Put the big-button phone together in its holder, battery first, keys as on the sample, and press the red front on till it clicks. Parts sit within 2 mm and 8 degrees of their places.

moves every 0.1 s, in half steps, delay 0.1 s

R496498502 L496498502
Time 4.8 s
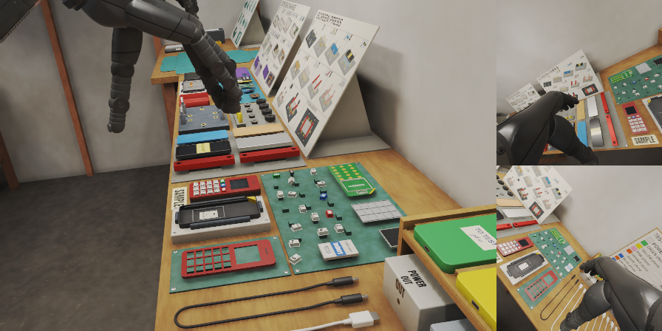C525 R477530358500600500590500543096t515488623i521606624m504606625r487607622l472604602e432528289 L460515449500600500410500456096t515512623i521394624m504394625r487393622l472396602e391488500

B503502499
B511509497
R500496504 B521517494
B531525491
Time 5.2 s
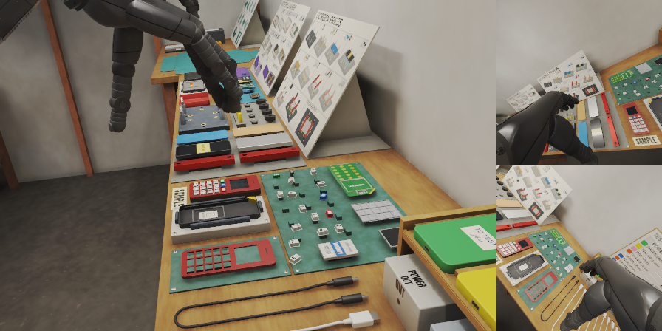C525 R478530359500600501590500543096t515488623i521606624m504606625r487607622l472604602e433528291 L461515451500600501410500457096t515512623i521394624m504394625r487393622l472396602e392488502

B539531489
R504500506 B545535488
B548537487
L500498496 B548538487
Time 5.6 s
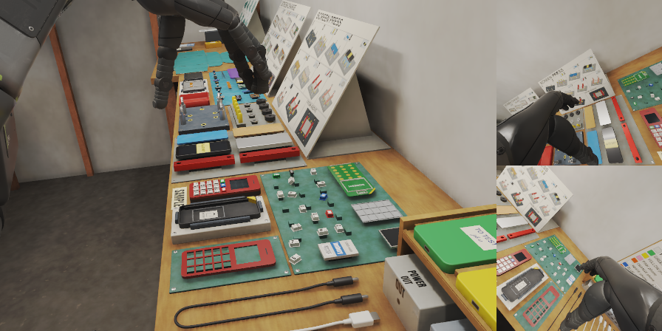C525 R487530377500600500592500540096t515488623i521606624m504606625r487607622l472604602e439528307 L473515469500600500408500460096t515512623i521394624m504394625r487393622l472396602e404488520

B545536487
B540532488
B533526490
B524519493
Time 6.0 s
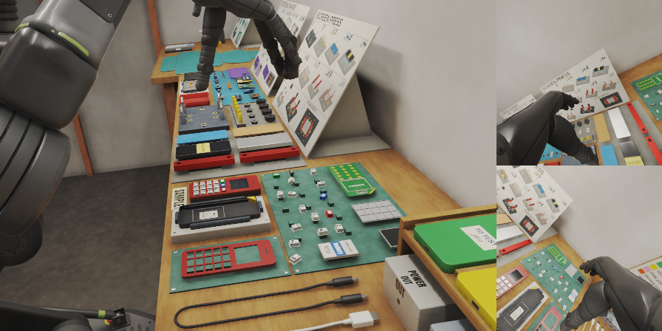C525 R497530394499600500593501536096t515488623i521606624m504606625r487607622l472604602e446528326 L487516486499600500407499463096t515512623i521394624m504394625r487393622l472396602e420488540

B514512496
hold
hold
hold
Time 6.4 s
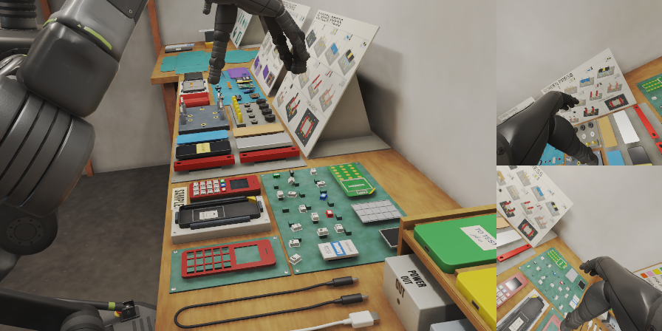C525 R499530397500600500594500535096t515488623i521606624m504606625r487607622l472604602e448528332 L489515490500600500407500464096t515512623i521394624m504394625r487393622l472396602e426488547

hold
hold
hold
hold
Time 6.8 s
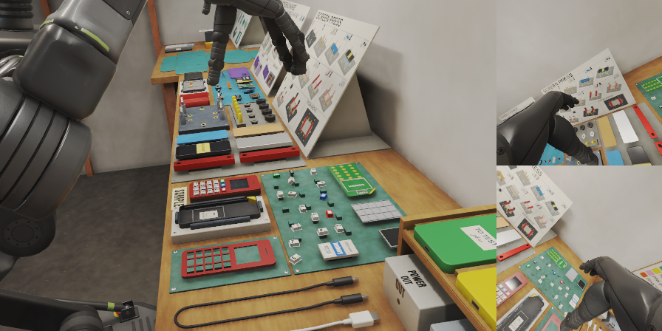C525 R499530397499600500594501535096t515488623i521606624m504606625r487607622l472604602e448528333 L490515490500600500407500464096t515512623i521394624m504394625r487393622l472396602e426488547

hold
L496496498
hold
hold
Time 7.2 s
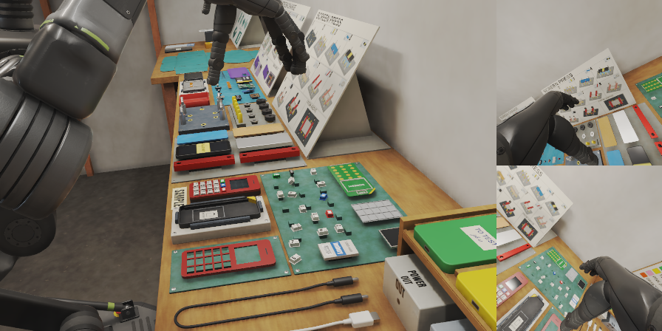C525 R499530397500600500594500535096t515488623i521606624m504606625r487607622l472604602e448528333 L490515490500600500406500465096t515512623i521394624m504394625r487393622l472396602e426488547

hold
Ri498500500m500487500r500495501
Ri496500500m500461491r500472499l501485506
Ri495500500m501444468r501440477l505454502
Rm502456454r502443452l507438477
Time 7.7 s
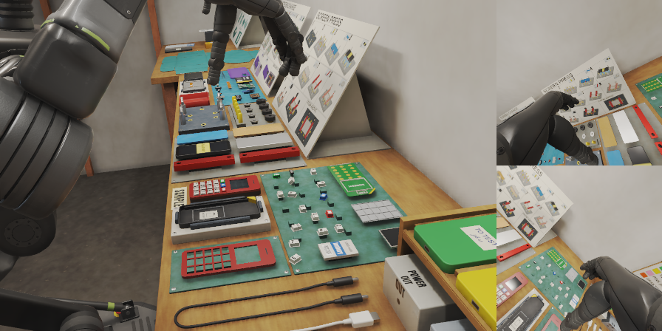C525 R499530397500600500594500535082t515488623i517606624m504564613r485571618l473583609e448528333 L490515490500600500407500465096t515512623i521394624m504394625r487393622l472396602e426488547

Ri498500500m502479461r506469449l506455454
Rm501495481r502493473l504484459
hold
Rr500501496l501500495
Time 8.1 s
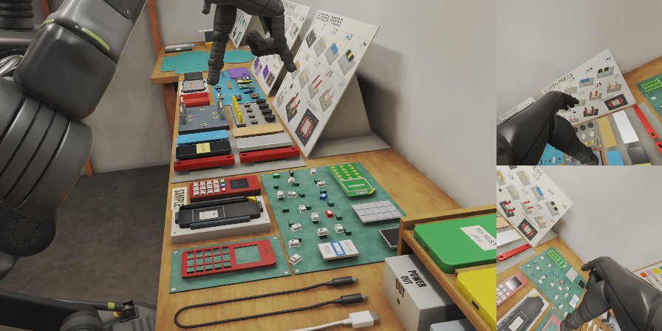C525 R499530397500600500594500535072t515488623i515605624m506543575r491539570l478538563e448528333 L490515490500600500407500465096t515512623i521394624m504394625r487393622l472396602e426488547

Rm500500499l501500498
R496498504502500500500
R495500511506498503500
R492502521513498505500
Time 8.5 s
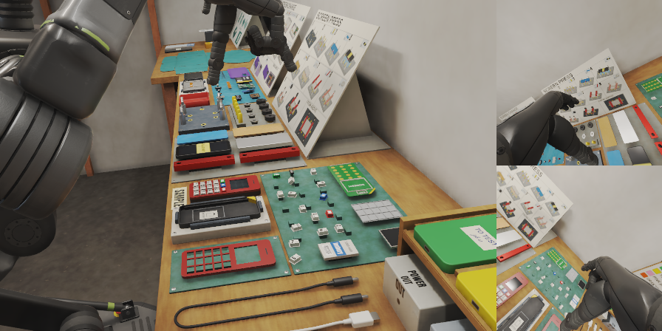C525 R499530398499600502593501536072t515488623i515606624m506543574r491540566l479539560e448528333 L490515490500600500407500465096t515512623i521394624m504394625r487393622l472396602e426488547

R489504529517496508500
R486504540523496512500
R482504546530496515500
R479502554536498519500
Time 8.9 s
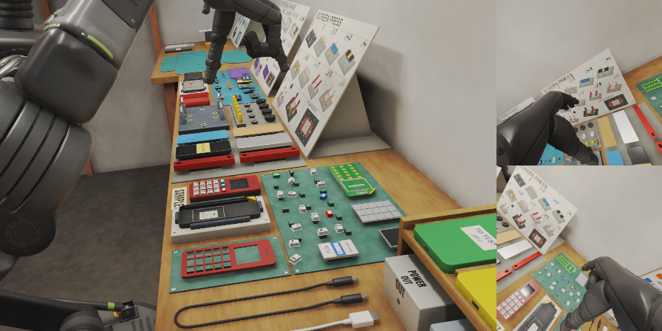C525 R497532406491598517592502538072t515488623i515606624m506543574r491540566l479539560e448529332 L490515490500600500407500465096t515512623i521394624m504394625r487393622l472396602e426488547

R474498561542498524500
R470490565547498530500
R468482567553500535500
R470472567558504541500
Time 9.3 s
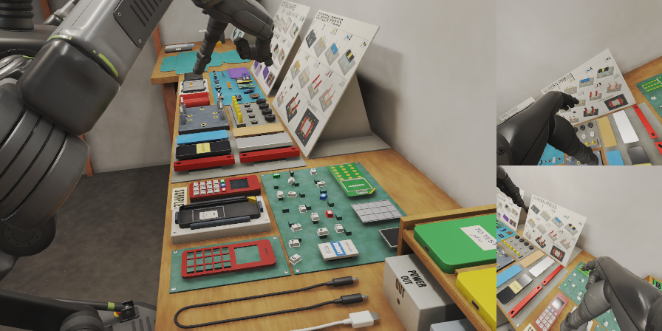C525 R492531418475588541591507540072t515488623i515606624m506543574r491540566l479539560e447530332 L490515490500600500407500464096t515512623i521394624m504394625r487393622l472396602e426488547

R472460565565508548500
R477446560567512556500
R487434551572516564500
R500424538575518571500
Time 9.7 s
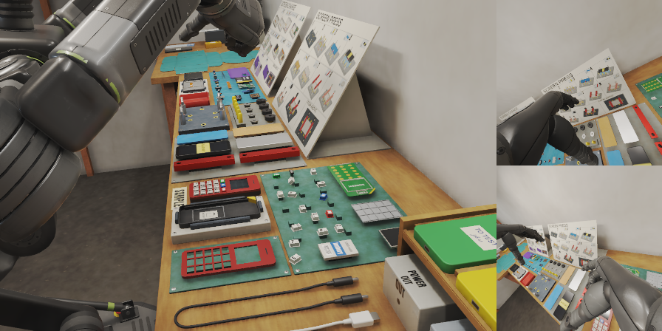C525 R486519433453541578588523541072t515488623i515606624m506543574r491540566l479539560e444532330 L490515490500600500407500465096t515512623i521394624m504394625r487393622l472396602e426488547

R520418522578522579500
R545418504578528587500
R569424486579532595500
R591440463580534601500
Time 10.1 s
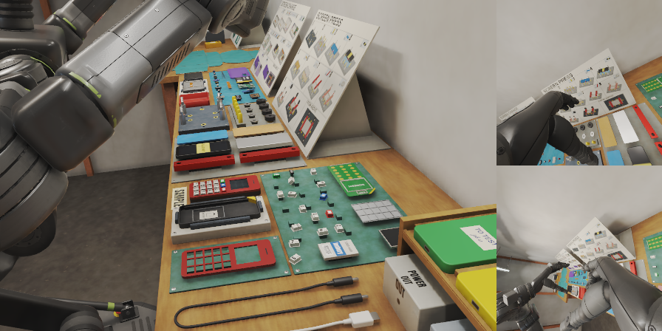C525 R494500435466469589575549545072t515488623i515606624m506543574r491540566l479539560e441534329 L490515490500600500407500465096t515512623i521394624m504394625r487393622l472396602e426488547

R613464441580538605500
R631496420583542611500
R634528405581544611500
R626552404576546607500
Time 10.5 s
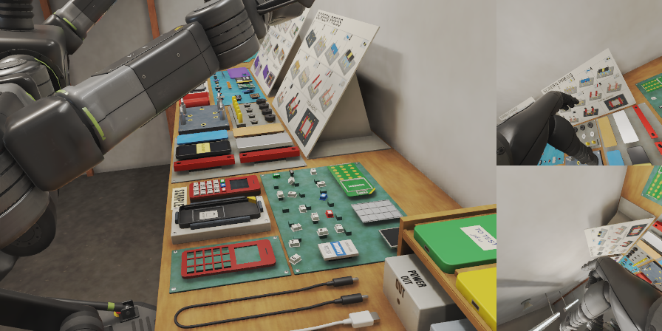C525 R522497419531424557545564562072t515488623i515606624m506543574r491540566l479539560e437534328 L490515490500600500407500465096t515512623i521394624m504394625r487393622l472396602e426488547

R607562416572544600500
R586566430567544590500
R565570444560542585500
R544578456554540583500
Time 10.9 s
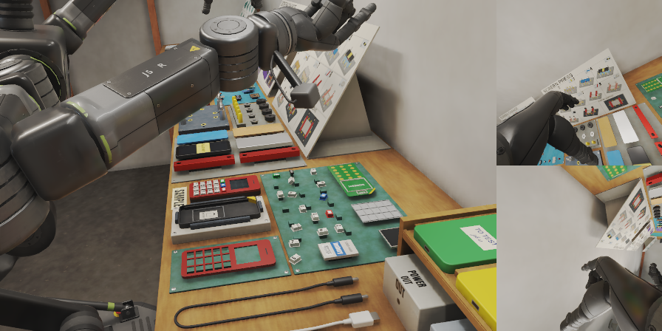C525 R543511402585448507527554580072t515488623i515606624m506543574r491540566l479539560e439535328 L490515490500600500407500464096t515512623i521394624m504394625r487393622l472396602e426488547

R523584468546538582500
R505592471540538583500
R491598463536538581500
R479596444531538579500
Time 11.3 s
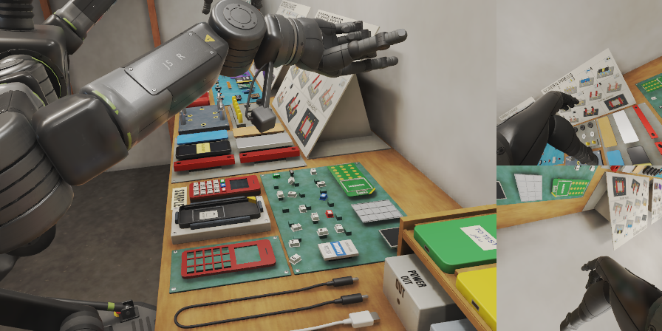C525 R546532393597504475521543588072t515488623i515606624m506543574r491540566l479539560e444534330 L490515490500600500407500464096t515512623i521394624m504394625r487393622l472396602e426488547

R467590431527534576500
R456578434525528572500
R445568445525522570500
R436554458524518566500
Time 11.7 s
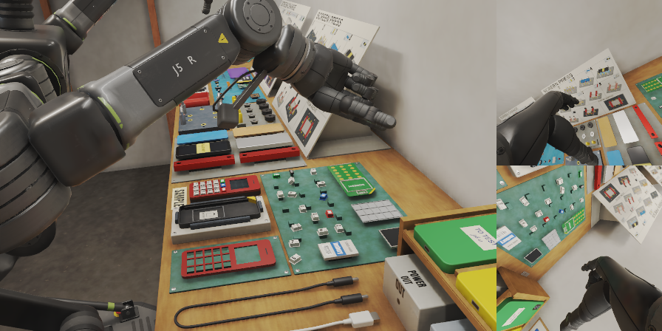C525 R539550381579549462520538591072t515488623i515606624m506543574r491540566l479539560e443534330 L490515490500600500407500465096t515512623i521394624m504394625r487393622l472396602e426488547

R431542470526514562500
R428532481525508558500
R426520487525504554500
R429508493523500550500
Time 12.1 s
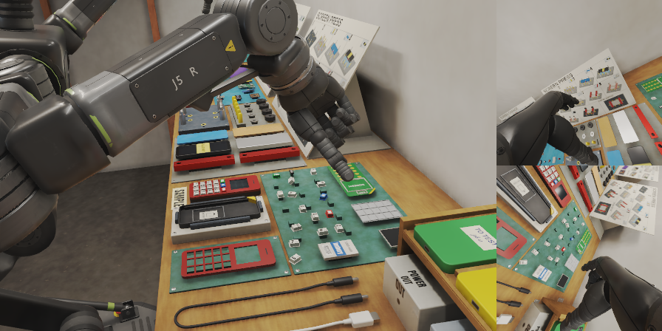C525 R523560375544585471512527596072t515488623i515606624m506543574r491540566l479539560e439534328 L490515490500600500407500465096t515512623i521394624m504394625r487393622l472396602e426488547

R431498496522498544500
R438492498522496540500
R442488499521494534500
R448484501519494530500
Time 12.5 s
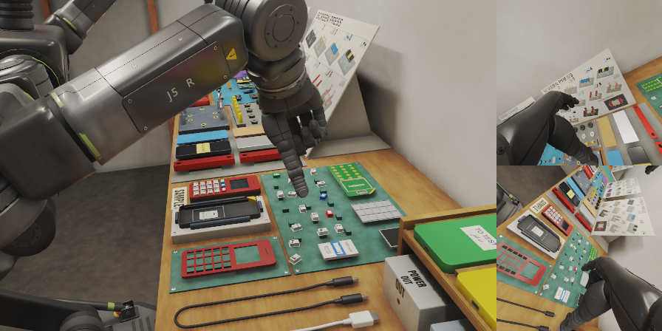C525 R509560375519597486503514599072t515488623i515606624m506543574r491540566l479539560e437534328 L490515490500600500407500465096t515512623i521394624m504394625r487393622l472396602e426488547

R456482500516494525500
R462482500514494521500
R468484499512494517500
R474486500509494513500
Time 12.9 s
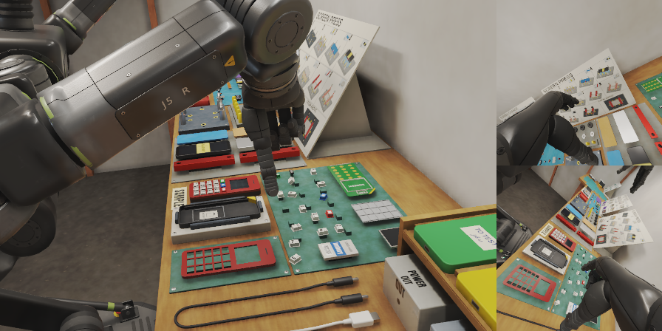C525 R501557375505600496498504600072t515488623i515606624m506543574r491540566l479539560e436534327 L490515490500600500407500465096t515512623i521394624m504394625r487393622l472396602e426488547

R482488500507496509500
R488492501505498506500
hold
hold
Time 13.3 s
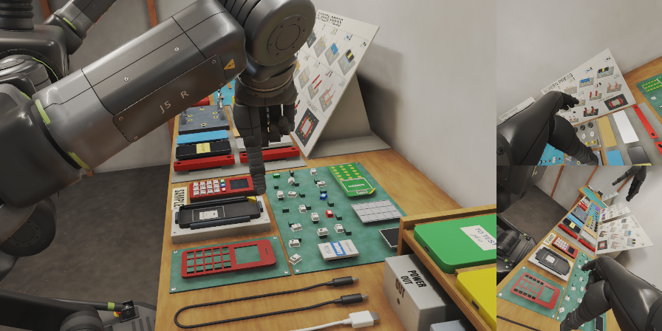C525 R498556375500600500496500600072t515488623i515606624m506543574r491540566l479539560e436534327 L490515490500600500407500465096t515512623i521394624m504394625r487393622l472396602e426488547

hold
hold
R498496500
R496494502
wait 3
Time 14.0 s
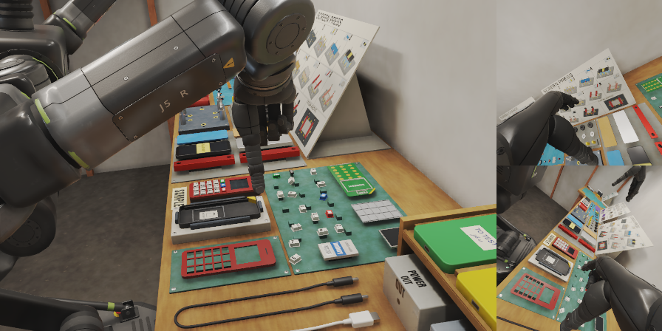C525 R498555375500600500496500600072t515488623i515606624m506543574r491540566l479539560e436534327 L490515490500600500407500465096t515512623i521394624m504394625r487393622l472396602e426488547

R504510502t500504501i500496501
R514524501502498500500t500510502i500491502
R536536499502496500500t500511501i500488501
R556540497502494500500t500511500i500487496
R576544497502492500500t500510495i500489492
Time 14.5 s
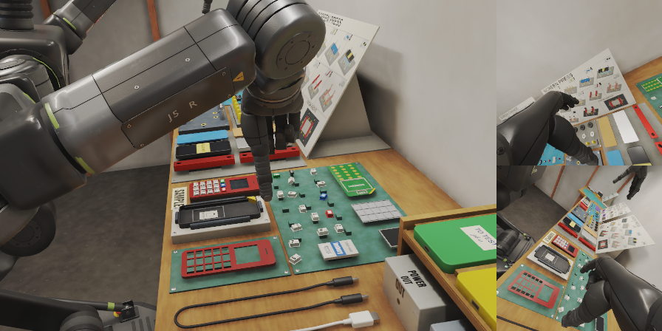C525 R501560375500600501494499600058t515497625i515596626m506543574r491540566l479539560e438534328 L490515490500600500407500464096t515512623i521394624m504394625r487393622l472396602e426488547

R582548498504492500500t500510489i500489485
R576556499504492500500t501512483i501489486
R564562498502494500500t501510486i501490491
R544564498500496500500t500507493i500497497
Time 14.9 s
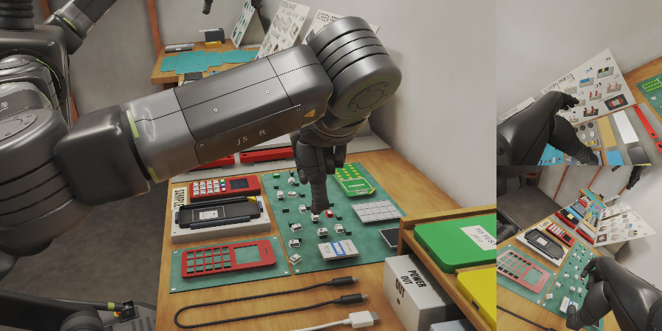C525 R519572374499600504488496599031t517514611i516577609m506543574r491540566l479539560e453535335 L490515490500600500407500465096t515512623i521394624m504394625r487393622l472396602e426488547

R526558500500498498500i500498500e523502514
R510546499i500499500
R504530500t500505499i501494499m500500498r500500498l500501498
R498516500t500501499i500499499m500501500r499500500l500501500
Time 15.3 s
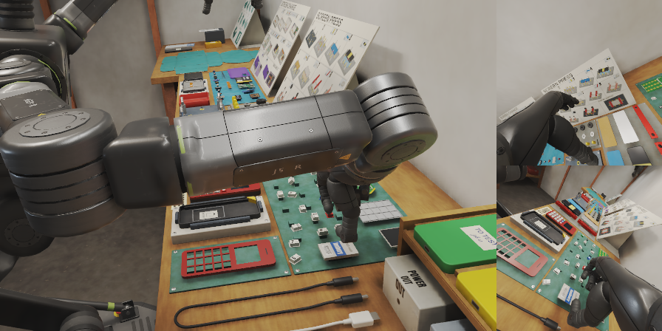C525 R524582374499600504487496599025t516519607i516574608m506543574r491540566l479539560e456535337 L490515490500600500407500465096t515512623i521394624m504394625r487393622l472396602e426488547

R498504502500500500500t501505499i501495499m500500499r499500499l500500499
Rt501500500i500502501m500500501r500500501l500500501
hold
hold
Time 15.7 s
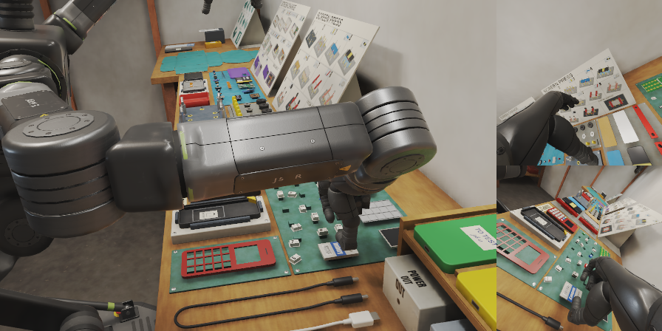C525 R524585374499600504487496599020t517522606i517571607m506544574r490540566l479539559e456536337 L490515490500600500407500464096t515512623i521394624m504394625r487393622l472396602e426488547

Rt499499500
hold
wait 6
R500514500497500506500
R500528502495500513500
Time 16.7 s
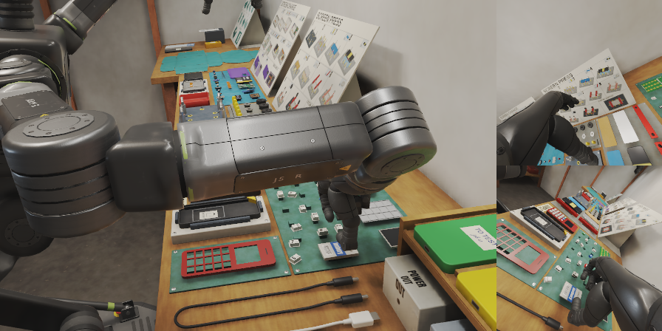C525 R524585374498600503487496599022t516521606i517572608m506544574r490540566l479539560e457536338 L490515490500600500407500465096t515512623i521394624m504394625r487393622l472396602e426488547

R502534502493498515500
R502528502495498513500
R500520502495500509500
R498510502496500504500
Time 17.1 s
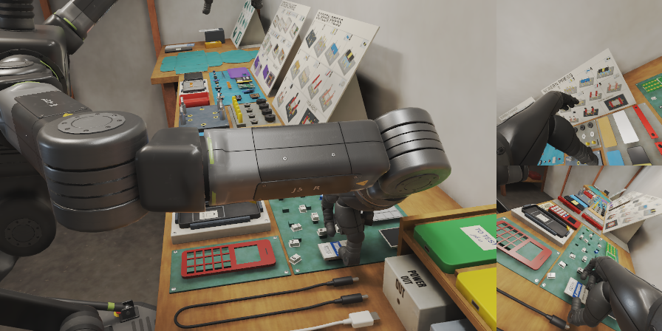C525 R525592374489599500487499599022t516521606i517572608m506544574r490540566l479539560e462538341 L490515490500600500407500464096t515512623i521394624m504394625r487393622l472396602e426488547

R498504500498500502500
R498500500
hold
hold
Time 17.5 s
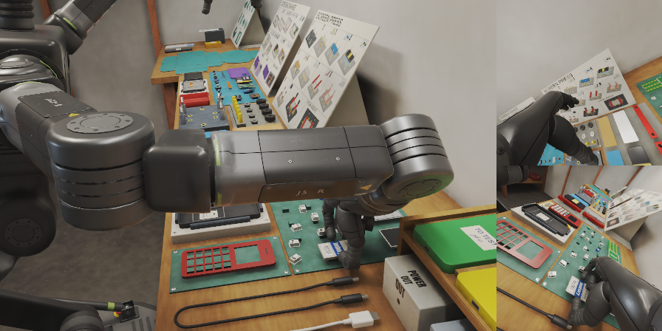C525 R525593374488599499487499599022t516521606i517572608m506544574r490540566l479539560e462538342 L490515490500600500407500465096t515512623i521394624m504394625r487393622l472396602e426488547

Rt501505500i500495500
hold
Ri501495500
Rt500498500i500499499
Rt500501499i501497498m500500499r500500498l500500498
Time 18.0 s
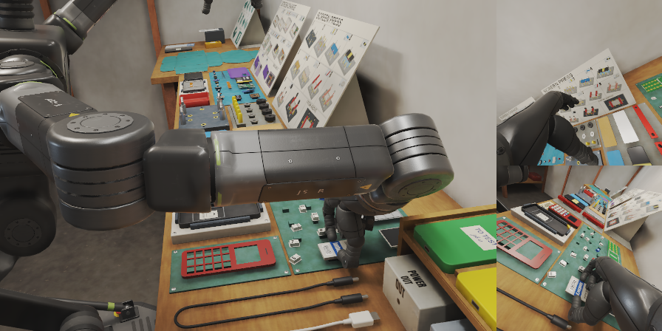C525 R525593374488599499487499599018t517524607i517569608m506544574r490540566l479539560e462538342 L490515490500600500407500464096t515512623i521394624m504394625r487393622l472396602e426488547

Rm500500497r500500497
Rt500503499i500497499l501500497
Rm500500497r500500497
Ri500496499m500500497r500500497l501500498
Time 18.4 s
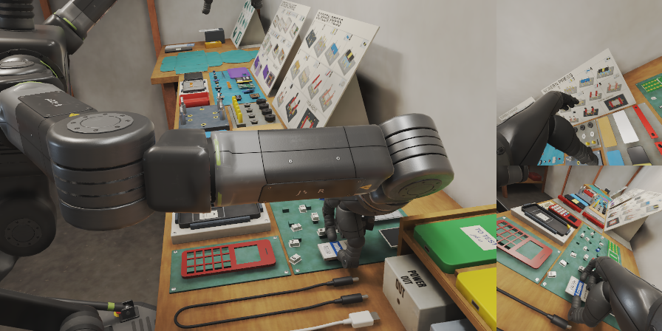C525 R525593374488599499487499599017t517524606i517569607m506544571r490540563l479539557e462538342 L490515490500600500407500464096t515512623i521394624m504394625r487393622l472396602e426488547

Rm500500497r500500497l500500498
Rm500500497r500501498
hold
Rr499501499l500501499
R498496502
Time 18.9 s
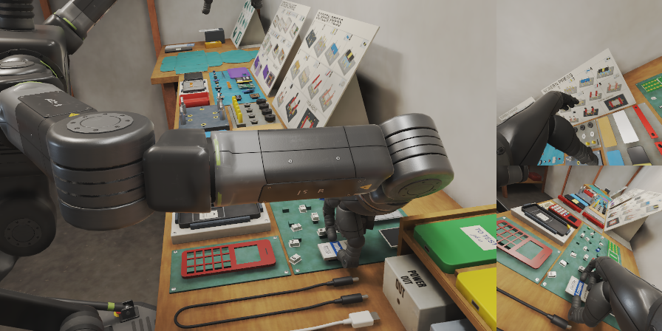C525 R525593374488599499487499599017t517524607i517569608m506544567r490541560l479540554e462538342 L490515490500600500407500465096t515512623i521394624m504394625r487393622l472396602e426488547

hold
R498494500
R498492500
R496488500
R496480502
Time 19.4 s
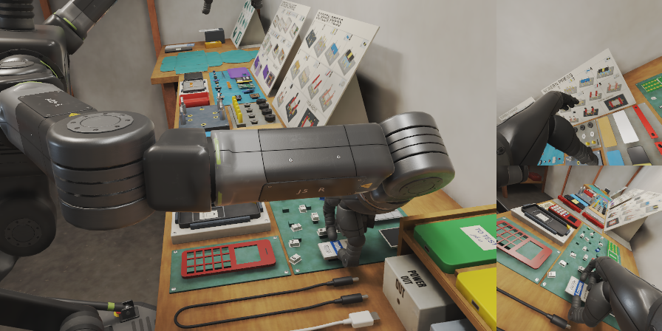C525 R525592374488599499487499599017t517524607i517569608m506544567r490541559l478540554e462538342 L490515490500600500407500465096t515512623i521394624m504394625r487393622l472396602e426488547

R494472503
R485462509
R467458517
R443460531
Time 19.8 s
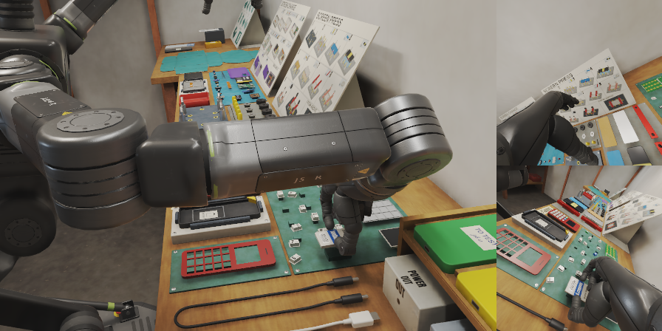C525 R523587375488599499487499599017t517524607i517569608m506544567r490541559l478540554e461537341 L490515490500600500407500465096t515512623i521394624m504394625r487393622l472396602e426488547

R420468544
R404476553
R401484555
R399492558
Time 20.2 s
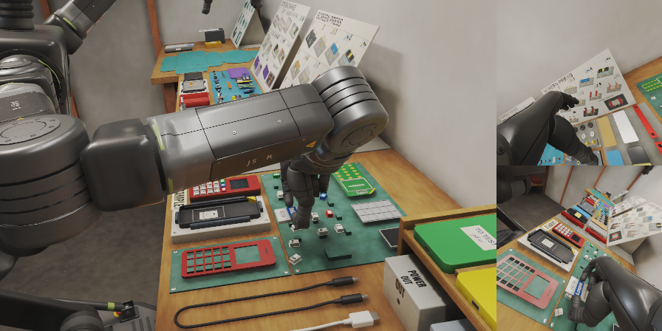C525 R508581383488599499487500599017t517524607i517569608m506544567r490541559l478540554e451535334 L490515490500600500407500465096t515512623i521394624m504394625r487393622l472396602e426488547

R397498558
R399506556
R406510551
R420516544
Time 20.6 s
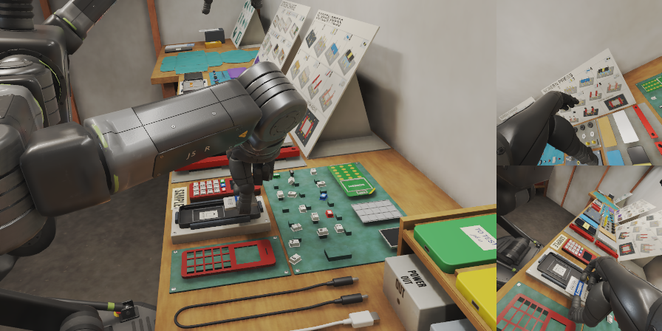C525 R488582394488599498487500599017t517524607i517569608m506544567r490541559l478540554e439535328 L490515490500600500407500465096t515512623i521394624m504394625r487393622l472396602e426488547

R435520536
R456522524
R475520514
R489512507
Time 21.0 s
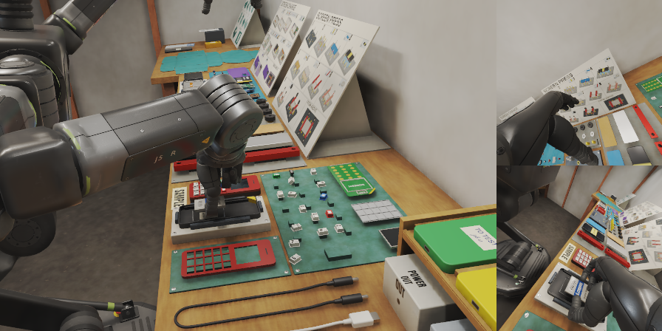C525 R476586401488599499487500599017t517524607i517569608m506544567r490541559l478540554e433534326 L490515490500600500407500465096t515512623i521394624m504394625r487393622l472396602e426488547

hold
R498498500
hold
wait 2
R498502500500500502500
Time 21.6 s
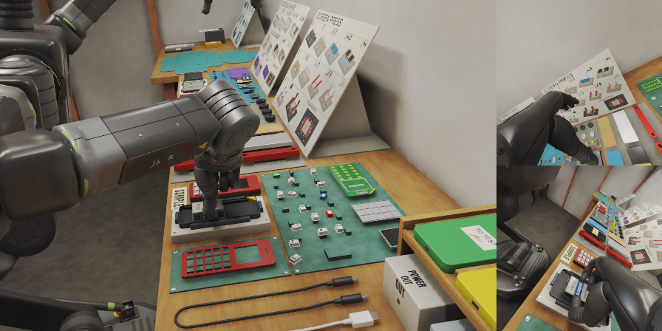C525 R476587401488599499487499599017t517524607i517569608m506544567r490541559l478540554e432534326 L490515490500600500407500465096t515512623i521394624m504394625r487393622l472396602e426488547

R498508500501500506500
R498508500499498506500
R500506500498498504500
hold
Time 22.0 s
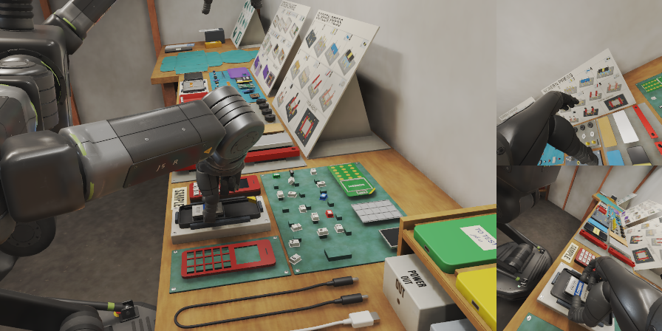C525 R476589401484599499486499599017t517524607i517569608m506544567r490541559l478540554e434534326 L490515490500600500407500465096t515512623i521394624m504394625r487393622l472396602e426488547

hold
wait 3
Rt499501499i500498499
Rt501500500i500499500
Rt500499500i500501500
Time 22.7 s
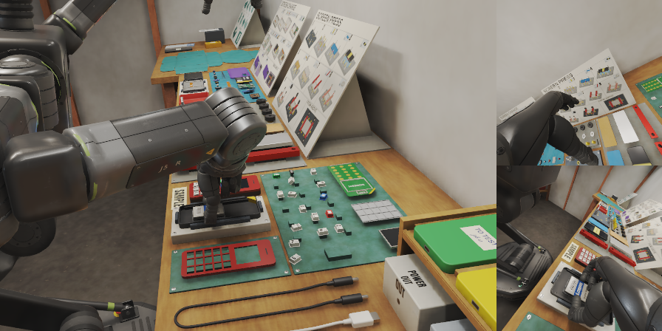C525 R476589401484599499486499599017t517524606i517569608m506544567r490541559l478540554e434534327 L490515490500600500407500464096t515512623i521394624m504394625r487393622l472396602e426488547

Rt500498500i500502500
hold
Rm500500503r500500502l500500502
Rm500500505r500499505l500500503
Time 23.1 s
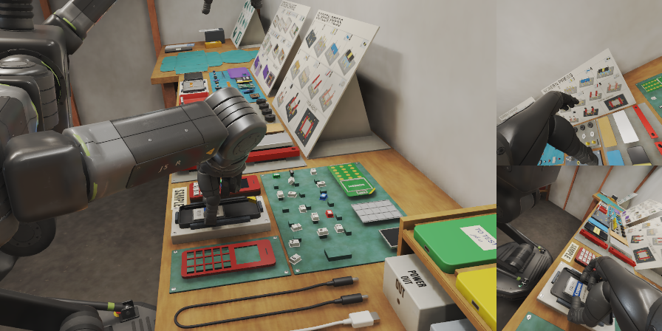C525 R476589401484599499486499599020t517522606i517571608m506544567r490541559l478540554e434534327 L490515490500600500407500464096t515512623i521394624m504394625r487393622l472396602e426488547

Rt500501500m500500506
Rr500499503l500500502
Rm500500502r500500502
R498492502m500500501
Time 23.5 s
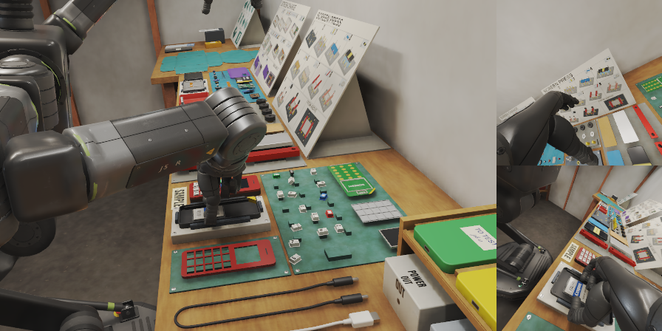C525 R476589401484599499486499599019t517523606i517571608m506544573r490540564l478540558e434534327 L490515490500600500407500465096t515512623i521394624m504394625r487393622l472396602e426488547

R498486502500502500500t499497500i499503500r500500501l501500501
R509480505500506502500t499492502i499508501
R523478510500512502500t498490504i498510504l501499501
R548478520500522504500i499507504
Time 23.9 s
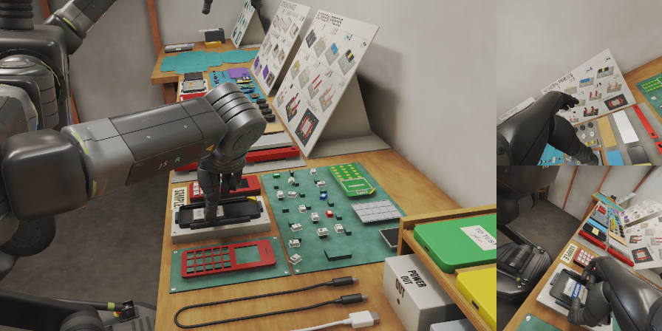C525 R477586401483599499489499599027t516518608i516576609m506544574r490540566l479540559e435534327 L490515490500600500407500465096t515512623i521394624m504394625r487393622l472396602e426488547

R567480528498532504500
R586482534499544506500
R594486537501550506500
R600488539501556508500
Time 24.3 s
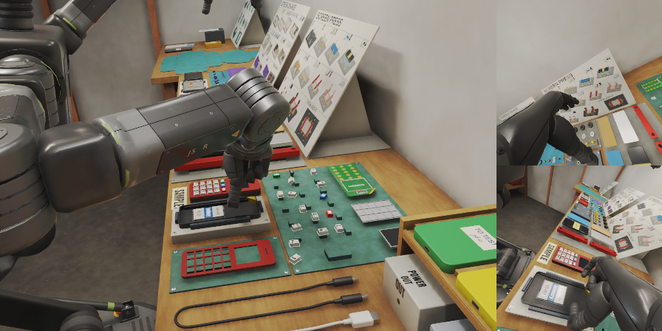C525 R492583407480598503513499599035t515513610i515581612m506544574r490540566l479539559e445536331 L490515490500600500407500464096t515512623i521394624m504394625r487393622l472396602e426488547

R600490539501558508500e553500525
R600492539503562508500e549496528
R600494539505564508500
R598498539505570508500
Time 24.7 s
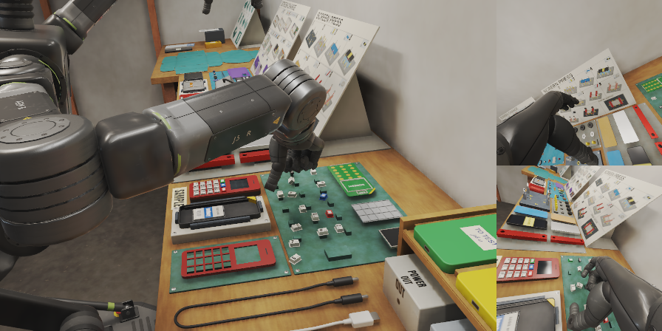C525 R512582415476596514551500586035t515513610i515581612m506544574r490540566l479539559e456536337 L490515490500600500407500464096t515512623i521394624m504394625r487393622l472396602e426488547

R596502537507572505500
R592506536507574505500
R585508532509574505500
R569512528508568503500
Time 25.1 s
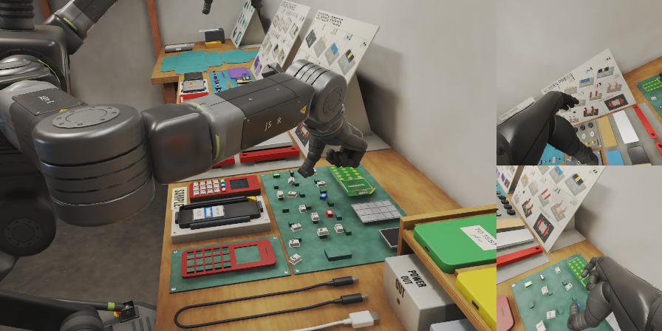C525 R531583423481594528585502552035t515513610i515581612m506544574r490540566l479539559e464536343 L490515490500600500407500464096t515512623i521394624m504394625r487393622l472396602e426488547

R550516519508558501500e522496520
R527520514506542499500
R513520507502528500500
R502516502500514500500
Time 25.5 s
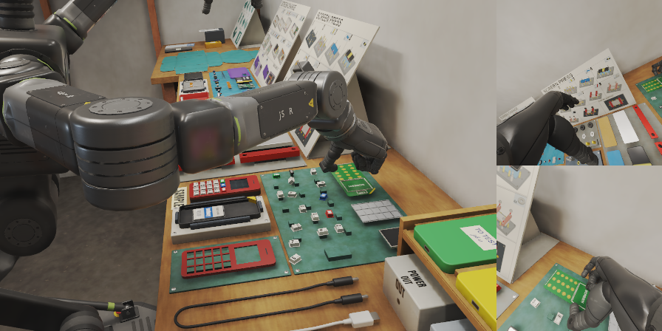C525 R541586426490592538598502521035t515513610i515581612m506544574r490540566l479539559e467535346 L490515490500600500407500464096t515512623i521394624m504394625r487393622l472396602e426488547

hold
R498498500
hold
hold
R497510506
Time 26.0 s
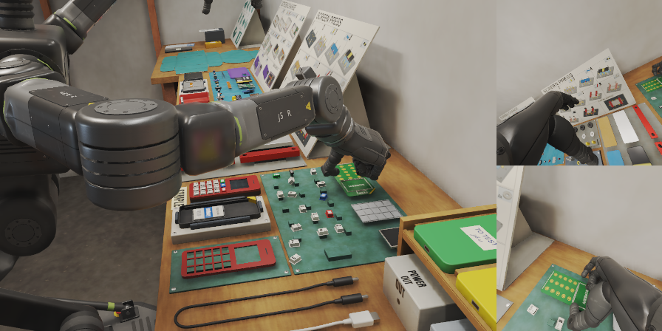C525 R542588426493592538599502515035t515513610i515581612m506544574r490540566l479539559e467536346 L490515490500600500407500465096t515512623i521394624m504394625r487393622l472396602e426488547

R497522512
R497524512
R497518510
hold
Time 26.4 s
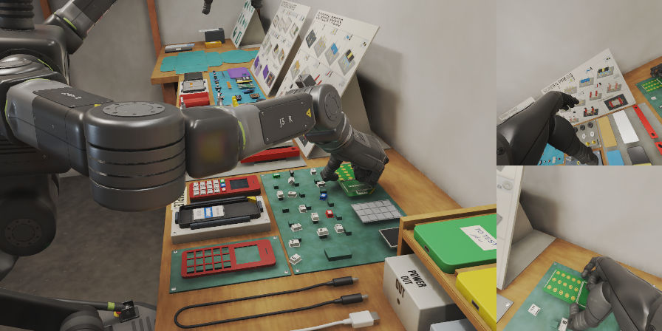C525 R542592428492592538599502515035t515513610i515581612m506544574r490540566l479539559e469537348 L490515490500600500407500464096t515512623i521394624m504394625r487393622l472396602e426488547

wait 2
Rt501503497i501497496
Rt500502500i500499500
Rt500502500i500498500m500500498r500500498l500500499
Rt500503498i500497498m500500501r500500501l500500501
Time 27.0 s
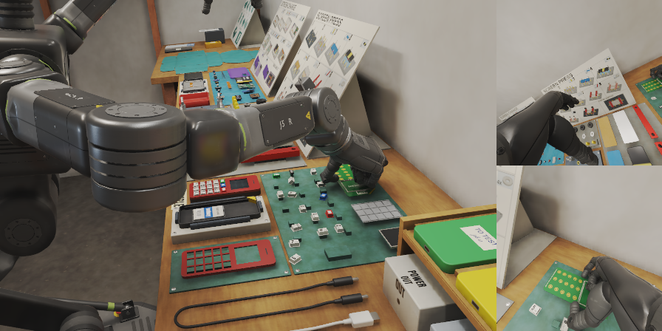C525 R541593429493592538599502515032t515515610i516580611m506544573r490540565l479539559e469537348 L490515490500600500407500465096t515512623i521394624m504394625r487393622l472396602e426488547

Rt500502499i500498499m500500499r500500499l501500500
Rm500500498r500501498l500500499
Rm500500497r500500497l500500498
Rt500502499i500499499r500501498l500500498
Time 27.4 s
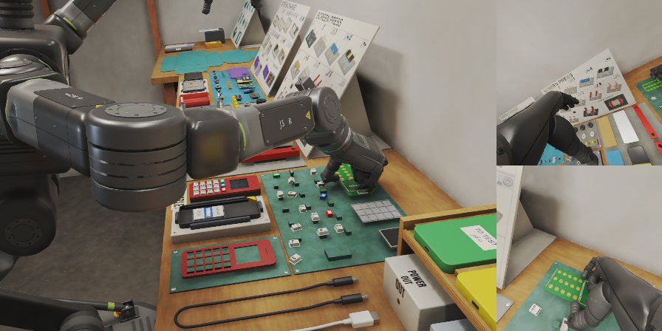C525 R541593429493592538599502515031t515515609i516578610m506544571r490540563l478539558e469537348 L490515490500600500407500465096t515512623i521394624m504394625r487393622l472396602e426488547

Rm500500498r500501498
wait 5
R498494502
R498492502
R498488500
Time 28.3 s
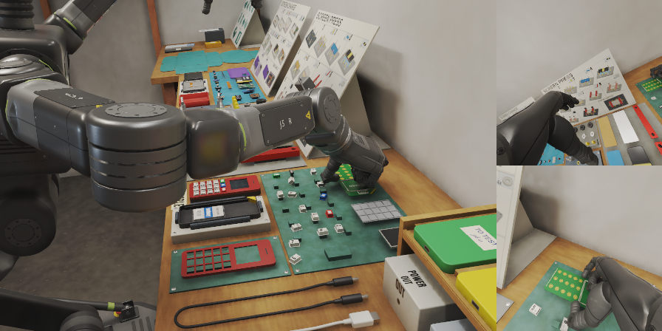C525 R542592429492592538599502515031t515516608i516579609m506544570r490541562l479539557e469537348 L490515490500600500407500465096t515512623i521394624m504394625r487393622l472396602e426488547

R498480500
R496472500
R488462497500486498500
R477456492500468500500
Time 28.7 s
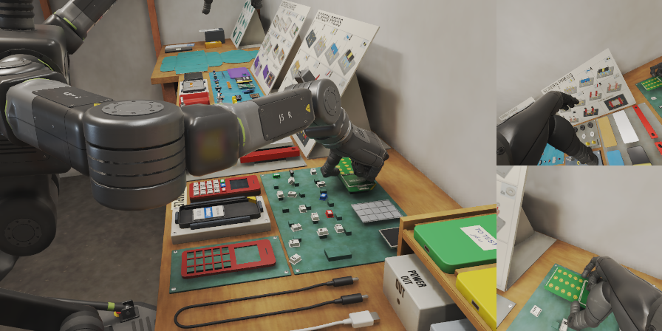C525 R541588429492592538598501518031t515516608i516579609m506544570r490541562l479539557e468536347 L490515490500600500407500465096t515512623i521394624m504394625r487393622l472396602e426488547

R456460480500446500500
R437470474500430500500
R416478464500420500500
R404484461500414502500
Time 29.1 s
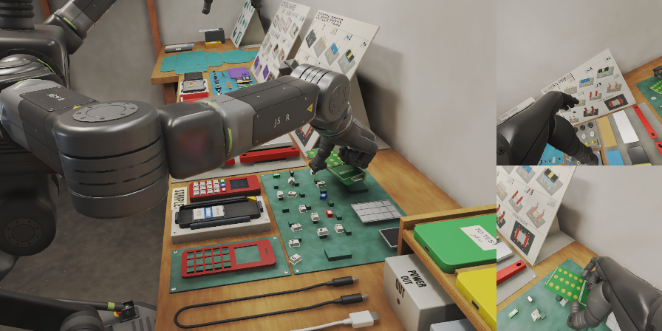C525 R532582424479592532586502551030t515516608i516579609m506544570r490541562l479539557e464536343 L490515490500600500407500465096t515512623i521394624m504394625r487393622l472396602e426488547

R394490458500416502500
R392494458502420502500l500500499
R391498456500426502500
R389502456500430502500
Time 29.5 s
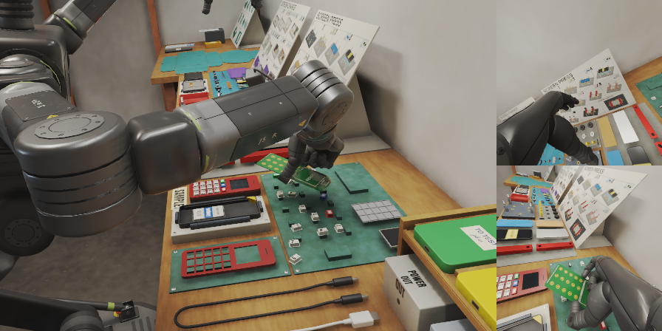C525 R508581414464592514540501592030t515516608i516579609m506544570r490541562l478539556e456537337 L490515490500600500407500465096t515512623i521394624m504394625r487393622l472396602e426488547

R394506458500436502500
R396510459500440502500
R408512462498450502500
R423514469498460502500
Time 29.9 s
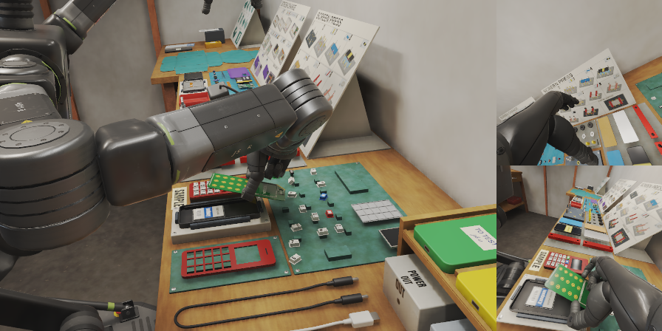C525 R490582406462592501504501600030t515516608i516578609m506544570r490541562l478539556e451537334 L490515490500600500407500465096t515512623i521394624m504394625r487393622l472396602e426488547

R444516479498472502500
R462516485498482502500
R479512494498490500500
R492504497500496500500
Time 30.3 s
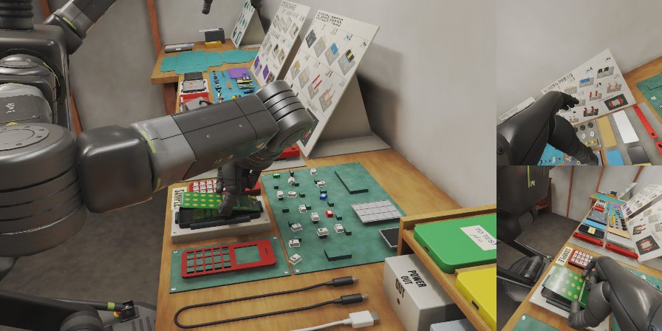C525 R481586402461592493487502599030t515516608i516578609m506544570r490541562l478539556e447536332 L490515490500600500407500465096t515512623i521394624m504394625r487393622l472396602e426488547

hold
hold
hold
R496504500503500492500
R496508498507500485500
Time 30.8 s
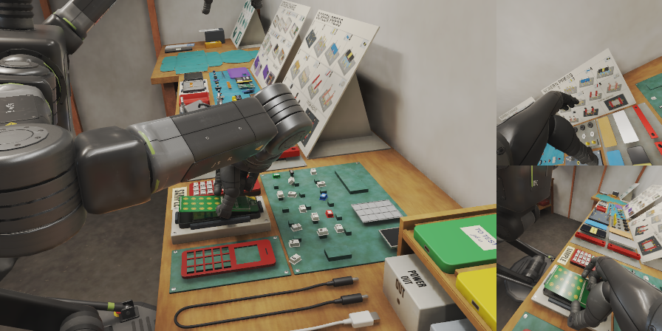C525 R480586401461592493486501599030t515516608i516578609m506544570r490541562l478539556e447536332 L490515490500600500407500464096t515512623i521394624m504394625r487393622l472396602e426488547

R496508498508500483500
R496504498507500487500
R496502500
hold
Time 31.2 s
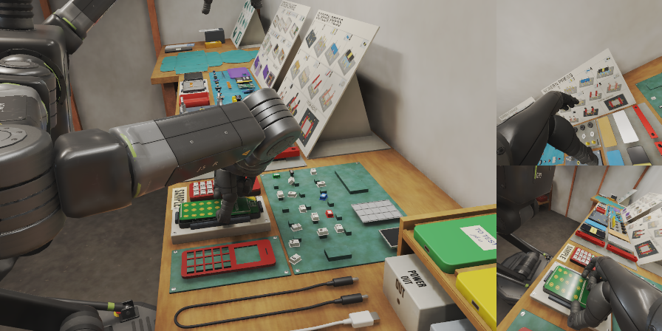C525 R480588401471596498486498599030t515516608i516579609m506544570r490541562l478539556e442535330 L490515490500600500407500465096t515512623i521394624m504394625r487393622l472396602e426488547

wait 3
Rt500501500i500499500
Rt499500500i500499500
Rt500499501i500501501
Rt500498502i500502502
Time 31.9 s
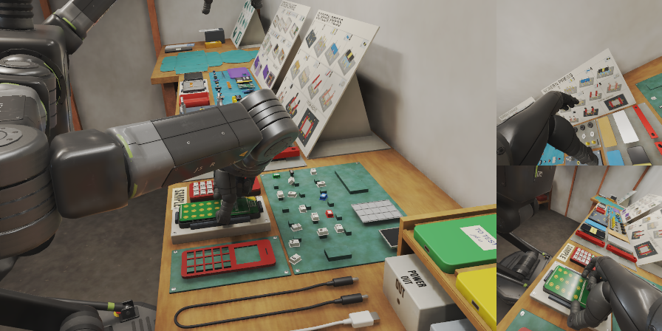C525 R480588401471596498486498599030t516516608i516579609m506544570r490541562l478539556e442535330 L490515490500600500407500464096t515512623i521394624m504394625r487393622l472396602e426488547

hold
Ri500501502
Rt499498502
Ri500499500
hold
Rt499497502
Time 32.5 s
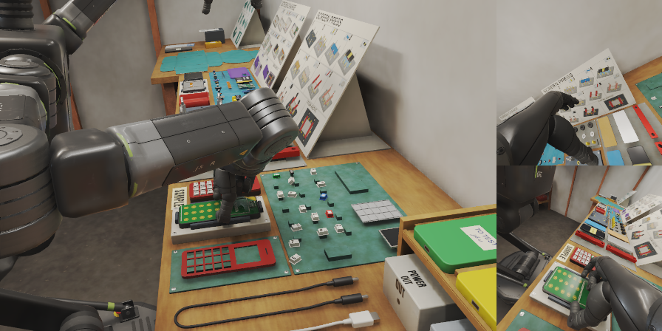C525 R480588401471596498486498599031t516516609i516580612m506544570r490541562l478539556e443535330 L490515490500600500407500464096t515512623i521394624m504394625r487393622l472396602e426488547

R498496500
R498492500500500498500t500500498i500498496m500500505r500499504l501500504
R498490502499500490500t500499500i500499500m500500504
R498488504498500478500t500501499i500499500m500500501r500500501l500500501
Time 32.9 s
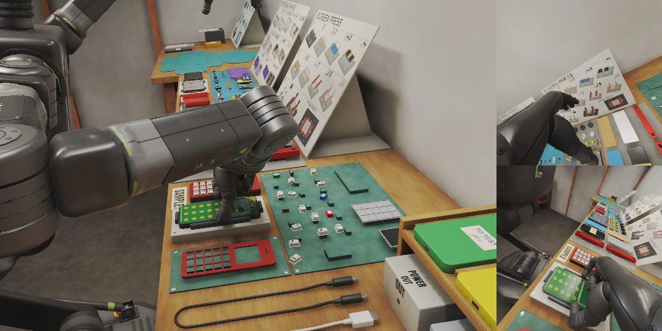C525 R480587401472596498486498599031t515515609i516579609m506543572r490541564l479539558e442535330 L490515490500600500407500465096t515512623i521394624m504394625r487393622l472396602e426488547

R497490506497500468500t500502499i500499500m500500498r500500498l500500498
R497496508497500464500t500500499i500501500m500500501r500500501l500500501
R499500508497500468500t500501500i500499500m500500501r500500501l501500500
R499502506498500476500t500501500i500499500m500500499r500500499l500500499
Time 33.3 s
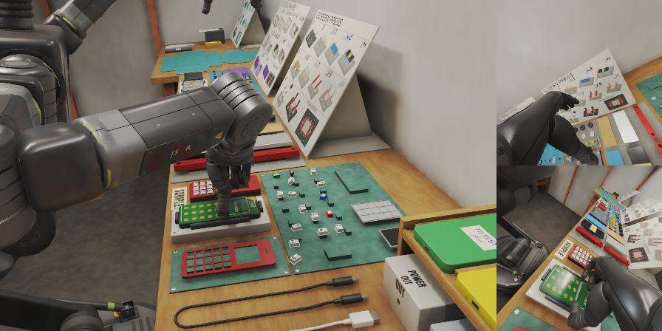C525 R481586402495600495486504599030t515516608i515579610m506543573r490540565l479539559e436534327 L490515490500600500407500465096t515512623i521394624m504394625r487393622l472396602e426488547

R498506504i500499499m500500497
R498508502r500500498l500500498
R498506500
Rm500500499r500501499
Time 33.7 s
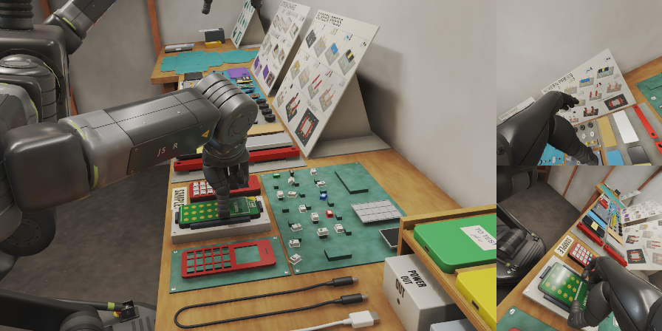C525 R481588403500600495486505599029t515517608i516578609m506543570r490540563l479539556e435533327 L490515490500600500407500464096t515512623i521394624m504394625r487393622l472396602e426488547

R498498498
R500498496
R499498494
hold
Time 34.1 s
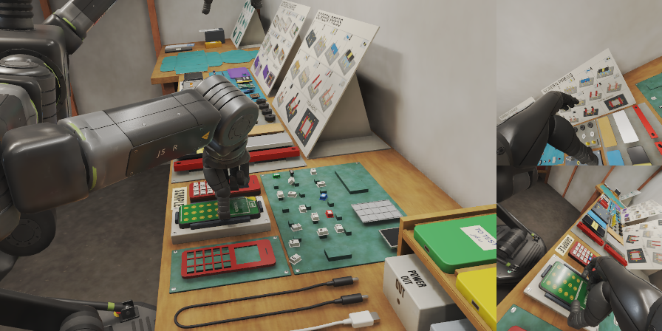C525 R482588402500600495486505599029t515517608i516578609m506544570r490541562l479539556e434533327 L490515490500600500407500465096t515512623i521394624m504394625r487393622l472396602e426488547

R498498498i500499500
hold
R498498502
R498498504
R498494504
R496490504
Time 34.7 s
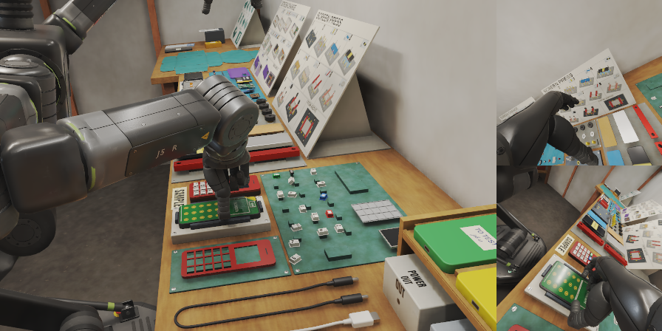C525 R482588402500600495486505599029t515517608i516578609m506544570r490541562l479539556e434533327 L490515490500600500407500464096t515512623i521394624m504394625r487393622l472396602e426488547

R494486501504500500500
R492486497508500499500
R491488495508500499500
R494492497
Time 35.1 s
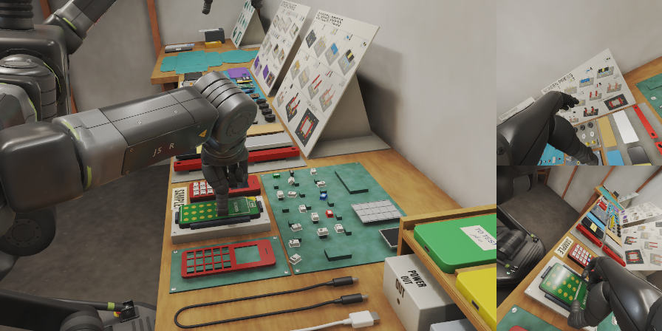C525 R481586402500600498486502599029t515517608i516578609m506544570r490541562l479539556e432533326 L490515490500600500407500465096t515512623i521394624m504394625r487393622l472396602e426488547

R496494498502500502500
hold
hold
R498498502
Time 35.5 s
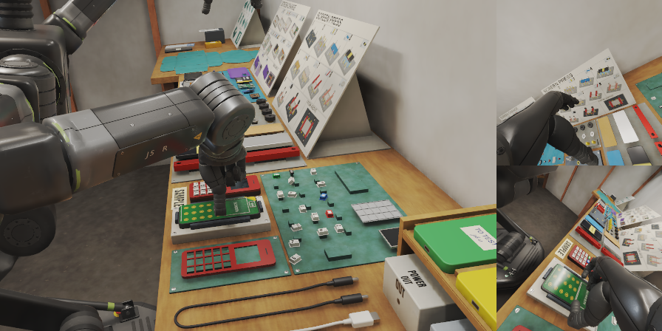C525 R480585401500600500486500599029t515517608i516578609m506544570r490541562l479539556e431533326 L490515490500600500407500465096t515512623i521394624m504394625r487393622l472396602e426488547

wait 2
R498492502
R498488502
R507492507496500498500
R513502511492500499500
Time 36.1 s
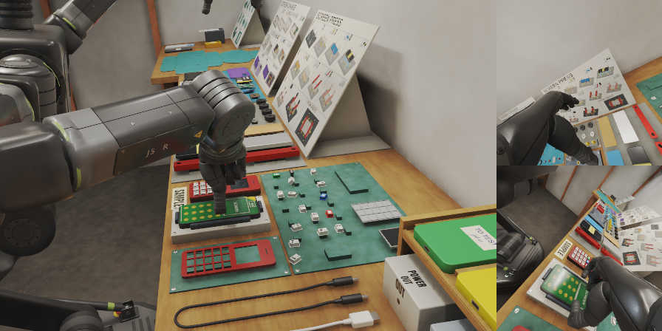C525 R480584401500600500486500599029t515517608i516578609m506544570r490541562l479539556e431533326 L490515490500600500407500464096t515512623i521394624m504394625r487393622l472396602e426488547

R513510511
R509516507496500498500
R502516504
R498512500
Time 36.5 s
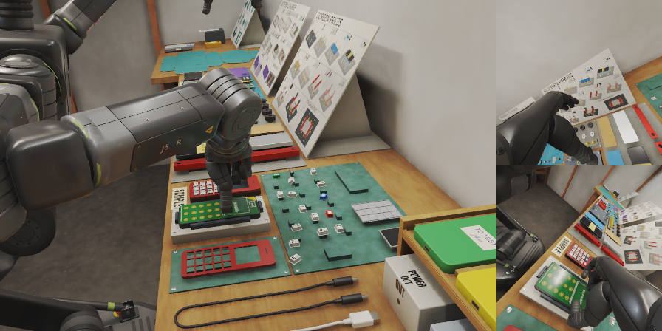C525 R483587403500600495486505599029t515517608i516578609m506544570r490541562l479539556e436534327 L490515490500600500407500464096t515512623i521394624m504394625r487393622l472396602e426488547

hold
R498500500
R498498498
R499498494
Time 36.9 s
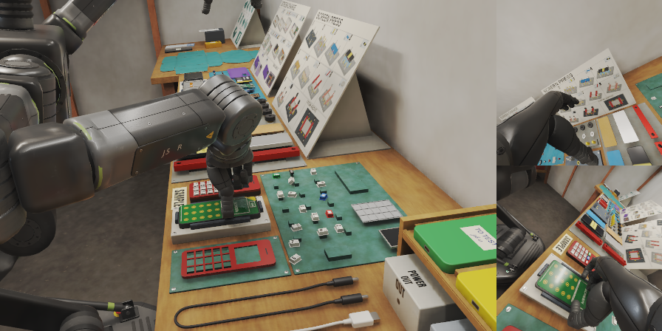C525 R483588403501600495486505599029t515517608i516578609m506544570r490541562l479539556e436533327 L490515490500600500407500465096t515512623i521394624m504394625r487393622l472396602e426488547

R499498492
R499498494
hold
hold
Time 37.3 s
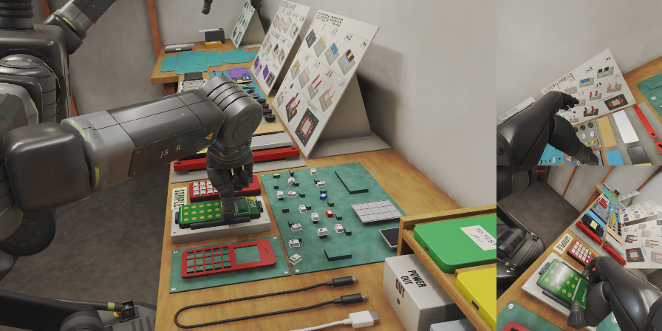C525 R483588402501600496486504599030t515517608i515580610m506544570r490541562l479539556e435533327 L490515490500600500407500464096t515512623i521394624m504394625r487393622l472396602e426488547

R498500504
R497498506
R497494506
R496488504
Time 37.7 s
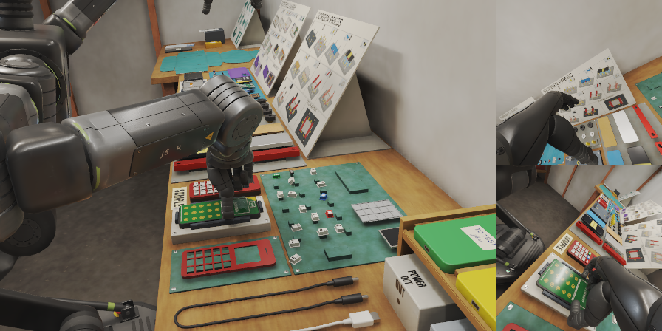C525 R483588402501600495486505599029t515517608i516578609m506544570r490541562l479539556e435533327 L490515490500600500407500465096t515512623i521394624m504394625r487393622l472396602e426488547

R492486499502500500500
R486486495506502501500
R486488495508502501500
R488490497506500501500
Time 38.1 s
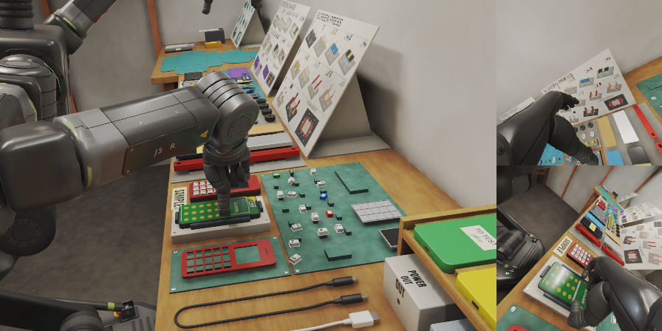C525 R481586401500600499487501599029t515517608i516578609m506544570r490541562l479539556e432533326 L490515490500600500407500465096t515512623i521394624m504394625r487393622l472396602e426488547

R492494499
hold
hold
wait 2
R498492500
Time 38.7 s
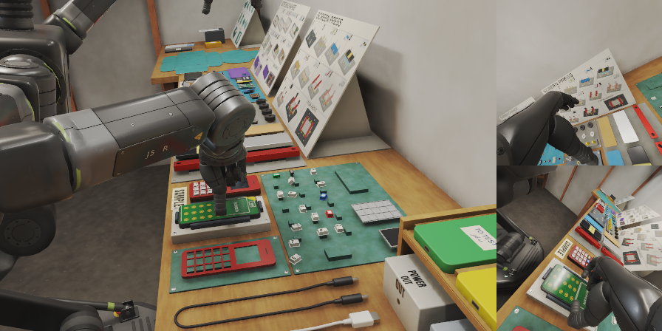C525 R480585401500600500487500599029t515517608i516578609m506544570r490541562l479539556e431532326 L490515490500600500407500465096t515512623i521394624m504394625r487393622l472396602e426488547

R498488502
R505492508496500498500
R511502513492500497500
R511512511492500499500
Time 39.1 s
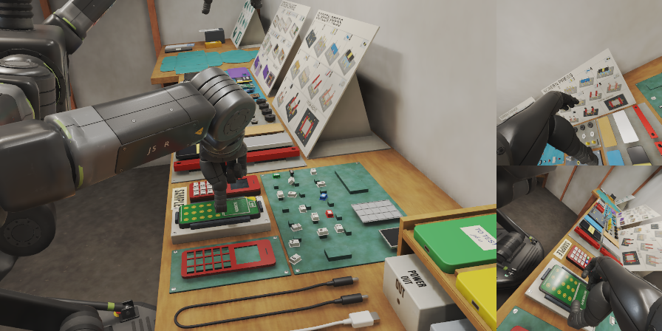C525 R482585402500600497487503599029t515517608i516578609m506544570r490541562l479539556e434533326 L490515490500600500407500464096t515512623i521394624m504394625r487393622l472396602e426488547

R505516506
R500516502498500500500
R498512500
R498506500
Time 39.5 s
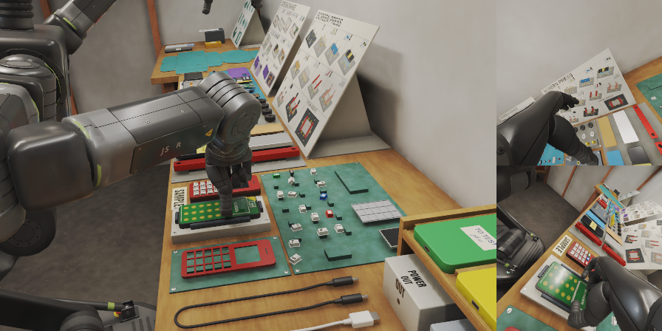C525 R483588403500600495487505599029t515517608i516578609m506544570r490541562l479539556e435533327 L490515490500600500407500464096t515512623i521394624m504394625r487393622l472396602e426488547

hold
R498500498
R499498494
R499498490
R499498492
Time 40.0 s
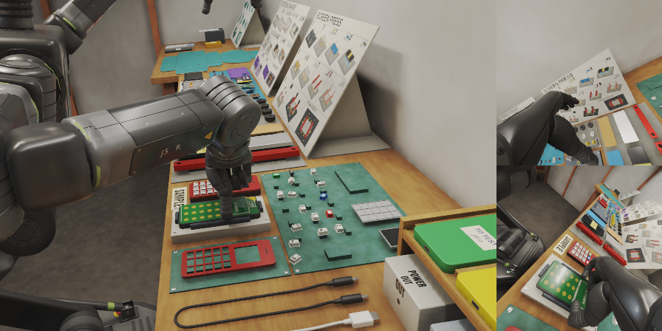C525 R483588402500600495487505599029t515517608i516578609m506544570r490541562l479539556e435533327 L490515490500600500407500465096t515512623i521394624m504394625r487393622l472396602e426488547

hold
hold
R498500504
R499500508
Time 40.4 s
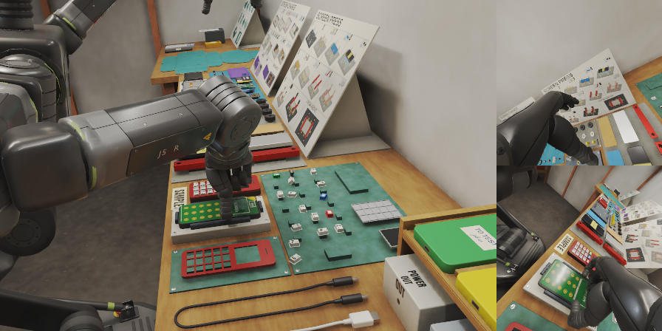C525 R483588402500600495487505599030t515517608i515580609m506544570r490541562l479539556e435533327 L490515490500600500407500464096t515512623i521394624m504394625r487393622l472396602e426488547

R499494506
R496490502
R492486499504500500500
R488486497506500499500
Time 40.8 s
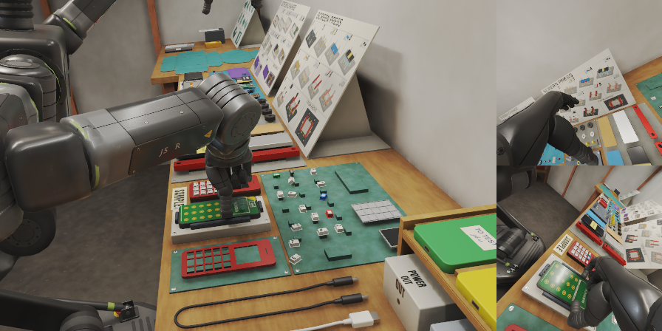C525 R482587402500600495487505599029t515517608i516578609m506544570r490541562l479539556e435533327 L490515490500600500407500465096t515512623i521394624m504394625r487393622l472396602e426488547

R486486495508500501500
R488490497506500501500
hold
hold
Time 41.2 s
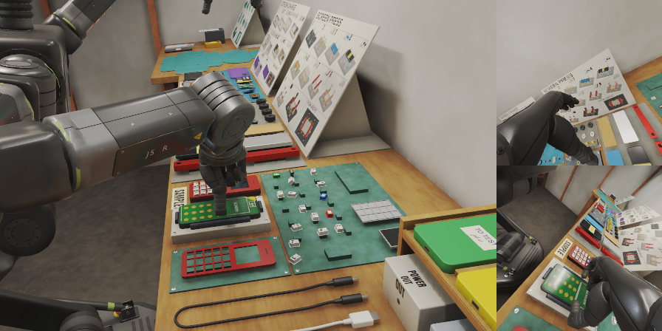C525 R480585401500600500487500599029t515517608i516578609m506544570r490541562l479539556e431532326 L490515490500600500407500465096t515512623i521394624m504394625r487393622l472396602e426488547

R498498500
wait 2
R498492502
R500488502
R507492507496500498500
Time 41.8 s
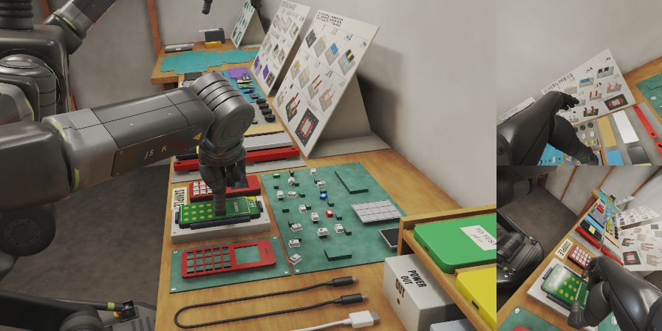C525 R480585401500600500487500599029t515517608i516578609m506544570r490541562l479539556e431532326 L490515490500600500407500465096t515512623i521394624m504394625r487393622l472396602e426488547

R513502511492500499500
R513512511492500499500
R509516507494500499500
R502516504
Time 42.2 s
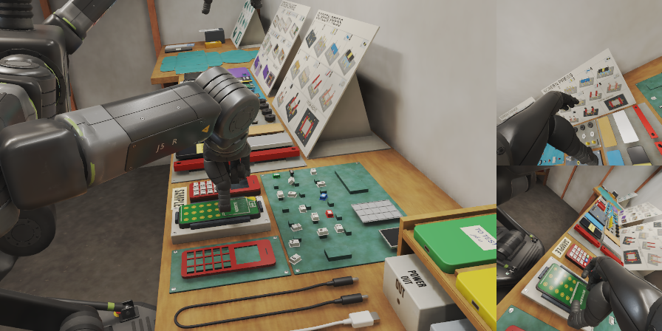C525 R483586403500600496487504599029t515517608i516578609m506544570r490541562l479539556e436533327 L490515490500600500407500464096t515512623i521394624m504394625r487393622l472396602e426488547

R498512502
hold
R498500500
R498500496
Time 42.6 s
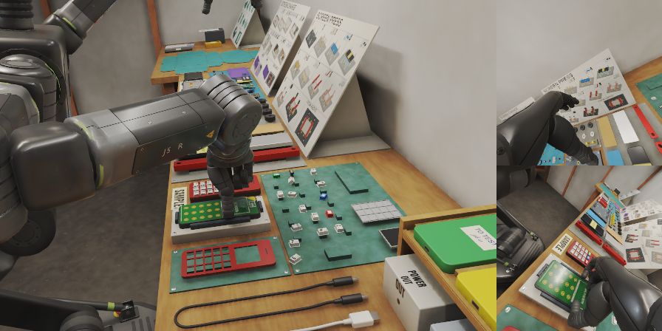C525 R483588403501600495487505599029t515517608i516577609m506544570r490541562l479539556e436533327 L490515490500600500407500465096t515512623i521394624m504394625r487393622l472396602e426488547

R499500492
R499500490
R499500492
R499500494
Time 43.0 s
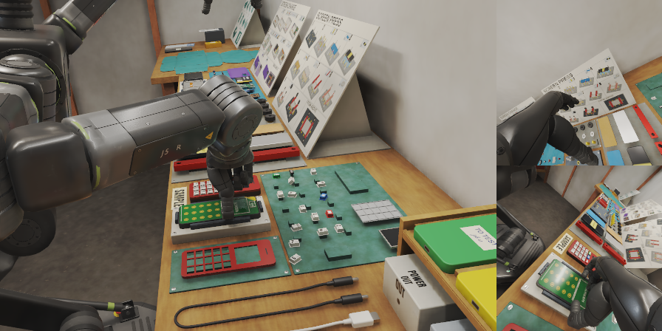C525 R483588402501600495487505599030t515517608i515580609m506544570r490541562l479539556e435533327 L490515490500600500407500465096t515512623i521394624m504394625r487393622l472396602e426488547

hold
R498500502
R499500508
R499496508
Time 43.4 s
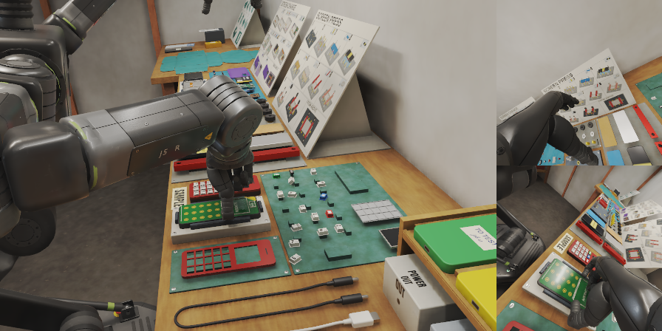C525 R483588402501600495487505599030t515517608i515580609m506544570r490541562l479539556e435533327 L490515490500600500407500464096t515512623i521394624m504394625r487393622l472396602e426488547

R496490504500500500500
R490486499504500500500
R486484495506500501500
R484486496508500501500
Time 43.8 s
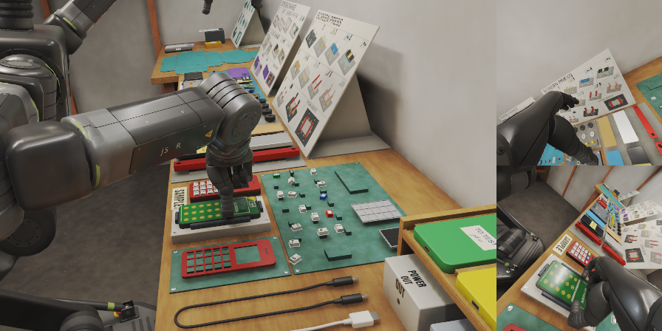C525 R482587402500600497487503599029t515517608i516578609m506544570r490541562l479539556e433532326 L490515490500600500407500465096t515512623i521394624m504394625r487393622l472396602e426488547

R488490497
R492494499
hold
hold
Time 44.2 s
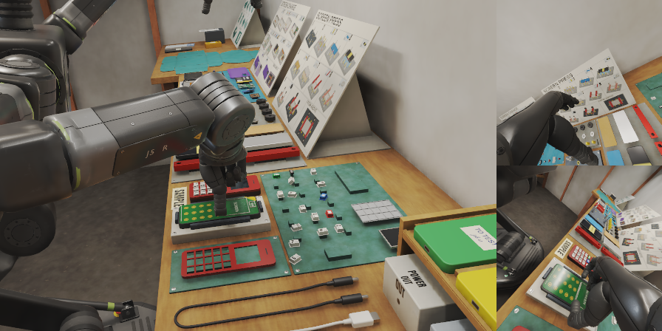C525 R480585401500600500487500599029t515517608i516578609m506544570r490541562l479539556e431532326 L490515490500600500407500465096t515512623i521394624m504394625r487393622l472396602e426488547

hold
hold
R512504503496500498500
R523508506490500499500
R519512506
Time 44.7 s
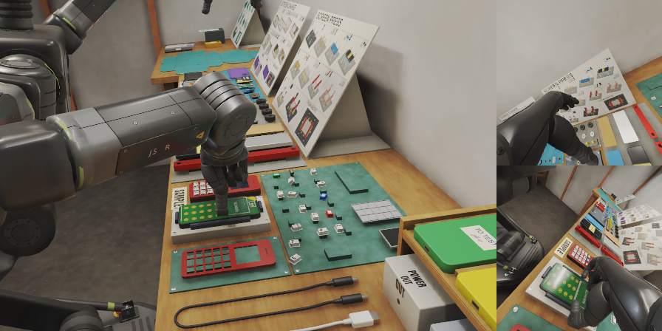C525 R483586401500600497486503599029t515517608i516578609m506544570r490541562l479539556e434533327 L490515490500600500407500464096t515512623i521394624m504394625r487393622l472396602e426488547

R508510503
hold
R498500500
R498500498
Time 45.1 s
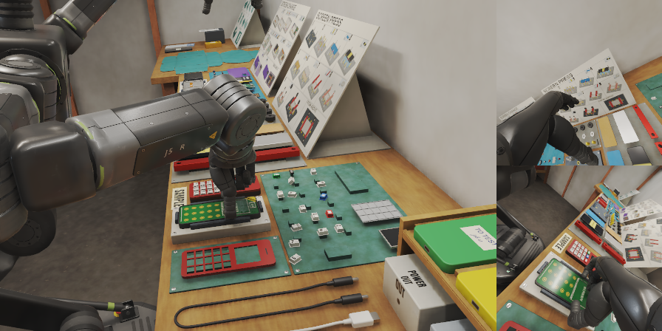C525 R484588402500600495487505599029t515517608i516577609m506544570r490541562l479539556e436533327 L490515490500600500407500464096t515512623i521394624m504394625r487393622l472396602e426488547

R498500496
R498498496
R498498496
hold
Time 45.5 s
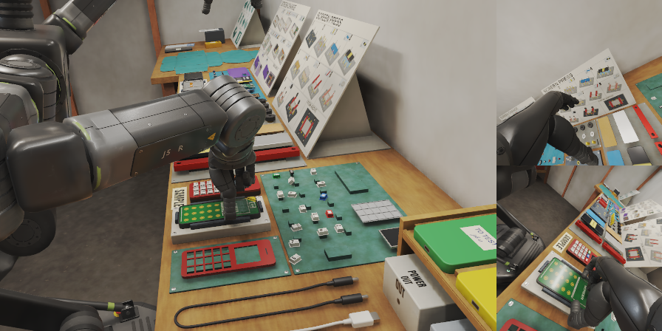C525 R484588401500600495487505599029t515517608i516577609m506544570r490541562l479539556e435533327 L490515490500600500407500465096t515512623i521394624m504394625r487393622l472396602e426488547

hold
R498492502
R496488502
R488486503504500500500
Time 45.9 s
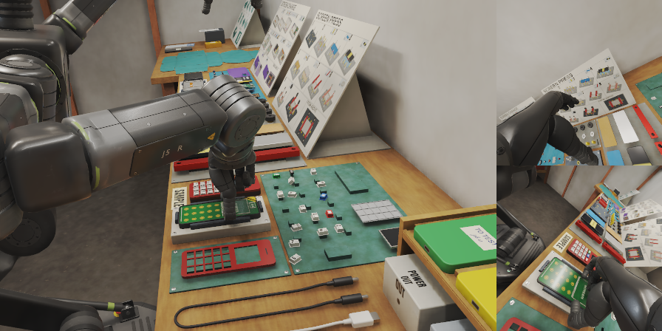C525 R484588401500600495487505599029t515517608i516578609m506544570r490541562l479539556e435533327 L490515490500600500407500465096t515512623i521394624m504394625r487393622l472396602e426488547

R480488502506500499500
R480490502506500499500e479500494
R484492501506500501500e486506495
R490494503e490504497
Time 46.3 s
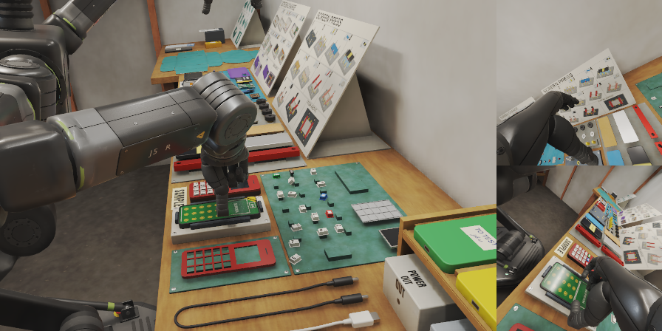C525 R481586401500600499487501599029t515517608i516578609m506544570r490541562l479539556e432532326 L490515490500600500407500465096t515512623i521394624m504394625r487393622l472396602e426488547

hold
hold
hold
hold
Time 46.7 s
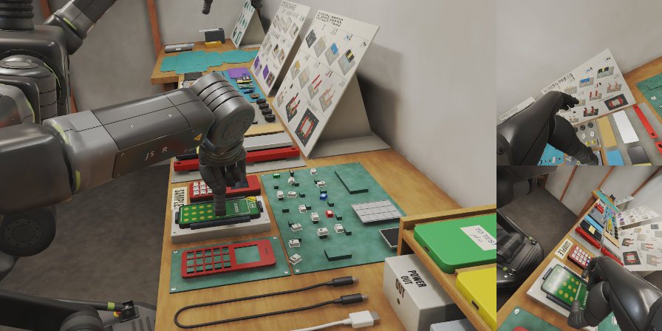C525 R480585401500600500487500599029t515517608i516578609m506544570r490541562l479539556e431533326 L490515490500600500407500464096t515512623i521394624m504394625r487393622l472396602e426488547

R498492500
R502486500
R516484501500510500500t500499500i500501500m500500501r500500501
R534486501500522502500t500497502i500502502m500500503r500500502l500500502
R562490498498538504500t500496503i500503503m500500504l501499502
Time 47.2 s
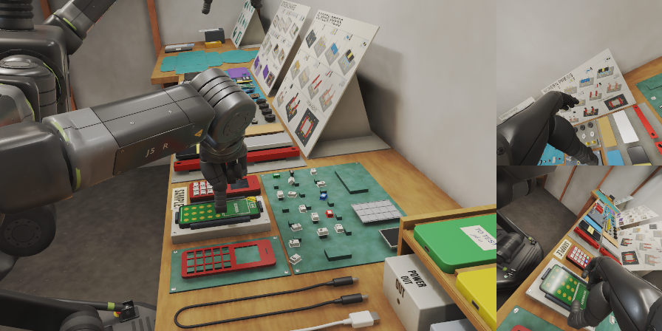C525 R482584401499600500489500599029t515517608i516578609m506544570r490541562l479539556e431533326 L490515490500600500407500465096t515512623i521394624m504394625r487393622l472396602e426488547

R584490496499554506500t500496502r500500502l500500502
R602492495501570508500m500500502r500500502l500500502
R608492494503582510500
R606494494505590510500r500499501
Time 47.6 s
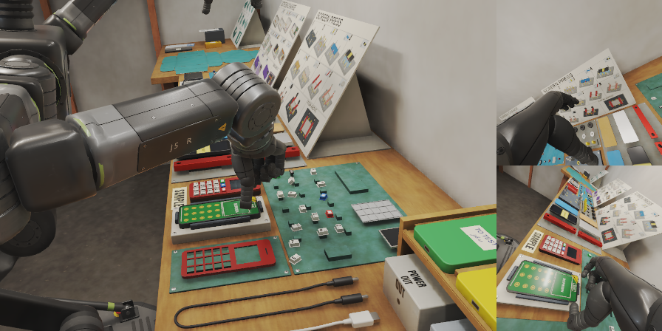C525 R500582400494600501530500595035t515512611i516581612m506543574r490541565l478539559e439534328 L490515490500600500407500464096t515512623i521394624m504394625r487393622l472396602e426488547

R598494495507594507500
R590496494507594507500
R580496495509594505500
R572498495509594505500
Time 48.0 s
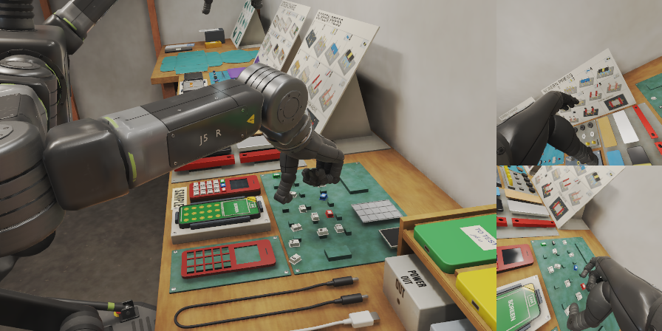C525 R517582399490599510576501565035t515512611i516581612m506543574r490540566l478539560e443535330 L490515490500600500407500465096t515512623i521394624m504394625r487393622l472396602e426488547

R564498496510594503500
R556500497510594501500
R550500495510594497500e540504522
R542500498510594495500
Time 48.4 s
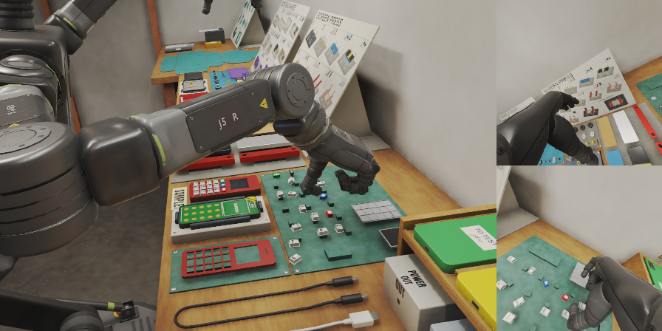C525 R532582398498597522600502499035t515512611i516581612m506543574r490540566l478539560e452537334 L490515490500600500407500464096t515512623i521394624m504394625r487393622l472396602e426488547

R536500499512596495500
R528504499509596493500
R524504500509594491500
R516506503507592491500
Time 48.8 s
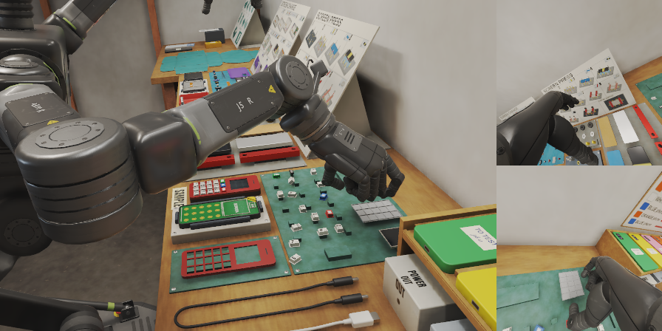C525 R540583398517595525579502439035t515512611i516581612m506543574r490540566l478539560e462540342 L490515490500600500407500464096t515512623i521394624m504394625r487393622l472396602e426488547

R512510503505590491500e564516562
R506512503503578492500e556512559
R502510504501566492500
R498514504501548494500
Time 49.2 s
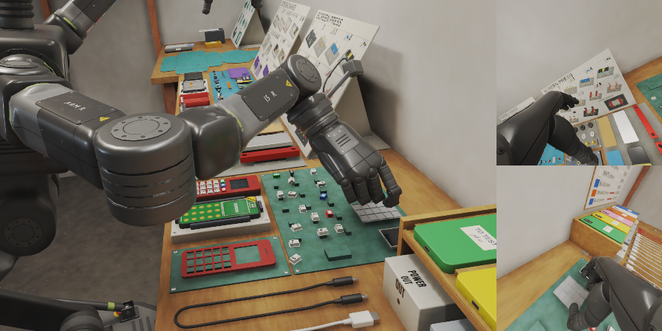C525 R544585398533593516539502408035t515512611i516581612m506543574r490540566l478539560e471542351 L490515490500600500407500464096t515512623i521394624m504394625r487393622l472396602e426488547

R498514502500532496500
R496510500500516498500
hold
R498498500500502500500
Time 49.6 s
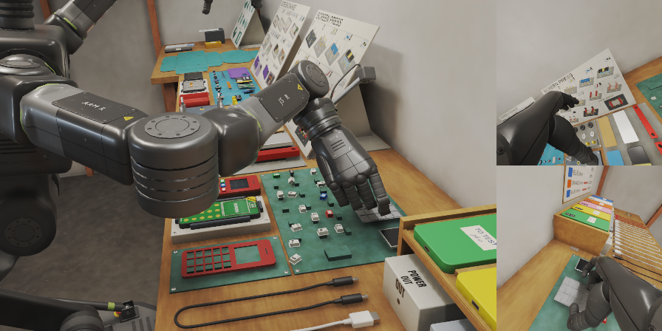C525 R544588398539592507515502401035t515512611i516581612m506543574r490540566l478539560e476545357 L490515490500600500407500464096t515512623i521394624m504394625r487393622l472396602e426488547

hold
hold
hold
R502510504
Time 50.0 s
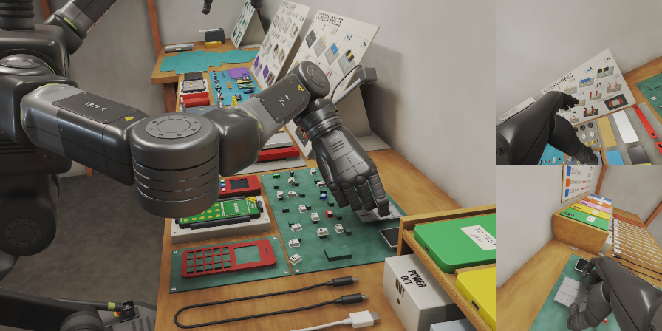C525 R544588398539592507514502401035t515512611i516581612m506543574r490540566l478539560e476545357 L490515490500600500407500465096t515512623i521394624m504394625r487393622l472396602e426488547

R507520505
R507524505
R504516504
R502506502
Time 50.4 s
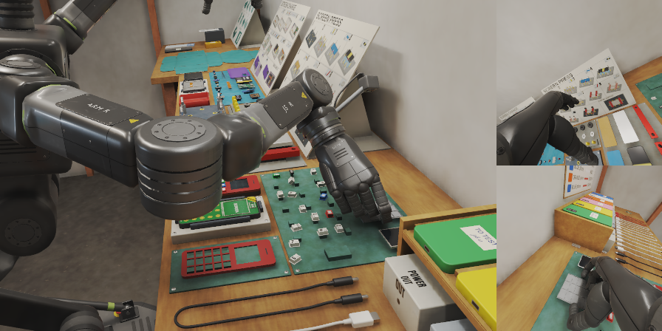C525 R546593398538592507514502401035t515512611i516581612m506543574r490540566l478539560e476547358 L490515490500600500407500464096t515512623i521394624m504394625r487393622l472396602e426488547

hold
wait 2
Rt501505496i501496496
Rt500503500i500498500m500500499r500500499l500500499
Rt500502498i500500497m500501500r499500500l501500500
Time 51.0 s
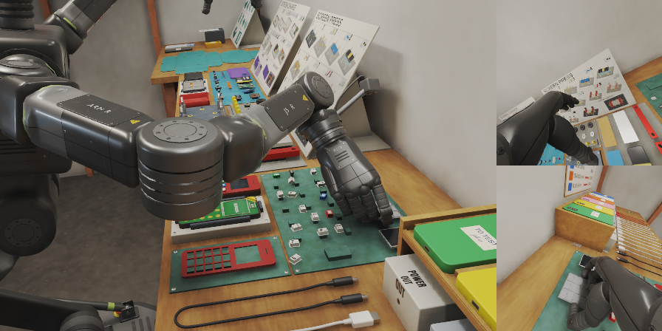C525 R546593399538592507514502401031t516515609i516578610m506543574r490540566l478539560e477547358 L490515490500600500407500465096t515512623i521394624m504394625r487393622l472396602e426488547

R496498500i499500499
Rt500502499i500499499m500500498r500500499l500500499
R498498500t500502499i500498500m500500497r500500497l500500498
Rm500500497l500500498
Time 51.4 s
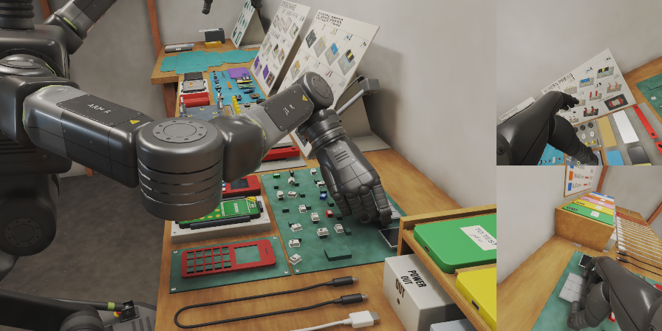C525 R546593399539592507514502401031t516515608i516579609m506544574r490540566l479539559e476547358 L490515490500600500407500464096t515512623i521394624m504394625r487393622l472396602e426488547

Rm500500498r500501498l501501498
hold
Rm500500499r500501499
Rl500500499
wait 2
R498496502
hold
R498494500
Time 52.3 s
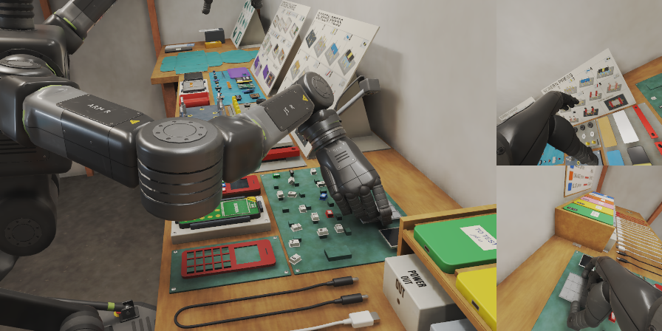C525 R546593399538592507514502401031t516515608i516579609m506544570r490541562l479540556e477547358 L490515490500600500407500465096t515512623i521394624m504394625r487393622l472396602e426488547

R498492500
R498488500
R498480502
R496472500500496500500
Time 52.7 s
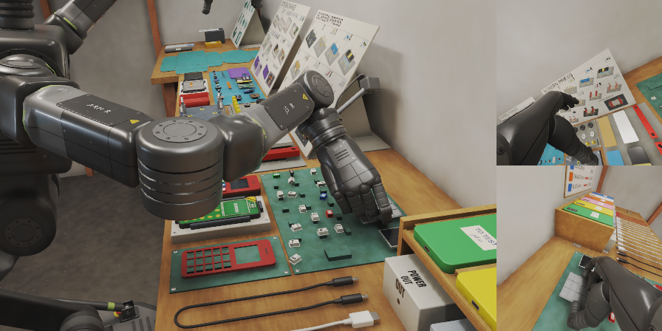C525 R546592398538592507514502401031t516516608i516579609m506544570r490541562l479540556e477546358 L490515490500600500407500465096t515512623i521394624m504394625r487393622l472396602e426488547

R496466500500482500500
R496464498500464500500
R492468497500440500500
R487472495500422500500e437476428
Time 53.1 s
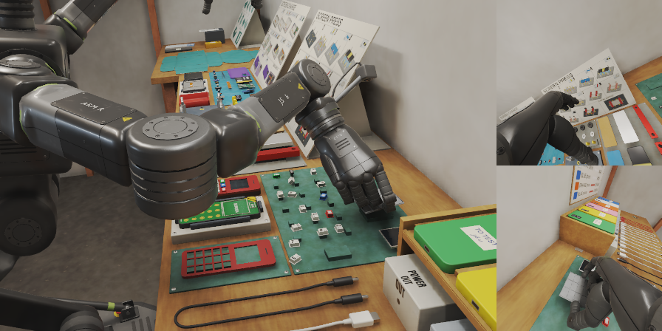C525 R546586399537592514531502405031t516516608i516579609m506544570r490541562l479540556e472543352 L490515490500600500407500465096t515512623i521394624m504394625r487393622l472396602e426488547

R480478496500410500500e422472421
R476482498500406498500e415474424
R468488499500404500500
R464490499500404500500
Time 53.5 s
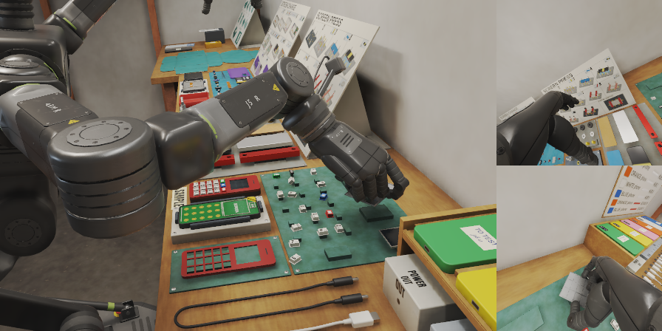C525 R542582398522592531580501439031t516516608i516579609m506544570r490541562l479540556e456539337 L490515490500600500406500465096t515512623i521394624m504394625r487393622l472396602e426488547

R458492500502408500500
R454492500502412500500
R450494501502412500500
R444494503502412500500
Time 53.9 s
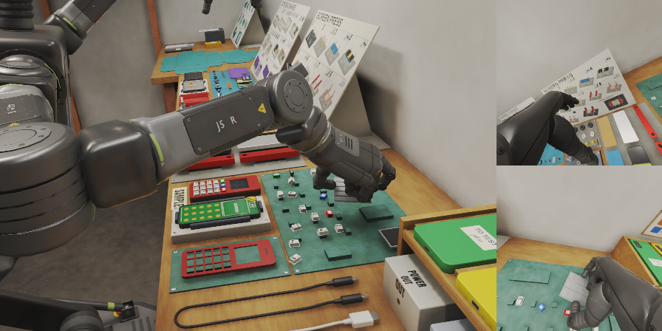C525 R532581399499592538600502498031t516516608i516579609m506544570r490541562l479540556e445536331 L490515490500600500407500465096t515512623i521394624m504394625r487393622l472396602e426488547

R436496504502410500500
R424496505502408500500
R412498508502406500500
R402500509502404502500
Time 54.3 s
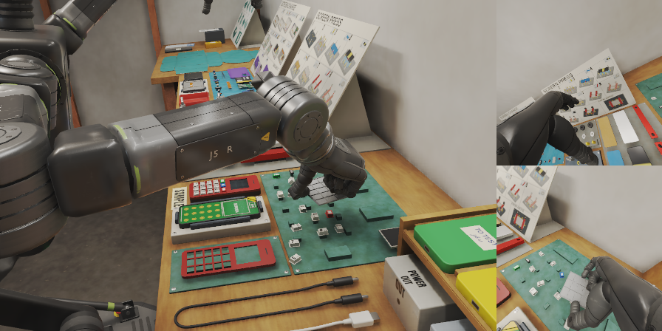C525 R518581399477592531583502556031t516516608i516579609m506544570r490541562l479540556e443535330 L490515490500600500407500465096t515512623i521394624m504394625r487393622l472396602e426488547

R392502510502404502500
R384504509500408502500
R382506509500414502500
R382508509500422502500
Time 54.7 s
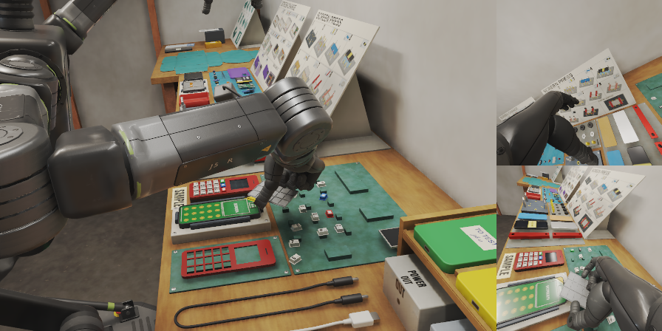C525 R497582400464592512534502594031t516516608i516579609m506544570r490541562l479540556e443535330 L490515490500600500407500465096t515512623i521394624m504394625r487393622l472396602e426488547

R394508508500436502500
R410508504500450502500
R432510502500464502500
R452512502498476502500
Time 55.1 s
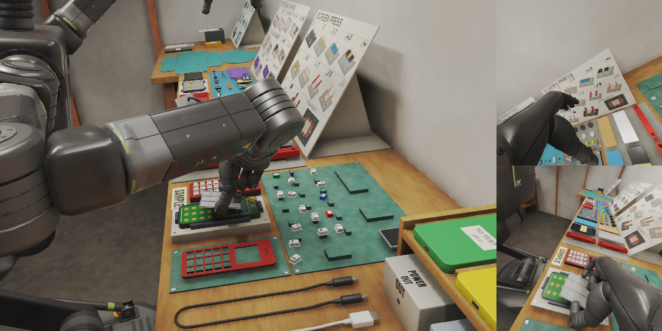C525 R478584400462592497494501600031t516516608i516579609m506544570r490541562l479540556e441535329 L490515490500600500407500465096t515512623i521394624m504394625r487393622l472396602e426488547

R472508503498488502500
R488504503500494502500
R494500503
hold
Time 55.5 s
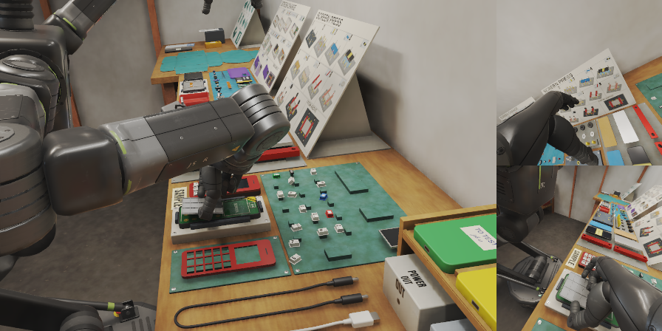C525 R473586400462592493486502599031t516516608i516579609m506544570r490541562l479540556e441535329 L490515490500600500407500465096t515512623i521394624m504394625r487393622l472396602e426488547

hold
hold
R496502500503502492500
R494508499505502486500
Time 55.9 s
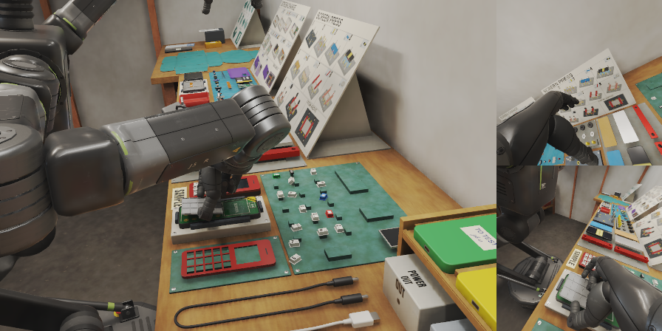C525 R473586400463593494486501599031t516516608i516579609m506544570r490541562l479540556e441535329 L490515490500600500407500465096t515512623i521394624m504394625r487393622l472396602e426488547

R494510499507502485500
R494506499505500487500
hold
hold
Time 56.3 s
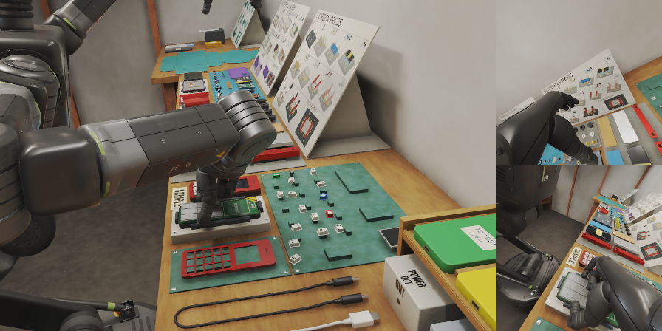C525 R473588400471596497486499599031t516516608i516579609m506544570r490541562l479540556e437533327 L490515490500600500407500465096t515512623i521394624m504394625r487393622l472396602e426488547

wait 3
R498496502
R498494502
R498496500
R498500500
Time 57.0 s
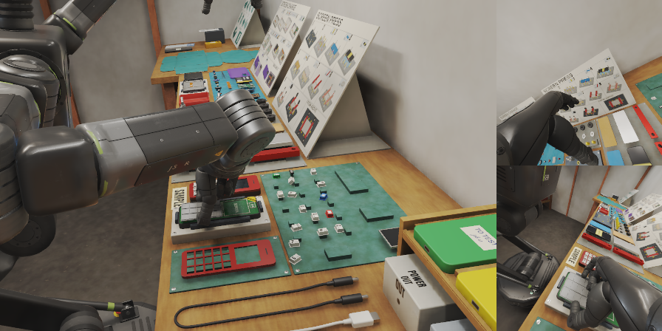C525 R473588400471596497486499599031t516516608i516579609m506544570r490541562l479540556e437533327 L490515490500600500407500464096t515512623i521394624m504394625r487393622l472396602e426488547

R498502500
hold
hold
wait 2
Rt500501500i500499500
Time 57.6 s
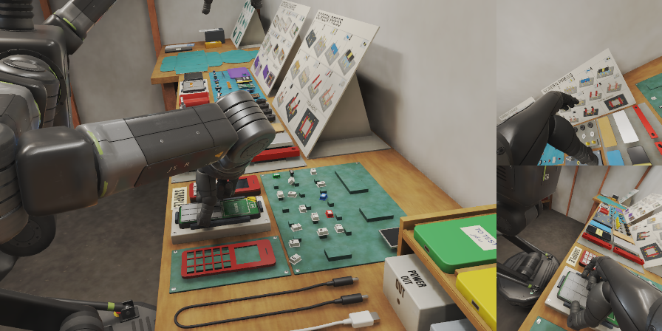C525 R473588400471596497486499599031t516516608i516579609m506544570r490541562l479540556e437533327 L490515490500600500407500465096t515512623i521394624m504394625r487393622l472396602e426488547

Rt499500500i500499500
Rt500499501i500501501
Rt500498502i500502502
hold
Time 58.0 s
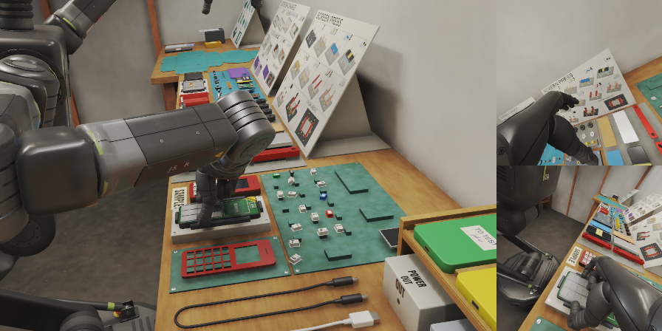C525 R473588400471596497486499599031t516515608i516579610m506544570r490541562l479540556e437533327 L490515490500600500407500465096t515512623i521394624m504394625r487393622l472396602e426488547

hold
Ri499502502
Rt499498502
hold
Rt499498501
R498498500i500503501
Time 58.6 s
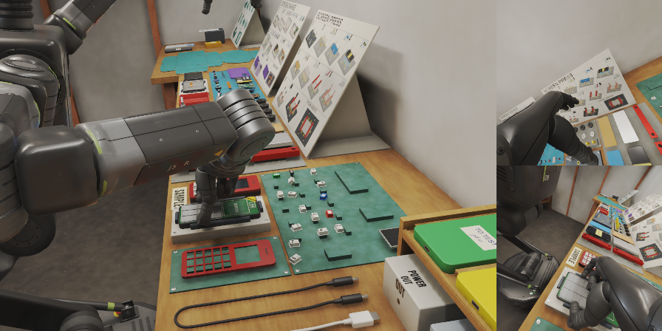C525 R473588400471596497486499599032t516515610i515579612m506544570r490541562l479540556e437533327 L490515490500600500407500465096t515512623i521394624m504394625r487393622l472396602e426488547

R496492498500500498500t500500497i500500496m500499504r500499504l500499504
R487490493499500490500t500501500i500499500l500499503e473496490
R477488486498500480500t500502500i500498500m500500501r500500501l500500501e446494483
R464490479497500470500t500502499i500498499m500500498r500501498l501501498e422484481
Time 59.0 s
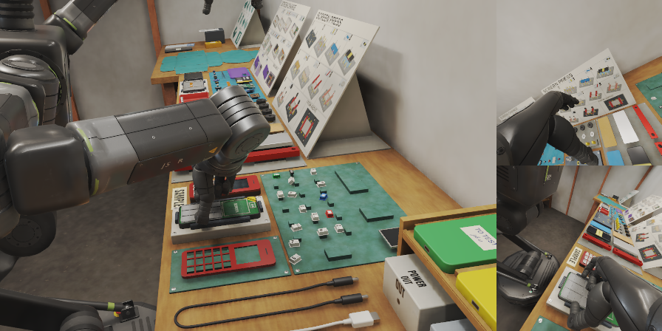C525 R471586398477597496486500599031t515515609i515579611m506543573r490540565l478539559e432532326 L490515490500600500407500465096t515512623i521394624m504394625r487393622l472396602e426488547

R458494476499500464500t500499500i500501501m500500501r500500501l501500501e400478481
R462500477499500468500t500501499i500500499m500500501r500500501l500500501
R472504482498500476500m500500499r500500499l500500499
R485508491499498486500i500499499m500500497r500500497
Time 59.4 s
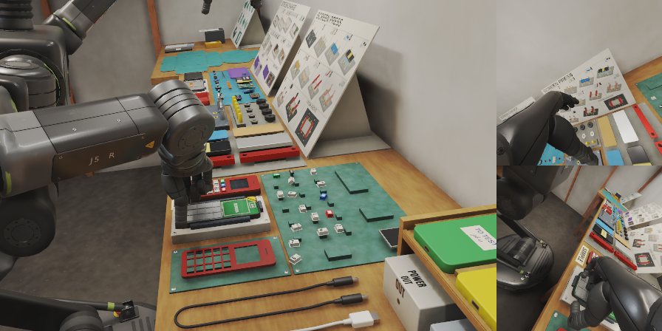C525 R465587394498600495487505599030t515516608i515578610m506543573r490541565l478539558e415529323 L490515490500600500407500465096t515512623i521394624m504394625r487393622l472396602e426488547

R496508498
R500506500m500500498l500500499
hold
R500500502r500501499
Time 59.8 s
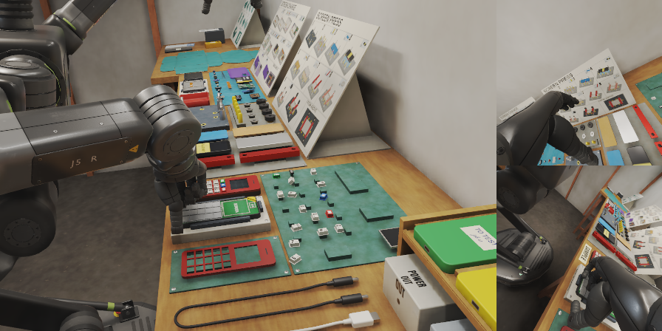C525 R465588393501600495486505599029t515517608i516578610m506543570r490540562l478539556e413528323 L490515490500600500407500464096t515512623i521394624m504394625r487393622l472396602e426488547

R504498502
hold
R504498502
hold
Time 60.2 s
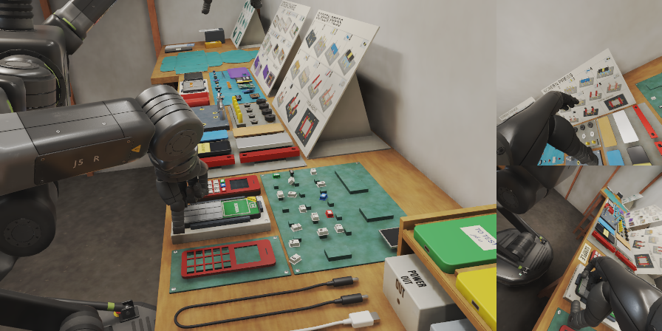C525 R465588393501600495486505599029t515517608i516578610m506543569r490541562l478539556e414528323 L490515490500600500407500465096t515512623i521394624m504394625r487393622l472396602e426488547

hold
R498500502
R496498502
R494494501
R500490504
R520488518502500500500
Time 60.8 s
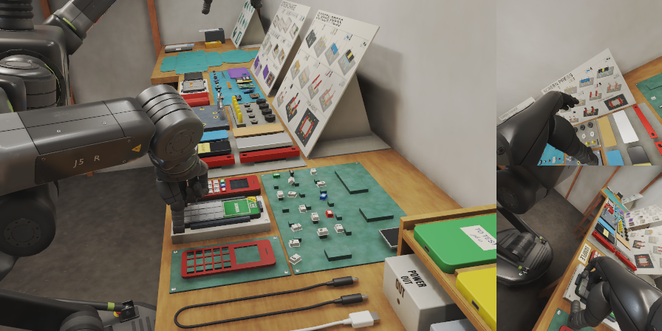C525 R465587393501600495486505599029t515517608i516578610m506543569r490541562l478539556e414528323 L490515490500600500407500465096t515512623i521394624m504394625r487393622l472396602e426488547

R539486533506500501500
R543488534508500501500
R533492527
R518494516504500500500
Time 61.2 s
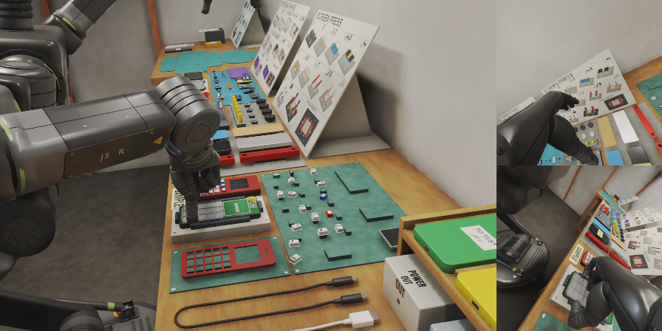C525 R471586398500600499486501599029t515517608i516578610m506543569r490541562l478539556e422530324 L490515490500600500407500464096t515512623i521394624m504394625r487393622l472396602e426488547

R505496508
hold
hold
hold
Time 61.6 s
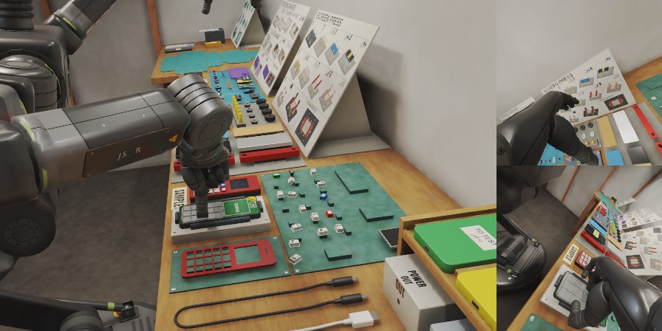C525 R473585400500600500486500599029t515517608i516578610m506543569r490541562l478539556e425531324 L490515490500600500407500465096t515512623i521394624m504394625r487393622l472396602e426488547

R498492502
R500486500t501500499i501500498m500500505r500499504l501500503
R514484497t500499500i500500499m500500504
R531486491t501500500m500500501r500500501l500500501
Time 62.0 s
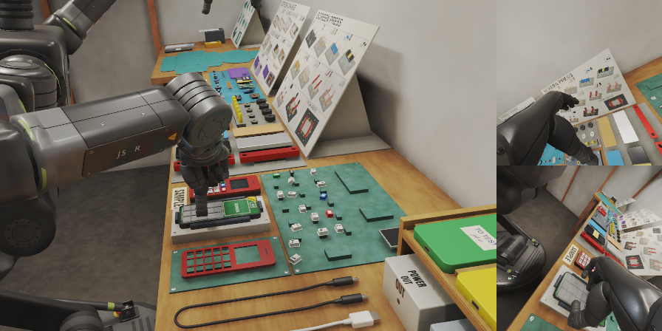C525 R474584400500600500486500599029t516517608i516578609m506543572r490540564l479539558e425531324 L490515490500600500407500464096t515512623i521394624m504394625r487393622l472396602e426488547

R555488487t500500499i500499499m500500501r500500501l500500501
R575490481t500501500i500499499m500500501l500499500
R592492475m500500499r500500499l500500499
R602494472t500500499m500500501r500500501l500500501
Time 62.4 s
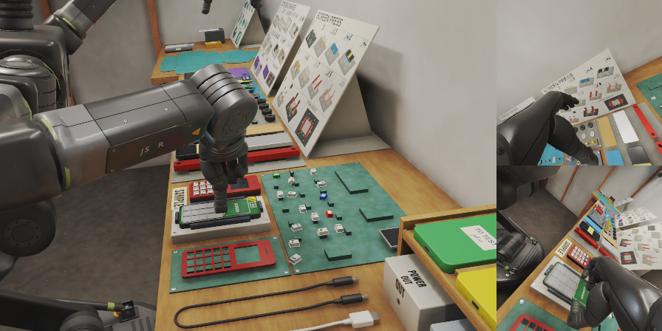C525 R486582397500600501486499599028t516517607i516577608m506543574r490540565l479539559e434533326 L490515490500600500407500464096t515512623i521394624m504394625r487393622l472396602e426488547

R606496472
R606498472
R606500470
R606502470
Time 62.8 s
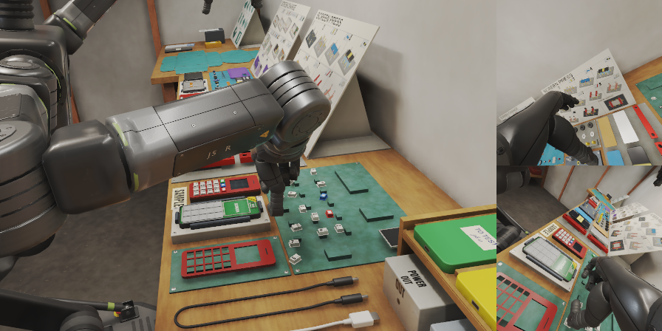C525 R505582392499600501486499599028t516517607i516577608m506543574r490540566l478539560e445536331 L490515490500600500407500465096t515512623i521394624m504394625r487393622l472396602e426488547

R606502470e579508549
R606504472
R604506472
R596510473
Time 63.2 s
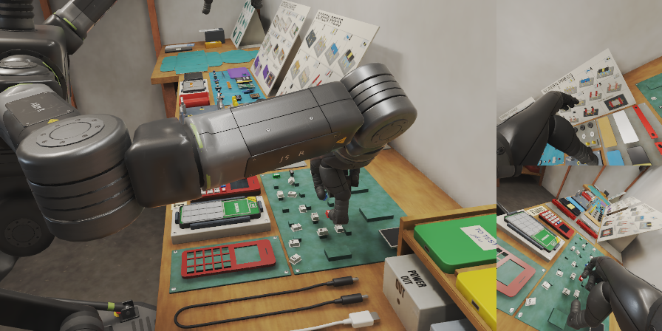C525 R529583385499600501486499599028t516517607i516577608m506543574r490540566l478539560e465539344 L490515490500600500407500464096t515512623i521394624m504394625r487393622l472396602e426488547

R584512476
R569514482
R547516488
R527516491
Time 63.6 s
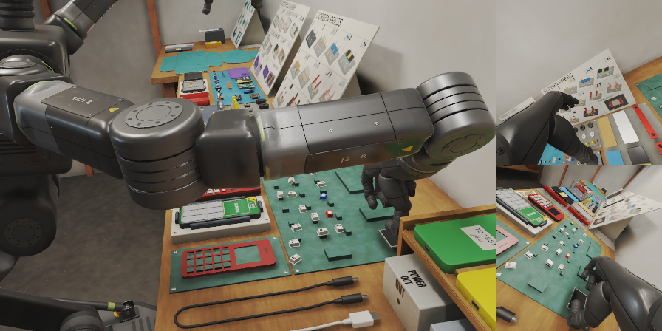C525 R544586381499600501486499599028t516517607i516577608m506543574r490540566l478539560e475540355 L490515490500600500407500464096t515512623i521394624m504394625r487393622l472396602e426488547

R512510495
hold
hold
hold
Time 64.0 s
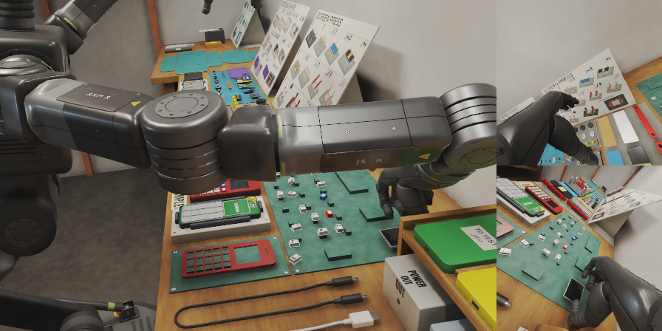C525 R548588379500600500486500599028t516517607i516577608m506543574r490540566l478539560e479540361 L490515490500600500407500465096t515512623i521394624m504394625r487393622l472396602e426488547

R496496502500502500500
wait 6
R496496500
hold
hold
hold
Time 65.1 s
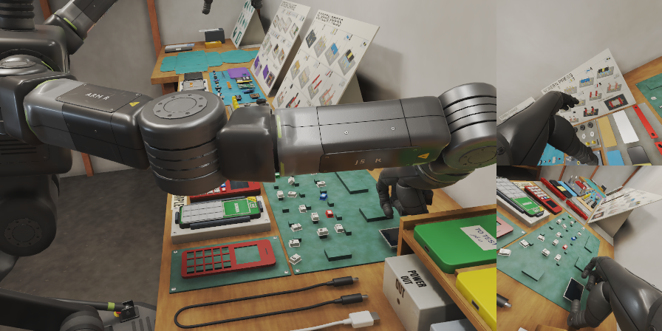C525 R548588379500600501487499599028t516517607i516577608m506543574r490540566l478539560e479540361 L490515490500600500407500465096t515512623i521394624m504394625r487393622l472396602e426488547

R496510500
R496520500
R496522500
R498516502
hold
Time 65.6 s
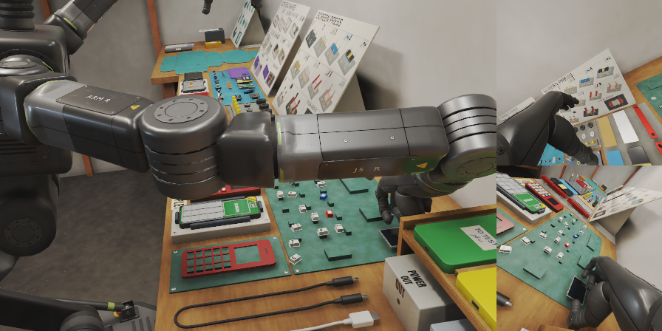C525 R548592379499600501487499599028t516517607i516577608m506543574r490540566l478539560e479542361 L490515490500600500407500465096t515512623i521394624m504394625r487393622l472396602e426488547

hold
hold
Rt500503500i500497500
Rt501505500i501495500
Rt501505500i501495500
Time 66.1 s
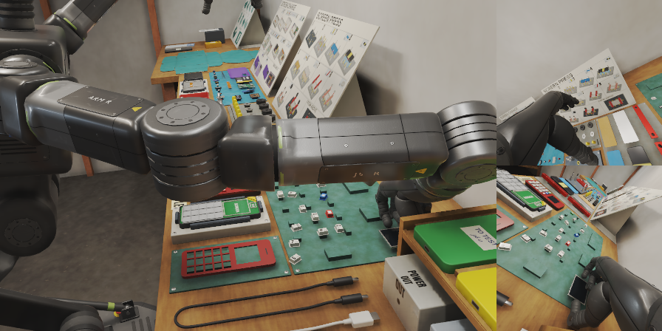C525 R548593379500600501487499599027t516517607i516576608m506543574r490540566l478539560e479542361 L490515490500600500407500465096t515512623i521394624m504394625r487393622l472396602e426488547

Ri501496500
Rt500500499i500498499m500500499r500500499l501500499
Rt499502499i500496498m500500497r500500497l501500497
hold
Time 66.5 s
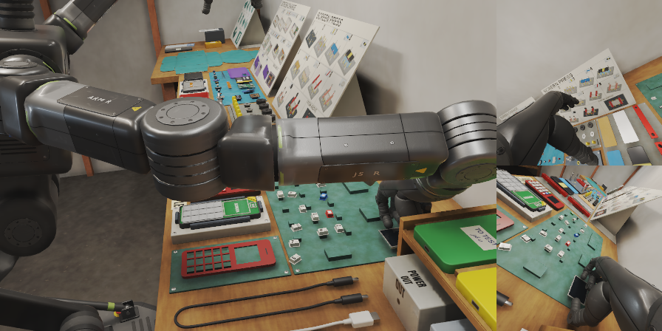C525 R548593379500600501487499599024t516519607i516573608m506543573r490540565l479539559e479542361 L490515490500600500407500464096t515512623i521394624m504394625r487393622l472396602e426488547

Rt500504499m500500497r500500497l500500497
Rm500500497r500500497l500500497
Rm500500497r500500497
Rm500500497r500500497l500501498
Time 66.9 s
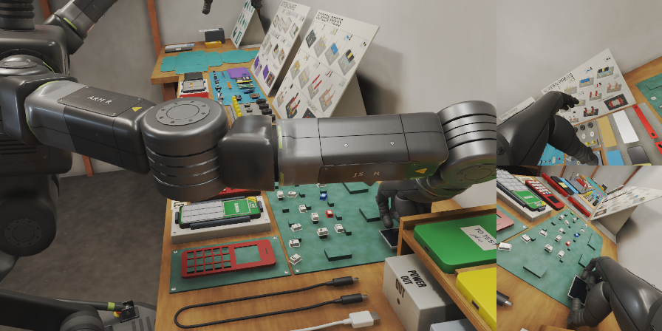C525 R548593379500600501487499599024t516520607i516573608m506543570r490540562l479539555e479542361 L490515490500600500407500465096t515512623i521394624m504394625r487393622l472396602e426488547

hold
Rm500501498r500501498l500501499
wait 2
R496494502
R496492502
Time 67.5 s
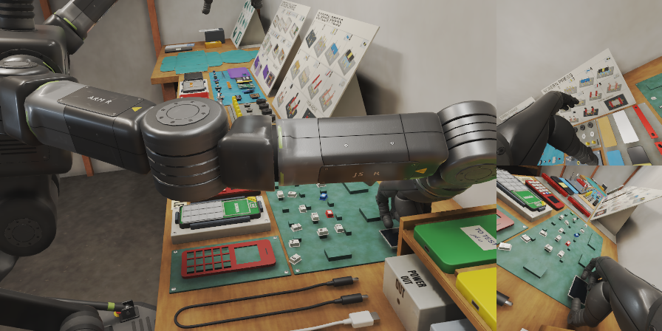C525 R548593379500600501487499599024t516520607i516574608m506544566r491541559l478540553e479542361 L490515490500600500407500465096t515512623i521394624m504394625r487393622l472396602e426488547

R496490500
R496484500
R498478500
R490468505
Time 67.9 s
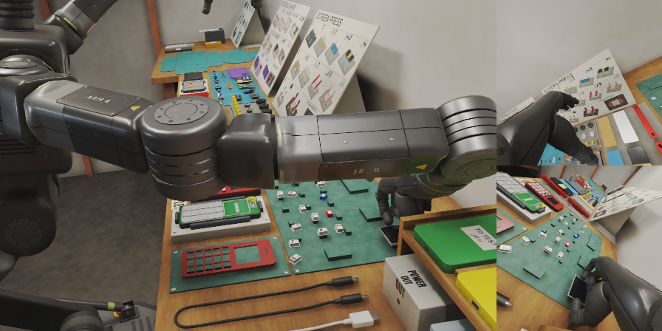C525 R548590379500600501487499599024t516520607i516574608m506544566r491541559l478540553e479541361 L490515490500600500407500465096t515512623i521394624m504394625r487393622l472396602e426488547

R477462510
R453460516
R432466524e443490429
R413472532e431490424
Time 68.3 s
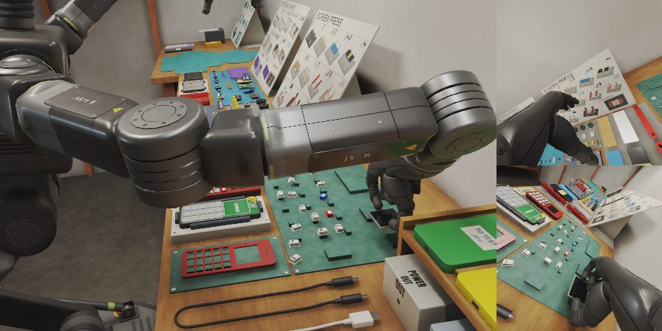C525 R542584381500600500487500599024t516520607i516574608m506544566r491541559l478540553e475540355 L490515490500600500407500465096t515512623i521394624m504394625r487393622l472396602e426488547

R401478537e425490429
R395484542
R391490542
R393494542
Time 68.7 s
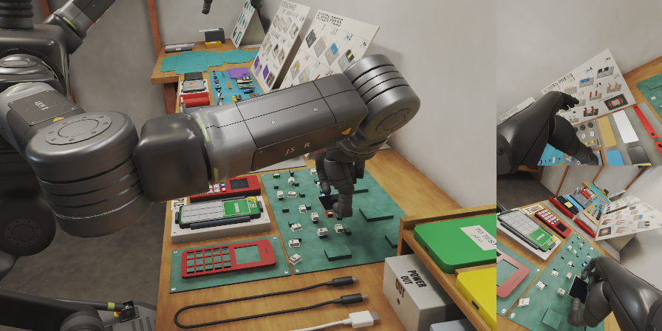C525 R520581390500600500487500599024t516520607i516574608m506544566r491541559l478540553e457537337 L490515490500600500407500465096t515512623i521394624m504394625r487393622l472396602e426488547

R393498540
R395502540
R399508538
R409512535
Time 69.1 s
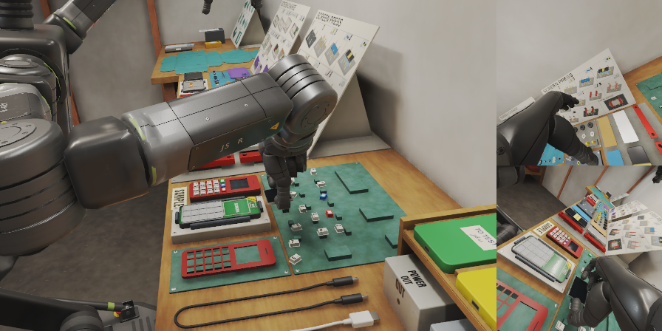C525 R500581397500600500487500599024t516520607i516574608m506544566r491541559l478540553e444535330 L490515490500600500407500465096t515512623i521394624m504394625r487393622l472396602e426488547

R424514529
R444516523
R465518515
R479516508
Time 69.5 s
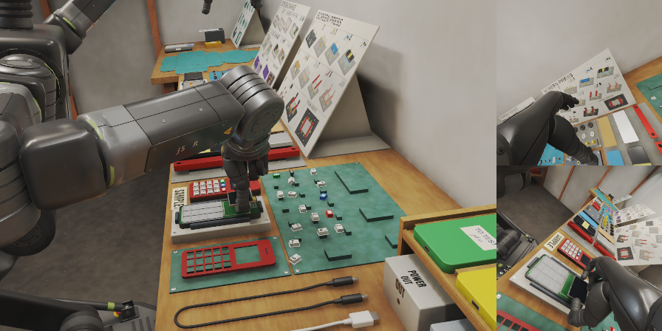C525 R488585402500600500487500599024t516520607i516574608m506544566r491541559l478540553e438533328 L490515490500600500407500465096t515512623i521394624m504394625r487393622l472396602e426488547

hold
hold
hold
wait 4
R500498502
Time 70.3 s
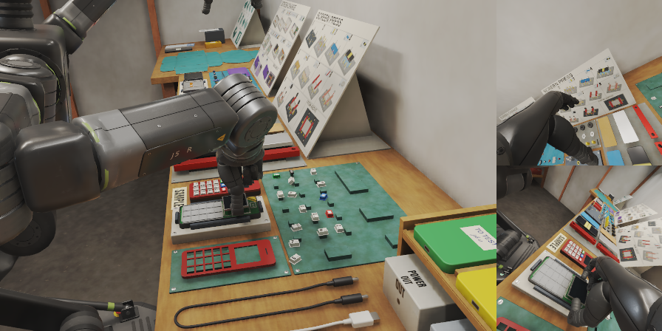C525 R487586402500600501487499599024t516520607i516574608m506544566r491541559l478540553e437533327 L490515490500600500407500465096t515512623i521394624m504394625r487393622l472396602e426488547

hold
hold
hold
R498504500500500502500
R498508500500502504500
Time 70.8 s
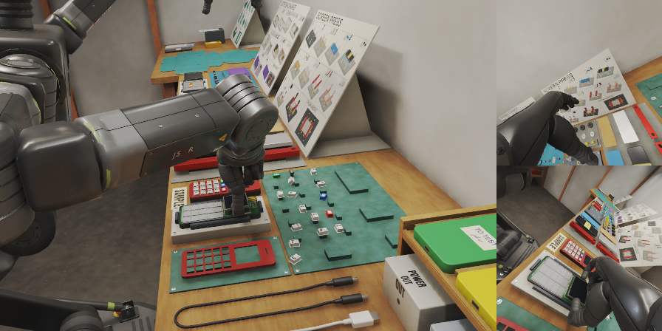C525 R488586402500600501487499599024t516520607i516574608m506544566r491541559l478540553e437533328 L490515490500600500407500465096t515512623i521394624m504394625r487393622l472396602e426488547

R498510500501502506500
R498506500
R498502500498500502500
hold
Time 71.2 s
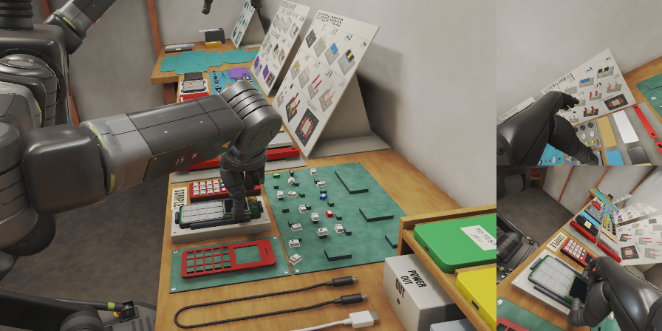C525 R488589402496600501488499599024t516520607i516574608m506544566r491541559l478540553e438534328 L490515490500600500407500464096t515512623i521394624m504394625r487393622l472396602e426488547

R498498502
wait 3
Rt500502500i500498500
Rt500499500i500499500
Ri500501500
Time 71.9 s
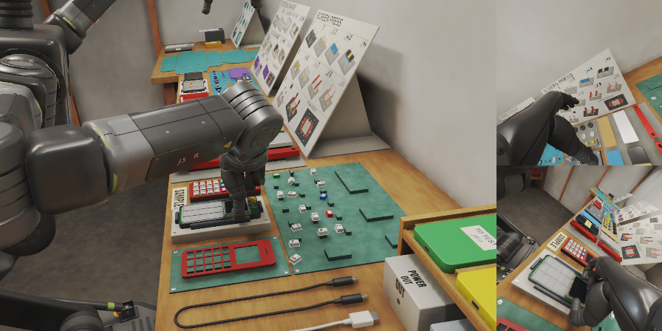C525 R488589402496600500488499599024t516520607i516573608m506544566r491541559l478540553e438534328 L490515490500600500407500464096t515512623i521394624m504394625r487393622l472396602e426488547

Rt499498500i500502500
Ri500503500
Rt500498500m500500502r500500502l500500502
Rm500499504r500498503
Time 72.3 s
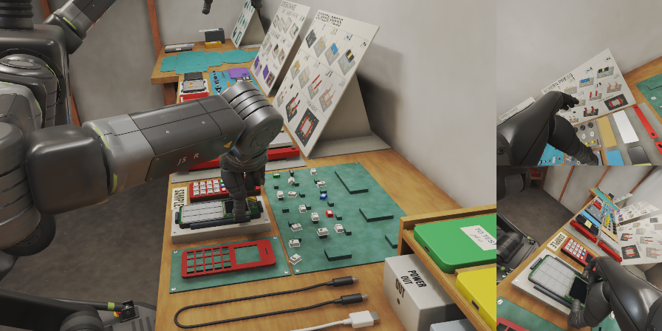C525 R488589402496600500488499599028t515517607i516576608m506544566r491541559l478540554e438534328 L490515490500600500407500465096t515512623i521394624m504394625r487393622l472396602e426488547

Rt501500500m500500505r500498503l500500503
Rm500500505r500499503
Rl500500502
Rm500500502r500500502l500500502
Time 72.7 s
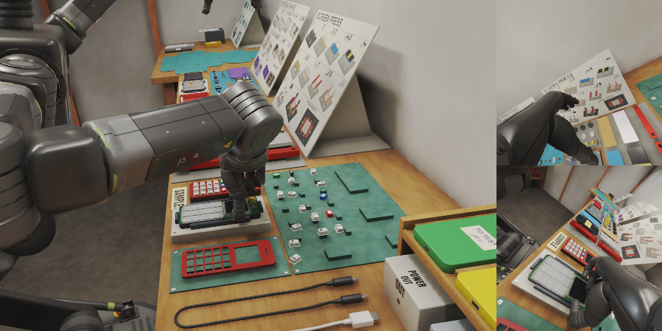C525 R488589402496600500488499599028t516517607i516576608m506544573r491539563l478540558e438534328 L490515490500600500407500465096t515512623i521394624m504394625r487393622l472396602e426488547

Rm500500501r500500502
Rr499501503l501499502
R498496500
R498492500r500501501
R498484502t500504500i500497500
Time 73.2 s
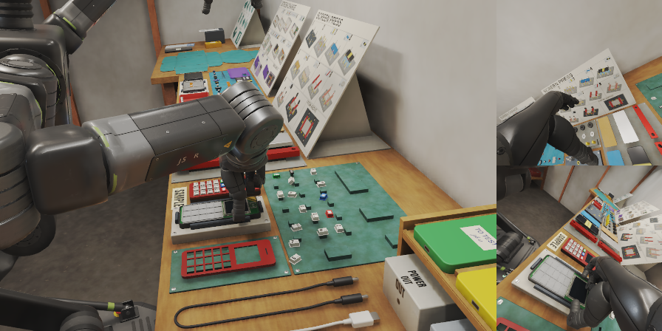C525 R488588402496600500488499599028t516517607i516576608m506544574r490540566l479539560e438534328 L490515490500600500407500465096t515512623i521394624m504394625r487393622l472396602e426488547

R505476512t501509500i501491500
R515472527500500502500t501512500i501488500
R533472551498502504500i501495500
R551476572497502506500i500495500
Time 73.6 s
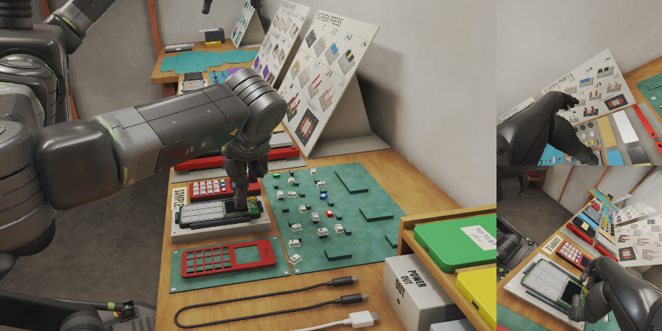C525 R491584407495600500488499599012t517528607i517566608m506544574r490540566l479539560e444535330 L490515490500600500407500465096t515512623i521394624m504394625r487393622l472396602e426488547

R562484587497502506500t500502500i500497500e602520559
R567492596497504506500t499495499i500496499r500500499l500500499
R569500598496504504500t500497500i500499500r499500500l500499500
R565508594496504504500t500499500
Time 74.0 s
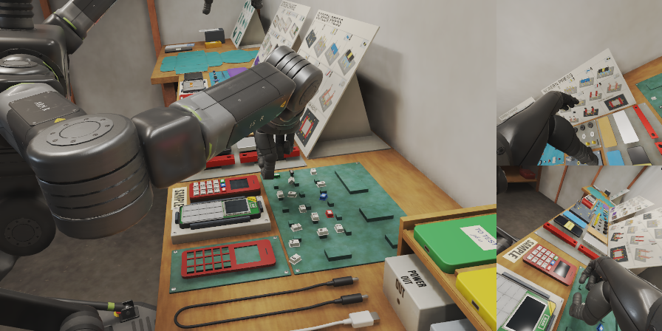C525 R504582425490599498490501599011t517527606i518563608m506544574r490540566l479539559e465539344 L490515490500600500407500464096t515512623i521394624m504394625r487393622l472396602e426488547

R556514583496504504500t500503499i500498499m500500499r500500499l500500499
R545520568496502504500t500502500i500500499m500500501r501500500l500501500
R530524545t500501499i500499499m500500501e534508545
R516526525500502500500t500501500i500501500r500500501l500500501e518504524
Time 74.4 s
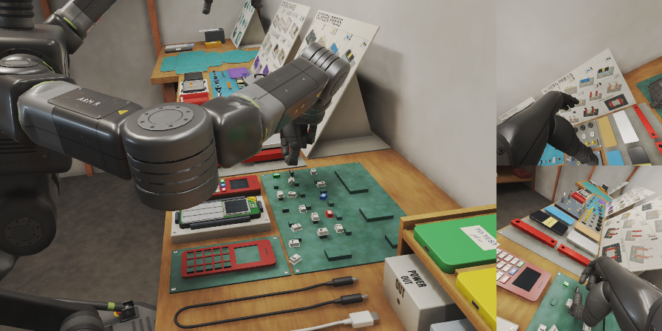C525 R513585438486599496491503600009t517529606i518563607m506544574r490540566l478539559e475542356 L490515490500600500407500464096t515512623i521394624m504394625r487393622l472396602e426488547

R505514510i500500501
R500504504
hold
hold
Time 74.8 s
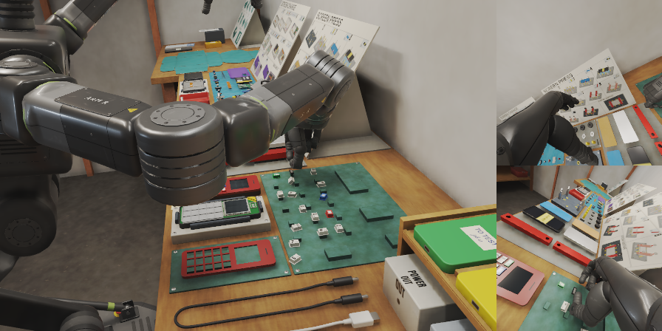C525 R515588440486599496492503600008t517530606i518563608m506544574r490540566l478539560e477542359 L490515490500600500407500465096t515512623i521394624m504394625r487393622l472396602e426488547

hold
R496510500
R494520501
R494522501
R496516500
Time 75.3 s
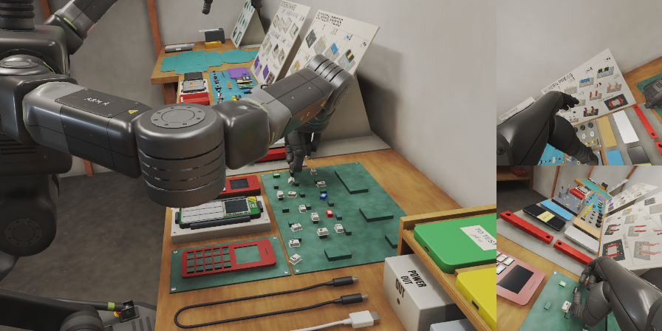C525 R515591440486599496492503600008t517530606i518563608m506544574r490540566l478539560e477543359 L490515490500600500407500465096t515512623i521394624m504394625r487393622l472396602e426488547

R496508500
hold
hold
Rt500502500i500497500
Rt500505500i500495500
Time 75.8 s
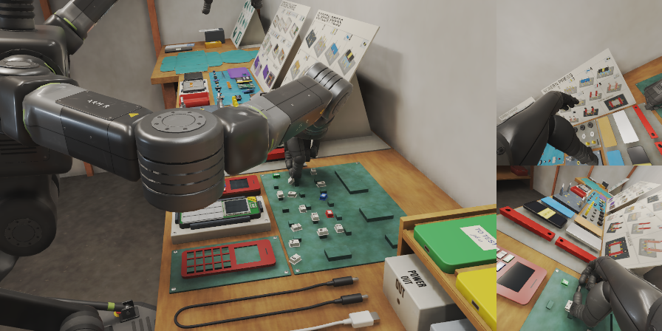C525 R514593440486599496492503600008t517530606i518563608m506544574r490540566l478539560e477544358 L490515490500600500407500465096t515512623i521394624m504394625r487393622l472396602e426488547

Ri500495500
Ri501494500
Rt500499500i500498499
Rt501501498i501497497m500500498r500500498l501500498
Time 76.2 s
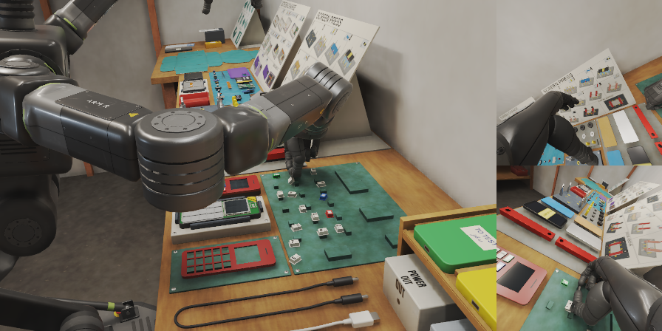C525 R514593440486599496492503600003t517533607i518559609m506544574r490540566l478539560e477544358 L490515490500600500407500464096t515512623i521394624m504394625r487393622l472396602e426488547

Rm500500497r500500497
Rt501504498i501497499m500500497r500500497l501500497
Rm500500497r500500497
Rt500503499i500496499m500500497l500500498
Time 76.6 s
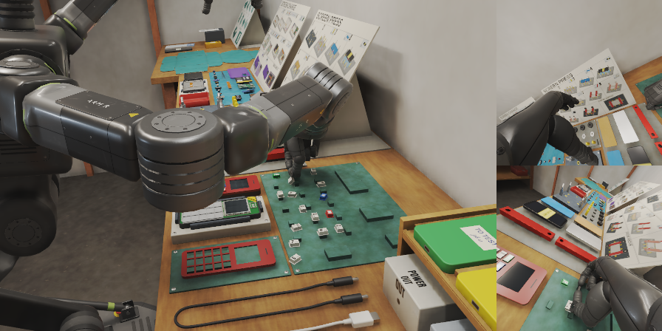C525 R514593440486599496492503600003t518533606i519559608m506544572r490540564l479539558e477544358 L490515490500600500407500464096t515512623i521394624m504394625r487393622l472396602e426488547

Rm500500497r500501498l500501498
hold
hold
Rm500500499r499501499l500500499
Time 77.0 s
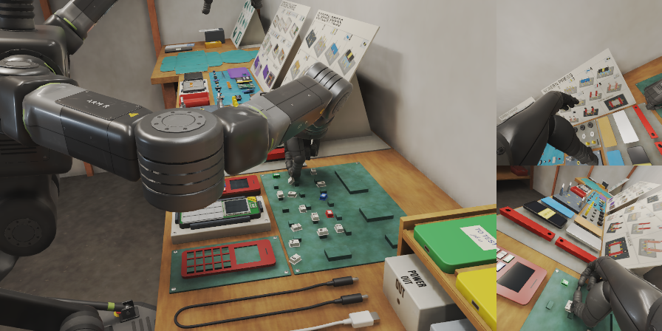C525 R514593440486599496492503600003t518533607i518559608m506544568r490541561l479540555e477544358 L490515490500600500407500465096t515512623i521394624m504394625r487393622l472396602e426488547

R498496500
hold
R498494500
R498490502
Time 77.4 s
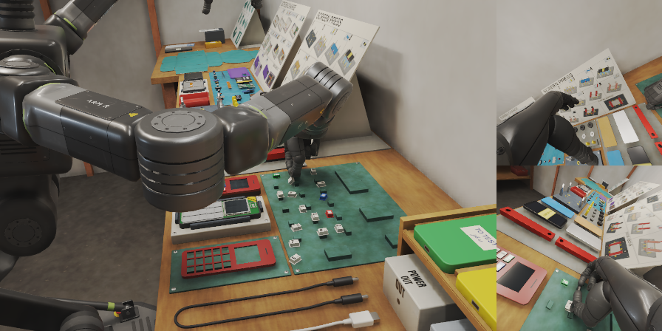C525 R514593440486599496492503600003t518533607i518558608m506544567r490541560l478540554e477544358 L490515490500600500407500465096t515512623i521394624m504394625r487393622l472396602e426488547

R496482498
R493470493
R483460473
R469454451
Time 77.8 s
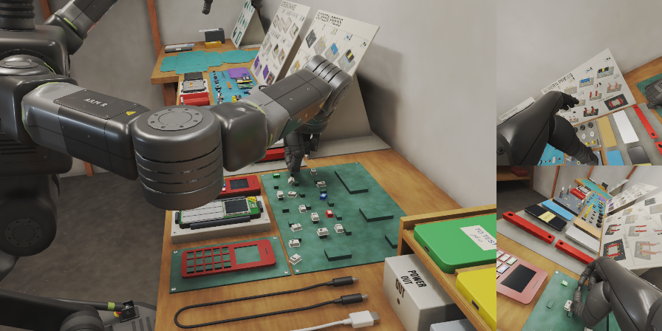C525 R513588438486599496492503600003t518533607i518558608m506544567r490541560l478540554e476542356 L490515490500600500407500465096t515512623i521394624m504394625r487393622l472396602e426488547

R457458426
R449468410
R447482403
R447494405
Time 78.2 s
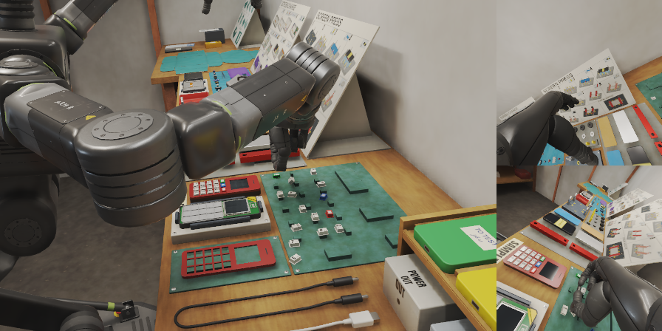C525 R504582421487599496492503600003t518533607i518558608m506544567r490541560l478540554e463539343 L490515490500600500406500465096t515512623i521394624m504394625r487393622l472396602e426488547

R450504412
R457510428
R469516447
R479520468
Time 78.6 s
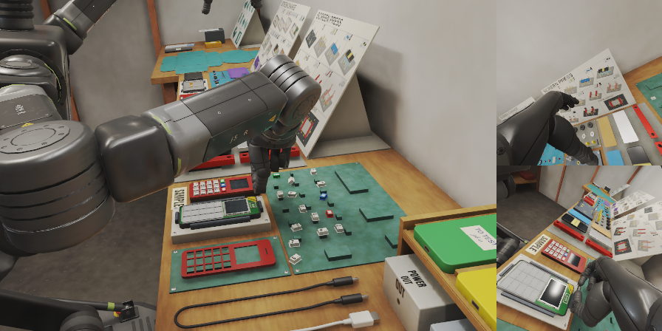C525 R496583406487599496492503600003t518533607i518558608m506544567r490541560l478540554e452537334 L490515490500600500407500465096t515512623i521394624m504394625r487393622l472396602e426488547

R488518483
hold
hold
hold
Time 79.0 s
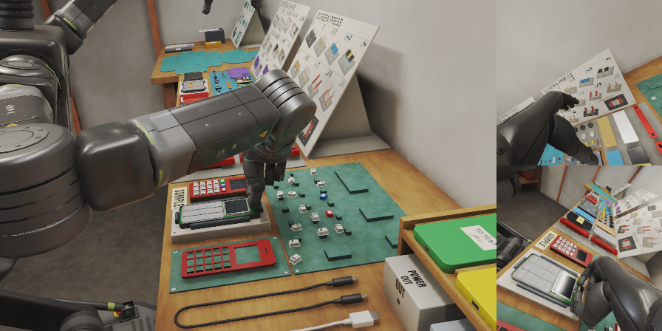C525 R495586403486599496492503600003t518533607i518558608m506544567r490541560l478540554e448537332 L490515490500600500407500464096t515512623i521394624m504394625r487393622l472396602e426488547

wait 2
R498502502502494504500
R500508502505490510500
R500510502507488509500
R500508500505492508500
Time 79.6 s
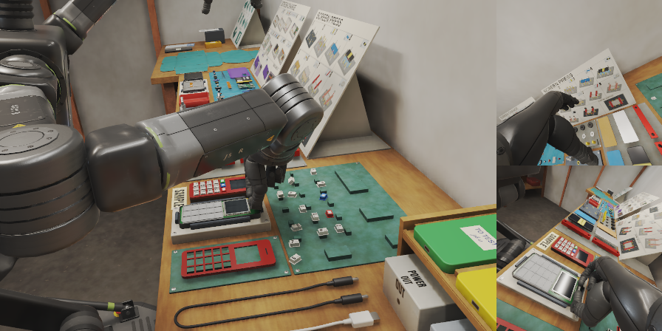C525 R495588403483598498488500599003t518533607i518558608m506544567r490541560l478540554e449537333 L490515490500600500407500464096t515512623i521394624m504394625r487393622l472396602e426488547

hold
Rt499502499i500497499
Rt500501500i500499500
Rt500499500i500501500
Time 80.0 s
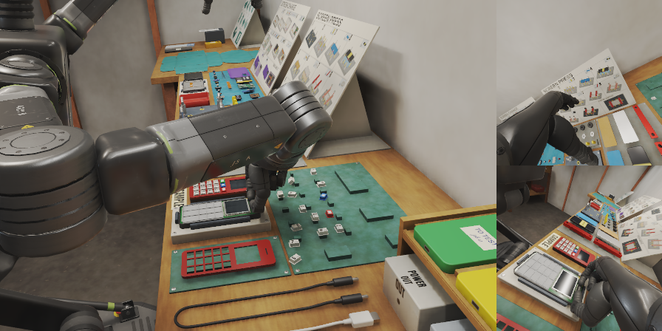C525 R495589403480598499485498599003t517533607i518558609m506544567r490541560l478540554e451538334 L490515490500600500407500465096t515512623i521394624m504394625r487393622l472396602e426488547

R498498502t501498500i500502500
Rt501497500i500503500
Rt500498500i499504500m500500503r500500502l500500502
Rt499500500i499503499m500500505
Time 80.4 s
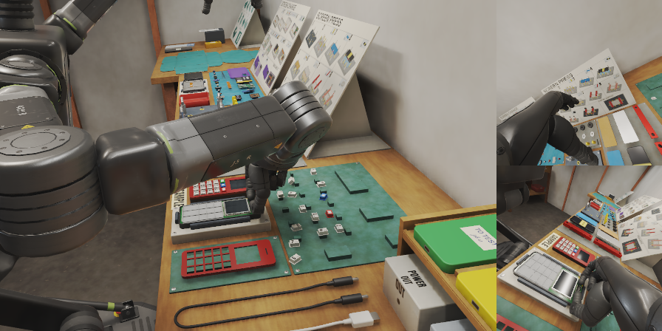C525 R495589403480598499485498599007t518530607i518562609m506544568r490541561l478540555e451538334 L490515490500600500407500465096t515512623i521394624m504394625r487393622l472396602e426488547

Ri500502499m500500505r500500503
Rm500500502l500500502
Rm500500502r500500502
Rr500500502
Rl501500501
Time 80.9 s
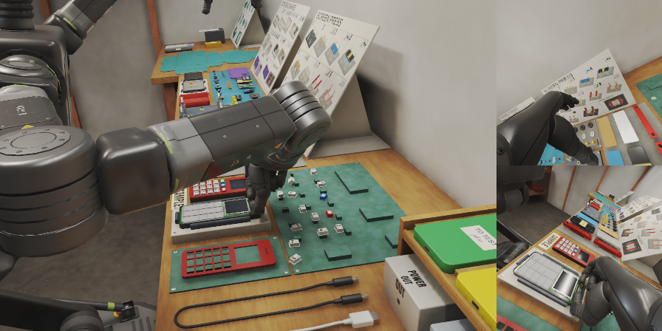C525 R495589403480598499485498599008t517531607i518564608m507543573r490541565l478540558e451538334 L490515490500600500407500465096t515512623i521394624m504394625r487393622l472396602e426488547

Rr500499501
Rr500499501
Rm500500501l500499501
hold
R498494500
R498488500
R500482504500500498500i500499500
R503474512501502492500
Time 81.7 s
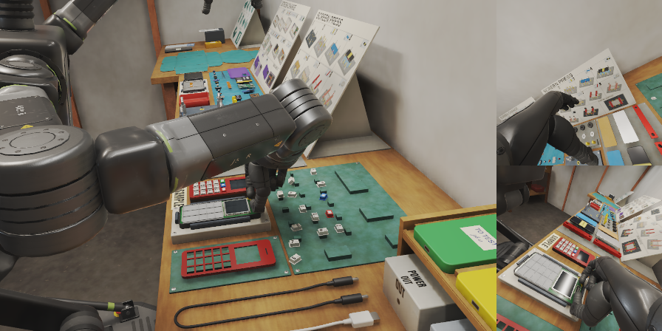C525 R495587403481598499485498599008t517531607i518564608m507543574r490540566l478539559e451538334 L490515490500600500407500465096t515512623i521394624m504394625r487393622l472396602e426488547

R510472525504504480500
R522472542507510465500
R532480559506514453500
R539488573507516441500
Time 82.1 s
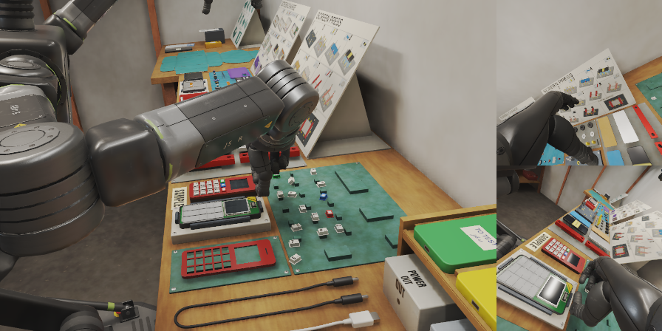C525 R499583409497600502489498599007t517531607i518563608m507543574r490540566l478539559e450537333 L490515490500600500407500465096t515512623i521394624m504394625r487393622l472396602e426488547

R541498579506518435500
R541506577506518437500
R537514569505514443500e519502510
R529520558504510453500e524508516
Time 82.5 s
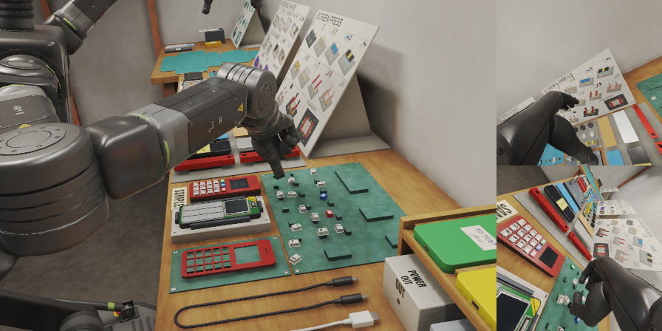C525 R510584426542591503501497600007t517531607i518563608m507543574r490540566l478539559e452538335 L490515490500600500407500464096t515512623i521394624m504394625r487393622l472396602e426488547

R520522542503508466500
R508526525502506480500
R503520512501502490500
hold
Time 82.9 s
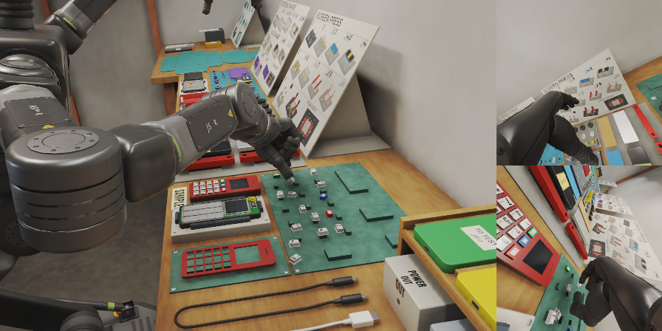C525 R514588431555583502505495600007t517531607i518563608m507543574r490540566l478539559e455540336 L490515490500600500407500464096t515512623i521394624m504394625r487393622l472396602e426488547

R498500502500500498500
hold
hold
hold
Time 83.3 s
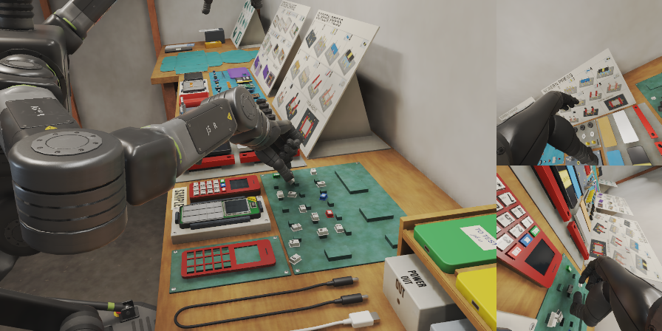C525 R514588432557582502504495600007t517531607i518563608m507543574r490540566l478539559e455540337 L490515490500600500407500465096t515512623i521394624m504394625r487393622l472396602e426488547

R498510500502498498500
R498520500502496496500
R498522500501496494500
R498516502502496496500
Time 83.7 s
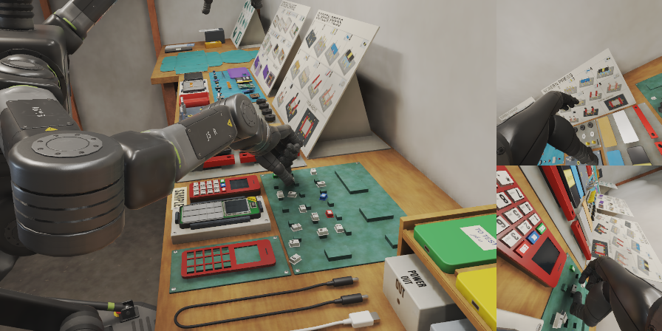C525 R514591432558581503503494600007t517531607i518563608m507543574r490540566l478539559e455541336 L490515490500600500407500465096t515512623i521394624m504394625r487393622l472396602e426488547

R496508502502498498500
hold
hold
Rt500503500i500497500
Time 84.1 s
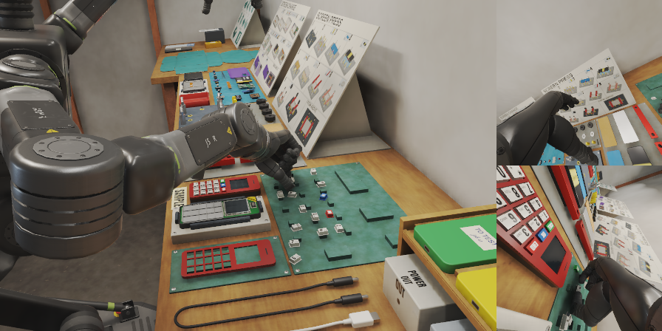C525 R514593432559581505501493600007t517531607i518563608m507543574r490540566l478539559e455541336 L490515490500600500407500465096t515512623i521394624m504394625r487393622l472396602e426488547

Rt500505500i500495500
R498498500i500495500
Ri500495500
Rt500498499i500499499
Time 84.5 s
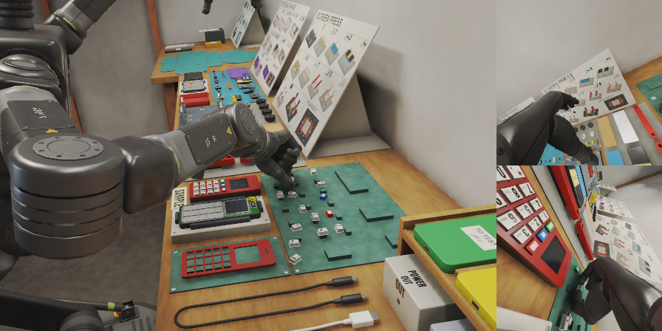C525 R514593432559581505501493600002t517534607i518559608m507543574r490540566l478539559e455541336 L490515490500600500407500464096t515512623i521394624m504394625r487393622l472396602e426488547

Rt501500498i501497498m500500498r500500499l501500499
Rt501502498m500500497r500500497l501501497
Ri501497499m500500497
Rt500503499m500500497r500500497l501500497
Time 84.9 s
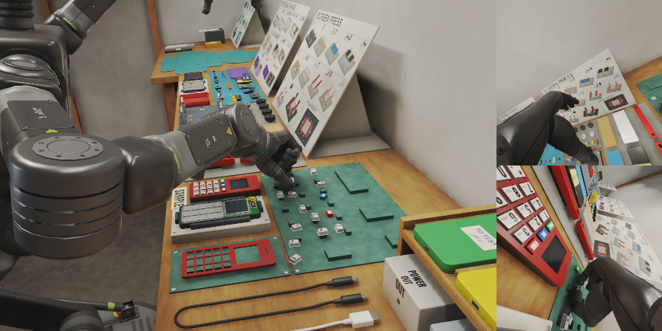C525 R514593432559581505501493600002t518533606i519558608m507543572r490540564l479540557e454541336 L490515490500600500407500464096t515512623i521394624m504394625r487393622l472396602e426488547

Ri500496499m500500497r500500497l500500498
Rt500504498m500500497l500500498
Rm500500497r500501498l500501498
hold
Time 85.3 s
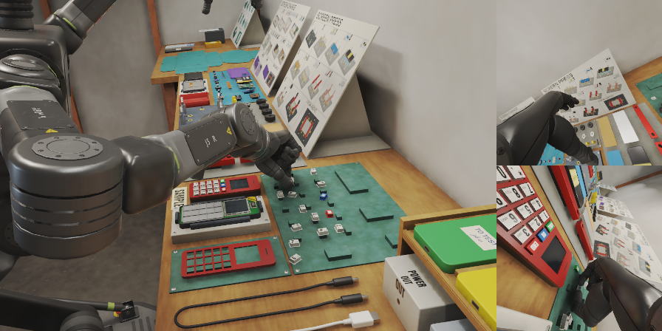C525 R514593432559581505501493600002t517533606i518558608m507543568r490540560l478540554e454541336 L490515490500600500407500465096t515512623i521394624m504394625r487393622l472396602e426488547

R498496500i501496498m500501498r500501498
hold
hold
R498494502
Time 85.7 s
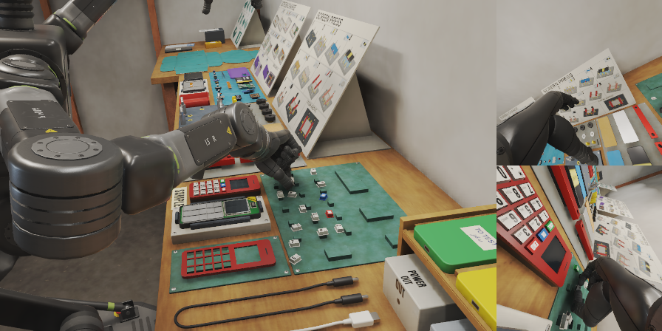C525 R514593432559581505501493600003t517534606i519558608m507544566r490541559l478541553e454541336 L490515490500600500407500465096t515512623i521394624m504394625r487393622l472396602e426488547

R498490502
R494482501
R487470495500498504500
R470460483499498514500
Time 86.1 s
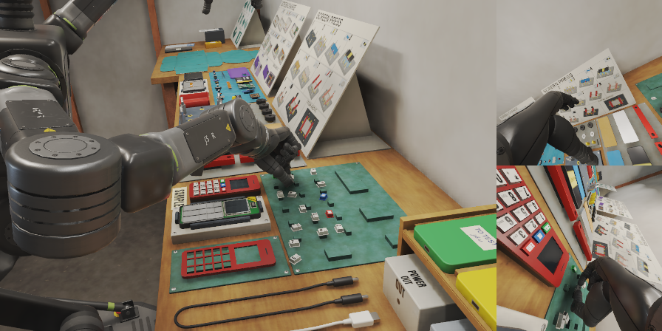C525 R514591431559581505501493600003t517534606i519558608m507544566r490541559l478541553e454541336 L490515490500600500407500465096t515512623i521394624m504394625r487393622l472396602e426488547

R449458469498496526500
R428462457497494534500
R413468450496494543500
R405476447494492547500
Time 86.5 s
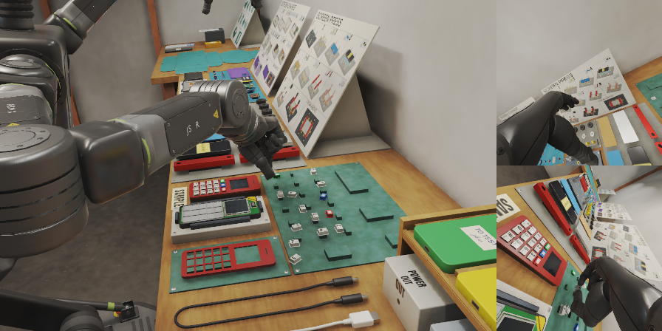C525 R503584425543590505499494600003t517534606i519558608m507544566r490541559l478541553e447537332 L490515490500600500407500465096t515512623i521394624m504394625r487393622l472396602e426488547

R402484445494492549500
R404492443492492549500
R406498444492492549500
R415504450494494545500e455494486
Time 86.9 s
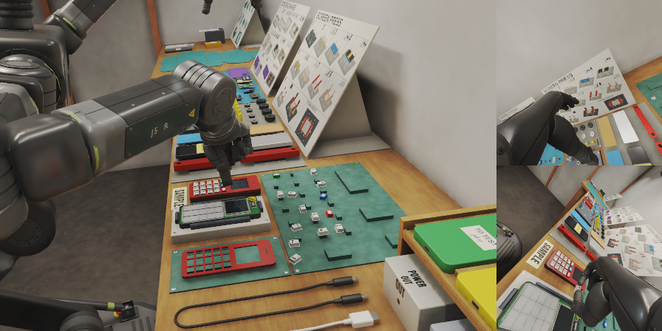C525 R480582412508600503495498600003t517534606i519558608m507544566r490541559l478541553e433532326 L490515490500600500407500465096t515512623i521394624m504394625r487393622l472396602e426488547

R428510459494494539500
R445514469495496529500
R462518479496498518500
R479514488497500510500
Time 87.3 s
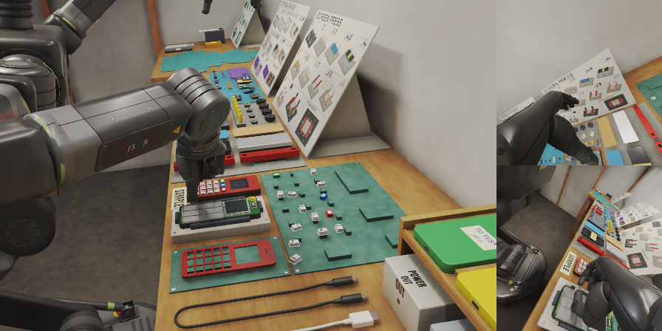C525 R468584405488599500493499600003t517534606i519558608m507544566r490541559l478541553e427531325 L490515490500600500407500465096t515512623i521394624m504394625r487393622l472396602e426488547

hold
hold
R498500502t501503499r500501499
hold
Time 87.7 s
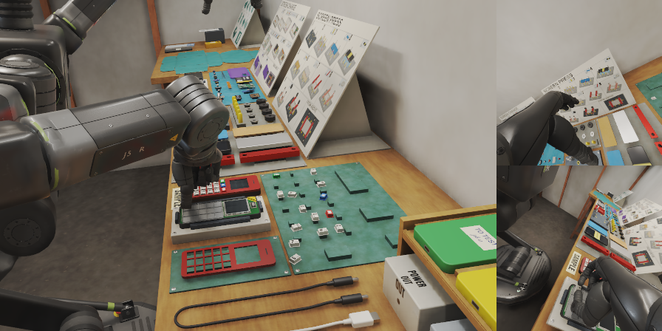C525 R467585404486599499493500600003t518534606i519558608m507544566r490541558l478541553e427531325 L490515490500600500407500464096t515512623i521394624m504394625r487393622l472396602e426488547

hold
hold
R498504502500494500500
R498510500500492500500
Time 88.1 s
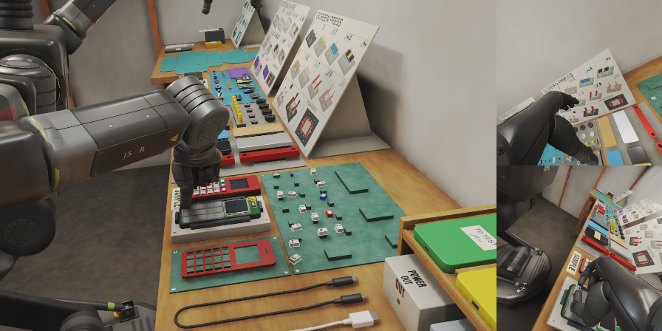C525 R467586404486599499492500600003t518533607i519557608m507544566r490542558l479541553e427531325 L490515490500600500407500464096t515512623i521394624m504394625r487393622l472396602e426488547

R498510500500492500500
R500506500500494500500
R498502502500496500500
R498500502t500503499i500497498
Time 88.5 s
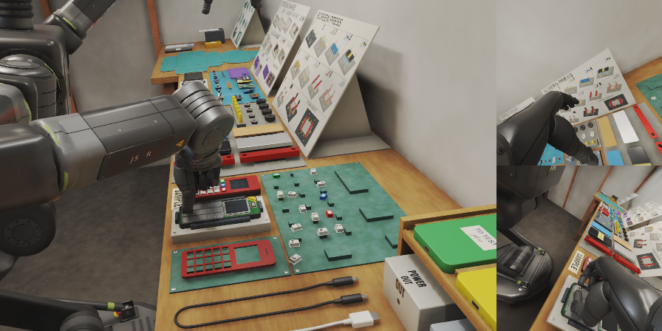C525 R467588404486599498487500599003t518533607i519557608m507544566r490542558l479541553e429532325 L490515490500600500407500465096t515512623i521394624m504394625r487393622l472396602e426488547

Rt500501500i500499500
Rt500499500i500501500
Rt500498500i500502500
Rt500497500i500503500
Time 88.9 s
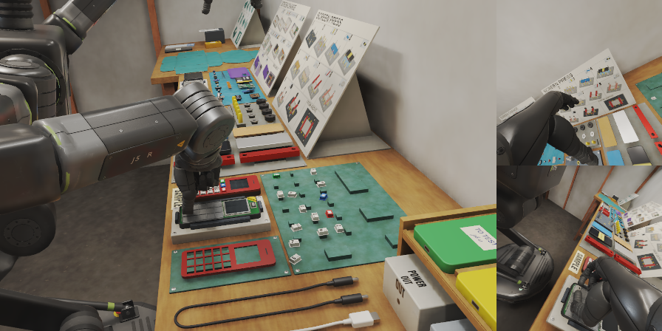C525 R467588404486599498487500599004t518532607i519558608m507544566r490542558l479541553e429532325 L490515490500600500407500465096t515512623i521394624m504394625r487393622l472396602e426488547

Ri500505500m500499503r500499503l500500502
Rt500499500m500499505r500497503l500500503
Ri499502500m500500506r500497504l500500503
Rt499501500m500500505r500499503
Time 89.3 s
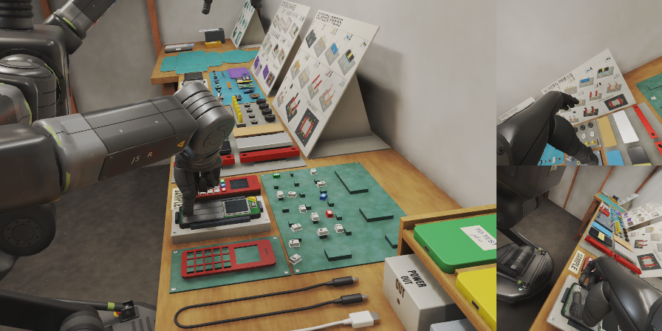C525 R467588404486599498487500599008t518530607i518563608m507543570r490540561l478541555e429532325 L490515490500600500407500465096t515512623i521394624m504394625r487393622l472396602e426488547

Rr500500502l500500502
Rr500500502
Rr500500502
Rl500499501
Rr500501502l501499502
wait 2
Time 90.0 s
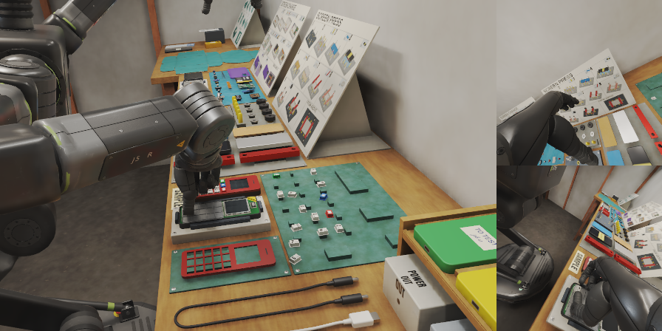C525 R467588404486599498487500599007t517531607i518563608m507543573r490540566l479540559e429532325 L490515490500600500407500465096t515512623i521394624m504394625r487393622l472396602e426488547

R498492500m500500501
R500486500500498500500
R512478497500488498500
R527474491502476498500
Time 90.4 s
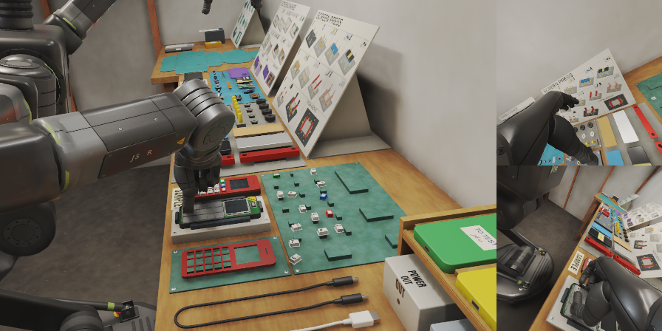C525 R467586404486599498486500599007t517531607i518563608m507543574r490540566l479540560e429532325 L490515490500600500407500465096t515512623i521394624m504394625r487393622l472396602e426488547

R553476483502456496500
R576482475502438496500
R596486471503420494500
R605490466505412493500
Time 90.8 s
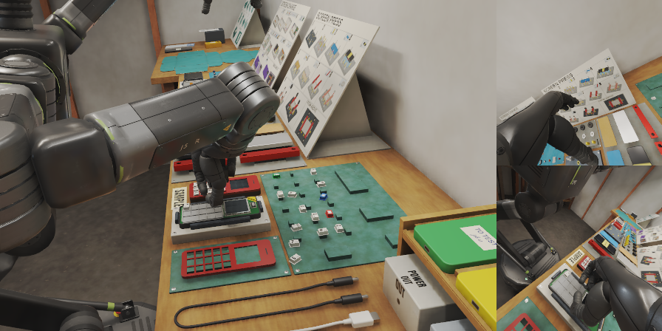C525 R482582399491600496447499585007t517531607i518563608m507543574r490540566l479540560e446536331 L490515490500600500407500464096t515512623i521394624m504394625r487393622l472396602e426488547

R607494464506408495500
R603498464506410495500e601514575
R586502472504426498500e583500569
R564504478502442498500e559480555
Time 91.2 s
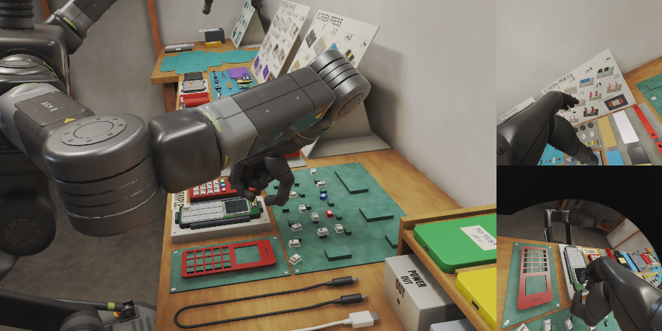C525 R501582393496600498412497547007t517531607i518563608m507543574r490540566l479540560e462539342 L490515490500600500407500464096t515512623i521394624m504394625r487393622l472396602e426488547

R552506481502452498500e549458548
R552504481502454496500e540440546
R558508479502452498500e539440555
R558514479502450498500e542454560
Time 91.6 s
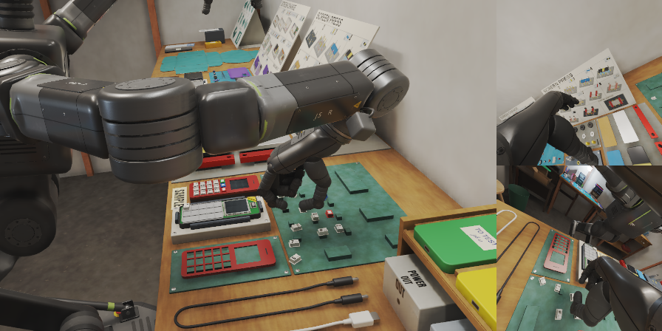C525 R512584389497600499401497514007t517531607i518563608m507543574r490540566l479540560e472532352 L490515490500600500407500464096t515512623i521394624m504394625r487393622l472396602e426488547

R545520482502460500500e533480549
R529520489502474498500
R512512495
R502504500500496498500
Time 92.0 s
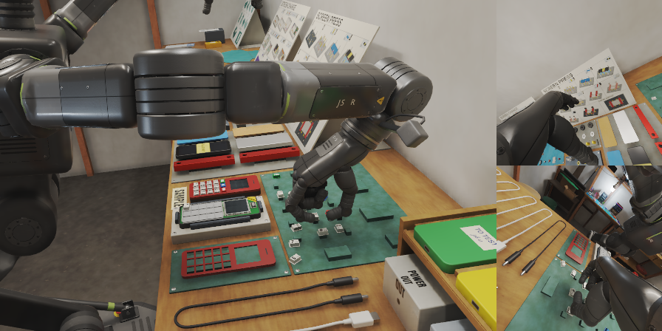C525 R521588386497600500400497490007t517531607i518563608m507543574r490540566l479540560e479527361 L490515490500600500407500464096t515512623i521394624m504394625r487393622l472396602e426488547

hold
hold
hold
hold
R496508500
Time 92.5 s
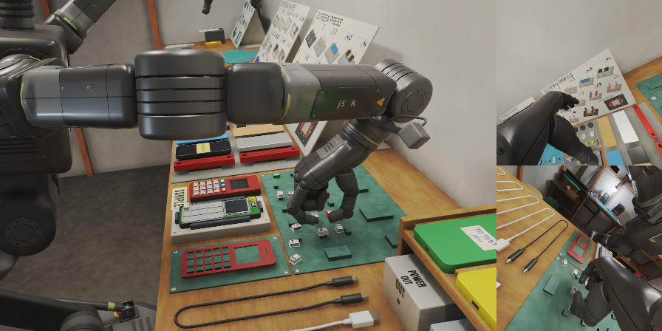C525 R521588386498600500401498490007t517531607i518563608m507543574r490540566l479540560e479527361 L490515490500600500407500465096t515512623i521394624m504394625r487393622l472396602e426488547

R496520500
R498522502
R498516502
R498508502
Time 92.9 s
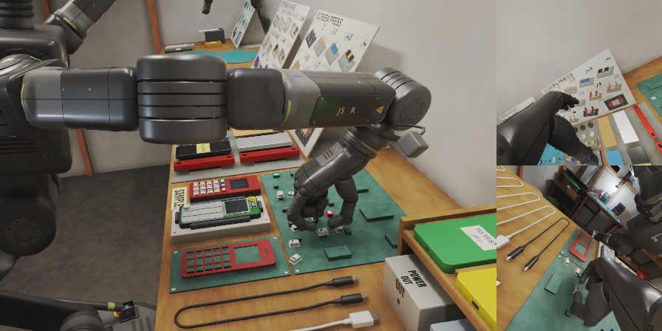C525 R521592386498600500401498490007t517531607i518563608m507543574r490540566l479540560e479529362 L490515490500600500407500464096t515512623i521394624m504394625r487393622l472396602e426488547

hold
hold
Rt500503500i500497500
Rt501505500i501495500
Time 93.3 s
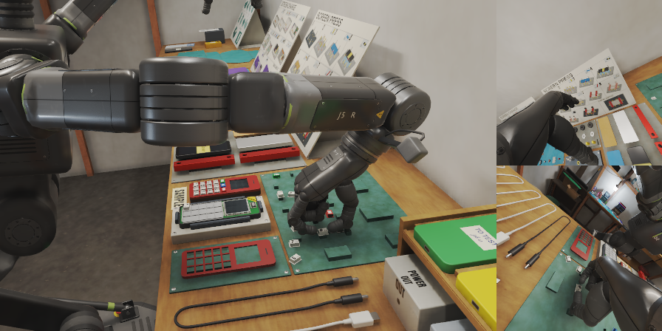C525 R521593386498600500401498490006t517532607i518562608m507543574r490540566l479540560e479529362 L490515490500600500407500465096t515512623i521394624m504394625r487393622l472396602e426488547

Ri501494500
Ri501494500
Rt500499498i500498498r500500499
Rt500501497i500497497m500500497r500500497l500500498
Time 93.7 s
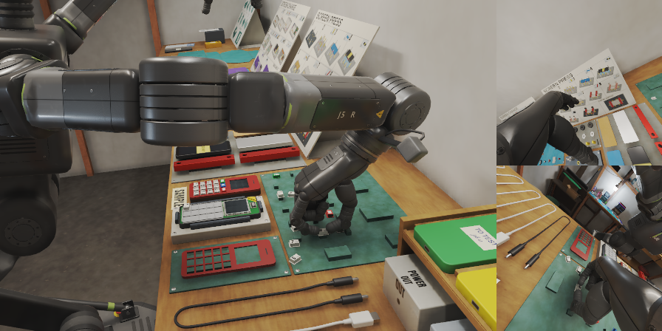C525 R521593386498600500401498490002t518534608i518558609m507543574r490540566l479540560e479529362 L490515490500600500407500465096t515512623i521394624m504394625r487393622l472396602e426488547

Rt500502497
Rt500504499i500497499m500500497r500500497l500500497
Ri501496499m500500497r500500497
Rm500500497r500500497l500500498
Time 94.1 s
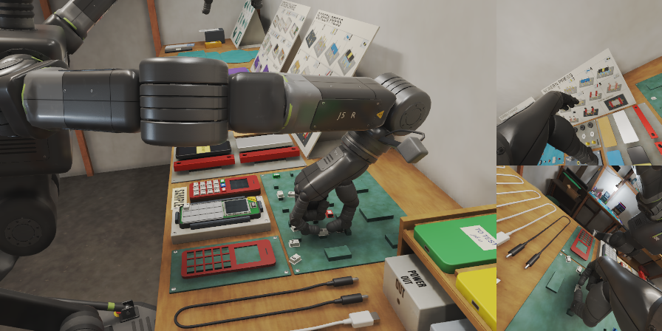C525 R521593386498600500401498490002t518534606i518558608m507543570r490540562l479540557e479529362 L490515490500600500407500465096t515512623i521394624m504394625r487393622l472396602e426488547

Rm500500497r500500497l500501498
hold
Rm500500497r500501498l500501498
R498496502
hold
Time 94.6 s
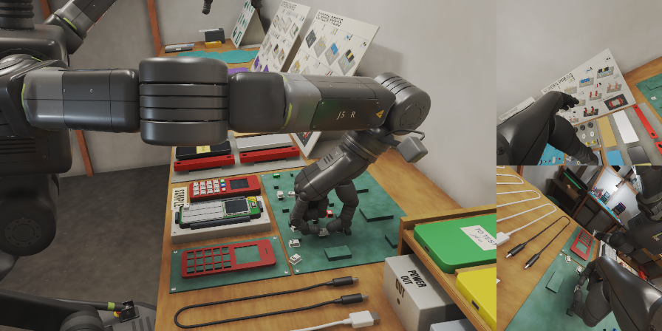C525 R521593386498600500401498490002t518534606i519558608m507543566r491540559l478541554e479529362 L490515490500600500407500465096t515512623i521394624m504394625r487393622l472396602e426488547

Rm500501499r499502499
R498494500
R496490500
R492482501500504500500
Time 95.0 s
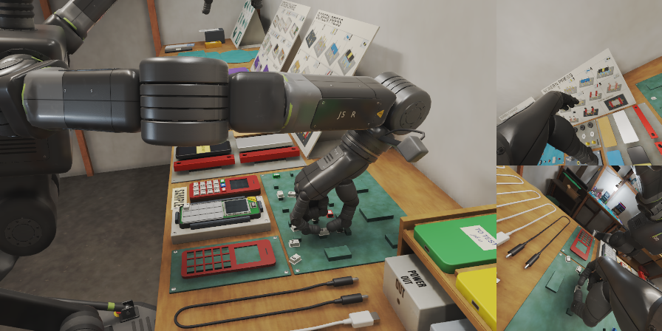C525 R521592386498600500401498490002t517534607i519558608m507544565r490542558l478541553e479529362 L490515490500600500407500465096t515512623i521394624m504394625r487393622l472396602e426488547

R484470503500510500500
R463460508500530500500
R435458512500554500500e452490436
R409464516500576500500e428498412
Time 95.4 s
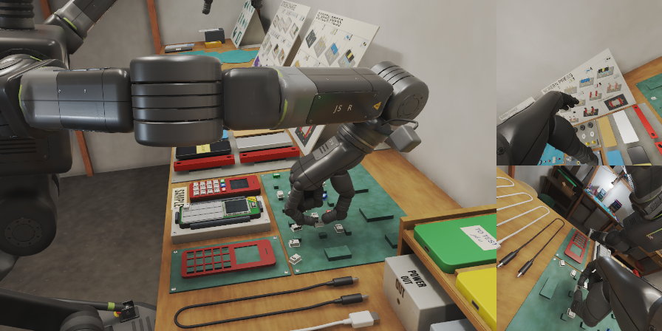C525 R518588386498600500400498498002t517534607i519558608m507544565r490542558l478541553e477527358 L490515490500600500407500465096t515512623i521394624m504394625r487393622l472396602e426488547

R395472518500590500500e406510400
R387480521500596500500
R385488521502598502500
R388494523502596502500
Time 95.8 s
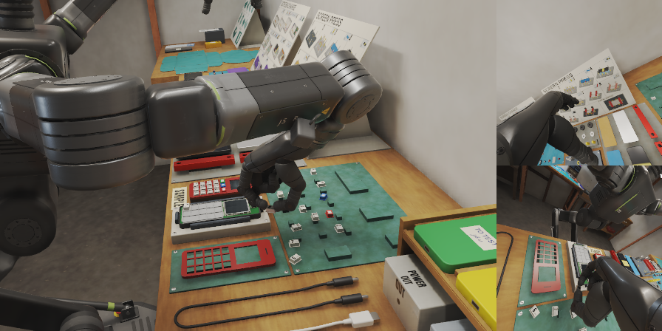C525 R496582390499600500420499559002t517534607i519558608m507544565r490542558l478541553e452532335 L490515490500600500406500465096t515512623i521394624m504394625r487393622l472396602e426488547

R390498522502594502500
R399504519502586500500
R415508516502574500500e367558472
R435512514502556500500e394546486
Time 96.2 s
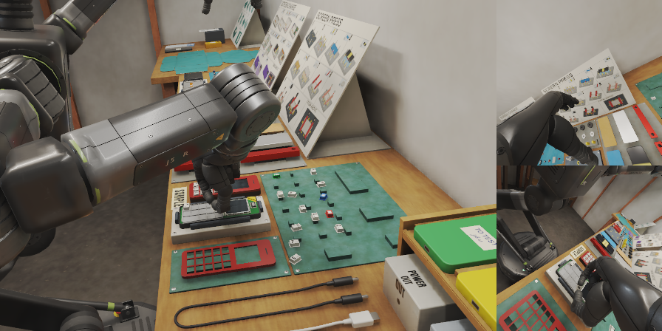C525 R476583394500600501468499595002t517534607i519558608m507544565r490542558l478541553e424543324 L490515490500600500407500465096t515512623i521394624m504394625r487393622l472396602e426488547

R455516510502538500500e423532495
R474514504502520502500
R490506503500508502500
R498500502500502500500
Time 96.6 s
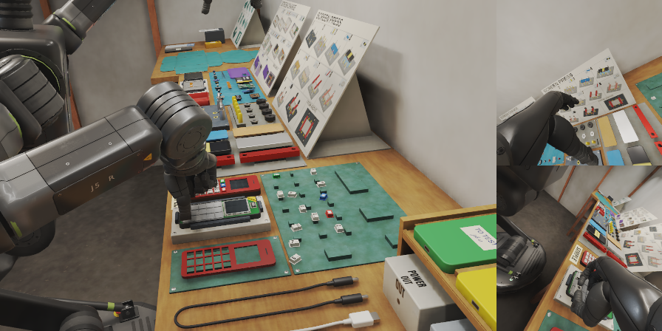C525 R468585395500600502492498600002t517534607i519558608m507544565r490542558l478541553e414547324 L490515490500600500407500464096t515512623i521394624m504394625r487393622l472396602e426488547

hold
hold
hold
R498504502500502500500
R498508502
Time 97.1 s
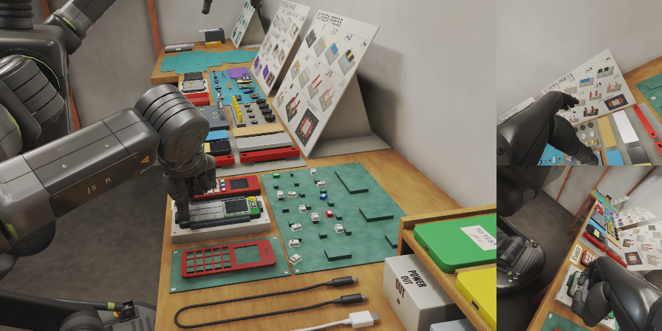C525 R468586395500600502492498600002t517534607i519558608m507544565r490542558l478541553e414547324 L490515490500600500407500465096t515512623i521394624m504394625r487393622l472396602e426488547

R498510500500504500500
R500506500
hold
Rt501503499i500497498
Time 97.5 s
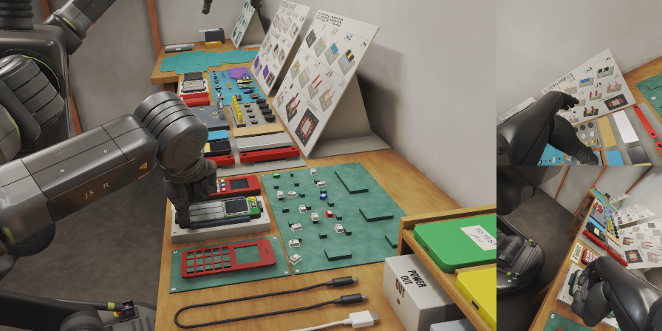C525 R468588395500600502494498600002t517534607i519558608m507544565r490542558l478541553e413547324 L490515490500600500407500465096t515512623i521394624m504394625r487393622l472396602e426488547

R498498502t500501500i500499500
Rt500499500i500501500
Rt500499500i500502500
Rt500497500i500503500
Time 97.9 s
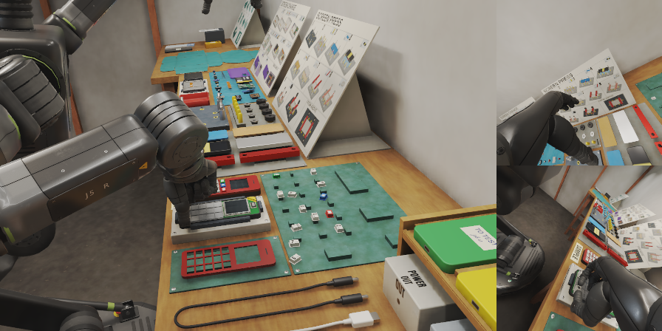C525 R468588395500600502494498600003t517533607i519558608m507544565r490542558l478541553e413547324 L490515490500600500407500465096t515512623i521394624m504394625r487393622l472396602e426488547

Ri499504500m500499504r500498503l500500502
Rt500499500m500500506r500499505
Rm499500506l501498503
Rm499500505r500501503l501498503
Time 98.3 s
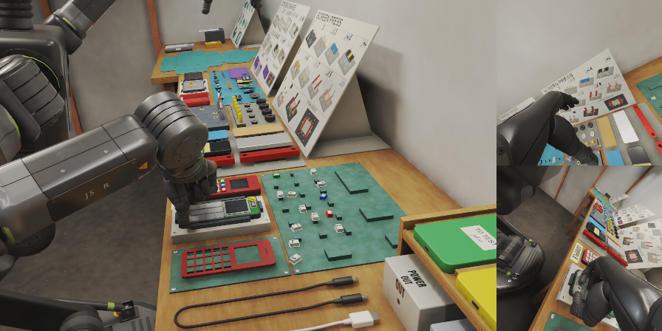C525 R468588395500600502494498600007t517531607i518563608m507544570r490541562l478540556e413547324 L490515490500600500407500465096t515512623i521394624m504394625r487393622l472396602e426488547

Rr500500502l501499503
Rm500500502r500500502
Rl500500502
Rm500500501r500500501
Rr500499501
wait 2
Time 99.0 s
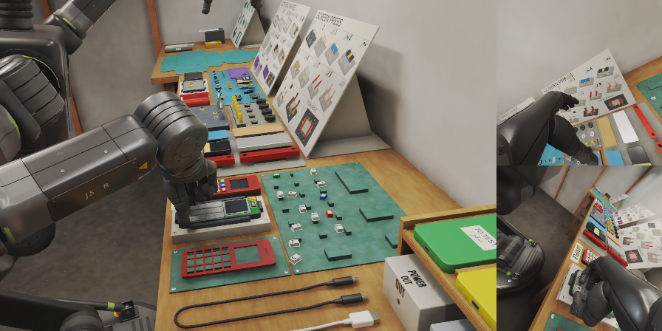C525 R468588395500600502494498600007t517531607i518563608m506543574r490540566l478539560e413547324 L490515490500600500407500465096t515512623i521394624m504394625r487393622l472396602e426488547

R498492502
R500486502
R511480505
R525476508500502498500
R547478512500504496500
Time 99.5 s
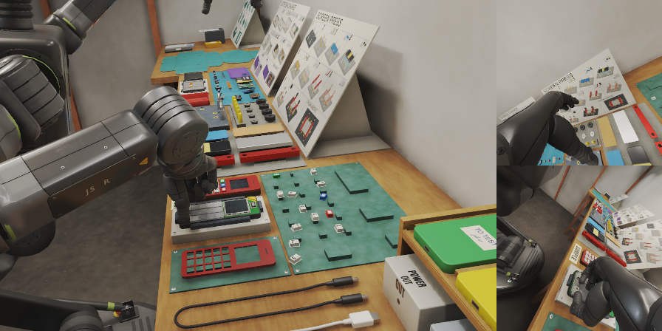C525 R470585396500600502494498600007t517531607i518563608m506543574r490540566l478539560e416546324 L490515490500600500407500465096t515512623i521394624m504394625r487393622l472396602e426488547

R566482516499504494500
R584486520499504492500
R597490525499506490500
R603498527499506490500
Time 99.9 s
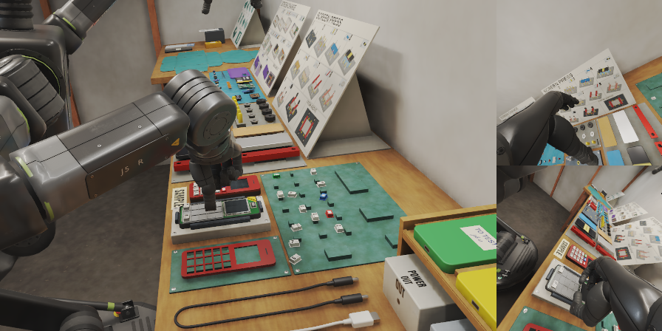C525 R484582399504600502497498600007t517531607i518563608m506543574r490540566l478539560e430540325 L490515490500600500407500464096t515512623i521394624m504394625r487393622l472396602e426488547

R601504525497506490500
R597508523497506490500
R590512522499506490500
R576518519499506492500
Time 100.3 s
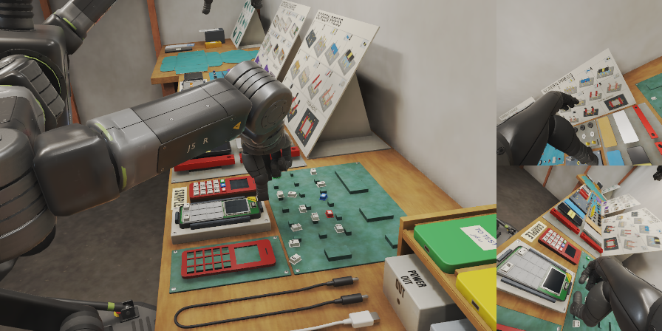C525 R502583403509600501501499600007t517531607i518563608m506543574r490540566l478539560e442536329 L490515490500600500407500464096t515512623i521394624m504394625r487393622l472396602e426488547

R560524515499504492500
R537524509
R520522504500502496500e517492506
R506512501
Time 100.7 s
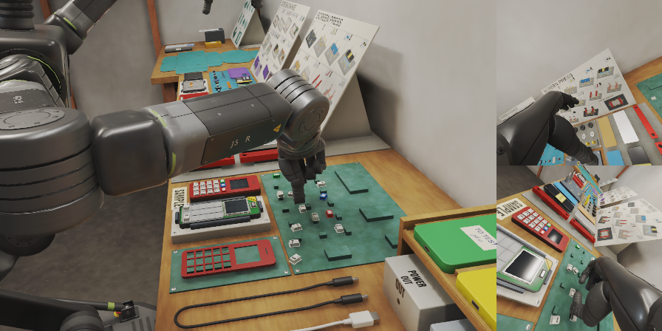C525 R516588406513599500503500600007t517531607i518563608m506543574r490540566l478539560e452533334 L490515490500600500407500464096t515512623i521394624m504394625r487393622l472396602e426488547

R500502502
hold
hold
hold
R498510500
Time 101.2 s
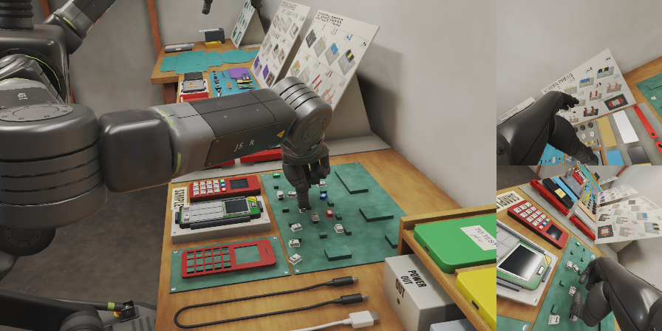C525 R516589406514599500504500600007t517531607i518563608m506543574r490540566l478539560e452532335 L490515490500600500407500465096t515512623i521394624m504394625r487393622l472396602e426488547

R498520500
R496522502500498500500
R496516502
hold
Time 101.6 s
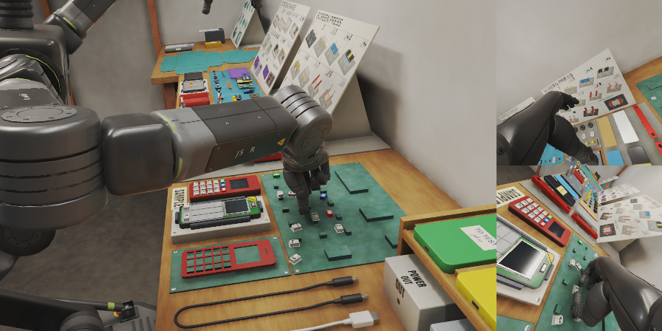C525 R516593406514599500503500600007t517531607i518563608m506543574r490540566l478539560e453533335 L490515490500600500407500464096t515512623i521394624m504394625r487393622l472396602e426488547

hold
R498498500
Rt500505500i501494500
hold
Ri501494499
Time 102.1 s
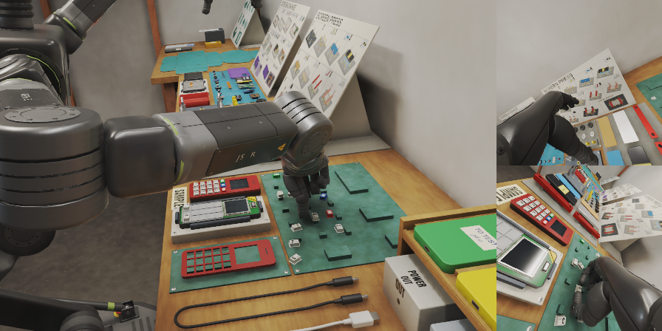C525 R516594406514599500503500600005t517532607i518562609m506543574r490540566l478539560e453533335 L490515490500600500407500465096t515512623i521394624m504394625r487393622l472396602e426488547

Rt500498499i500498499
Rt500501498i500496497m500500499r500500499l501500499
Rm500500497r500500497l501500497
Rt501503498m500500497
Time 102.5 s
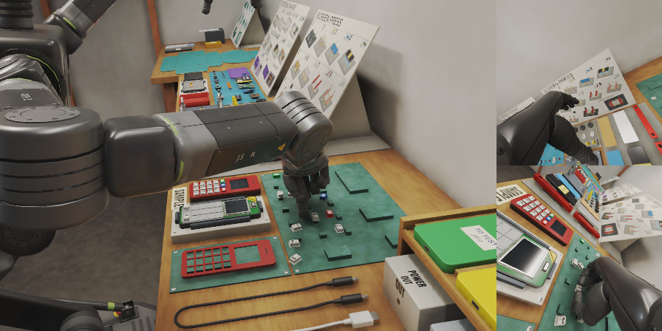C525 R516594406514599500503500600002t517533606i518558608m506543574r490540566l479539559e453533335 L490515490500600500407500465096t515512623i521394624m504394625r487393622l472396602e426488547

Rm500500497r500500497l501500497
Rm500500497r500500497
Rt500503499i501496499m500500497l500500498
Rm500500497r500501498l500501498
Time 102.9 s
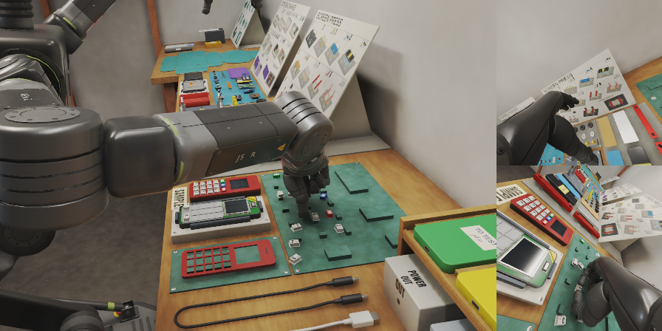C525 R516594406514599500503500600002t518534606i518558608m506543570r490540562l479539556e453533335 L490515490500600500407500465096t515512623i521394624m504394625r487393622l472396602e426488547

hold
Rm500501498r500501498l500501499
R498496502
hold
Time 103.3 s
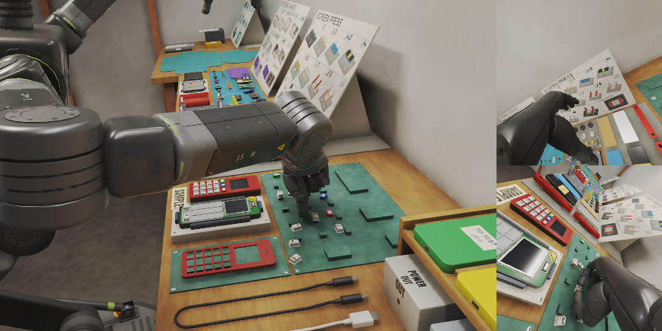C525 R516594406514599500503500600002t518534606i519558608m506544566r490541559l479540554e453533335 L490515490500600500407500465096t515512623i521394624m504394625r487393622l472396602e426488547

R498494502
R498492500
R496488500
R492476499
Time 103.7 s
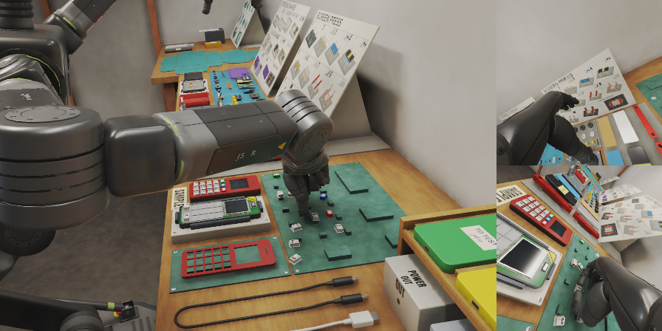C525 R516593406514599500503500600003t518534606i519558608m506544566r490541559l478541554e453533335 L490515490500600500407500465096t515512623i521394624m504394625r487393622l472396602e426488547

R482466500
R459456496
R435456494500498500500
R413460490500496500500
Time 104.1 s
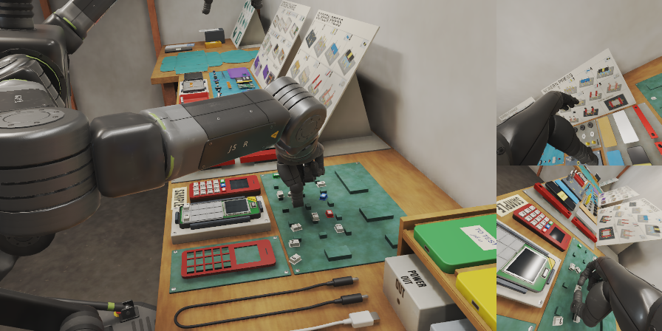C525 R511587406514599500503500600003t518534606i519558608m506544566r490541559l478541554e446534331 L490515490500600500407500465096t515512623i521394624m504394625r487393622l472396602e426488547

R400470487500494500500
R392480486e415538474
R388488486498496502500e413542476
R390496488500496502500e410544482
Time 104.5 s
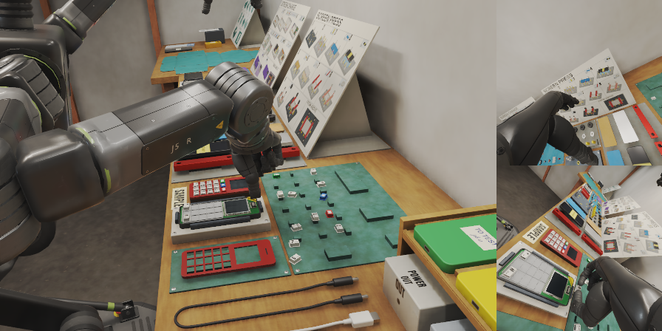C525 R492582403515599500500500600003t518534606i519558608m506544566r490541559l478541554e430541326 L490515490500600500407500465096t515512623i521394624m504394625r487393622l472396602e426488547

R399500489500494500500e413536488
R413506490e421534495
R431512492
R453516494500498502500
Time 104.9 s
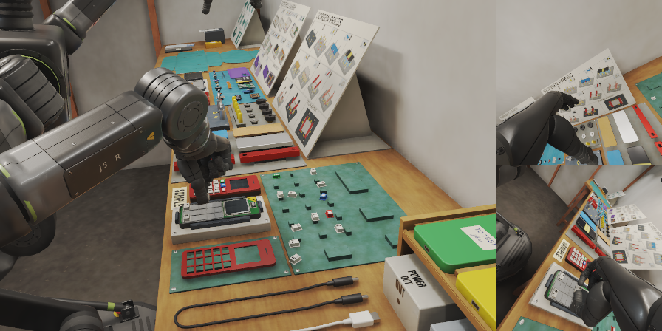C525 R475582401515599501497500600003t518534606i519558608m506544566r490541559l478541554e417547324 L490515490500600500407500465096t515512623i521394624m504394625r487393622l472396602e426488547

R472516497
R486510499
hold
hold
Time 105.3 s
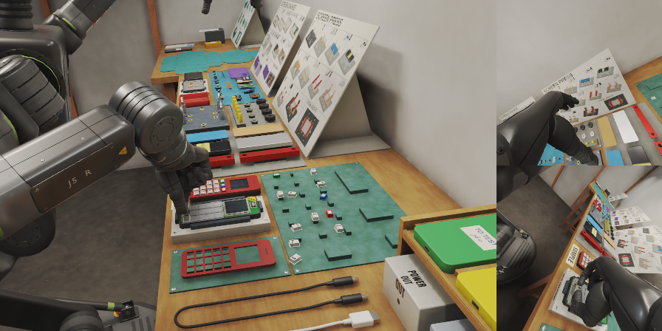C525 R468585400514599501497500600003t518534606i519558608m506544566r490541559l478541554e409549324 L490515490500600500407500464096t515512623i521394624m504394625r487393622l472396602e426488547

hold
hold
R500500502500496500500
R500504502500492500500
R498506502500490500500
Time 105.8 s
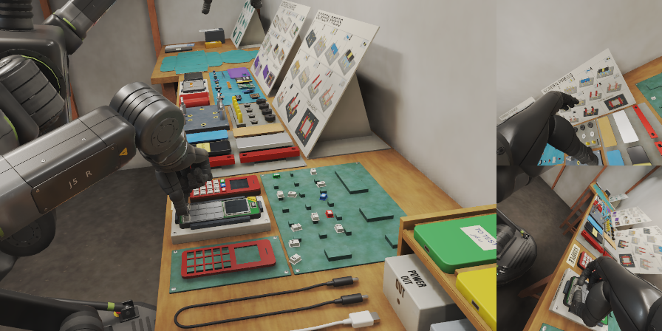C525 R468586400514599501494499600003t518534606i519558608m506544566r490541559l478541554e410549324 L490515490500600500407500465096t515512623i521394624m504394625r487393622l472396602e426488547

R498504502500492500500
hold
Rt500502499i500497499r500501499l500500499
Rt500501500i500499500r500501500l500500499
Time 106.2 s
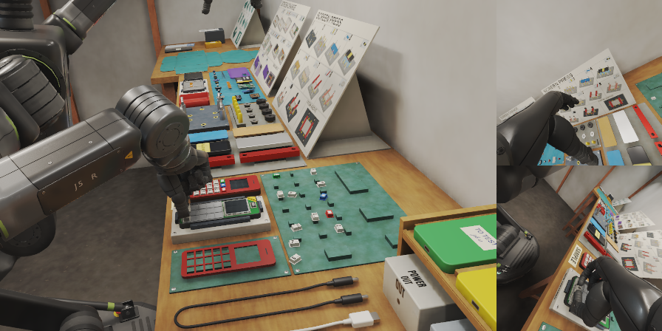C525 R468587400514599502491499600003t518534606i519558608m506544566r490541558l478541553e411548324 L490515490500600500407500465096t515512623i521394624m504394625r487393622l472396602e426488547

Rt500499500i500501500r500499500l500500501
Rt500498500i500502500r500499500l500500501
Rt500497500i500503500
Ri500505500m500499504r500500502l501499502
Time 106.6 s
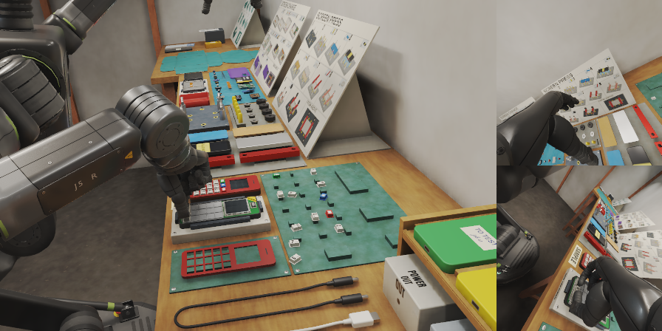C525 R468587400514599502491499600005t518532607i519559609m506544566r490541558l478540554e411548324 L490515490500600500407500465096t515512623i521394624m504394625r487393622l472396602e426488547

Rt500499500m500500506l501498503
Ri499502499m500500506r500501504
Rt500501500m500500504r500500504l500499502
Rm500500503r499501503l500500502
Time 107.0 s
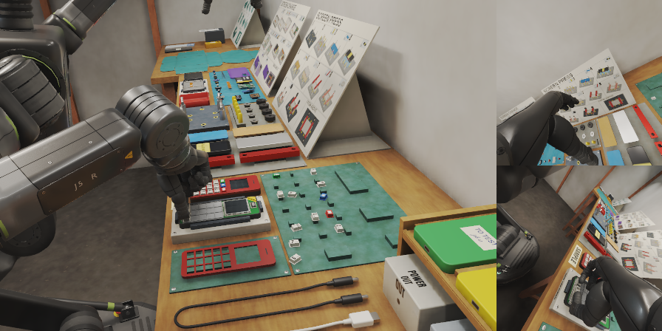C525 R468587400514599502491499600008t518531607i518563608m506544572r490541563l479538557e411548324 L490515490500600500407500464096t515512623i521394624m504394625r487393622l472396602e426488547

Rr500500502
Rm500500501r500500502l501500501
Rl500500501
Rr500499501
Rr500499501
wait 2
R498494502
R504494498498500504500
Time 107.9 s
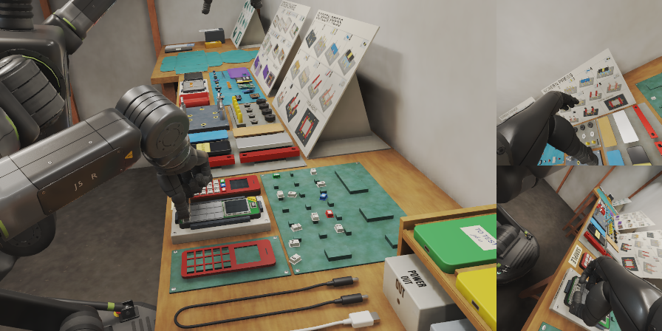C525 R468587400514599502491499600007t518532607i518563608m506544574r490540566l478539559e411548324 L490515490500600500407500465096t515512623i521394624m504394625r487393622l472396602e426488547

R511494491495500511500
R517496486494502517500
R519498484494502521500
R515500487494502517500
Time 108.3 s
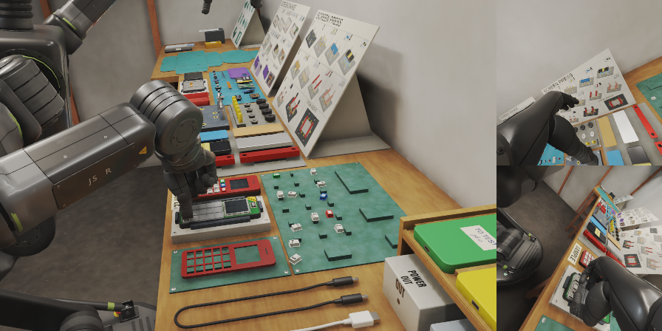C525 R470586398506600499491501600007t518532607i518563608m506544574r490540566l478539559e415546324 L490515490500600500407500464096t515512623i521394624m504394625r487393622l472396602e426488547

R507504493
R500504500
R498502502
R496500502
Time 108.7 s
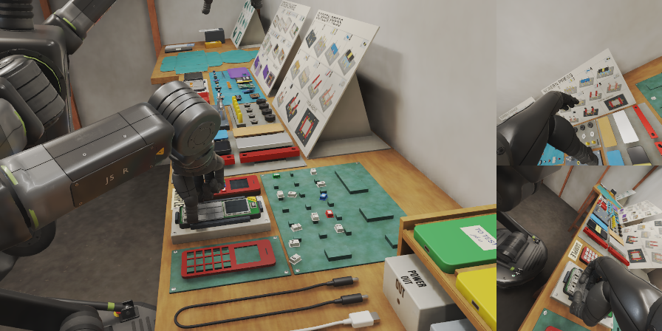C525 R471587396500600497491503600007t518532607i518563608m506544574r490540566l478539559e419544324 L490515490500600500407500465096t515512623i521394624m504394625r487393622l472396602e426488547

R494498501
hold
R494498501
R494498501
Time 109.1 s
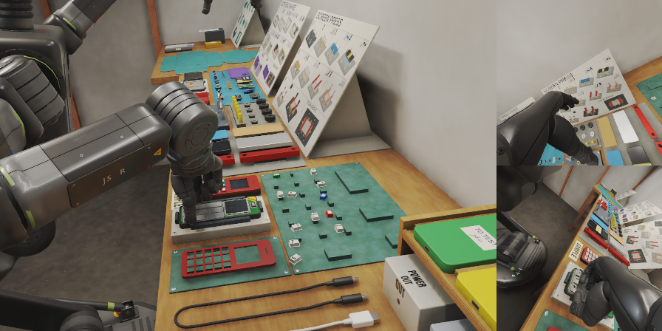C525 R470587396500600497492503600007t518532607i518563608m506544574r490540566l478539559e418545324 L490515490500600500407500464096t515512623i521394624m504394625r487393622l472396602e426488547

hold
R498496502
R500492502
R497490506502500500500
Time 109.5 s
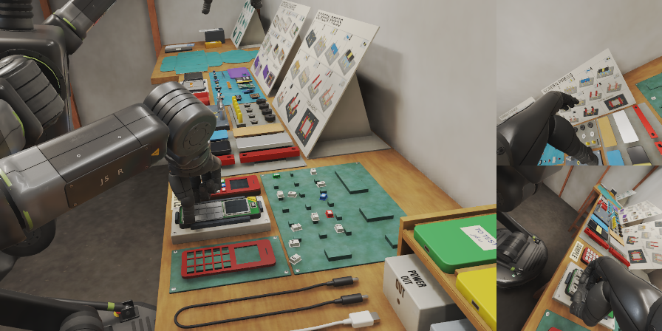C525 R470587396500600497491503600007t518532607i518563608m506544574r490540566l478539559e418545324 L490515490500600500407500464096t515512623i521394624m504394625r487393622l472396602e426488547

R491492515504500500500e496510500
R486496519504500502500
R488496519504500502500
R491498513
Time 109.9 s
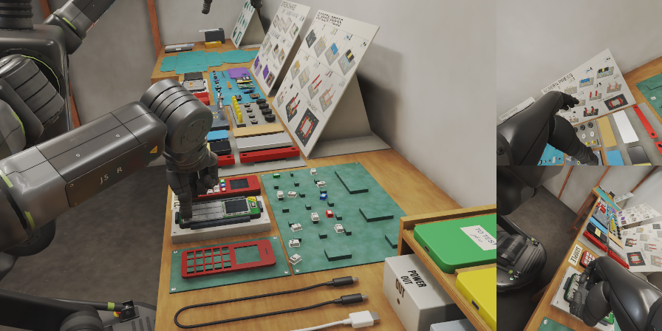C525 R468586399500600499492501600007t518532607i518563608m506544574r490540566l478539559e418546324 L490515490500600500407500465096t515512623i521394624m504394625r487393622l472396602e426488547

hold
hold
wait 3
R498492502
R500486502500498500500
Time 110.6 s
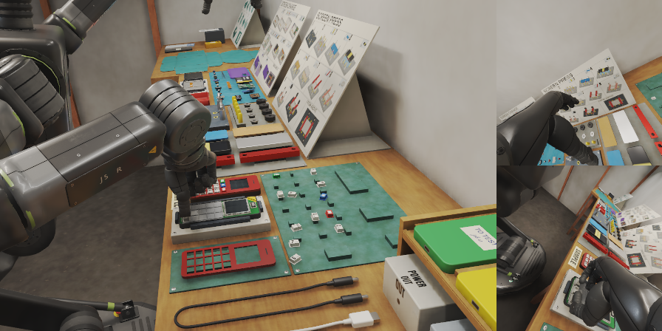C525 R468586400500600500492500600007t518532607i518563608m506544574r490540566l478539559e418546324 L490515490500600500407500465096t515512623i521394624m504394625r487393622l472396602e426488547

R510480497502488500500
R523480490502476500500
R545484482502458500500
R560488474504442502500
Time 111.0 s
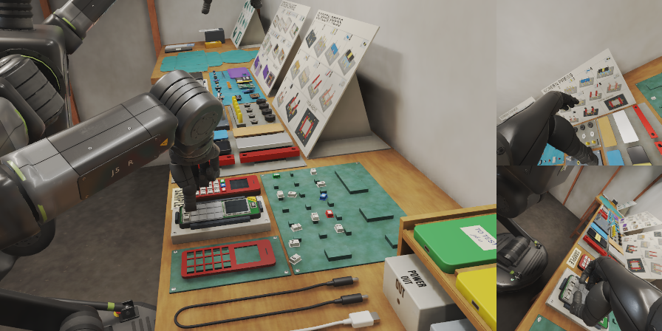C525 R471583398500600501480499598007t518532607i518563608m506544574r490540566l478539559e421544324 L490515490500600500407500464096t515512623i521394624m504394625r487393622l472396602e426488547

R575492469504428504500
R583496466504418504500
R587500466504414504500
R585506466504414504500
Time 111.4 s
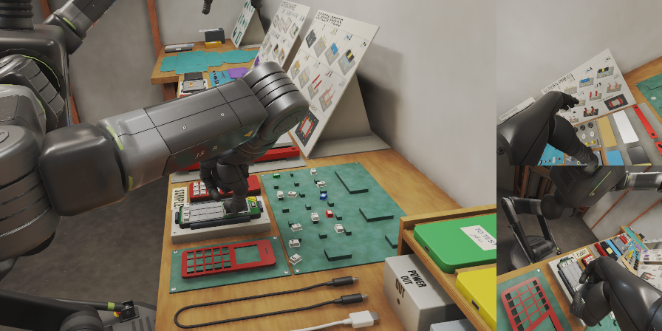C525 R486582392496600504435495576007t518532607i518563608m506544574r490540566l478539559e442536329 L490515490500600500407500464096t515512623i521394624m504394625r487393622l472396602e426488547

R583510466502418504500e611462574
R577514467500422504500e596468577
R568516472500432502500
R552522477500444502500
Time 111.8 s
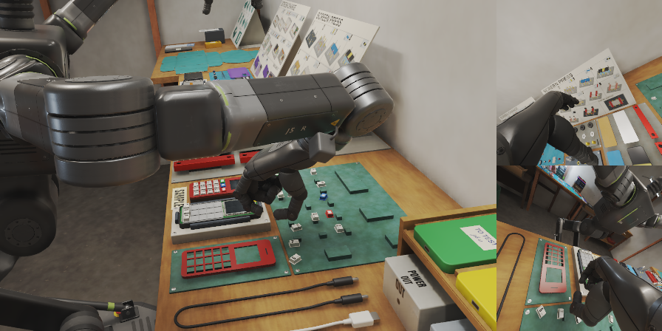C525 R504585384491599503404490526007t518532607i518563608m506544574r490540566l478539559e467528347 L490515490500600500407500464096t515512623i521394624m504394625r487393622l472396602e426488547

R535526485498460502500
R519524490496476500500
R508514495
R500504498
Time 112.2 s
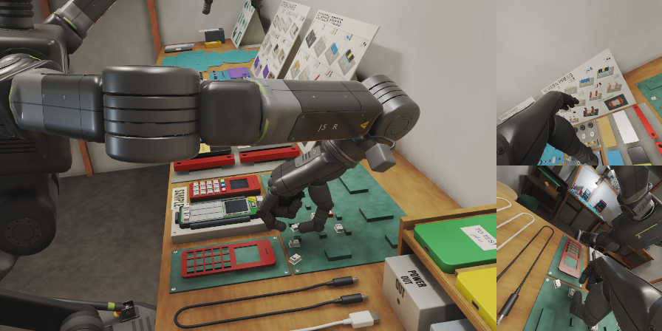C525 R510589382489599501401489506007t518532607i518563608m506544574r490540566l478539559e473529353 L490515490500600500407500464096t515512623i521394624m504394625r487393622l472396602e426488547

hold
hold
hold
R498510500
R498520500
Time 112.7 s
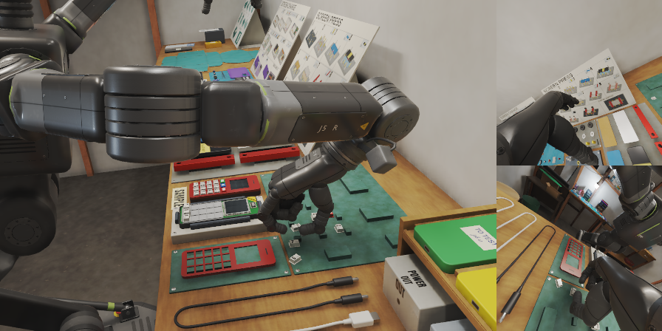C525 R510590382489599500401489507007t518532607i518563608m506544574r490540566l478539559e473529353 L490515490500600500407500465096t515512623i521394624m504394625r487393622l472396602e426488547

R498522500
R498516502
R496508502
hold
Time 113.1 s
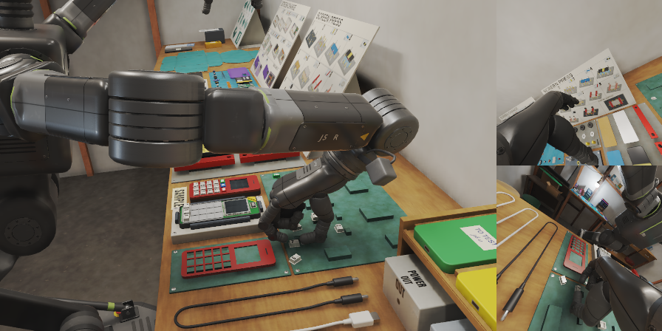C525 R510594382489599500401489507007t518532607i518563608m506544574r490540566l478539559e474530353 L490515490500600500407500464096t515512623i521394624m504394625r487393622l472396602e426488547

hold
Rt499502500i500497500
Rt500505500i501495500
Rt500504500
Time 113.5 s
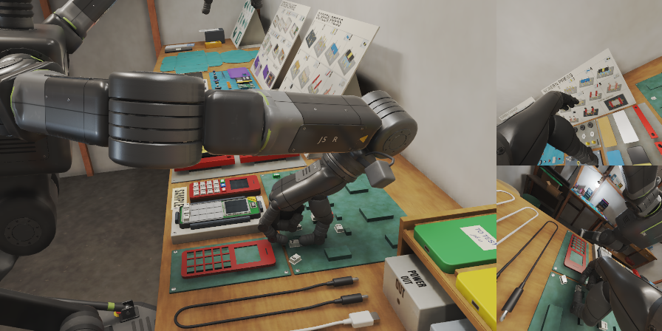C525 R510594382489599500401489507004t517534607i518561608m506544574r490540566l478539559e473530353 L490515490500600500407500465096t515512623i521394624m504394625r487393622l472396602e426488547

Rt500503500i500495500
Rt500498499i500499499
R498498500t500501498i500497498m500500498r500500498l501501499
Ri501497498m500500497r500500497l501501497
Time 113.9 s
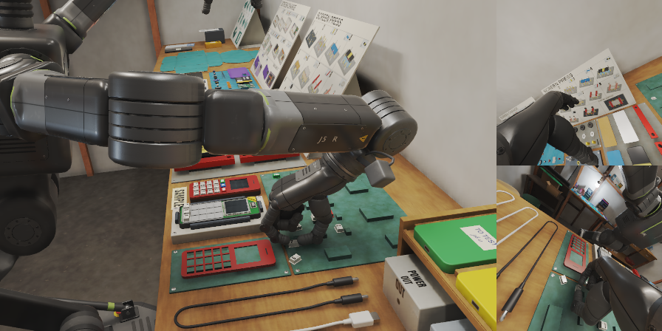C525 R510594382489599500401489507002t518534606i518559608m506543574r490540566l478539559e473530353 L490515490500600500407500464096t515512623i521394624m504394625r487393622l472396602e426488547

Rt500503499m500500497r500500497
Ri500496499m500500497r500500497l500500498
Ri500496499m500500497r500500497l500500498
Rm500500497r500500497l500500498
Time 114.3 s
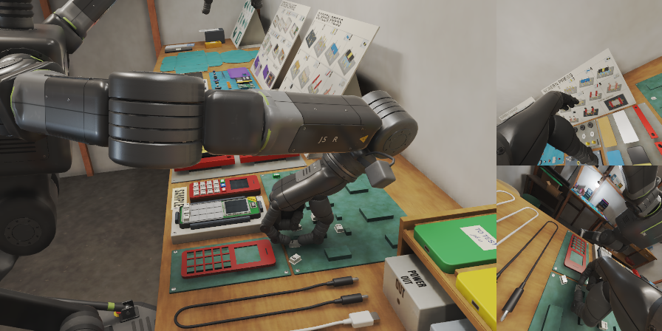C525 R510594382489599500401489507002t517534606i518558608m506544570r490540562l479539556e473530353 L490515490500600500407500464096t515512623i521394624m504394625r487393622l472396602e426488547

Rm500500497l500501498
hold
Rm500501498r500501499l500501499
R498496500
hold
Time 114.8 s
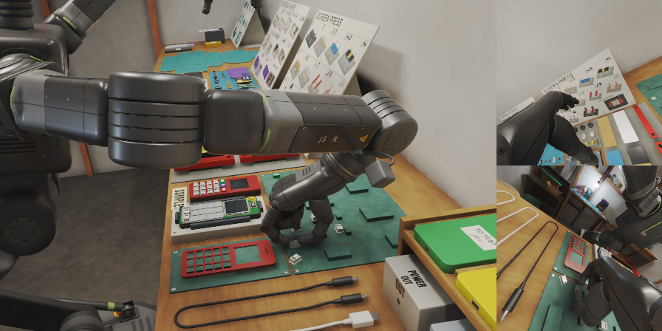C525 R510594382489599500401489507003t517534606i518558608m506544566r490541559l478541553e473530353 L490515490500600500407500465096t515512623i521394624m504394625r487393622l472396602e426488547

R498494502r499501499
R498490502
R494482503500504500500
R488470505500510500500
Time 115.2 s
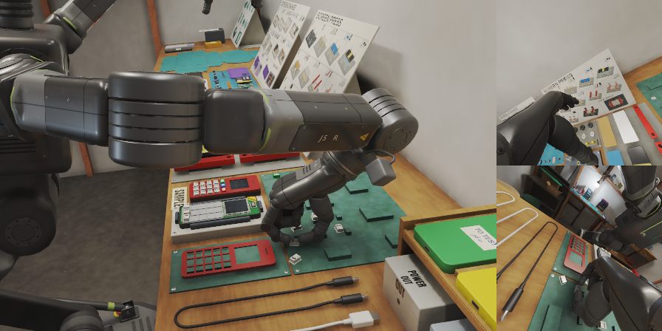C525 R510593382489599500401489507003t517534606i518558608m506545565r490542559l478541553e473530353 L490515490500600500407500465096t515512623i521394624m504394625r487393622l472396602e426488547

R475458514500524500500e478486476
R454452526500546500500e458488456
R433458536500568500500e434500434
R420466542502582500500e410514420
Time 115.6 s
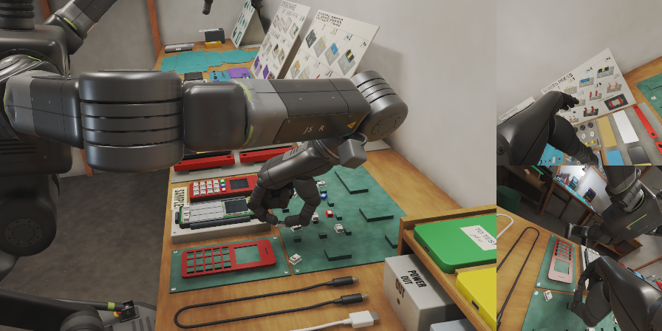C525 R502585387490599503407490535003t517534606i518558608m506545565r490542559l478541553e465528345 L490515490500600500407500465096t515512623i521394624m504394625r487393622l472396602e426488547

R414476546502590500500
R412482550502592500500t501504498i501496498
R412492550502592500500
R416498548502588502500
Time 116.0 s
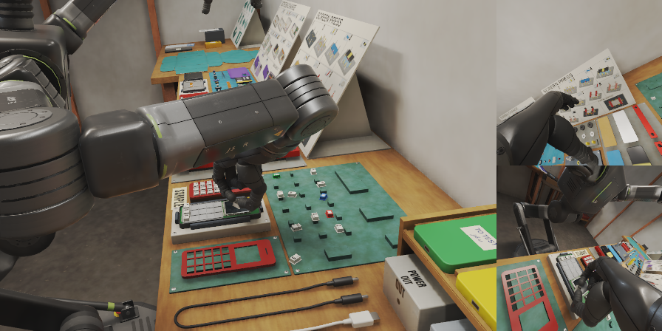C525 R485582396495600508444490582003t518534606i519558608m506545565r490542559l478541553e443536330 L490515490500600500406500465096t515512623i521394624m504394625r487393622l472396602e426488547

R424502543502580502500
R435508536502568500500
R450514529502552500500e414534486
R466516519502534500500e441526493
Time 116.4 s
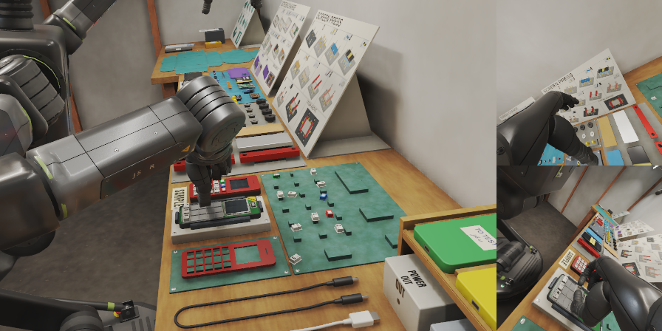C525 R472584403498599510488490599003t518534606i519558608m506545565r490542559l478541553e422543324 L490515490500600500407500465096t515512623i521394624m504394625r487393622l472396602e426488547

R481512512500518500500
R492506505500508500500
hold
hold
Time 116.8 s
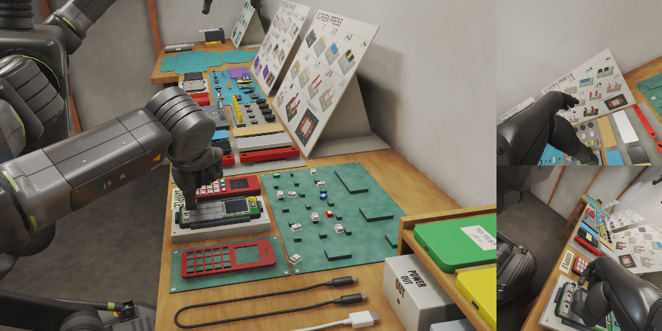C525 R470585405499599511497489599003t518534606i519558608m506545565r490542559l478541553e418545324 L490515490500600500407500464096t515512623i521394624m504394625r487393622l472396602e426488547

hold
hold
R498504502500492500500
R498510502500484500500
R500512500500484500500
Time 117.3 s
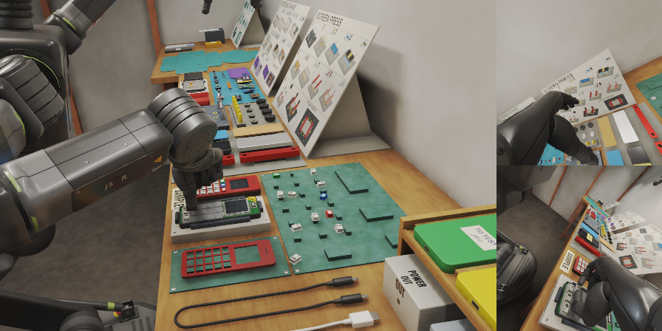C525 R470586405499599511492489599003t518534606i519558608m506545565r490542559l478541553e420545324 L490515490500600500407500465096t515512623i521394624m504394625r487393622l472396602e426488547

R500508500500488500500
hold
Rt500503499i500497499
Rt500501500i500499500
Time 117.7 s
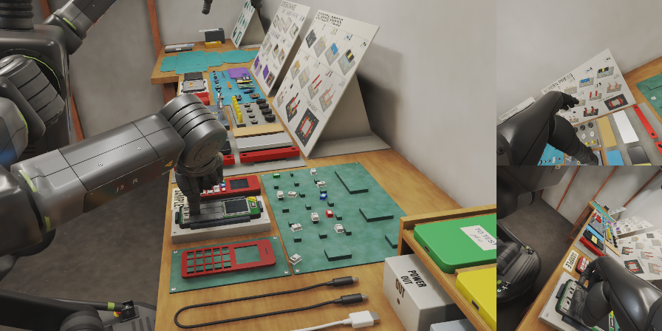C525 R470588405498599511486489598003t518534606i519558608m506545565r490542559l478541553e422544324 L490515490500600500407500465096t515512623i521394624m504394625r487393622l472396602e426488547

Rt500499500i500501500
Rt500498500
Rt500497500i500503500
Ri500504500m500499504r500500502l500499502
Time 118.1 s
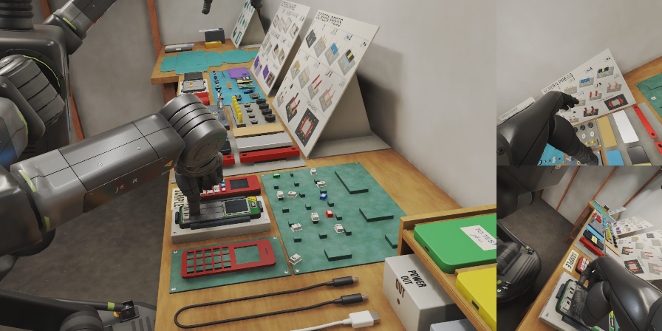C525 R470588404498599511486489598004t518532606i519559608m506545565r490542559l478541553e422544324 L490515490500600500407500464096t515512623i521394624m504394625r487393622l472396602e426488547

Rt500499500m500499505r500500503l501498503
Rm500500506r500500504l501499503
Ri499501500m500500505r500501503l501499503
Rr500500502
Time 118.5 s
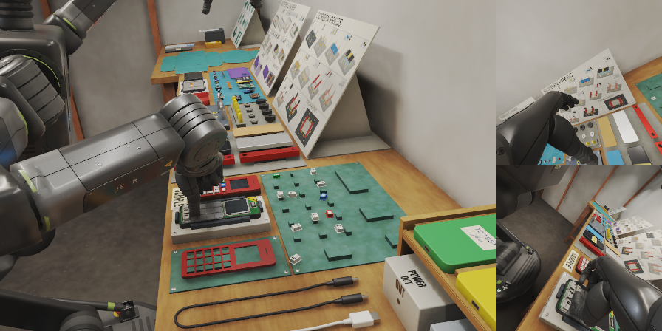C525 R470588405498599511486489598007t518531606i518562608m506544571r490541562l479539556e422544324 L490515490500600500407500465096t515512623i521394624m504394625r487393622l472396602e426488547

Rr500500502l500500502
hold
Rl500500502
Rr500499501
hold
Rr500499501
R498494502
R498490502
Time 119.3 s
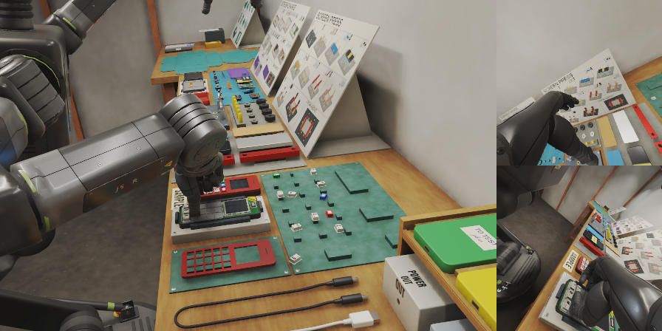C525 R470588405498599511486489598007t518531606i518563608m506543574r490540566l478539560e422544324 L490515490500600500407500465096t515512623i521394624m504394625r487393622l472396602e426488547

R506484503500504500500
R519480508500510500500
R540478516498522502500
R563480526498536502500
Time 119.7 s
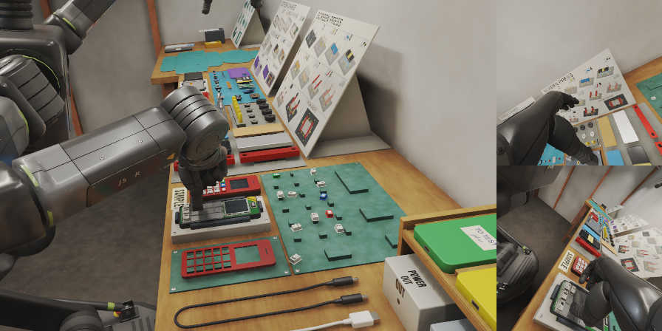C525 R474584406498599511494489599007t518531606i518563608m506543574r490540566l478539560e424543324 L490515490500600500407500465096t515512623i521394624m504394625r487393622l472396602e426488547

R584484534496550504500
R598486539496560504500
R602490543499568506500
R604492543501572506500
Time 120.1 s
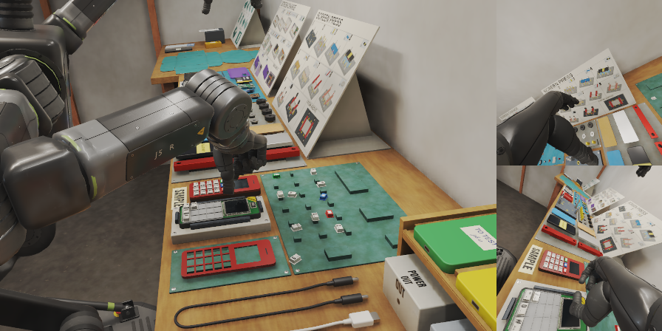C525 R490582412498600509526492596007t518531606i518563608m506544574r490540566l478539560e434539326 L490515490500600500407500464096t515512623i521394624m504394625r487393622l472396602e426488547

R604496541501578506500
R604500541501584506500
R600504539501586506500e582468545
R592508538503586506500e581466553
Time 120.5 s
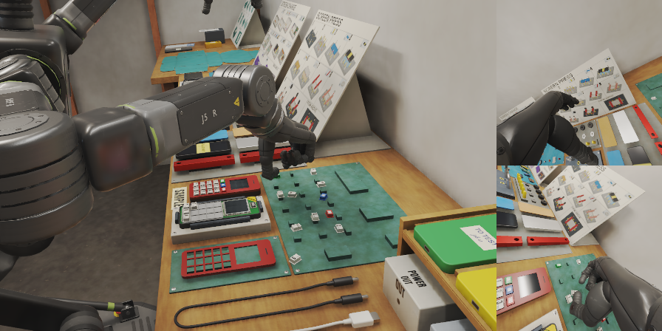C525 R514583421497599511577496563007t518531606i518563608m506544574r490540566l478539560e453532335 L490515490500600500407500464096t515512623i521394624m504394625r487393622l472396602e426488547

R577512529502580504500
R558520523502570504500
R538524515502554502500
R519526508502536500500
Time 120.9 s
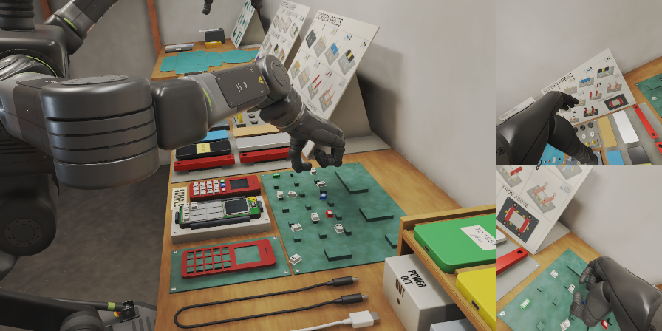C525 R526586426498599513597498525007t518531606i518563608m506544574r490540566l478539560e463529343 L490515490500600500407500464096t515512623i521394624m504394625r487393622l472396602e426488547

R506520503502520500500
R500510500
R498502500
hold
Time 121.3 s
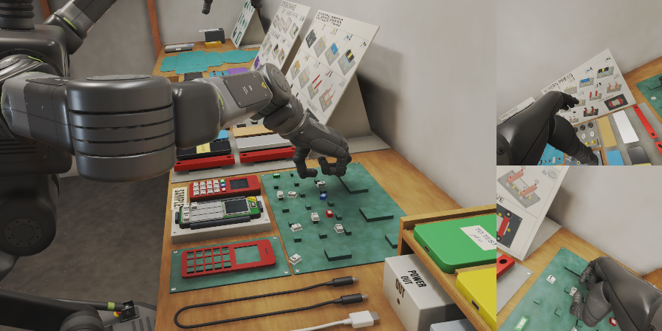C525 R528590426500599515599498512007t518531606i518563608m506544574r490540566l478539560e467529346 L490515490500600500407500465096t515512623i521394624m504394625r487393622l472396602e426488547

hold
hold
R498510504488500497500
R497520506480500496500
R497522508480500498500
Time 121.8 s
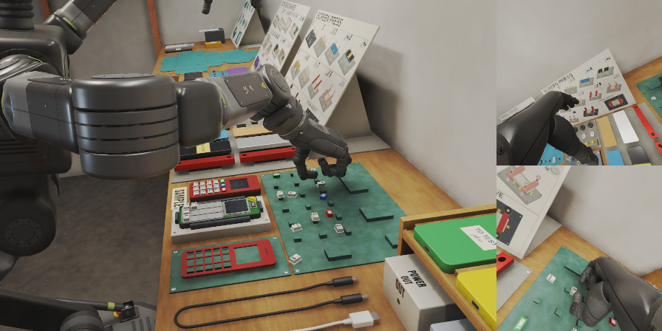C525 R528592426501600508599498512007t518531606i518563608m506544574r490540566l478539560e469529349 L490515490500600500407500465096t515512623i521394624m504394625r487393622l472396602e426488547

R497516506484502497500
hold
R496500502496500498500
hold
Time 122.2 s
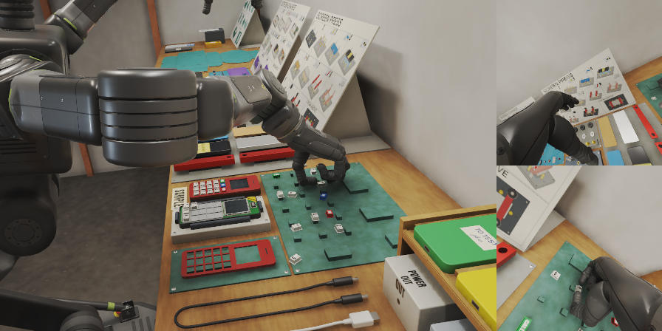C525 R528594427502600500599498512007t518531606i518563608m506544574r490540566l478539560e472529352 L490515490500600500407500464096t515512623i521394624m504394625r487393622l472396602e426488547

R498498500t500503500i501497500
Rt500505500i501494500
hold
Ri500494500
Rt500499499i500498498l500500499
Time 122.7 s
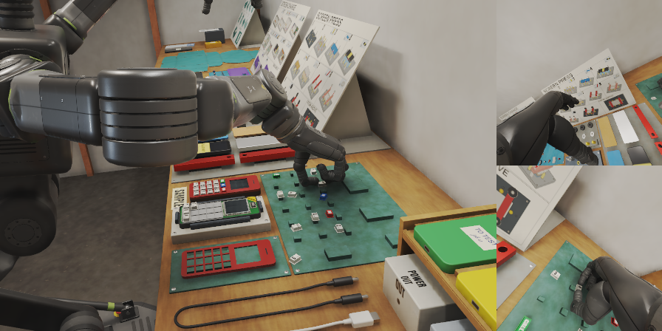C525 R528594427503600500599497512002t518534607i518559609m506544574r490540566l478539560e472529352 L490515490500600500407500465096t515512623i521394624m504394625r487393622l472396602e426488547

Rt500501498i501496497m500500498r500500498l501500498
Rm500500497r500500497l501500497
Rt500504498m500500497r500500497
Rm500500497r500500497l501500497
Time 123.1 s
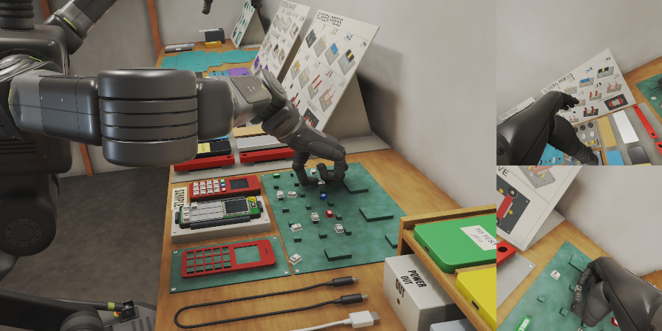C525 R528594427502600500599498512002t518533606i519558608m506544571r490540564l479539558e472529352 L490515490500600500407500465096t515512623i521394624m504394625r487393622l472396602e426488547

Rm500500497r500500497
Rm500500497r500500497l500501498
hold
Rm500500497r500501498l500501498
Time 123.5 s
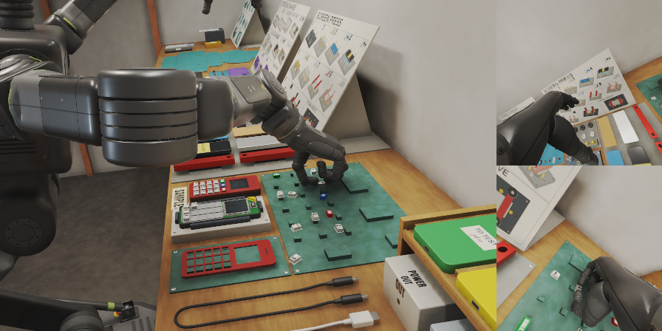C525 R528594427503600500599497512002t518534606i519558608m507544567r490540560l479540554e472529352 L490515490500600500407500465096t515512623i521394624m504394625r487393622l472396602e426488547

hold
R498496502
R498494502
R498492500
R498490500
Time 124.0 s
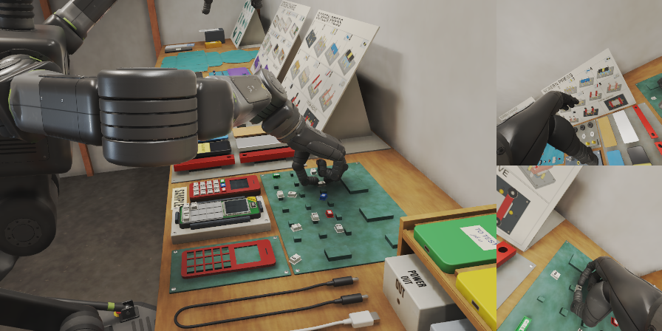C525 R528594427502600500599498512002t518534606i519558608m507544565r490541559l479540553e472529352 L490515490500600500407500465096t515512623i521394624m504394625r487393622l472396602e426488547

R496482500500496500500
R492468499500490500500e489486489
R479458492500472500500
R458452482500448500500
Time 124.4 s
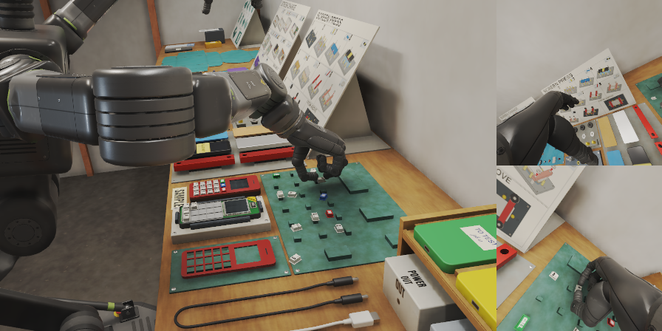C525 R527591427502600500599498515002t518534606i519558608m507544565r490541559l479540553e471527351 L490515490500600500407500465096t515512623i521394624m504394625r487393622l472396602e426488547

R435458470500428500500
R416466462500418500500
R404478457500416500500
R395486454500416502500
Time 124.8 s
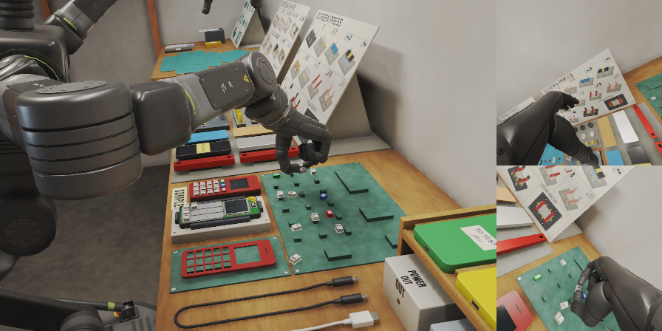C525 R514583420502600501579498561002t518534606i519558608m507544565r490541559l479540553e452532335 L490515490500600500406500465096t515512623i521394624m504394625r487393622l472396602e426488547

R393492454500420502500
R393496454500424502500
R391500452500428502500
R395504453500434502500e422542481
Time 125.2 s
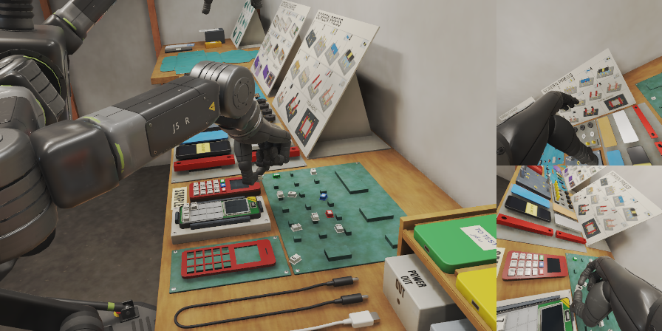C525 R496582412502600502542498591002t518534606i519558608m507544565r490541559l479540553e438537328 L490515490500600500407500465096t515512623i521394624m504394625r487393622l472396602e426488547

R404506459500442502500e434538486
R418510465500452502500
R435512472498466502500
R456514480498478502500
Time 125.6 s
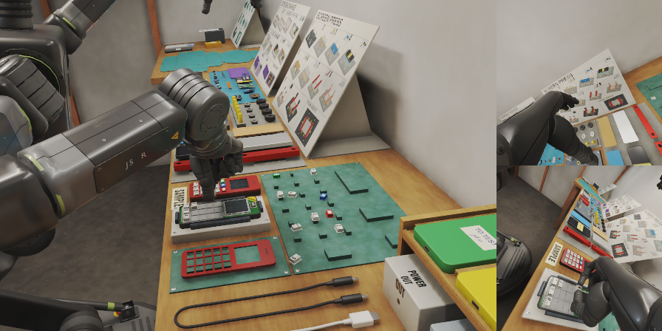C525 R475583402501600503500497600002t518534606i519558608m507544565r490541559l479540553e422545324 L490515490500600500407500465096t515512623i521394624m504394625r487393622l472396602e426488547

R473512488498486502500
hold
R496500500500498502500
hold
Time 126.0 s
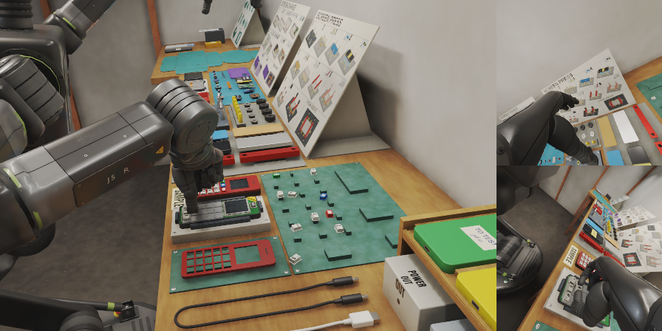C525 R471585400500600502492498600002t518534606i519558608m507544565r490541559l479540553e420546324 L490515490500600500407500464096t515512623i521394624m504394625r487393622l472396602e426488547

hold
R498498500
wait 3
R498502502
R498506500
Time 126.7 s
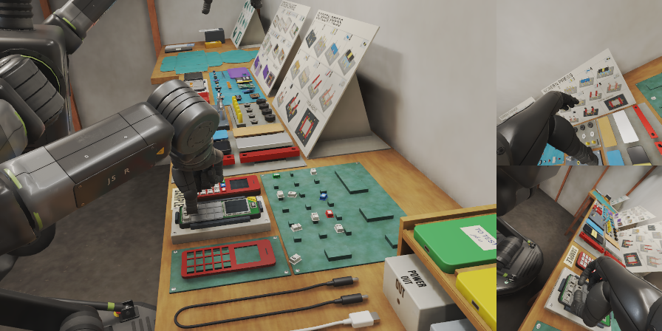C525 R471585400500600503492497600002t518534606i519558608m507544565r490541559l479540553e420546324 L490515490500600500407500465096t515512623i521394624m504394625r487393622l472396602e426488547

R498508500
R498506500
R498502502500498500500
Ri500497499r500501499l500501500
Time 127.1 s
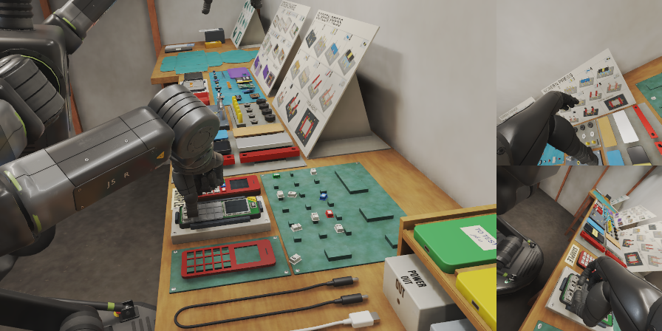C525 R471587400500600503492497600002t518534606i519558608m507544565r490541559l479540553e419546324 L490515490500600500407500465096t515512623i521394624m504394625r487393622l472396602e426488547

Rt500501500i500499500r500501500l500501500
R498498500t500499500i500501500r500499500l500499500
Rt500498500r500499500l500499500
Rt500497500i500503500
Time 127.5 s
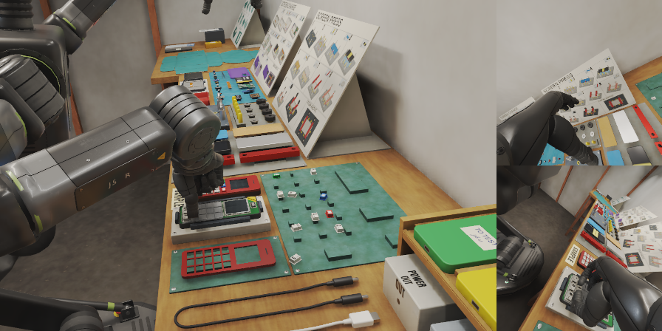C525 R471587400500600503491497600003t518533606i519558608m507544565r490541559l478540553e419546324 L490515490500600500407500465096t515512623i521394624m504394625r487393622l472396602e426488547

Rt500498500i499504500m500500504r500500503l500500502
Rm500500506r500500504
Rm500500506r500499503l501499505
Rm500500505r500499503
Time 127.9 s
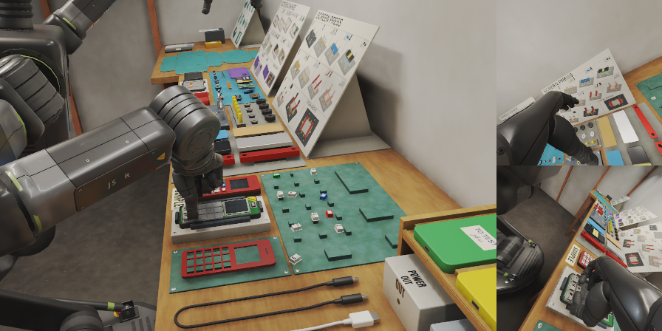C525 R471587400500600503491497600007t518531606i518562608m507543570r490540562l478540555e419546324 L490515490500600500407500465096t515512623i521394624m504394625r487393622l472396602e426488547

Rm500500502r500500502l500500503
Rm500500502r500500502l500500502
Rr500500502
hold
Rr500501501
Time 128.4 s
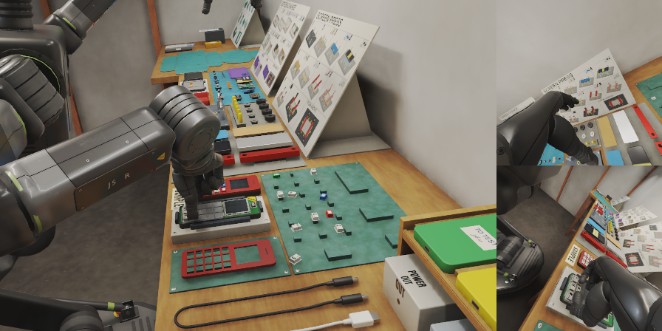C525 R471587400500600503491497600007t518531606i518563608m507543574r490540566l479539560e419546324 L490515490500600500407500465096t515512623i521394624m504394625r487393622l472396602e426488547

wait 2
R498492502
R500486502t500503500i501497499
R513478507500502500500t500502500i500498499
R529474513498506500500t500503499i500496498m500500497r500500498l500500498
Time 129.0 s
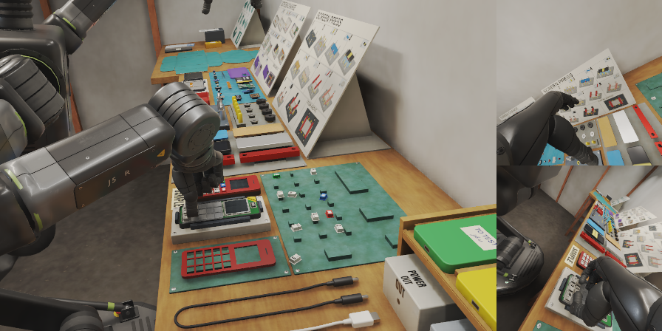C525 R471585400500600503492497600004t518533606i518561608m507543574r490540566l479539560e421545324 L490515490500600500407500465096t515512623i521394624m504394625r487393622l472396602e426488547

R556478523498508500500t500499500i499500500m499500500r499500500l501500500
R579482533496512498500t500501499i500498499m499500500r499500500l500500499
R598490539494514499500t500500501i500500501m500500502r500500501l500500501
R604498543494516499500t500501500i500499500
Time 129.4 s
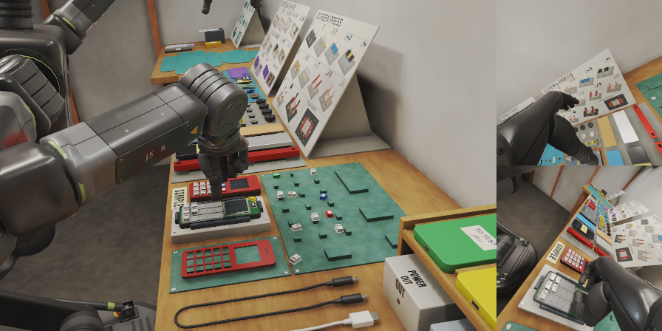C525 R486582406500600500499500600003t518534606i518560607m506543573r490540565l479539559e436538327 L490515490500600500407500464096t515512623i521394624m504394625r487393622l472396602e426488547

R606506542494516499500t500502499i500497499m500501498r500500498l500501498
R602514541494514499500t500501500i500500501m500501501r500500501l501500500
R588522536496512498500i500501501m500500501r500500501l500500501e578468543
R569528530496510498500
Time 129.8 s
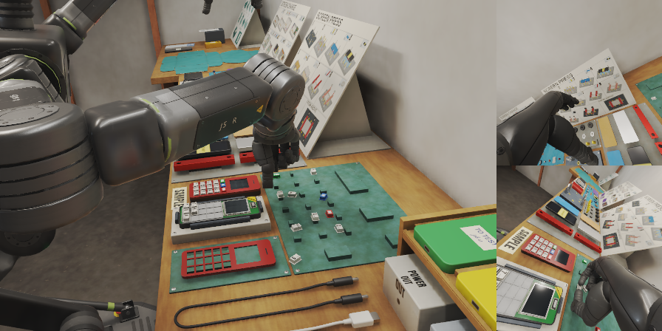C525 R505584413499600496508504600002t518535606i518559608m506544573r490540565l479539559e451532334 L490515490500600500407500464096t515512623i521394624m504394625r487393622l472396602e426488547

R544528518498508498500
R523528510
R508524503500502498500
R500518500
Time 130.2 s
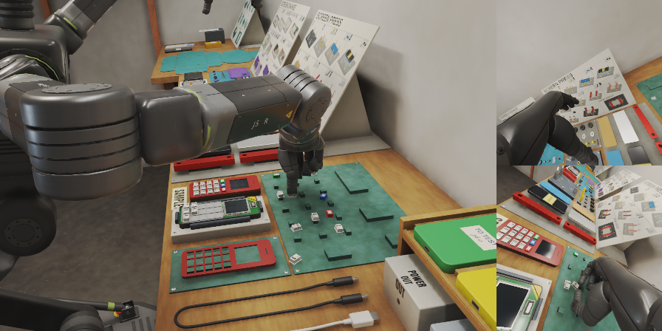C525 R513590416499600495512505599002t518535606i518560608m506543574r490540566l478539560e460529340 L490515490500600500407500464096t515512623i521394624m504394625r487393622l472396602e426488547

R498512500
R496508500
R498504502
R498502502
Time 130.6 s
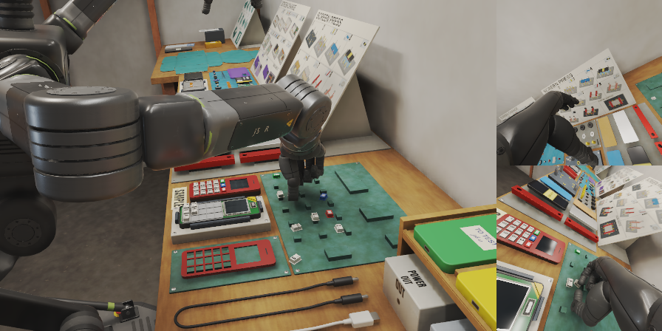C525 R513593416499600495512505599002t518535606i518560608m506543574r490540566l478539560e460530340 L490515490500600500407500465096t515512623i521394624m504394625r487393622l472396602e426488547

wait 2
R496498502
R496498504
R495498507
R495498509
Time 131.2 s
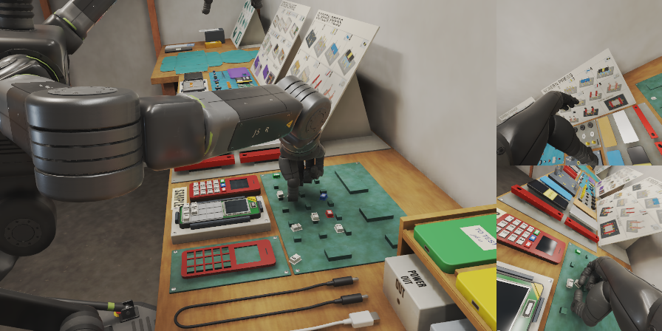C525 R513593416499600495512505599002t518535606i518560608m506543574r490540566l478539560e460530340 L490515490500600500407500464096t515512623i521394624m504394625r487393622l472396602e426488547

R495498511i499500500
R495498511
R495498511
R495498511
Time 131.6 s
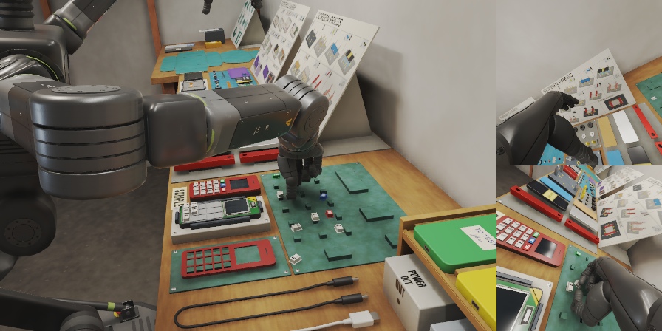C525 R513593418499600495512505599002t518535606i518559608m506543574r490540566l478539560e461530341 L490515490500600500407500464096t515512623i521394624m504394625r487393622l472396602e426488547

R495498509
R497498506
R496498504
Ri499501501
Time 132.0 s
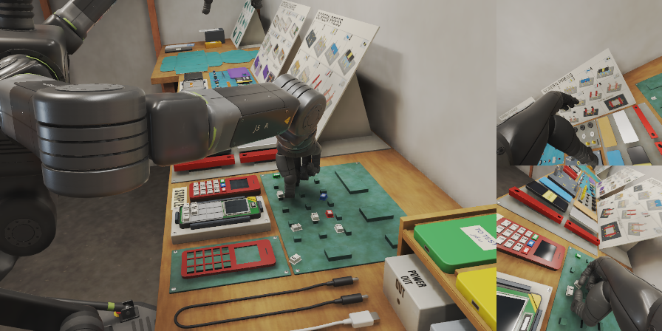C525 R512593420499600495512505599002t518535606i518559607m506543574r490540566l478539560e462530341 L490515490500600500407500465096t515512623i521394624m504394625r487393622l472396602e426488547

R498494502
R498488502
R501476508
R503464512i500500499
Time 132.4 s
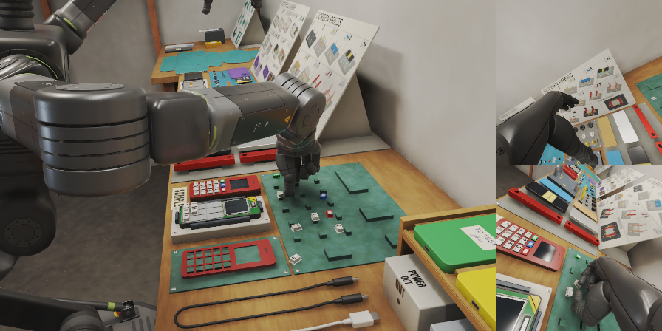C525 R512593420499600495512505599002t518535606i518560608m506543574r490540566l478539560e462530341 L490515490500600500407500465096t515512623i521394624m504394625r487393622l472396602e426488547

R505462514
R505468512
R503480508
hold
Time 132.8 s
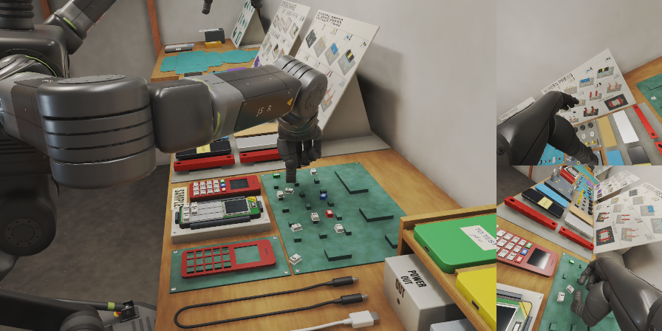C525 R513586422499600495512505599002t518534606i518560607m506543574r490540566l478539560e463528343 L490515490500600500407500465096t515512623i521394624m504394625r487393622l472396602e426488547

hold
hold
hold
R496492502e500492500
R496486502500498500500t500497500i500503500
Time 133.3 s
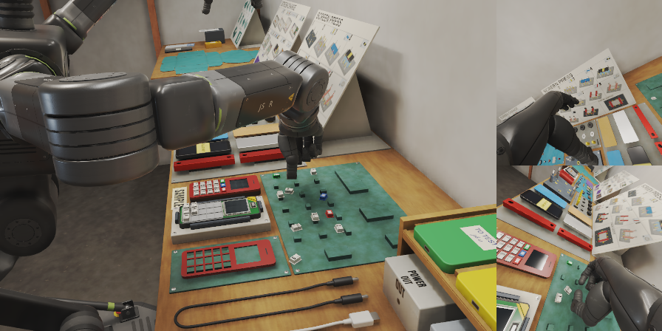C525 R513585422499600495512505599002t518534606i518560607m506543574r490540566l478539560e463527343 L490515490500600500407500465096t515512623i521394624m504394625r487393622l472396602e426488547

R496484502500488500500
R496488500502474500500
R496492500502456500500
R496494500502440500500
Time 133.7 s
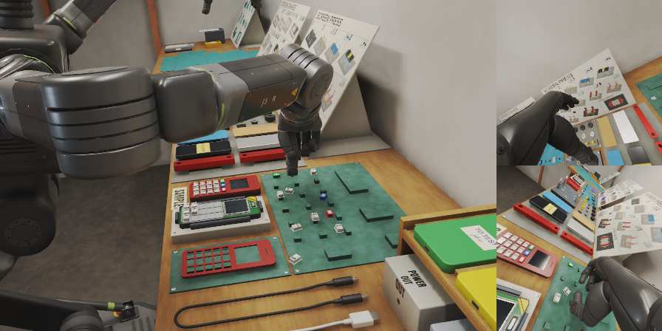C525 R513583422500600496496504600006t518532606i518563608m506543574r490540566l478539560e465527345 L490515490500600500407500465096t515512623i521394624m504394625r487393622l472396602e426488547

R494496503504426502500e542496542
R494498503504418502500
R494502503504414502500
R492504503502414502500
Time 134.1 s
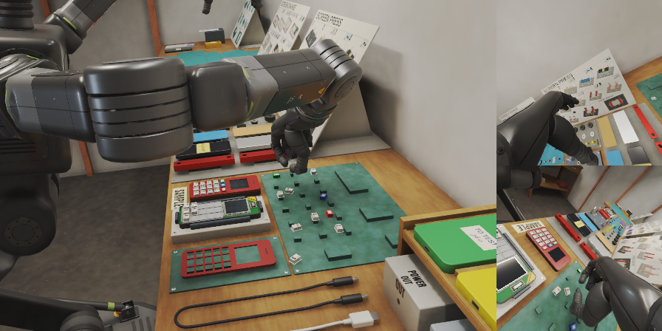C525 R513583423501600499452502587007t518532606i518563608m506543574r490540566l478539560e471526351 L490515490500600500407500464096t515512623i521394624m504394625r487393622l472396602e426488547

R492506503502414504500e546498564
R494510503502420504500e542496564
R496512500502430502500
R496516500500442502500
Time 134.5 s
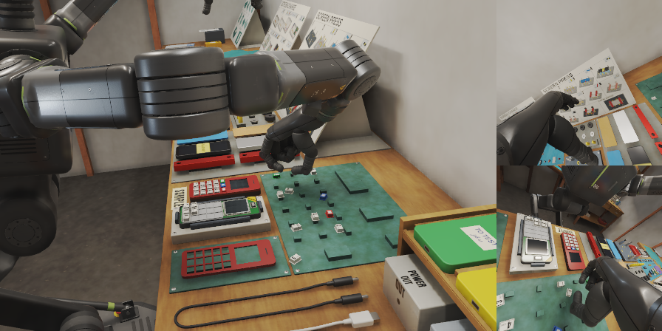C525 R512585423499600501412498548007t518532606i518563608m506543574r490540566l478539560e479526362 L490515490500600500407500464096t515512623i521394624m504394625r487393622l472396602e426488547

R496518500500460502500
R496520502498474502500
hold
R496504502
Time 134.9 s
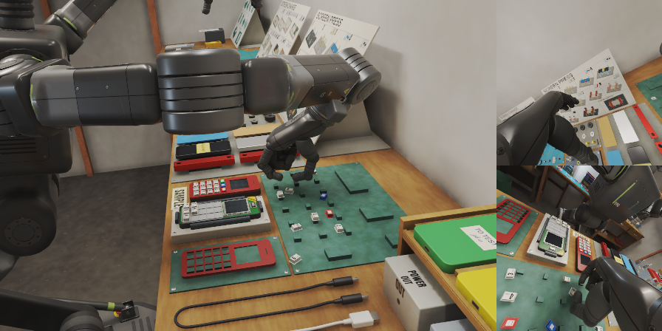C525 R511589423497600500403497523007t518532606i518563608m506543574r490540566l478539560e484528370 L490515490500600500407500465096t515512623i521394624m504394625r487393622l472396602e426488547

R498498500500500498500
hold
hold
hold
R498510500
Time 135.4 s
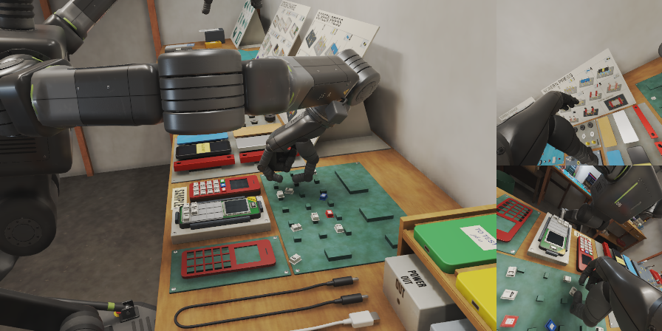C525 R511590423498600500403498522007t518532606i518563608m506543574r490540566l478539560e484528370 L490515490500600500407500465096t515512623i521394624m504394625r487393622l472396602e426488547

R498522500
R498524500
R498516502
R498506502
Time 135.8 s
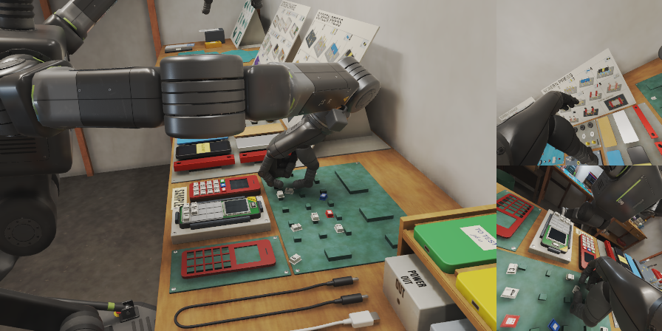C525 R511594423498600500403498522007t518532606i518563608m506543574r490540566l478539560e484530370 L490515490500600500407500464096t515512623i521394624m504394625r487393622l472396602e426488547

hold
hold
Rt500505500i500495500
hold
Ri500495500
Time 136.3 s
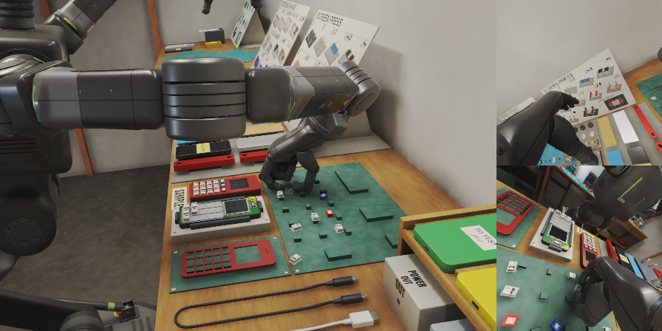C525 R511594423498600500403498523003t518534606i518561608m506543574r490540566l478539560e484531370 L490515490500600500407500465096t515512623i521394624m504394625r487393622l472396602e426488547

Rt500498500i500499500
Rt500500499i500498499m500500499r500500499l501500499
Rt501501498i501497498m500500497r500500497l501500497
Rt501503498i501496498m500500497
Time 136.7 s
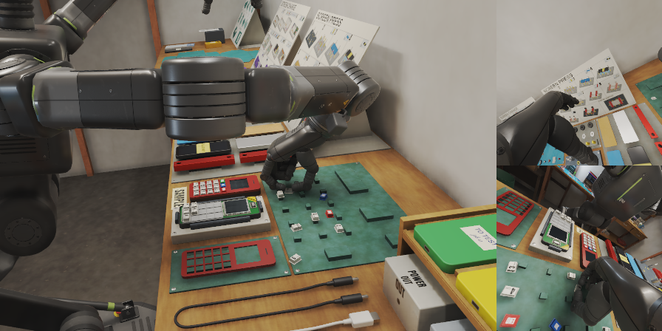C525 R511594423498600500403498523002t518534606i518559608m506543573r490540565l479539559e484531370 L490515490500600500407500464096t515512623i521394624m504394625r487393622l472396602e426488547

Rt500503499m500500497r500500497l501500497
Rm500500497r500500497
Ri500497499m500500497l500500498
Rm500500497r500501497l500500498
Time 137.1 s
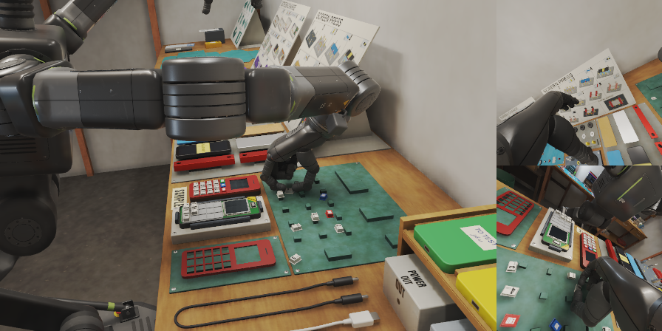C525 R511594423498600500403498523002t518534606i519558607m506543569r490540561l479539556e484531370 L490515490500600500407500465096t515512623i521394624m504394625r487393622l472396602e426488547

Rm500500497l500501498
hold
hold
R498496500m500501499r499501499l500501499
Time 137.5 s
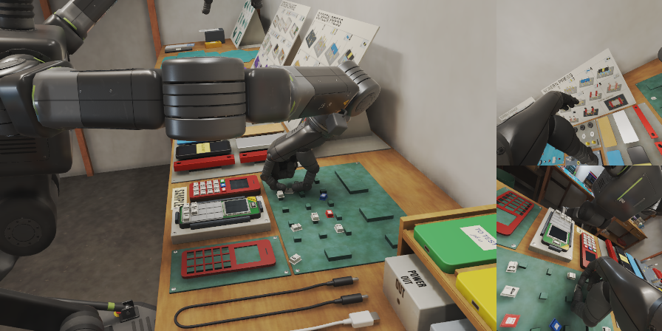C525 R511594423498600500403498523002t518534606i518558608m506543566r490541559l479540553e484531370 L490515490500600500407500465096t515512623i521394624m504394625r487393622l472396602e426488547

hold
R498492500
R496488500
R492476499500502500500e495486494
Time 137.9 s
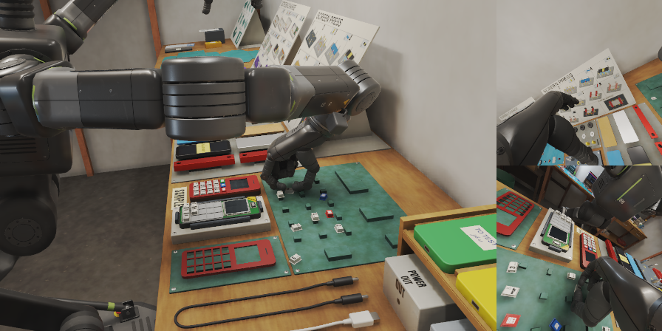C525 R511593423498600500403498523003t518534606i518558608m506544565r490542558l478541553e484530370 L490515490500600500407500465096t515512623i521394624m504394625r487393622l472396602e426488547

R485466493500510500500e488484479
R468456481500526500500e469482447
R447456465500542500500e450488418
R427460451500558500500e419496387
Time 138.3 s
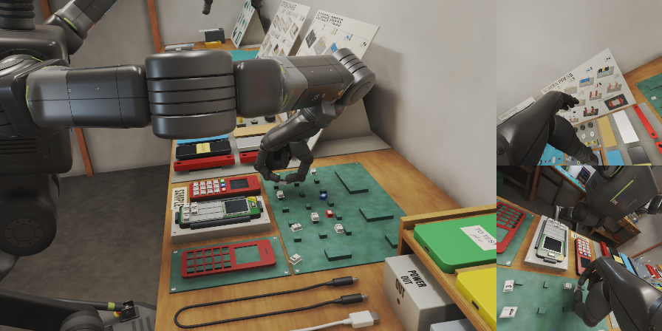C525 R506586419498600501407498538003t518534606i518558608m506544565r490542558l478541553e478527360 L490515490500600500407500465096t515512623i521394624m504394625r487393622l472396602e426488547

R414468444500568500500e398510379
R408480440500574500500
R408486442502576500500
R410496444502574502500
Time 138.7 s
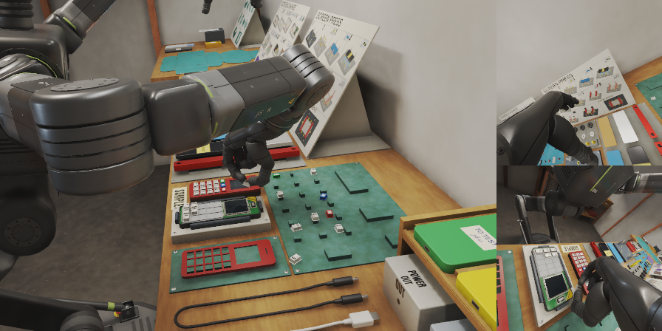C525 R489582407499600501436499577002t518534606i518558608m506544565r490542558l478541553e454531336 L490515490500600500406500465096t515512623i521394624m504394625r487393622l472396602e426488547

R417500447500568502500
R429506454500558502500e363554452
R442510463500548500500
R462514475500532500500
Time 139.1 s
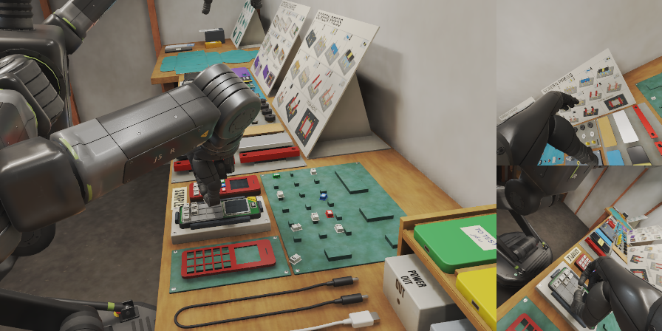C525 R474583398500600502473498596002t518534606i518558608m506544565r490542558l478541553e427542325 L490515490500600500407500464096t515512623i521394624m504394625r487393622l472396602e426488547

R477514486500518502500
R487510495500508502500
hold
hold
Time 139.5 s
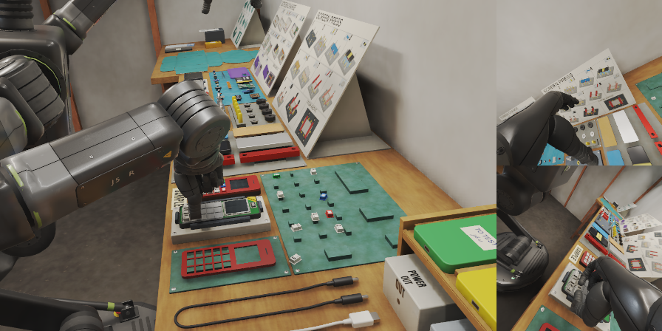C525 R471585396499600503482497598003t518534606i518558608m506544565r490542558l478541553e420543324 L490515490500600500407500464096t515512623i521394624m504394625r487393622l472396602e426488547

hold
hold
R498502500500506500500
R498506500500510500500
R498508498500510500500
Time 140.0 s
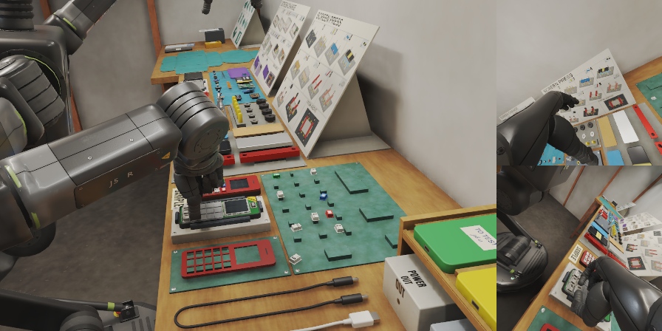C525 R471586396499600503484497599003t518534606i518558608m506544565r490542558l478541553e420543324 L490515490500600500407500465096t515512623i521394624m504394625r487393622l472396602e426488547

R498504500500508500500
R498502500500506500500
hold
Rt500501500i500499500
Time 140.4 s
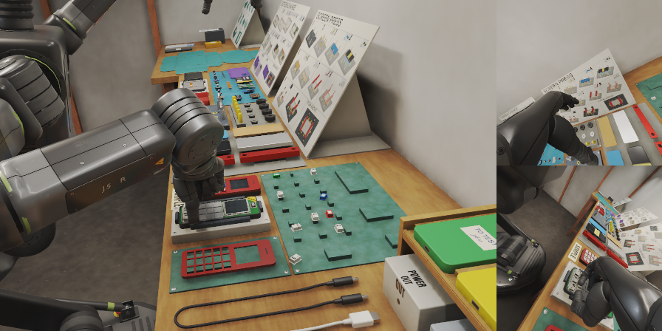C525 R471587396499600503489497599003t518534606i518558608m506544565r490542558l478541553e417544324 L490515490500600500407500465096t515512623i521394624m504394625r487393622l472396602e426488547

Rt500499500i500501500
Rt500498500i500502500
Rt500497500i500503500
Rt500498500i499503500m500499504r500500502l500498502
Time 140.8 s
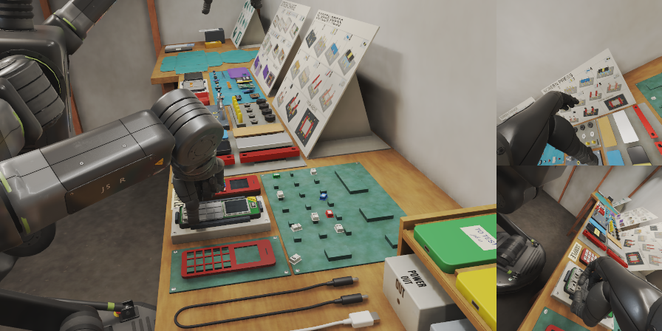C525 R471587396499600503489497599005t518532606i518560608m506544565r490542558l478541553e417544324 L490515490500600500407500465096t515512623i521394624m504394625r487393622l472396602e426488547

Rm500500506r500500504l500499504
Rm500500506
Ri500501500m500500505r500500503l500500503
Rr500500502
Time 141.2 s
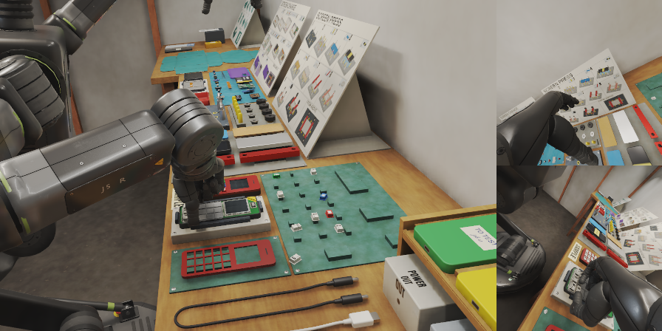C525 R471587396499600503489497599007t518531606i518562608m507544571r490542562l478540556e418544324 L490515490500600500407500465096t515512623i521394624m504394625r487393622l472396602e426488547

Rr500500502l501500502
Rm500500501r500500502
Rl501500501
Rr500499501
R498494502l500499501
R498488502r500499501
R504482502
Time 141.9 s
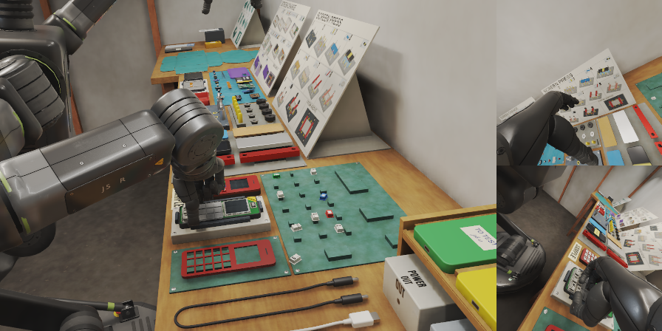C525 R471587396499600503489497599007t518531606i518563608m507543574r490541565l478539559e418544324 L490515490500600500407500465096t515512623i521394624m504394625r487393622l472396602e426488547

R516480503
R536480503500502500500
R558482503
R579484503500504500500
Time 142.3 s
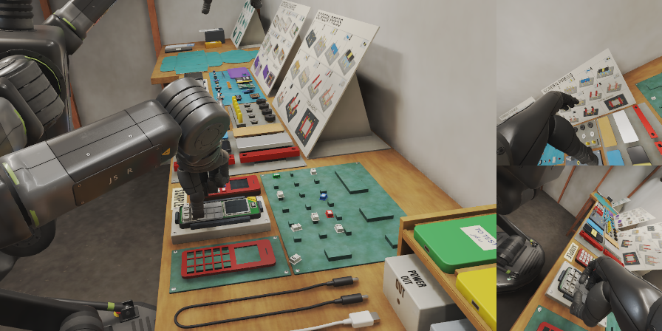C525 R475584396499600503489497599007t518531606i518563608m507543574r490540566l478539560e421543324 L490515490500600500407500464096t515512623i521394624m504394625r487393622l472396602e426488547

R595490503500504500500
R601494505500504498500
R603498504500504498500
R601502503500504498500
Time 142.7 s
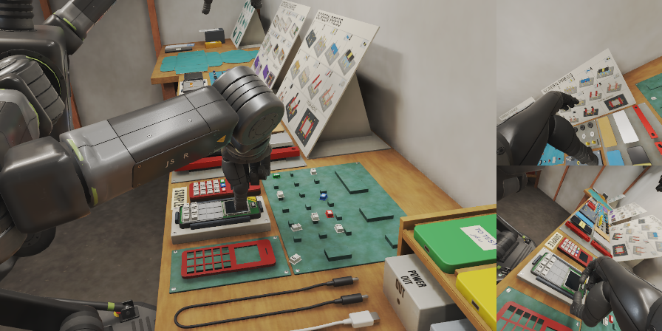C525 R493582396499600503492497600007t518531606i518563608m507543574r490540566l478539560e436538327 L490515490500600500407500464096t515512623i521394624m504394625r487393622l472396602e426488547

R597508503498506498500
R585512502e563478532
R568514502500504498500e555480529
R550516501500502498500
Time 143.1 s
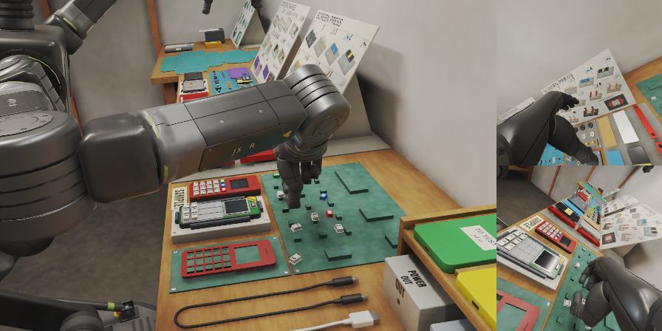C525 R514584397499600502495498600007t518531606i518563608m507543574r490540566l478539560e453532335 L490515490500600500407500464096t515512623i521394624m504394625r487393622l472396602e426488547

R530520501
R514514501
R504506500
hold
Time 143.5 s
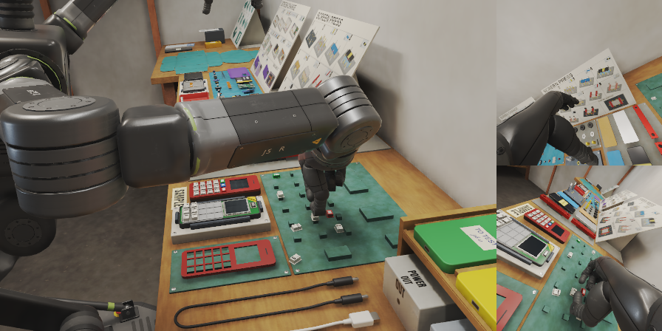C525 R520588397500600502496498600007t518531606i518563608m507543574r490540566l478539560e456532337 L490515490500600500407500464096t515512623i521394624m504394625r487393622l472396602e426488547

hold
hold
hold
R498510502
R498520502500502500500
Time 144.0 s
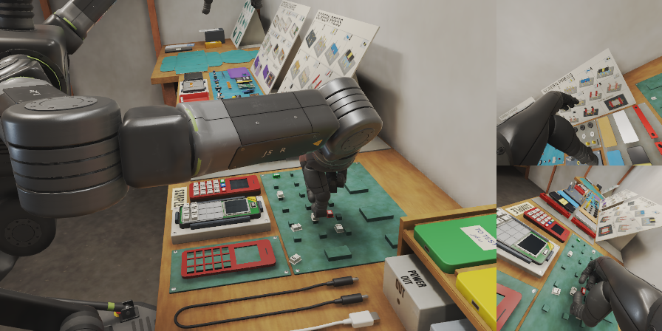C525 R520588397500600502496498600007t518531606i518563608m507543574r490540566l478539560e457532338 L490515490500600500407500465096t515512623i521394624m504394625r487393622l472396602e426488547

R498524502
R496516500
hold
R496500500
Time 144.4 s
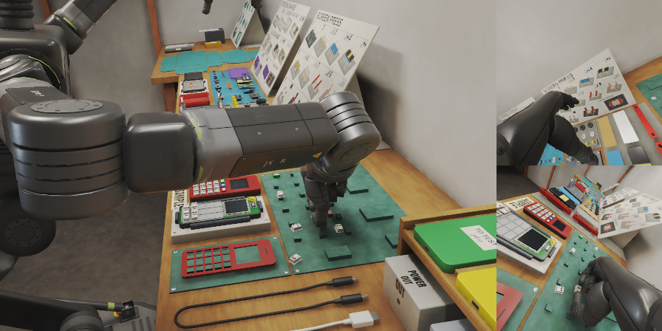C525 R520592397500600502497498600007t518531606i518563608m507543574r490540566l478539560e457532338 L490515490500600500407500465096t515512623i521394624m504394625r487393622l472396602e426488547

hold
Rt500505500i501495500
hold
Ri500495500
Rt500498500i500499500
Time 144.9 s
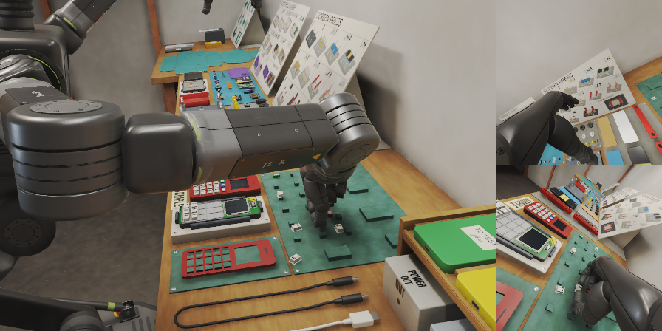C525 R520593397500600502497498600002t517535606i519559608m507543574r490540566l478539560e457533338 L490515490500600500407500465096t515512623i521394624m504394625r487393622l472396602e426488547

Rt500500499i500497498m500500499r500500499l501500499
Rt501501498i501496497m500500497r500500497l501500497
Rt501503498
Rt500503499m500500497r500500497l501500497
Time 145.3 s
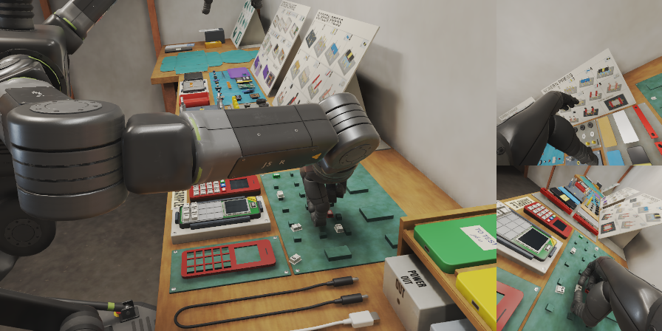C525 R520593397500600502497498600002t518534606i518558607m507543572r490540564l479539558e457533338 L490515490500600500407500464096t515512623i521394624m504394625r487393622l472396602e426488547

Rm500500497r500500497l501501497
Ri500496499m500500497
Rm500500497r500501497l500501498
hold
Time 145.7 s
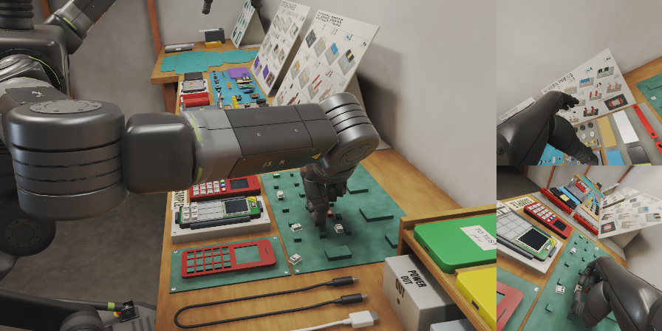C525 R520592397500600502497498600002t518534606i518558608m507544569r490540561l479540555e457533338 L490515490500600500407500465096t515512623i521394624m504394625r487393622l472396602e426488547

Rm500501498l500501499
hold
R498496502
hold
R498492502
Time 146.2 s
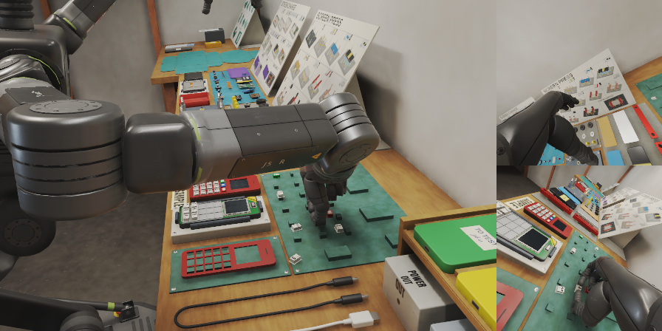C525 R520592397500600502497498600003t518534606i518558608m507545566r490541559l479541553e457532338 L490515490500600500407500464096t515512623i521394624m504394625r487393622l472396602e426488547

R498488500
R492476501
R482468504
R459462508
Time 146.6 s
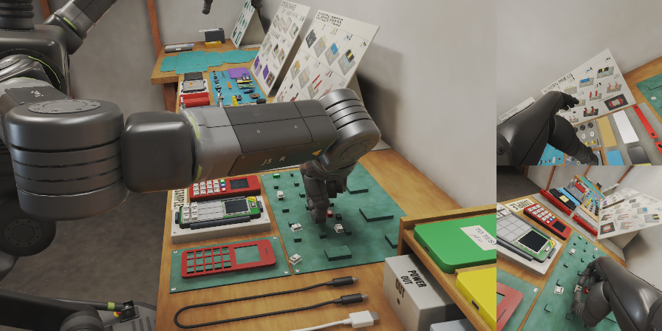C525 R520590397500600502497498600003t518534606i518558608m507545566r490541559l479541553e456532337 L490515490500600500407500465096t515512623i521394624m504394625r487393622l472396602e426488547

R435462512500498500500
R415466516
R401472519500496500500
R393484518
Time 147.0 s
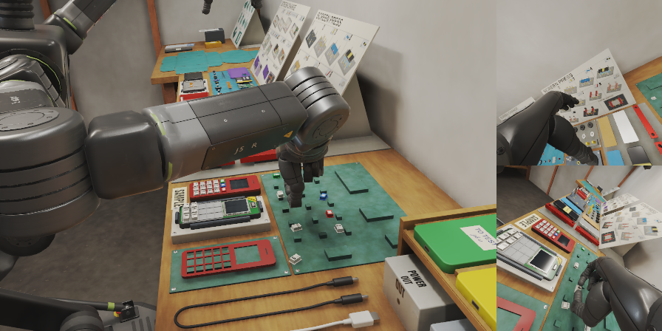C525 R506583399500600502496498600003t518534606i518558608m507545566r490541559l479541553e445535331 L490515490500600500407500465096t515512623i521394624m504394625r487393622l472396602e426488547

R393490520
R397496520500498502500
R405502517500496502500e440526485
R419508516
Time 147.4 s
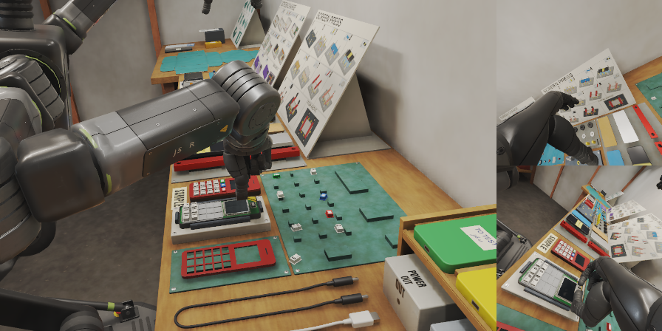C525 R486582403500600502494498600003t518534606i518558608m507545566r490541559l479541553e433539326 L490515490500600500407500465096t515512623i521394624m504394625r487393622l472396602e426488547

R435510512
R455512508500498500500
R470514507
R486510505
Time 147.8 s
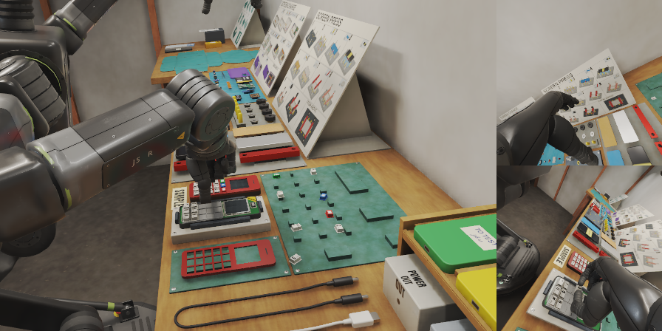C525 R475584405500600502493498600003t518534606i518558608m507545566r490541559l479541553e427541325 L490515490500600500407500465096t515512623i521394624m504394625r487393622l472396602e426488547

hold
hold
R498498500
hold
hold
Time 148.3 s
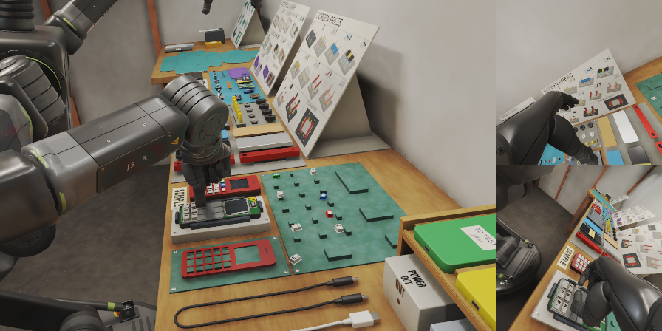C525 R473585405500600502492498600003t518534606i518558608m507545566r490541559l479541553e426541325 L490515490500600500407500465096t515512623i521394624m504394625r487393622l472396602e426488547

hold
R498504500500498500500
R498510500500496500500
R498512500500494500500
R498508502
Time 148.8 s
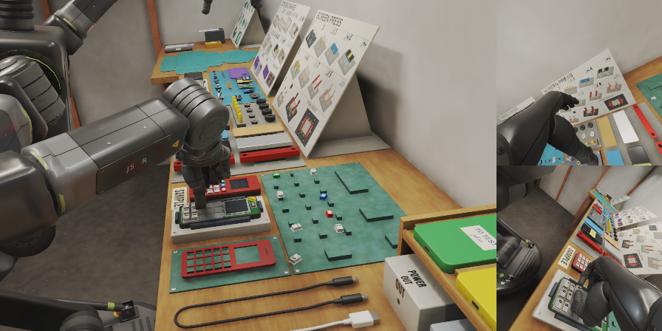C525 R473587405500600502491498600003t518534606i518558608m507545566r490541559l479541553e426541325 L490515490500600500407500465096t515512623i521394624m504394625r487393622l472396602e426488547

hold
Ri501497499r500501499
Rt500501500i500499500r500500499
Rt500499500i500501500r500499500
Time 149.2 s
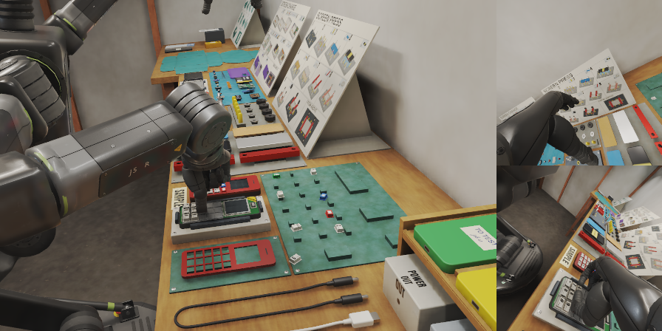C525 R473588405500600502489498599003t518534606i519558608m507545566r490542559l479541553e426541325 L490515490500600500407500465096t515512623i521394624m504394625r487393622l472396602e426488547

Rt500498500i500502500
Rt500497500i500503500
Rt500498500i499504500m500499504r500500503l500499502
Rm500499505r500500504
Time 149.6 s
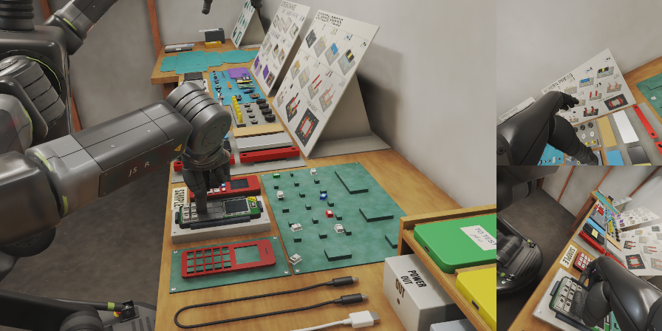C525 R473588405500600502489498599006t517531606i518560608m507544566r490541559l479541553e426541325 L490515490500600500407500464096t515512623i521394624m504394625r487393622l472396602e426488547

Rm500500506r500500504
Rm500500504r500501503l500500502
Rr500500502
Rm499500502r500500502l500500502
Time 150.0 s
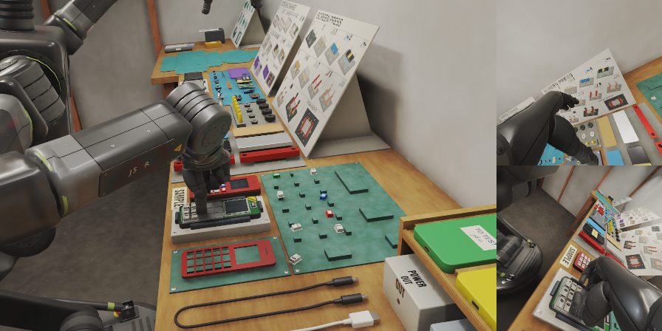C525 R473588405500600502489498599007t517531606i518563608m507544573r490541564l478540556e426541325 L490515490500600500407500465096t515512623i521394624m504394625r487393622l472396602e426488547

Ri500500499l500500502
Rm500500501r500500501
hold
Rl501500501
hold
R498496500
R498490500l500499501
R506484495500506500500t500502500i500499500
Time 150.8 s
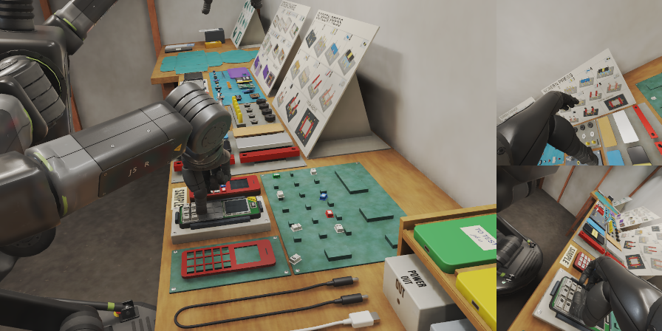C525 R473588405500600502489498599007t517531606i518563608m506543574r490541566l479540559e426541325 L490515490500600500407500465096t515512623i521394624m504394625r487393622l472396602e426488547

R515478487500516500500t500504499i500497499m500500498r500500498l500500498
R531478471500534500500t500501500i500499500m499500500r500499500l501500500
R550480453500556500500t500502499i500497499m500500498r500500499l500500499e461518496 Le502498498
R563484442500574500500t500499501i500500501m500500501r500500502l500500501e457516496
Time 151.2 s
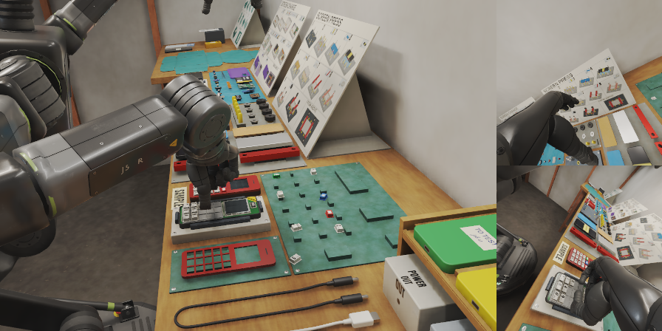C525 R479584399500600502511498599004t518533606i518561607m506543573r490540565l479539559e422543324 L490515490500600500407500464096t515512623i521394624m504394625r487393622l472396602e426488547

R567486438500586500500e458514498
R563490440498590500500e466506497
R561492444498594500500t500499500e474500496
R556496451498594500500e488496497
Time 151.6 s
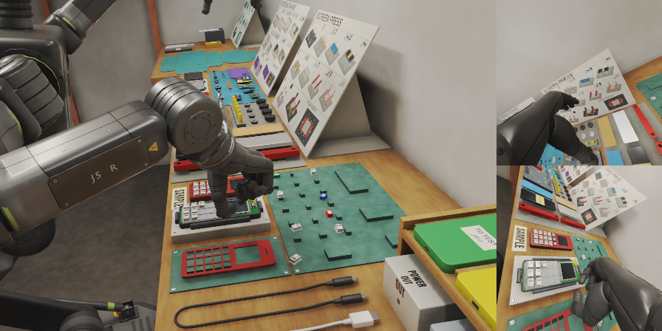C525 R491582388500600502560498580005t518533607i518561608m506543574r490540566l479539559e416545324 L490515490500600500407500465096t515512623i521394624m504394625r487393622l472396602e426488547

R550496457498594498500e500494498
R545498462498594498500e514492499
R541500464498596500500e534488501
R535502469498594500500e549484504
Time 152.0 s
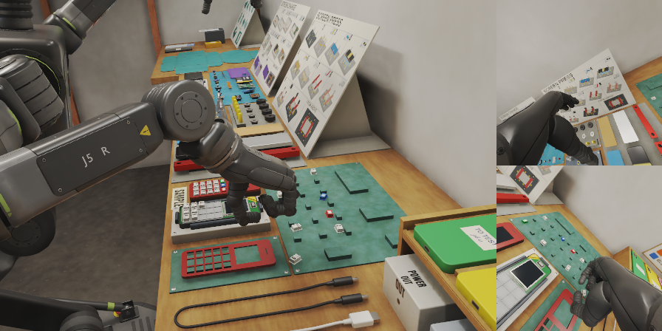C525 R502582378500600501598499519005t517532607i518561608m506543574r490540566l479539559e417543324 L490515490500600500407500464096t515512623i521394624m504394625r487393622l472396602e426488547

R532504473498594500500e563480506
R526508479498594500500e575476509
R522512482498592500500e586474518
R517514486498586500500e582476522
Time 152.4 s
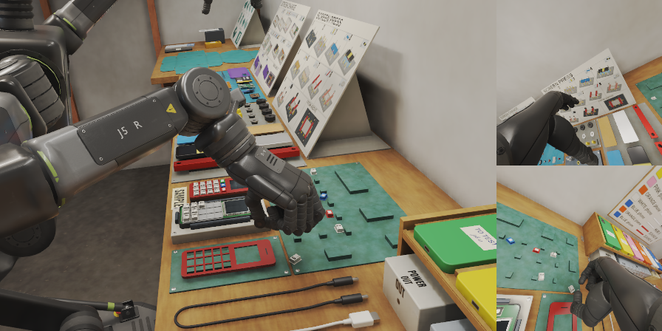C525 R507583373500600501593500464005t517532607i518561608m506543574r490540566l479539559e426540325 L490515490500600500407500464096t515512623i521394624m504394625r487393622l472396602e426488547

R509516493498574500500
R504520498498556500500
R500524500498538500500
R498520500498522502500
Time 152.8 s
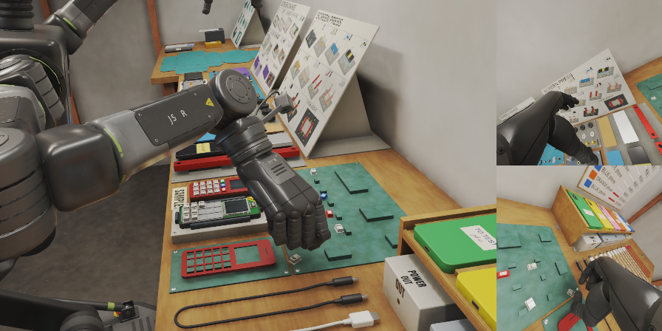C525 R510588372501600500565500424005t517532607i518561608m506543574r490540566l479539559e442536329 L490515490500600500407500464096t515512623i521394624m504394625r487393622l472396602e426488547

hold
R498500502500502500500
hold
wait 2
R498510500498500500500
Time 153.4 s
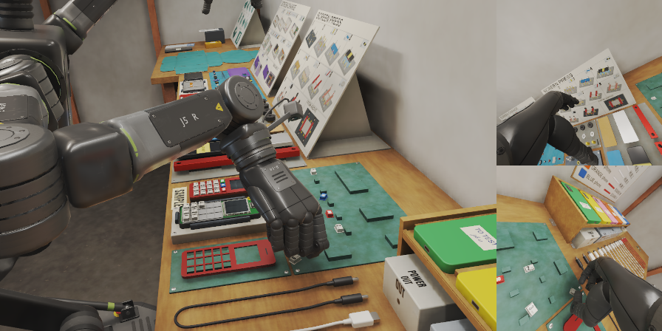C525 R510590372500600500562500421005t517532607i518561608m506543574r490540566l479539559e444536330 L490515490500600500407500465096t515512623i521394624m504394625r487393622l472396602e426488547

R498520502498502498500
R498522502498502498500
R496516502498500498500
R496508500
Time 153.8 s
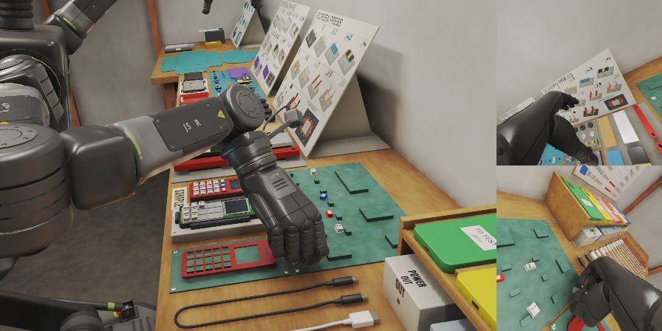C525 R510593372501600499561499421005t517532607i518561608m506543574r490540566l479539559e445536331 L490515490500600500407500464096t515512623i521394624m504394625r487393622l472396602e426488547

hold
hold
Rt500503500i500497500
Rt500505500i500495500
Ri501494500
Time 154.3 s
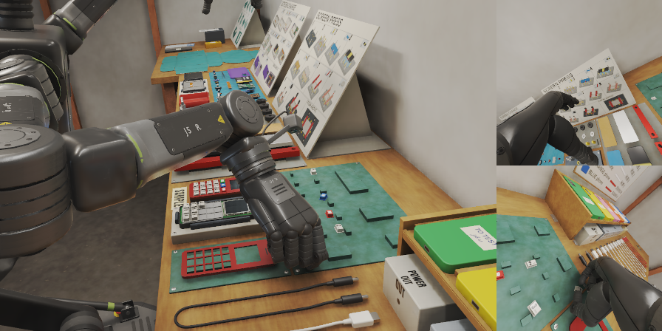C525 R510594372501600498561498421003t517534607i518560608m506543574r490540566l479539559e445536331 L490515490500600500407500465096t515512623i521394624m504394625r487393622l472396602e426488547

Ri501494500
Rt500499500i500497500
Rt500499499i500498498r500500499
Rt501501498i501497497m500500497r500500497l500500497
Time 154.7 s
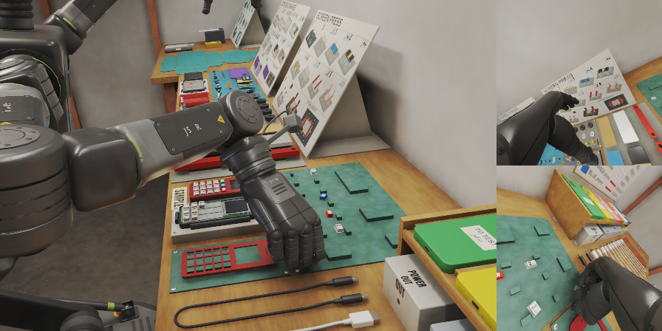C525 R510594372501600498561498421000t517535607i518555609m506543574r490540566l479539559e445536331 L490515490500600500407500465096t515512623i521394624m504394625r487393622l472396602e426488547

hold
Rt500504498i500497499m500500497r500500497l501500497
Rm500500497r500500497l501501498
Rm500500497l501501498
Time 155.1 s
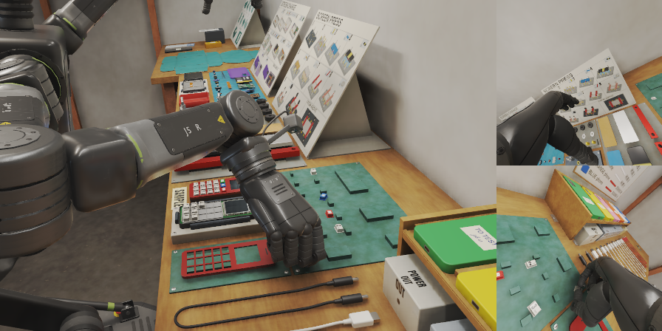C525 R510594372501600498561498421000t518535606i519555607m506543571r491540563l479539556e445536331 L490515490500600500407500464096t515512623i521394624m504394625r487393622l472396602e426488547

Rm500500497r500500497l500500498
Rm500500497l500500498
hold
R498496502m500501498r499501499l500501499
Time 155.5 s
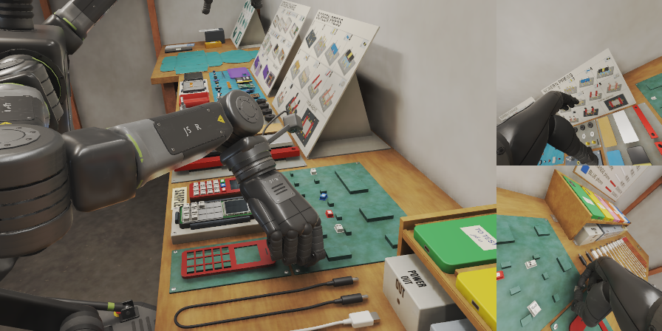C525 R510594372501600498561498421000t517535606i519555608m506543566r491540560l479540554e445536331 L490515490500600500407500465096t515512623i521394624m504394625r487393622l472396602e426488547

hold
R498494500
R498490500r500501499
R498482500500494498500
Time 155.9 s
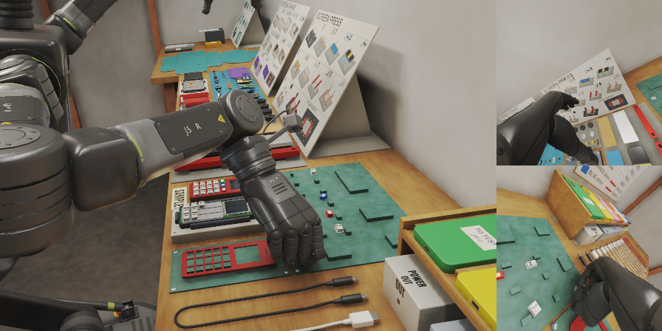C525 R510594372501600498561498421000t517535606i519555608m506544565r490541559l479541553e445536331 L490515490500600500407500465096t515512623i521394624m504394625r487393622l472396602e426488547

R498472502500484498500
R496466502500466500500
R494466503500444500500
R492470503500426500500e421518471
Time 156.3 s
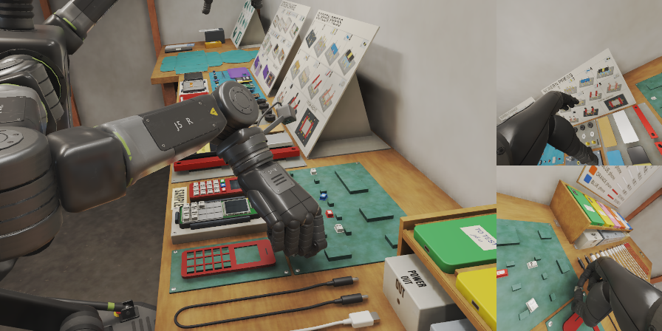C525 R510589372501600499573498432000t517535606i519555608m506544565r490542558l479541553e438537328 L490515490500600500407500465096t515512623i521394624m504394625r487393622l472396602e426488547

R488476505500414500500e411524474
R487480507500410500500e414526480
R485482509500408498500e423524489
R485486511502408498500
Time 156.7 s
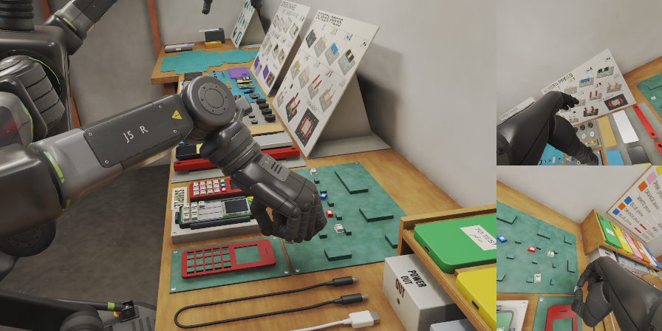C525 R508585372501600499597499476000t517535606i519555608m506544565r490542558l479541553e425540324 L490515490500600500406500465096t515512623i521394624m504394625r487393622l472396602e426488547

R483488512502408500500
R483490512502406500500e474508498
R481490514502406500500e492508503
R479492516502408500500e510508499
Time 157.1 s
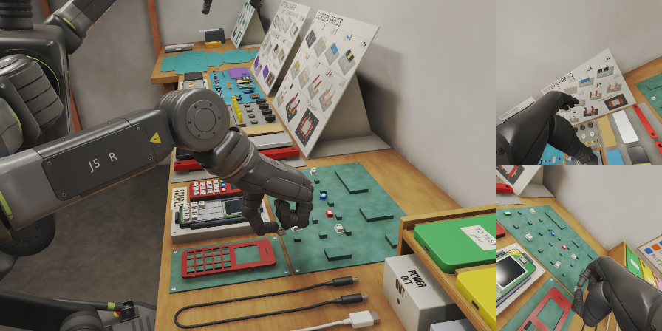C525 R505583375502600500589498546000t517535606i519555608m506544565r490542558l479541553e416543323 L490515490500600500407500464096t515512623i521394624m504394625r487393622l472396602e426488547

R475492516500408500500
R474494519500406500500
R474494521500404500500
R472496521500406500500
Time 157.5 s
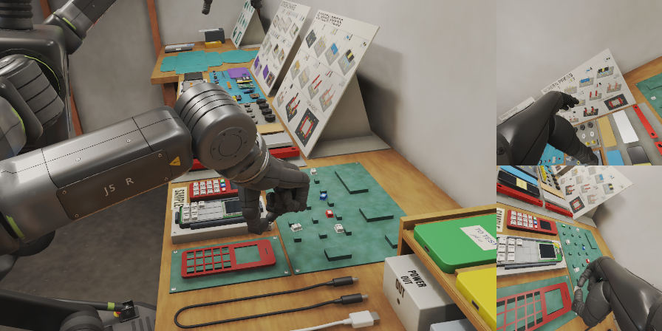C525 R500582378501600502544498590000t517535606i519555608m506544565r490542558l479541553e423542324 L490515490500600500407500465096t515512623i521394624m504394625r487393622l472396602e426488547

R470496521500406502500
R468496521500406502500
R466498523500406500500
R464500525500408500500
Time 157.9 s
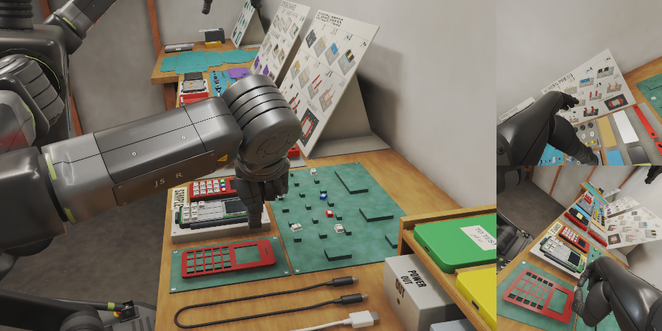C525 R494581382500600502481498598000t517535606i519555608m506544565r490542558l479541553e435538327 L490515490500600500407500464096t515512623i521394624m504394625r487393622l472396602e426488547

R460500528500408500500
R458500528498408500500
R457500530498408500500
R455502530498410502500
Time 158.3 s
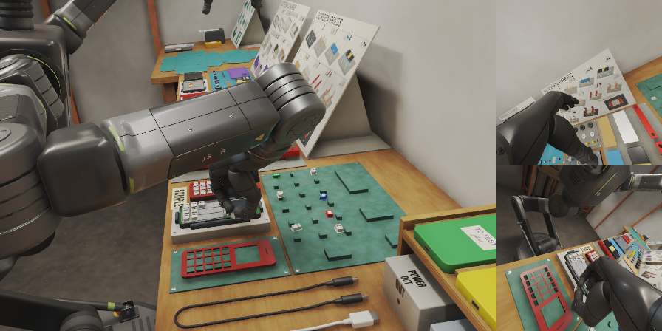C525 R487582387499600502426498567000t517535606i519555608m506544565r490542558l479541553e446534331 L490515490500600500407500464096t515512623i521394624m504394625r487393622l472396602e426488547

R453504533500412502500t502504499i501496498e553482529
R455506530500420500500e547480526
R458506528500432500500
R466508521500448500500
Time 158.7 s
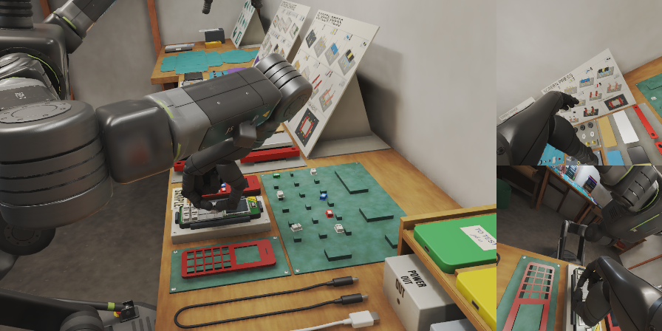C525 R478583393498600500401498515000t518535607i519555608m506544565r490542558l479541553e455531337 L490515490500600500407500464096t515512623i521394624m504394625r487393622l472396602e426488547

R475510516500464500500
R485510509500478500500
R490504505
hold
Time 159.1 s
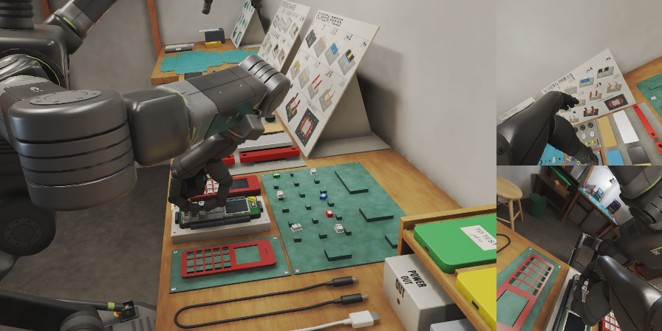C525 R474586396498600500400498492000t519535607i519555608m506544565r490542558l479541553e458531339 L490515490500600500407500465096t515512623i521394624m504394625r487393622l472396602e426488547

hold
hold
hold
R498502502500492500500
R498504502500482500500
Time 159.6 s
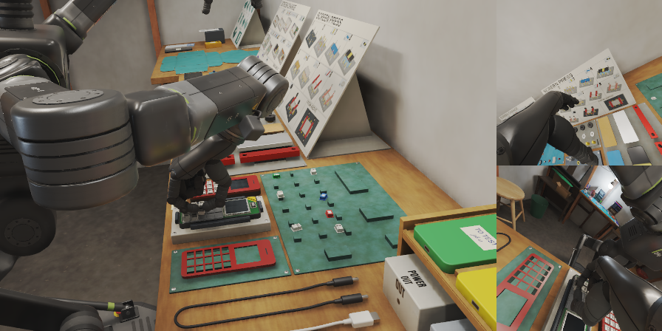C525 R474585396498600500400498492000t519535607i519555608m506544565r490542558l479541553e458531339 L490515490500600500407500465096t515512623i521394624m504394625r487393622l472396602e426488547

R496506500500480500500
R496502500500486500500
hold
R498498500t500503498i500498499
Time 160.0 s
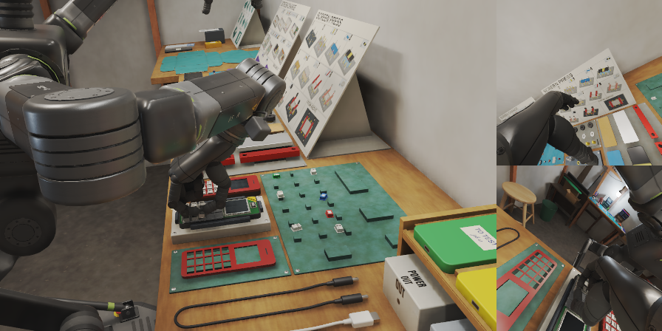C525 R473587396498600500402498480000t519535607i519555608m506544565r490542558l479541553e460531340 L490515490500600500407500464096t515512623i521394624m504394625r487393622l472396602e426488547

Rt500501500i500499500
Rt500499500i500501500
Rt500498500
Rt500497500i500503500
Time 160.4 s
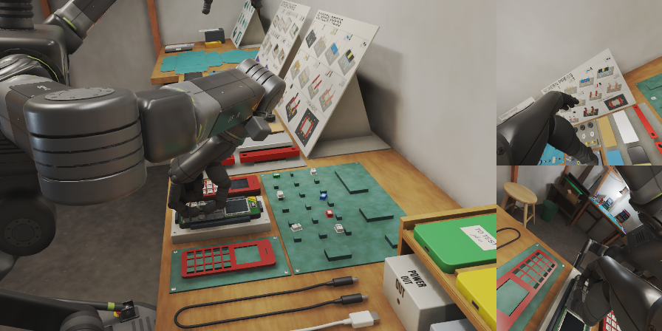C525 R473587396498600500402498480000t518534607i519555608m506544565r490542558l479541553e460531340 L490515490500600500407500464096t515512623i521394624m504394625r487393622l472396602e426488547

Rt500496500i499507500m500499504r500499502l500499502
Rt499499500m500500506r500498503l501498503
Rm500500506r500497504l501498503
Rm500500505l501499503
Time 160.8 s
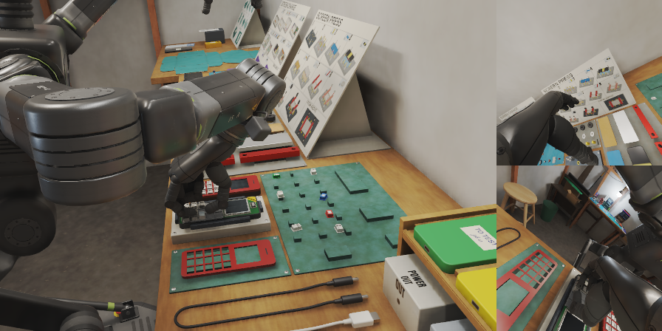C525 R473587396498600500402498480006t518532607i518562608m506544570r490540561l479539555e460531340 L490515490500600500407500465096t515512623i521394624m504394625r487393622l472396602e426488547

Rm500500502r500500502l500500502
Rm500500502r500500502l500500502
hold
Rr500501501l500500502
Rr500501501
Rr500501501
Rr500501501
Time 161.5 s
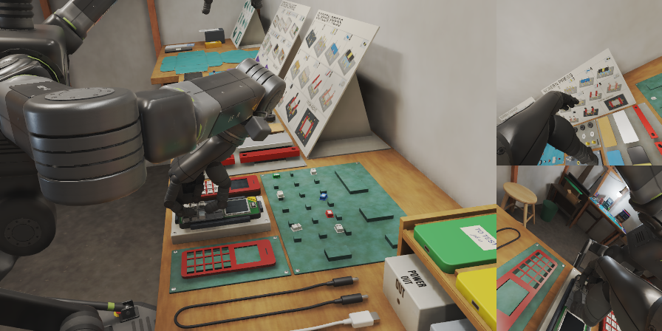C525 R473587396498600500402498480006t518532607i518562608m507544574r490540565l479539559e460531340 L490515490500600500407500465096t515512623i521394624m504394625r487393622l472396602e426488547

R498496502
R498492502
R498492502500502498500
R500494502500508496500
R502496504499514494500
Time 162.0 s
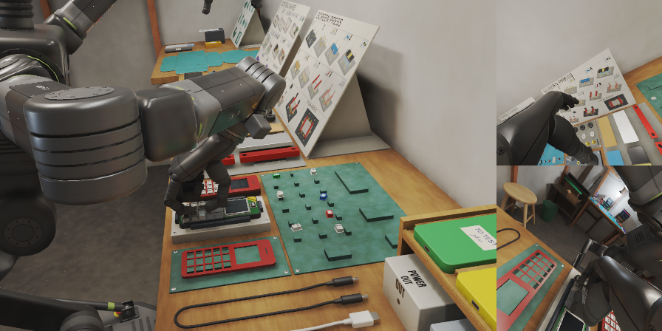C525 R474586396498600500402498481006t518532607i518562608m507544574r490540566l479539560e460531340 L490515490500600500407500465096t515512623i521394624m504394625r487393622l472396602e426488547

R504498504501518492500
R502500504501514492500
R500504502
R498504502
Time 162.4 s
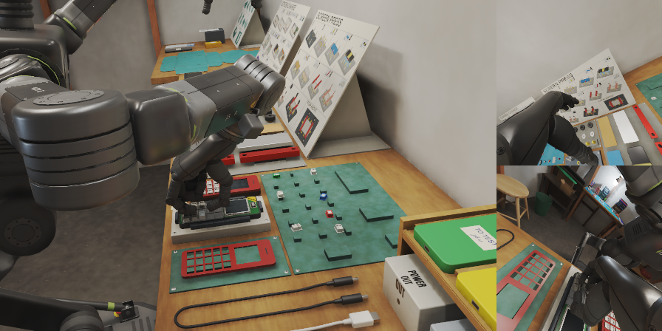C525 R475586397503600500400503491006t518532607i518562608m507544574r490540566l479539560e458531339 L490515490500600500407500465096t515512623i521394624m504394625r487393622l472396602e426488547

hold
hold
R500498502
R502498502
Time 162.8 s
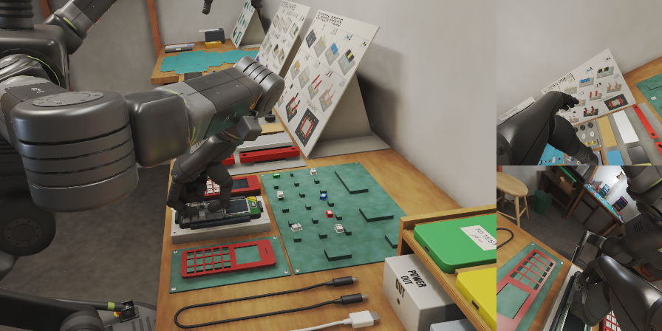C525 R475587397503600500400503491006t518532607i518562608m507544574r490540566l479539560e458531339 L490515490500600500407500465096t515512623i521394624m504394625r487393622l472396602e426488547

hold
Ri500499500
R500498500
R500496500
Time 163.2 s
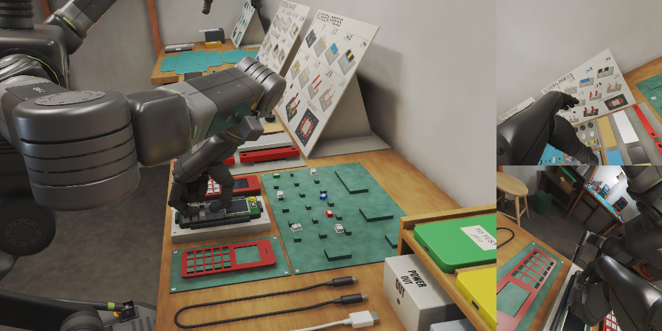C525 R475587397503600500400503491006t518532607i518562608m507544574r490540566l479539560e459531339 L490515490500600500407500464096t515512623i521394624m504394625r487393622l472396602e426488547

R498492500
R494490501
R490492501500500504500
R490494499499500506500
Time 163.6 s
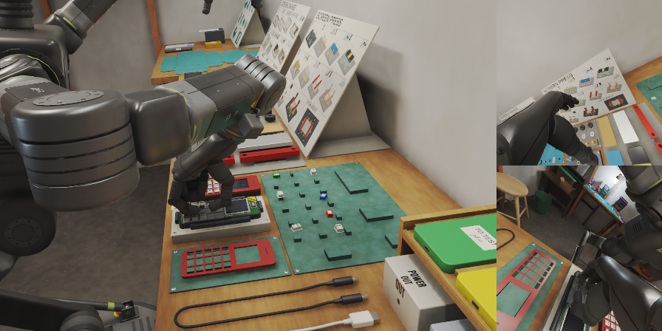C525 R475586397502600501400502491005t518532607i518561608m507544574r490540566l479539560e458531339 L490515490500600500407500465096t515512623i521394624m504394625r487393622l472396602e426488547

R492496499
R494498499
R494498501500500502500
hold
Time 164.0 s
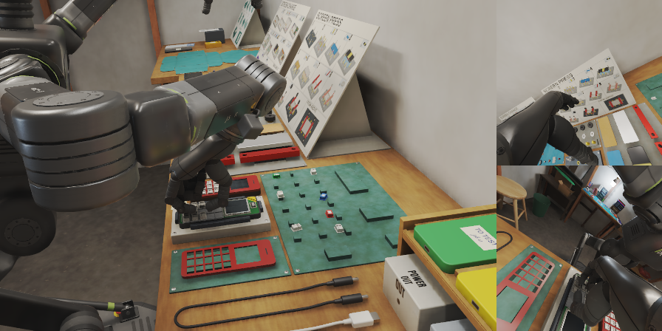C525 R474586396500600500400500491005t518532607i518561608m507544574r490540566l479539560e458531339 L490515490500600500407500465096t515512623i521394624m504394625r487393622l472396602e426488547

hold
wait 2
R498492502
R500486502500502498500t500499500i500501500
R511482511500512498500
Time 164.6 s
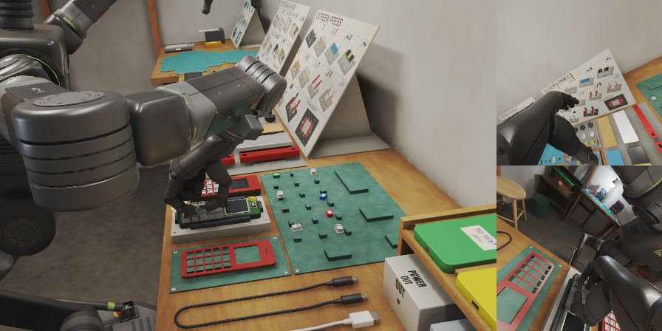C525 R474586396499600500400499491005t518532607i518561608m507544574r490540566l479539560e459531339 L490515490500600500407500465096t515512623i521394624m504394625r487393622l472396602e426488547

R524482524500524500500
R544484542500542500500e524482518
R560488557500558498500
R575490567500572498500
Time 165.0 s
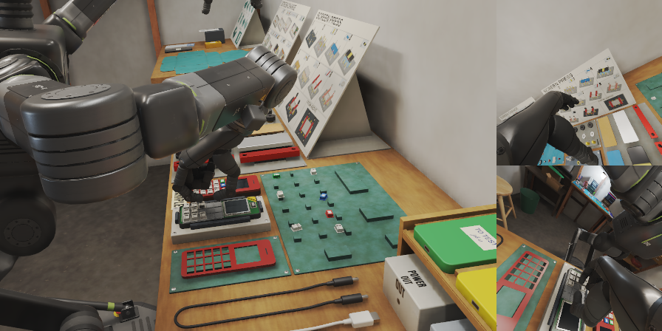C525 R480582402500600500401500512007t517531607i518562608m507544574r490540566l479539560e463528342 L490515490500600500407500464096t515512623i521394624m504394625r487393622l472396602e426488547

R581494573500578498500
R585496576500580498500
R585500576500582496500
R586502578500582496500e529490533
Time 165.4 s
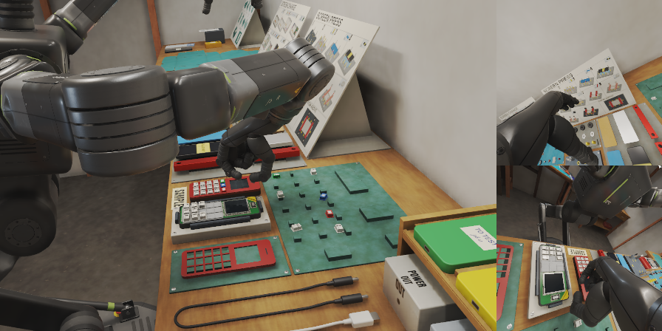C525 R497582416500600499421501561007t517531607i518562608m507544574r490540566l479539560e470527349 L490515490500600500407500464096t515512623i521394624m504394625r487393622l472396602e426488547

R585504576500582496500e529488535
R583508577500580496500e530490537
R579516571500576498500e527496536
R570518564500566498500
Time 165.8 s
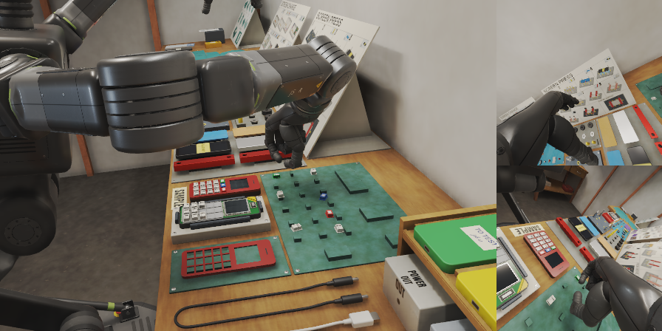C525 R514583431500600497465503593007t517531607i518562608m507544574r490540566l479539560e475525356 L490515490500600500407500464096t515512623i521394624m504394625r487393622l472396602e426488547

R557522551500556496500
R537522535500538496500
R520522520500522498500
R507514509502510498500
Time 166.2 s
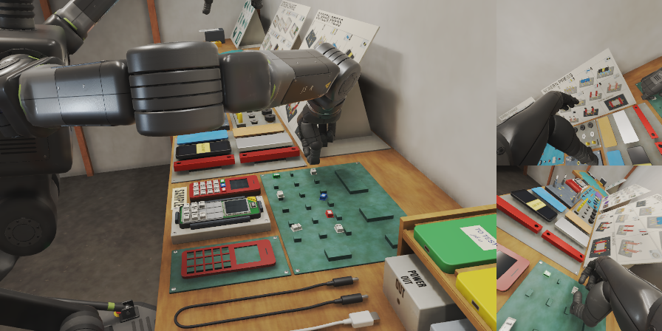C525 R525588440499600496498504600007t517531607i518562608m507544574r490540566l479539560e479525361 L490515490500600500407500464096t515512623i521394624m504394625r487393622l472396602e426488547

hold
hold
R496498502500500500500
hold
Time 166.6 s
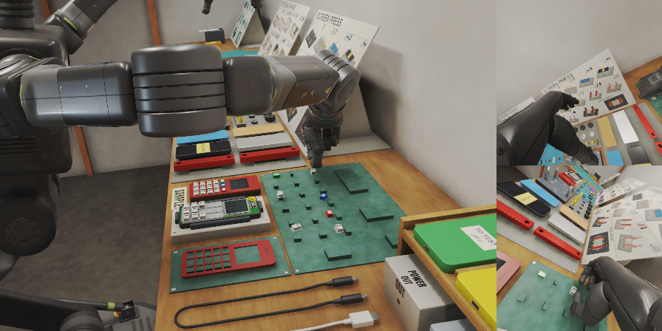C525 R526589441500600497500503600007t517531607i518562608m507544574r490540566l479539560e479526361 L490515490500600500407500465096t515512623i521394624m504394625r487393622l472396602e426488547

hold
R498498500
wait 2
R498508500
R498520502
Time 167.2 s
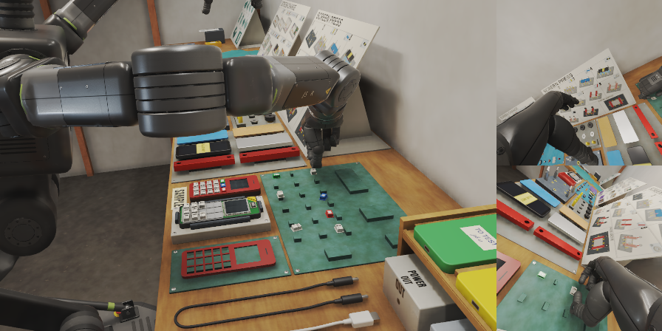C525 R526590441500600497500503600007t517531607i518562608m507544574r490540566l479539560e479526361 L490515490500600500407500464096t515512623i521394624m504394625r487393622l472396602e426488547

R498524502
R498516502
R496506500
hold
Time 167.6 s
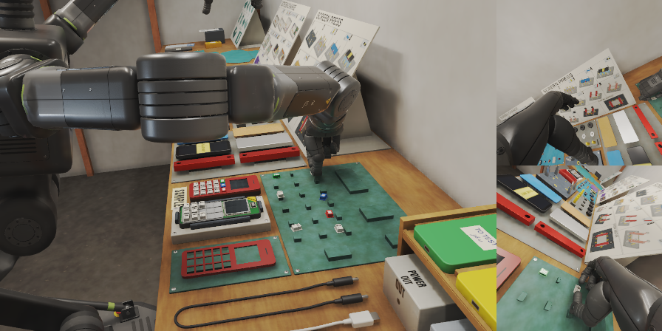C525 R526594441500600497500503600007t517531607i518562608m507544574r490540566l479539560e479528362 L490515490500600500407500464096t515512623i521394624m504394625r487393622l472396602e426488547

hold
R498498500t500503500i500497500
Rt500505500i500495500
Ri500495500
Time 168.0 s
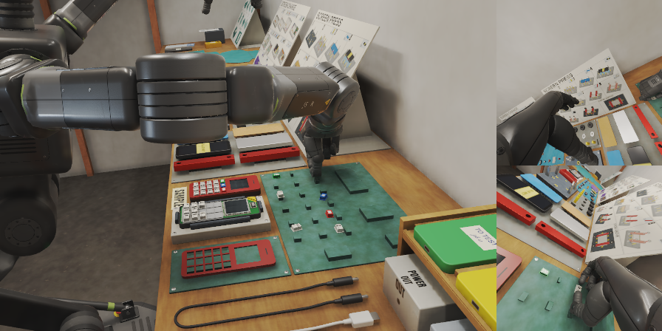C525 R526594441500600497500503600004t517533607i518561608m507544574r490540566l479539560e479528362 L490515490500600500407500465096t515512623i521394624m504394625r487393622l472396602e426488547

Ri501494500
R498498502t500499498i500498498
Rt501502497i501496497m500500497r500500497l500501498
Ri501497497l501500497
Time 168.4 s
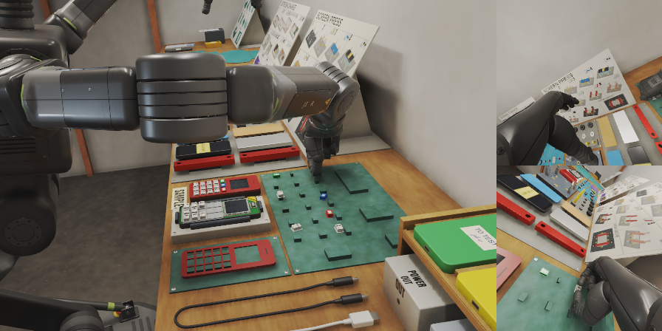C525 R526594441500600497500503600003t518533606i518558608m507544573r490540565l479539559e479528362 L490515490500600500407500464096t515512623i521394624m504394625r487393622l472396602e426488547

Rt500504499m500500497r500500497l501500497
Rm500500497r500500497l501500498
Ri500496499m500500497r500500497l500500498
Rm500500497l500501498
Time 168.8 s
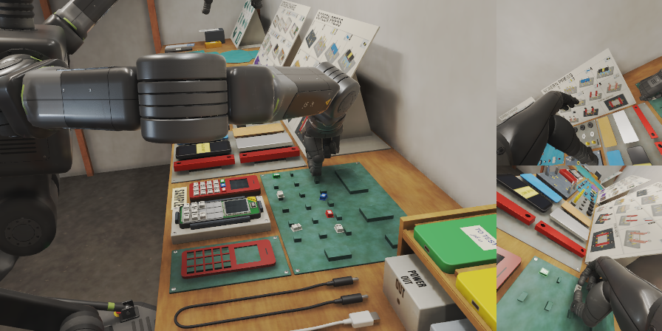C525 R526594441500600497500503600002t518534606i518558608m507544569r490540561l479539556e479528362 L490515490500600500407500465096t515512623i521394624m504394625r487393622l472396602e426488547

hold
Ri501496498m500500497r500501498l500501498
hold
R498496500
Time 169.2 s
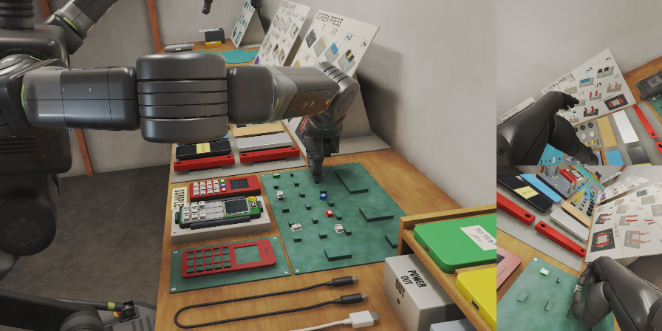C525 R526594441500600497500503600002t517534607i518558608m507544566r491541559l479540553e479528362 L490515490500600500407500465096t515512623i521394624m504394625r487393622l472396602e426488547

hold
R498494500
R496490500e500490502
R494482499
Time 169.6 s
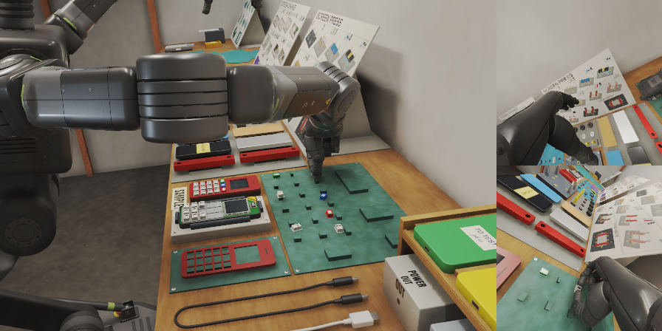C525 R526594441500600497500503600002t517534607i519558608m507544565r491541558l479540553e479528362 L490515490500600500407500465096t515512623i521394624m504394625r487393622l472396602e426488547

R487470495
R472462481
R450456464500498500500
R431460448
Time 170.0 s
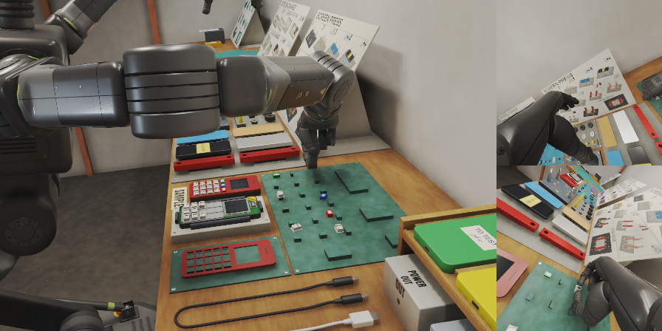C525 R521587437500600497500503600002t517534607i519558608m507544565r491541558l479540553e475525356 L490515490500600500407500465096t515512623i521394624m504394625r487393622l472396602e426488547

R418466437500496500500
R409476432498496500500e427510422
R407482428498494500500e421518425
R405488430
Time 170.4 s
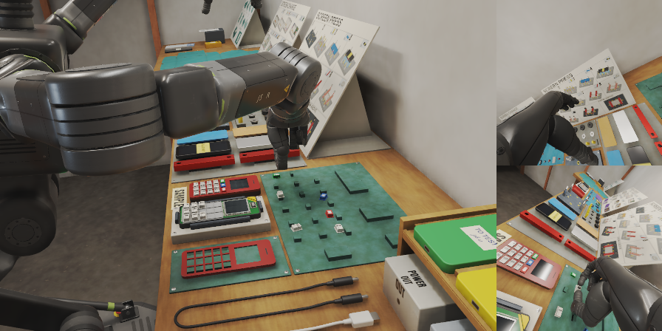C525 R504582424501600497497503600002t517534607i519558608m507544565r491541558l479540553e460527341 L490515490500600500407500465096t515512623i521394624m504394625r487393622l472396602e426488547

R405494429500494502500
R407496430
R411502430498496502500
R418506437498496502500
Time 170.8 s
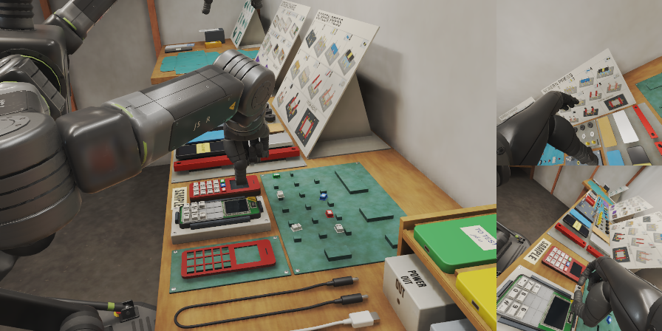C525 R486582410501600497495503600002t517534607i519558608m507544565r491541558l479540553e441536329 L490515490500600500407500465096t515512623i521394624m504394625r487393622l472396602e426488547

R429510448e413546474
R446512461500496502500e430542484
R466514475e455530492
R481512488e476512496
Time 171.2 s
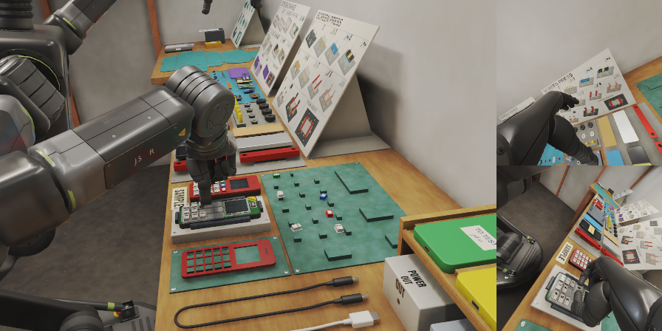C525 R475584401500600498492502600002t517534607i519558608m507544565r491541558l479540553e426544325 L490515490500600500407500465096t515512623i521394624m504394625r487393622l472396602e426488547

hold
R498500500498500500500
hold
R498498500t501504498r499501500l500501500
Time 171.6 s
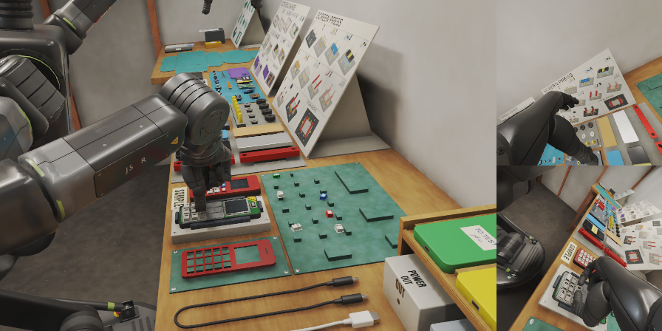C525 R474585401500600497492503600002t517534607i519558608m507544565r491541558l479540553e425545325 L490515490500600500407500464096t515512623i521394624m504394625r487393622l472396602e426488547

hold
hold
hold
R498502502
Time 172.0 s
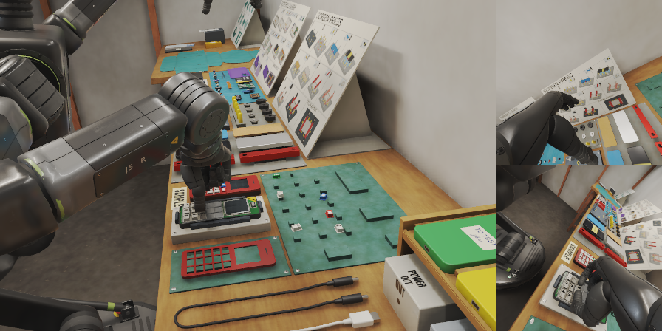C525 R474585400500600497492503600002t518534607i519558608m507544565r490542558l478541553e425545325 L490515490500600500407500465096t515512623i521394624m504394625r487393622l472396602e426488547

R500504502500502500500
R498506500
R498504500500502500500
hold
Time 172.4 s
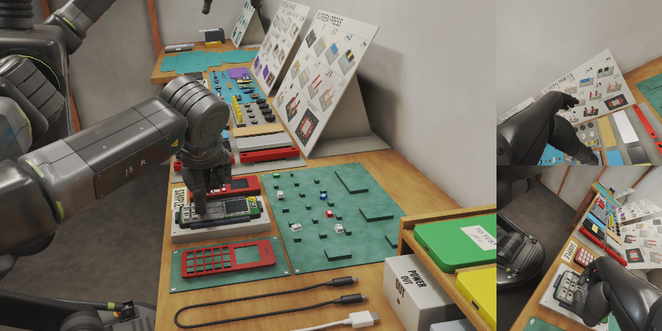C525 R474587400500600497493503600002t518534607i519558608m507544565r490542558l478541553e425545325 L490515490500600500407500465096t515512623i521394624m504394625r487393622l472396602e426488547

Rt501503499i500498499
Rt500501500i500499500
Rt500499500i500501500
Rt500498500i500502500
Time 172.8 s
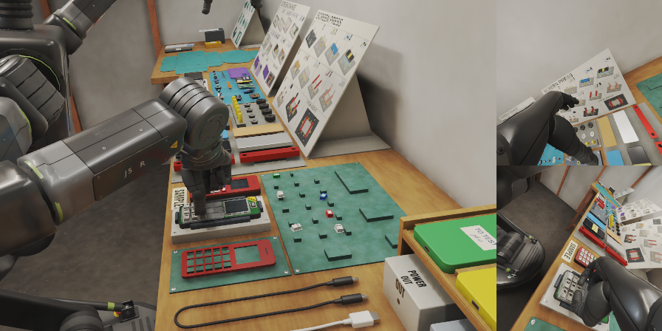C525 R474587400500600497493503600003t518533607i518558608m507544565r490542558l478541553e425545325 L490515490500600500407500465096t515512623i521394624m504394625r487393622l472396602e426488547

Rt500497500i500503500
Ri500504500m500500504r500500502l500498502
Rt500499500m500500506l500499504
Rm500500506l500500503
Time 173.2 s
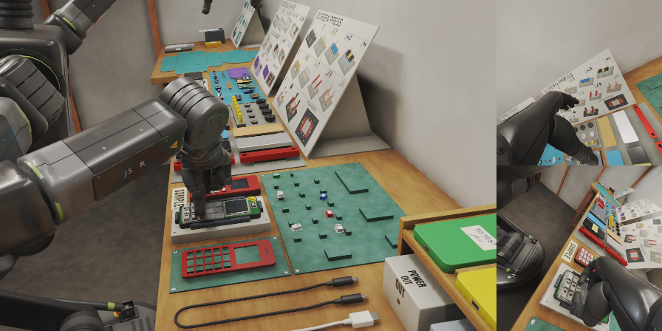C525 R474587400500600497493503600007t518531607i518561608m507544567r490542560l478540554e425545325 L490515490500600500407500465096t515512623i521394624m504394625r487393622l472396602e426488547

Rm500500505r500500502l500500503
hold
Rr500500502
Rr500500502l501500501
Rr500500502l501500501
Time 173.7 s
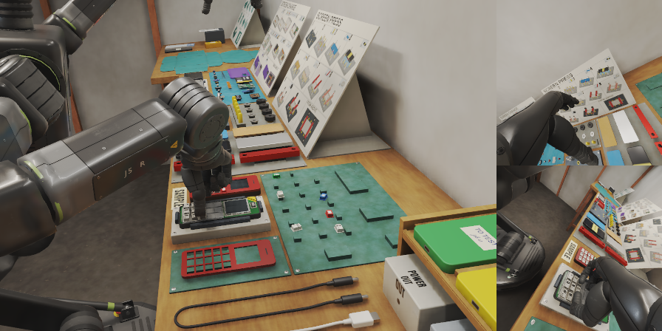C525 R474587400500600497493503600007t518531607i518562608m507544574r490542564l478540558e425545325 L490515490500600500407500465096t515512623i521394624m504394625r487393622l472396602e426488547

Rr500500502
Rl500499501
Rm500500501r500499501
R498496502r500499501
R498490502l501500500
R504482504r500499501
R515478509
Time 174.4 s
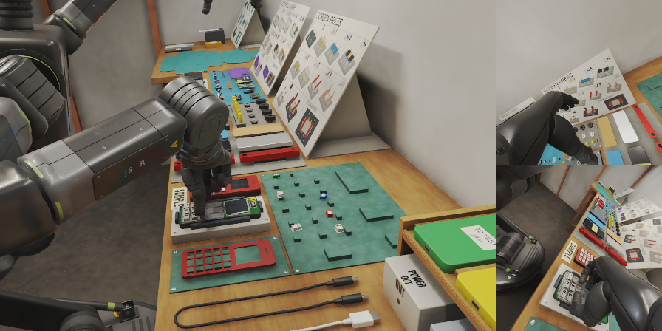C525 R474586401500600497493503600007t518531607i518562608m507544574r490541565l478539560e425545325 L490515490500600500407500465096t515512623i521394624m504394625r487393622l472396602e426488547

R532478517
R549482528502500500500
R568486536504500500500
R582492543506498499500
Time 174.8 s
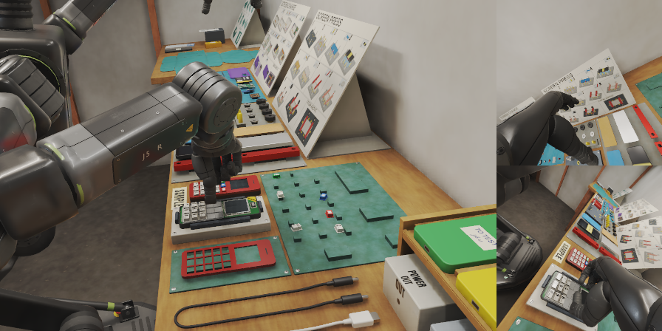C525 R482582404500600498493502600007t518531607i518562608m507544574r490540566l479539559e436539327 L490515490500600500407500464096t515512623i521394624m504394625r487393622l472396602e426488547

R586498544
R584506544504498500500
R574512539504500500500
R561516532504500498500e557474533
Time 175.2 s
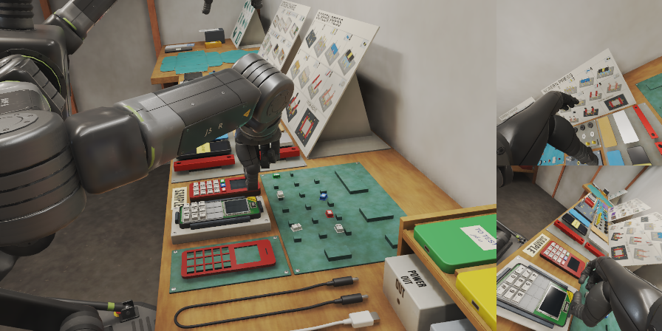C525 R497582412499600500492500600007t518531607i518562608m507544574r490540566l479539559e449533333 L490515490500600500407500464096t515512623i521394624m504394625r487393622l472396602e426488547

R544518522
R527520514502500498500
R511518507
hold
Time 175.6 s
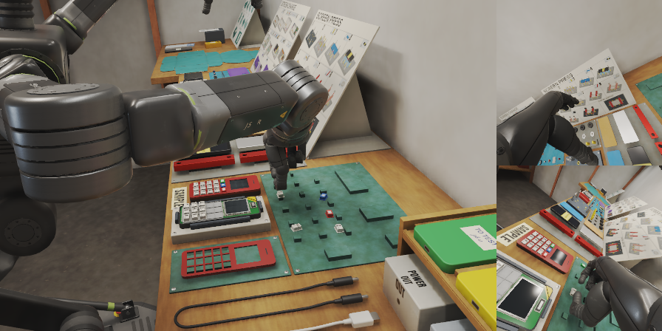C525 R507587417499600502492498600007t518531607i518562608m507544574r490540566l479539559e458529339 L490515490500600500407500464096t515512623i521394624m504394625r487393622l472396602e426488547

hold
hold
hold
hold
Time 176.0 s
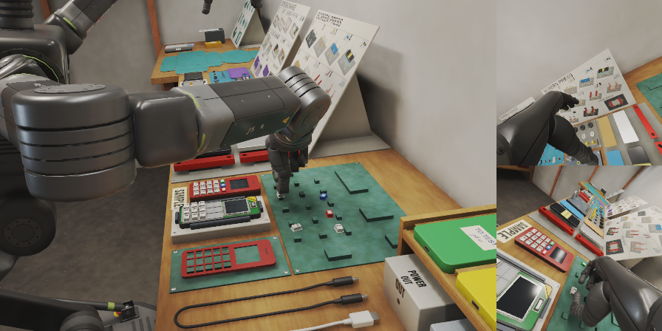C525 R507588417500600502492498600007t518531607i518562608m507544574r490540566l479539559e459529339 L490515490500600500407500465096t515512623i521394624m504394625r487393622l472396602e426488547

R498508502
R496520502
R496522500
R498516500
R498508500
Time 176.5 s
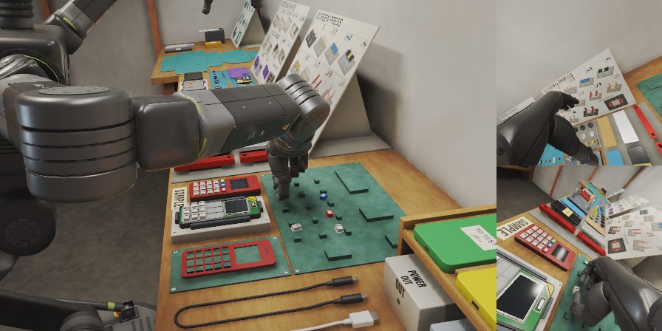C525 R507591417500600502492498600007t518531607i518562608m507544574r490540566l479539559e459530339 L490515490500600500407500464096t515512623i521394624m504394625r487393622l472396602e426488547

hold
hold
Rt500503500i500496500
Rt500505500i500494500
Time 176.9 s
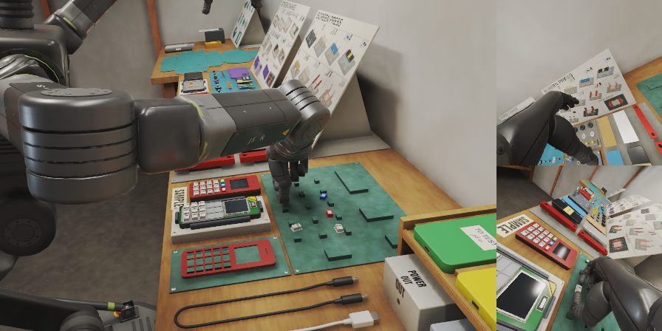C525 R507593417500600502492498600007t518531607i518562608m507544574r490540566l479539559e459530339 L490515490500600500407500465096t515512623i521394624m504394625r487393622l472396602e426488547

hold
Ri501494500
Rt500500499i501497498m500500499r500500499
Rt500502497i501496496m500500497r500500497l500500498
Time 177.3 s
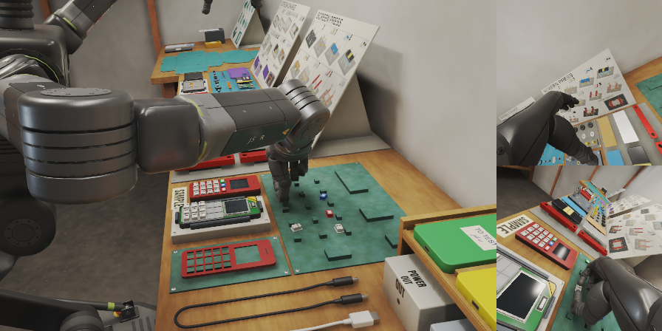C525 R507592417500600502492498600002t518534608i519558610m507544574r490540566l479539559e459530339 L490515490500600500407500464096t515512623i521394624m504394625r487393622l472396602e426488547

Ri500497497
Rt500505498i500496498m500500497r500500497l501500497
Rm500500497r500500497
Ri501495498m500500497r500500497l501501498
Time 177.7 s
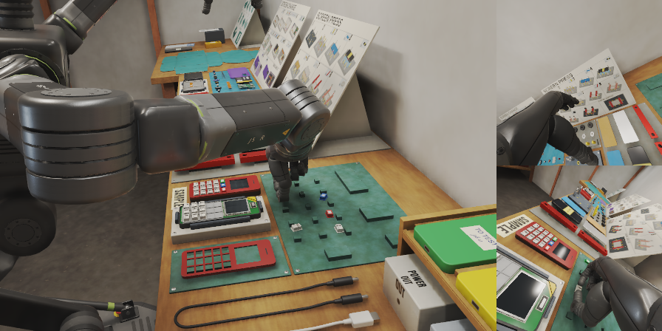C525 R507592417500600502492498600002t518533607i518558608m507544570r490540562l479539556e459530339 L490515490500600500407500465096t515512623i521394624m504394625r487393622l472396602e426488547

Rt500504498m500500497r500501497l500500498
hold
Rm500500497r500501498l500501498
R498496502
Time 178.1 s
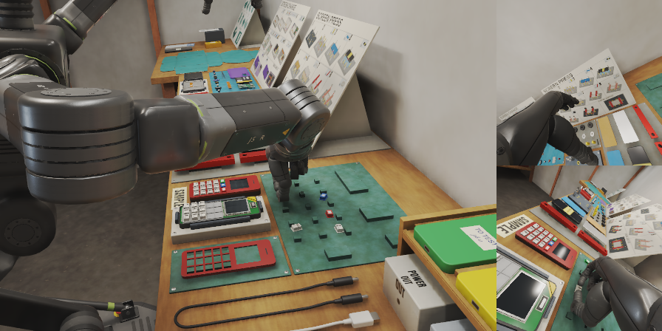C525 R507592417500600502492498600002t518533607i519558608m507544567r490541559l479540554e459530339 L490515490500600500407500465096t515512623i521394624m504394625r487393622l472396602e426488547

hold
hold
R498494500
R498490500
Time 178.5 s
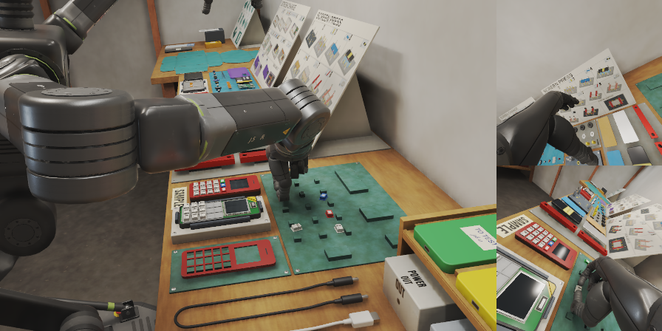C525 R507592417500600502492498600002t518533607i519558608m507544565r490541559l479541553e459530339 L490515490500600500407500465096t515512623i521394624m504394625r487393622l472396602e426488547

R494482501
R490474499
R477464494
R460458486
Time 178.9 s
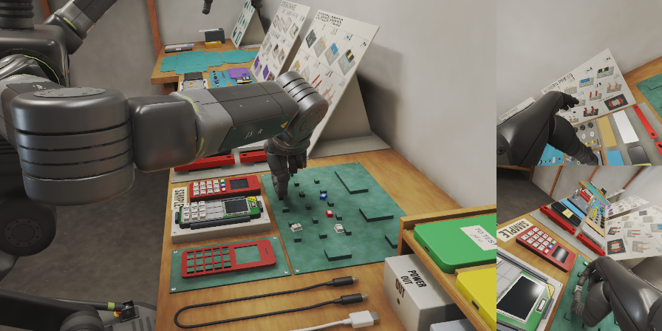C525 R506588417500600502492498600002t518533607i519558608m507544565r490541559l479541553e457530338 L490515490500600500407500465096t515512623i521394624m504394625r487393622l472396602e426488547

R438460478
R419470469
R411482468
R411492468
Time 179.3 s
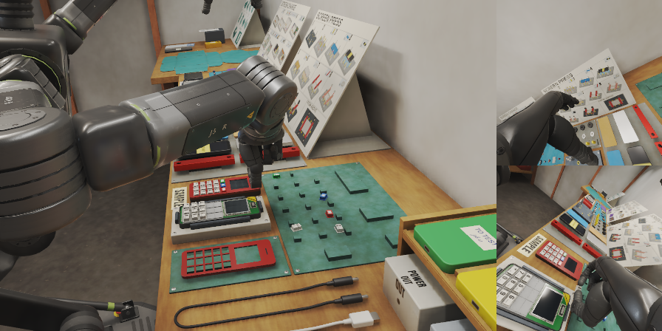C525 R494582412500600502492498600002t518533607i519558608m507544565r490541559l479541553e448533332 L490515490500600500407500465096t515512623i521394624m504394625r487393622l472396602e426488547

R423500473
R436508478e438536484
R454514484
R471516491
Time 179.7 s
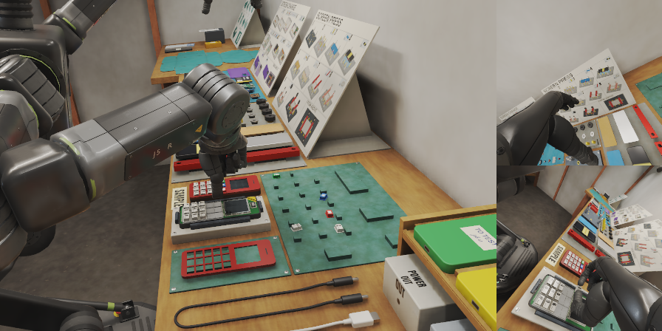C525 R479583406500600502492498600002t518533607i519558608m507544565r490541559l479541553e431542326 L490515490500600500407500465096t515512623i521394624m504394625r487393622l472396602e426488547

R484514496
hold
hold
hold
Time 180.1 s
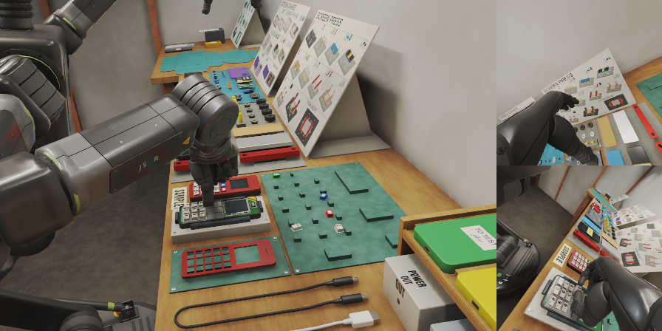C525 R477585405500600502492498600002t518533607i519558608m507544565r490541559l479541553e429543325 L490515490500600500407500464096t515512623i521394624m504394625r487393622l472396602e426488547

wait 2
R500504500501496508500
R500510500503492514500
R500512502503492516500
R498508502501492512500
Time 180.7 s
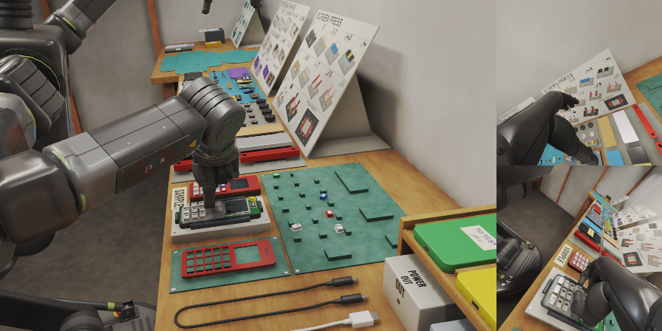C525 R477587405495600503490496599002t518533607i519558608m507544565r490541559l479541553e431542326 L490515490500600500407500465096t515512623i521394624m504394625r487393622l472396602e426488547

hold
Rt501503499i501496499r500501500
Rt500501500i500499500
Rt500499500i500501500r500499500
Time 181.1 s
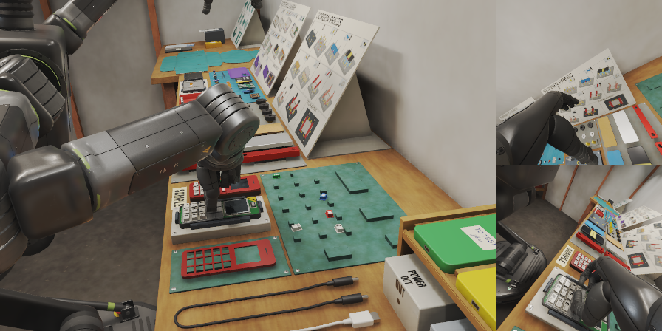C525 R476588406489599503486495599002t518533607i519557609m507544565r490541559l479541553e434540326 L490515490500600500407500465096t515512623i521394624m504394625r487393622l472396602e426488547

Rt500498500i500502500r500499500
Rt500498500i500503500
Rt500498500i499505500m500500504r500500502l500499502
Rt500499500i499504499m500500506r500498503l500499504
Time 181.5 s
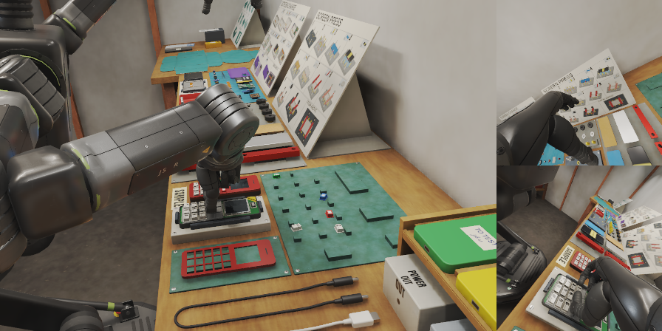C525 R476588405489599503486495599005t518532607i519559609m507544565r490541559l479541553e434540326 L490515490500600500407500465096t515512623i521394624m504394625r487393622l472396602e426488547

Rm499500506r500500505
Rm499500505r500500504l500500503
Rm500500502r500501503
Ri500499500m500500502l500500502
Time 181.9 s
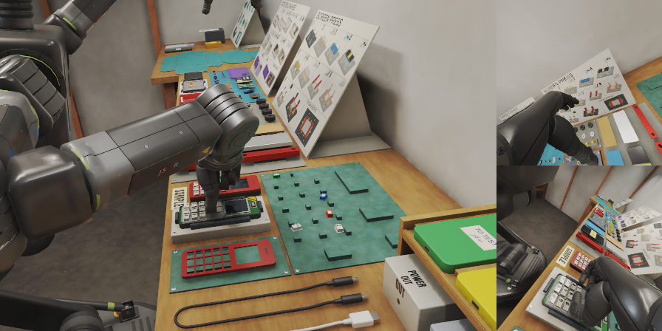C525 R476588405490599503486495599008t518531607i518563608m506543573r491540564l478540558e434540326 L490515490500600500407500464096t515512623i521394624m504394625r487393622l472396602e426488547

Rt500501500i500499500r500500502
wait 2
R498492500
R500486500500502500500
R512480497500512500500
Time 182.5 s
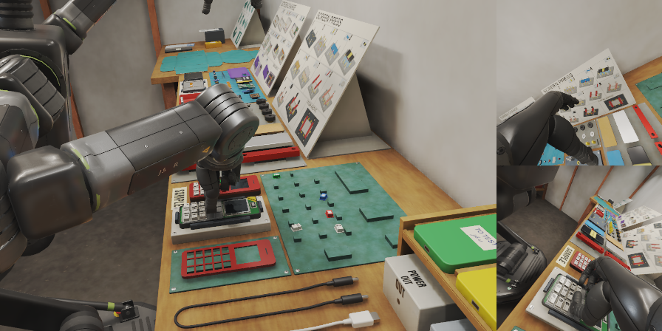C525 R476588405489599503486495599007t518532607i518563608m506543574r491540566l478540559e434540326 L490515490500600500407500464096t515512623i521394624m504394625r487393622l472396602e426488547

R527476489500524500500
R548476479500546500500
R566478472500566502500
R577484469502582502500e471516495
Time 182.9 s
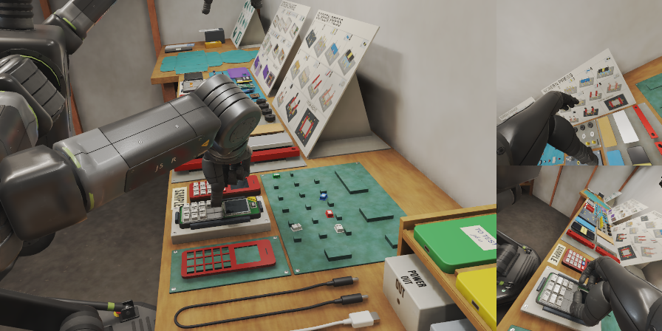C525 R484583403490599506509495599007t518532607i518563608m506543574r491540566l478540559e430541326 L490515490500600500407500464096t515512623i521394624m504394625r487393622l472396602e426488547

R581490466502590502500e476516496
R577496469502594500500e480512498
R572500471502594500500e484504497
R560506474502592500500e492498499
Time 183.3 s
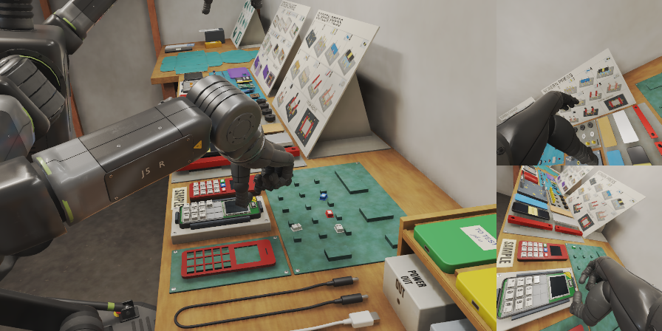C525 R498582397493599512559495581007t518532607i518563608m506543574r491540566l478540559e427543325 L490515490500600500407500465096t515512623i521394624m504394625r487393622l472396602e426488547

R554512479502588498500e500496500
R543518484500578498500
R531520489500566498500
R516526495500546498500
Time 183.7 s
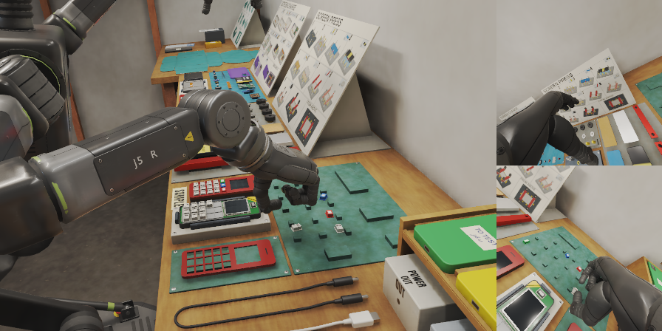C525 R510585392501599515596494529006t518532607i518563608m506543574r491540566l478540559e428542325 L490515490500600500407500464096t515512623i521394624m504394625r487393622l472396602e426488547

R506526499500528498500
R500516502500514500500
hold
hold
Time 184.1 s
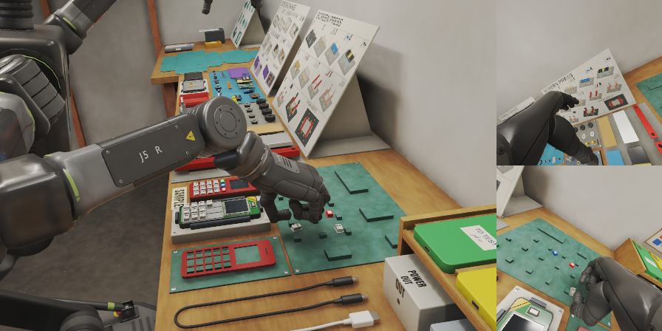C525 R512589391504599515599494510006t518532607i518563608m506543574r491540566l478540559e430541325 L490515490500600500407500464096t515512623i521394624m504394625r487393622l472396602e426488547

R498498500
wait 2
R498510502
R498522504
R499524506
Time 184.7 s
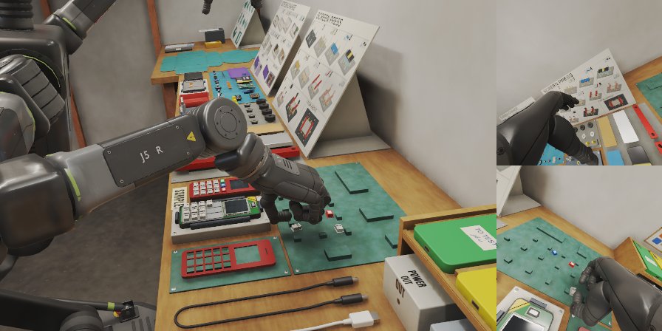C525 R512590391504599515599494510006t518532607i518563608m506543574r491540566l478540559e430541325 L490515490500600500407500465096t515512623i521394624m504394625r487393622l472396602e426488547

R498516504
R498506502500498498500
hold
hold
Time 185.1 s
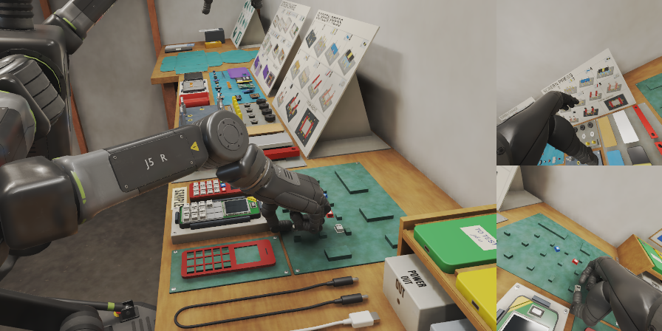C525 R512594392505599515599494511006t518532607i518563608m506543574r491540566l478540559e430541326 L490515490500600500407500465096t515512623i521394624m504394625r487393622l472396602e426488547

R498498502t499502500i500497500
Rt500504500i501495500
Ri501495500
Rt500503500i500495500
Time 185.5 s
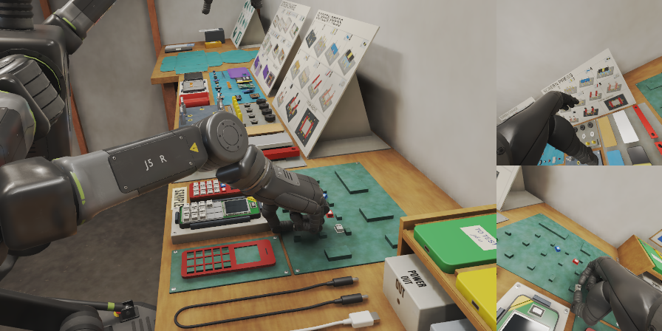C525 R512594392505599515599494511002t517534607i518560608m506543574r491540566l478540559e430541326 L490515490500600500407500465096t515512623i521394624m504394625r487393622l472396602e426488547

Rt500499499i500499499
Rt500501497i500497497m500500498r499500498l501500498
Rm500500497r500500497
Rt500503499i500496499m500500497r500500497l501500497
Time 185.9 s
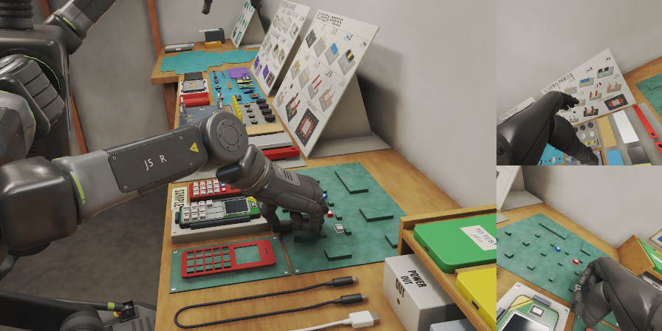C525 R512594392505599515599494511002t518534606i518558607m506543573r490540565l479540558e430541326 L490515490500600500407500464096t515512623i521394624m504394625r487393622l472396602e426488547

Rm500500497r500500497
Rm500500497r500500497l500500498
Rm500500497r500500497l500500498
hold
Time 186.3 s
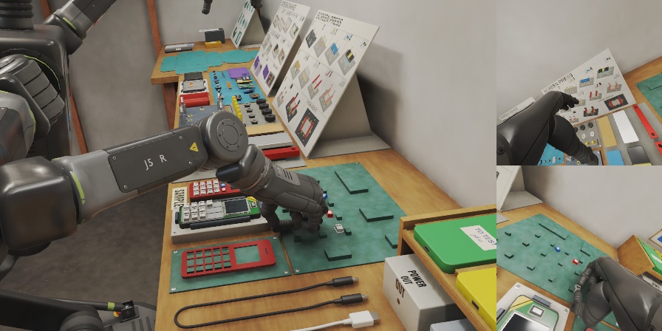C525 R512594392505599515599493511002t518534606i518558608m506543569r490540561l479540555e430541326 L490515490500600500407500465096t515512623i521394624m504394625r487393622l472396602e426488547

Rm500500497r500501498l500501498
R498498500
hold
R498496500m500501499r499501499
R498494502
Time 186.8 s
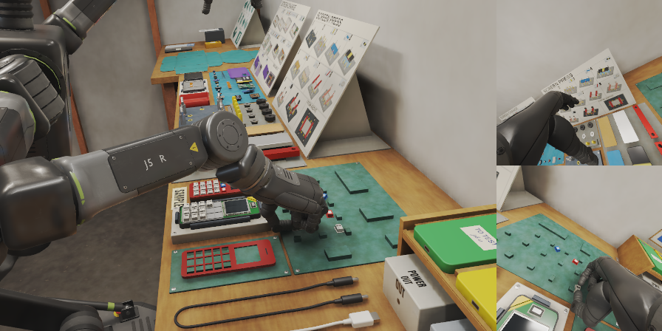C525 R512594392505599515599494511002t518534606i518558608m506544565r490541559l479541553e430541326 L490515490500600500407500464096t515512623i521394624m504394625r487393622l472396602e426488547

R498492502
R498482502500498500500t500504498i501496498
R496468502500492500500
R488456503500474500500
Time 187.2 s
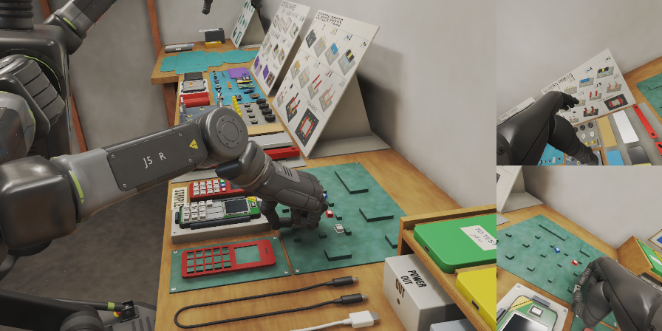C525 R512591392504599515599494513003t517534606i518558608m506544565r490541558l478541553e430541325 L490515490500600500407500465096t515512623i521394624m504394625r487393622l472396602e426488547

R476452504500452500500e473512494
R460458506500432500500e469518495
R448466507500420500500e476516496
R437476510500412500500e486512499
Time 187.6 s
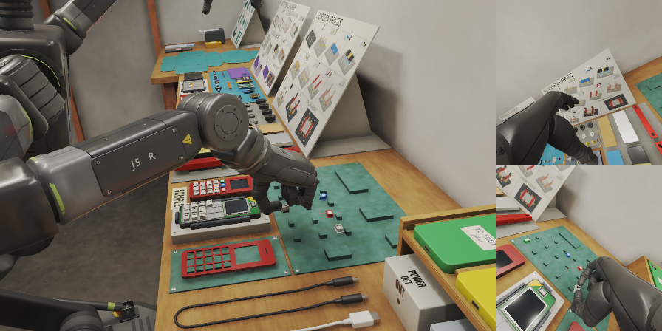C525 R507584392499599515589494545002t517534606i519558608m506544565r490541558l478541553e426543325 L490515490500600500407500465096t515512623i521394624m504394625r487393622l472396602e426488547

R429484513500408500500e492510499
R421492515500410500500e502506502
R419498514500414500500e506500501
R421506513500422502500e508500501
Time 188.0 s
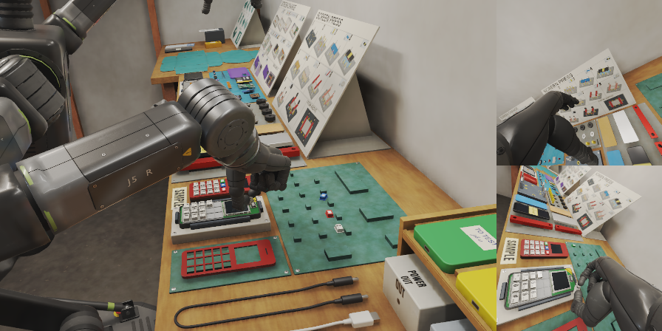C525 R490582395491599511541494591002t517534606i519558608m506544565r490541558l478541553e424545325 L490515490500600500407500465096t515512623i521394624m504394625r487393622l472396602e426488547

R429510513500434502500
R443514509500450502500
R460518506500468502500
R476514504500482502500
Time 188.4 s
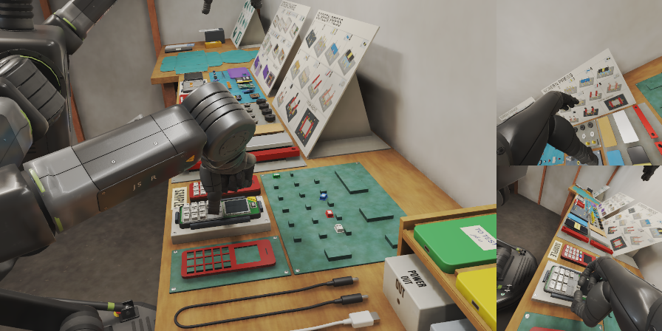C525 R479584397487599507506493600002t517534606i519558608m506544565r490541558l478541553e425545325 L490515490500600500407500464096t515512623i521394624m504394625r487393622l472396602e426488547

R490506503
hold
hold
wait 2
R498504500500496500500
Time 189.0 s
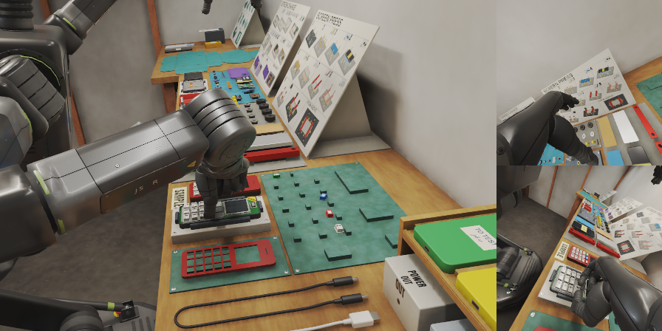C525 R478585397486599507502493600002t517534606i519558608m506544565r490541558l478541553e425544325 L490515490500600500407500465096t515512623i521394624m504394625r487393622l472396602e426488547

R500510500500492500500
R500512502
R500508502500496500500
hold
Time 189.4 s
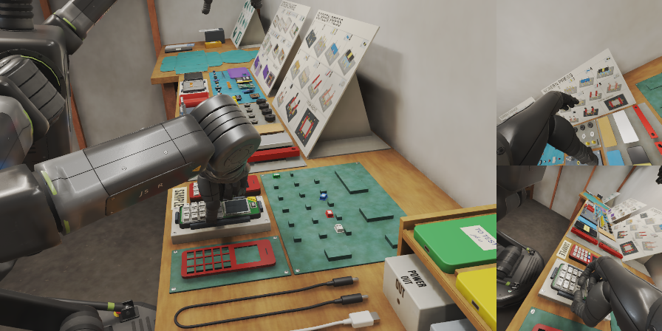C525 R478588397486599507499493600002t517534606i519558608m506544565r490541558l478541553e426544325 L490515490500600500407500465096t515512623i521394624m504394625r487393622l472396602e426488547

R498498500500498500500t501503499
Rt500501500i500499500
Rt500499500i500501500
Rt500498500i500502500
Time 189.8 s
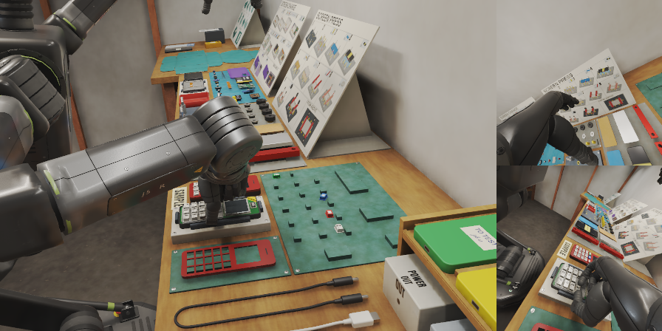C525 R478588397485599506498493600003t517534606i519558608m506544565r490541558l478541553e427543325 L490515490500600500407500464096t515512623i521394624m504394625r487393622l472396602e426488547

Rt500497500i500503500
R498498502i499504500m500499504r500500502l500499502
Rt500499500m500500506l501498503
Rm500500506r501498504l501498503
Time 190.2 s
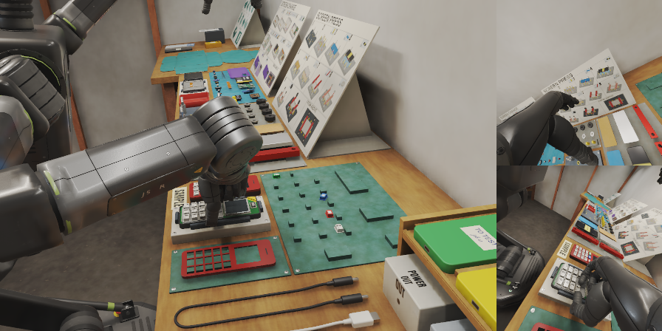C525 R478588397485599507498493600007t517531606i518562608m506544567r490541559l478540554e427543325 L490515490500600500407500465096t515512623i521394624m504394625r487393622l472396602e426488547

Rm500500505r500498504l501499503
Ri500500499l500500502
Rr500500502l500500502
Rm500500501r500500502
Rl500500502
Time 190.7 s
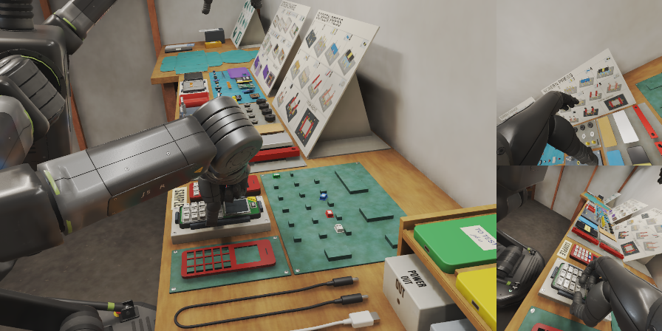C525 R478588397485599507498493600007t517531606i518563608m506543574r490539565l479538559e427543325 L490515490500600500407500465096t515512623i521394624m504394625r487393622l472396602e426488547

Rr500501501
Rr500501501
hold
R498494500
R498488500
R504482500
R516476501500500498500
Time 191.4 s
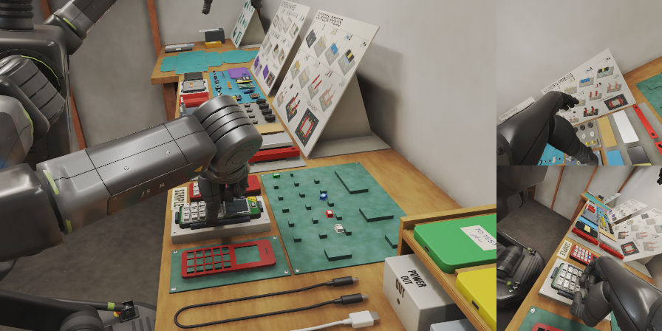C525 R478587397485599507498493600007t517531606i518563608m506543574r490540566l478539560e427543325 L490515490500600500407500465096t515512623i521394624m504394625r487393622l472396602e426488547

R536476497500498496500
R560478494497498494500
R579484491497496494500
R595488489497496492500
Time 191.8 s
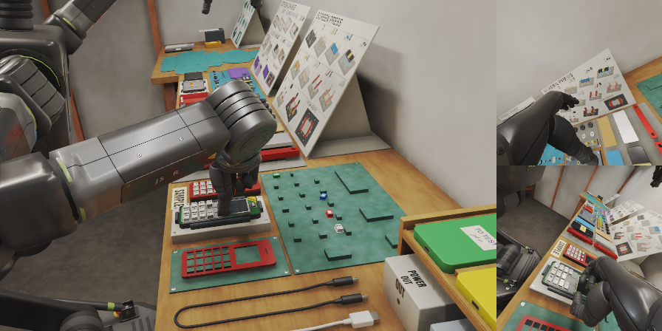C525 R487583395488599506497494600007t517531606i518563608m506543574r490540566l478539560e435539327 L490515490500600500407500464096t515512623i521394624m504394625r487393622l472396602e426488547

R603494486497496490500
R605498488497496488500
R603504488497496490500
R599510489497498490500e570466540
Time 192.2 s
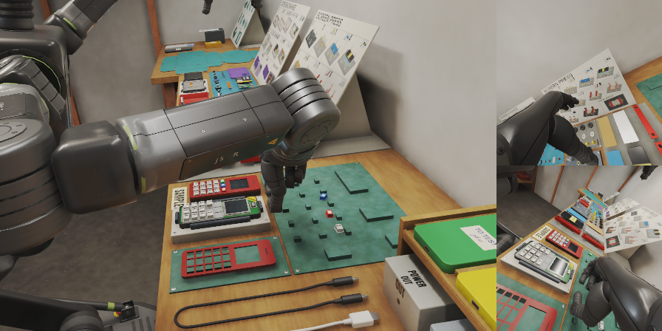C525 R508582393493600504493496600007t517531606i518563608m506543574r490540566l478539560e450533333 L490515490500600500407500465096t515512623i521394624m504394625r487393622l472396602e426488547

R587516488497498490500e560470539
R571520489
R550524493499498494500
R530524497
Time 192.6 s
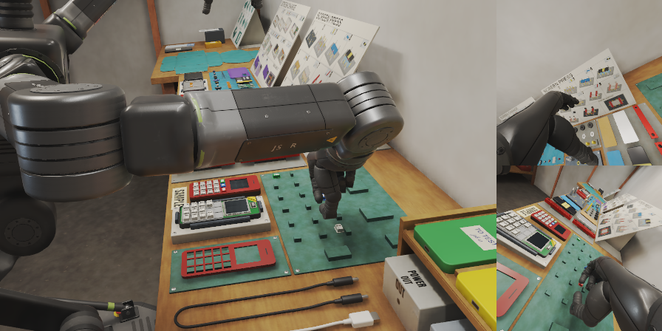C525 R524585390498600503492497600007t517531606i518563608m506543574r490540566l478539560e459529340 L490515490500600500407500464096t515512623i521394624m504394625r487393622l472396602e426488547

R514518499498500496500
hold
hold
hold
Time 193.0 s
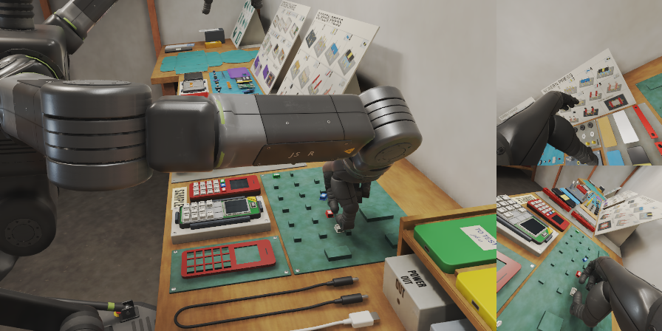C525 R529590390500600502491498600007t517531606i518563608m506543574r490540566l478539560e463529342 L490515490500600500407500464096t515512623i521394624m504394625r487393622l472396602e426488547

hold
hold
R498510500
R496520500500502500500
R496522500
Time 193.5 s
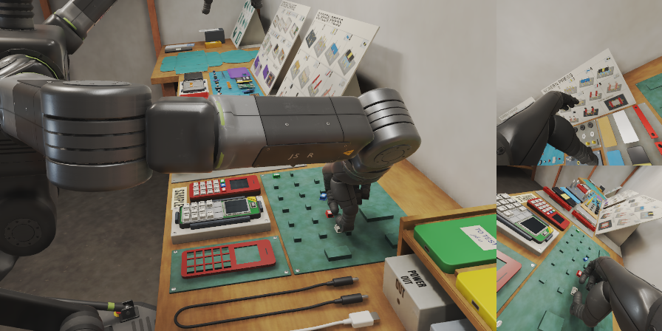C525 R528592390499600502491498600007t517531606i518563608m506543574r490540566l478539560e463529342 L490515490500600500407500464096t515512623i521394624m504394625r487393622l472396602e426488547

R498516502
hold
hold
hold
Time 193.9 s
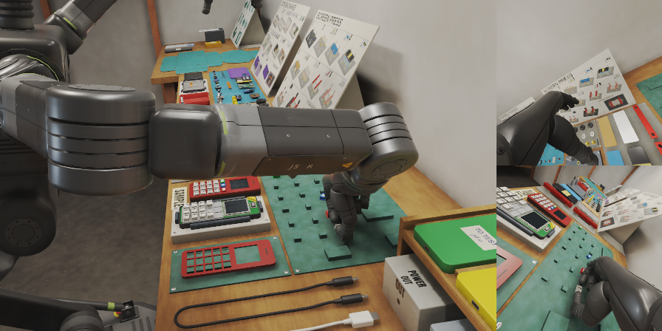C525 R528594390500600502492498600007t517531606i518563608m506543574r490540566l478539560e463530342 L490515490500600500407500465096t515512623i521394624m504394625r487393622l472396602e426488547

Rt500505500i500495500
hold
Ri501495500
Rt500501500
R498498500500502500500t500499499i500498499r500500499l500501499
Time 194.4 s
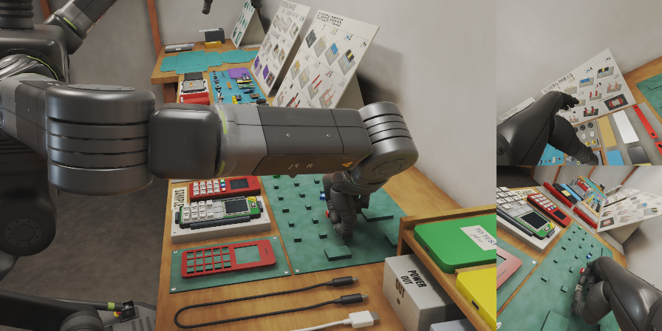C525 R528594390500600502492498600002t517534607i518559608m506543574r490540566l478539560e463530342 L490515490500600500407500465096t515512623i521394624m504394625r487393622l472396602e426488547

Rt500501498i500497498m500500497r500500497l501500497
Rl501500497
Rt501503499i501496499m500500497r500500497l501500497
Rm500500497r500500497l500500497
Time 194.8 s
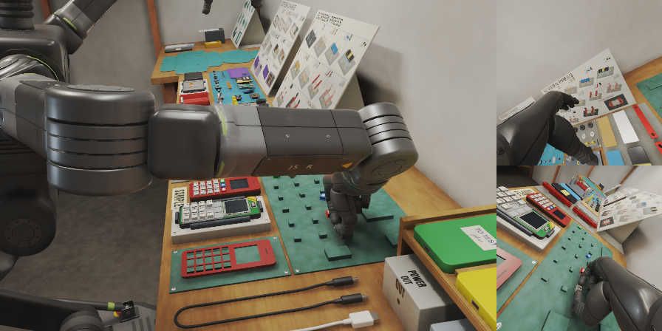C525 R528594390499600502493498600002t517534606i518558608m506543571r490540563l479539557e463530342 L490515490500600500407500464096t515512623i521394624m504394625r487393622l472396602e426488547

Rm500500497r500500497
Ri500497498m500500497r500501497l500501498
Rt500504498m500500497
hold
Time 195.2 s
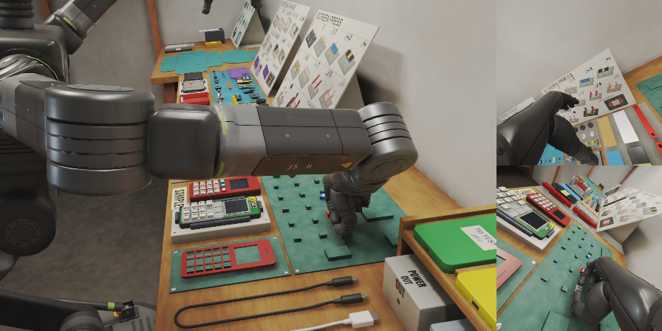C525 R528594390499600502493498600002t518534606i518558608m507544567r490541559l479540554e463530342 L490515490500600500407500465096t515512623i521394624m504394625r487393622l472396602e426488547

R496496502m500501498r500501499l500501499
hold
R498494500
R498492500
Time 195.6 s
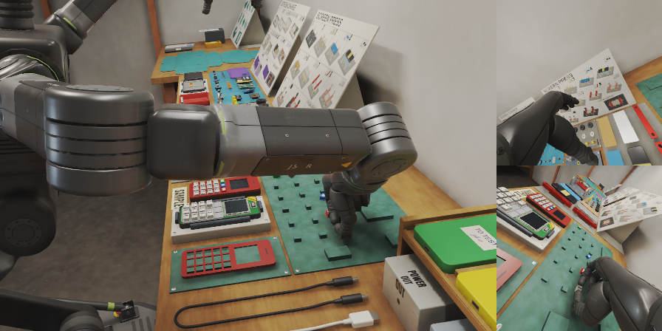C525 R528594390499600502493498600003t518534606i518558608m507544565r490542558l478541553e463530342 L490515490500600500407500465096t515512623i521394624m504394625r487393622l472396602e426488547

R496486502
R490476503
R480464504
R455456510
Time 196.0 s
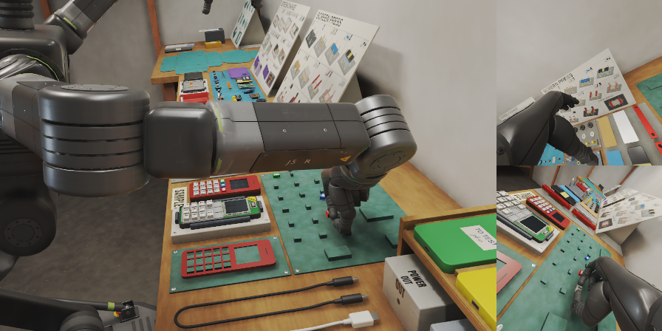C525 R528591390500600502493498600003t518534606i518558608m507544565r490542558l478541553e462530342 L490515490500600500407500465096t515512623i521394624m504394625r487393622l472396602e426488547

R429454517
R408462521
R396470522
R388480524
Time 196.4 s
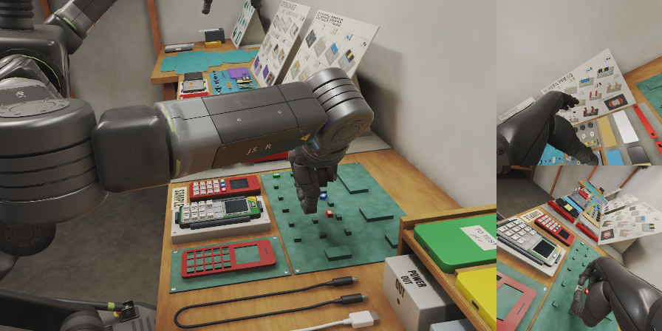C525 R510583394500600502493498600003t518534606i518558608m507544565r490542558l478541553e448533332 L490515490500600500407500465096t515512623i521394624m504394625r487393622l472396602e426488547

R386488525
R388496524
R394500524e430542480
R408506521
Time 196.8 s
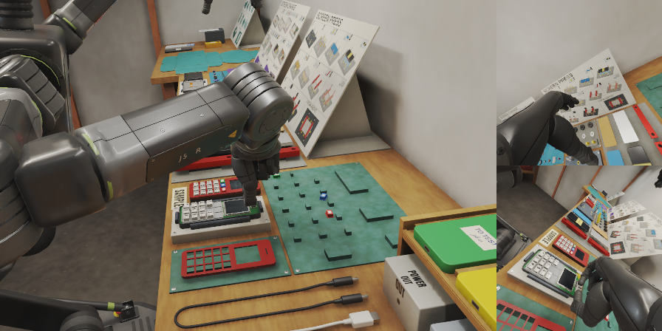C525 R491582398500600502493498600003t518534606i518558608m507544565r490542558l478541553e437538327 L490515490500600500407500465096t515512623i521394624m504394625r487393622l472396602e426488547

R425510517
R449514511500498502500
R469514509
R484510505
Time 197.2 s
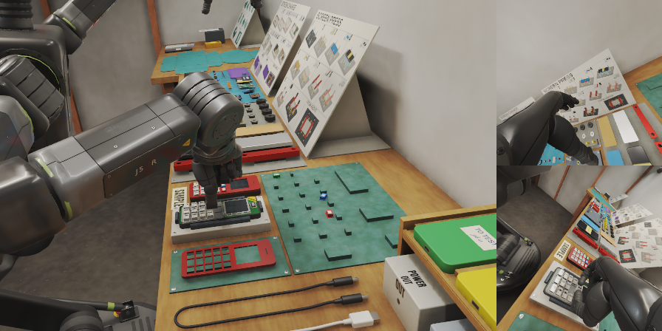C525 R477585401500600502492498600003t518534606i518558608m507544565r490542558l478541553e426544325 L490515490500600500407500464096t515512623i521394624m504394625r487393622l472396602e426488547

hold
hold
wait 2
R498502500500498500500
R498506500500496500500
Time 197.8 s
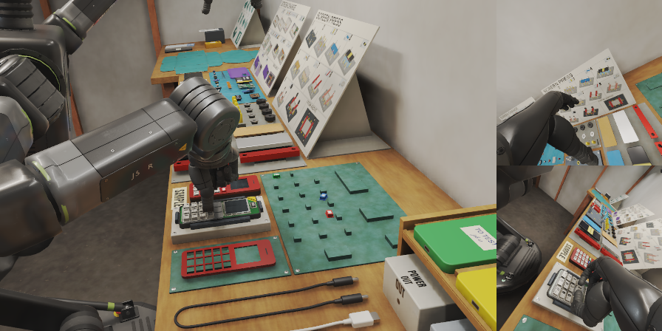C525 R477585401499600502492498600003t518534606i518558608m507544565r490542558l478541553e426544325 L490515490500600500407500465096t515512623i521394624m504394625r487393622l472396602e426488547

R498508500500496500500
R500504500500496500500
R500502502
R498500502t500502499
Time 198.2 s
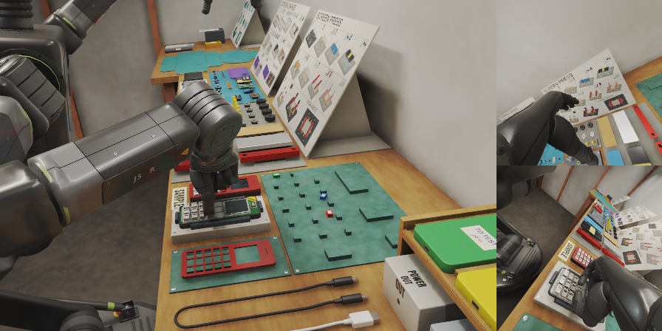C525 R477587401499600502489498599003t518534606i518558608m507544565r490542558l478541553e427544325 L490515490500600500407500465096t515512623i521394624m504394625r487393622l472396602e426488547

Rt500501500i500499500
Rt500499500i500501500
Rt500498500i500502500
Rt500497500i500503500
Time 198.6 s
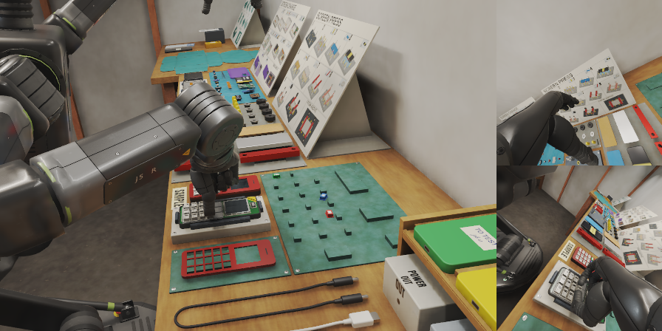C525 R477587401499600502489498599003t518533606i518558608m507544565r490542558l478541553e427544325 L490515490500600500407500465096t515512623i521394624m504394625r487393622l472396602e426488547

Rt500498500i500504500m500499504r500499503l500500502
Rm500500506r500498503l500500503
Rm500499507r500498504l500500503
Rm500500505r500499503
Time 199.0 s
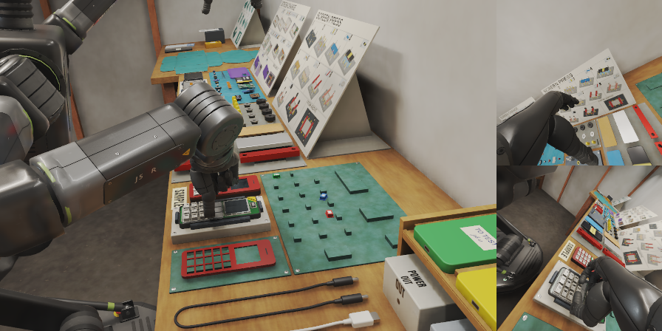C525 R477587401499600502489498599007t518531606i518563608m507544570r490540561l478541555e427544325 L490515490500600500407500464096t515512623i521394624m504394625r487393622l472396602e426488547

Rl500500502
Rr500500502
Rm500500501r500501503l501498503
hold
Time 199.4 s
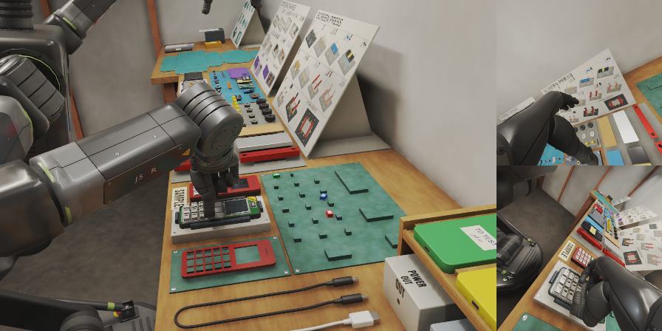C525 R477587401499600502489498599007t518531606i518563608m507544574r490540565l478540558e427544325 L490515490500600500407500464096t515512623i521394624m504394625r487393622l472396602e426488547

hold
R498492500
R500486502
R505480512t500503499i500497499m500500499r500500499l500500499
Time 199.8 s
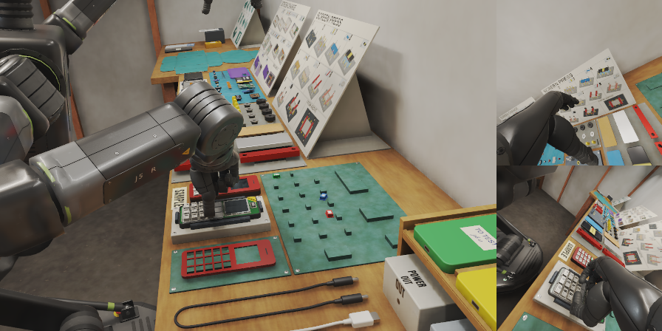C525 R477587401499600502489498599007t518531606i518563608m507544574r491540566l479539559e427544325 L490515490500600500407500465096t515512623i521394624m504394625r487393622l472396602e426488547

R514476523t500501500i500499500m499500500l500500501
R528478542500502500500t500502499i500498499l500500499
R541482556t500500501i499500500m500500501l500500501
R553488573500502500500
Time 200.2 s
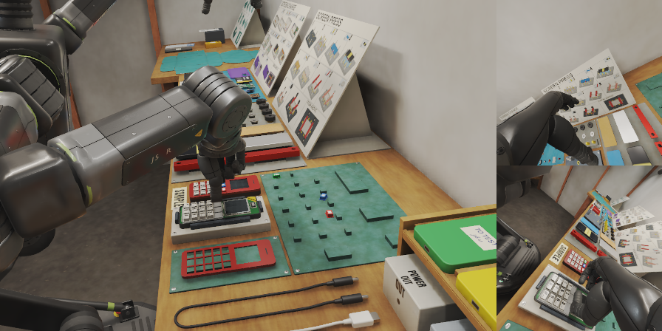C525 R482582408499600502490498599004t518533606i518561607m506543574r491540566l479539559e436539327 L490515490500600500407500464096t515512623i521394624m504394625r487393622l472396602e426488547

R560492581500502498500r499500501
R562498585500504498500
R562502585e592452556
R560508581502504498500e584458562
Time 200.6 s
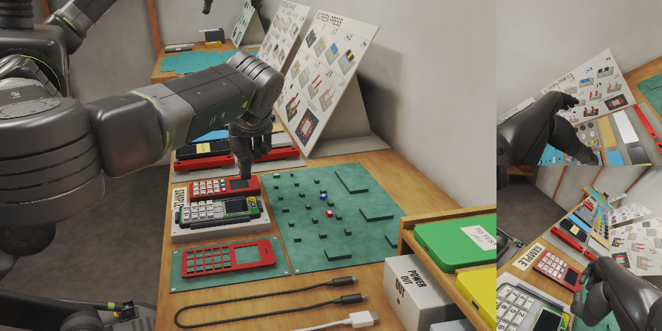C525 R493582422499600502491498600005t518533607i518562608m506543574r490540566l479539560e451531334 L490515490500600500407500464096t515512623i521394624m504394625r487393622l472396602e426488547

R557514575502504498500e574466563
R546520564
R537522551
R523524532
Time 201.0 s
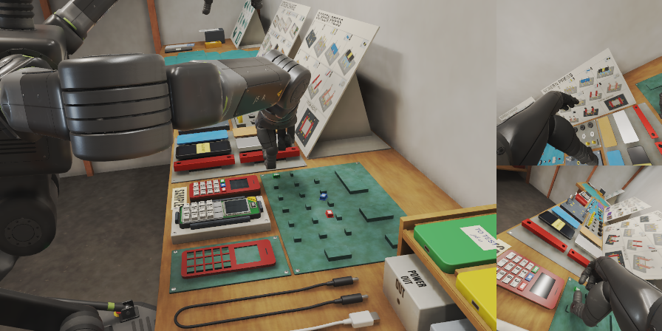C525 R505586437499600502493498600005t518533607i518562608m506543574r490540566l479539560e469524349 L490515490500600500407500464096t515512623i521394624m504394625r487393622l472396602e426488547

R512522519500502498500
R503512508
R498504502
hold
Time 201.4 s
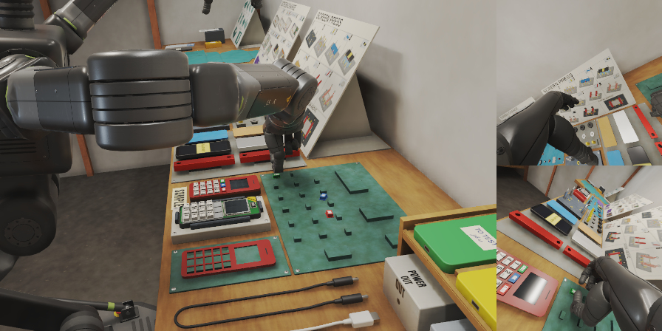C525 R507590440500600502494498600005t518533607i518562608m506543574r490540566l479539560e471525351 L490515490500600500407500465096t515512623i521394624m504394625r487393622l472396602e426488547

hold
hold
R498508502
R498520500
R498524500
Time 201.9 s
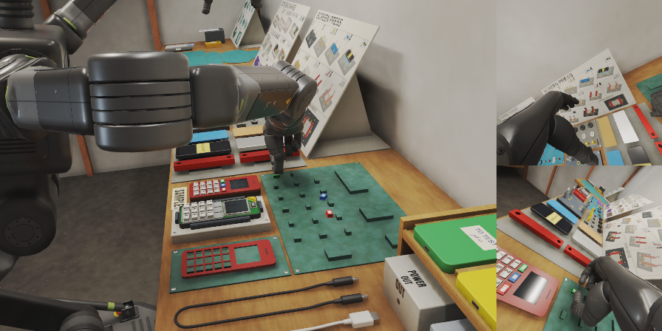C525 R507592440500600502494498600005t518533607i518562608m506543574r490540566l479539560e471525351 L490515490500600500407500465096t515512623i521394624m504394625r487393622l472396602e426488547

R498518500
hold
hold
hold
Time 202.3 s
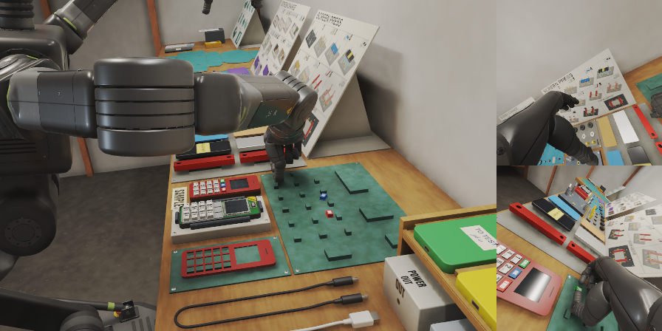C525 R507594439500600502494498600005t518533607i518562608m506543574r490540566l479539560e472526352 L490515490500600500407500465096t515512623i521394624m504394625r487393622l472396602e426488547

Rt500505499i501495500
hold
Rt500504500i501495500
Ri500495500
Rt500497500i500499500l500500499
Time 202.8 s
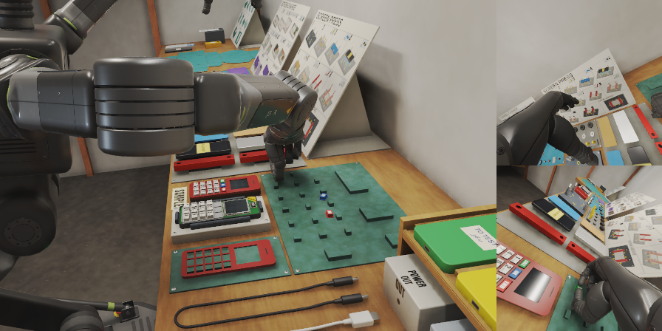C525 R507594440500600502494498600000t518537606i519557608m506543574r490540566l479539560e472526352 L490515490500600500407500464096t515512623i521394624m504394625r487393622l472396602e426488547

Rt500499498i500498498m500500498r500500498l500500498
R498500500t500501498m500500497r500500497l501500497
Rt500503499i500496499m500500497
Rm500500497r500500497l501501497
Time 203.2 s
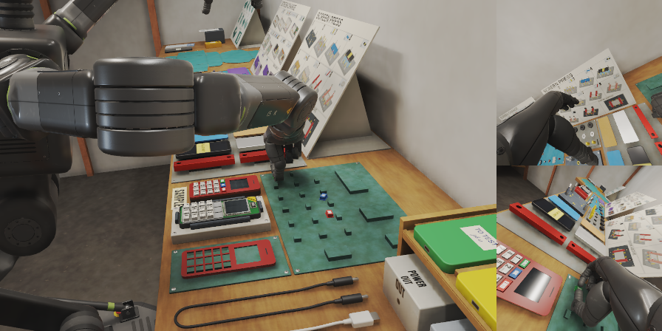C525 R507594439500600502494498600000t518535606i519555607m506544572r490540564l479539557e472526352 L490515490500600500407500464096t515512623i521394624m504394625r487393622l472396602e426488547

Rm500500497r500500497
Ri501497498m500500497l500500498
Rm500500497r500501497l500500498
Rm500500497
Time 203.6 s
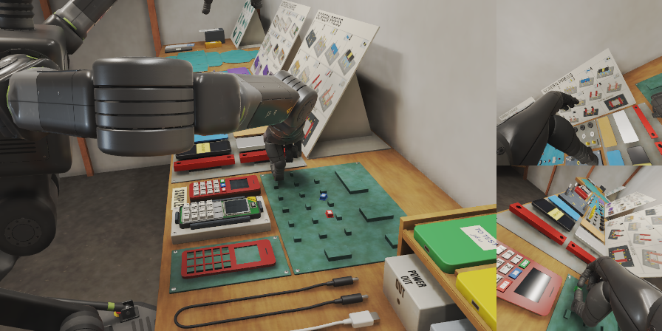C525 R507594439500600502494498600000t517535606i519555608m506544568r490540561l479540555e472526352 L490515490500600500407500465096t515512623i521394624m504394625r487393622l472396602e426488547

hold
Rm500501499r500501499l500501499
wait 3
R496496502
hold
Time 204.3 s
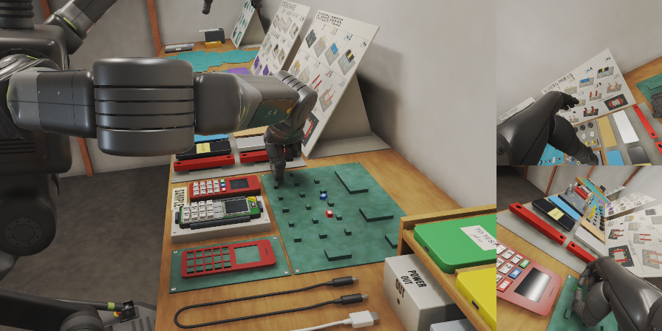C525 R507594439500600502494498600000t517535606i519555608m507545566r490542559l478541553e472526352 L490515490500600500407500465096t515512623i521394624m504394625r487393622l472396602e426488547

R498492500
R498488500502498500500
R494474497502494500500
R487462489500484500500
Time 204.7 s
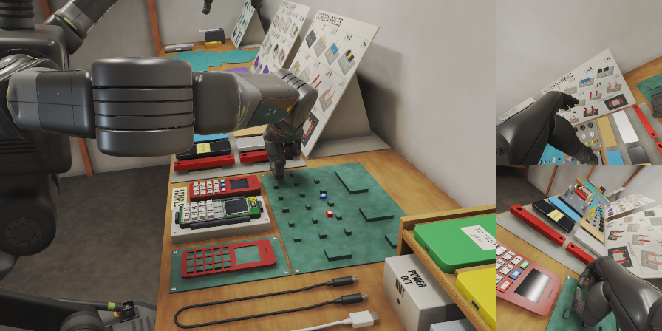C525 R507592439500600503492497600000t517535606i519555608m507545566r490542559l478541553e471526351 L490515490500600500407500465096t515512623i521394624m504394625r487393622l472396602e426488547

R473454470500458500500e489490489
R459454452500434500500
R448462439500416500500
R442472433498408500500t501504498
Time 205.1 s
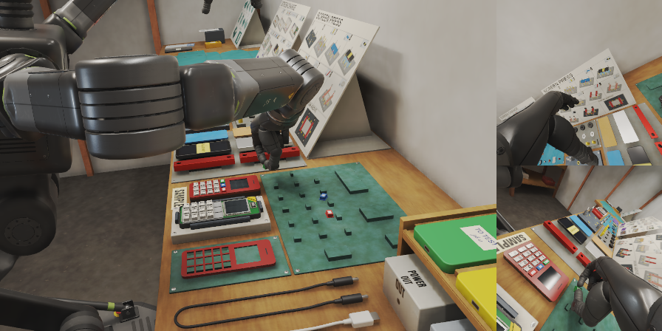C525 R500584431499600503455497589000t517535606i519555607m507545566r490542559l478541553e469525348 L490515490500600500407500464096t515512623i521394624m504394625r487393622l472396602e426488547

R439482431498404500500
R441488431498404502500e502496502
R441496431498406502500e502494504
R444500433498410502500e498496498
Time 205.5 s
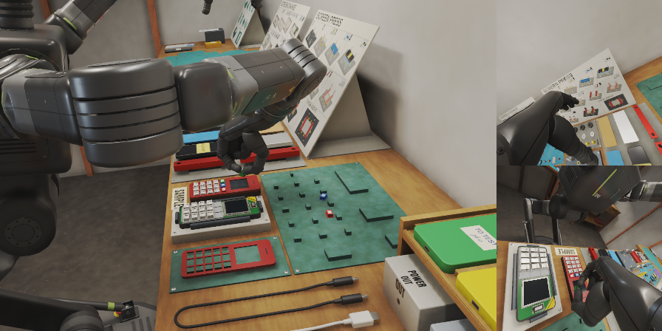C525 R488582417498600502410498544000t518535606i519555608m507545566r490542559l478541553e468526348 L490515490500600500407500464096t515512623i521394624m504394625r487393622l472396602e426488547

R448506443498420500500
R457510452498434500500
R469516467498452500500
R480516480498468502500
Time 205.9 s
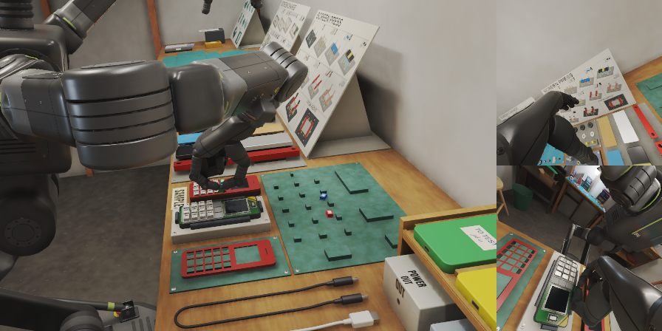C525 R481583408498600501400498502000t518535606i519555608m507545566r490542559l478541553e467526347 L490515490500600500407500465096t515512623i521394624m504394625r487393622l472396602e426488547

R489510491
R496502496498494500500
hold
R496498502
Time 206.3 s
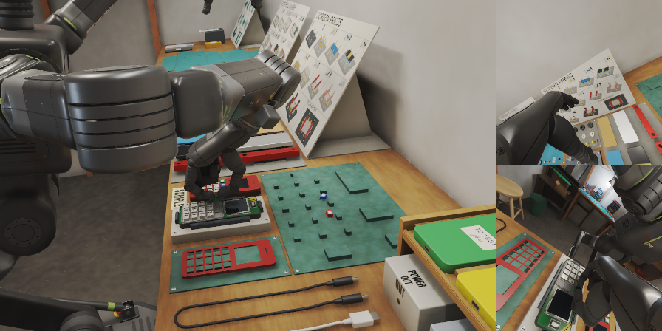C525 R479585405498600500400498492000t518535606i519555608m507545566r490542559l478541553e467527347 L490515490500600500407500465096t515512623i521394624m504394625r487393622l472396602e426488547

hold
hold
R498498500
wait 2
R498502500
R498506502500498500500
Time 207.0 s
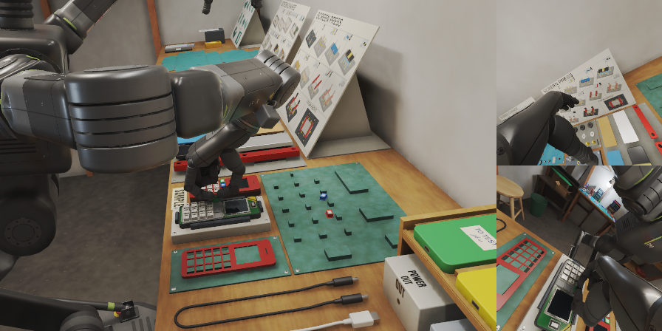C525 R479585406498600500400498492000t518535606i519555608m507545566r490542559l478541553e467527347 L490515490500600500407500465096t515512623i521394624m504394625r487393622l472396602e426488547

R498506502
R498502502500498500500
R498500500500498500500
Rt501503498i500498499
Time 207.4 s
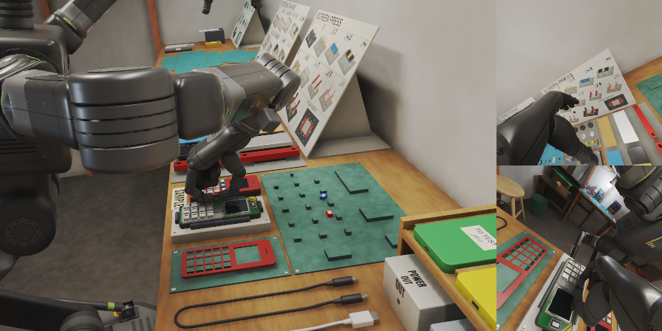C525 R479587406497600500400497491000t518535606i519555608m507545566r490542559l478541553e468527347 L490515490500600500407500465096t515512623i521394624m504394625r487393622l472396602e426488547

Rt500501500i500499500
Rt500499500i500501500
Rt500498500
Rt500497500i500503500
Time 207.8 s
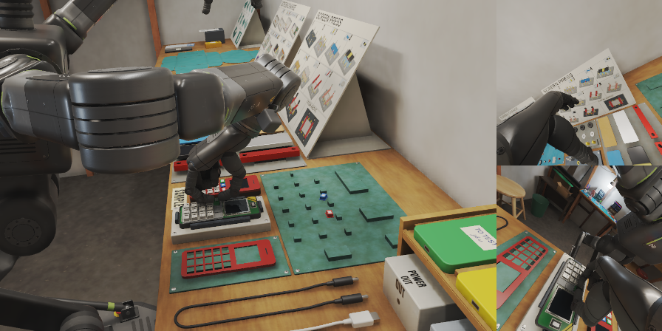C525 R479587406497600500401497490000t518535606i519555608m507545566r490542559l478541553e468527347 L490515490500600500407500465096t515512623i521394624m504394625r487393622l472396602e426488547

Rt500497500i499506500m500499503r500500502l500499502
Rt500499500m500499505r500500503l500499504
Rm500500506r500500504
Rm500500505r500500503l501499504
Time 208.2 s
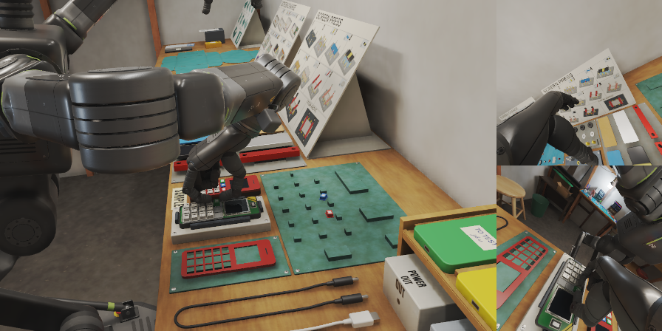C525 R479587406497600500401497490005t518532606i518561608m507543570r490541561l478540556e468527347 L490515490500600500407500465096t515512623i521394624m504394625r487393622l472396602e426488547

hold
Rr500500502
hold
Rm500500501
Rr500499501
hold
Rr500499501
R498496500
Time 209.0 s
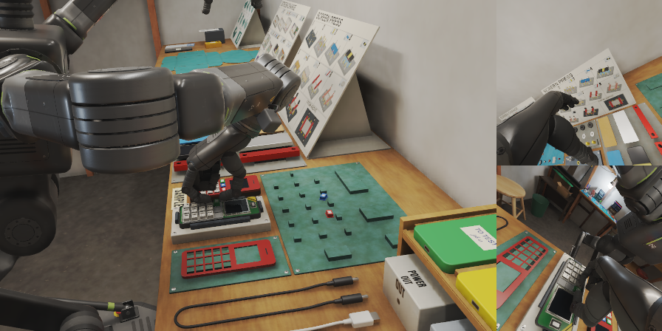C525 R479587406497600500401497490005t518533606i518562608m507543574r490540566l479539559e468527347 L490515490500600500407500465096t515512623i521394624m504394625r487393622l472396602e426488547

R498492500
R500490502500500498500
R500494504499502494500
R502496504501502492500
R502498504501502492500
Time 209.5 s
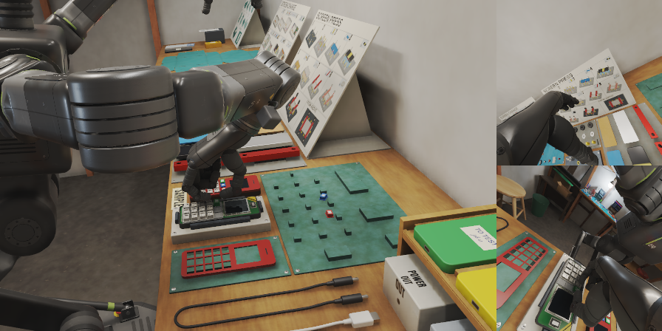C525 R479586406499600500400499491005t518533606i518562608m507543574r490540566l479539559e468527347 L490515490500600500407500465096t515512623i521394624m504394625r487393622l472396602e426488547

R500500504501502494500
R498504502
R498504500
R498502500
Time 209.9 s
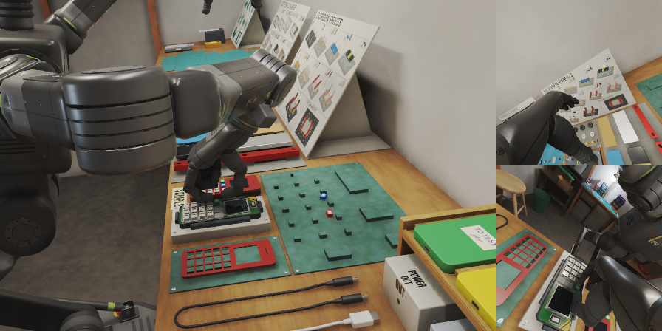C525 R480587406503600501400503492005t518533606i518562608m507543574r490540566l479539559e467527346 L490515490500600500407500465096t515512623i521394624m504394625r487393622l472396602e426488547

hold
R500498502
R502498502
R502498502
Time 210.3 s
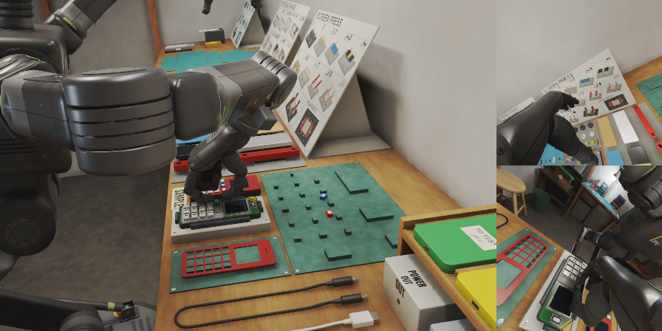C525 R480587406503600501400503492005t518533606i518562608m507543574r490540566l479539559e467528347 L490515490500600500407500465096t515512623i521394624m504394625r487393622l472396602e426488547

R502496502
hold
hold
R496492500
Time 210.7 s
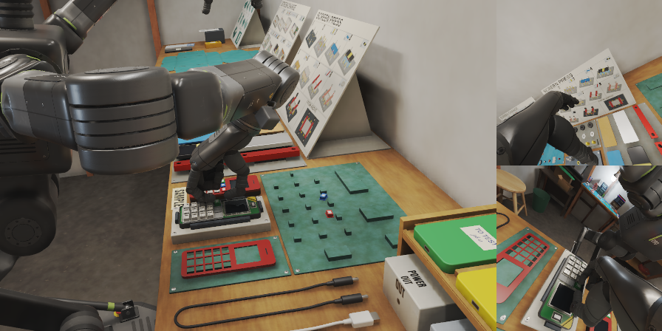C525 R481587406503600501400503492005t518533606i518562608m507543574r490540566l479539559e467527347 L490515490500600500407500465096t515512623i521394624m504394625r487393622l472396602e426488547

R494490501
R490492499498500502500
R490496499498500504500
R490498499499500506500
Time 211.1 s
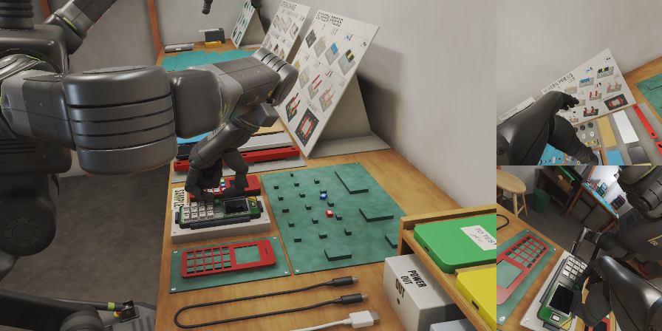C525 R480586406503600500400503492005t518533606i518562608m507543574r490540566l479539559e467527347 L490515490500600500407500465096t515512623i521394624m504394625r487393622l472396602e426488547

R494498499500500504500
hold
hold
hold
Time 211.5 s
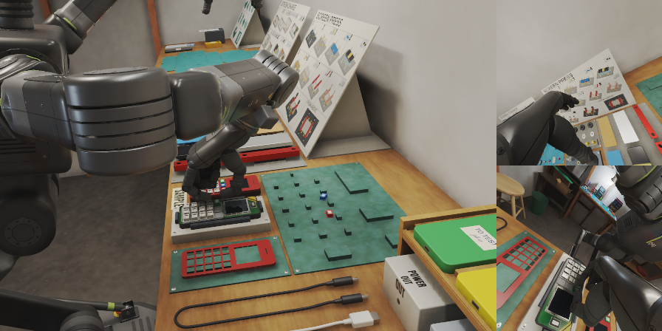C525 R479586406500600500400500492005t518533606i518562608m507543574r490540566l479539559e467528347 L490515490500600500407500465096t515512623i521394624m504394625r487393622l472396602e426488547

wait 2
R496492502
R498484502500502500500t500499500i500501500e498488498
R510480499500514500500
R528480497500528500500
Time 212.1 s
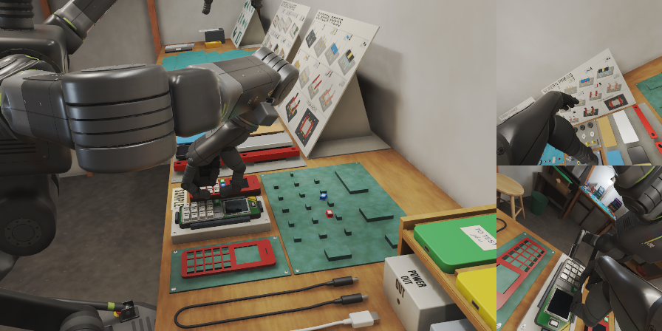C525 R480584406500600500400500495006t518532606i518562608m507543574r490540566l479539559e467526346 L490515490500600500407500464096t515512623i521394624m504394625r487393622l472396602e426488547

R550484495500550502500
R568488494500570502500
R582492492500584504500
R588496492500590502500e491504491
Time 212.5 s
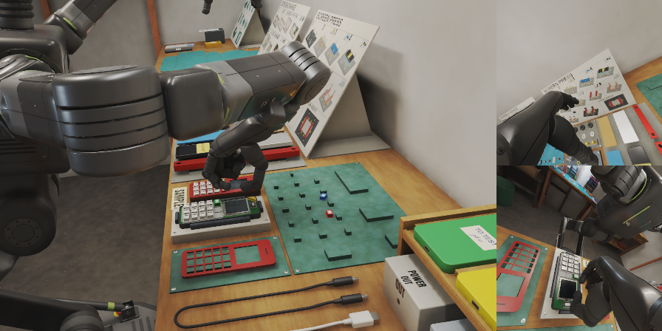C525 R493582404498600501408498538006t518532606i518562608m507543574r490540566l479539559e465527345 L490515490500600500407500465096t515512623i521394624m504394625r487393622l472396602e426488547

R592500491502594502500e491502491
R592502491502594500500e487504489
R590506492504594500500e487508487
R586512492504590500500
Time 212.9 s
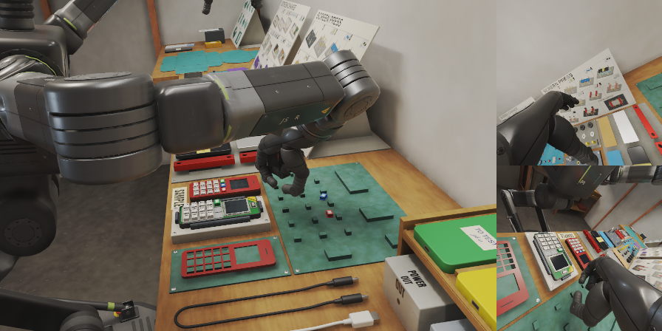C525 R512583403497600504450495586006t518532606i518562608m507543574r490540566l479539559e463528343 L490515490500600500407500465096t515512623i521394624m504394625r487393622l472396602e426488547

R576518493502580500500
R564522494502566498500
R544524498502546498500
R524524498502528498500
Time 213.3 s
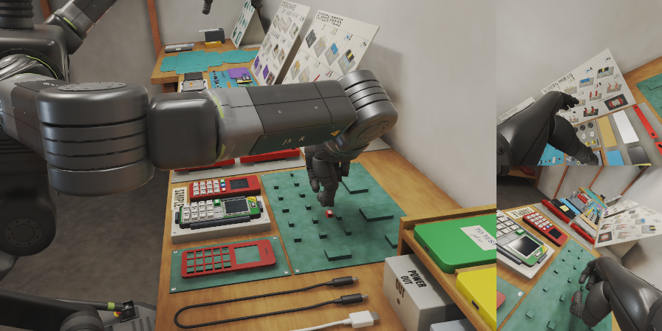C525 R524587401498600506491494599006t518532606i518562608m507543574r490540566l479539559e462530342 L490515490500600500407500465096t515512623i521394624m504394625r487393622l472396602e426488547

R508514501500514498500
hold
R498498502
hold
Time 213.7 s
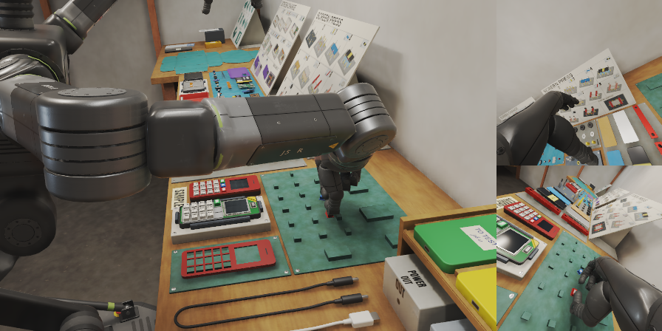C525 R527589401500600506500494600006t518532606i518562608m507543574r490540566l479539559e462531341 L490515490500600500407500464096t515512623i521394624m504394625r487393622l472396602e426488547

hold
R498510502
R498522502
R498524500
R496516500
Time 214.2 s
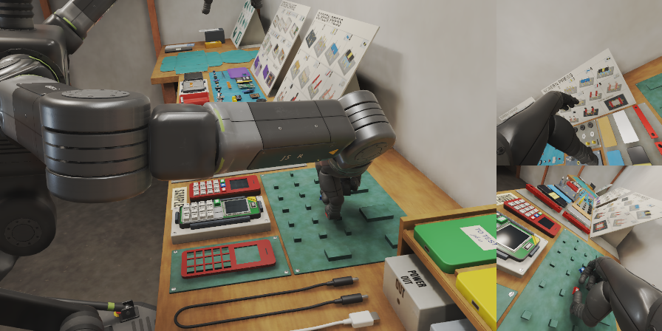C525 R527593401500600506500494600006t518532606i518562608m507543574r490540566l479539559e462532342 L490515490500600500407500464096t515512623i521394624m504394625r487393622l472396602e426488547

R498506500
hold
hold
Rt500502500i500497500
Rt500505500i500495500
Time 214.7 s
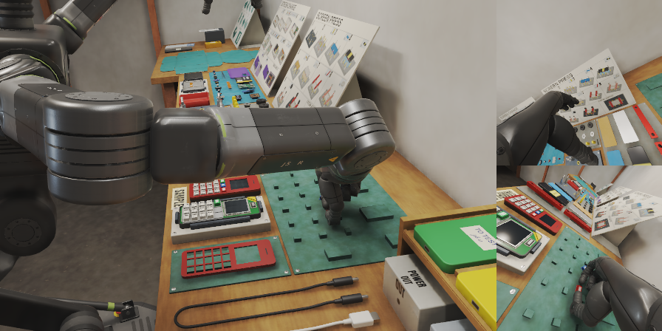C525 R527594401500600506500494600006t518532606i518562608m507543574r490540566l479539559e462532342 L490515490500600500407500465096t515512623i521394624m504394625r487393622l472396602e426488547

Ri500495500
Ri501495500
Rt500499499i500498499
Rt500501498i501497497m500500497r500500498l500501498
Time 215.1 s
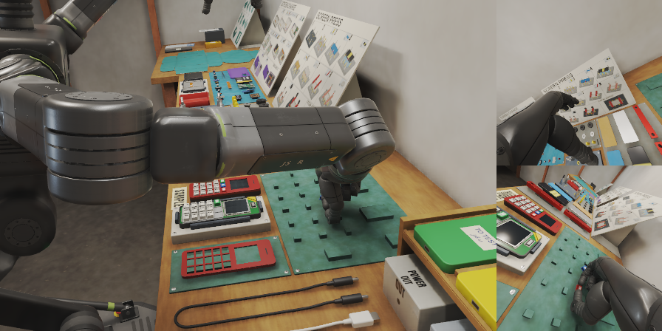C525 R527594401500600506500494600002t518534607i518559609m507543574r490540566l479539559e462532342 L490515490500600500407500465096t515512623i521394624m504394625r487393622l472396602e426488547

Rt500502498r500500497l501500497
Rt500504499i500497499m500500497r500500497l501500497
R496498502i500496499m500500497r500500497l500500498
Rm500500497r500500497l500500498
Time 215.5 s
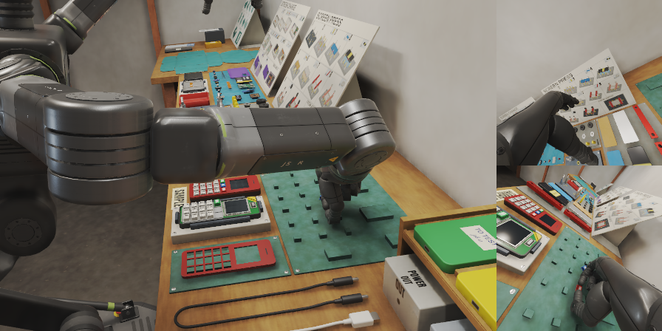C525 R527594401500600506500494600002t518534606i518558608m507544571r490540563l479539556e462532342 L490515490500600500407500464096t515512623i521394624m504394625r487393622l472396602e426488547

Rm500500497r500500497l500501498
hold
R498498500m500500497r500501498l500501499
hold
R498496500
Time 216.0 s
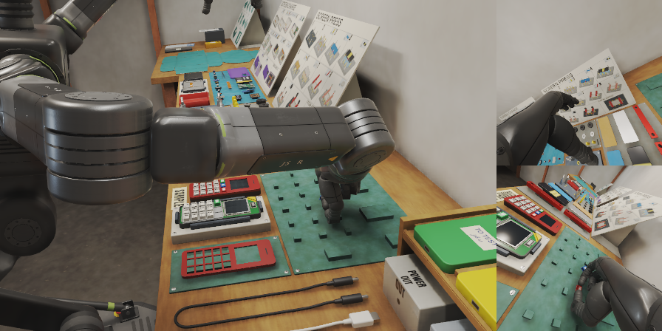C525 R527594401500600506500494600002t518534606i518558608m507544567r490540559l479540554e462532342 L490515490500600500407500465096t515512623i521394624m504394625r487393622l472396602e426488547

Rm500501499r499501499l500501499
R498494500
R498490502
R494482503
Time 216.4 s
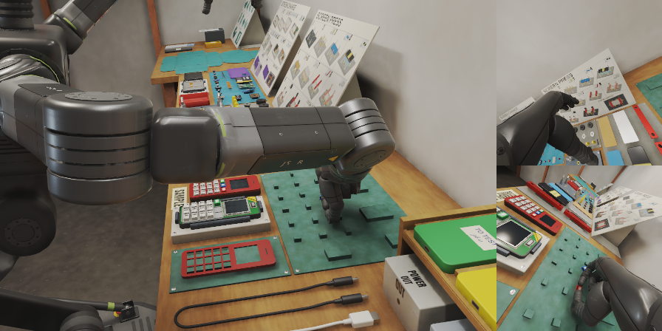C525 R527594401500600506500494600003t518534606i518558608m507544565r490542558l478541553e462532342 L490515490500600500407500464096t515512623i521394624m504394625r487393622l472396602e426488547

R490472501
R474462498500498500500
R453454496
R429456495500496500500
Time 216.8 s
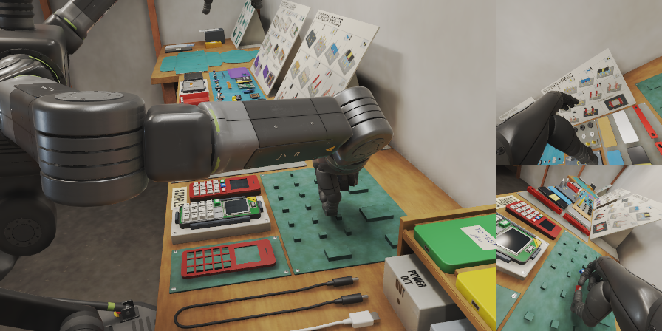C525 R524589401500600506499494600003t518534607i518558608m507545565r490542558l478541553e458531339 L490515490500600500407500465096t515512623i521394624m504394625r487393622l472396602e426488547

R409462492500496500500
R397474492500494500500
R393482492
R395490494500494500500
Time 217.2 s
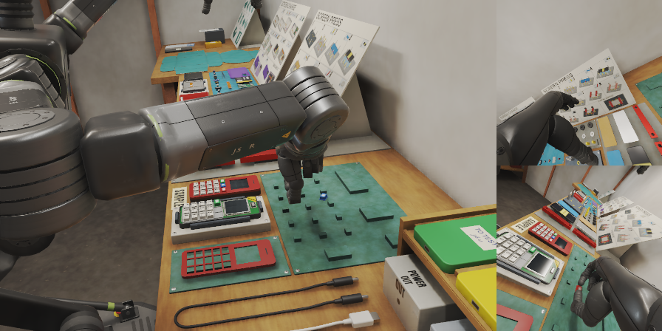C525 R506582399500600506496494600003t518534607i518558608m507545565r490542558l478541553e443535330 L490515490500600500407500465096t515512623i521394624m504394625r487393622l472396602e426488547

R401498493e423536473 Le502500498
R409506494500496502500
R425510495500496502500
R445512495
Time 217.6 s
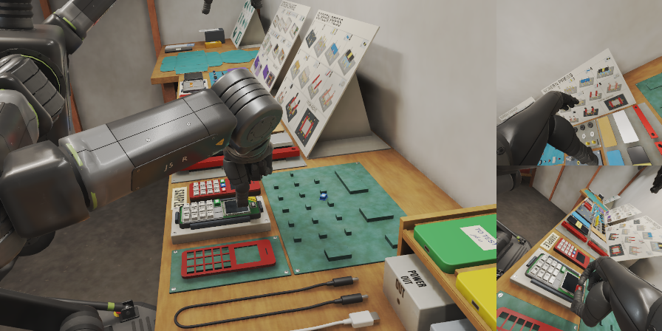C525 R487582398500600506494494600003t518534607i518558608m507545565r490542558l478541553e429542325 L490515490500600500407500465096t515512623i521394624m504394625r487393622l472396602e426488547

R464514499
R480512502
hold
R498500500
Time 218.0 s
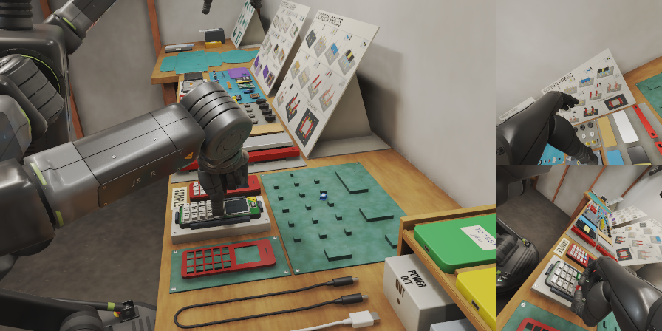C525 R481585397500600506493494600003t518534607i518558608m507545565r490542558l478541553e425543325 L490515490500600500407500464096t515512623i521394624m504394625r487393622l472396602e426488547

hold
hold
hold
R498504500500498500500
R498510500500496500500
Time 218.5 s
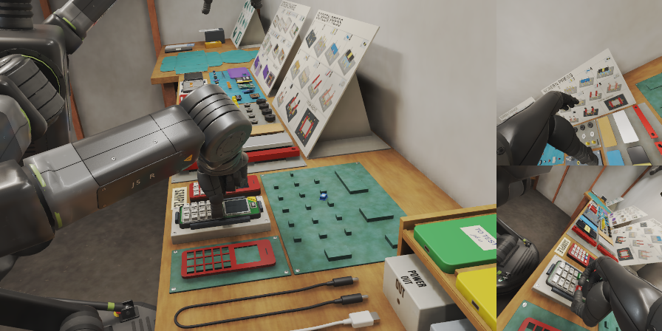C525 R481585397499600506492494600003t518534607i518558608m507545565r490542558l478541553e425543325 L490515490500600500407500465096t515512623i521394624m504394625r487393622l472396602e426488547

R500512500500496500500
R500508502500496500500
R500504502
Rt501503499i501498499
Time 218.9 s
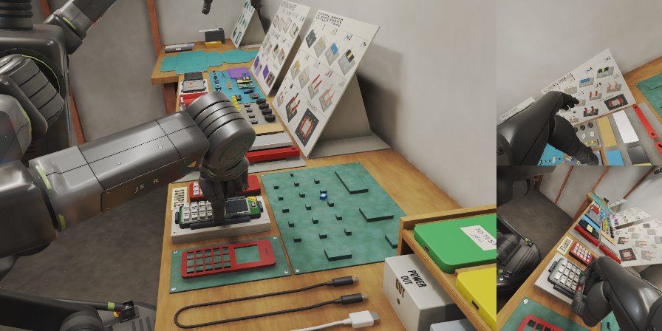C525 R481588397499600506490494599003t518534607i518558608m507545565r490542558l478541553e426543325 L490515490500600500407500465096t515512623i521394624m504394625r487393622l472396602e426488547

R498498500t500501500i500499500
Rt500499500i500501500
Rt500498500
Rt500497500i500502500
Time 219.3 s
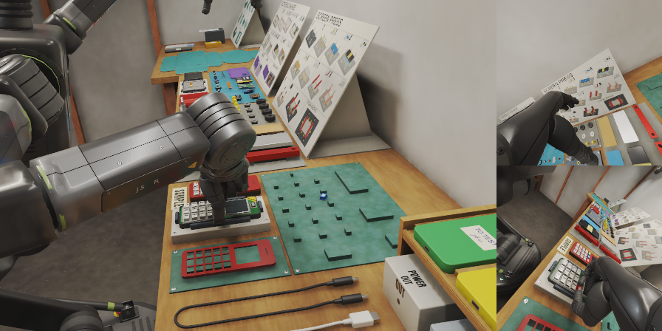C525 R481588397499600506490494599003t518534606i518559608m507545565r490542558l478541553e426543325 L490515490500600500407500464096t515512623i521394624m504394625r487393622l472396602e426488547

Ri499504500m500499503r500500502l500500502
Rt500499500m500499505l501498503
Rm500500506r501497504l500499502
Rm500500505r501498504l501498503
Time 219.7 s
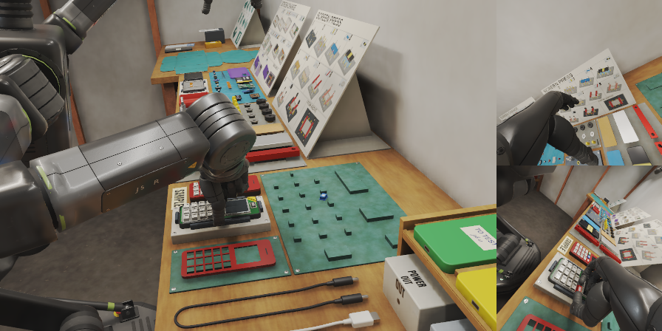C525 R481588397499600506490494599007t518531606i518563608m507544570r490541561l478540555e426543325 L490515490500600500407500465096t515512623i521394624m504394625r487393622l472396602e426488547

Rm499500504l501498503
Rr500500502l501499503
Rr500500502
Rm500500501
Rl500500501
Rr499501501
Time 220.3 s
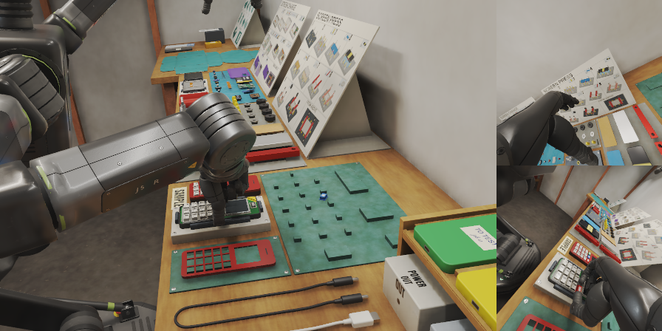C525 R481588397499600506490494599007t518531606i518563608m506543574r490539565l479539559e426543325 L490515490500600500407500465096t515512623i521394624m504394625r487393622l472396602e426488547

hold
R498494502
R498490502
R506484503500506500500t500501500i500499499
R519478508500514500500
R540476518498532500500i500499500
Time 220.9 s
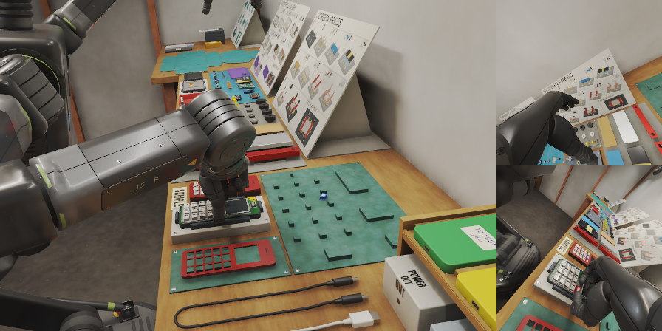C525 R481587397499600506491494599007t518531606i518563608m506543574r490540566l479539559e426542325 L490515490500600500407500465096t515512623i521394624m504394625r487393622l472396602e426488547

R565478528498554500500i500499500
R581484533498574500500
R588486536498586498500
R584490536498590498500
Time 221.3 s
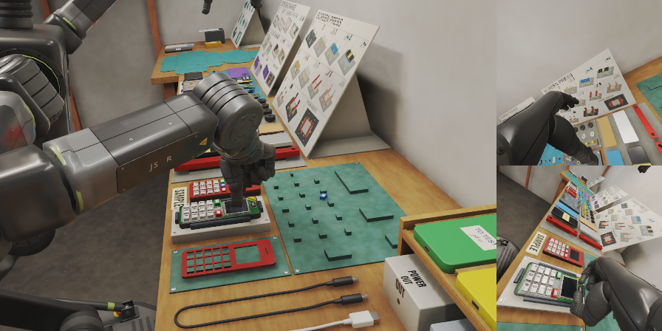C525 R495583402500600505531496595006t518532606i518562608m506543574r490540566l479539559e433539326 L490515490500600500407500464096t515512623i521394624m504394625r487393622l472396602e426488547

R577492533498588498500
R571494530498588500500
R565496528498590500500
R559500527498592500500
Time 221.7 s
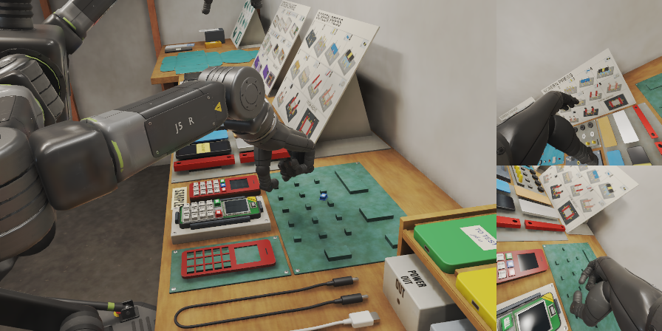C525 R511582408501600502580498560006t518532606i518562608m506543574r490540566l479539559e446534331 L490515490500600500407500464096t515512623i521394624m504394625r487393622l472396602e426488547

R554502523498594498500e587468550
R550504521498594498500e592460562
R542506516498592498500
R535512513498588500500
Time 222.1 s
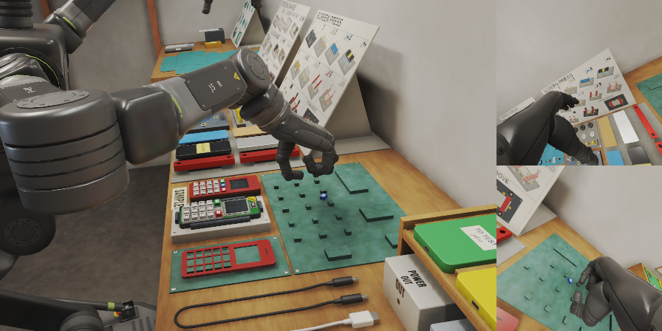C525 R522583413501600501600499502006t518532606i518562608m506543574r490540566l479539559e463528343 L490515490500600500407500464096t515512623i521394624m504394625r487393622l472396602e426488547

R525516510498578500500
R515520507498564500500
R504522504500544500500
R500520502500526500500
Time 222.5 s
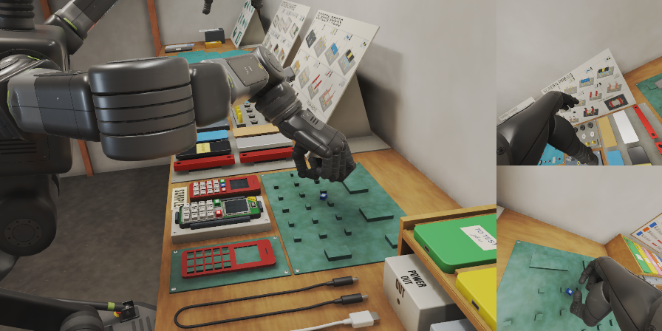C525 R527587414501600500589500453006t518532606i518562608m506543574r490540566l479539559e474527354 L490515490500600500407500464096t515512623i521394624m504394625r487393622l472396602e426488547

R498512500500512500500
hold
hold
hold
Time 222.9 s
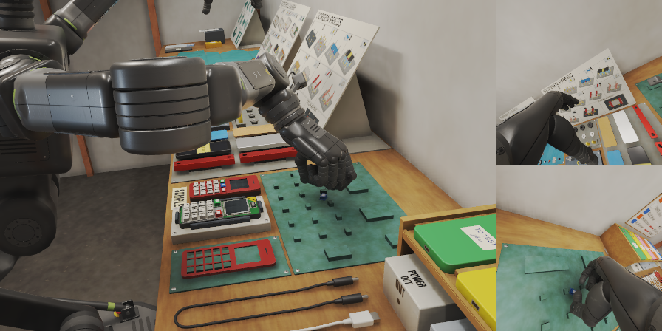C525 R527589414500600500584500446006t518532606i518562608m506543574r490540566l479539559e475527356 L490515490500600500407500465096t515512623i521394624m504394625r487393622l472396602e426488547

hold
R498510502e502496504
R498522502500502500500
R498522500
R496516500
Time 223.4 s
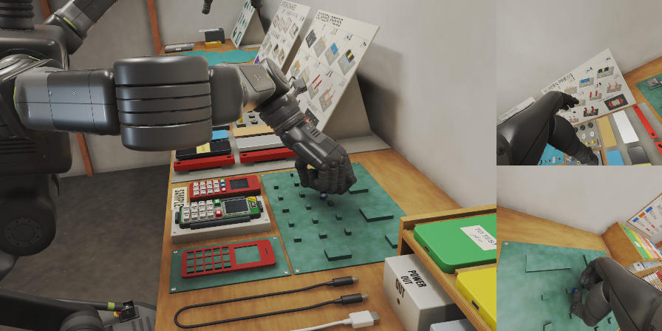C525 R527593414500600500584500446006t518532606i518562608m506543574r490540566l479539559e476527356 L490515490500600500407500464096t515512623i521394624m504394625r487393622l472396602e426488547

R496508500
hold
hold
Rt500502500i501497500
Rt500504500i501495500
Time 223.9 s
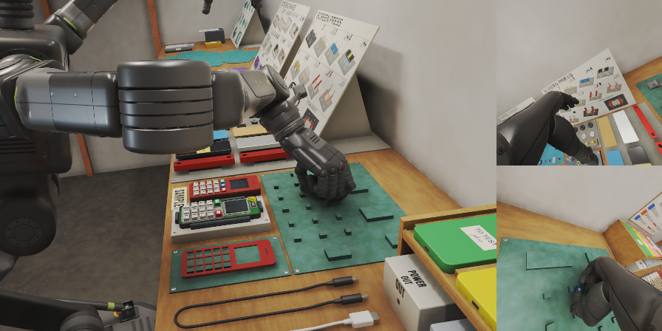C525 R527594414500600500584500446006t518532606i518562608m506543574r490540566l479539559e476528356 L490515490500600500407500465096t515512623i521394624m504394625r487393622l472396602e426488547

Rt500504500i501495500
Ri500495500
Rt500502500i500495500
Ri500495500
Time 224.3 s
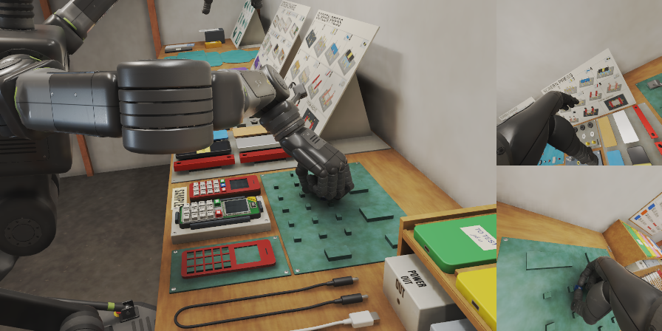C525 R527594414500600500584500446000t518536607i519556608m506543574r490540566l479539559e476528356 L490515490500600500407500464096t515512623i521394624m504394625r487393622l472396602e426488547

Rt500499498i500498498
Rt500501498i501497497m500500497r500500497l500501498
Rl501500497
Rt501504499i501497499m500500497r500500497l501500497
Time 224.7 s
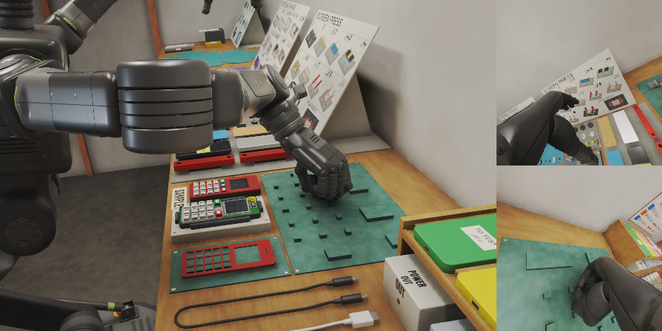C525 R527594414500600500584500446000t518535606i519555608m506543573r490540565l479539559e476528356 L490515490500600500407500464096t515512623i521394624m504394625r487393622l472396602e426488547

Rm500500497r500500497l501501498
Rm500500497l500500498
Rm500500497r500501497l500500498
Rt500504498m500500497l500501498
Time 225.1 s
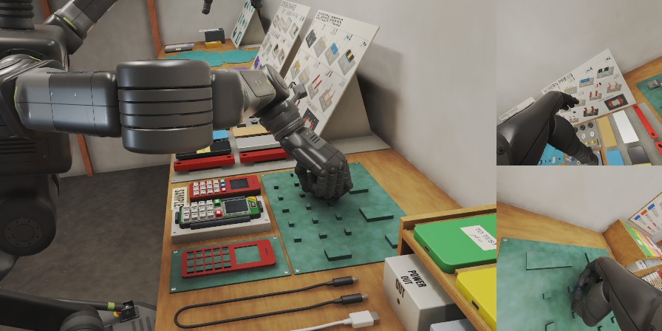C525 R527594414500600500584500446000t518535606i519555608m506543568r490540561l479539555e476528356 L490515490500600500407500465096t515512623i521394624m504394625r487393622l472396602e426488547

hold
hold
R498496502m500501499r500501499l500501499
hold
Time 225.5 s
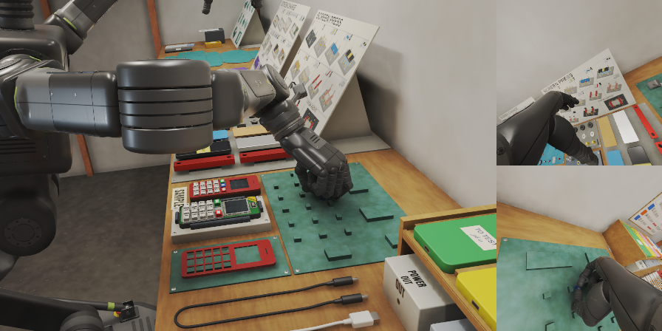C525 R527594414500600500584500446000t518535606i519555608m506544566r490541559l478541553e476528356 L490515490500600500407500465096t515512623i521394624m504394625r487393622l472396602e426488547

R498494502
R498490500
R498482500500494500500
R498472500498484500500
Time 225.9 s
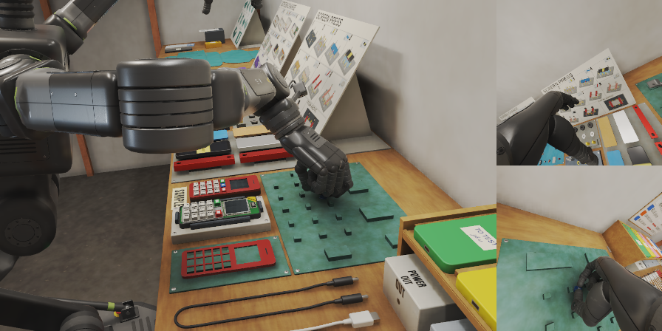C525 R527593414500600500585500447000t518535606i519555608m506544565r490542558l478541553e475527356 L490515490500600500407500465096t515512623i521394624m504394625r487393622l472396602e426488547

R494466501500466500500
R492466499500446500500
R488470497500428500500
R484474496500416500500
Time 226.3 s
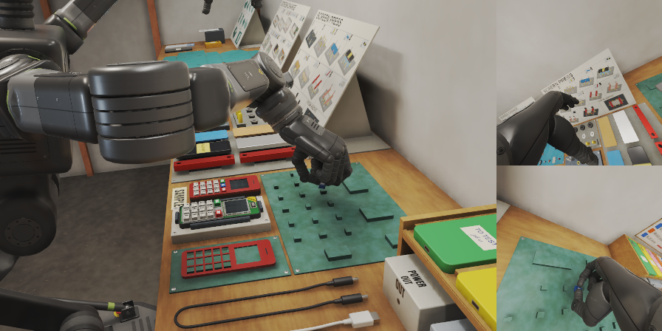C525 R526587414500600500598500478000t517536606i519555608m506544565r490542558l478541553e468528348 L490515490500600500407500465096t515512623i521394624m504394625r487393622l472396602e426488547

R480480496500408500500
R478482496500408500500
R475486494502408500500
R473488492502410500500
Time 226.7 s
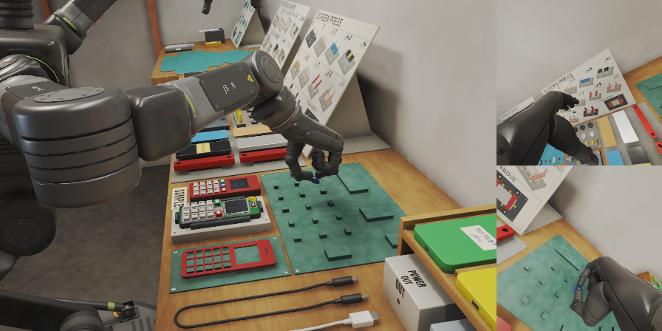C525 R522584413500600499592501540000t517536606i519555608m506544565r490542558l478541553e456531337 L490515490500600500407500465096t515512623i521394624m504394625r487393622l472396602e426488547

R471488493502412500500
R469490493502412500500
R467492493502412500500
R463494491500410500500e504494500
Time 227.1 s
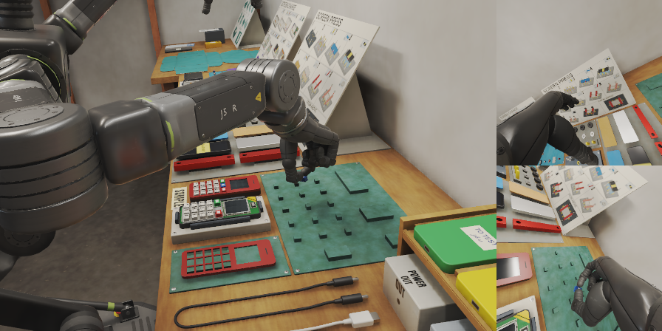C525 R517582412500600500559500581000t517536606i519555608m506544565r490542558l478541553e452533334 L490515490500600500407500465096t515512623i521394624m504394625r487393622l472396602e426488547

R459494490500406500500e513492507
R457492490500406500500e521490514
R455496490500406502500e528492518
R453496490500406502500e532490521
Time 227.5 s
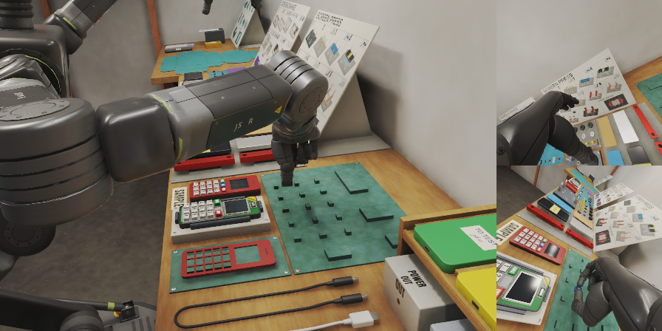C525 R508581409501600500492500600000t517536606i519555608m506544565r490542558l478541553e454531336 L490515490500600500407500464096t515512623i521394624m504394625r487393622l472396602e426488547

R451500489498406502500t501503499i500496498
R449498487498406500500
R445500487498406500500
R440502485498406502500
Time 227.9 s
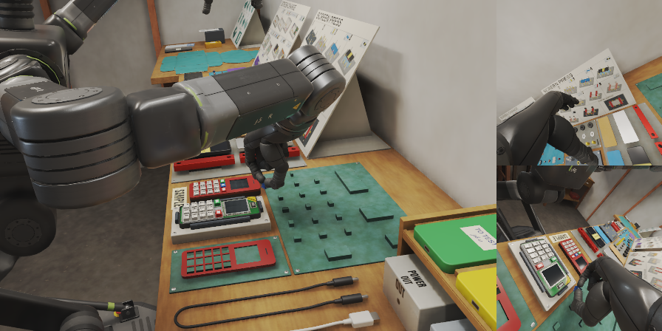C525 R499582407501600501434500576000t518535607i519555608m506544565r490542558l478541553e460530340 L490515490500600500407500464096t515512623i521394624m504394625r487393622l472396602e426488547

R438504484498408502500e524490520
R438504484498410502500
R440504483498416500500
R444508485496428500500
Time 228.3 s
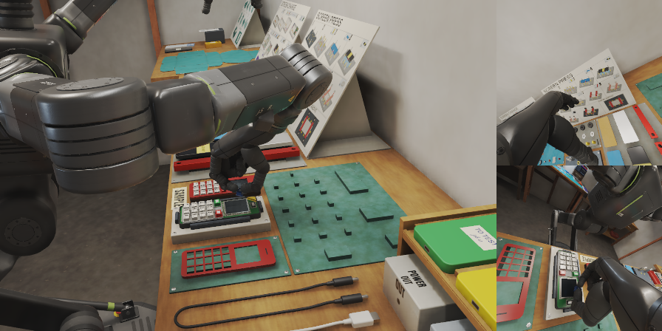C525 R488583404500600501405500531000t518535607i519555608m506544565r490542558l478541553e463529342 L490515490500600500407500465096t515512623i521394624m504394625r487393622l472396602e426488547

R455510488496444500500
R467510491498460500500
R480508496500474500500
R488504499
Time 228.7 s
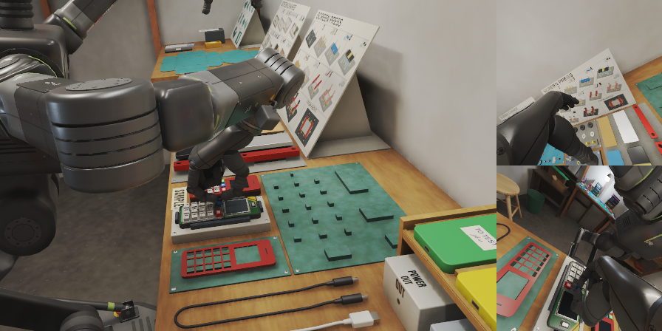C525 R480585401500600500400500495000t518535607i519555608m506544565r490542558l478541553e464530343 L490515490500600500407500465096t515512623i521394624m504394625r487393622l472396602e426488547

hold
hold
R498498500
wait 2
R498502500500494500500
R498506500500490500500
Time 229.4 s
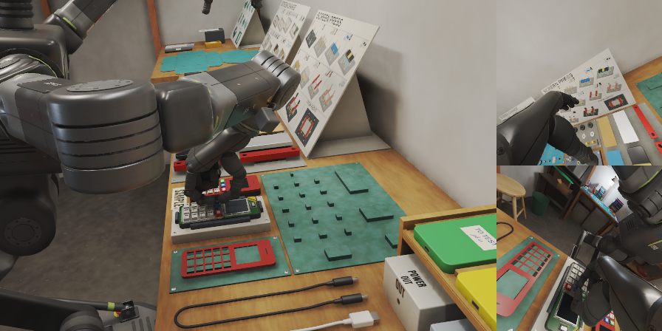C525 R480585401500600500400500492000t518535607i519555608m506544565r490542558l478541553e464530344 L490515490500600500407500465096t515512623i521394624m504394625r487393622l472396602e426488547

R498506500500488500500
R498504500500492500500
R498500500500496500500
R498498500500498500500t500503499i500497499
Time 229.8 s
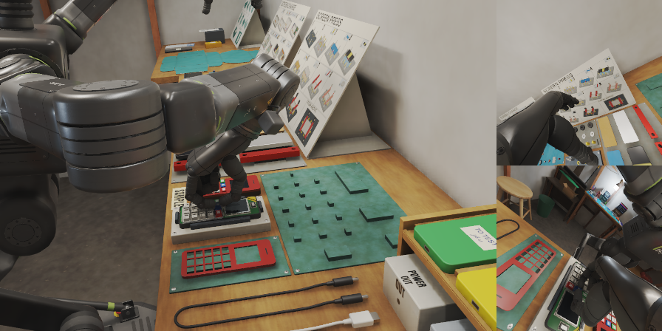C525 R480587401500600500401500486000t518535607i519555608m506544565r490542558l478541553e465530344 L490515490500600500407500465096t515512623i521394624m504394625r487393622l472396602e426488547

Rt500501500i500499500
Rt500499500i500501500
Rt500498500i500502500
Rt500497500i500503500
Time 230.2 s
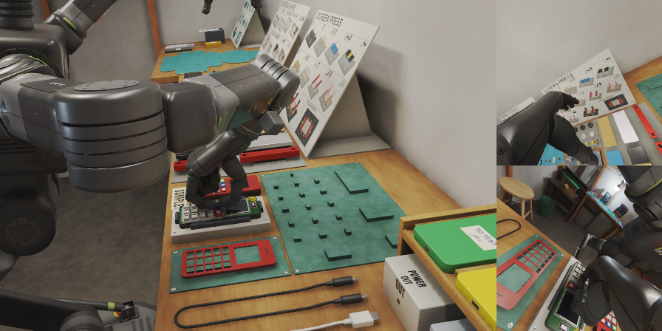C525 R480587401500600501401500485000t518535607i519555608m506544565r490542558l478541553e465530344 L490515490500600500407500464096t515512623i521394624m504394625r487393622l472396602e426488547

Rt500496500i499506500m500500502r500500502l500500502
Rt500499500l500500503
Rm500500506r500497504l501498504
Rm500501504r500498504l500499502
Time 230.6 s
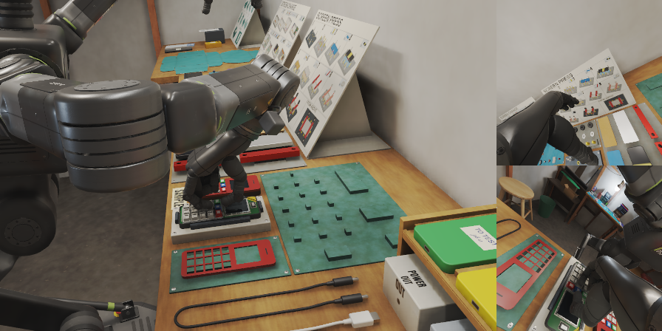C525 R480587401500600501401500485006t518532607i518561608m506544567r490541560l478541555e465530344 L490515490500600500407500464096t515512623i521394624m504394625r487393622l472396602e426488547

Rm500501503l500500502
Rm500500502r500500502l500500502
Ri500500499m500500502r500500502
hold
Rm500500502r500501501
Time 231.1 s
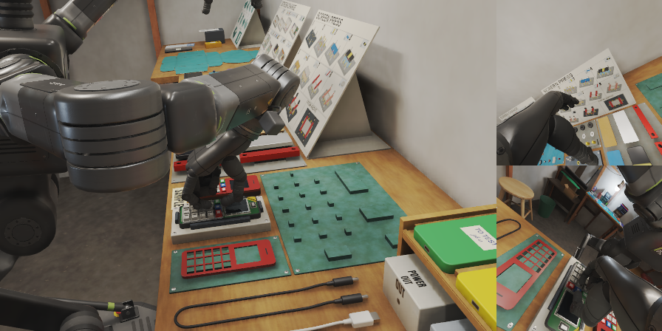C525 R480587401500600501401500485006t518532607i518562608m506544573r490540565l478540559e465530344 L490515490500600500407500465096t515512623i521394624m504394625r487393622l472396602e426488547

Rr500501501l500499501
Rm500499501
R496494502m500499501l501499501
R496488502
R498484498500506500500t499494501i499506500
R501480490500520500500t499489500i499511500
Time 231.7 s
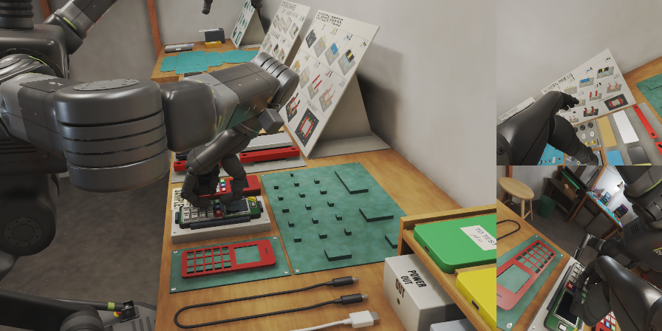C525 R480586401500600501401500485006t518532607i518562608m506543574r490540566l479539560e465530344 L490515490500600500407500465096t515512623i521394624m504394625r487393622l472396602e426488547

R504480478500538500500t497485501i498515500
R505482467500556500500t498484507i498516508
R506486457500574500500t497489507i498512509
R507490451498584500500
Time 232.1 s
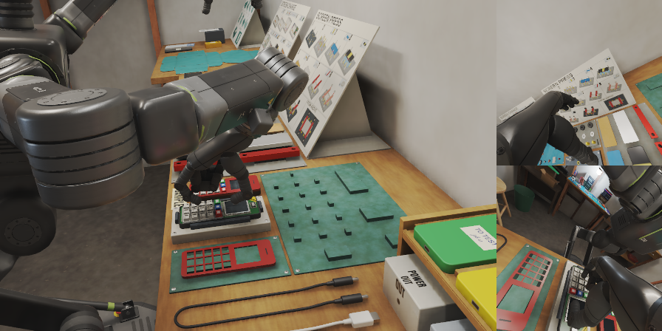C525 R481583396500600501401499514033t515514612i515581613m506543574r490540566l479539560e459531340 L490515490500600500407500465096t515512623i521394624m504394625r487393622l472396602e426488547

R509494447500590500500t500497502
R509496447500592500500t500498501
R507498447500590500500t501499501e408528462
R507502449500588500500e411534468 Le502504500
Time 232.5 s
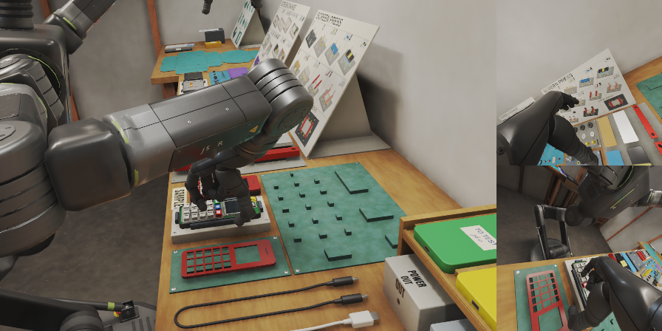C525 R483582385499600501428499569040t514509615i515585617m506543574r490540566l479539560e443535330 L490515490500600500407500465096t515512623i521394624m504394625r487393622l472396602e426488547

R508506455500580500500e418534478
R506508461500568500500
R503512470500552500500
R502512480500538498500
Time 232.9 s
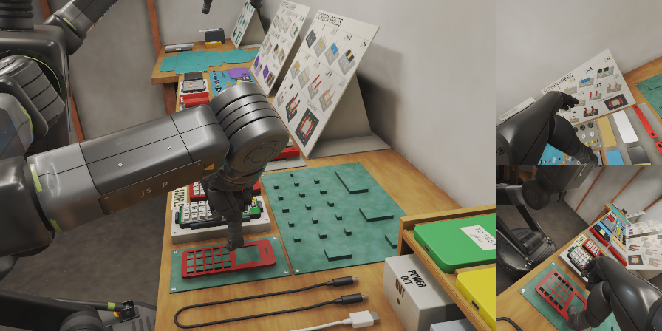C525 R485584376499600501476499597040t515509615i515585617m506543574r490540566l479539560e424542324 L490515490500600500406500465096t515512623i521394624m504394625r487393622l472396602e426489547

R501510490498524498500
R500506496
hold
hold
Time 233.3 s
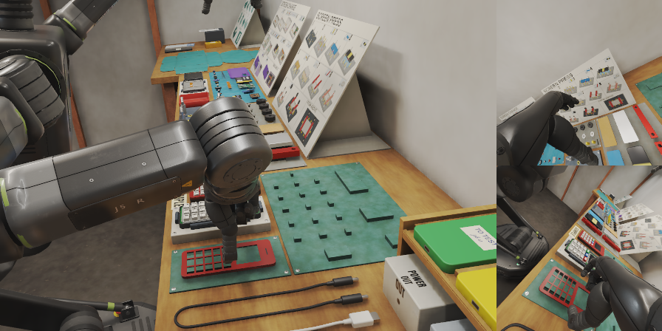C525 R485586374500600500487500599040t515509615i515585617m506543574r490540566l479539560e421542324 L490515490500600500407500464096t515512623i521394624m504394625r487393622l472396602e426489547

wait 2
Ri500501501
Rt501495504i500506505
Rt502488508i500513508
Rt501483507i501515506
Rt500486503i501512501
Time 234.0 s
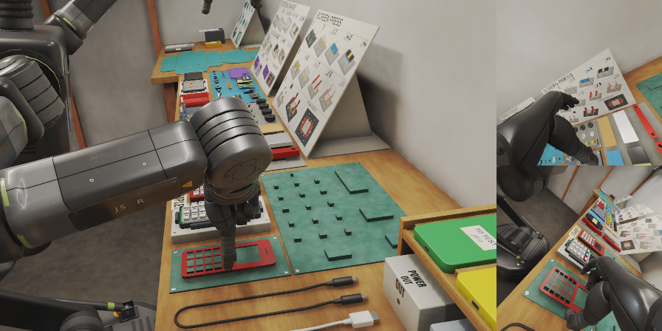C525 R485586374500600500487500599055t516500622i514597624m506543574r490540566l479539560e421542324 L490515490500600500407500465096t515512623i521394624m504394625r487393622l472396602e426489547

Rt501492500i501506499
Rt499496499
hold
hold
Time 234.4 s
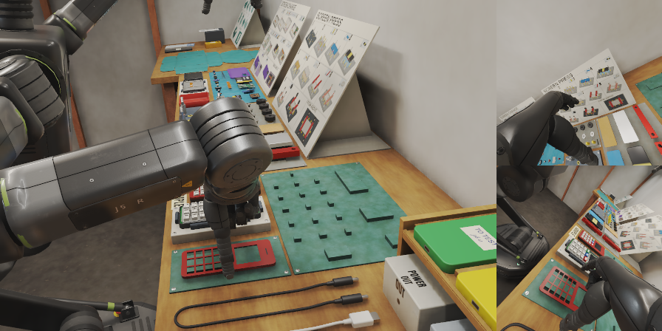C525 R485586374500600500487500599071t516488623i515606624m506543574r490540566l479539560e421542324 L490515490500600500407500465096t515512623i521394624m504394625r487393622l472396602e426489547

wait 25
Rt500510502i500491502
Rt500516502i500485502
Rt500516501i500484501
Rt500504501i500497501m500500499l500500499
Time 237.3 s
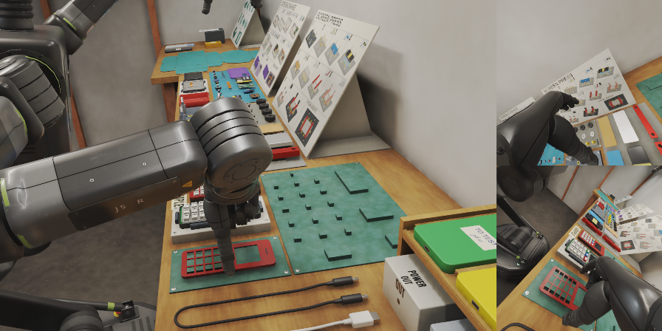C525 R485586374500600500487500599050t515503625i515591626m506543574r490540566l479539560e421542324 L490515490500600500407500465096t515512623i521394624m504394625r487393622l472396602e426489547

Rt500501500i500501500m500501500l500501500
Ri500501500m499500500
Rt500507500i500495500m500500499r500500499l500500499
Rt500507500i500495500m500500497r500500497l500500497
Ri500496500
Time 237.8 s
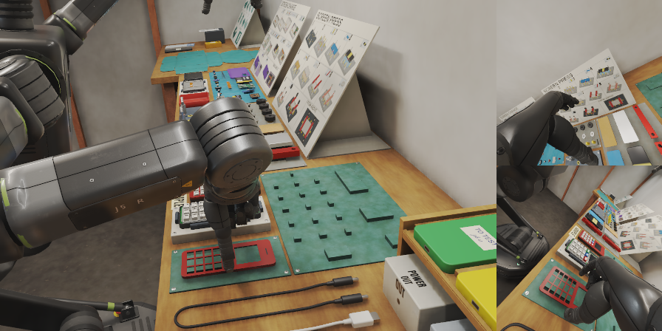C525 R485586374500600500487500599043t515508625i515588626m506544573r490540565l479539558e421542324 L490515490500600500407500465096t515512623i521394624m504394625r487393622l472396602e426489547

Rt500497499i500503499m500499500r500500499l501500500
Rt500498500i500502500m500500503r500500502l500500502
R498500500t499497500i499500500
R498502500r500500502
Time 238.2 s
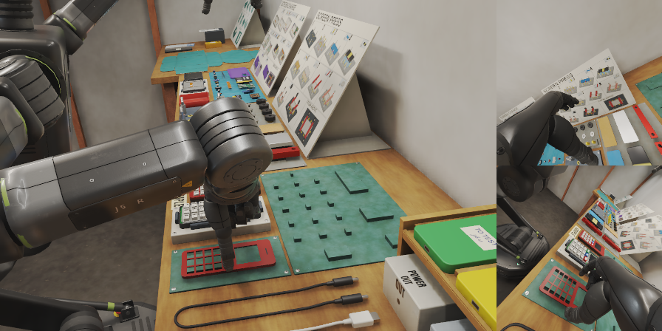C525 R485586374500600500487500599045t516507625i515589626m506543574r490540565l479539558e421542324 L490515490500600500407500465096t515512623i521394624m504394625r487393622l472396602e426489547

R498504500l500500501
R498504502
R498504502
R498506502
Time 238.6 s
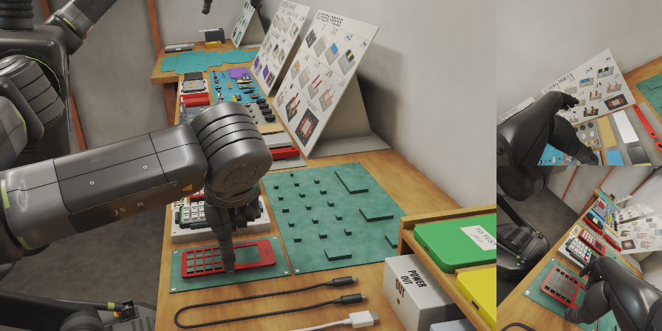C525 R485587374500600500487500599045t515506625i515588626m506544574r490540566l478539560e421542324 L490515490500600500407500465096t515512623i521394624m504394625r487393622l472396602e426489547

R498508500
R498508500
R498508500
R498506502
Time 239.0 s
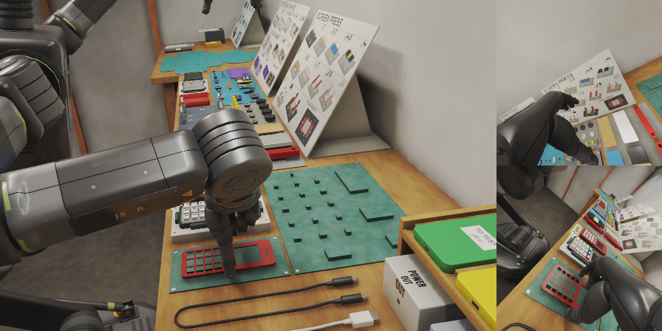C525 R485589374500600500487500599045t515506625i515588626m506544574r490540566l478539560e420542324 L490515490500600500407500465096t515512623i521394624m504394625r487393622l472396602e426489547

R498506502
R500504502
hold
Rt500499500i500502500
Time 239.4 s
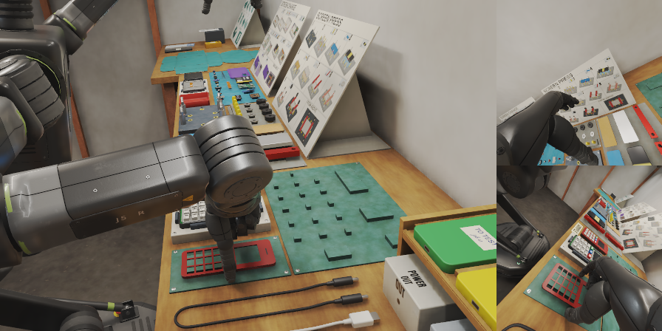C525 R485590374500600500487500599045t515506625i515588626m506544574r490540566l478539560e421542324 L490515490500600500407500465096t515512623i521394624m504394625r487393622l472396602e426489547

R498498500t501503500i501498500m500500499r500500499l501500499
Rt501505500i501496500m500500497r500500497l501500497
hold
Rt500505500i500495500m500500497r500500497l500500497
Rt500505500i500495500m500500497r500500497
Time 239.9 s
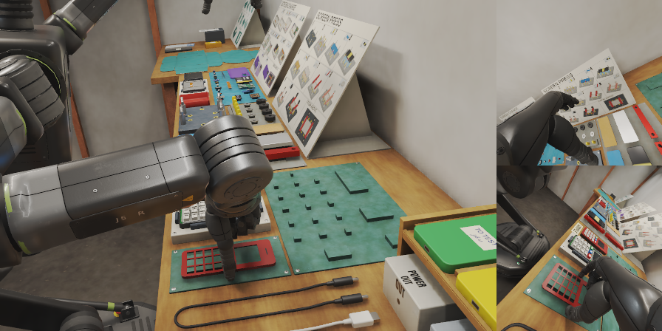C525 R485590374500600500487500599039t515510625i515585626m506544571r490540563l479539557e421542324 L490515490500600500407500464096t515512623i521394624m504394625r487393622l472396602e426489547

Rt500505500i500495500m500500497r500500497l500500498
Rm500500497r500501498l500501498
Rt500505500i500495500m500500497
Rt500503500i500497500m500500499
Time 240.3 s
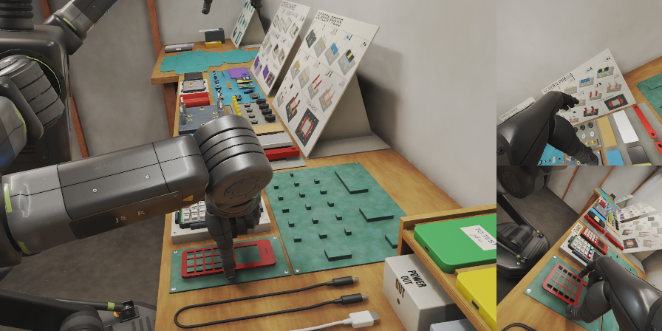C525 R485590374500600500487500599037t515511625i515583626m506544567r490541560l479540554e421542324 L490515490500600500407500465096t515512623i521394624m504394625r487393622l472396602e426489547

R498496502t500501500i500499500m500500501r500499500l500499501
Rt500499500i500501500m500500502r500499501
Rt500498500i500502500
R498494502t500498500i500502500
R498490500t500498500
R498484500t500498500i500501500m500500502r500500502l500500502
R498478500t500498500i500501500m500500504
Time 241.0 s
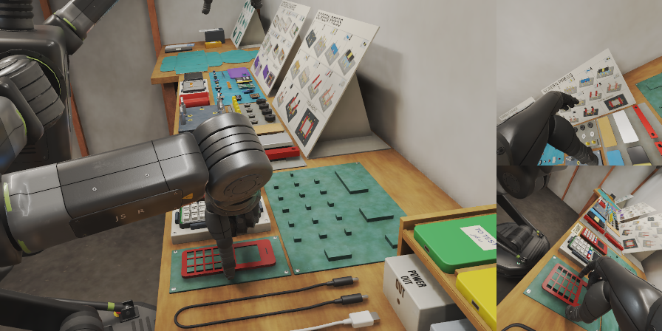C525 R485589374500600500487500599041t515509625i515586626m506544569r491540561l478539555e420542324 L490515490500600500407500465096t515512623i521394624m504394625r487393622l472396602e426489547

R498476502t500498500m500500504r500500502l501499502
R498482502m500500503r500500502l501500502
hold
Rr500500502l500500502
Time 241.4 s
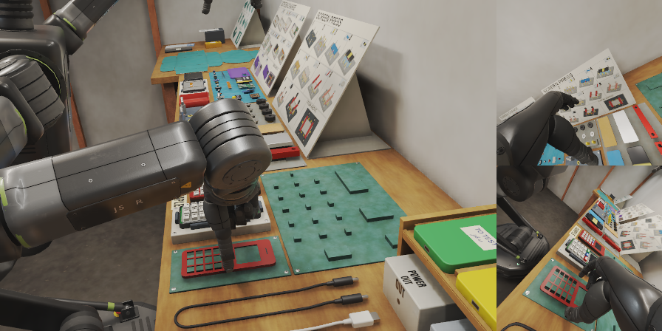C525 R485586374500600500487500599043t515507625i515587626m506544573r491540564l479539558e421542324 L490515490500600500407500465096t515512623i521394624m504394625r487393622l472396602e426489547

Ri500501500m500500501
Rl500500501
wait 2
R500510502
R500520502
R498522502
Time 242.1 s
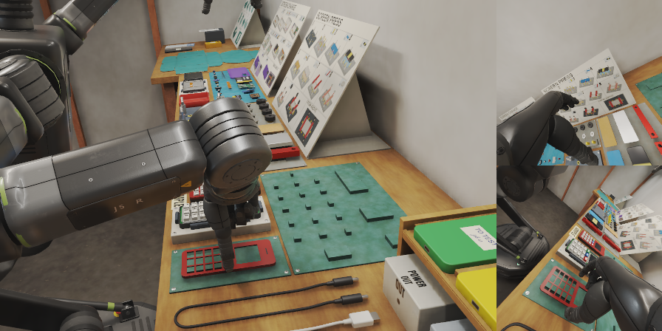C525 R485586374500600500487500599044t515507625i515587626m506544574r491540566l479539560e421542324 L490515490500600500407500465096t515512623i521394624m504394625r487393622l472396602e426489547

R498516502
hold
hold
hold
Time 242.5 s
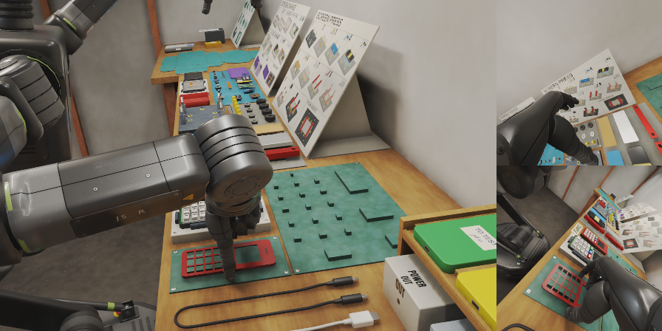C525 R485590374500600500487500599044t515507625i515587626m506544574r491540566l479539560e421542324 L490515490500600500407500465096t515512623i521394624m504394625r487393622l472396602e426489547

Rt500503500i500496500
Rt500508500i500491500
Rt500502500i500498500m500500499
Rt500497500m500499500
Rt500502500i501497500m500500499l500500499
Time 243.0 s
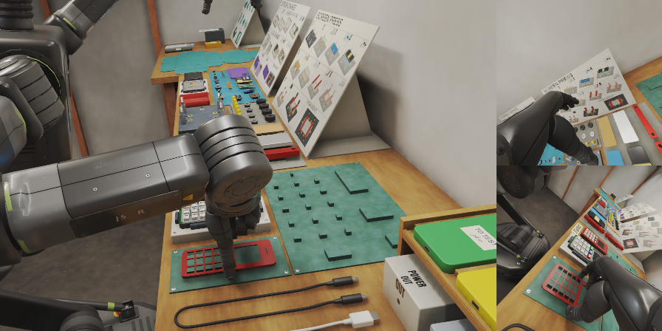C525 R485590374500600500487500599040t515509625i515584626m506544574r491540566l479539560e421542324 L490515490500600500407500465096t515512623i521394624m504394625r487393622l472396602e426489547

Rt500505500i501494500m500500497r499501498l500500498
Rm500500497r500500497l501500497
Rt500505499i500495499m500500497r500500497
Rm500500497r500500497l501500497
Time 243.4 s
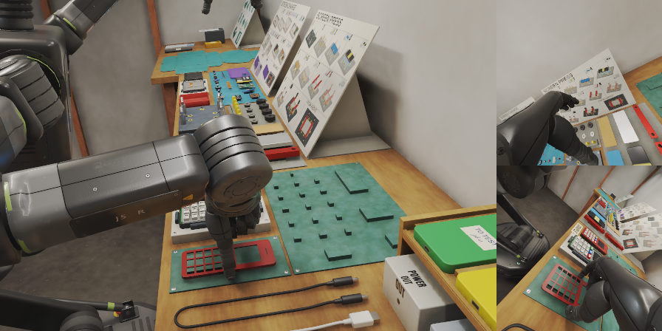C525 R485590374500600500487500599038t515510625i515582626m506544571r490540563l479539557e421542324 L490515490500600500407500465096t515512623i521394624m504394625r487393622l472396602e426489547

Rt500506499i500494499m500500497
Ri500495500m500500497r500501498l500501498
hold
hold
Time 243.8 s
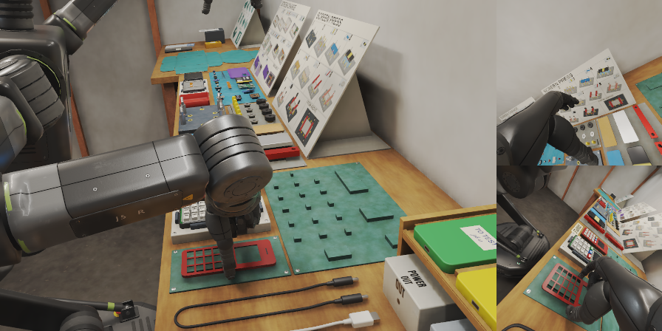C525 R485590374500600500487500599037t515511624i515582625m506544567r491541560l479540554e421542324 L490515490500600500407500465096t515512623i521394624m504394625r487393622l472396602e426489547

Rr499501499l500501499
R500496502e500506498
R500494502e500506498
R498492500e500504500
R498488500e500500502
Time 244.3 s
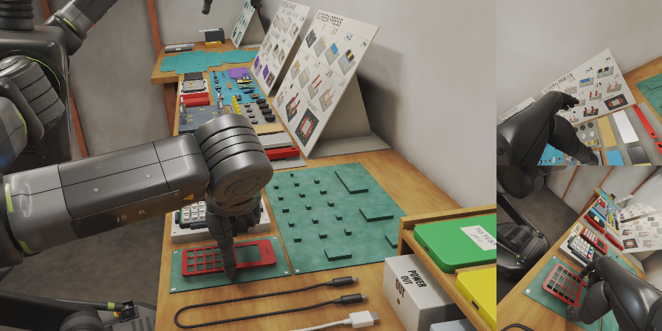C525 R485590374500600500487500599037t515511624i515582625m506544567r490541559l478541553e421543324 L490515490500600500407500465096t515512623i521394624m504394625r487393622l472396602e426489547

R498482500e498500500
R498474502e502502500
R497464512
R494458525
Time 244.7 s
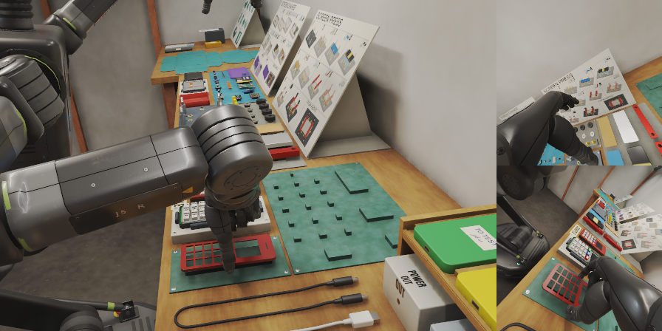C525 R485586374500600500487500599037t515511624i515582625m506544567r490541559l478541553e421543324 L490515490500600500407500465096t515512623i521394624m504394625r487393622l472396602e426489547

R491456551
R487464574
R484476588
R484490588
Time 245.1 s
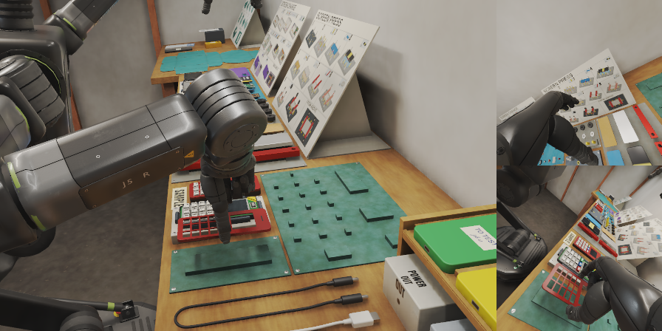C525 R484579383500600500487500599037t515511624i515582625m506544567r490541559l478541553e424542324 L490515490500600500407500465096t515512623i521394624m504394625r487393622l472396602e426489547

R485502576
R488512561502500500500
R492516541
R494516523
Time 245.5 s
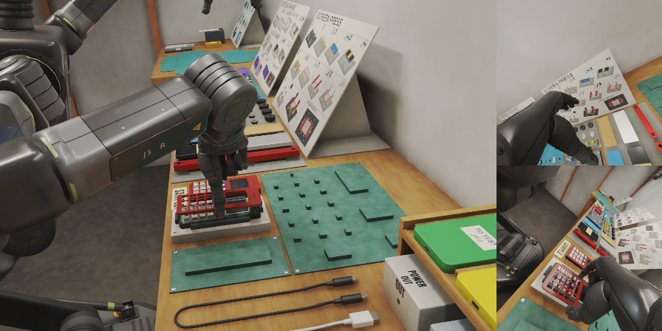C525 R481579398500600500487500599037t515511624i515582625m506544567r490541559l478541553e430539325 L490515490500600500407500465096t515512623i521394624m504394625r487393622l472396602e426489547

R497510510
hold
hold
hold
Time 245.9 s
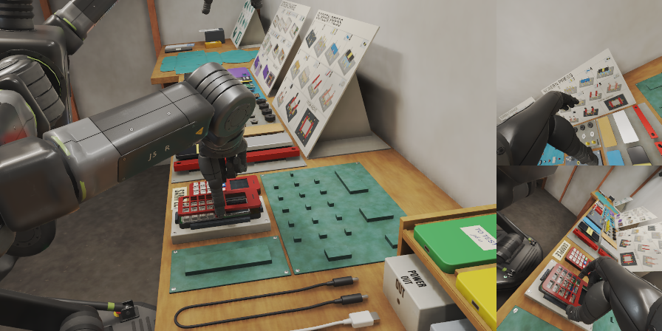C525 R481582401500600501487499599037t515511624i515582625m506544567r490541559l478541553e431539326 L490515490500600500407500465096t515512623i521394624m504394625r487393622l472396602e426489547

hold
R496504500
R496510500502500498500
R496512502
R496508502502500498500
hold
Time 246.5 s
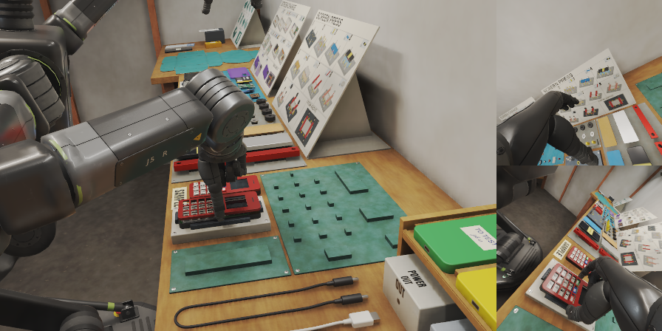C525 R481584401500600501487499599037t515511624i515582625m506544567r490541559l478541553e430539325 L490515490500600500407500465096t515512623i521394624m504394625r487393622l472396602e426489547

hold
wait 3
Rt500502500i500497500
Rt500501500i500499500
Rt500499500i500501500
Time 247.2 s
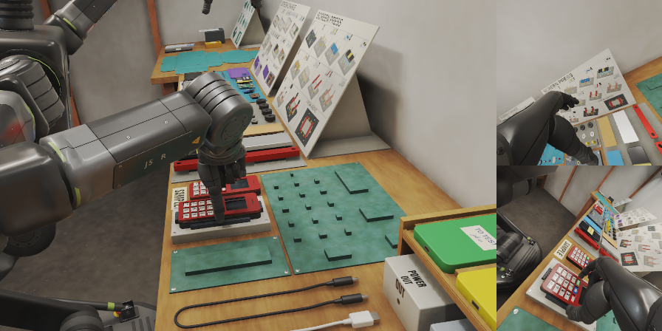C525 R480585401501600502487498599037t515511624i515582625m506544567r490541559l478541553e430539325 L490515490500600500407500464096t515512623i521394624m504394625r487393622l472396602e426489547

Rt500498500i500502500
Rt500498500i500502500
Rt500498500i500502500
Rm500500503r500500502l500500502
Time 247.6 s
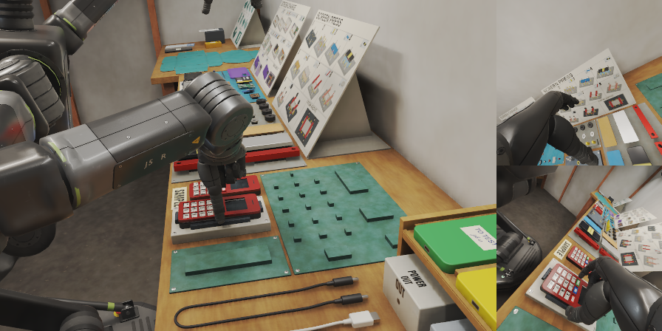C525 R480585401501600502487498599041t515508624i515584625m506544567r490541559l478541553e430539325 L490515490500600500407500465096t515512623i521394624m504394625r487393622l472396602e426489547

Rm500500505r500500503l500499504
Rm500500505r500500503
Rm500500504r500500502l501499503
Rr500500502l501499502
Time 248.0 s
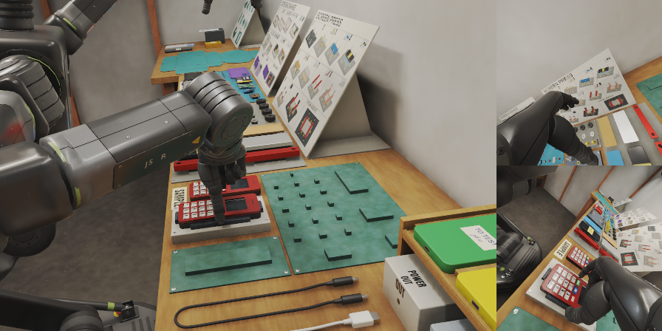C525 R480585401501600502487498599042t515507624i515585625m506543572r490541563l478540557e430539325 L490515490500600500407500465096t515512623i521394624m504394625r487393622l472396602e426489547

Rr500500502
Rt500501500m500500501r500500502l500500501
Rl500500501
Rr500499501
hold
R498494500
R498488500
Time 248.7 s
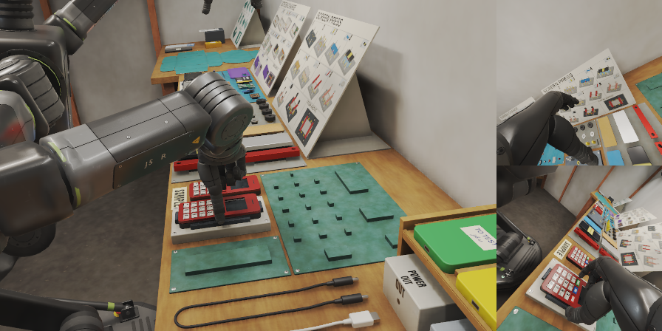C525 R480584401501600502487498599042t515508624i515585625m506543574r490540566l479539560e430539325 L490515490500600500407500465096t515512623i521394624m504394625r487393622l472396602e426489547

R498484500
R500484502t500503500i500497500
R502490502t500509500i500492500
R504494504498500500500t500503500i500496500
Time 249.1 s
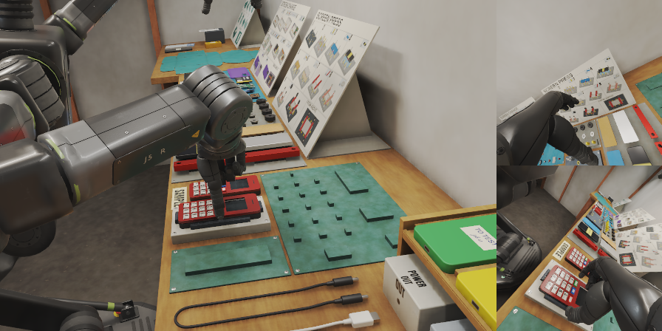C525 R481582401501600502487498599039t515509624i515583625m506543574r490540566l479539560e430539325 L490515490500600500407500465096t515512623i521394624m504394625r487393622l472396602e426489547

R506498501t501511499i501490499m500500499r500500499l500500499
R506498501498500502500t500500501i500498500m500501500r500500501l501500500
R506498501t500503500i500495500m500500501r500500501
R506498503i500499500m500500501
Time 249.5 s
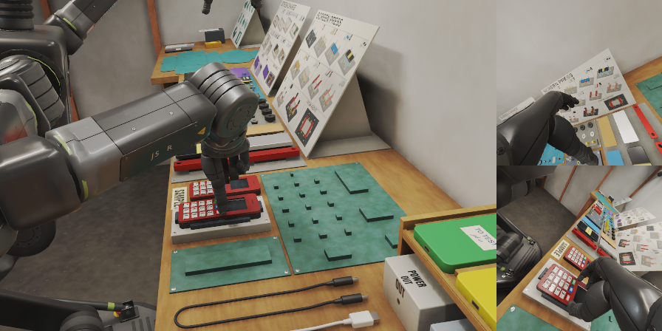C525 R482582401500600501487499599029t515516624i515576625m506544574r490540566l479539559e432538326 L490515490500600500407500465096t515512623i521394624m504394625r487393622l472396602e426489547

R504498502498500500500t501517497i502483497m500500498r500500498l500500499
R500498502t500501500i500499500m500500499r500500499l499500500
R498502500t500505500i500496500l499500500
R498508502t500495501i499507501m500500501r500500501l500500501
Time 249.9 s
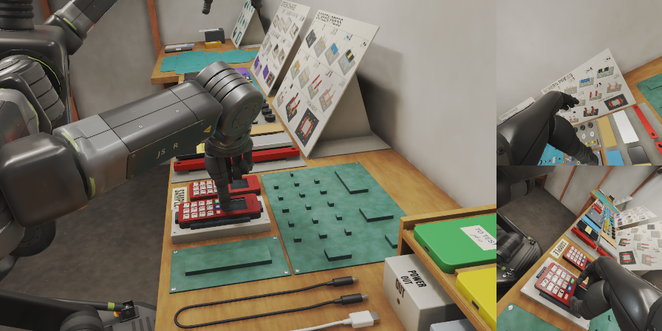C525 R483582401500600500487500599018t515523624i516569625m506544573r490540565l478539559e433538326 L490515490500600500407500465096t515512623i521394624m504394625r487393622l472396602e426489547

R498510500t500497501
R498510500l501500500
R498514500i499505501
R498516500t499496500i499506501
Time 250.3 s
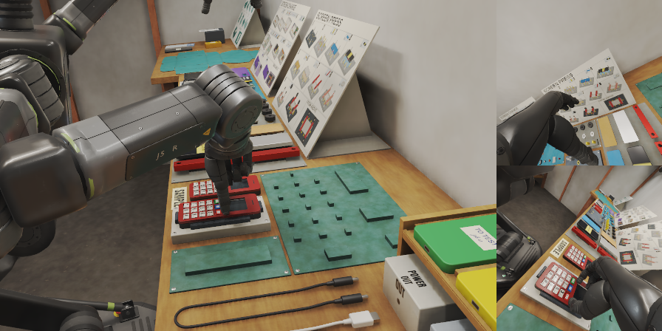C525 R483583402500600500487500599018t515523624i516569624m506544574r490540566l479539560e433538326 L490515490500600500407500464096t515512623i521394624m504394625r487393622l472396602e426489547

R498520500t499496501i499507502
R498520500t500495501i499508502
Ri499509501
Rt499494501i498510501
Ri498511501
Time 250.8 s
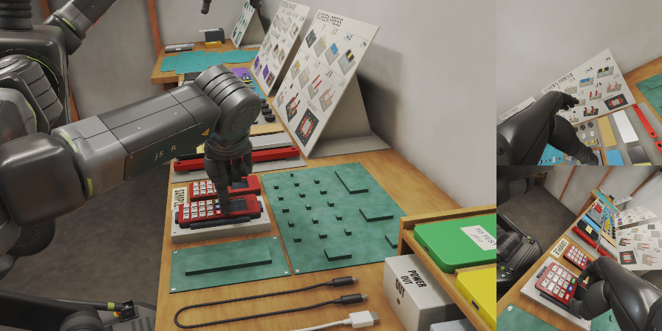C525 R483583402500600500487500599019t515523624i515569625m506544574r490540566l479539560e433538326 L489515490500600500407500465096t515512623i521394624m504394625r487393622l472396602e427489547

Ri498512501
R500522500t500493501i499513501
Rt500492501
Ri499514502
hold
Rt499491502i498514502
R498516498t499487501i498519501
R498508500t499486501i498520501
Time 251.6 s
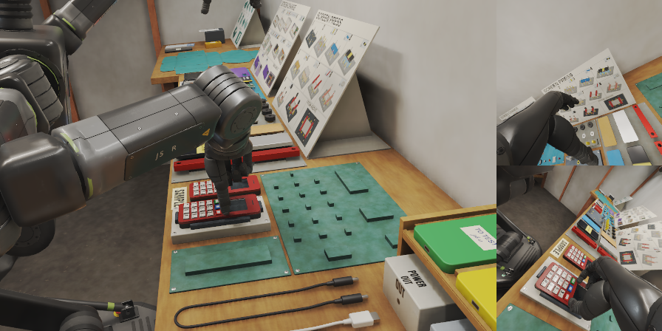C525 R483583402500600501487499599019t515522624i515570625m506544574r490540566l479539560e433538326 L489515490500600500407500465096t515512623i521394624m504394625r487393622l472396602e427489547

R498500500t500485501i499520500
R498490502t500495500
R502470500t501504499i501496499
R504454496t500507499i501489500
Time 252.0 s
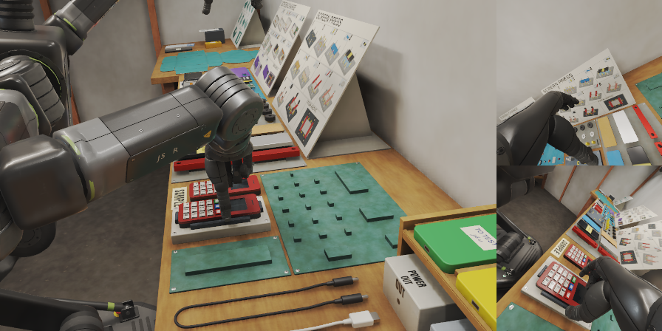C525 R483582401500600500487500599043t515509625i514590626m506544574r490540566l479539560e433538326 L490515490500600500407500464096t515512623i521394624m504394625r487393622l472396602e426489547

R507448491i501489500
R511446489t500503500
R509452489
R507460491
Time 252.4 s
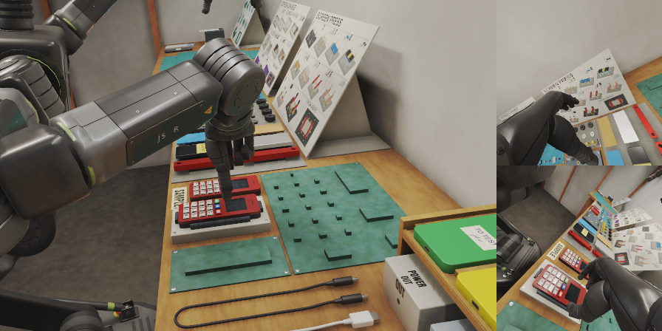C525 R485573399500600500487500599030t515516624i515578625m506544574r490540566l479539560e435537327 L490515490500600500407500464096t515512623i521394624m504394625r487393622l472396602e426489547

R504474496
hold
R498496500
hold
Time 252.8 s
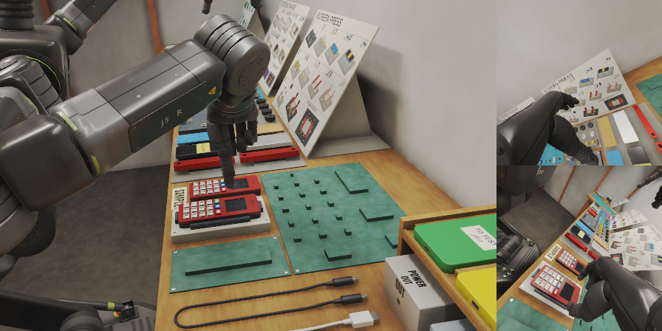C525 R486568398500600500487500599030t515516624i515578625m506544574r490540566l479539560e435537327 L490515490500600500407500465096t515512623i521394624m504394625r487393622l472396602e426489547

hold
hold
hold
hold
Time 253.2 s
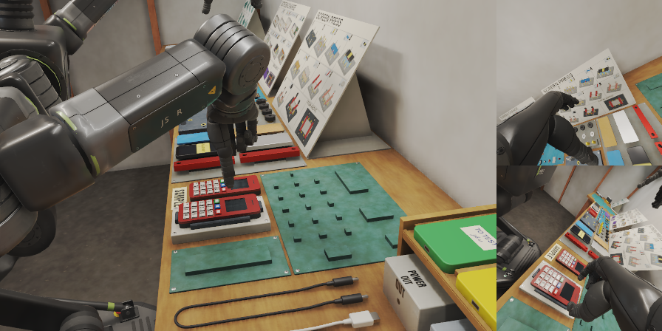C525 R486568398500600500487500599030t515516624i515578625m506544574r490540566l479539560e435537327 L490515490500600500407500465096t515512623i521394624m504394625r487393622l472396602e426489547

hold
hold
hold
hold
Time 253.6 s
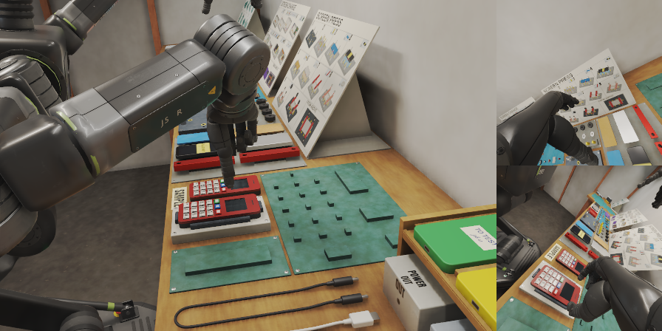C525 R486568398500600500487500599030t515516624i515578625m506544574r490540566l479539560e435537327 L490515490500600500407500465096t515512623i521394624m504394625r487393622l472396602e426489547

done
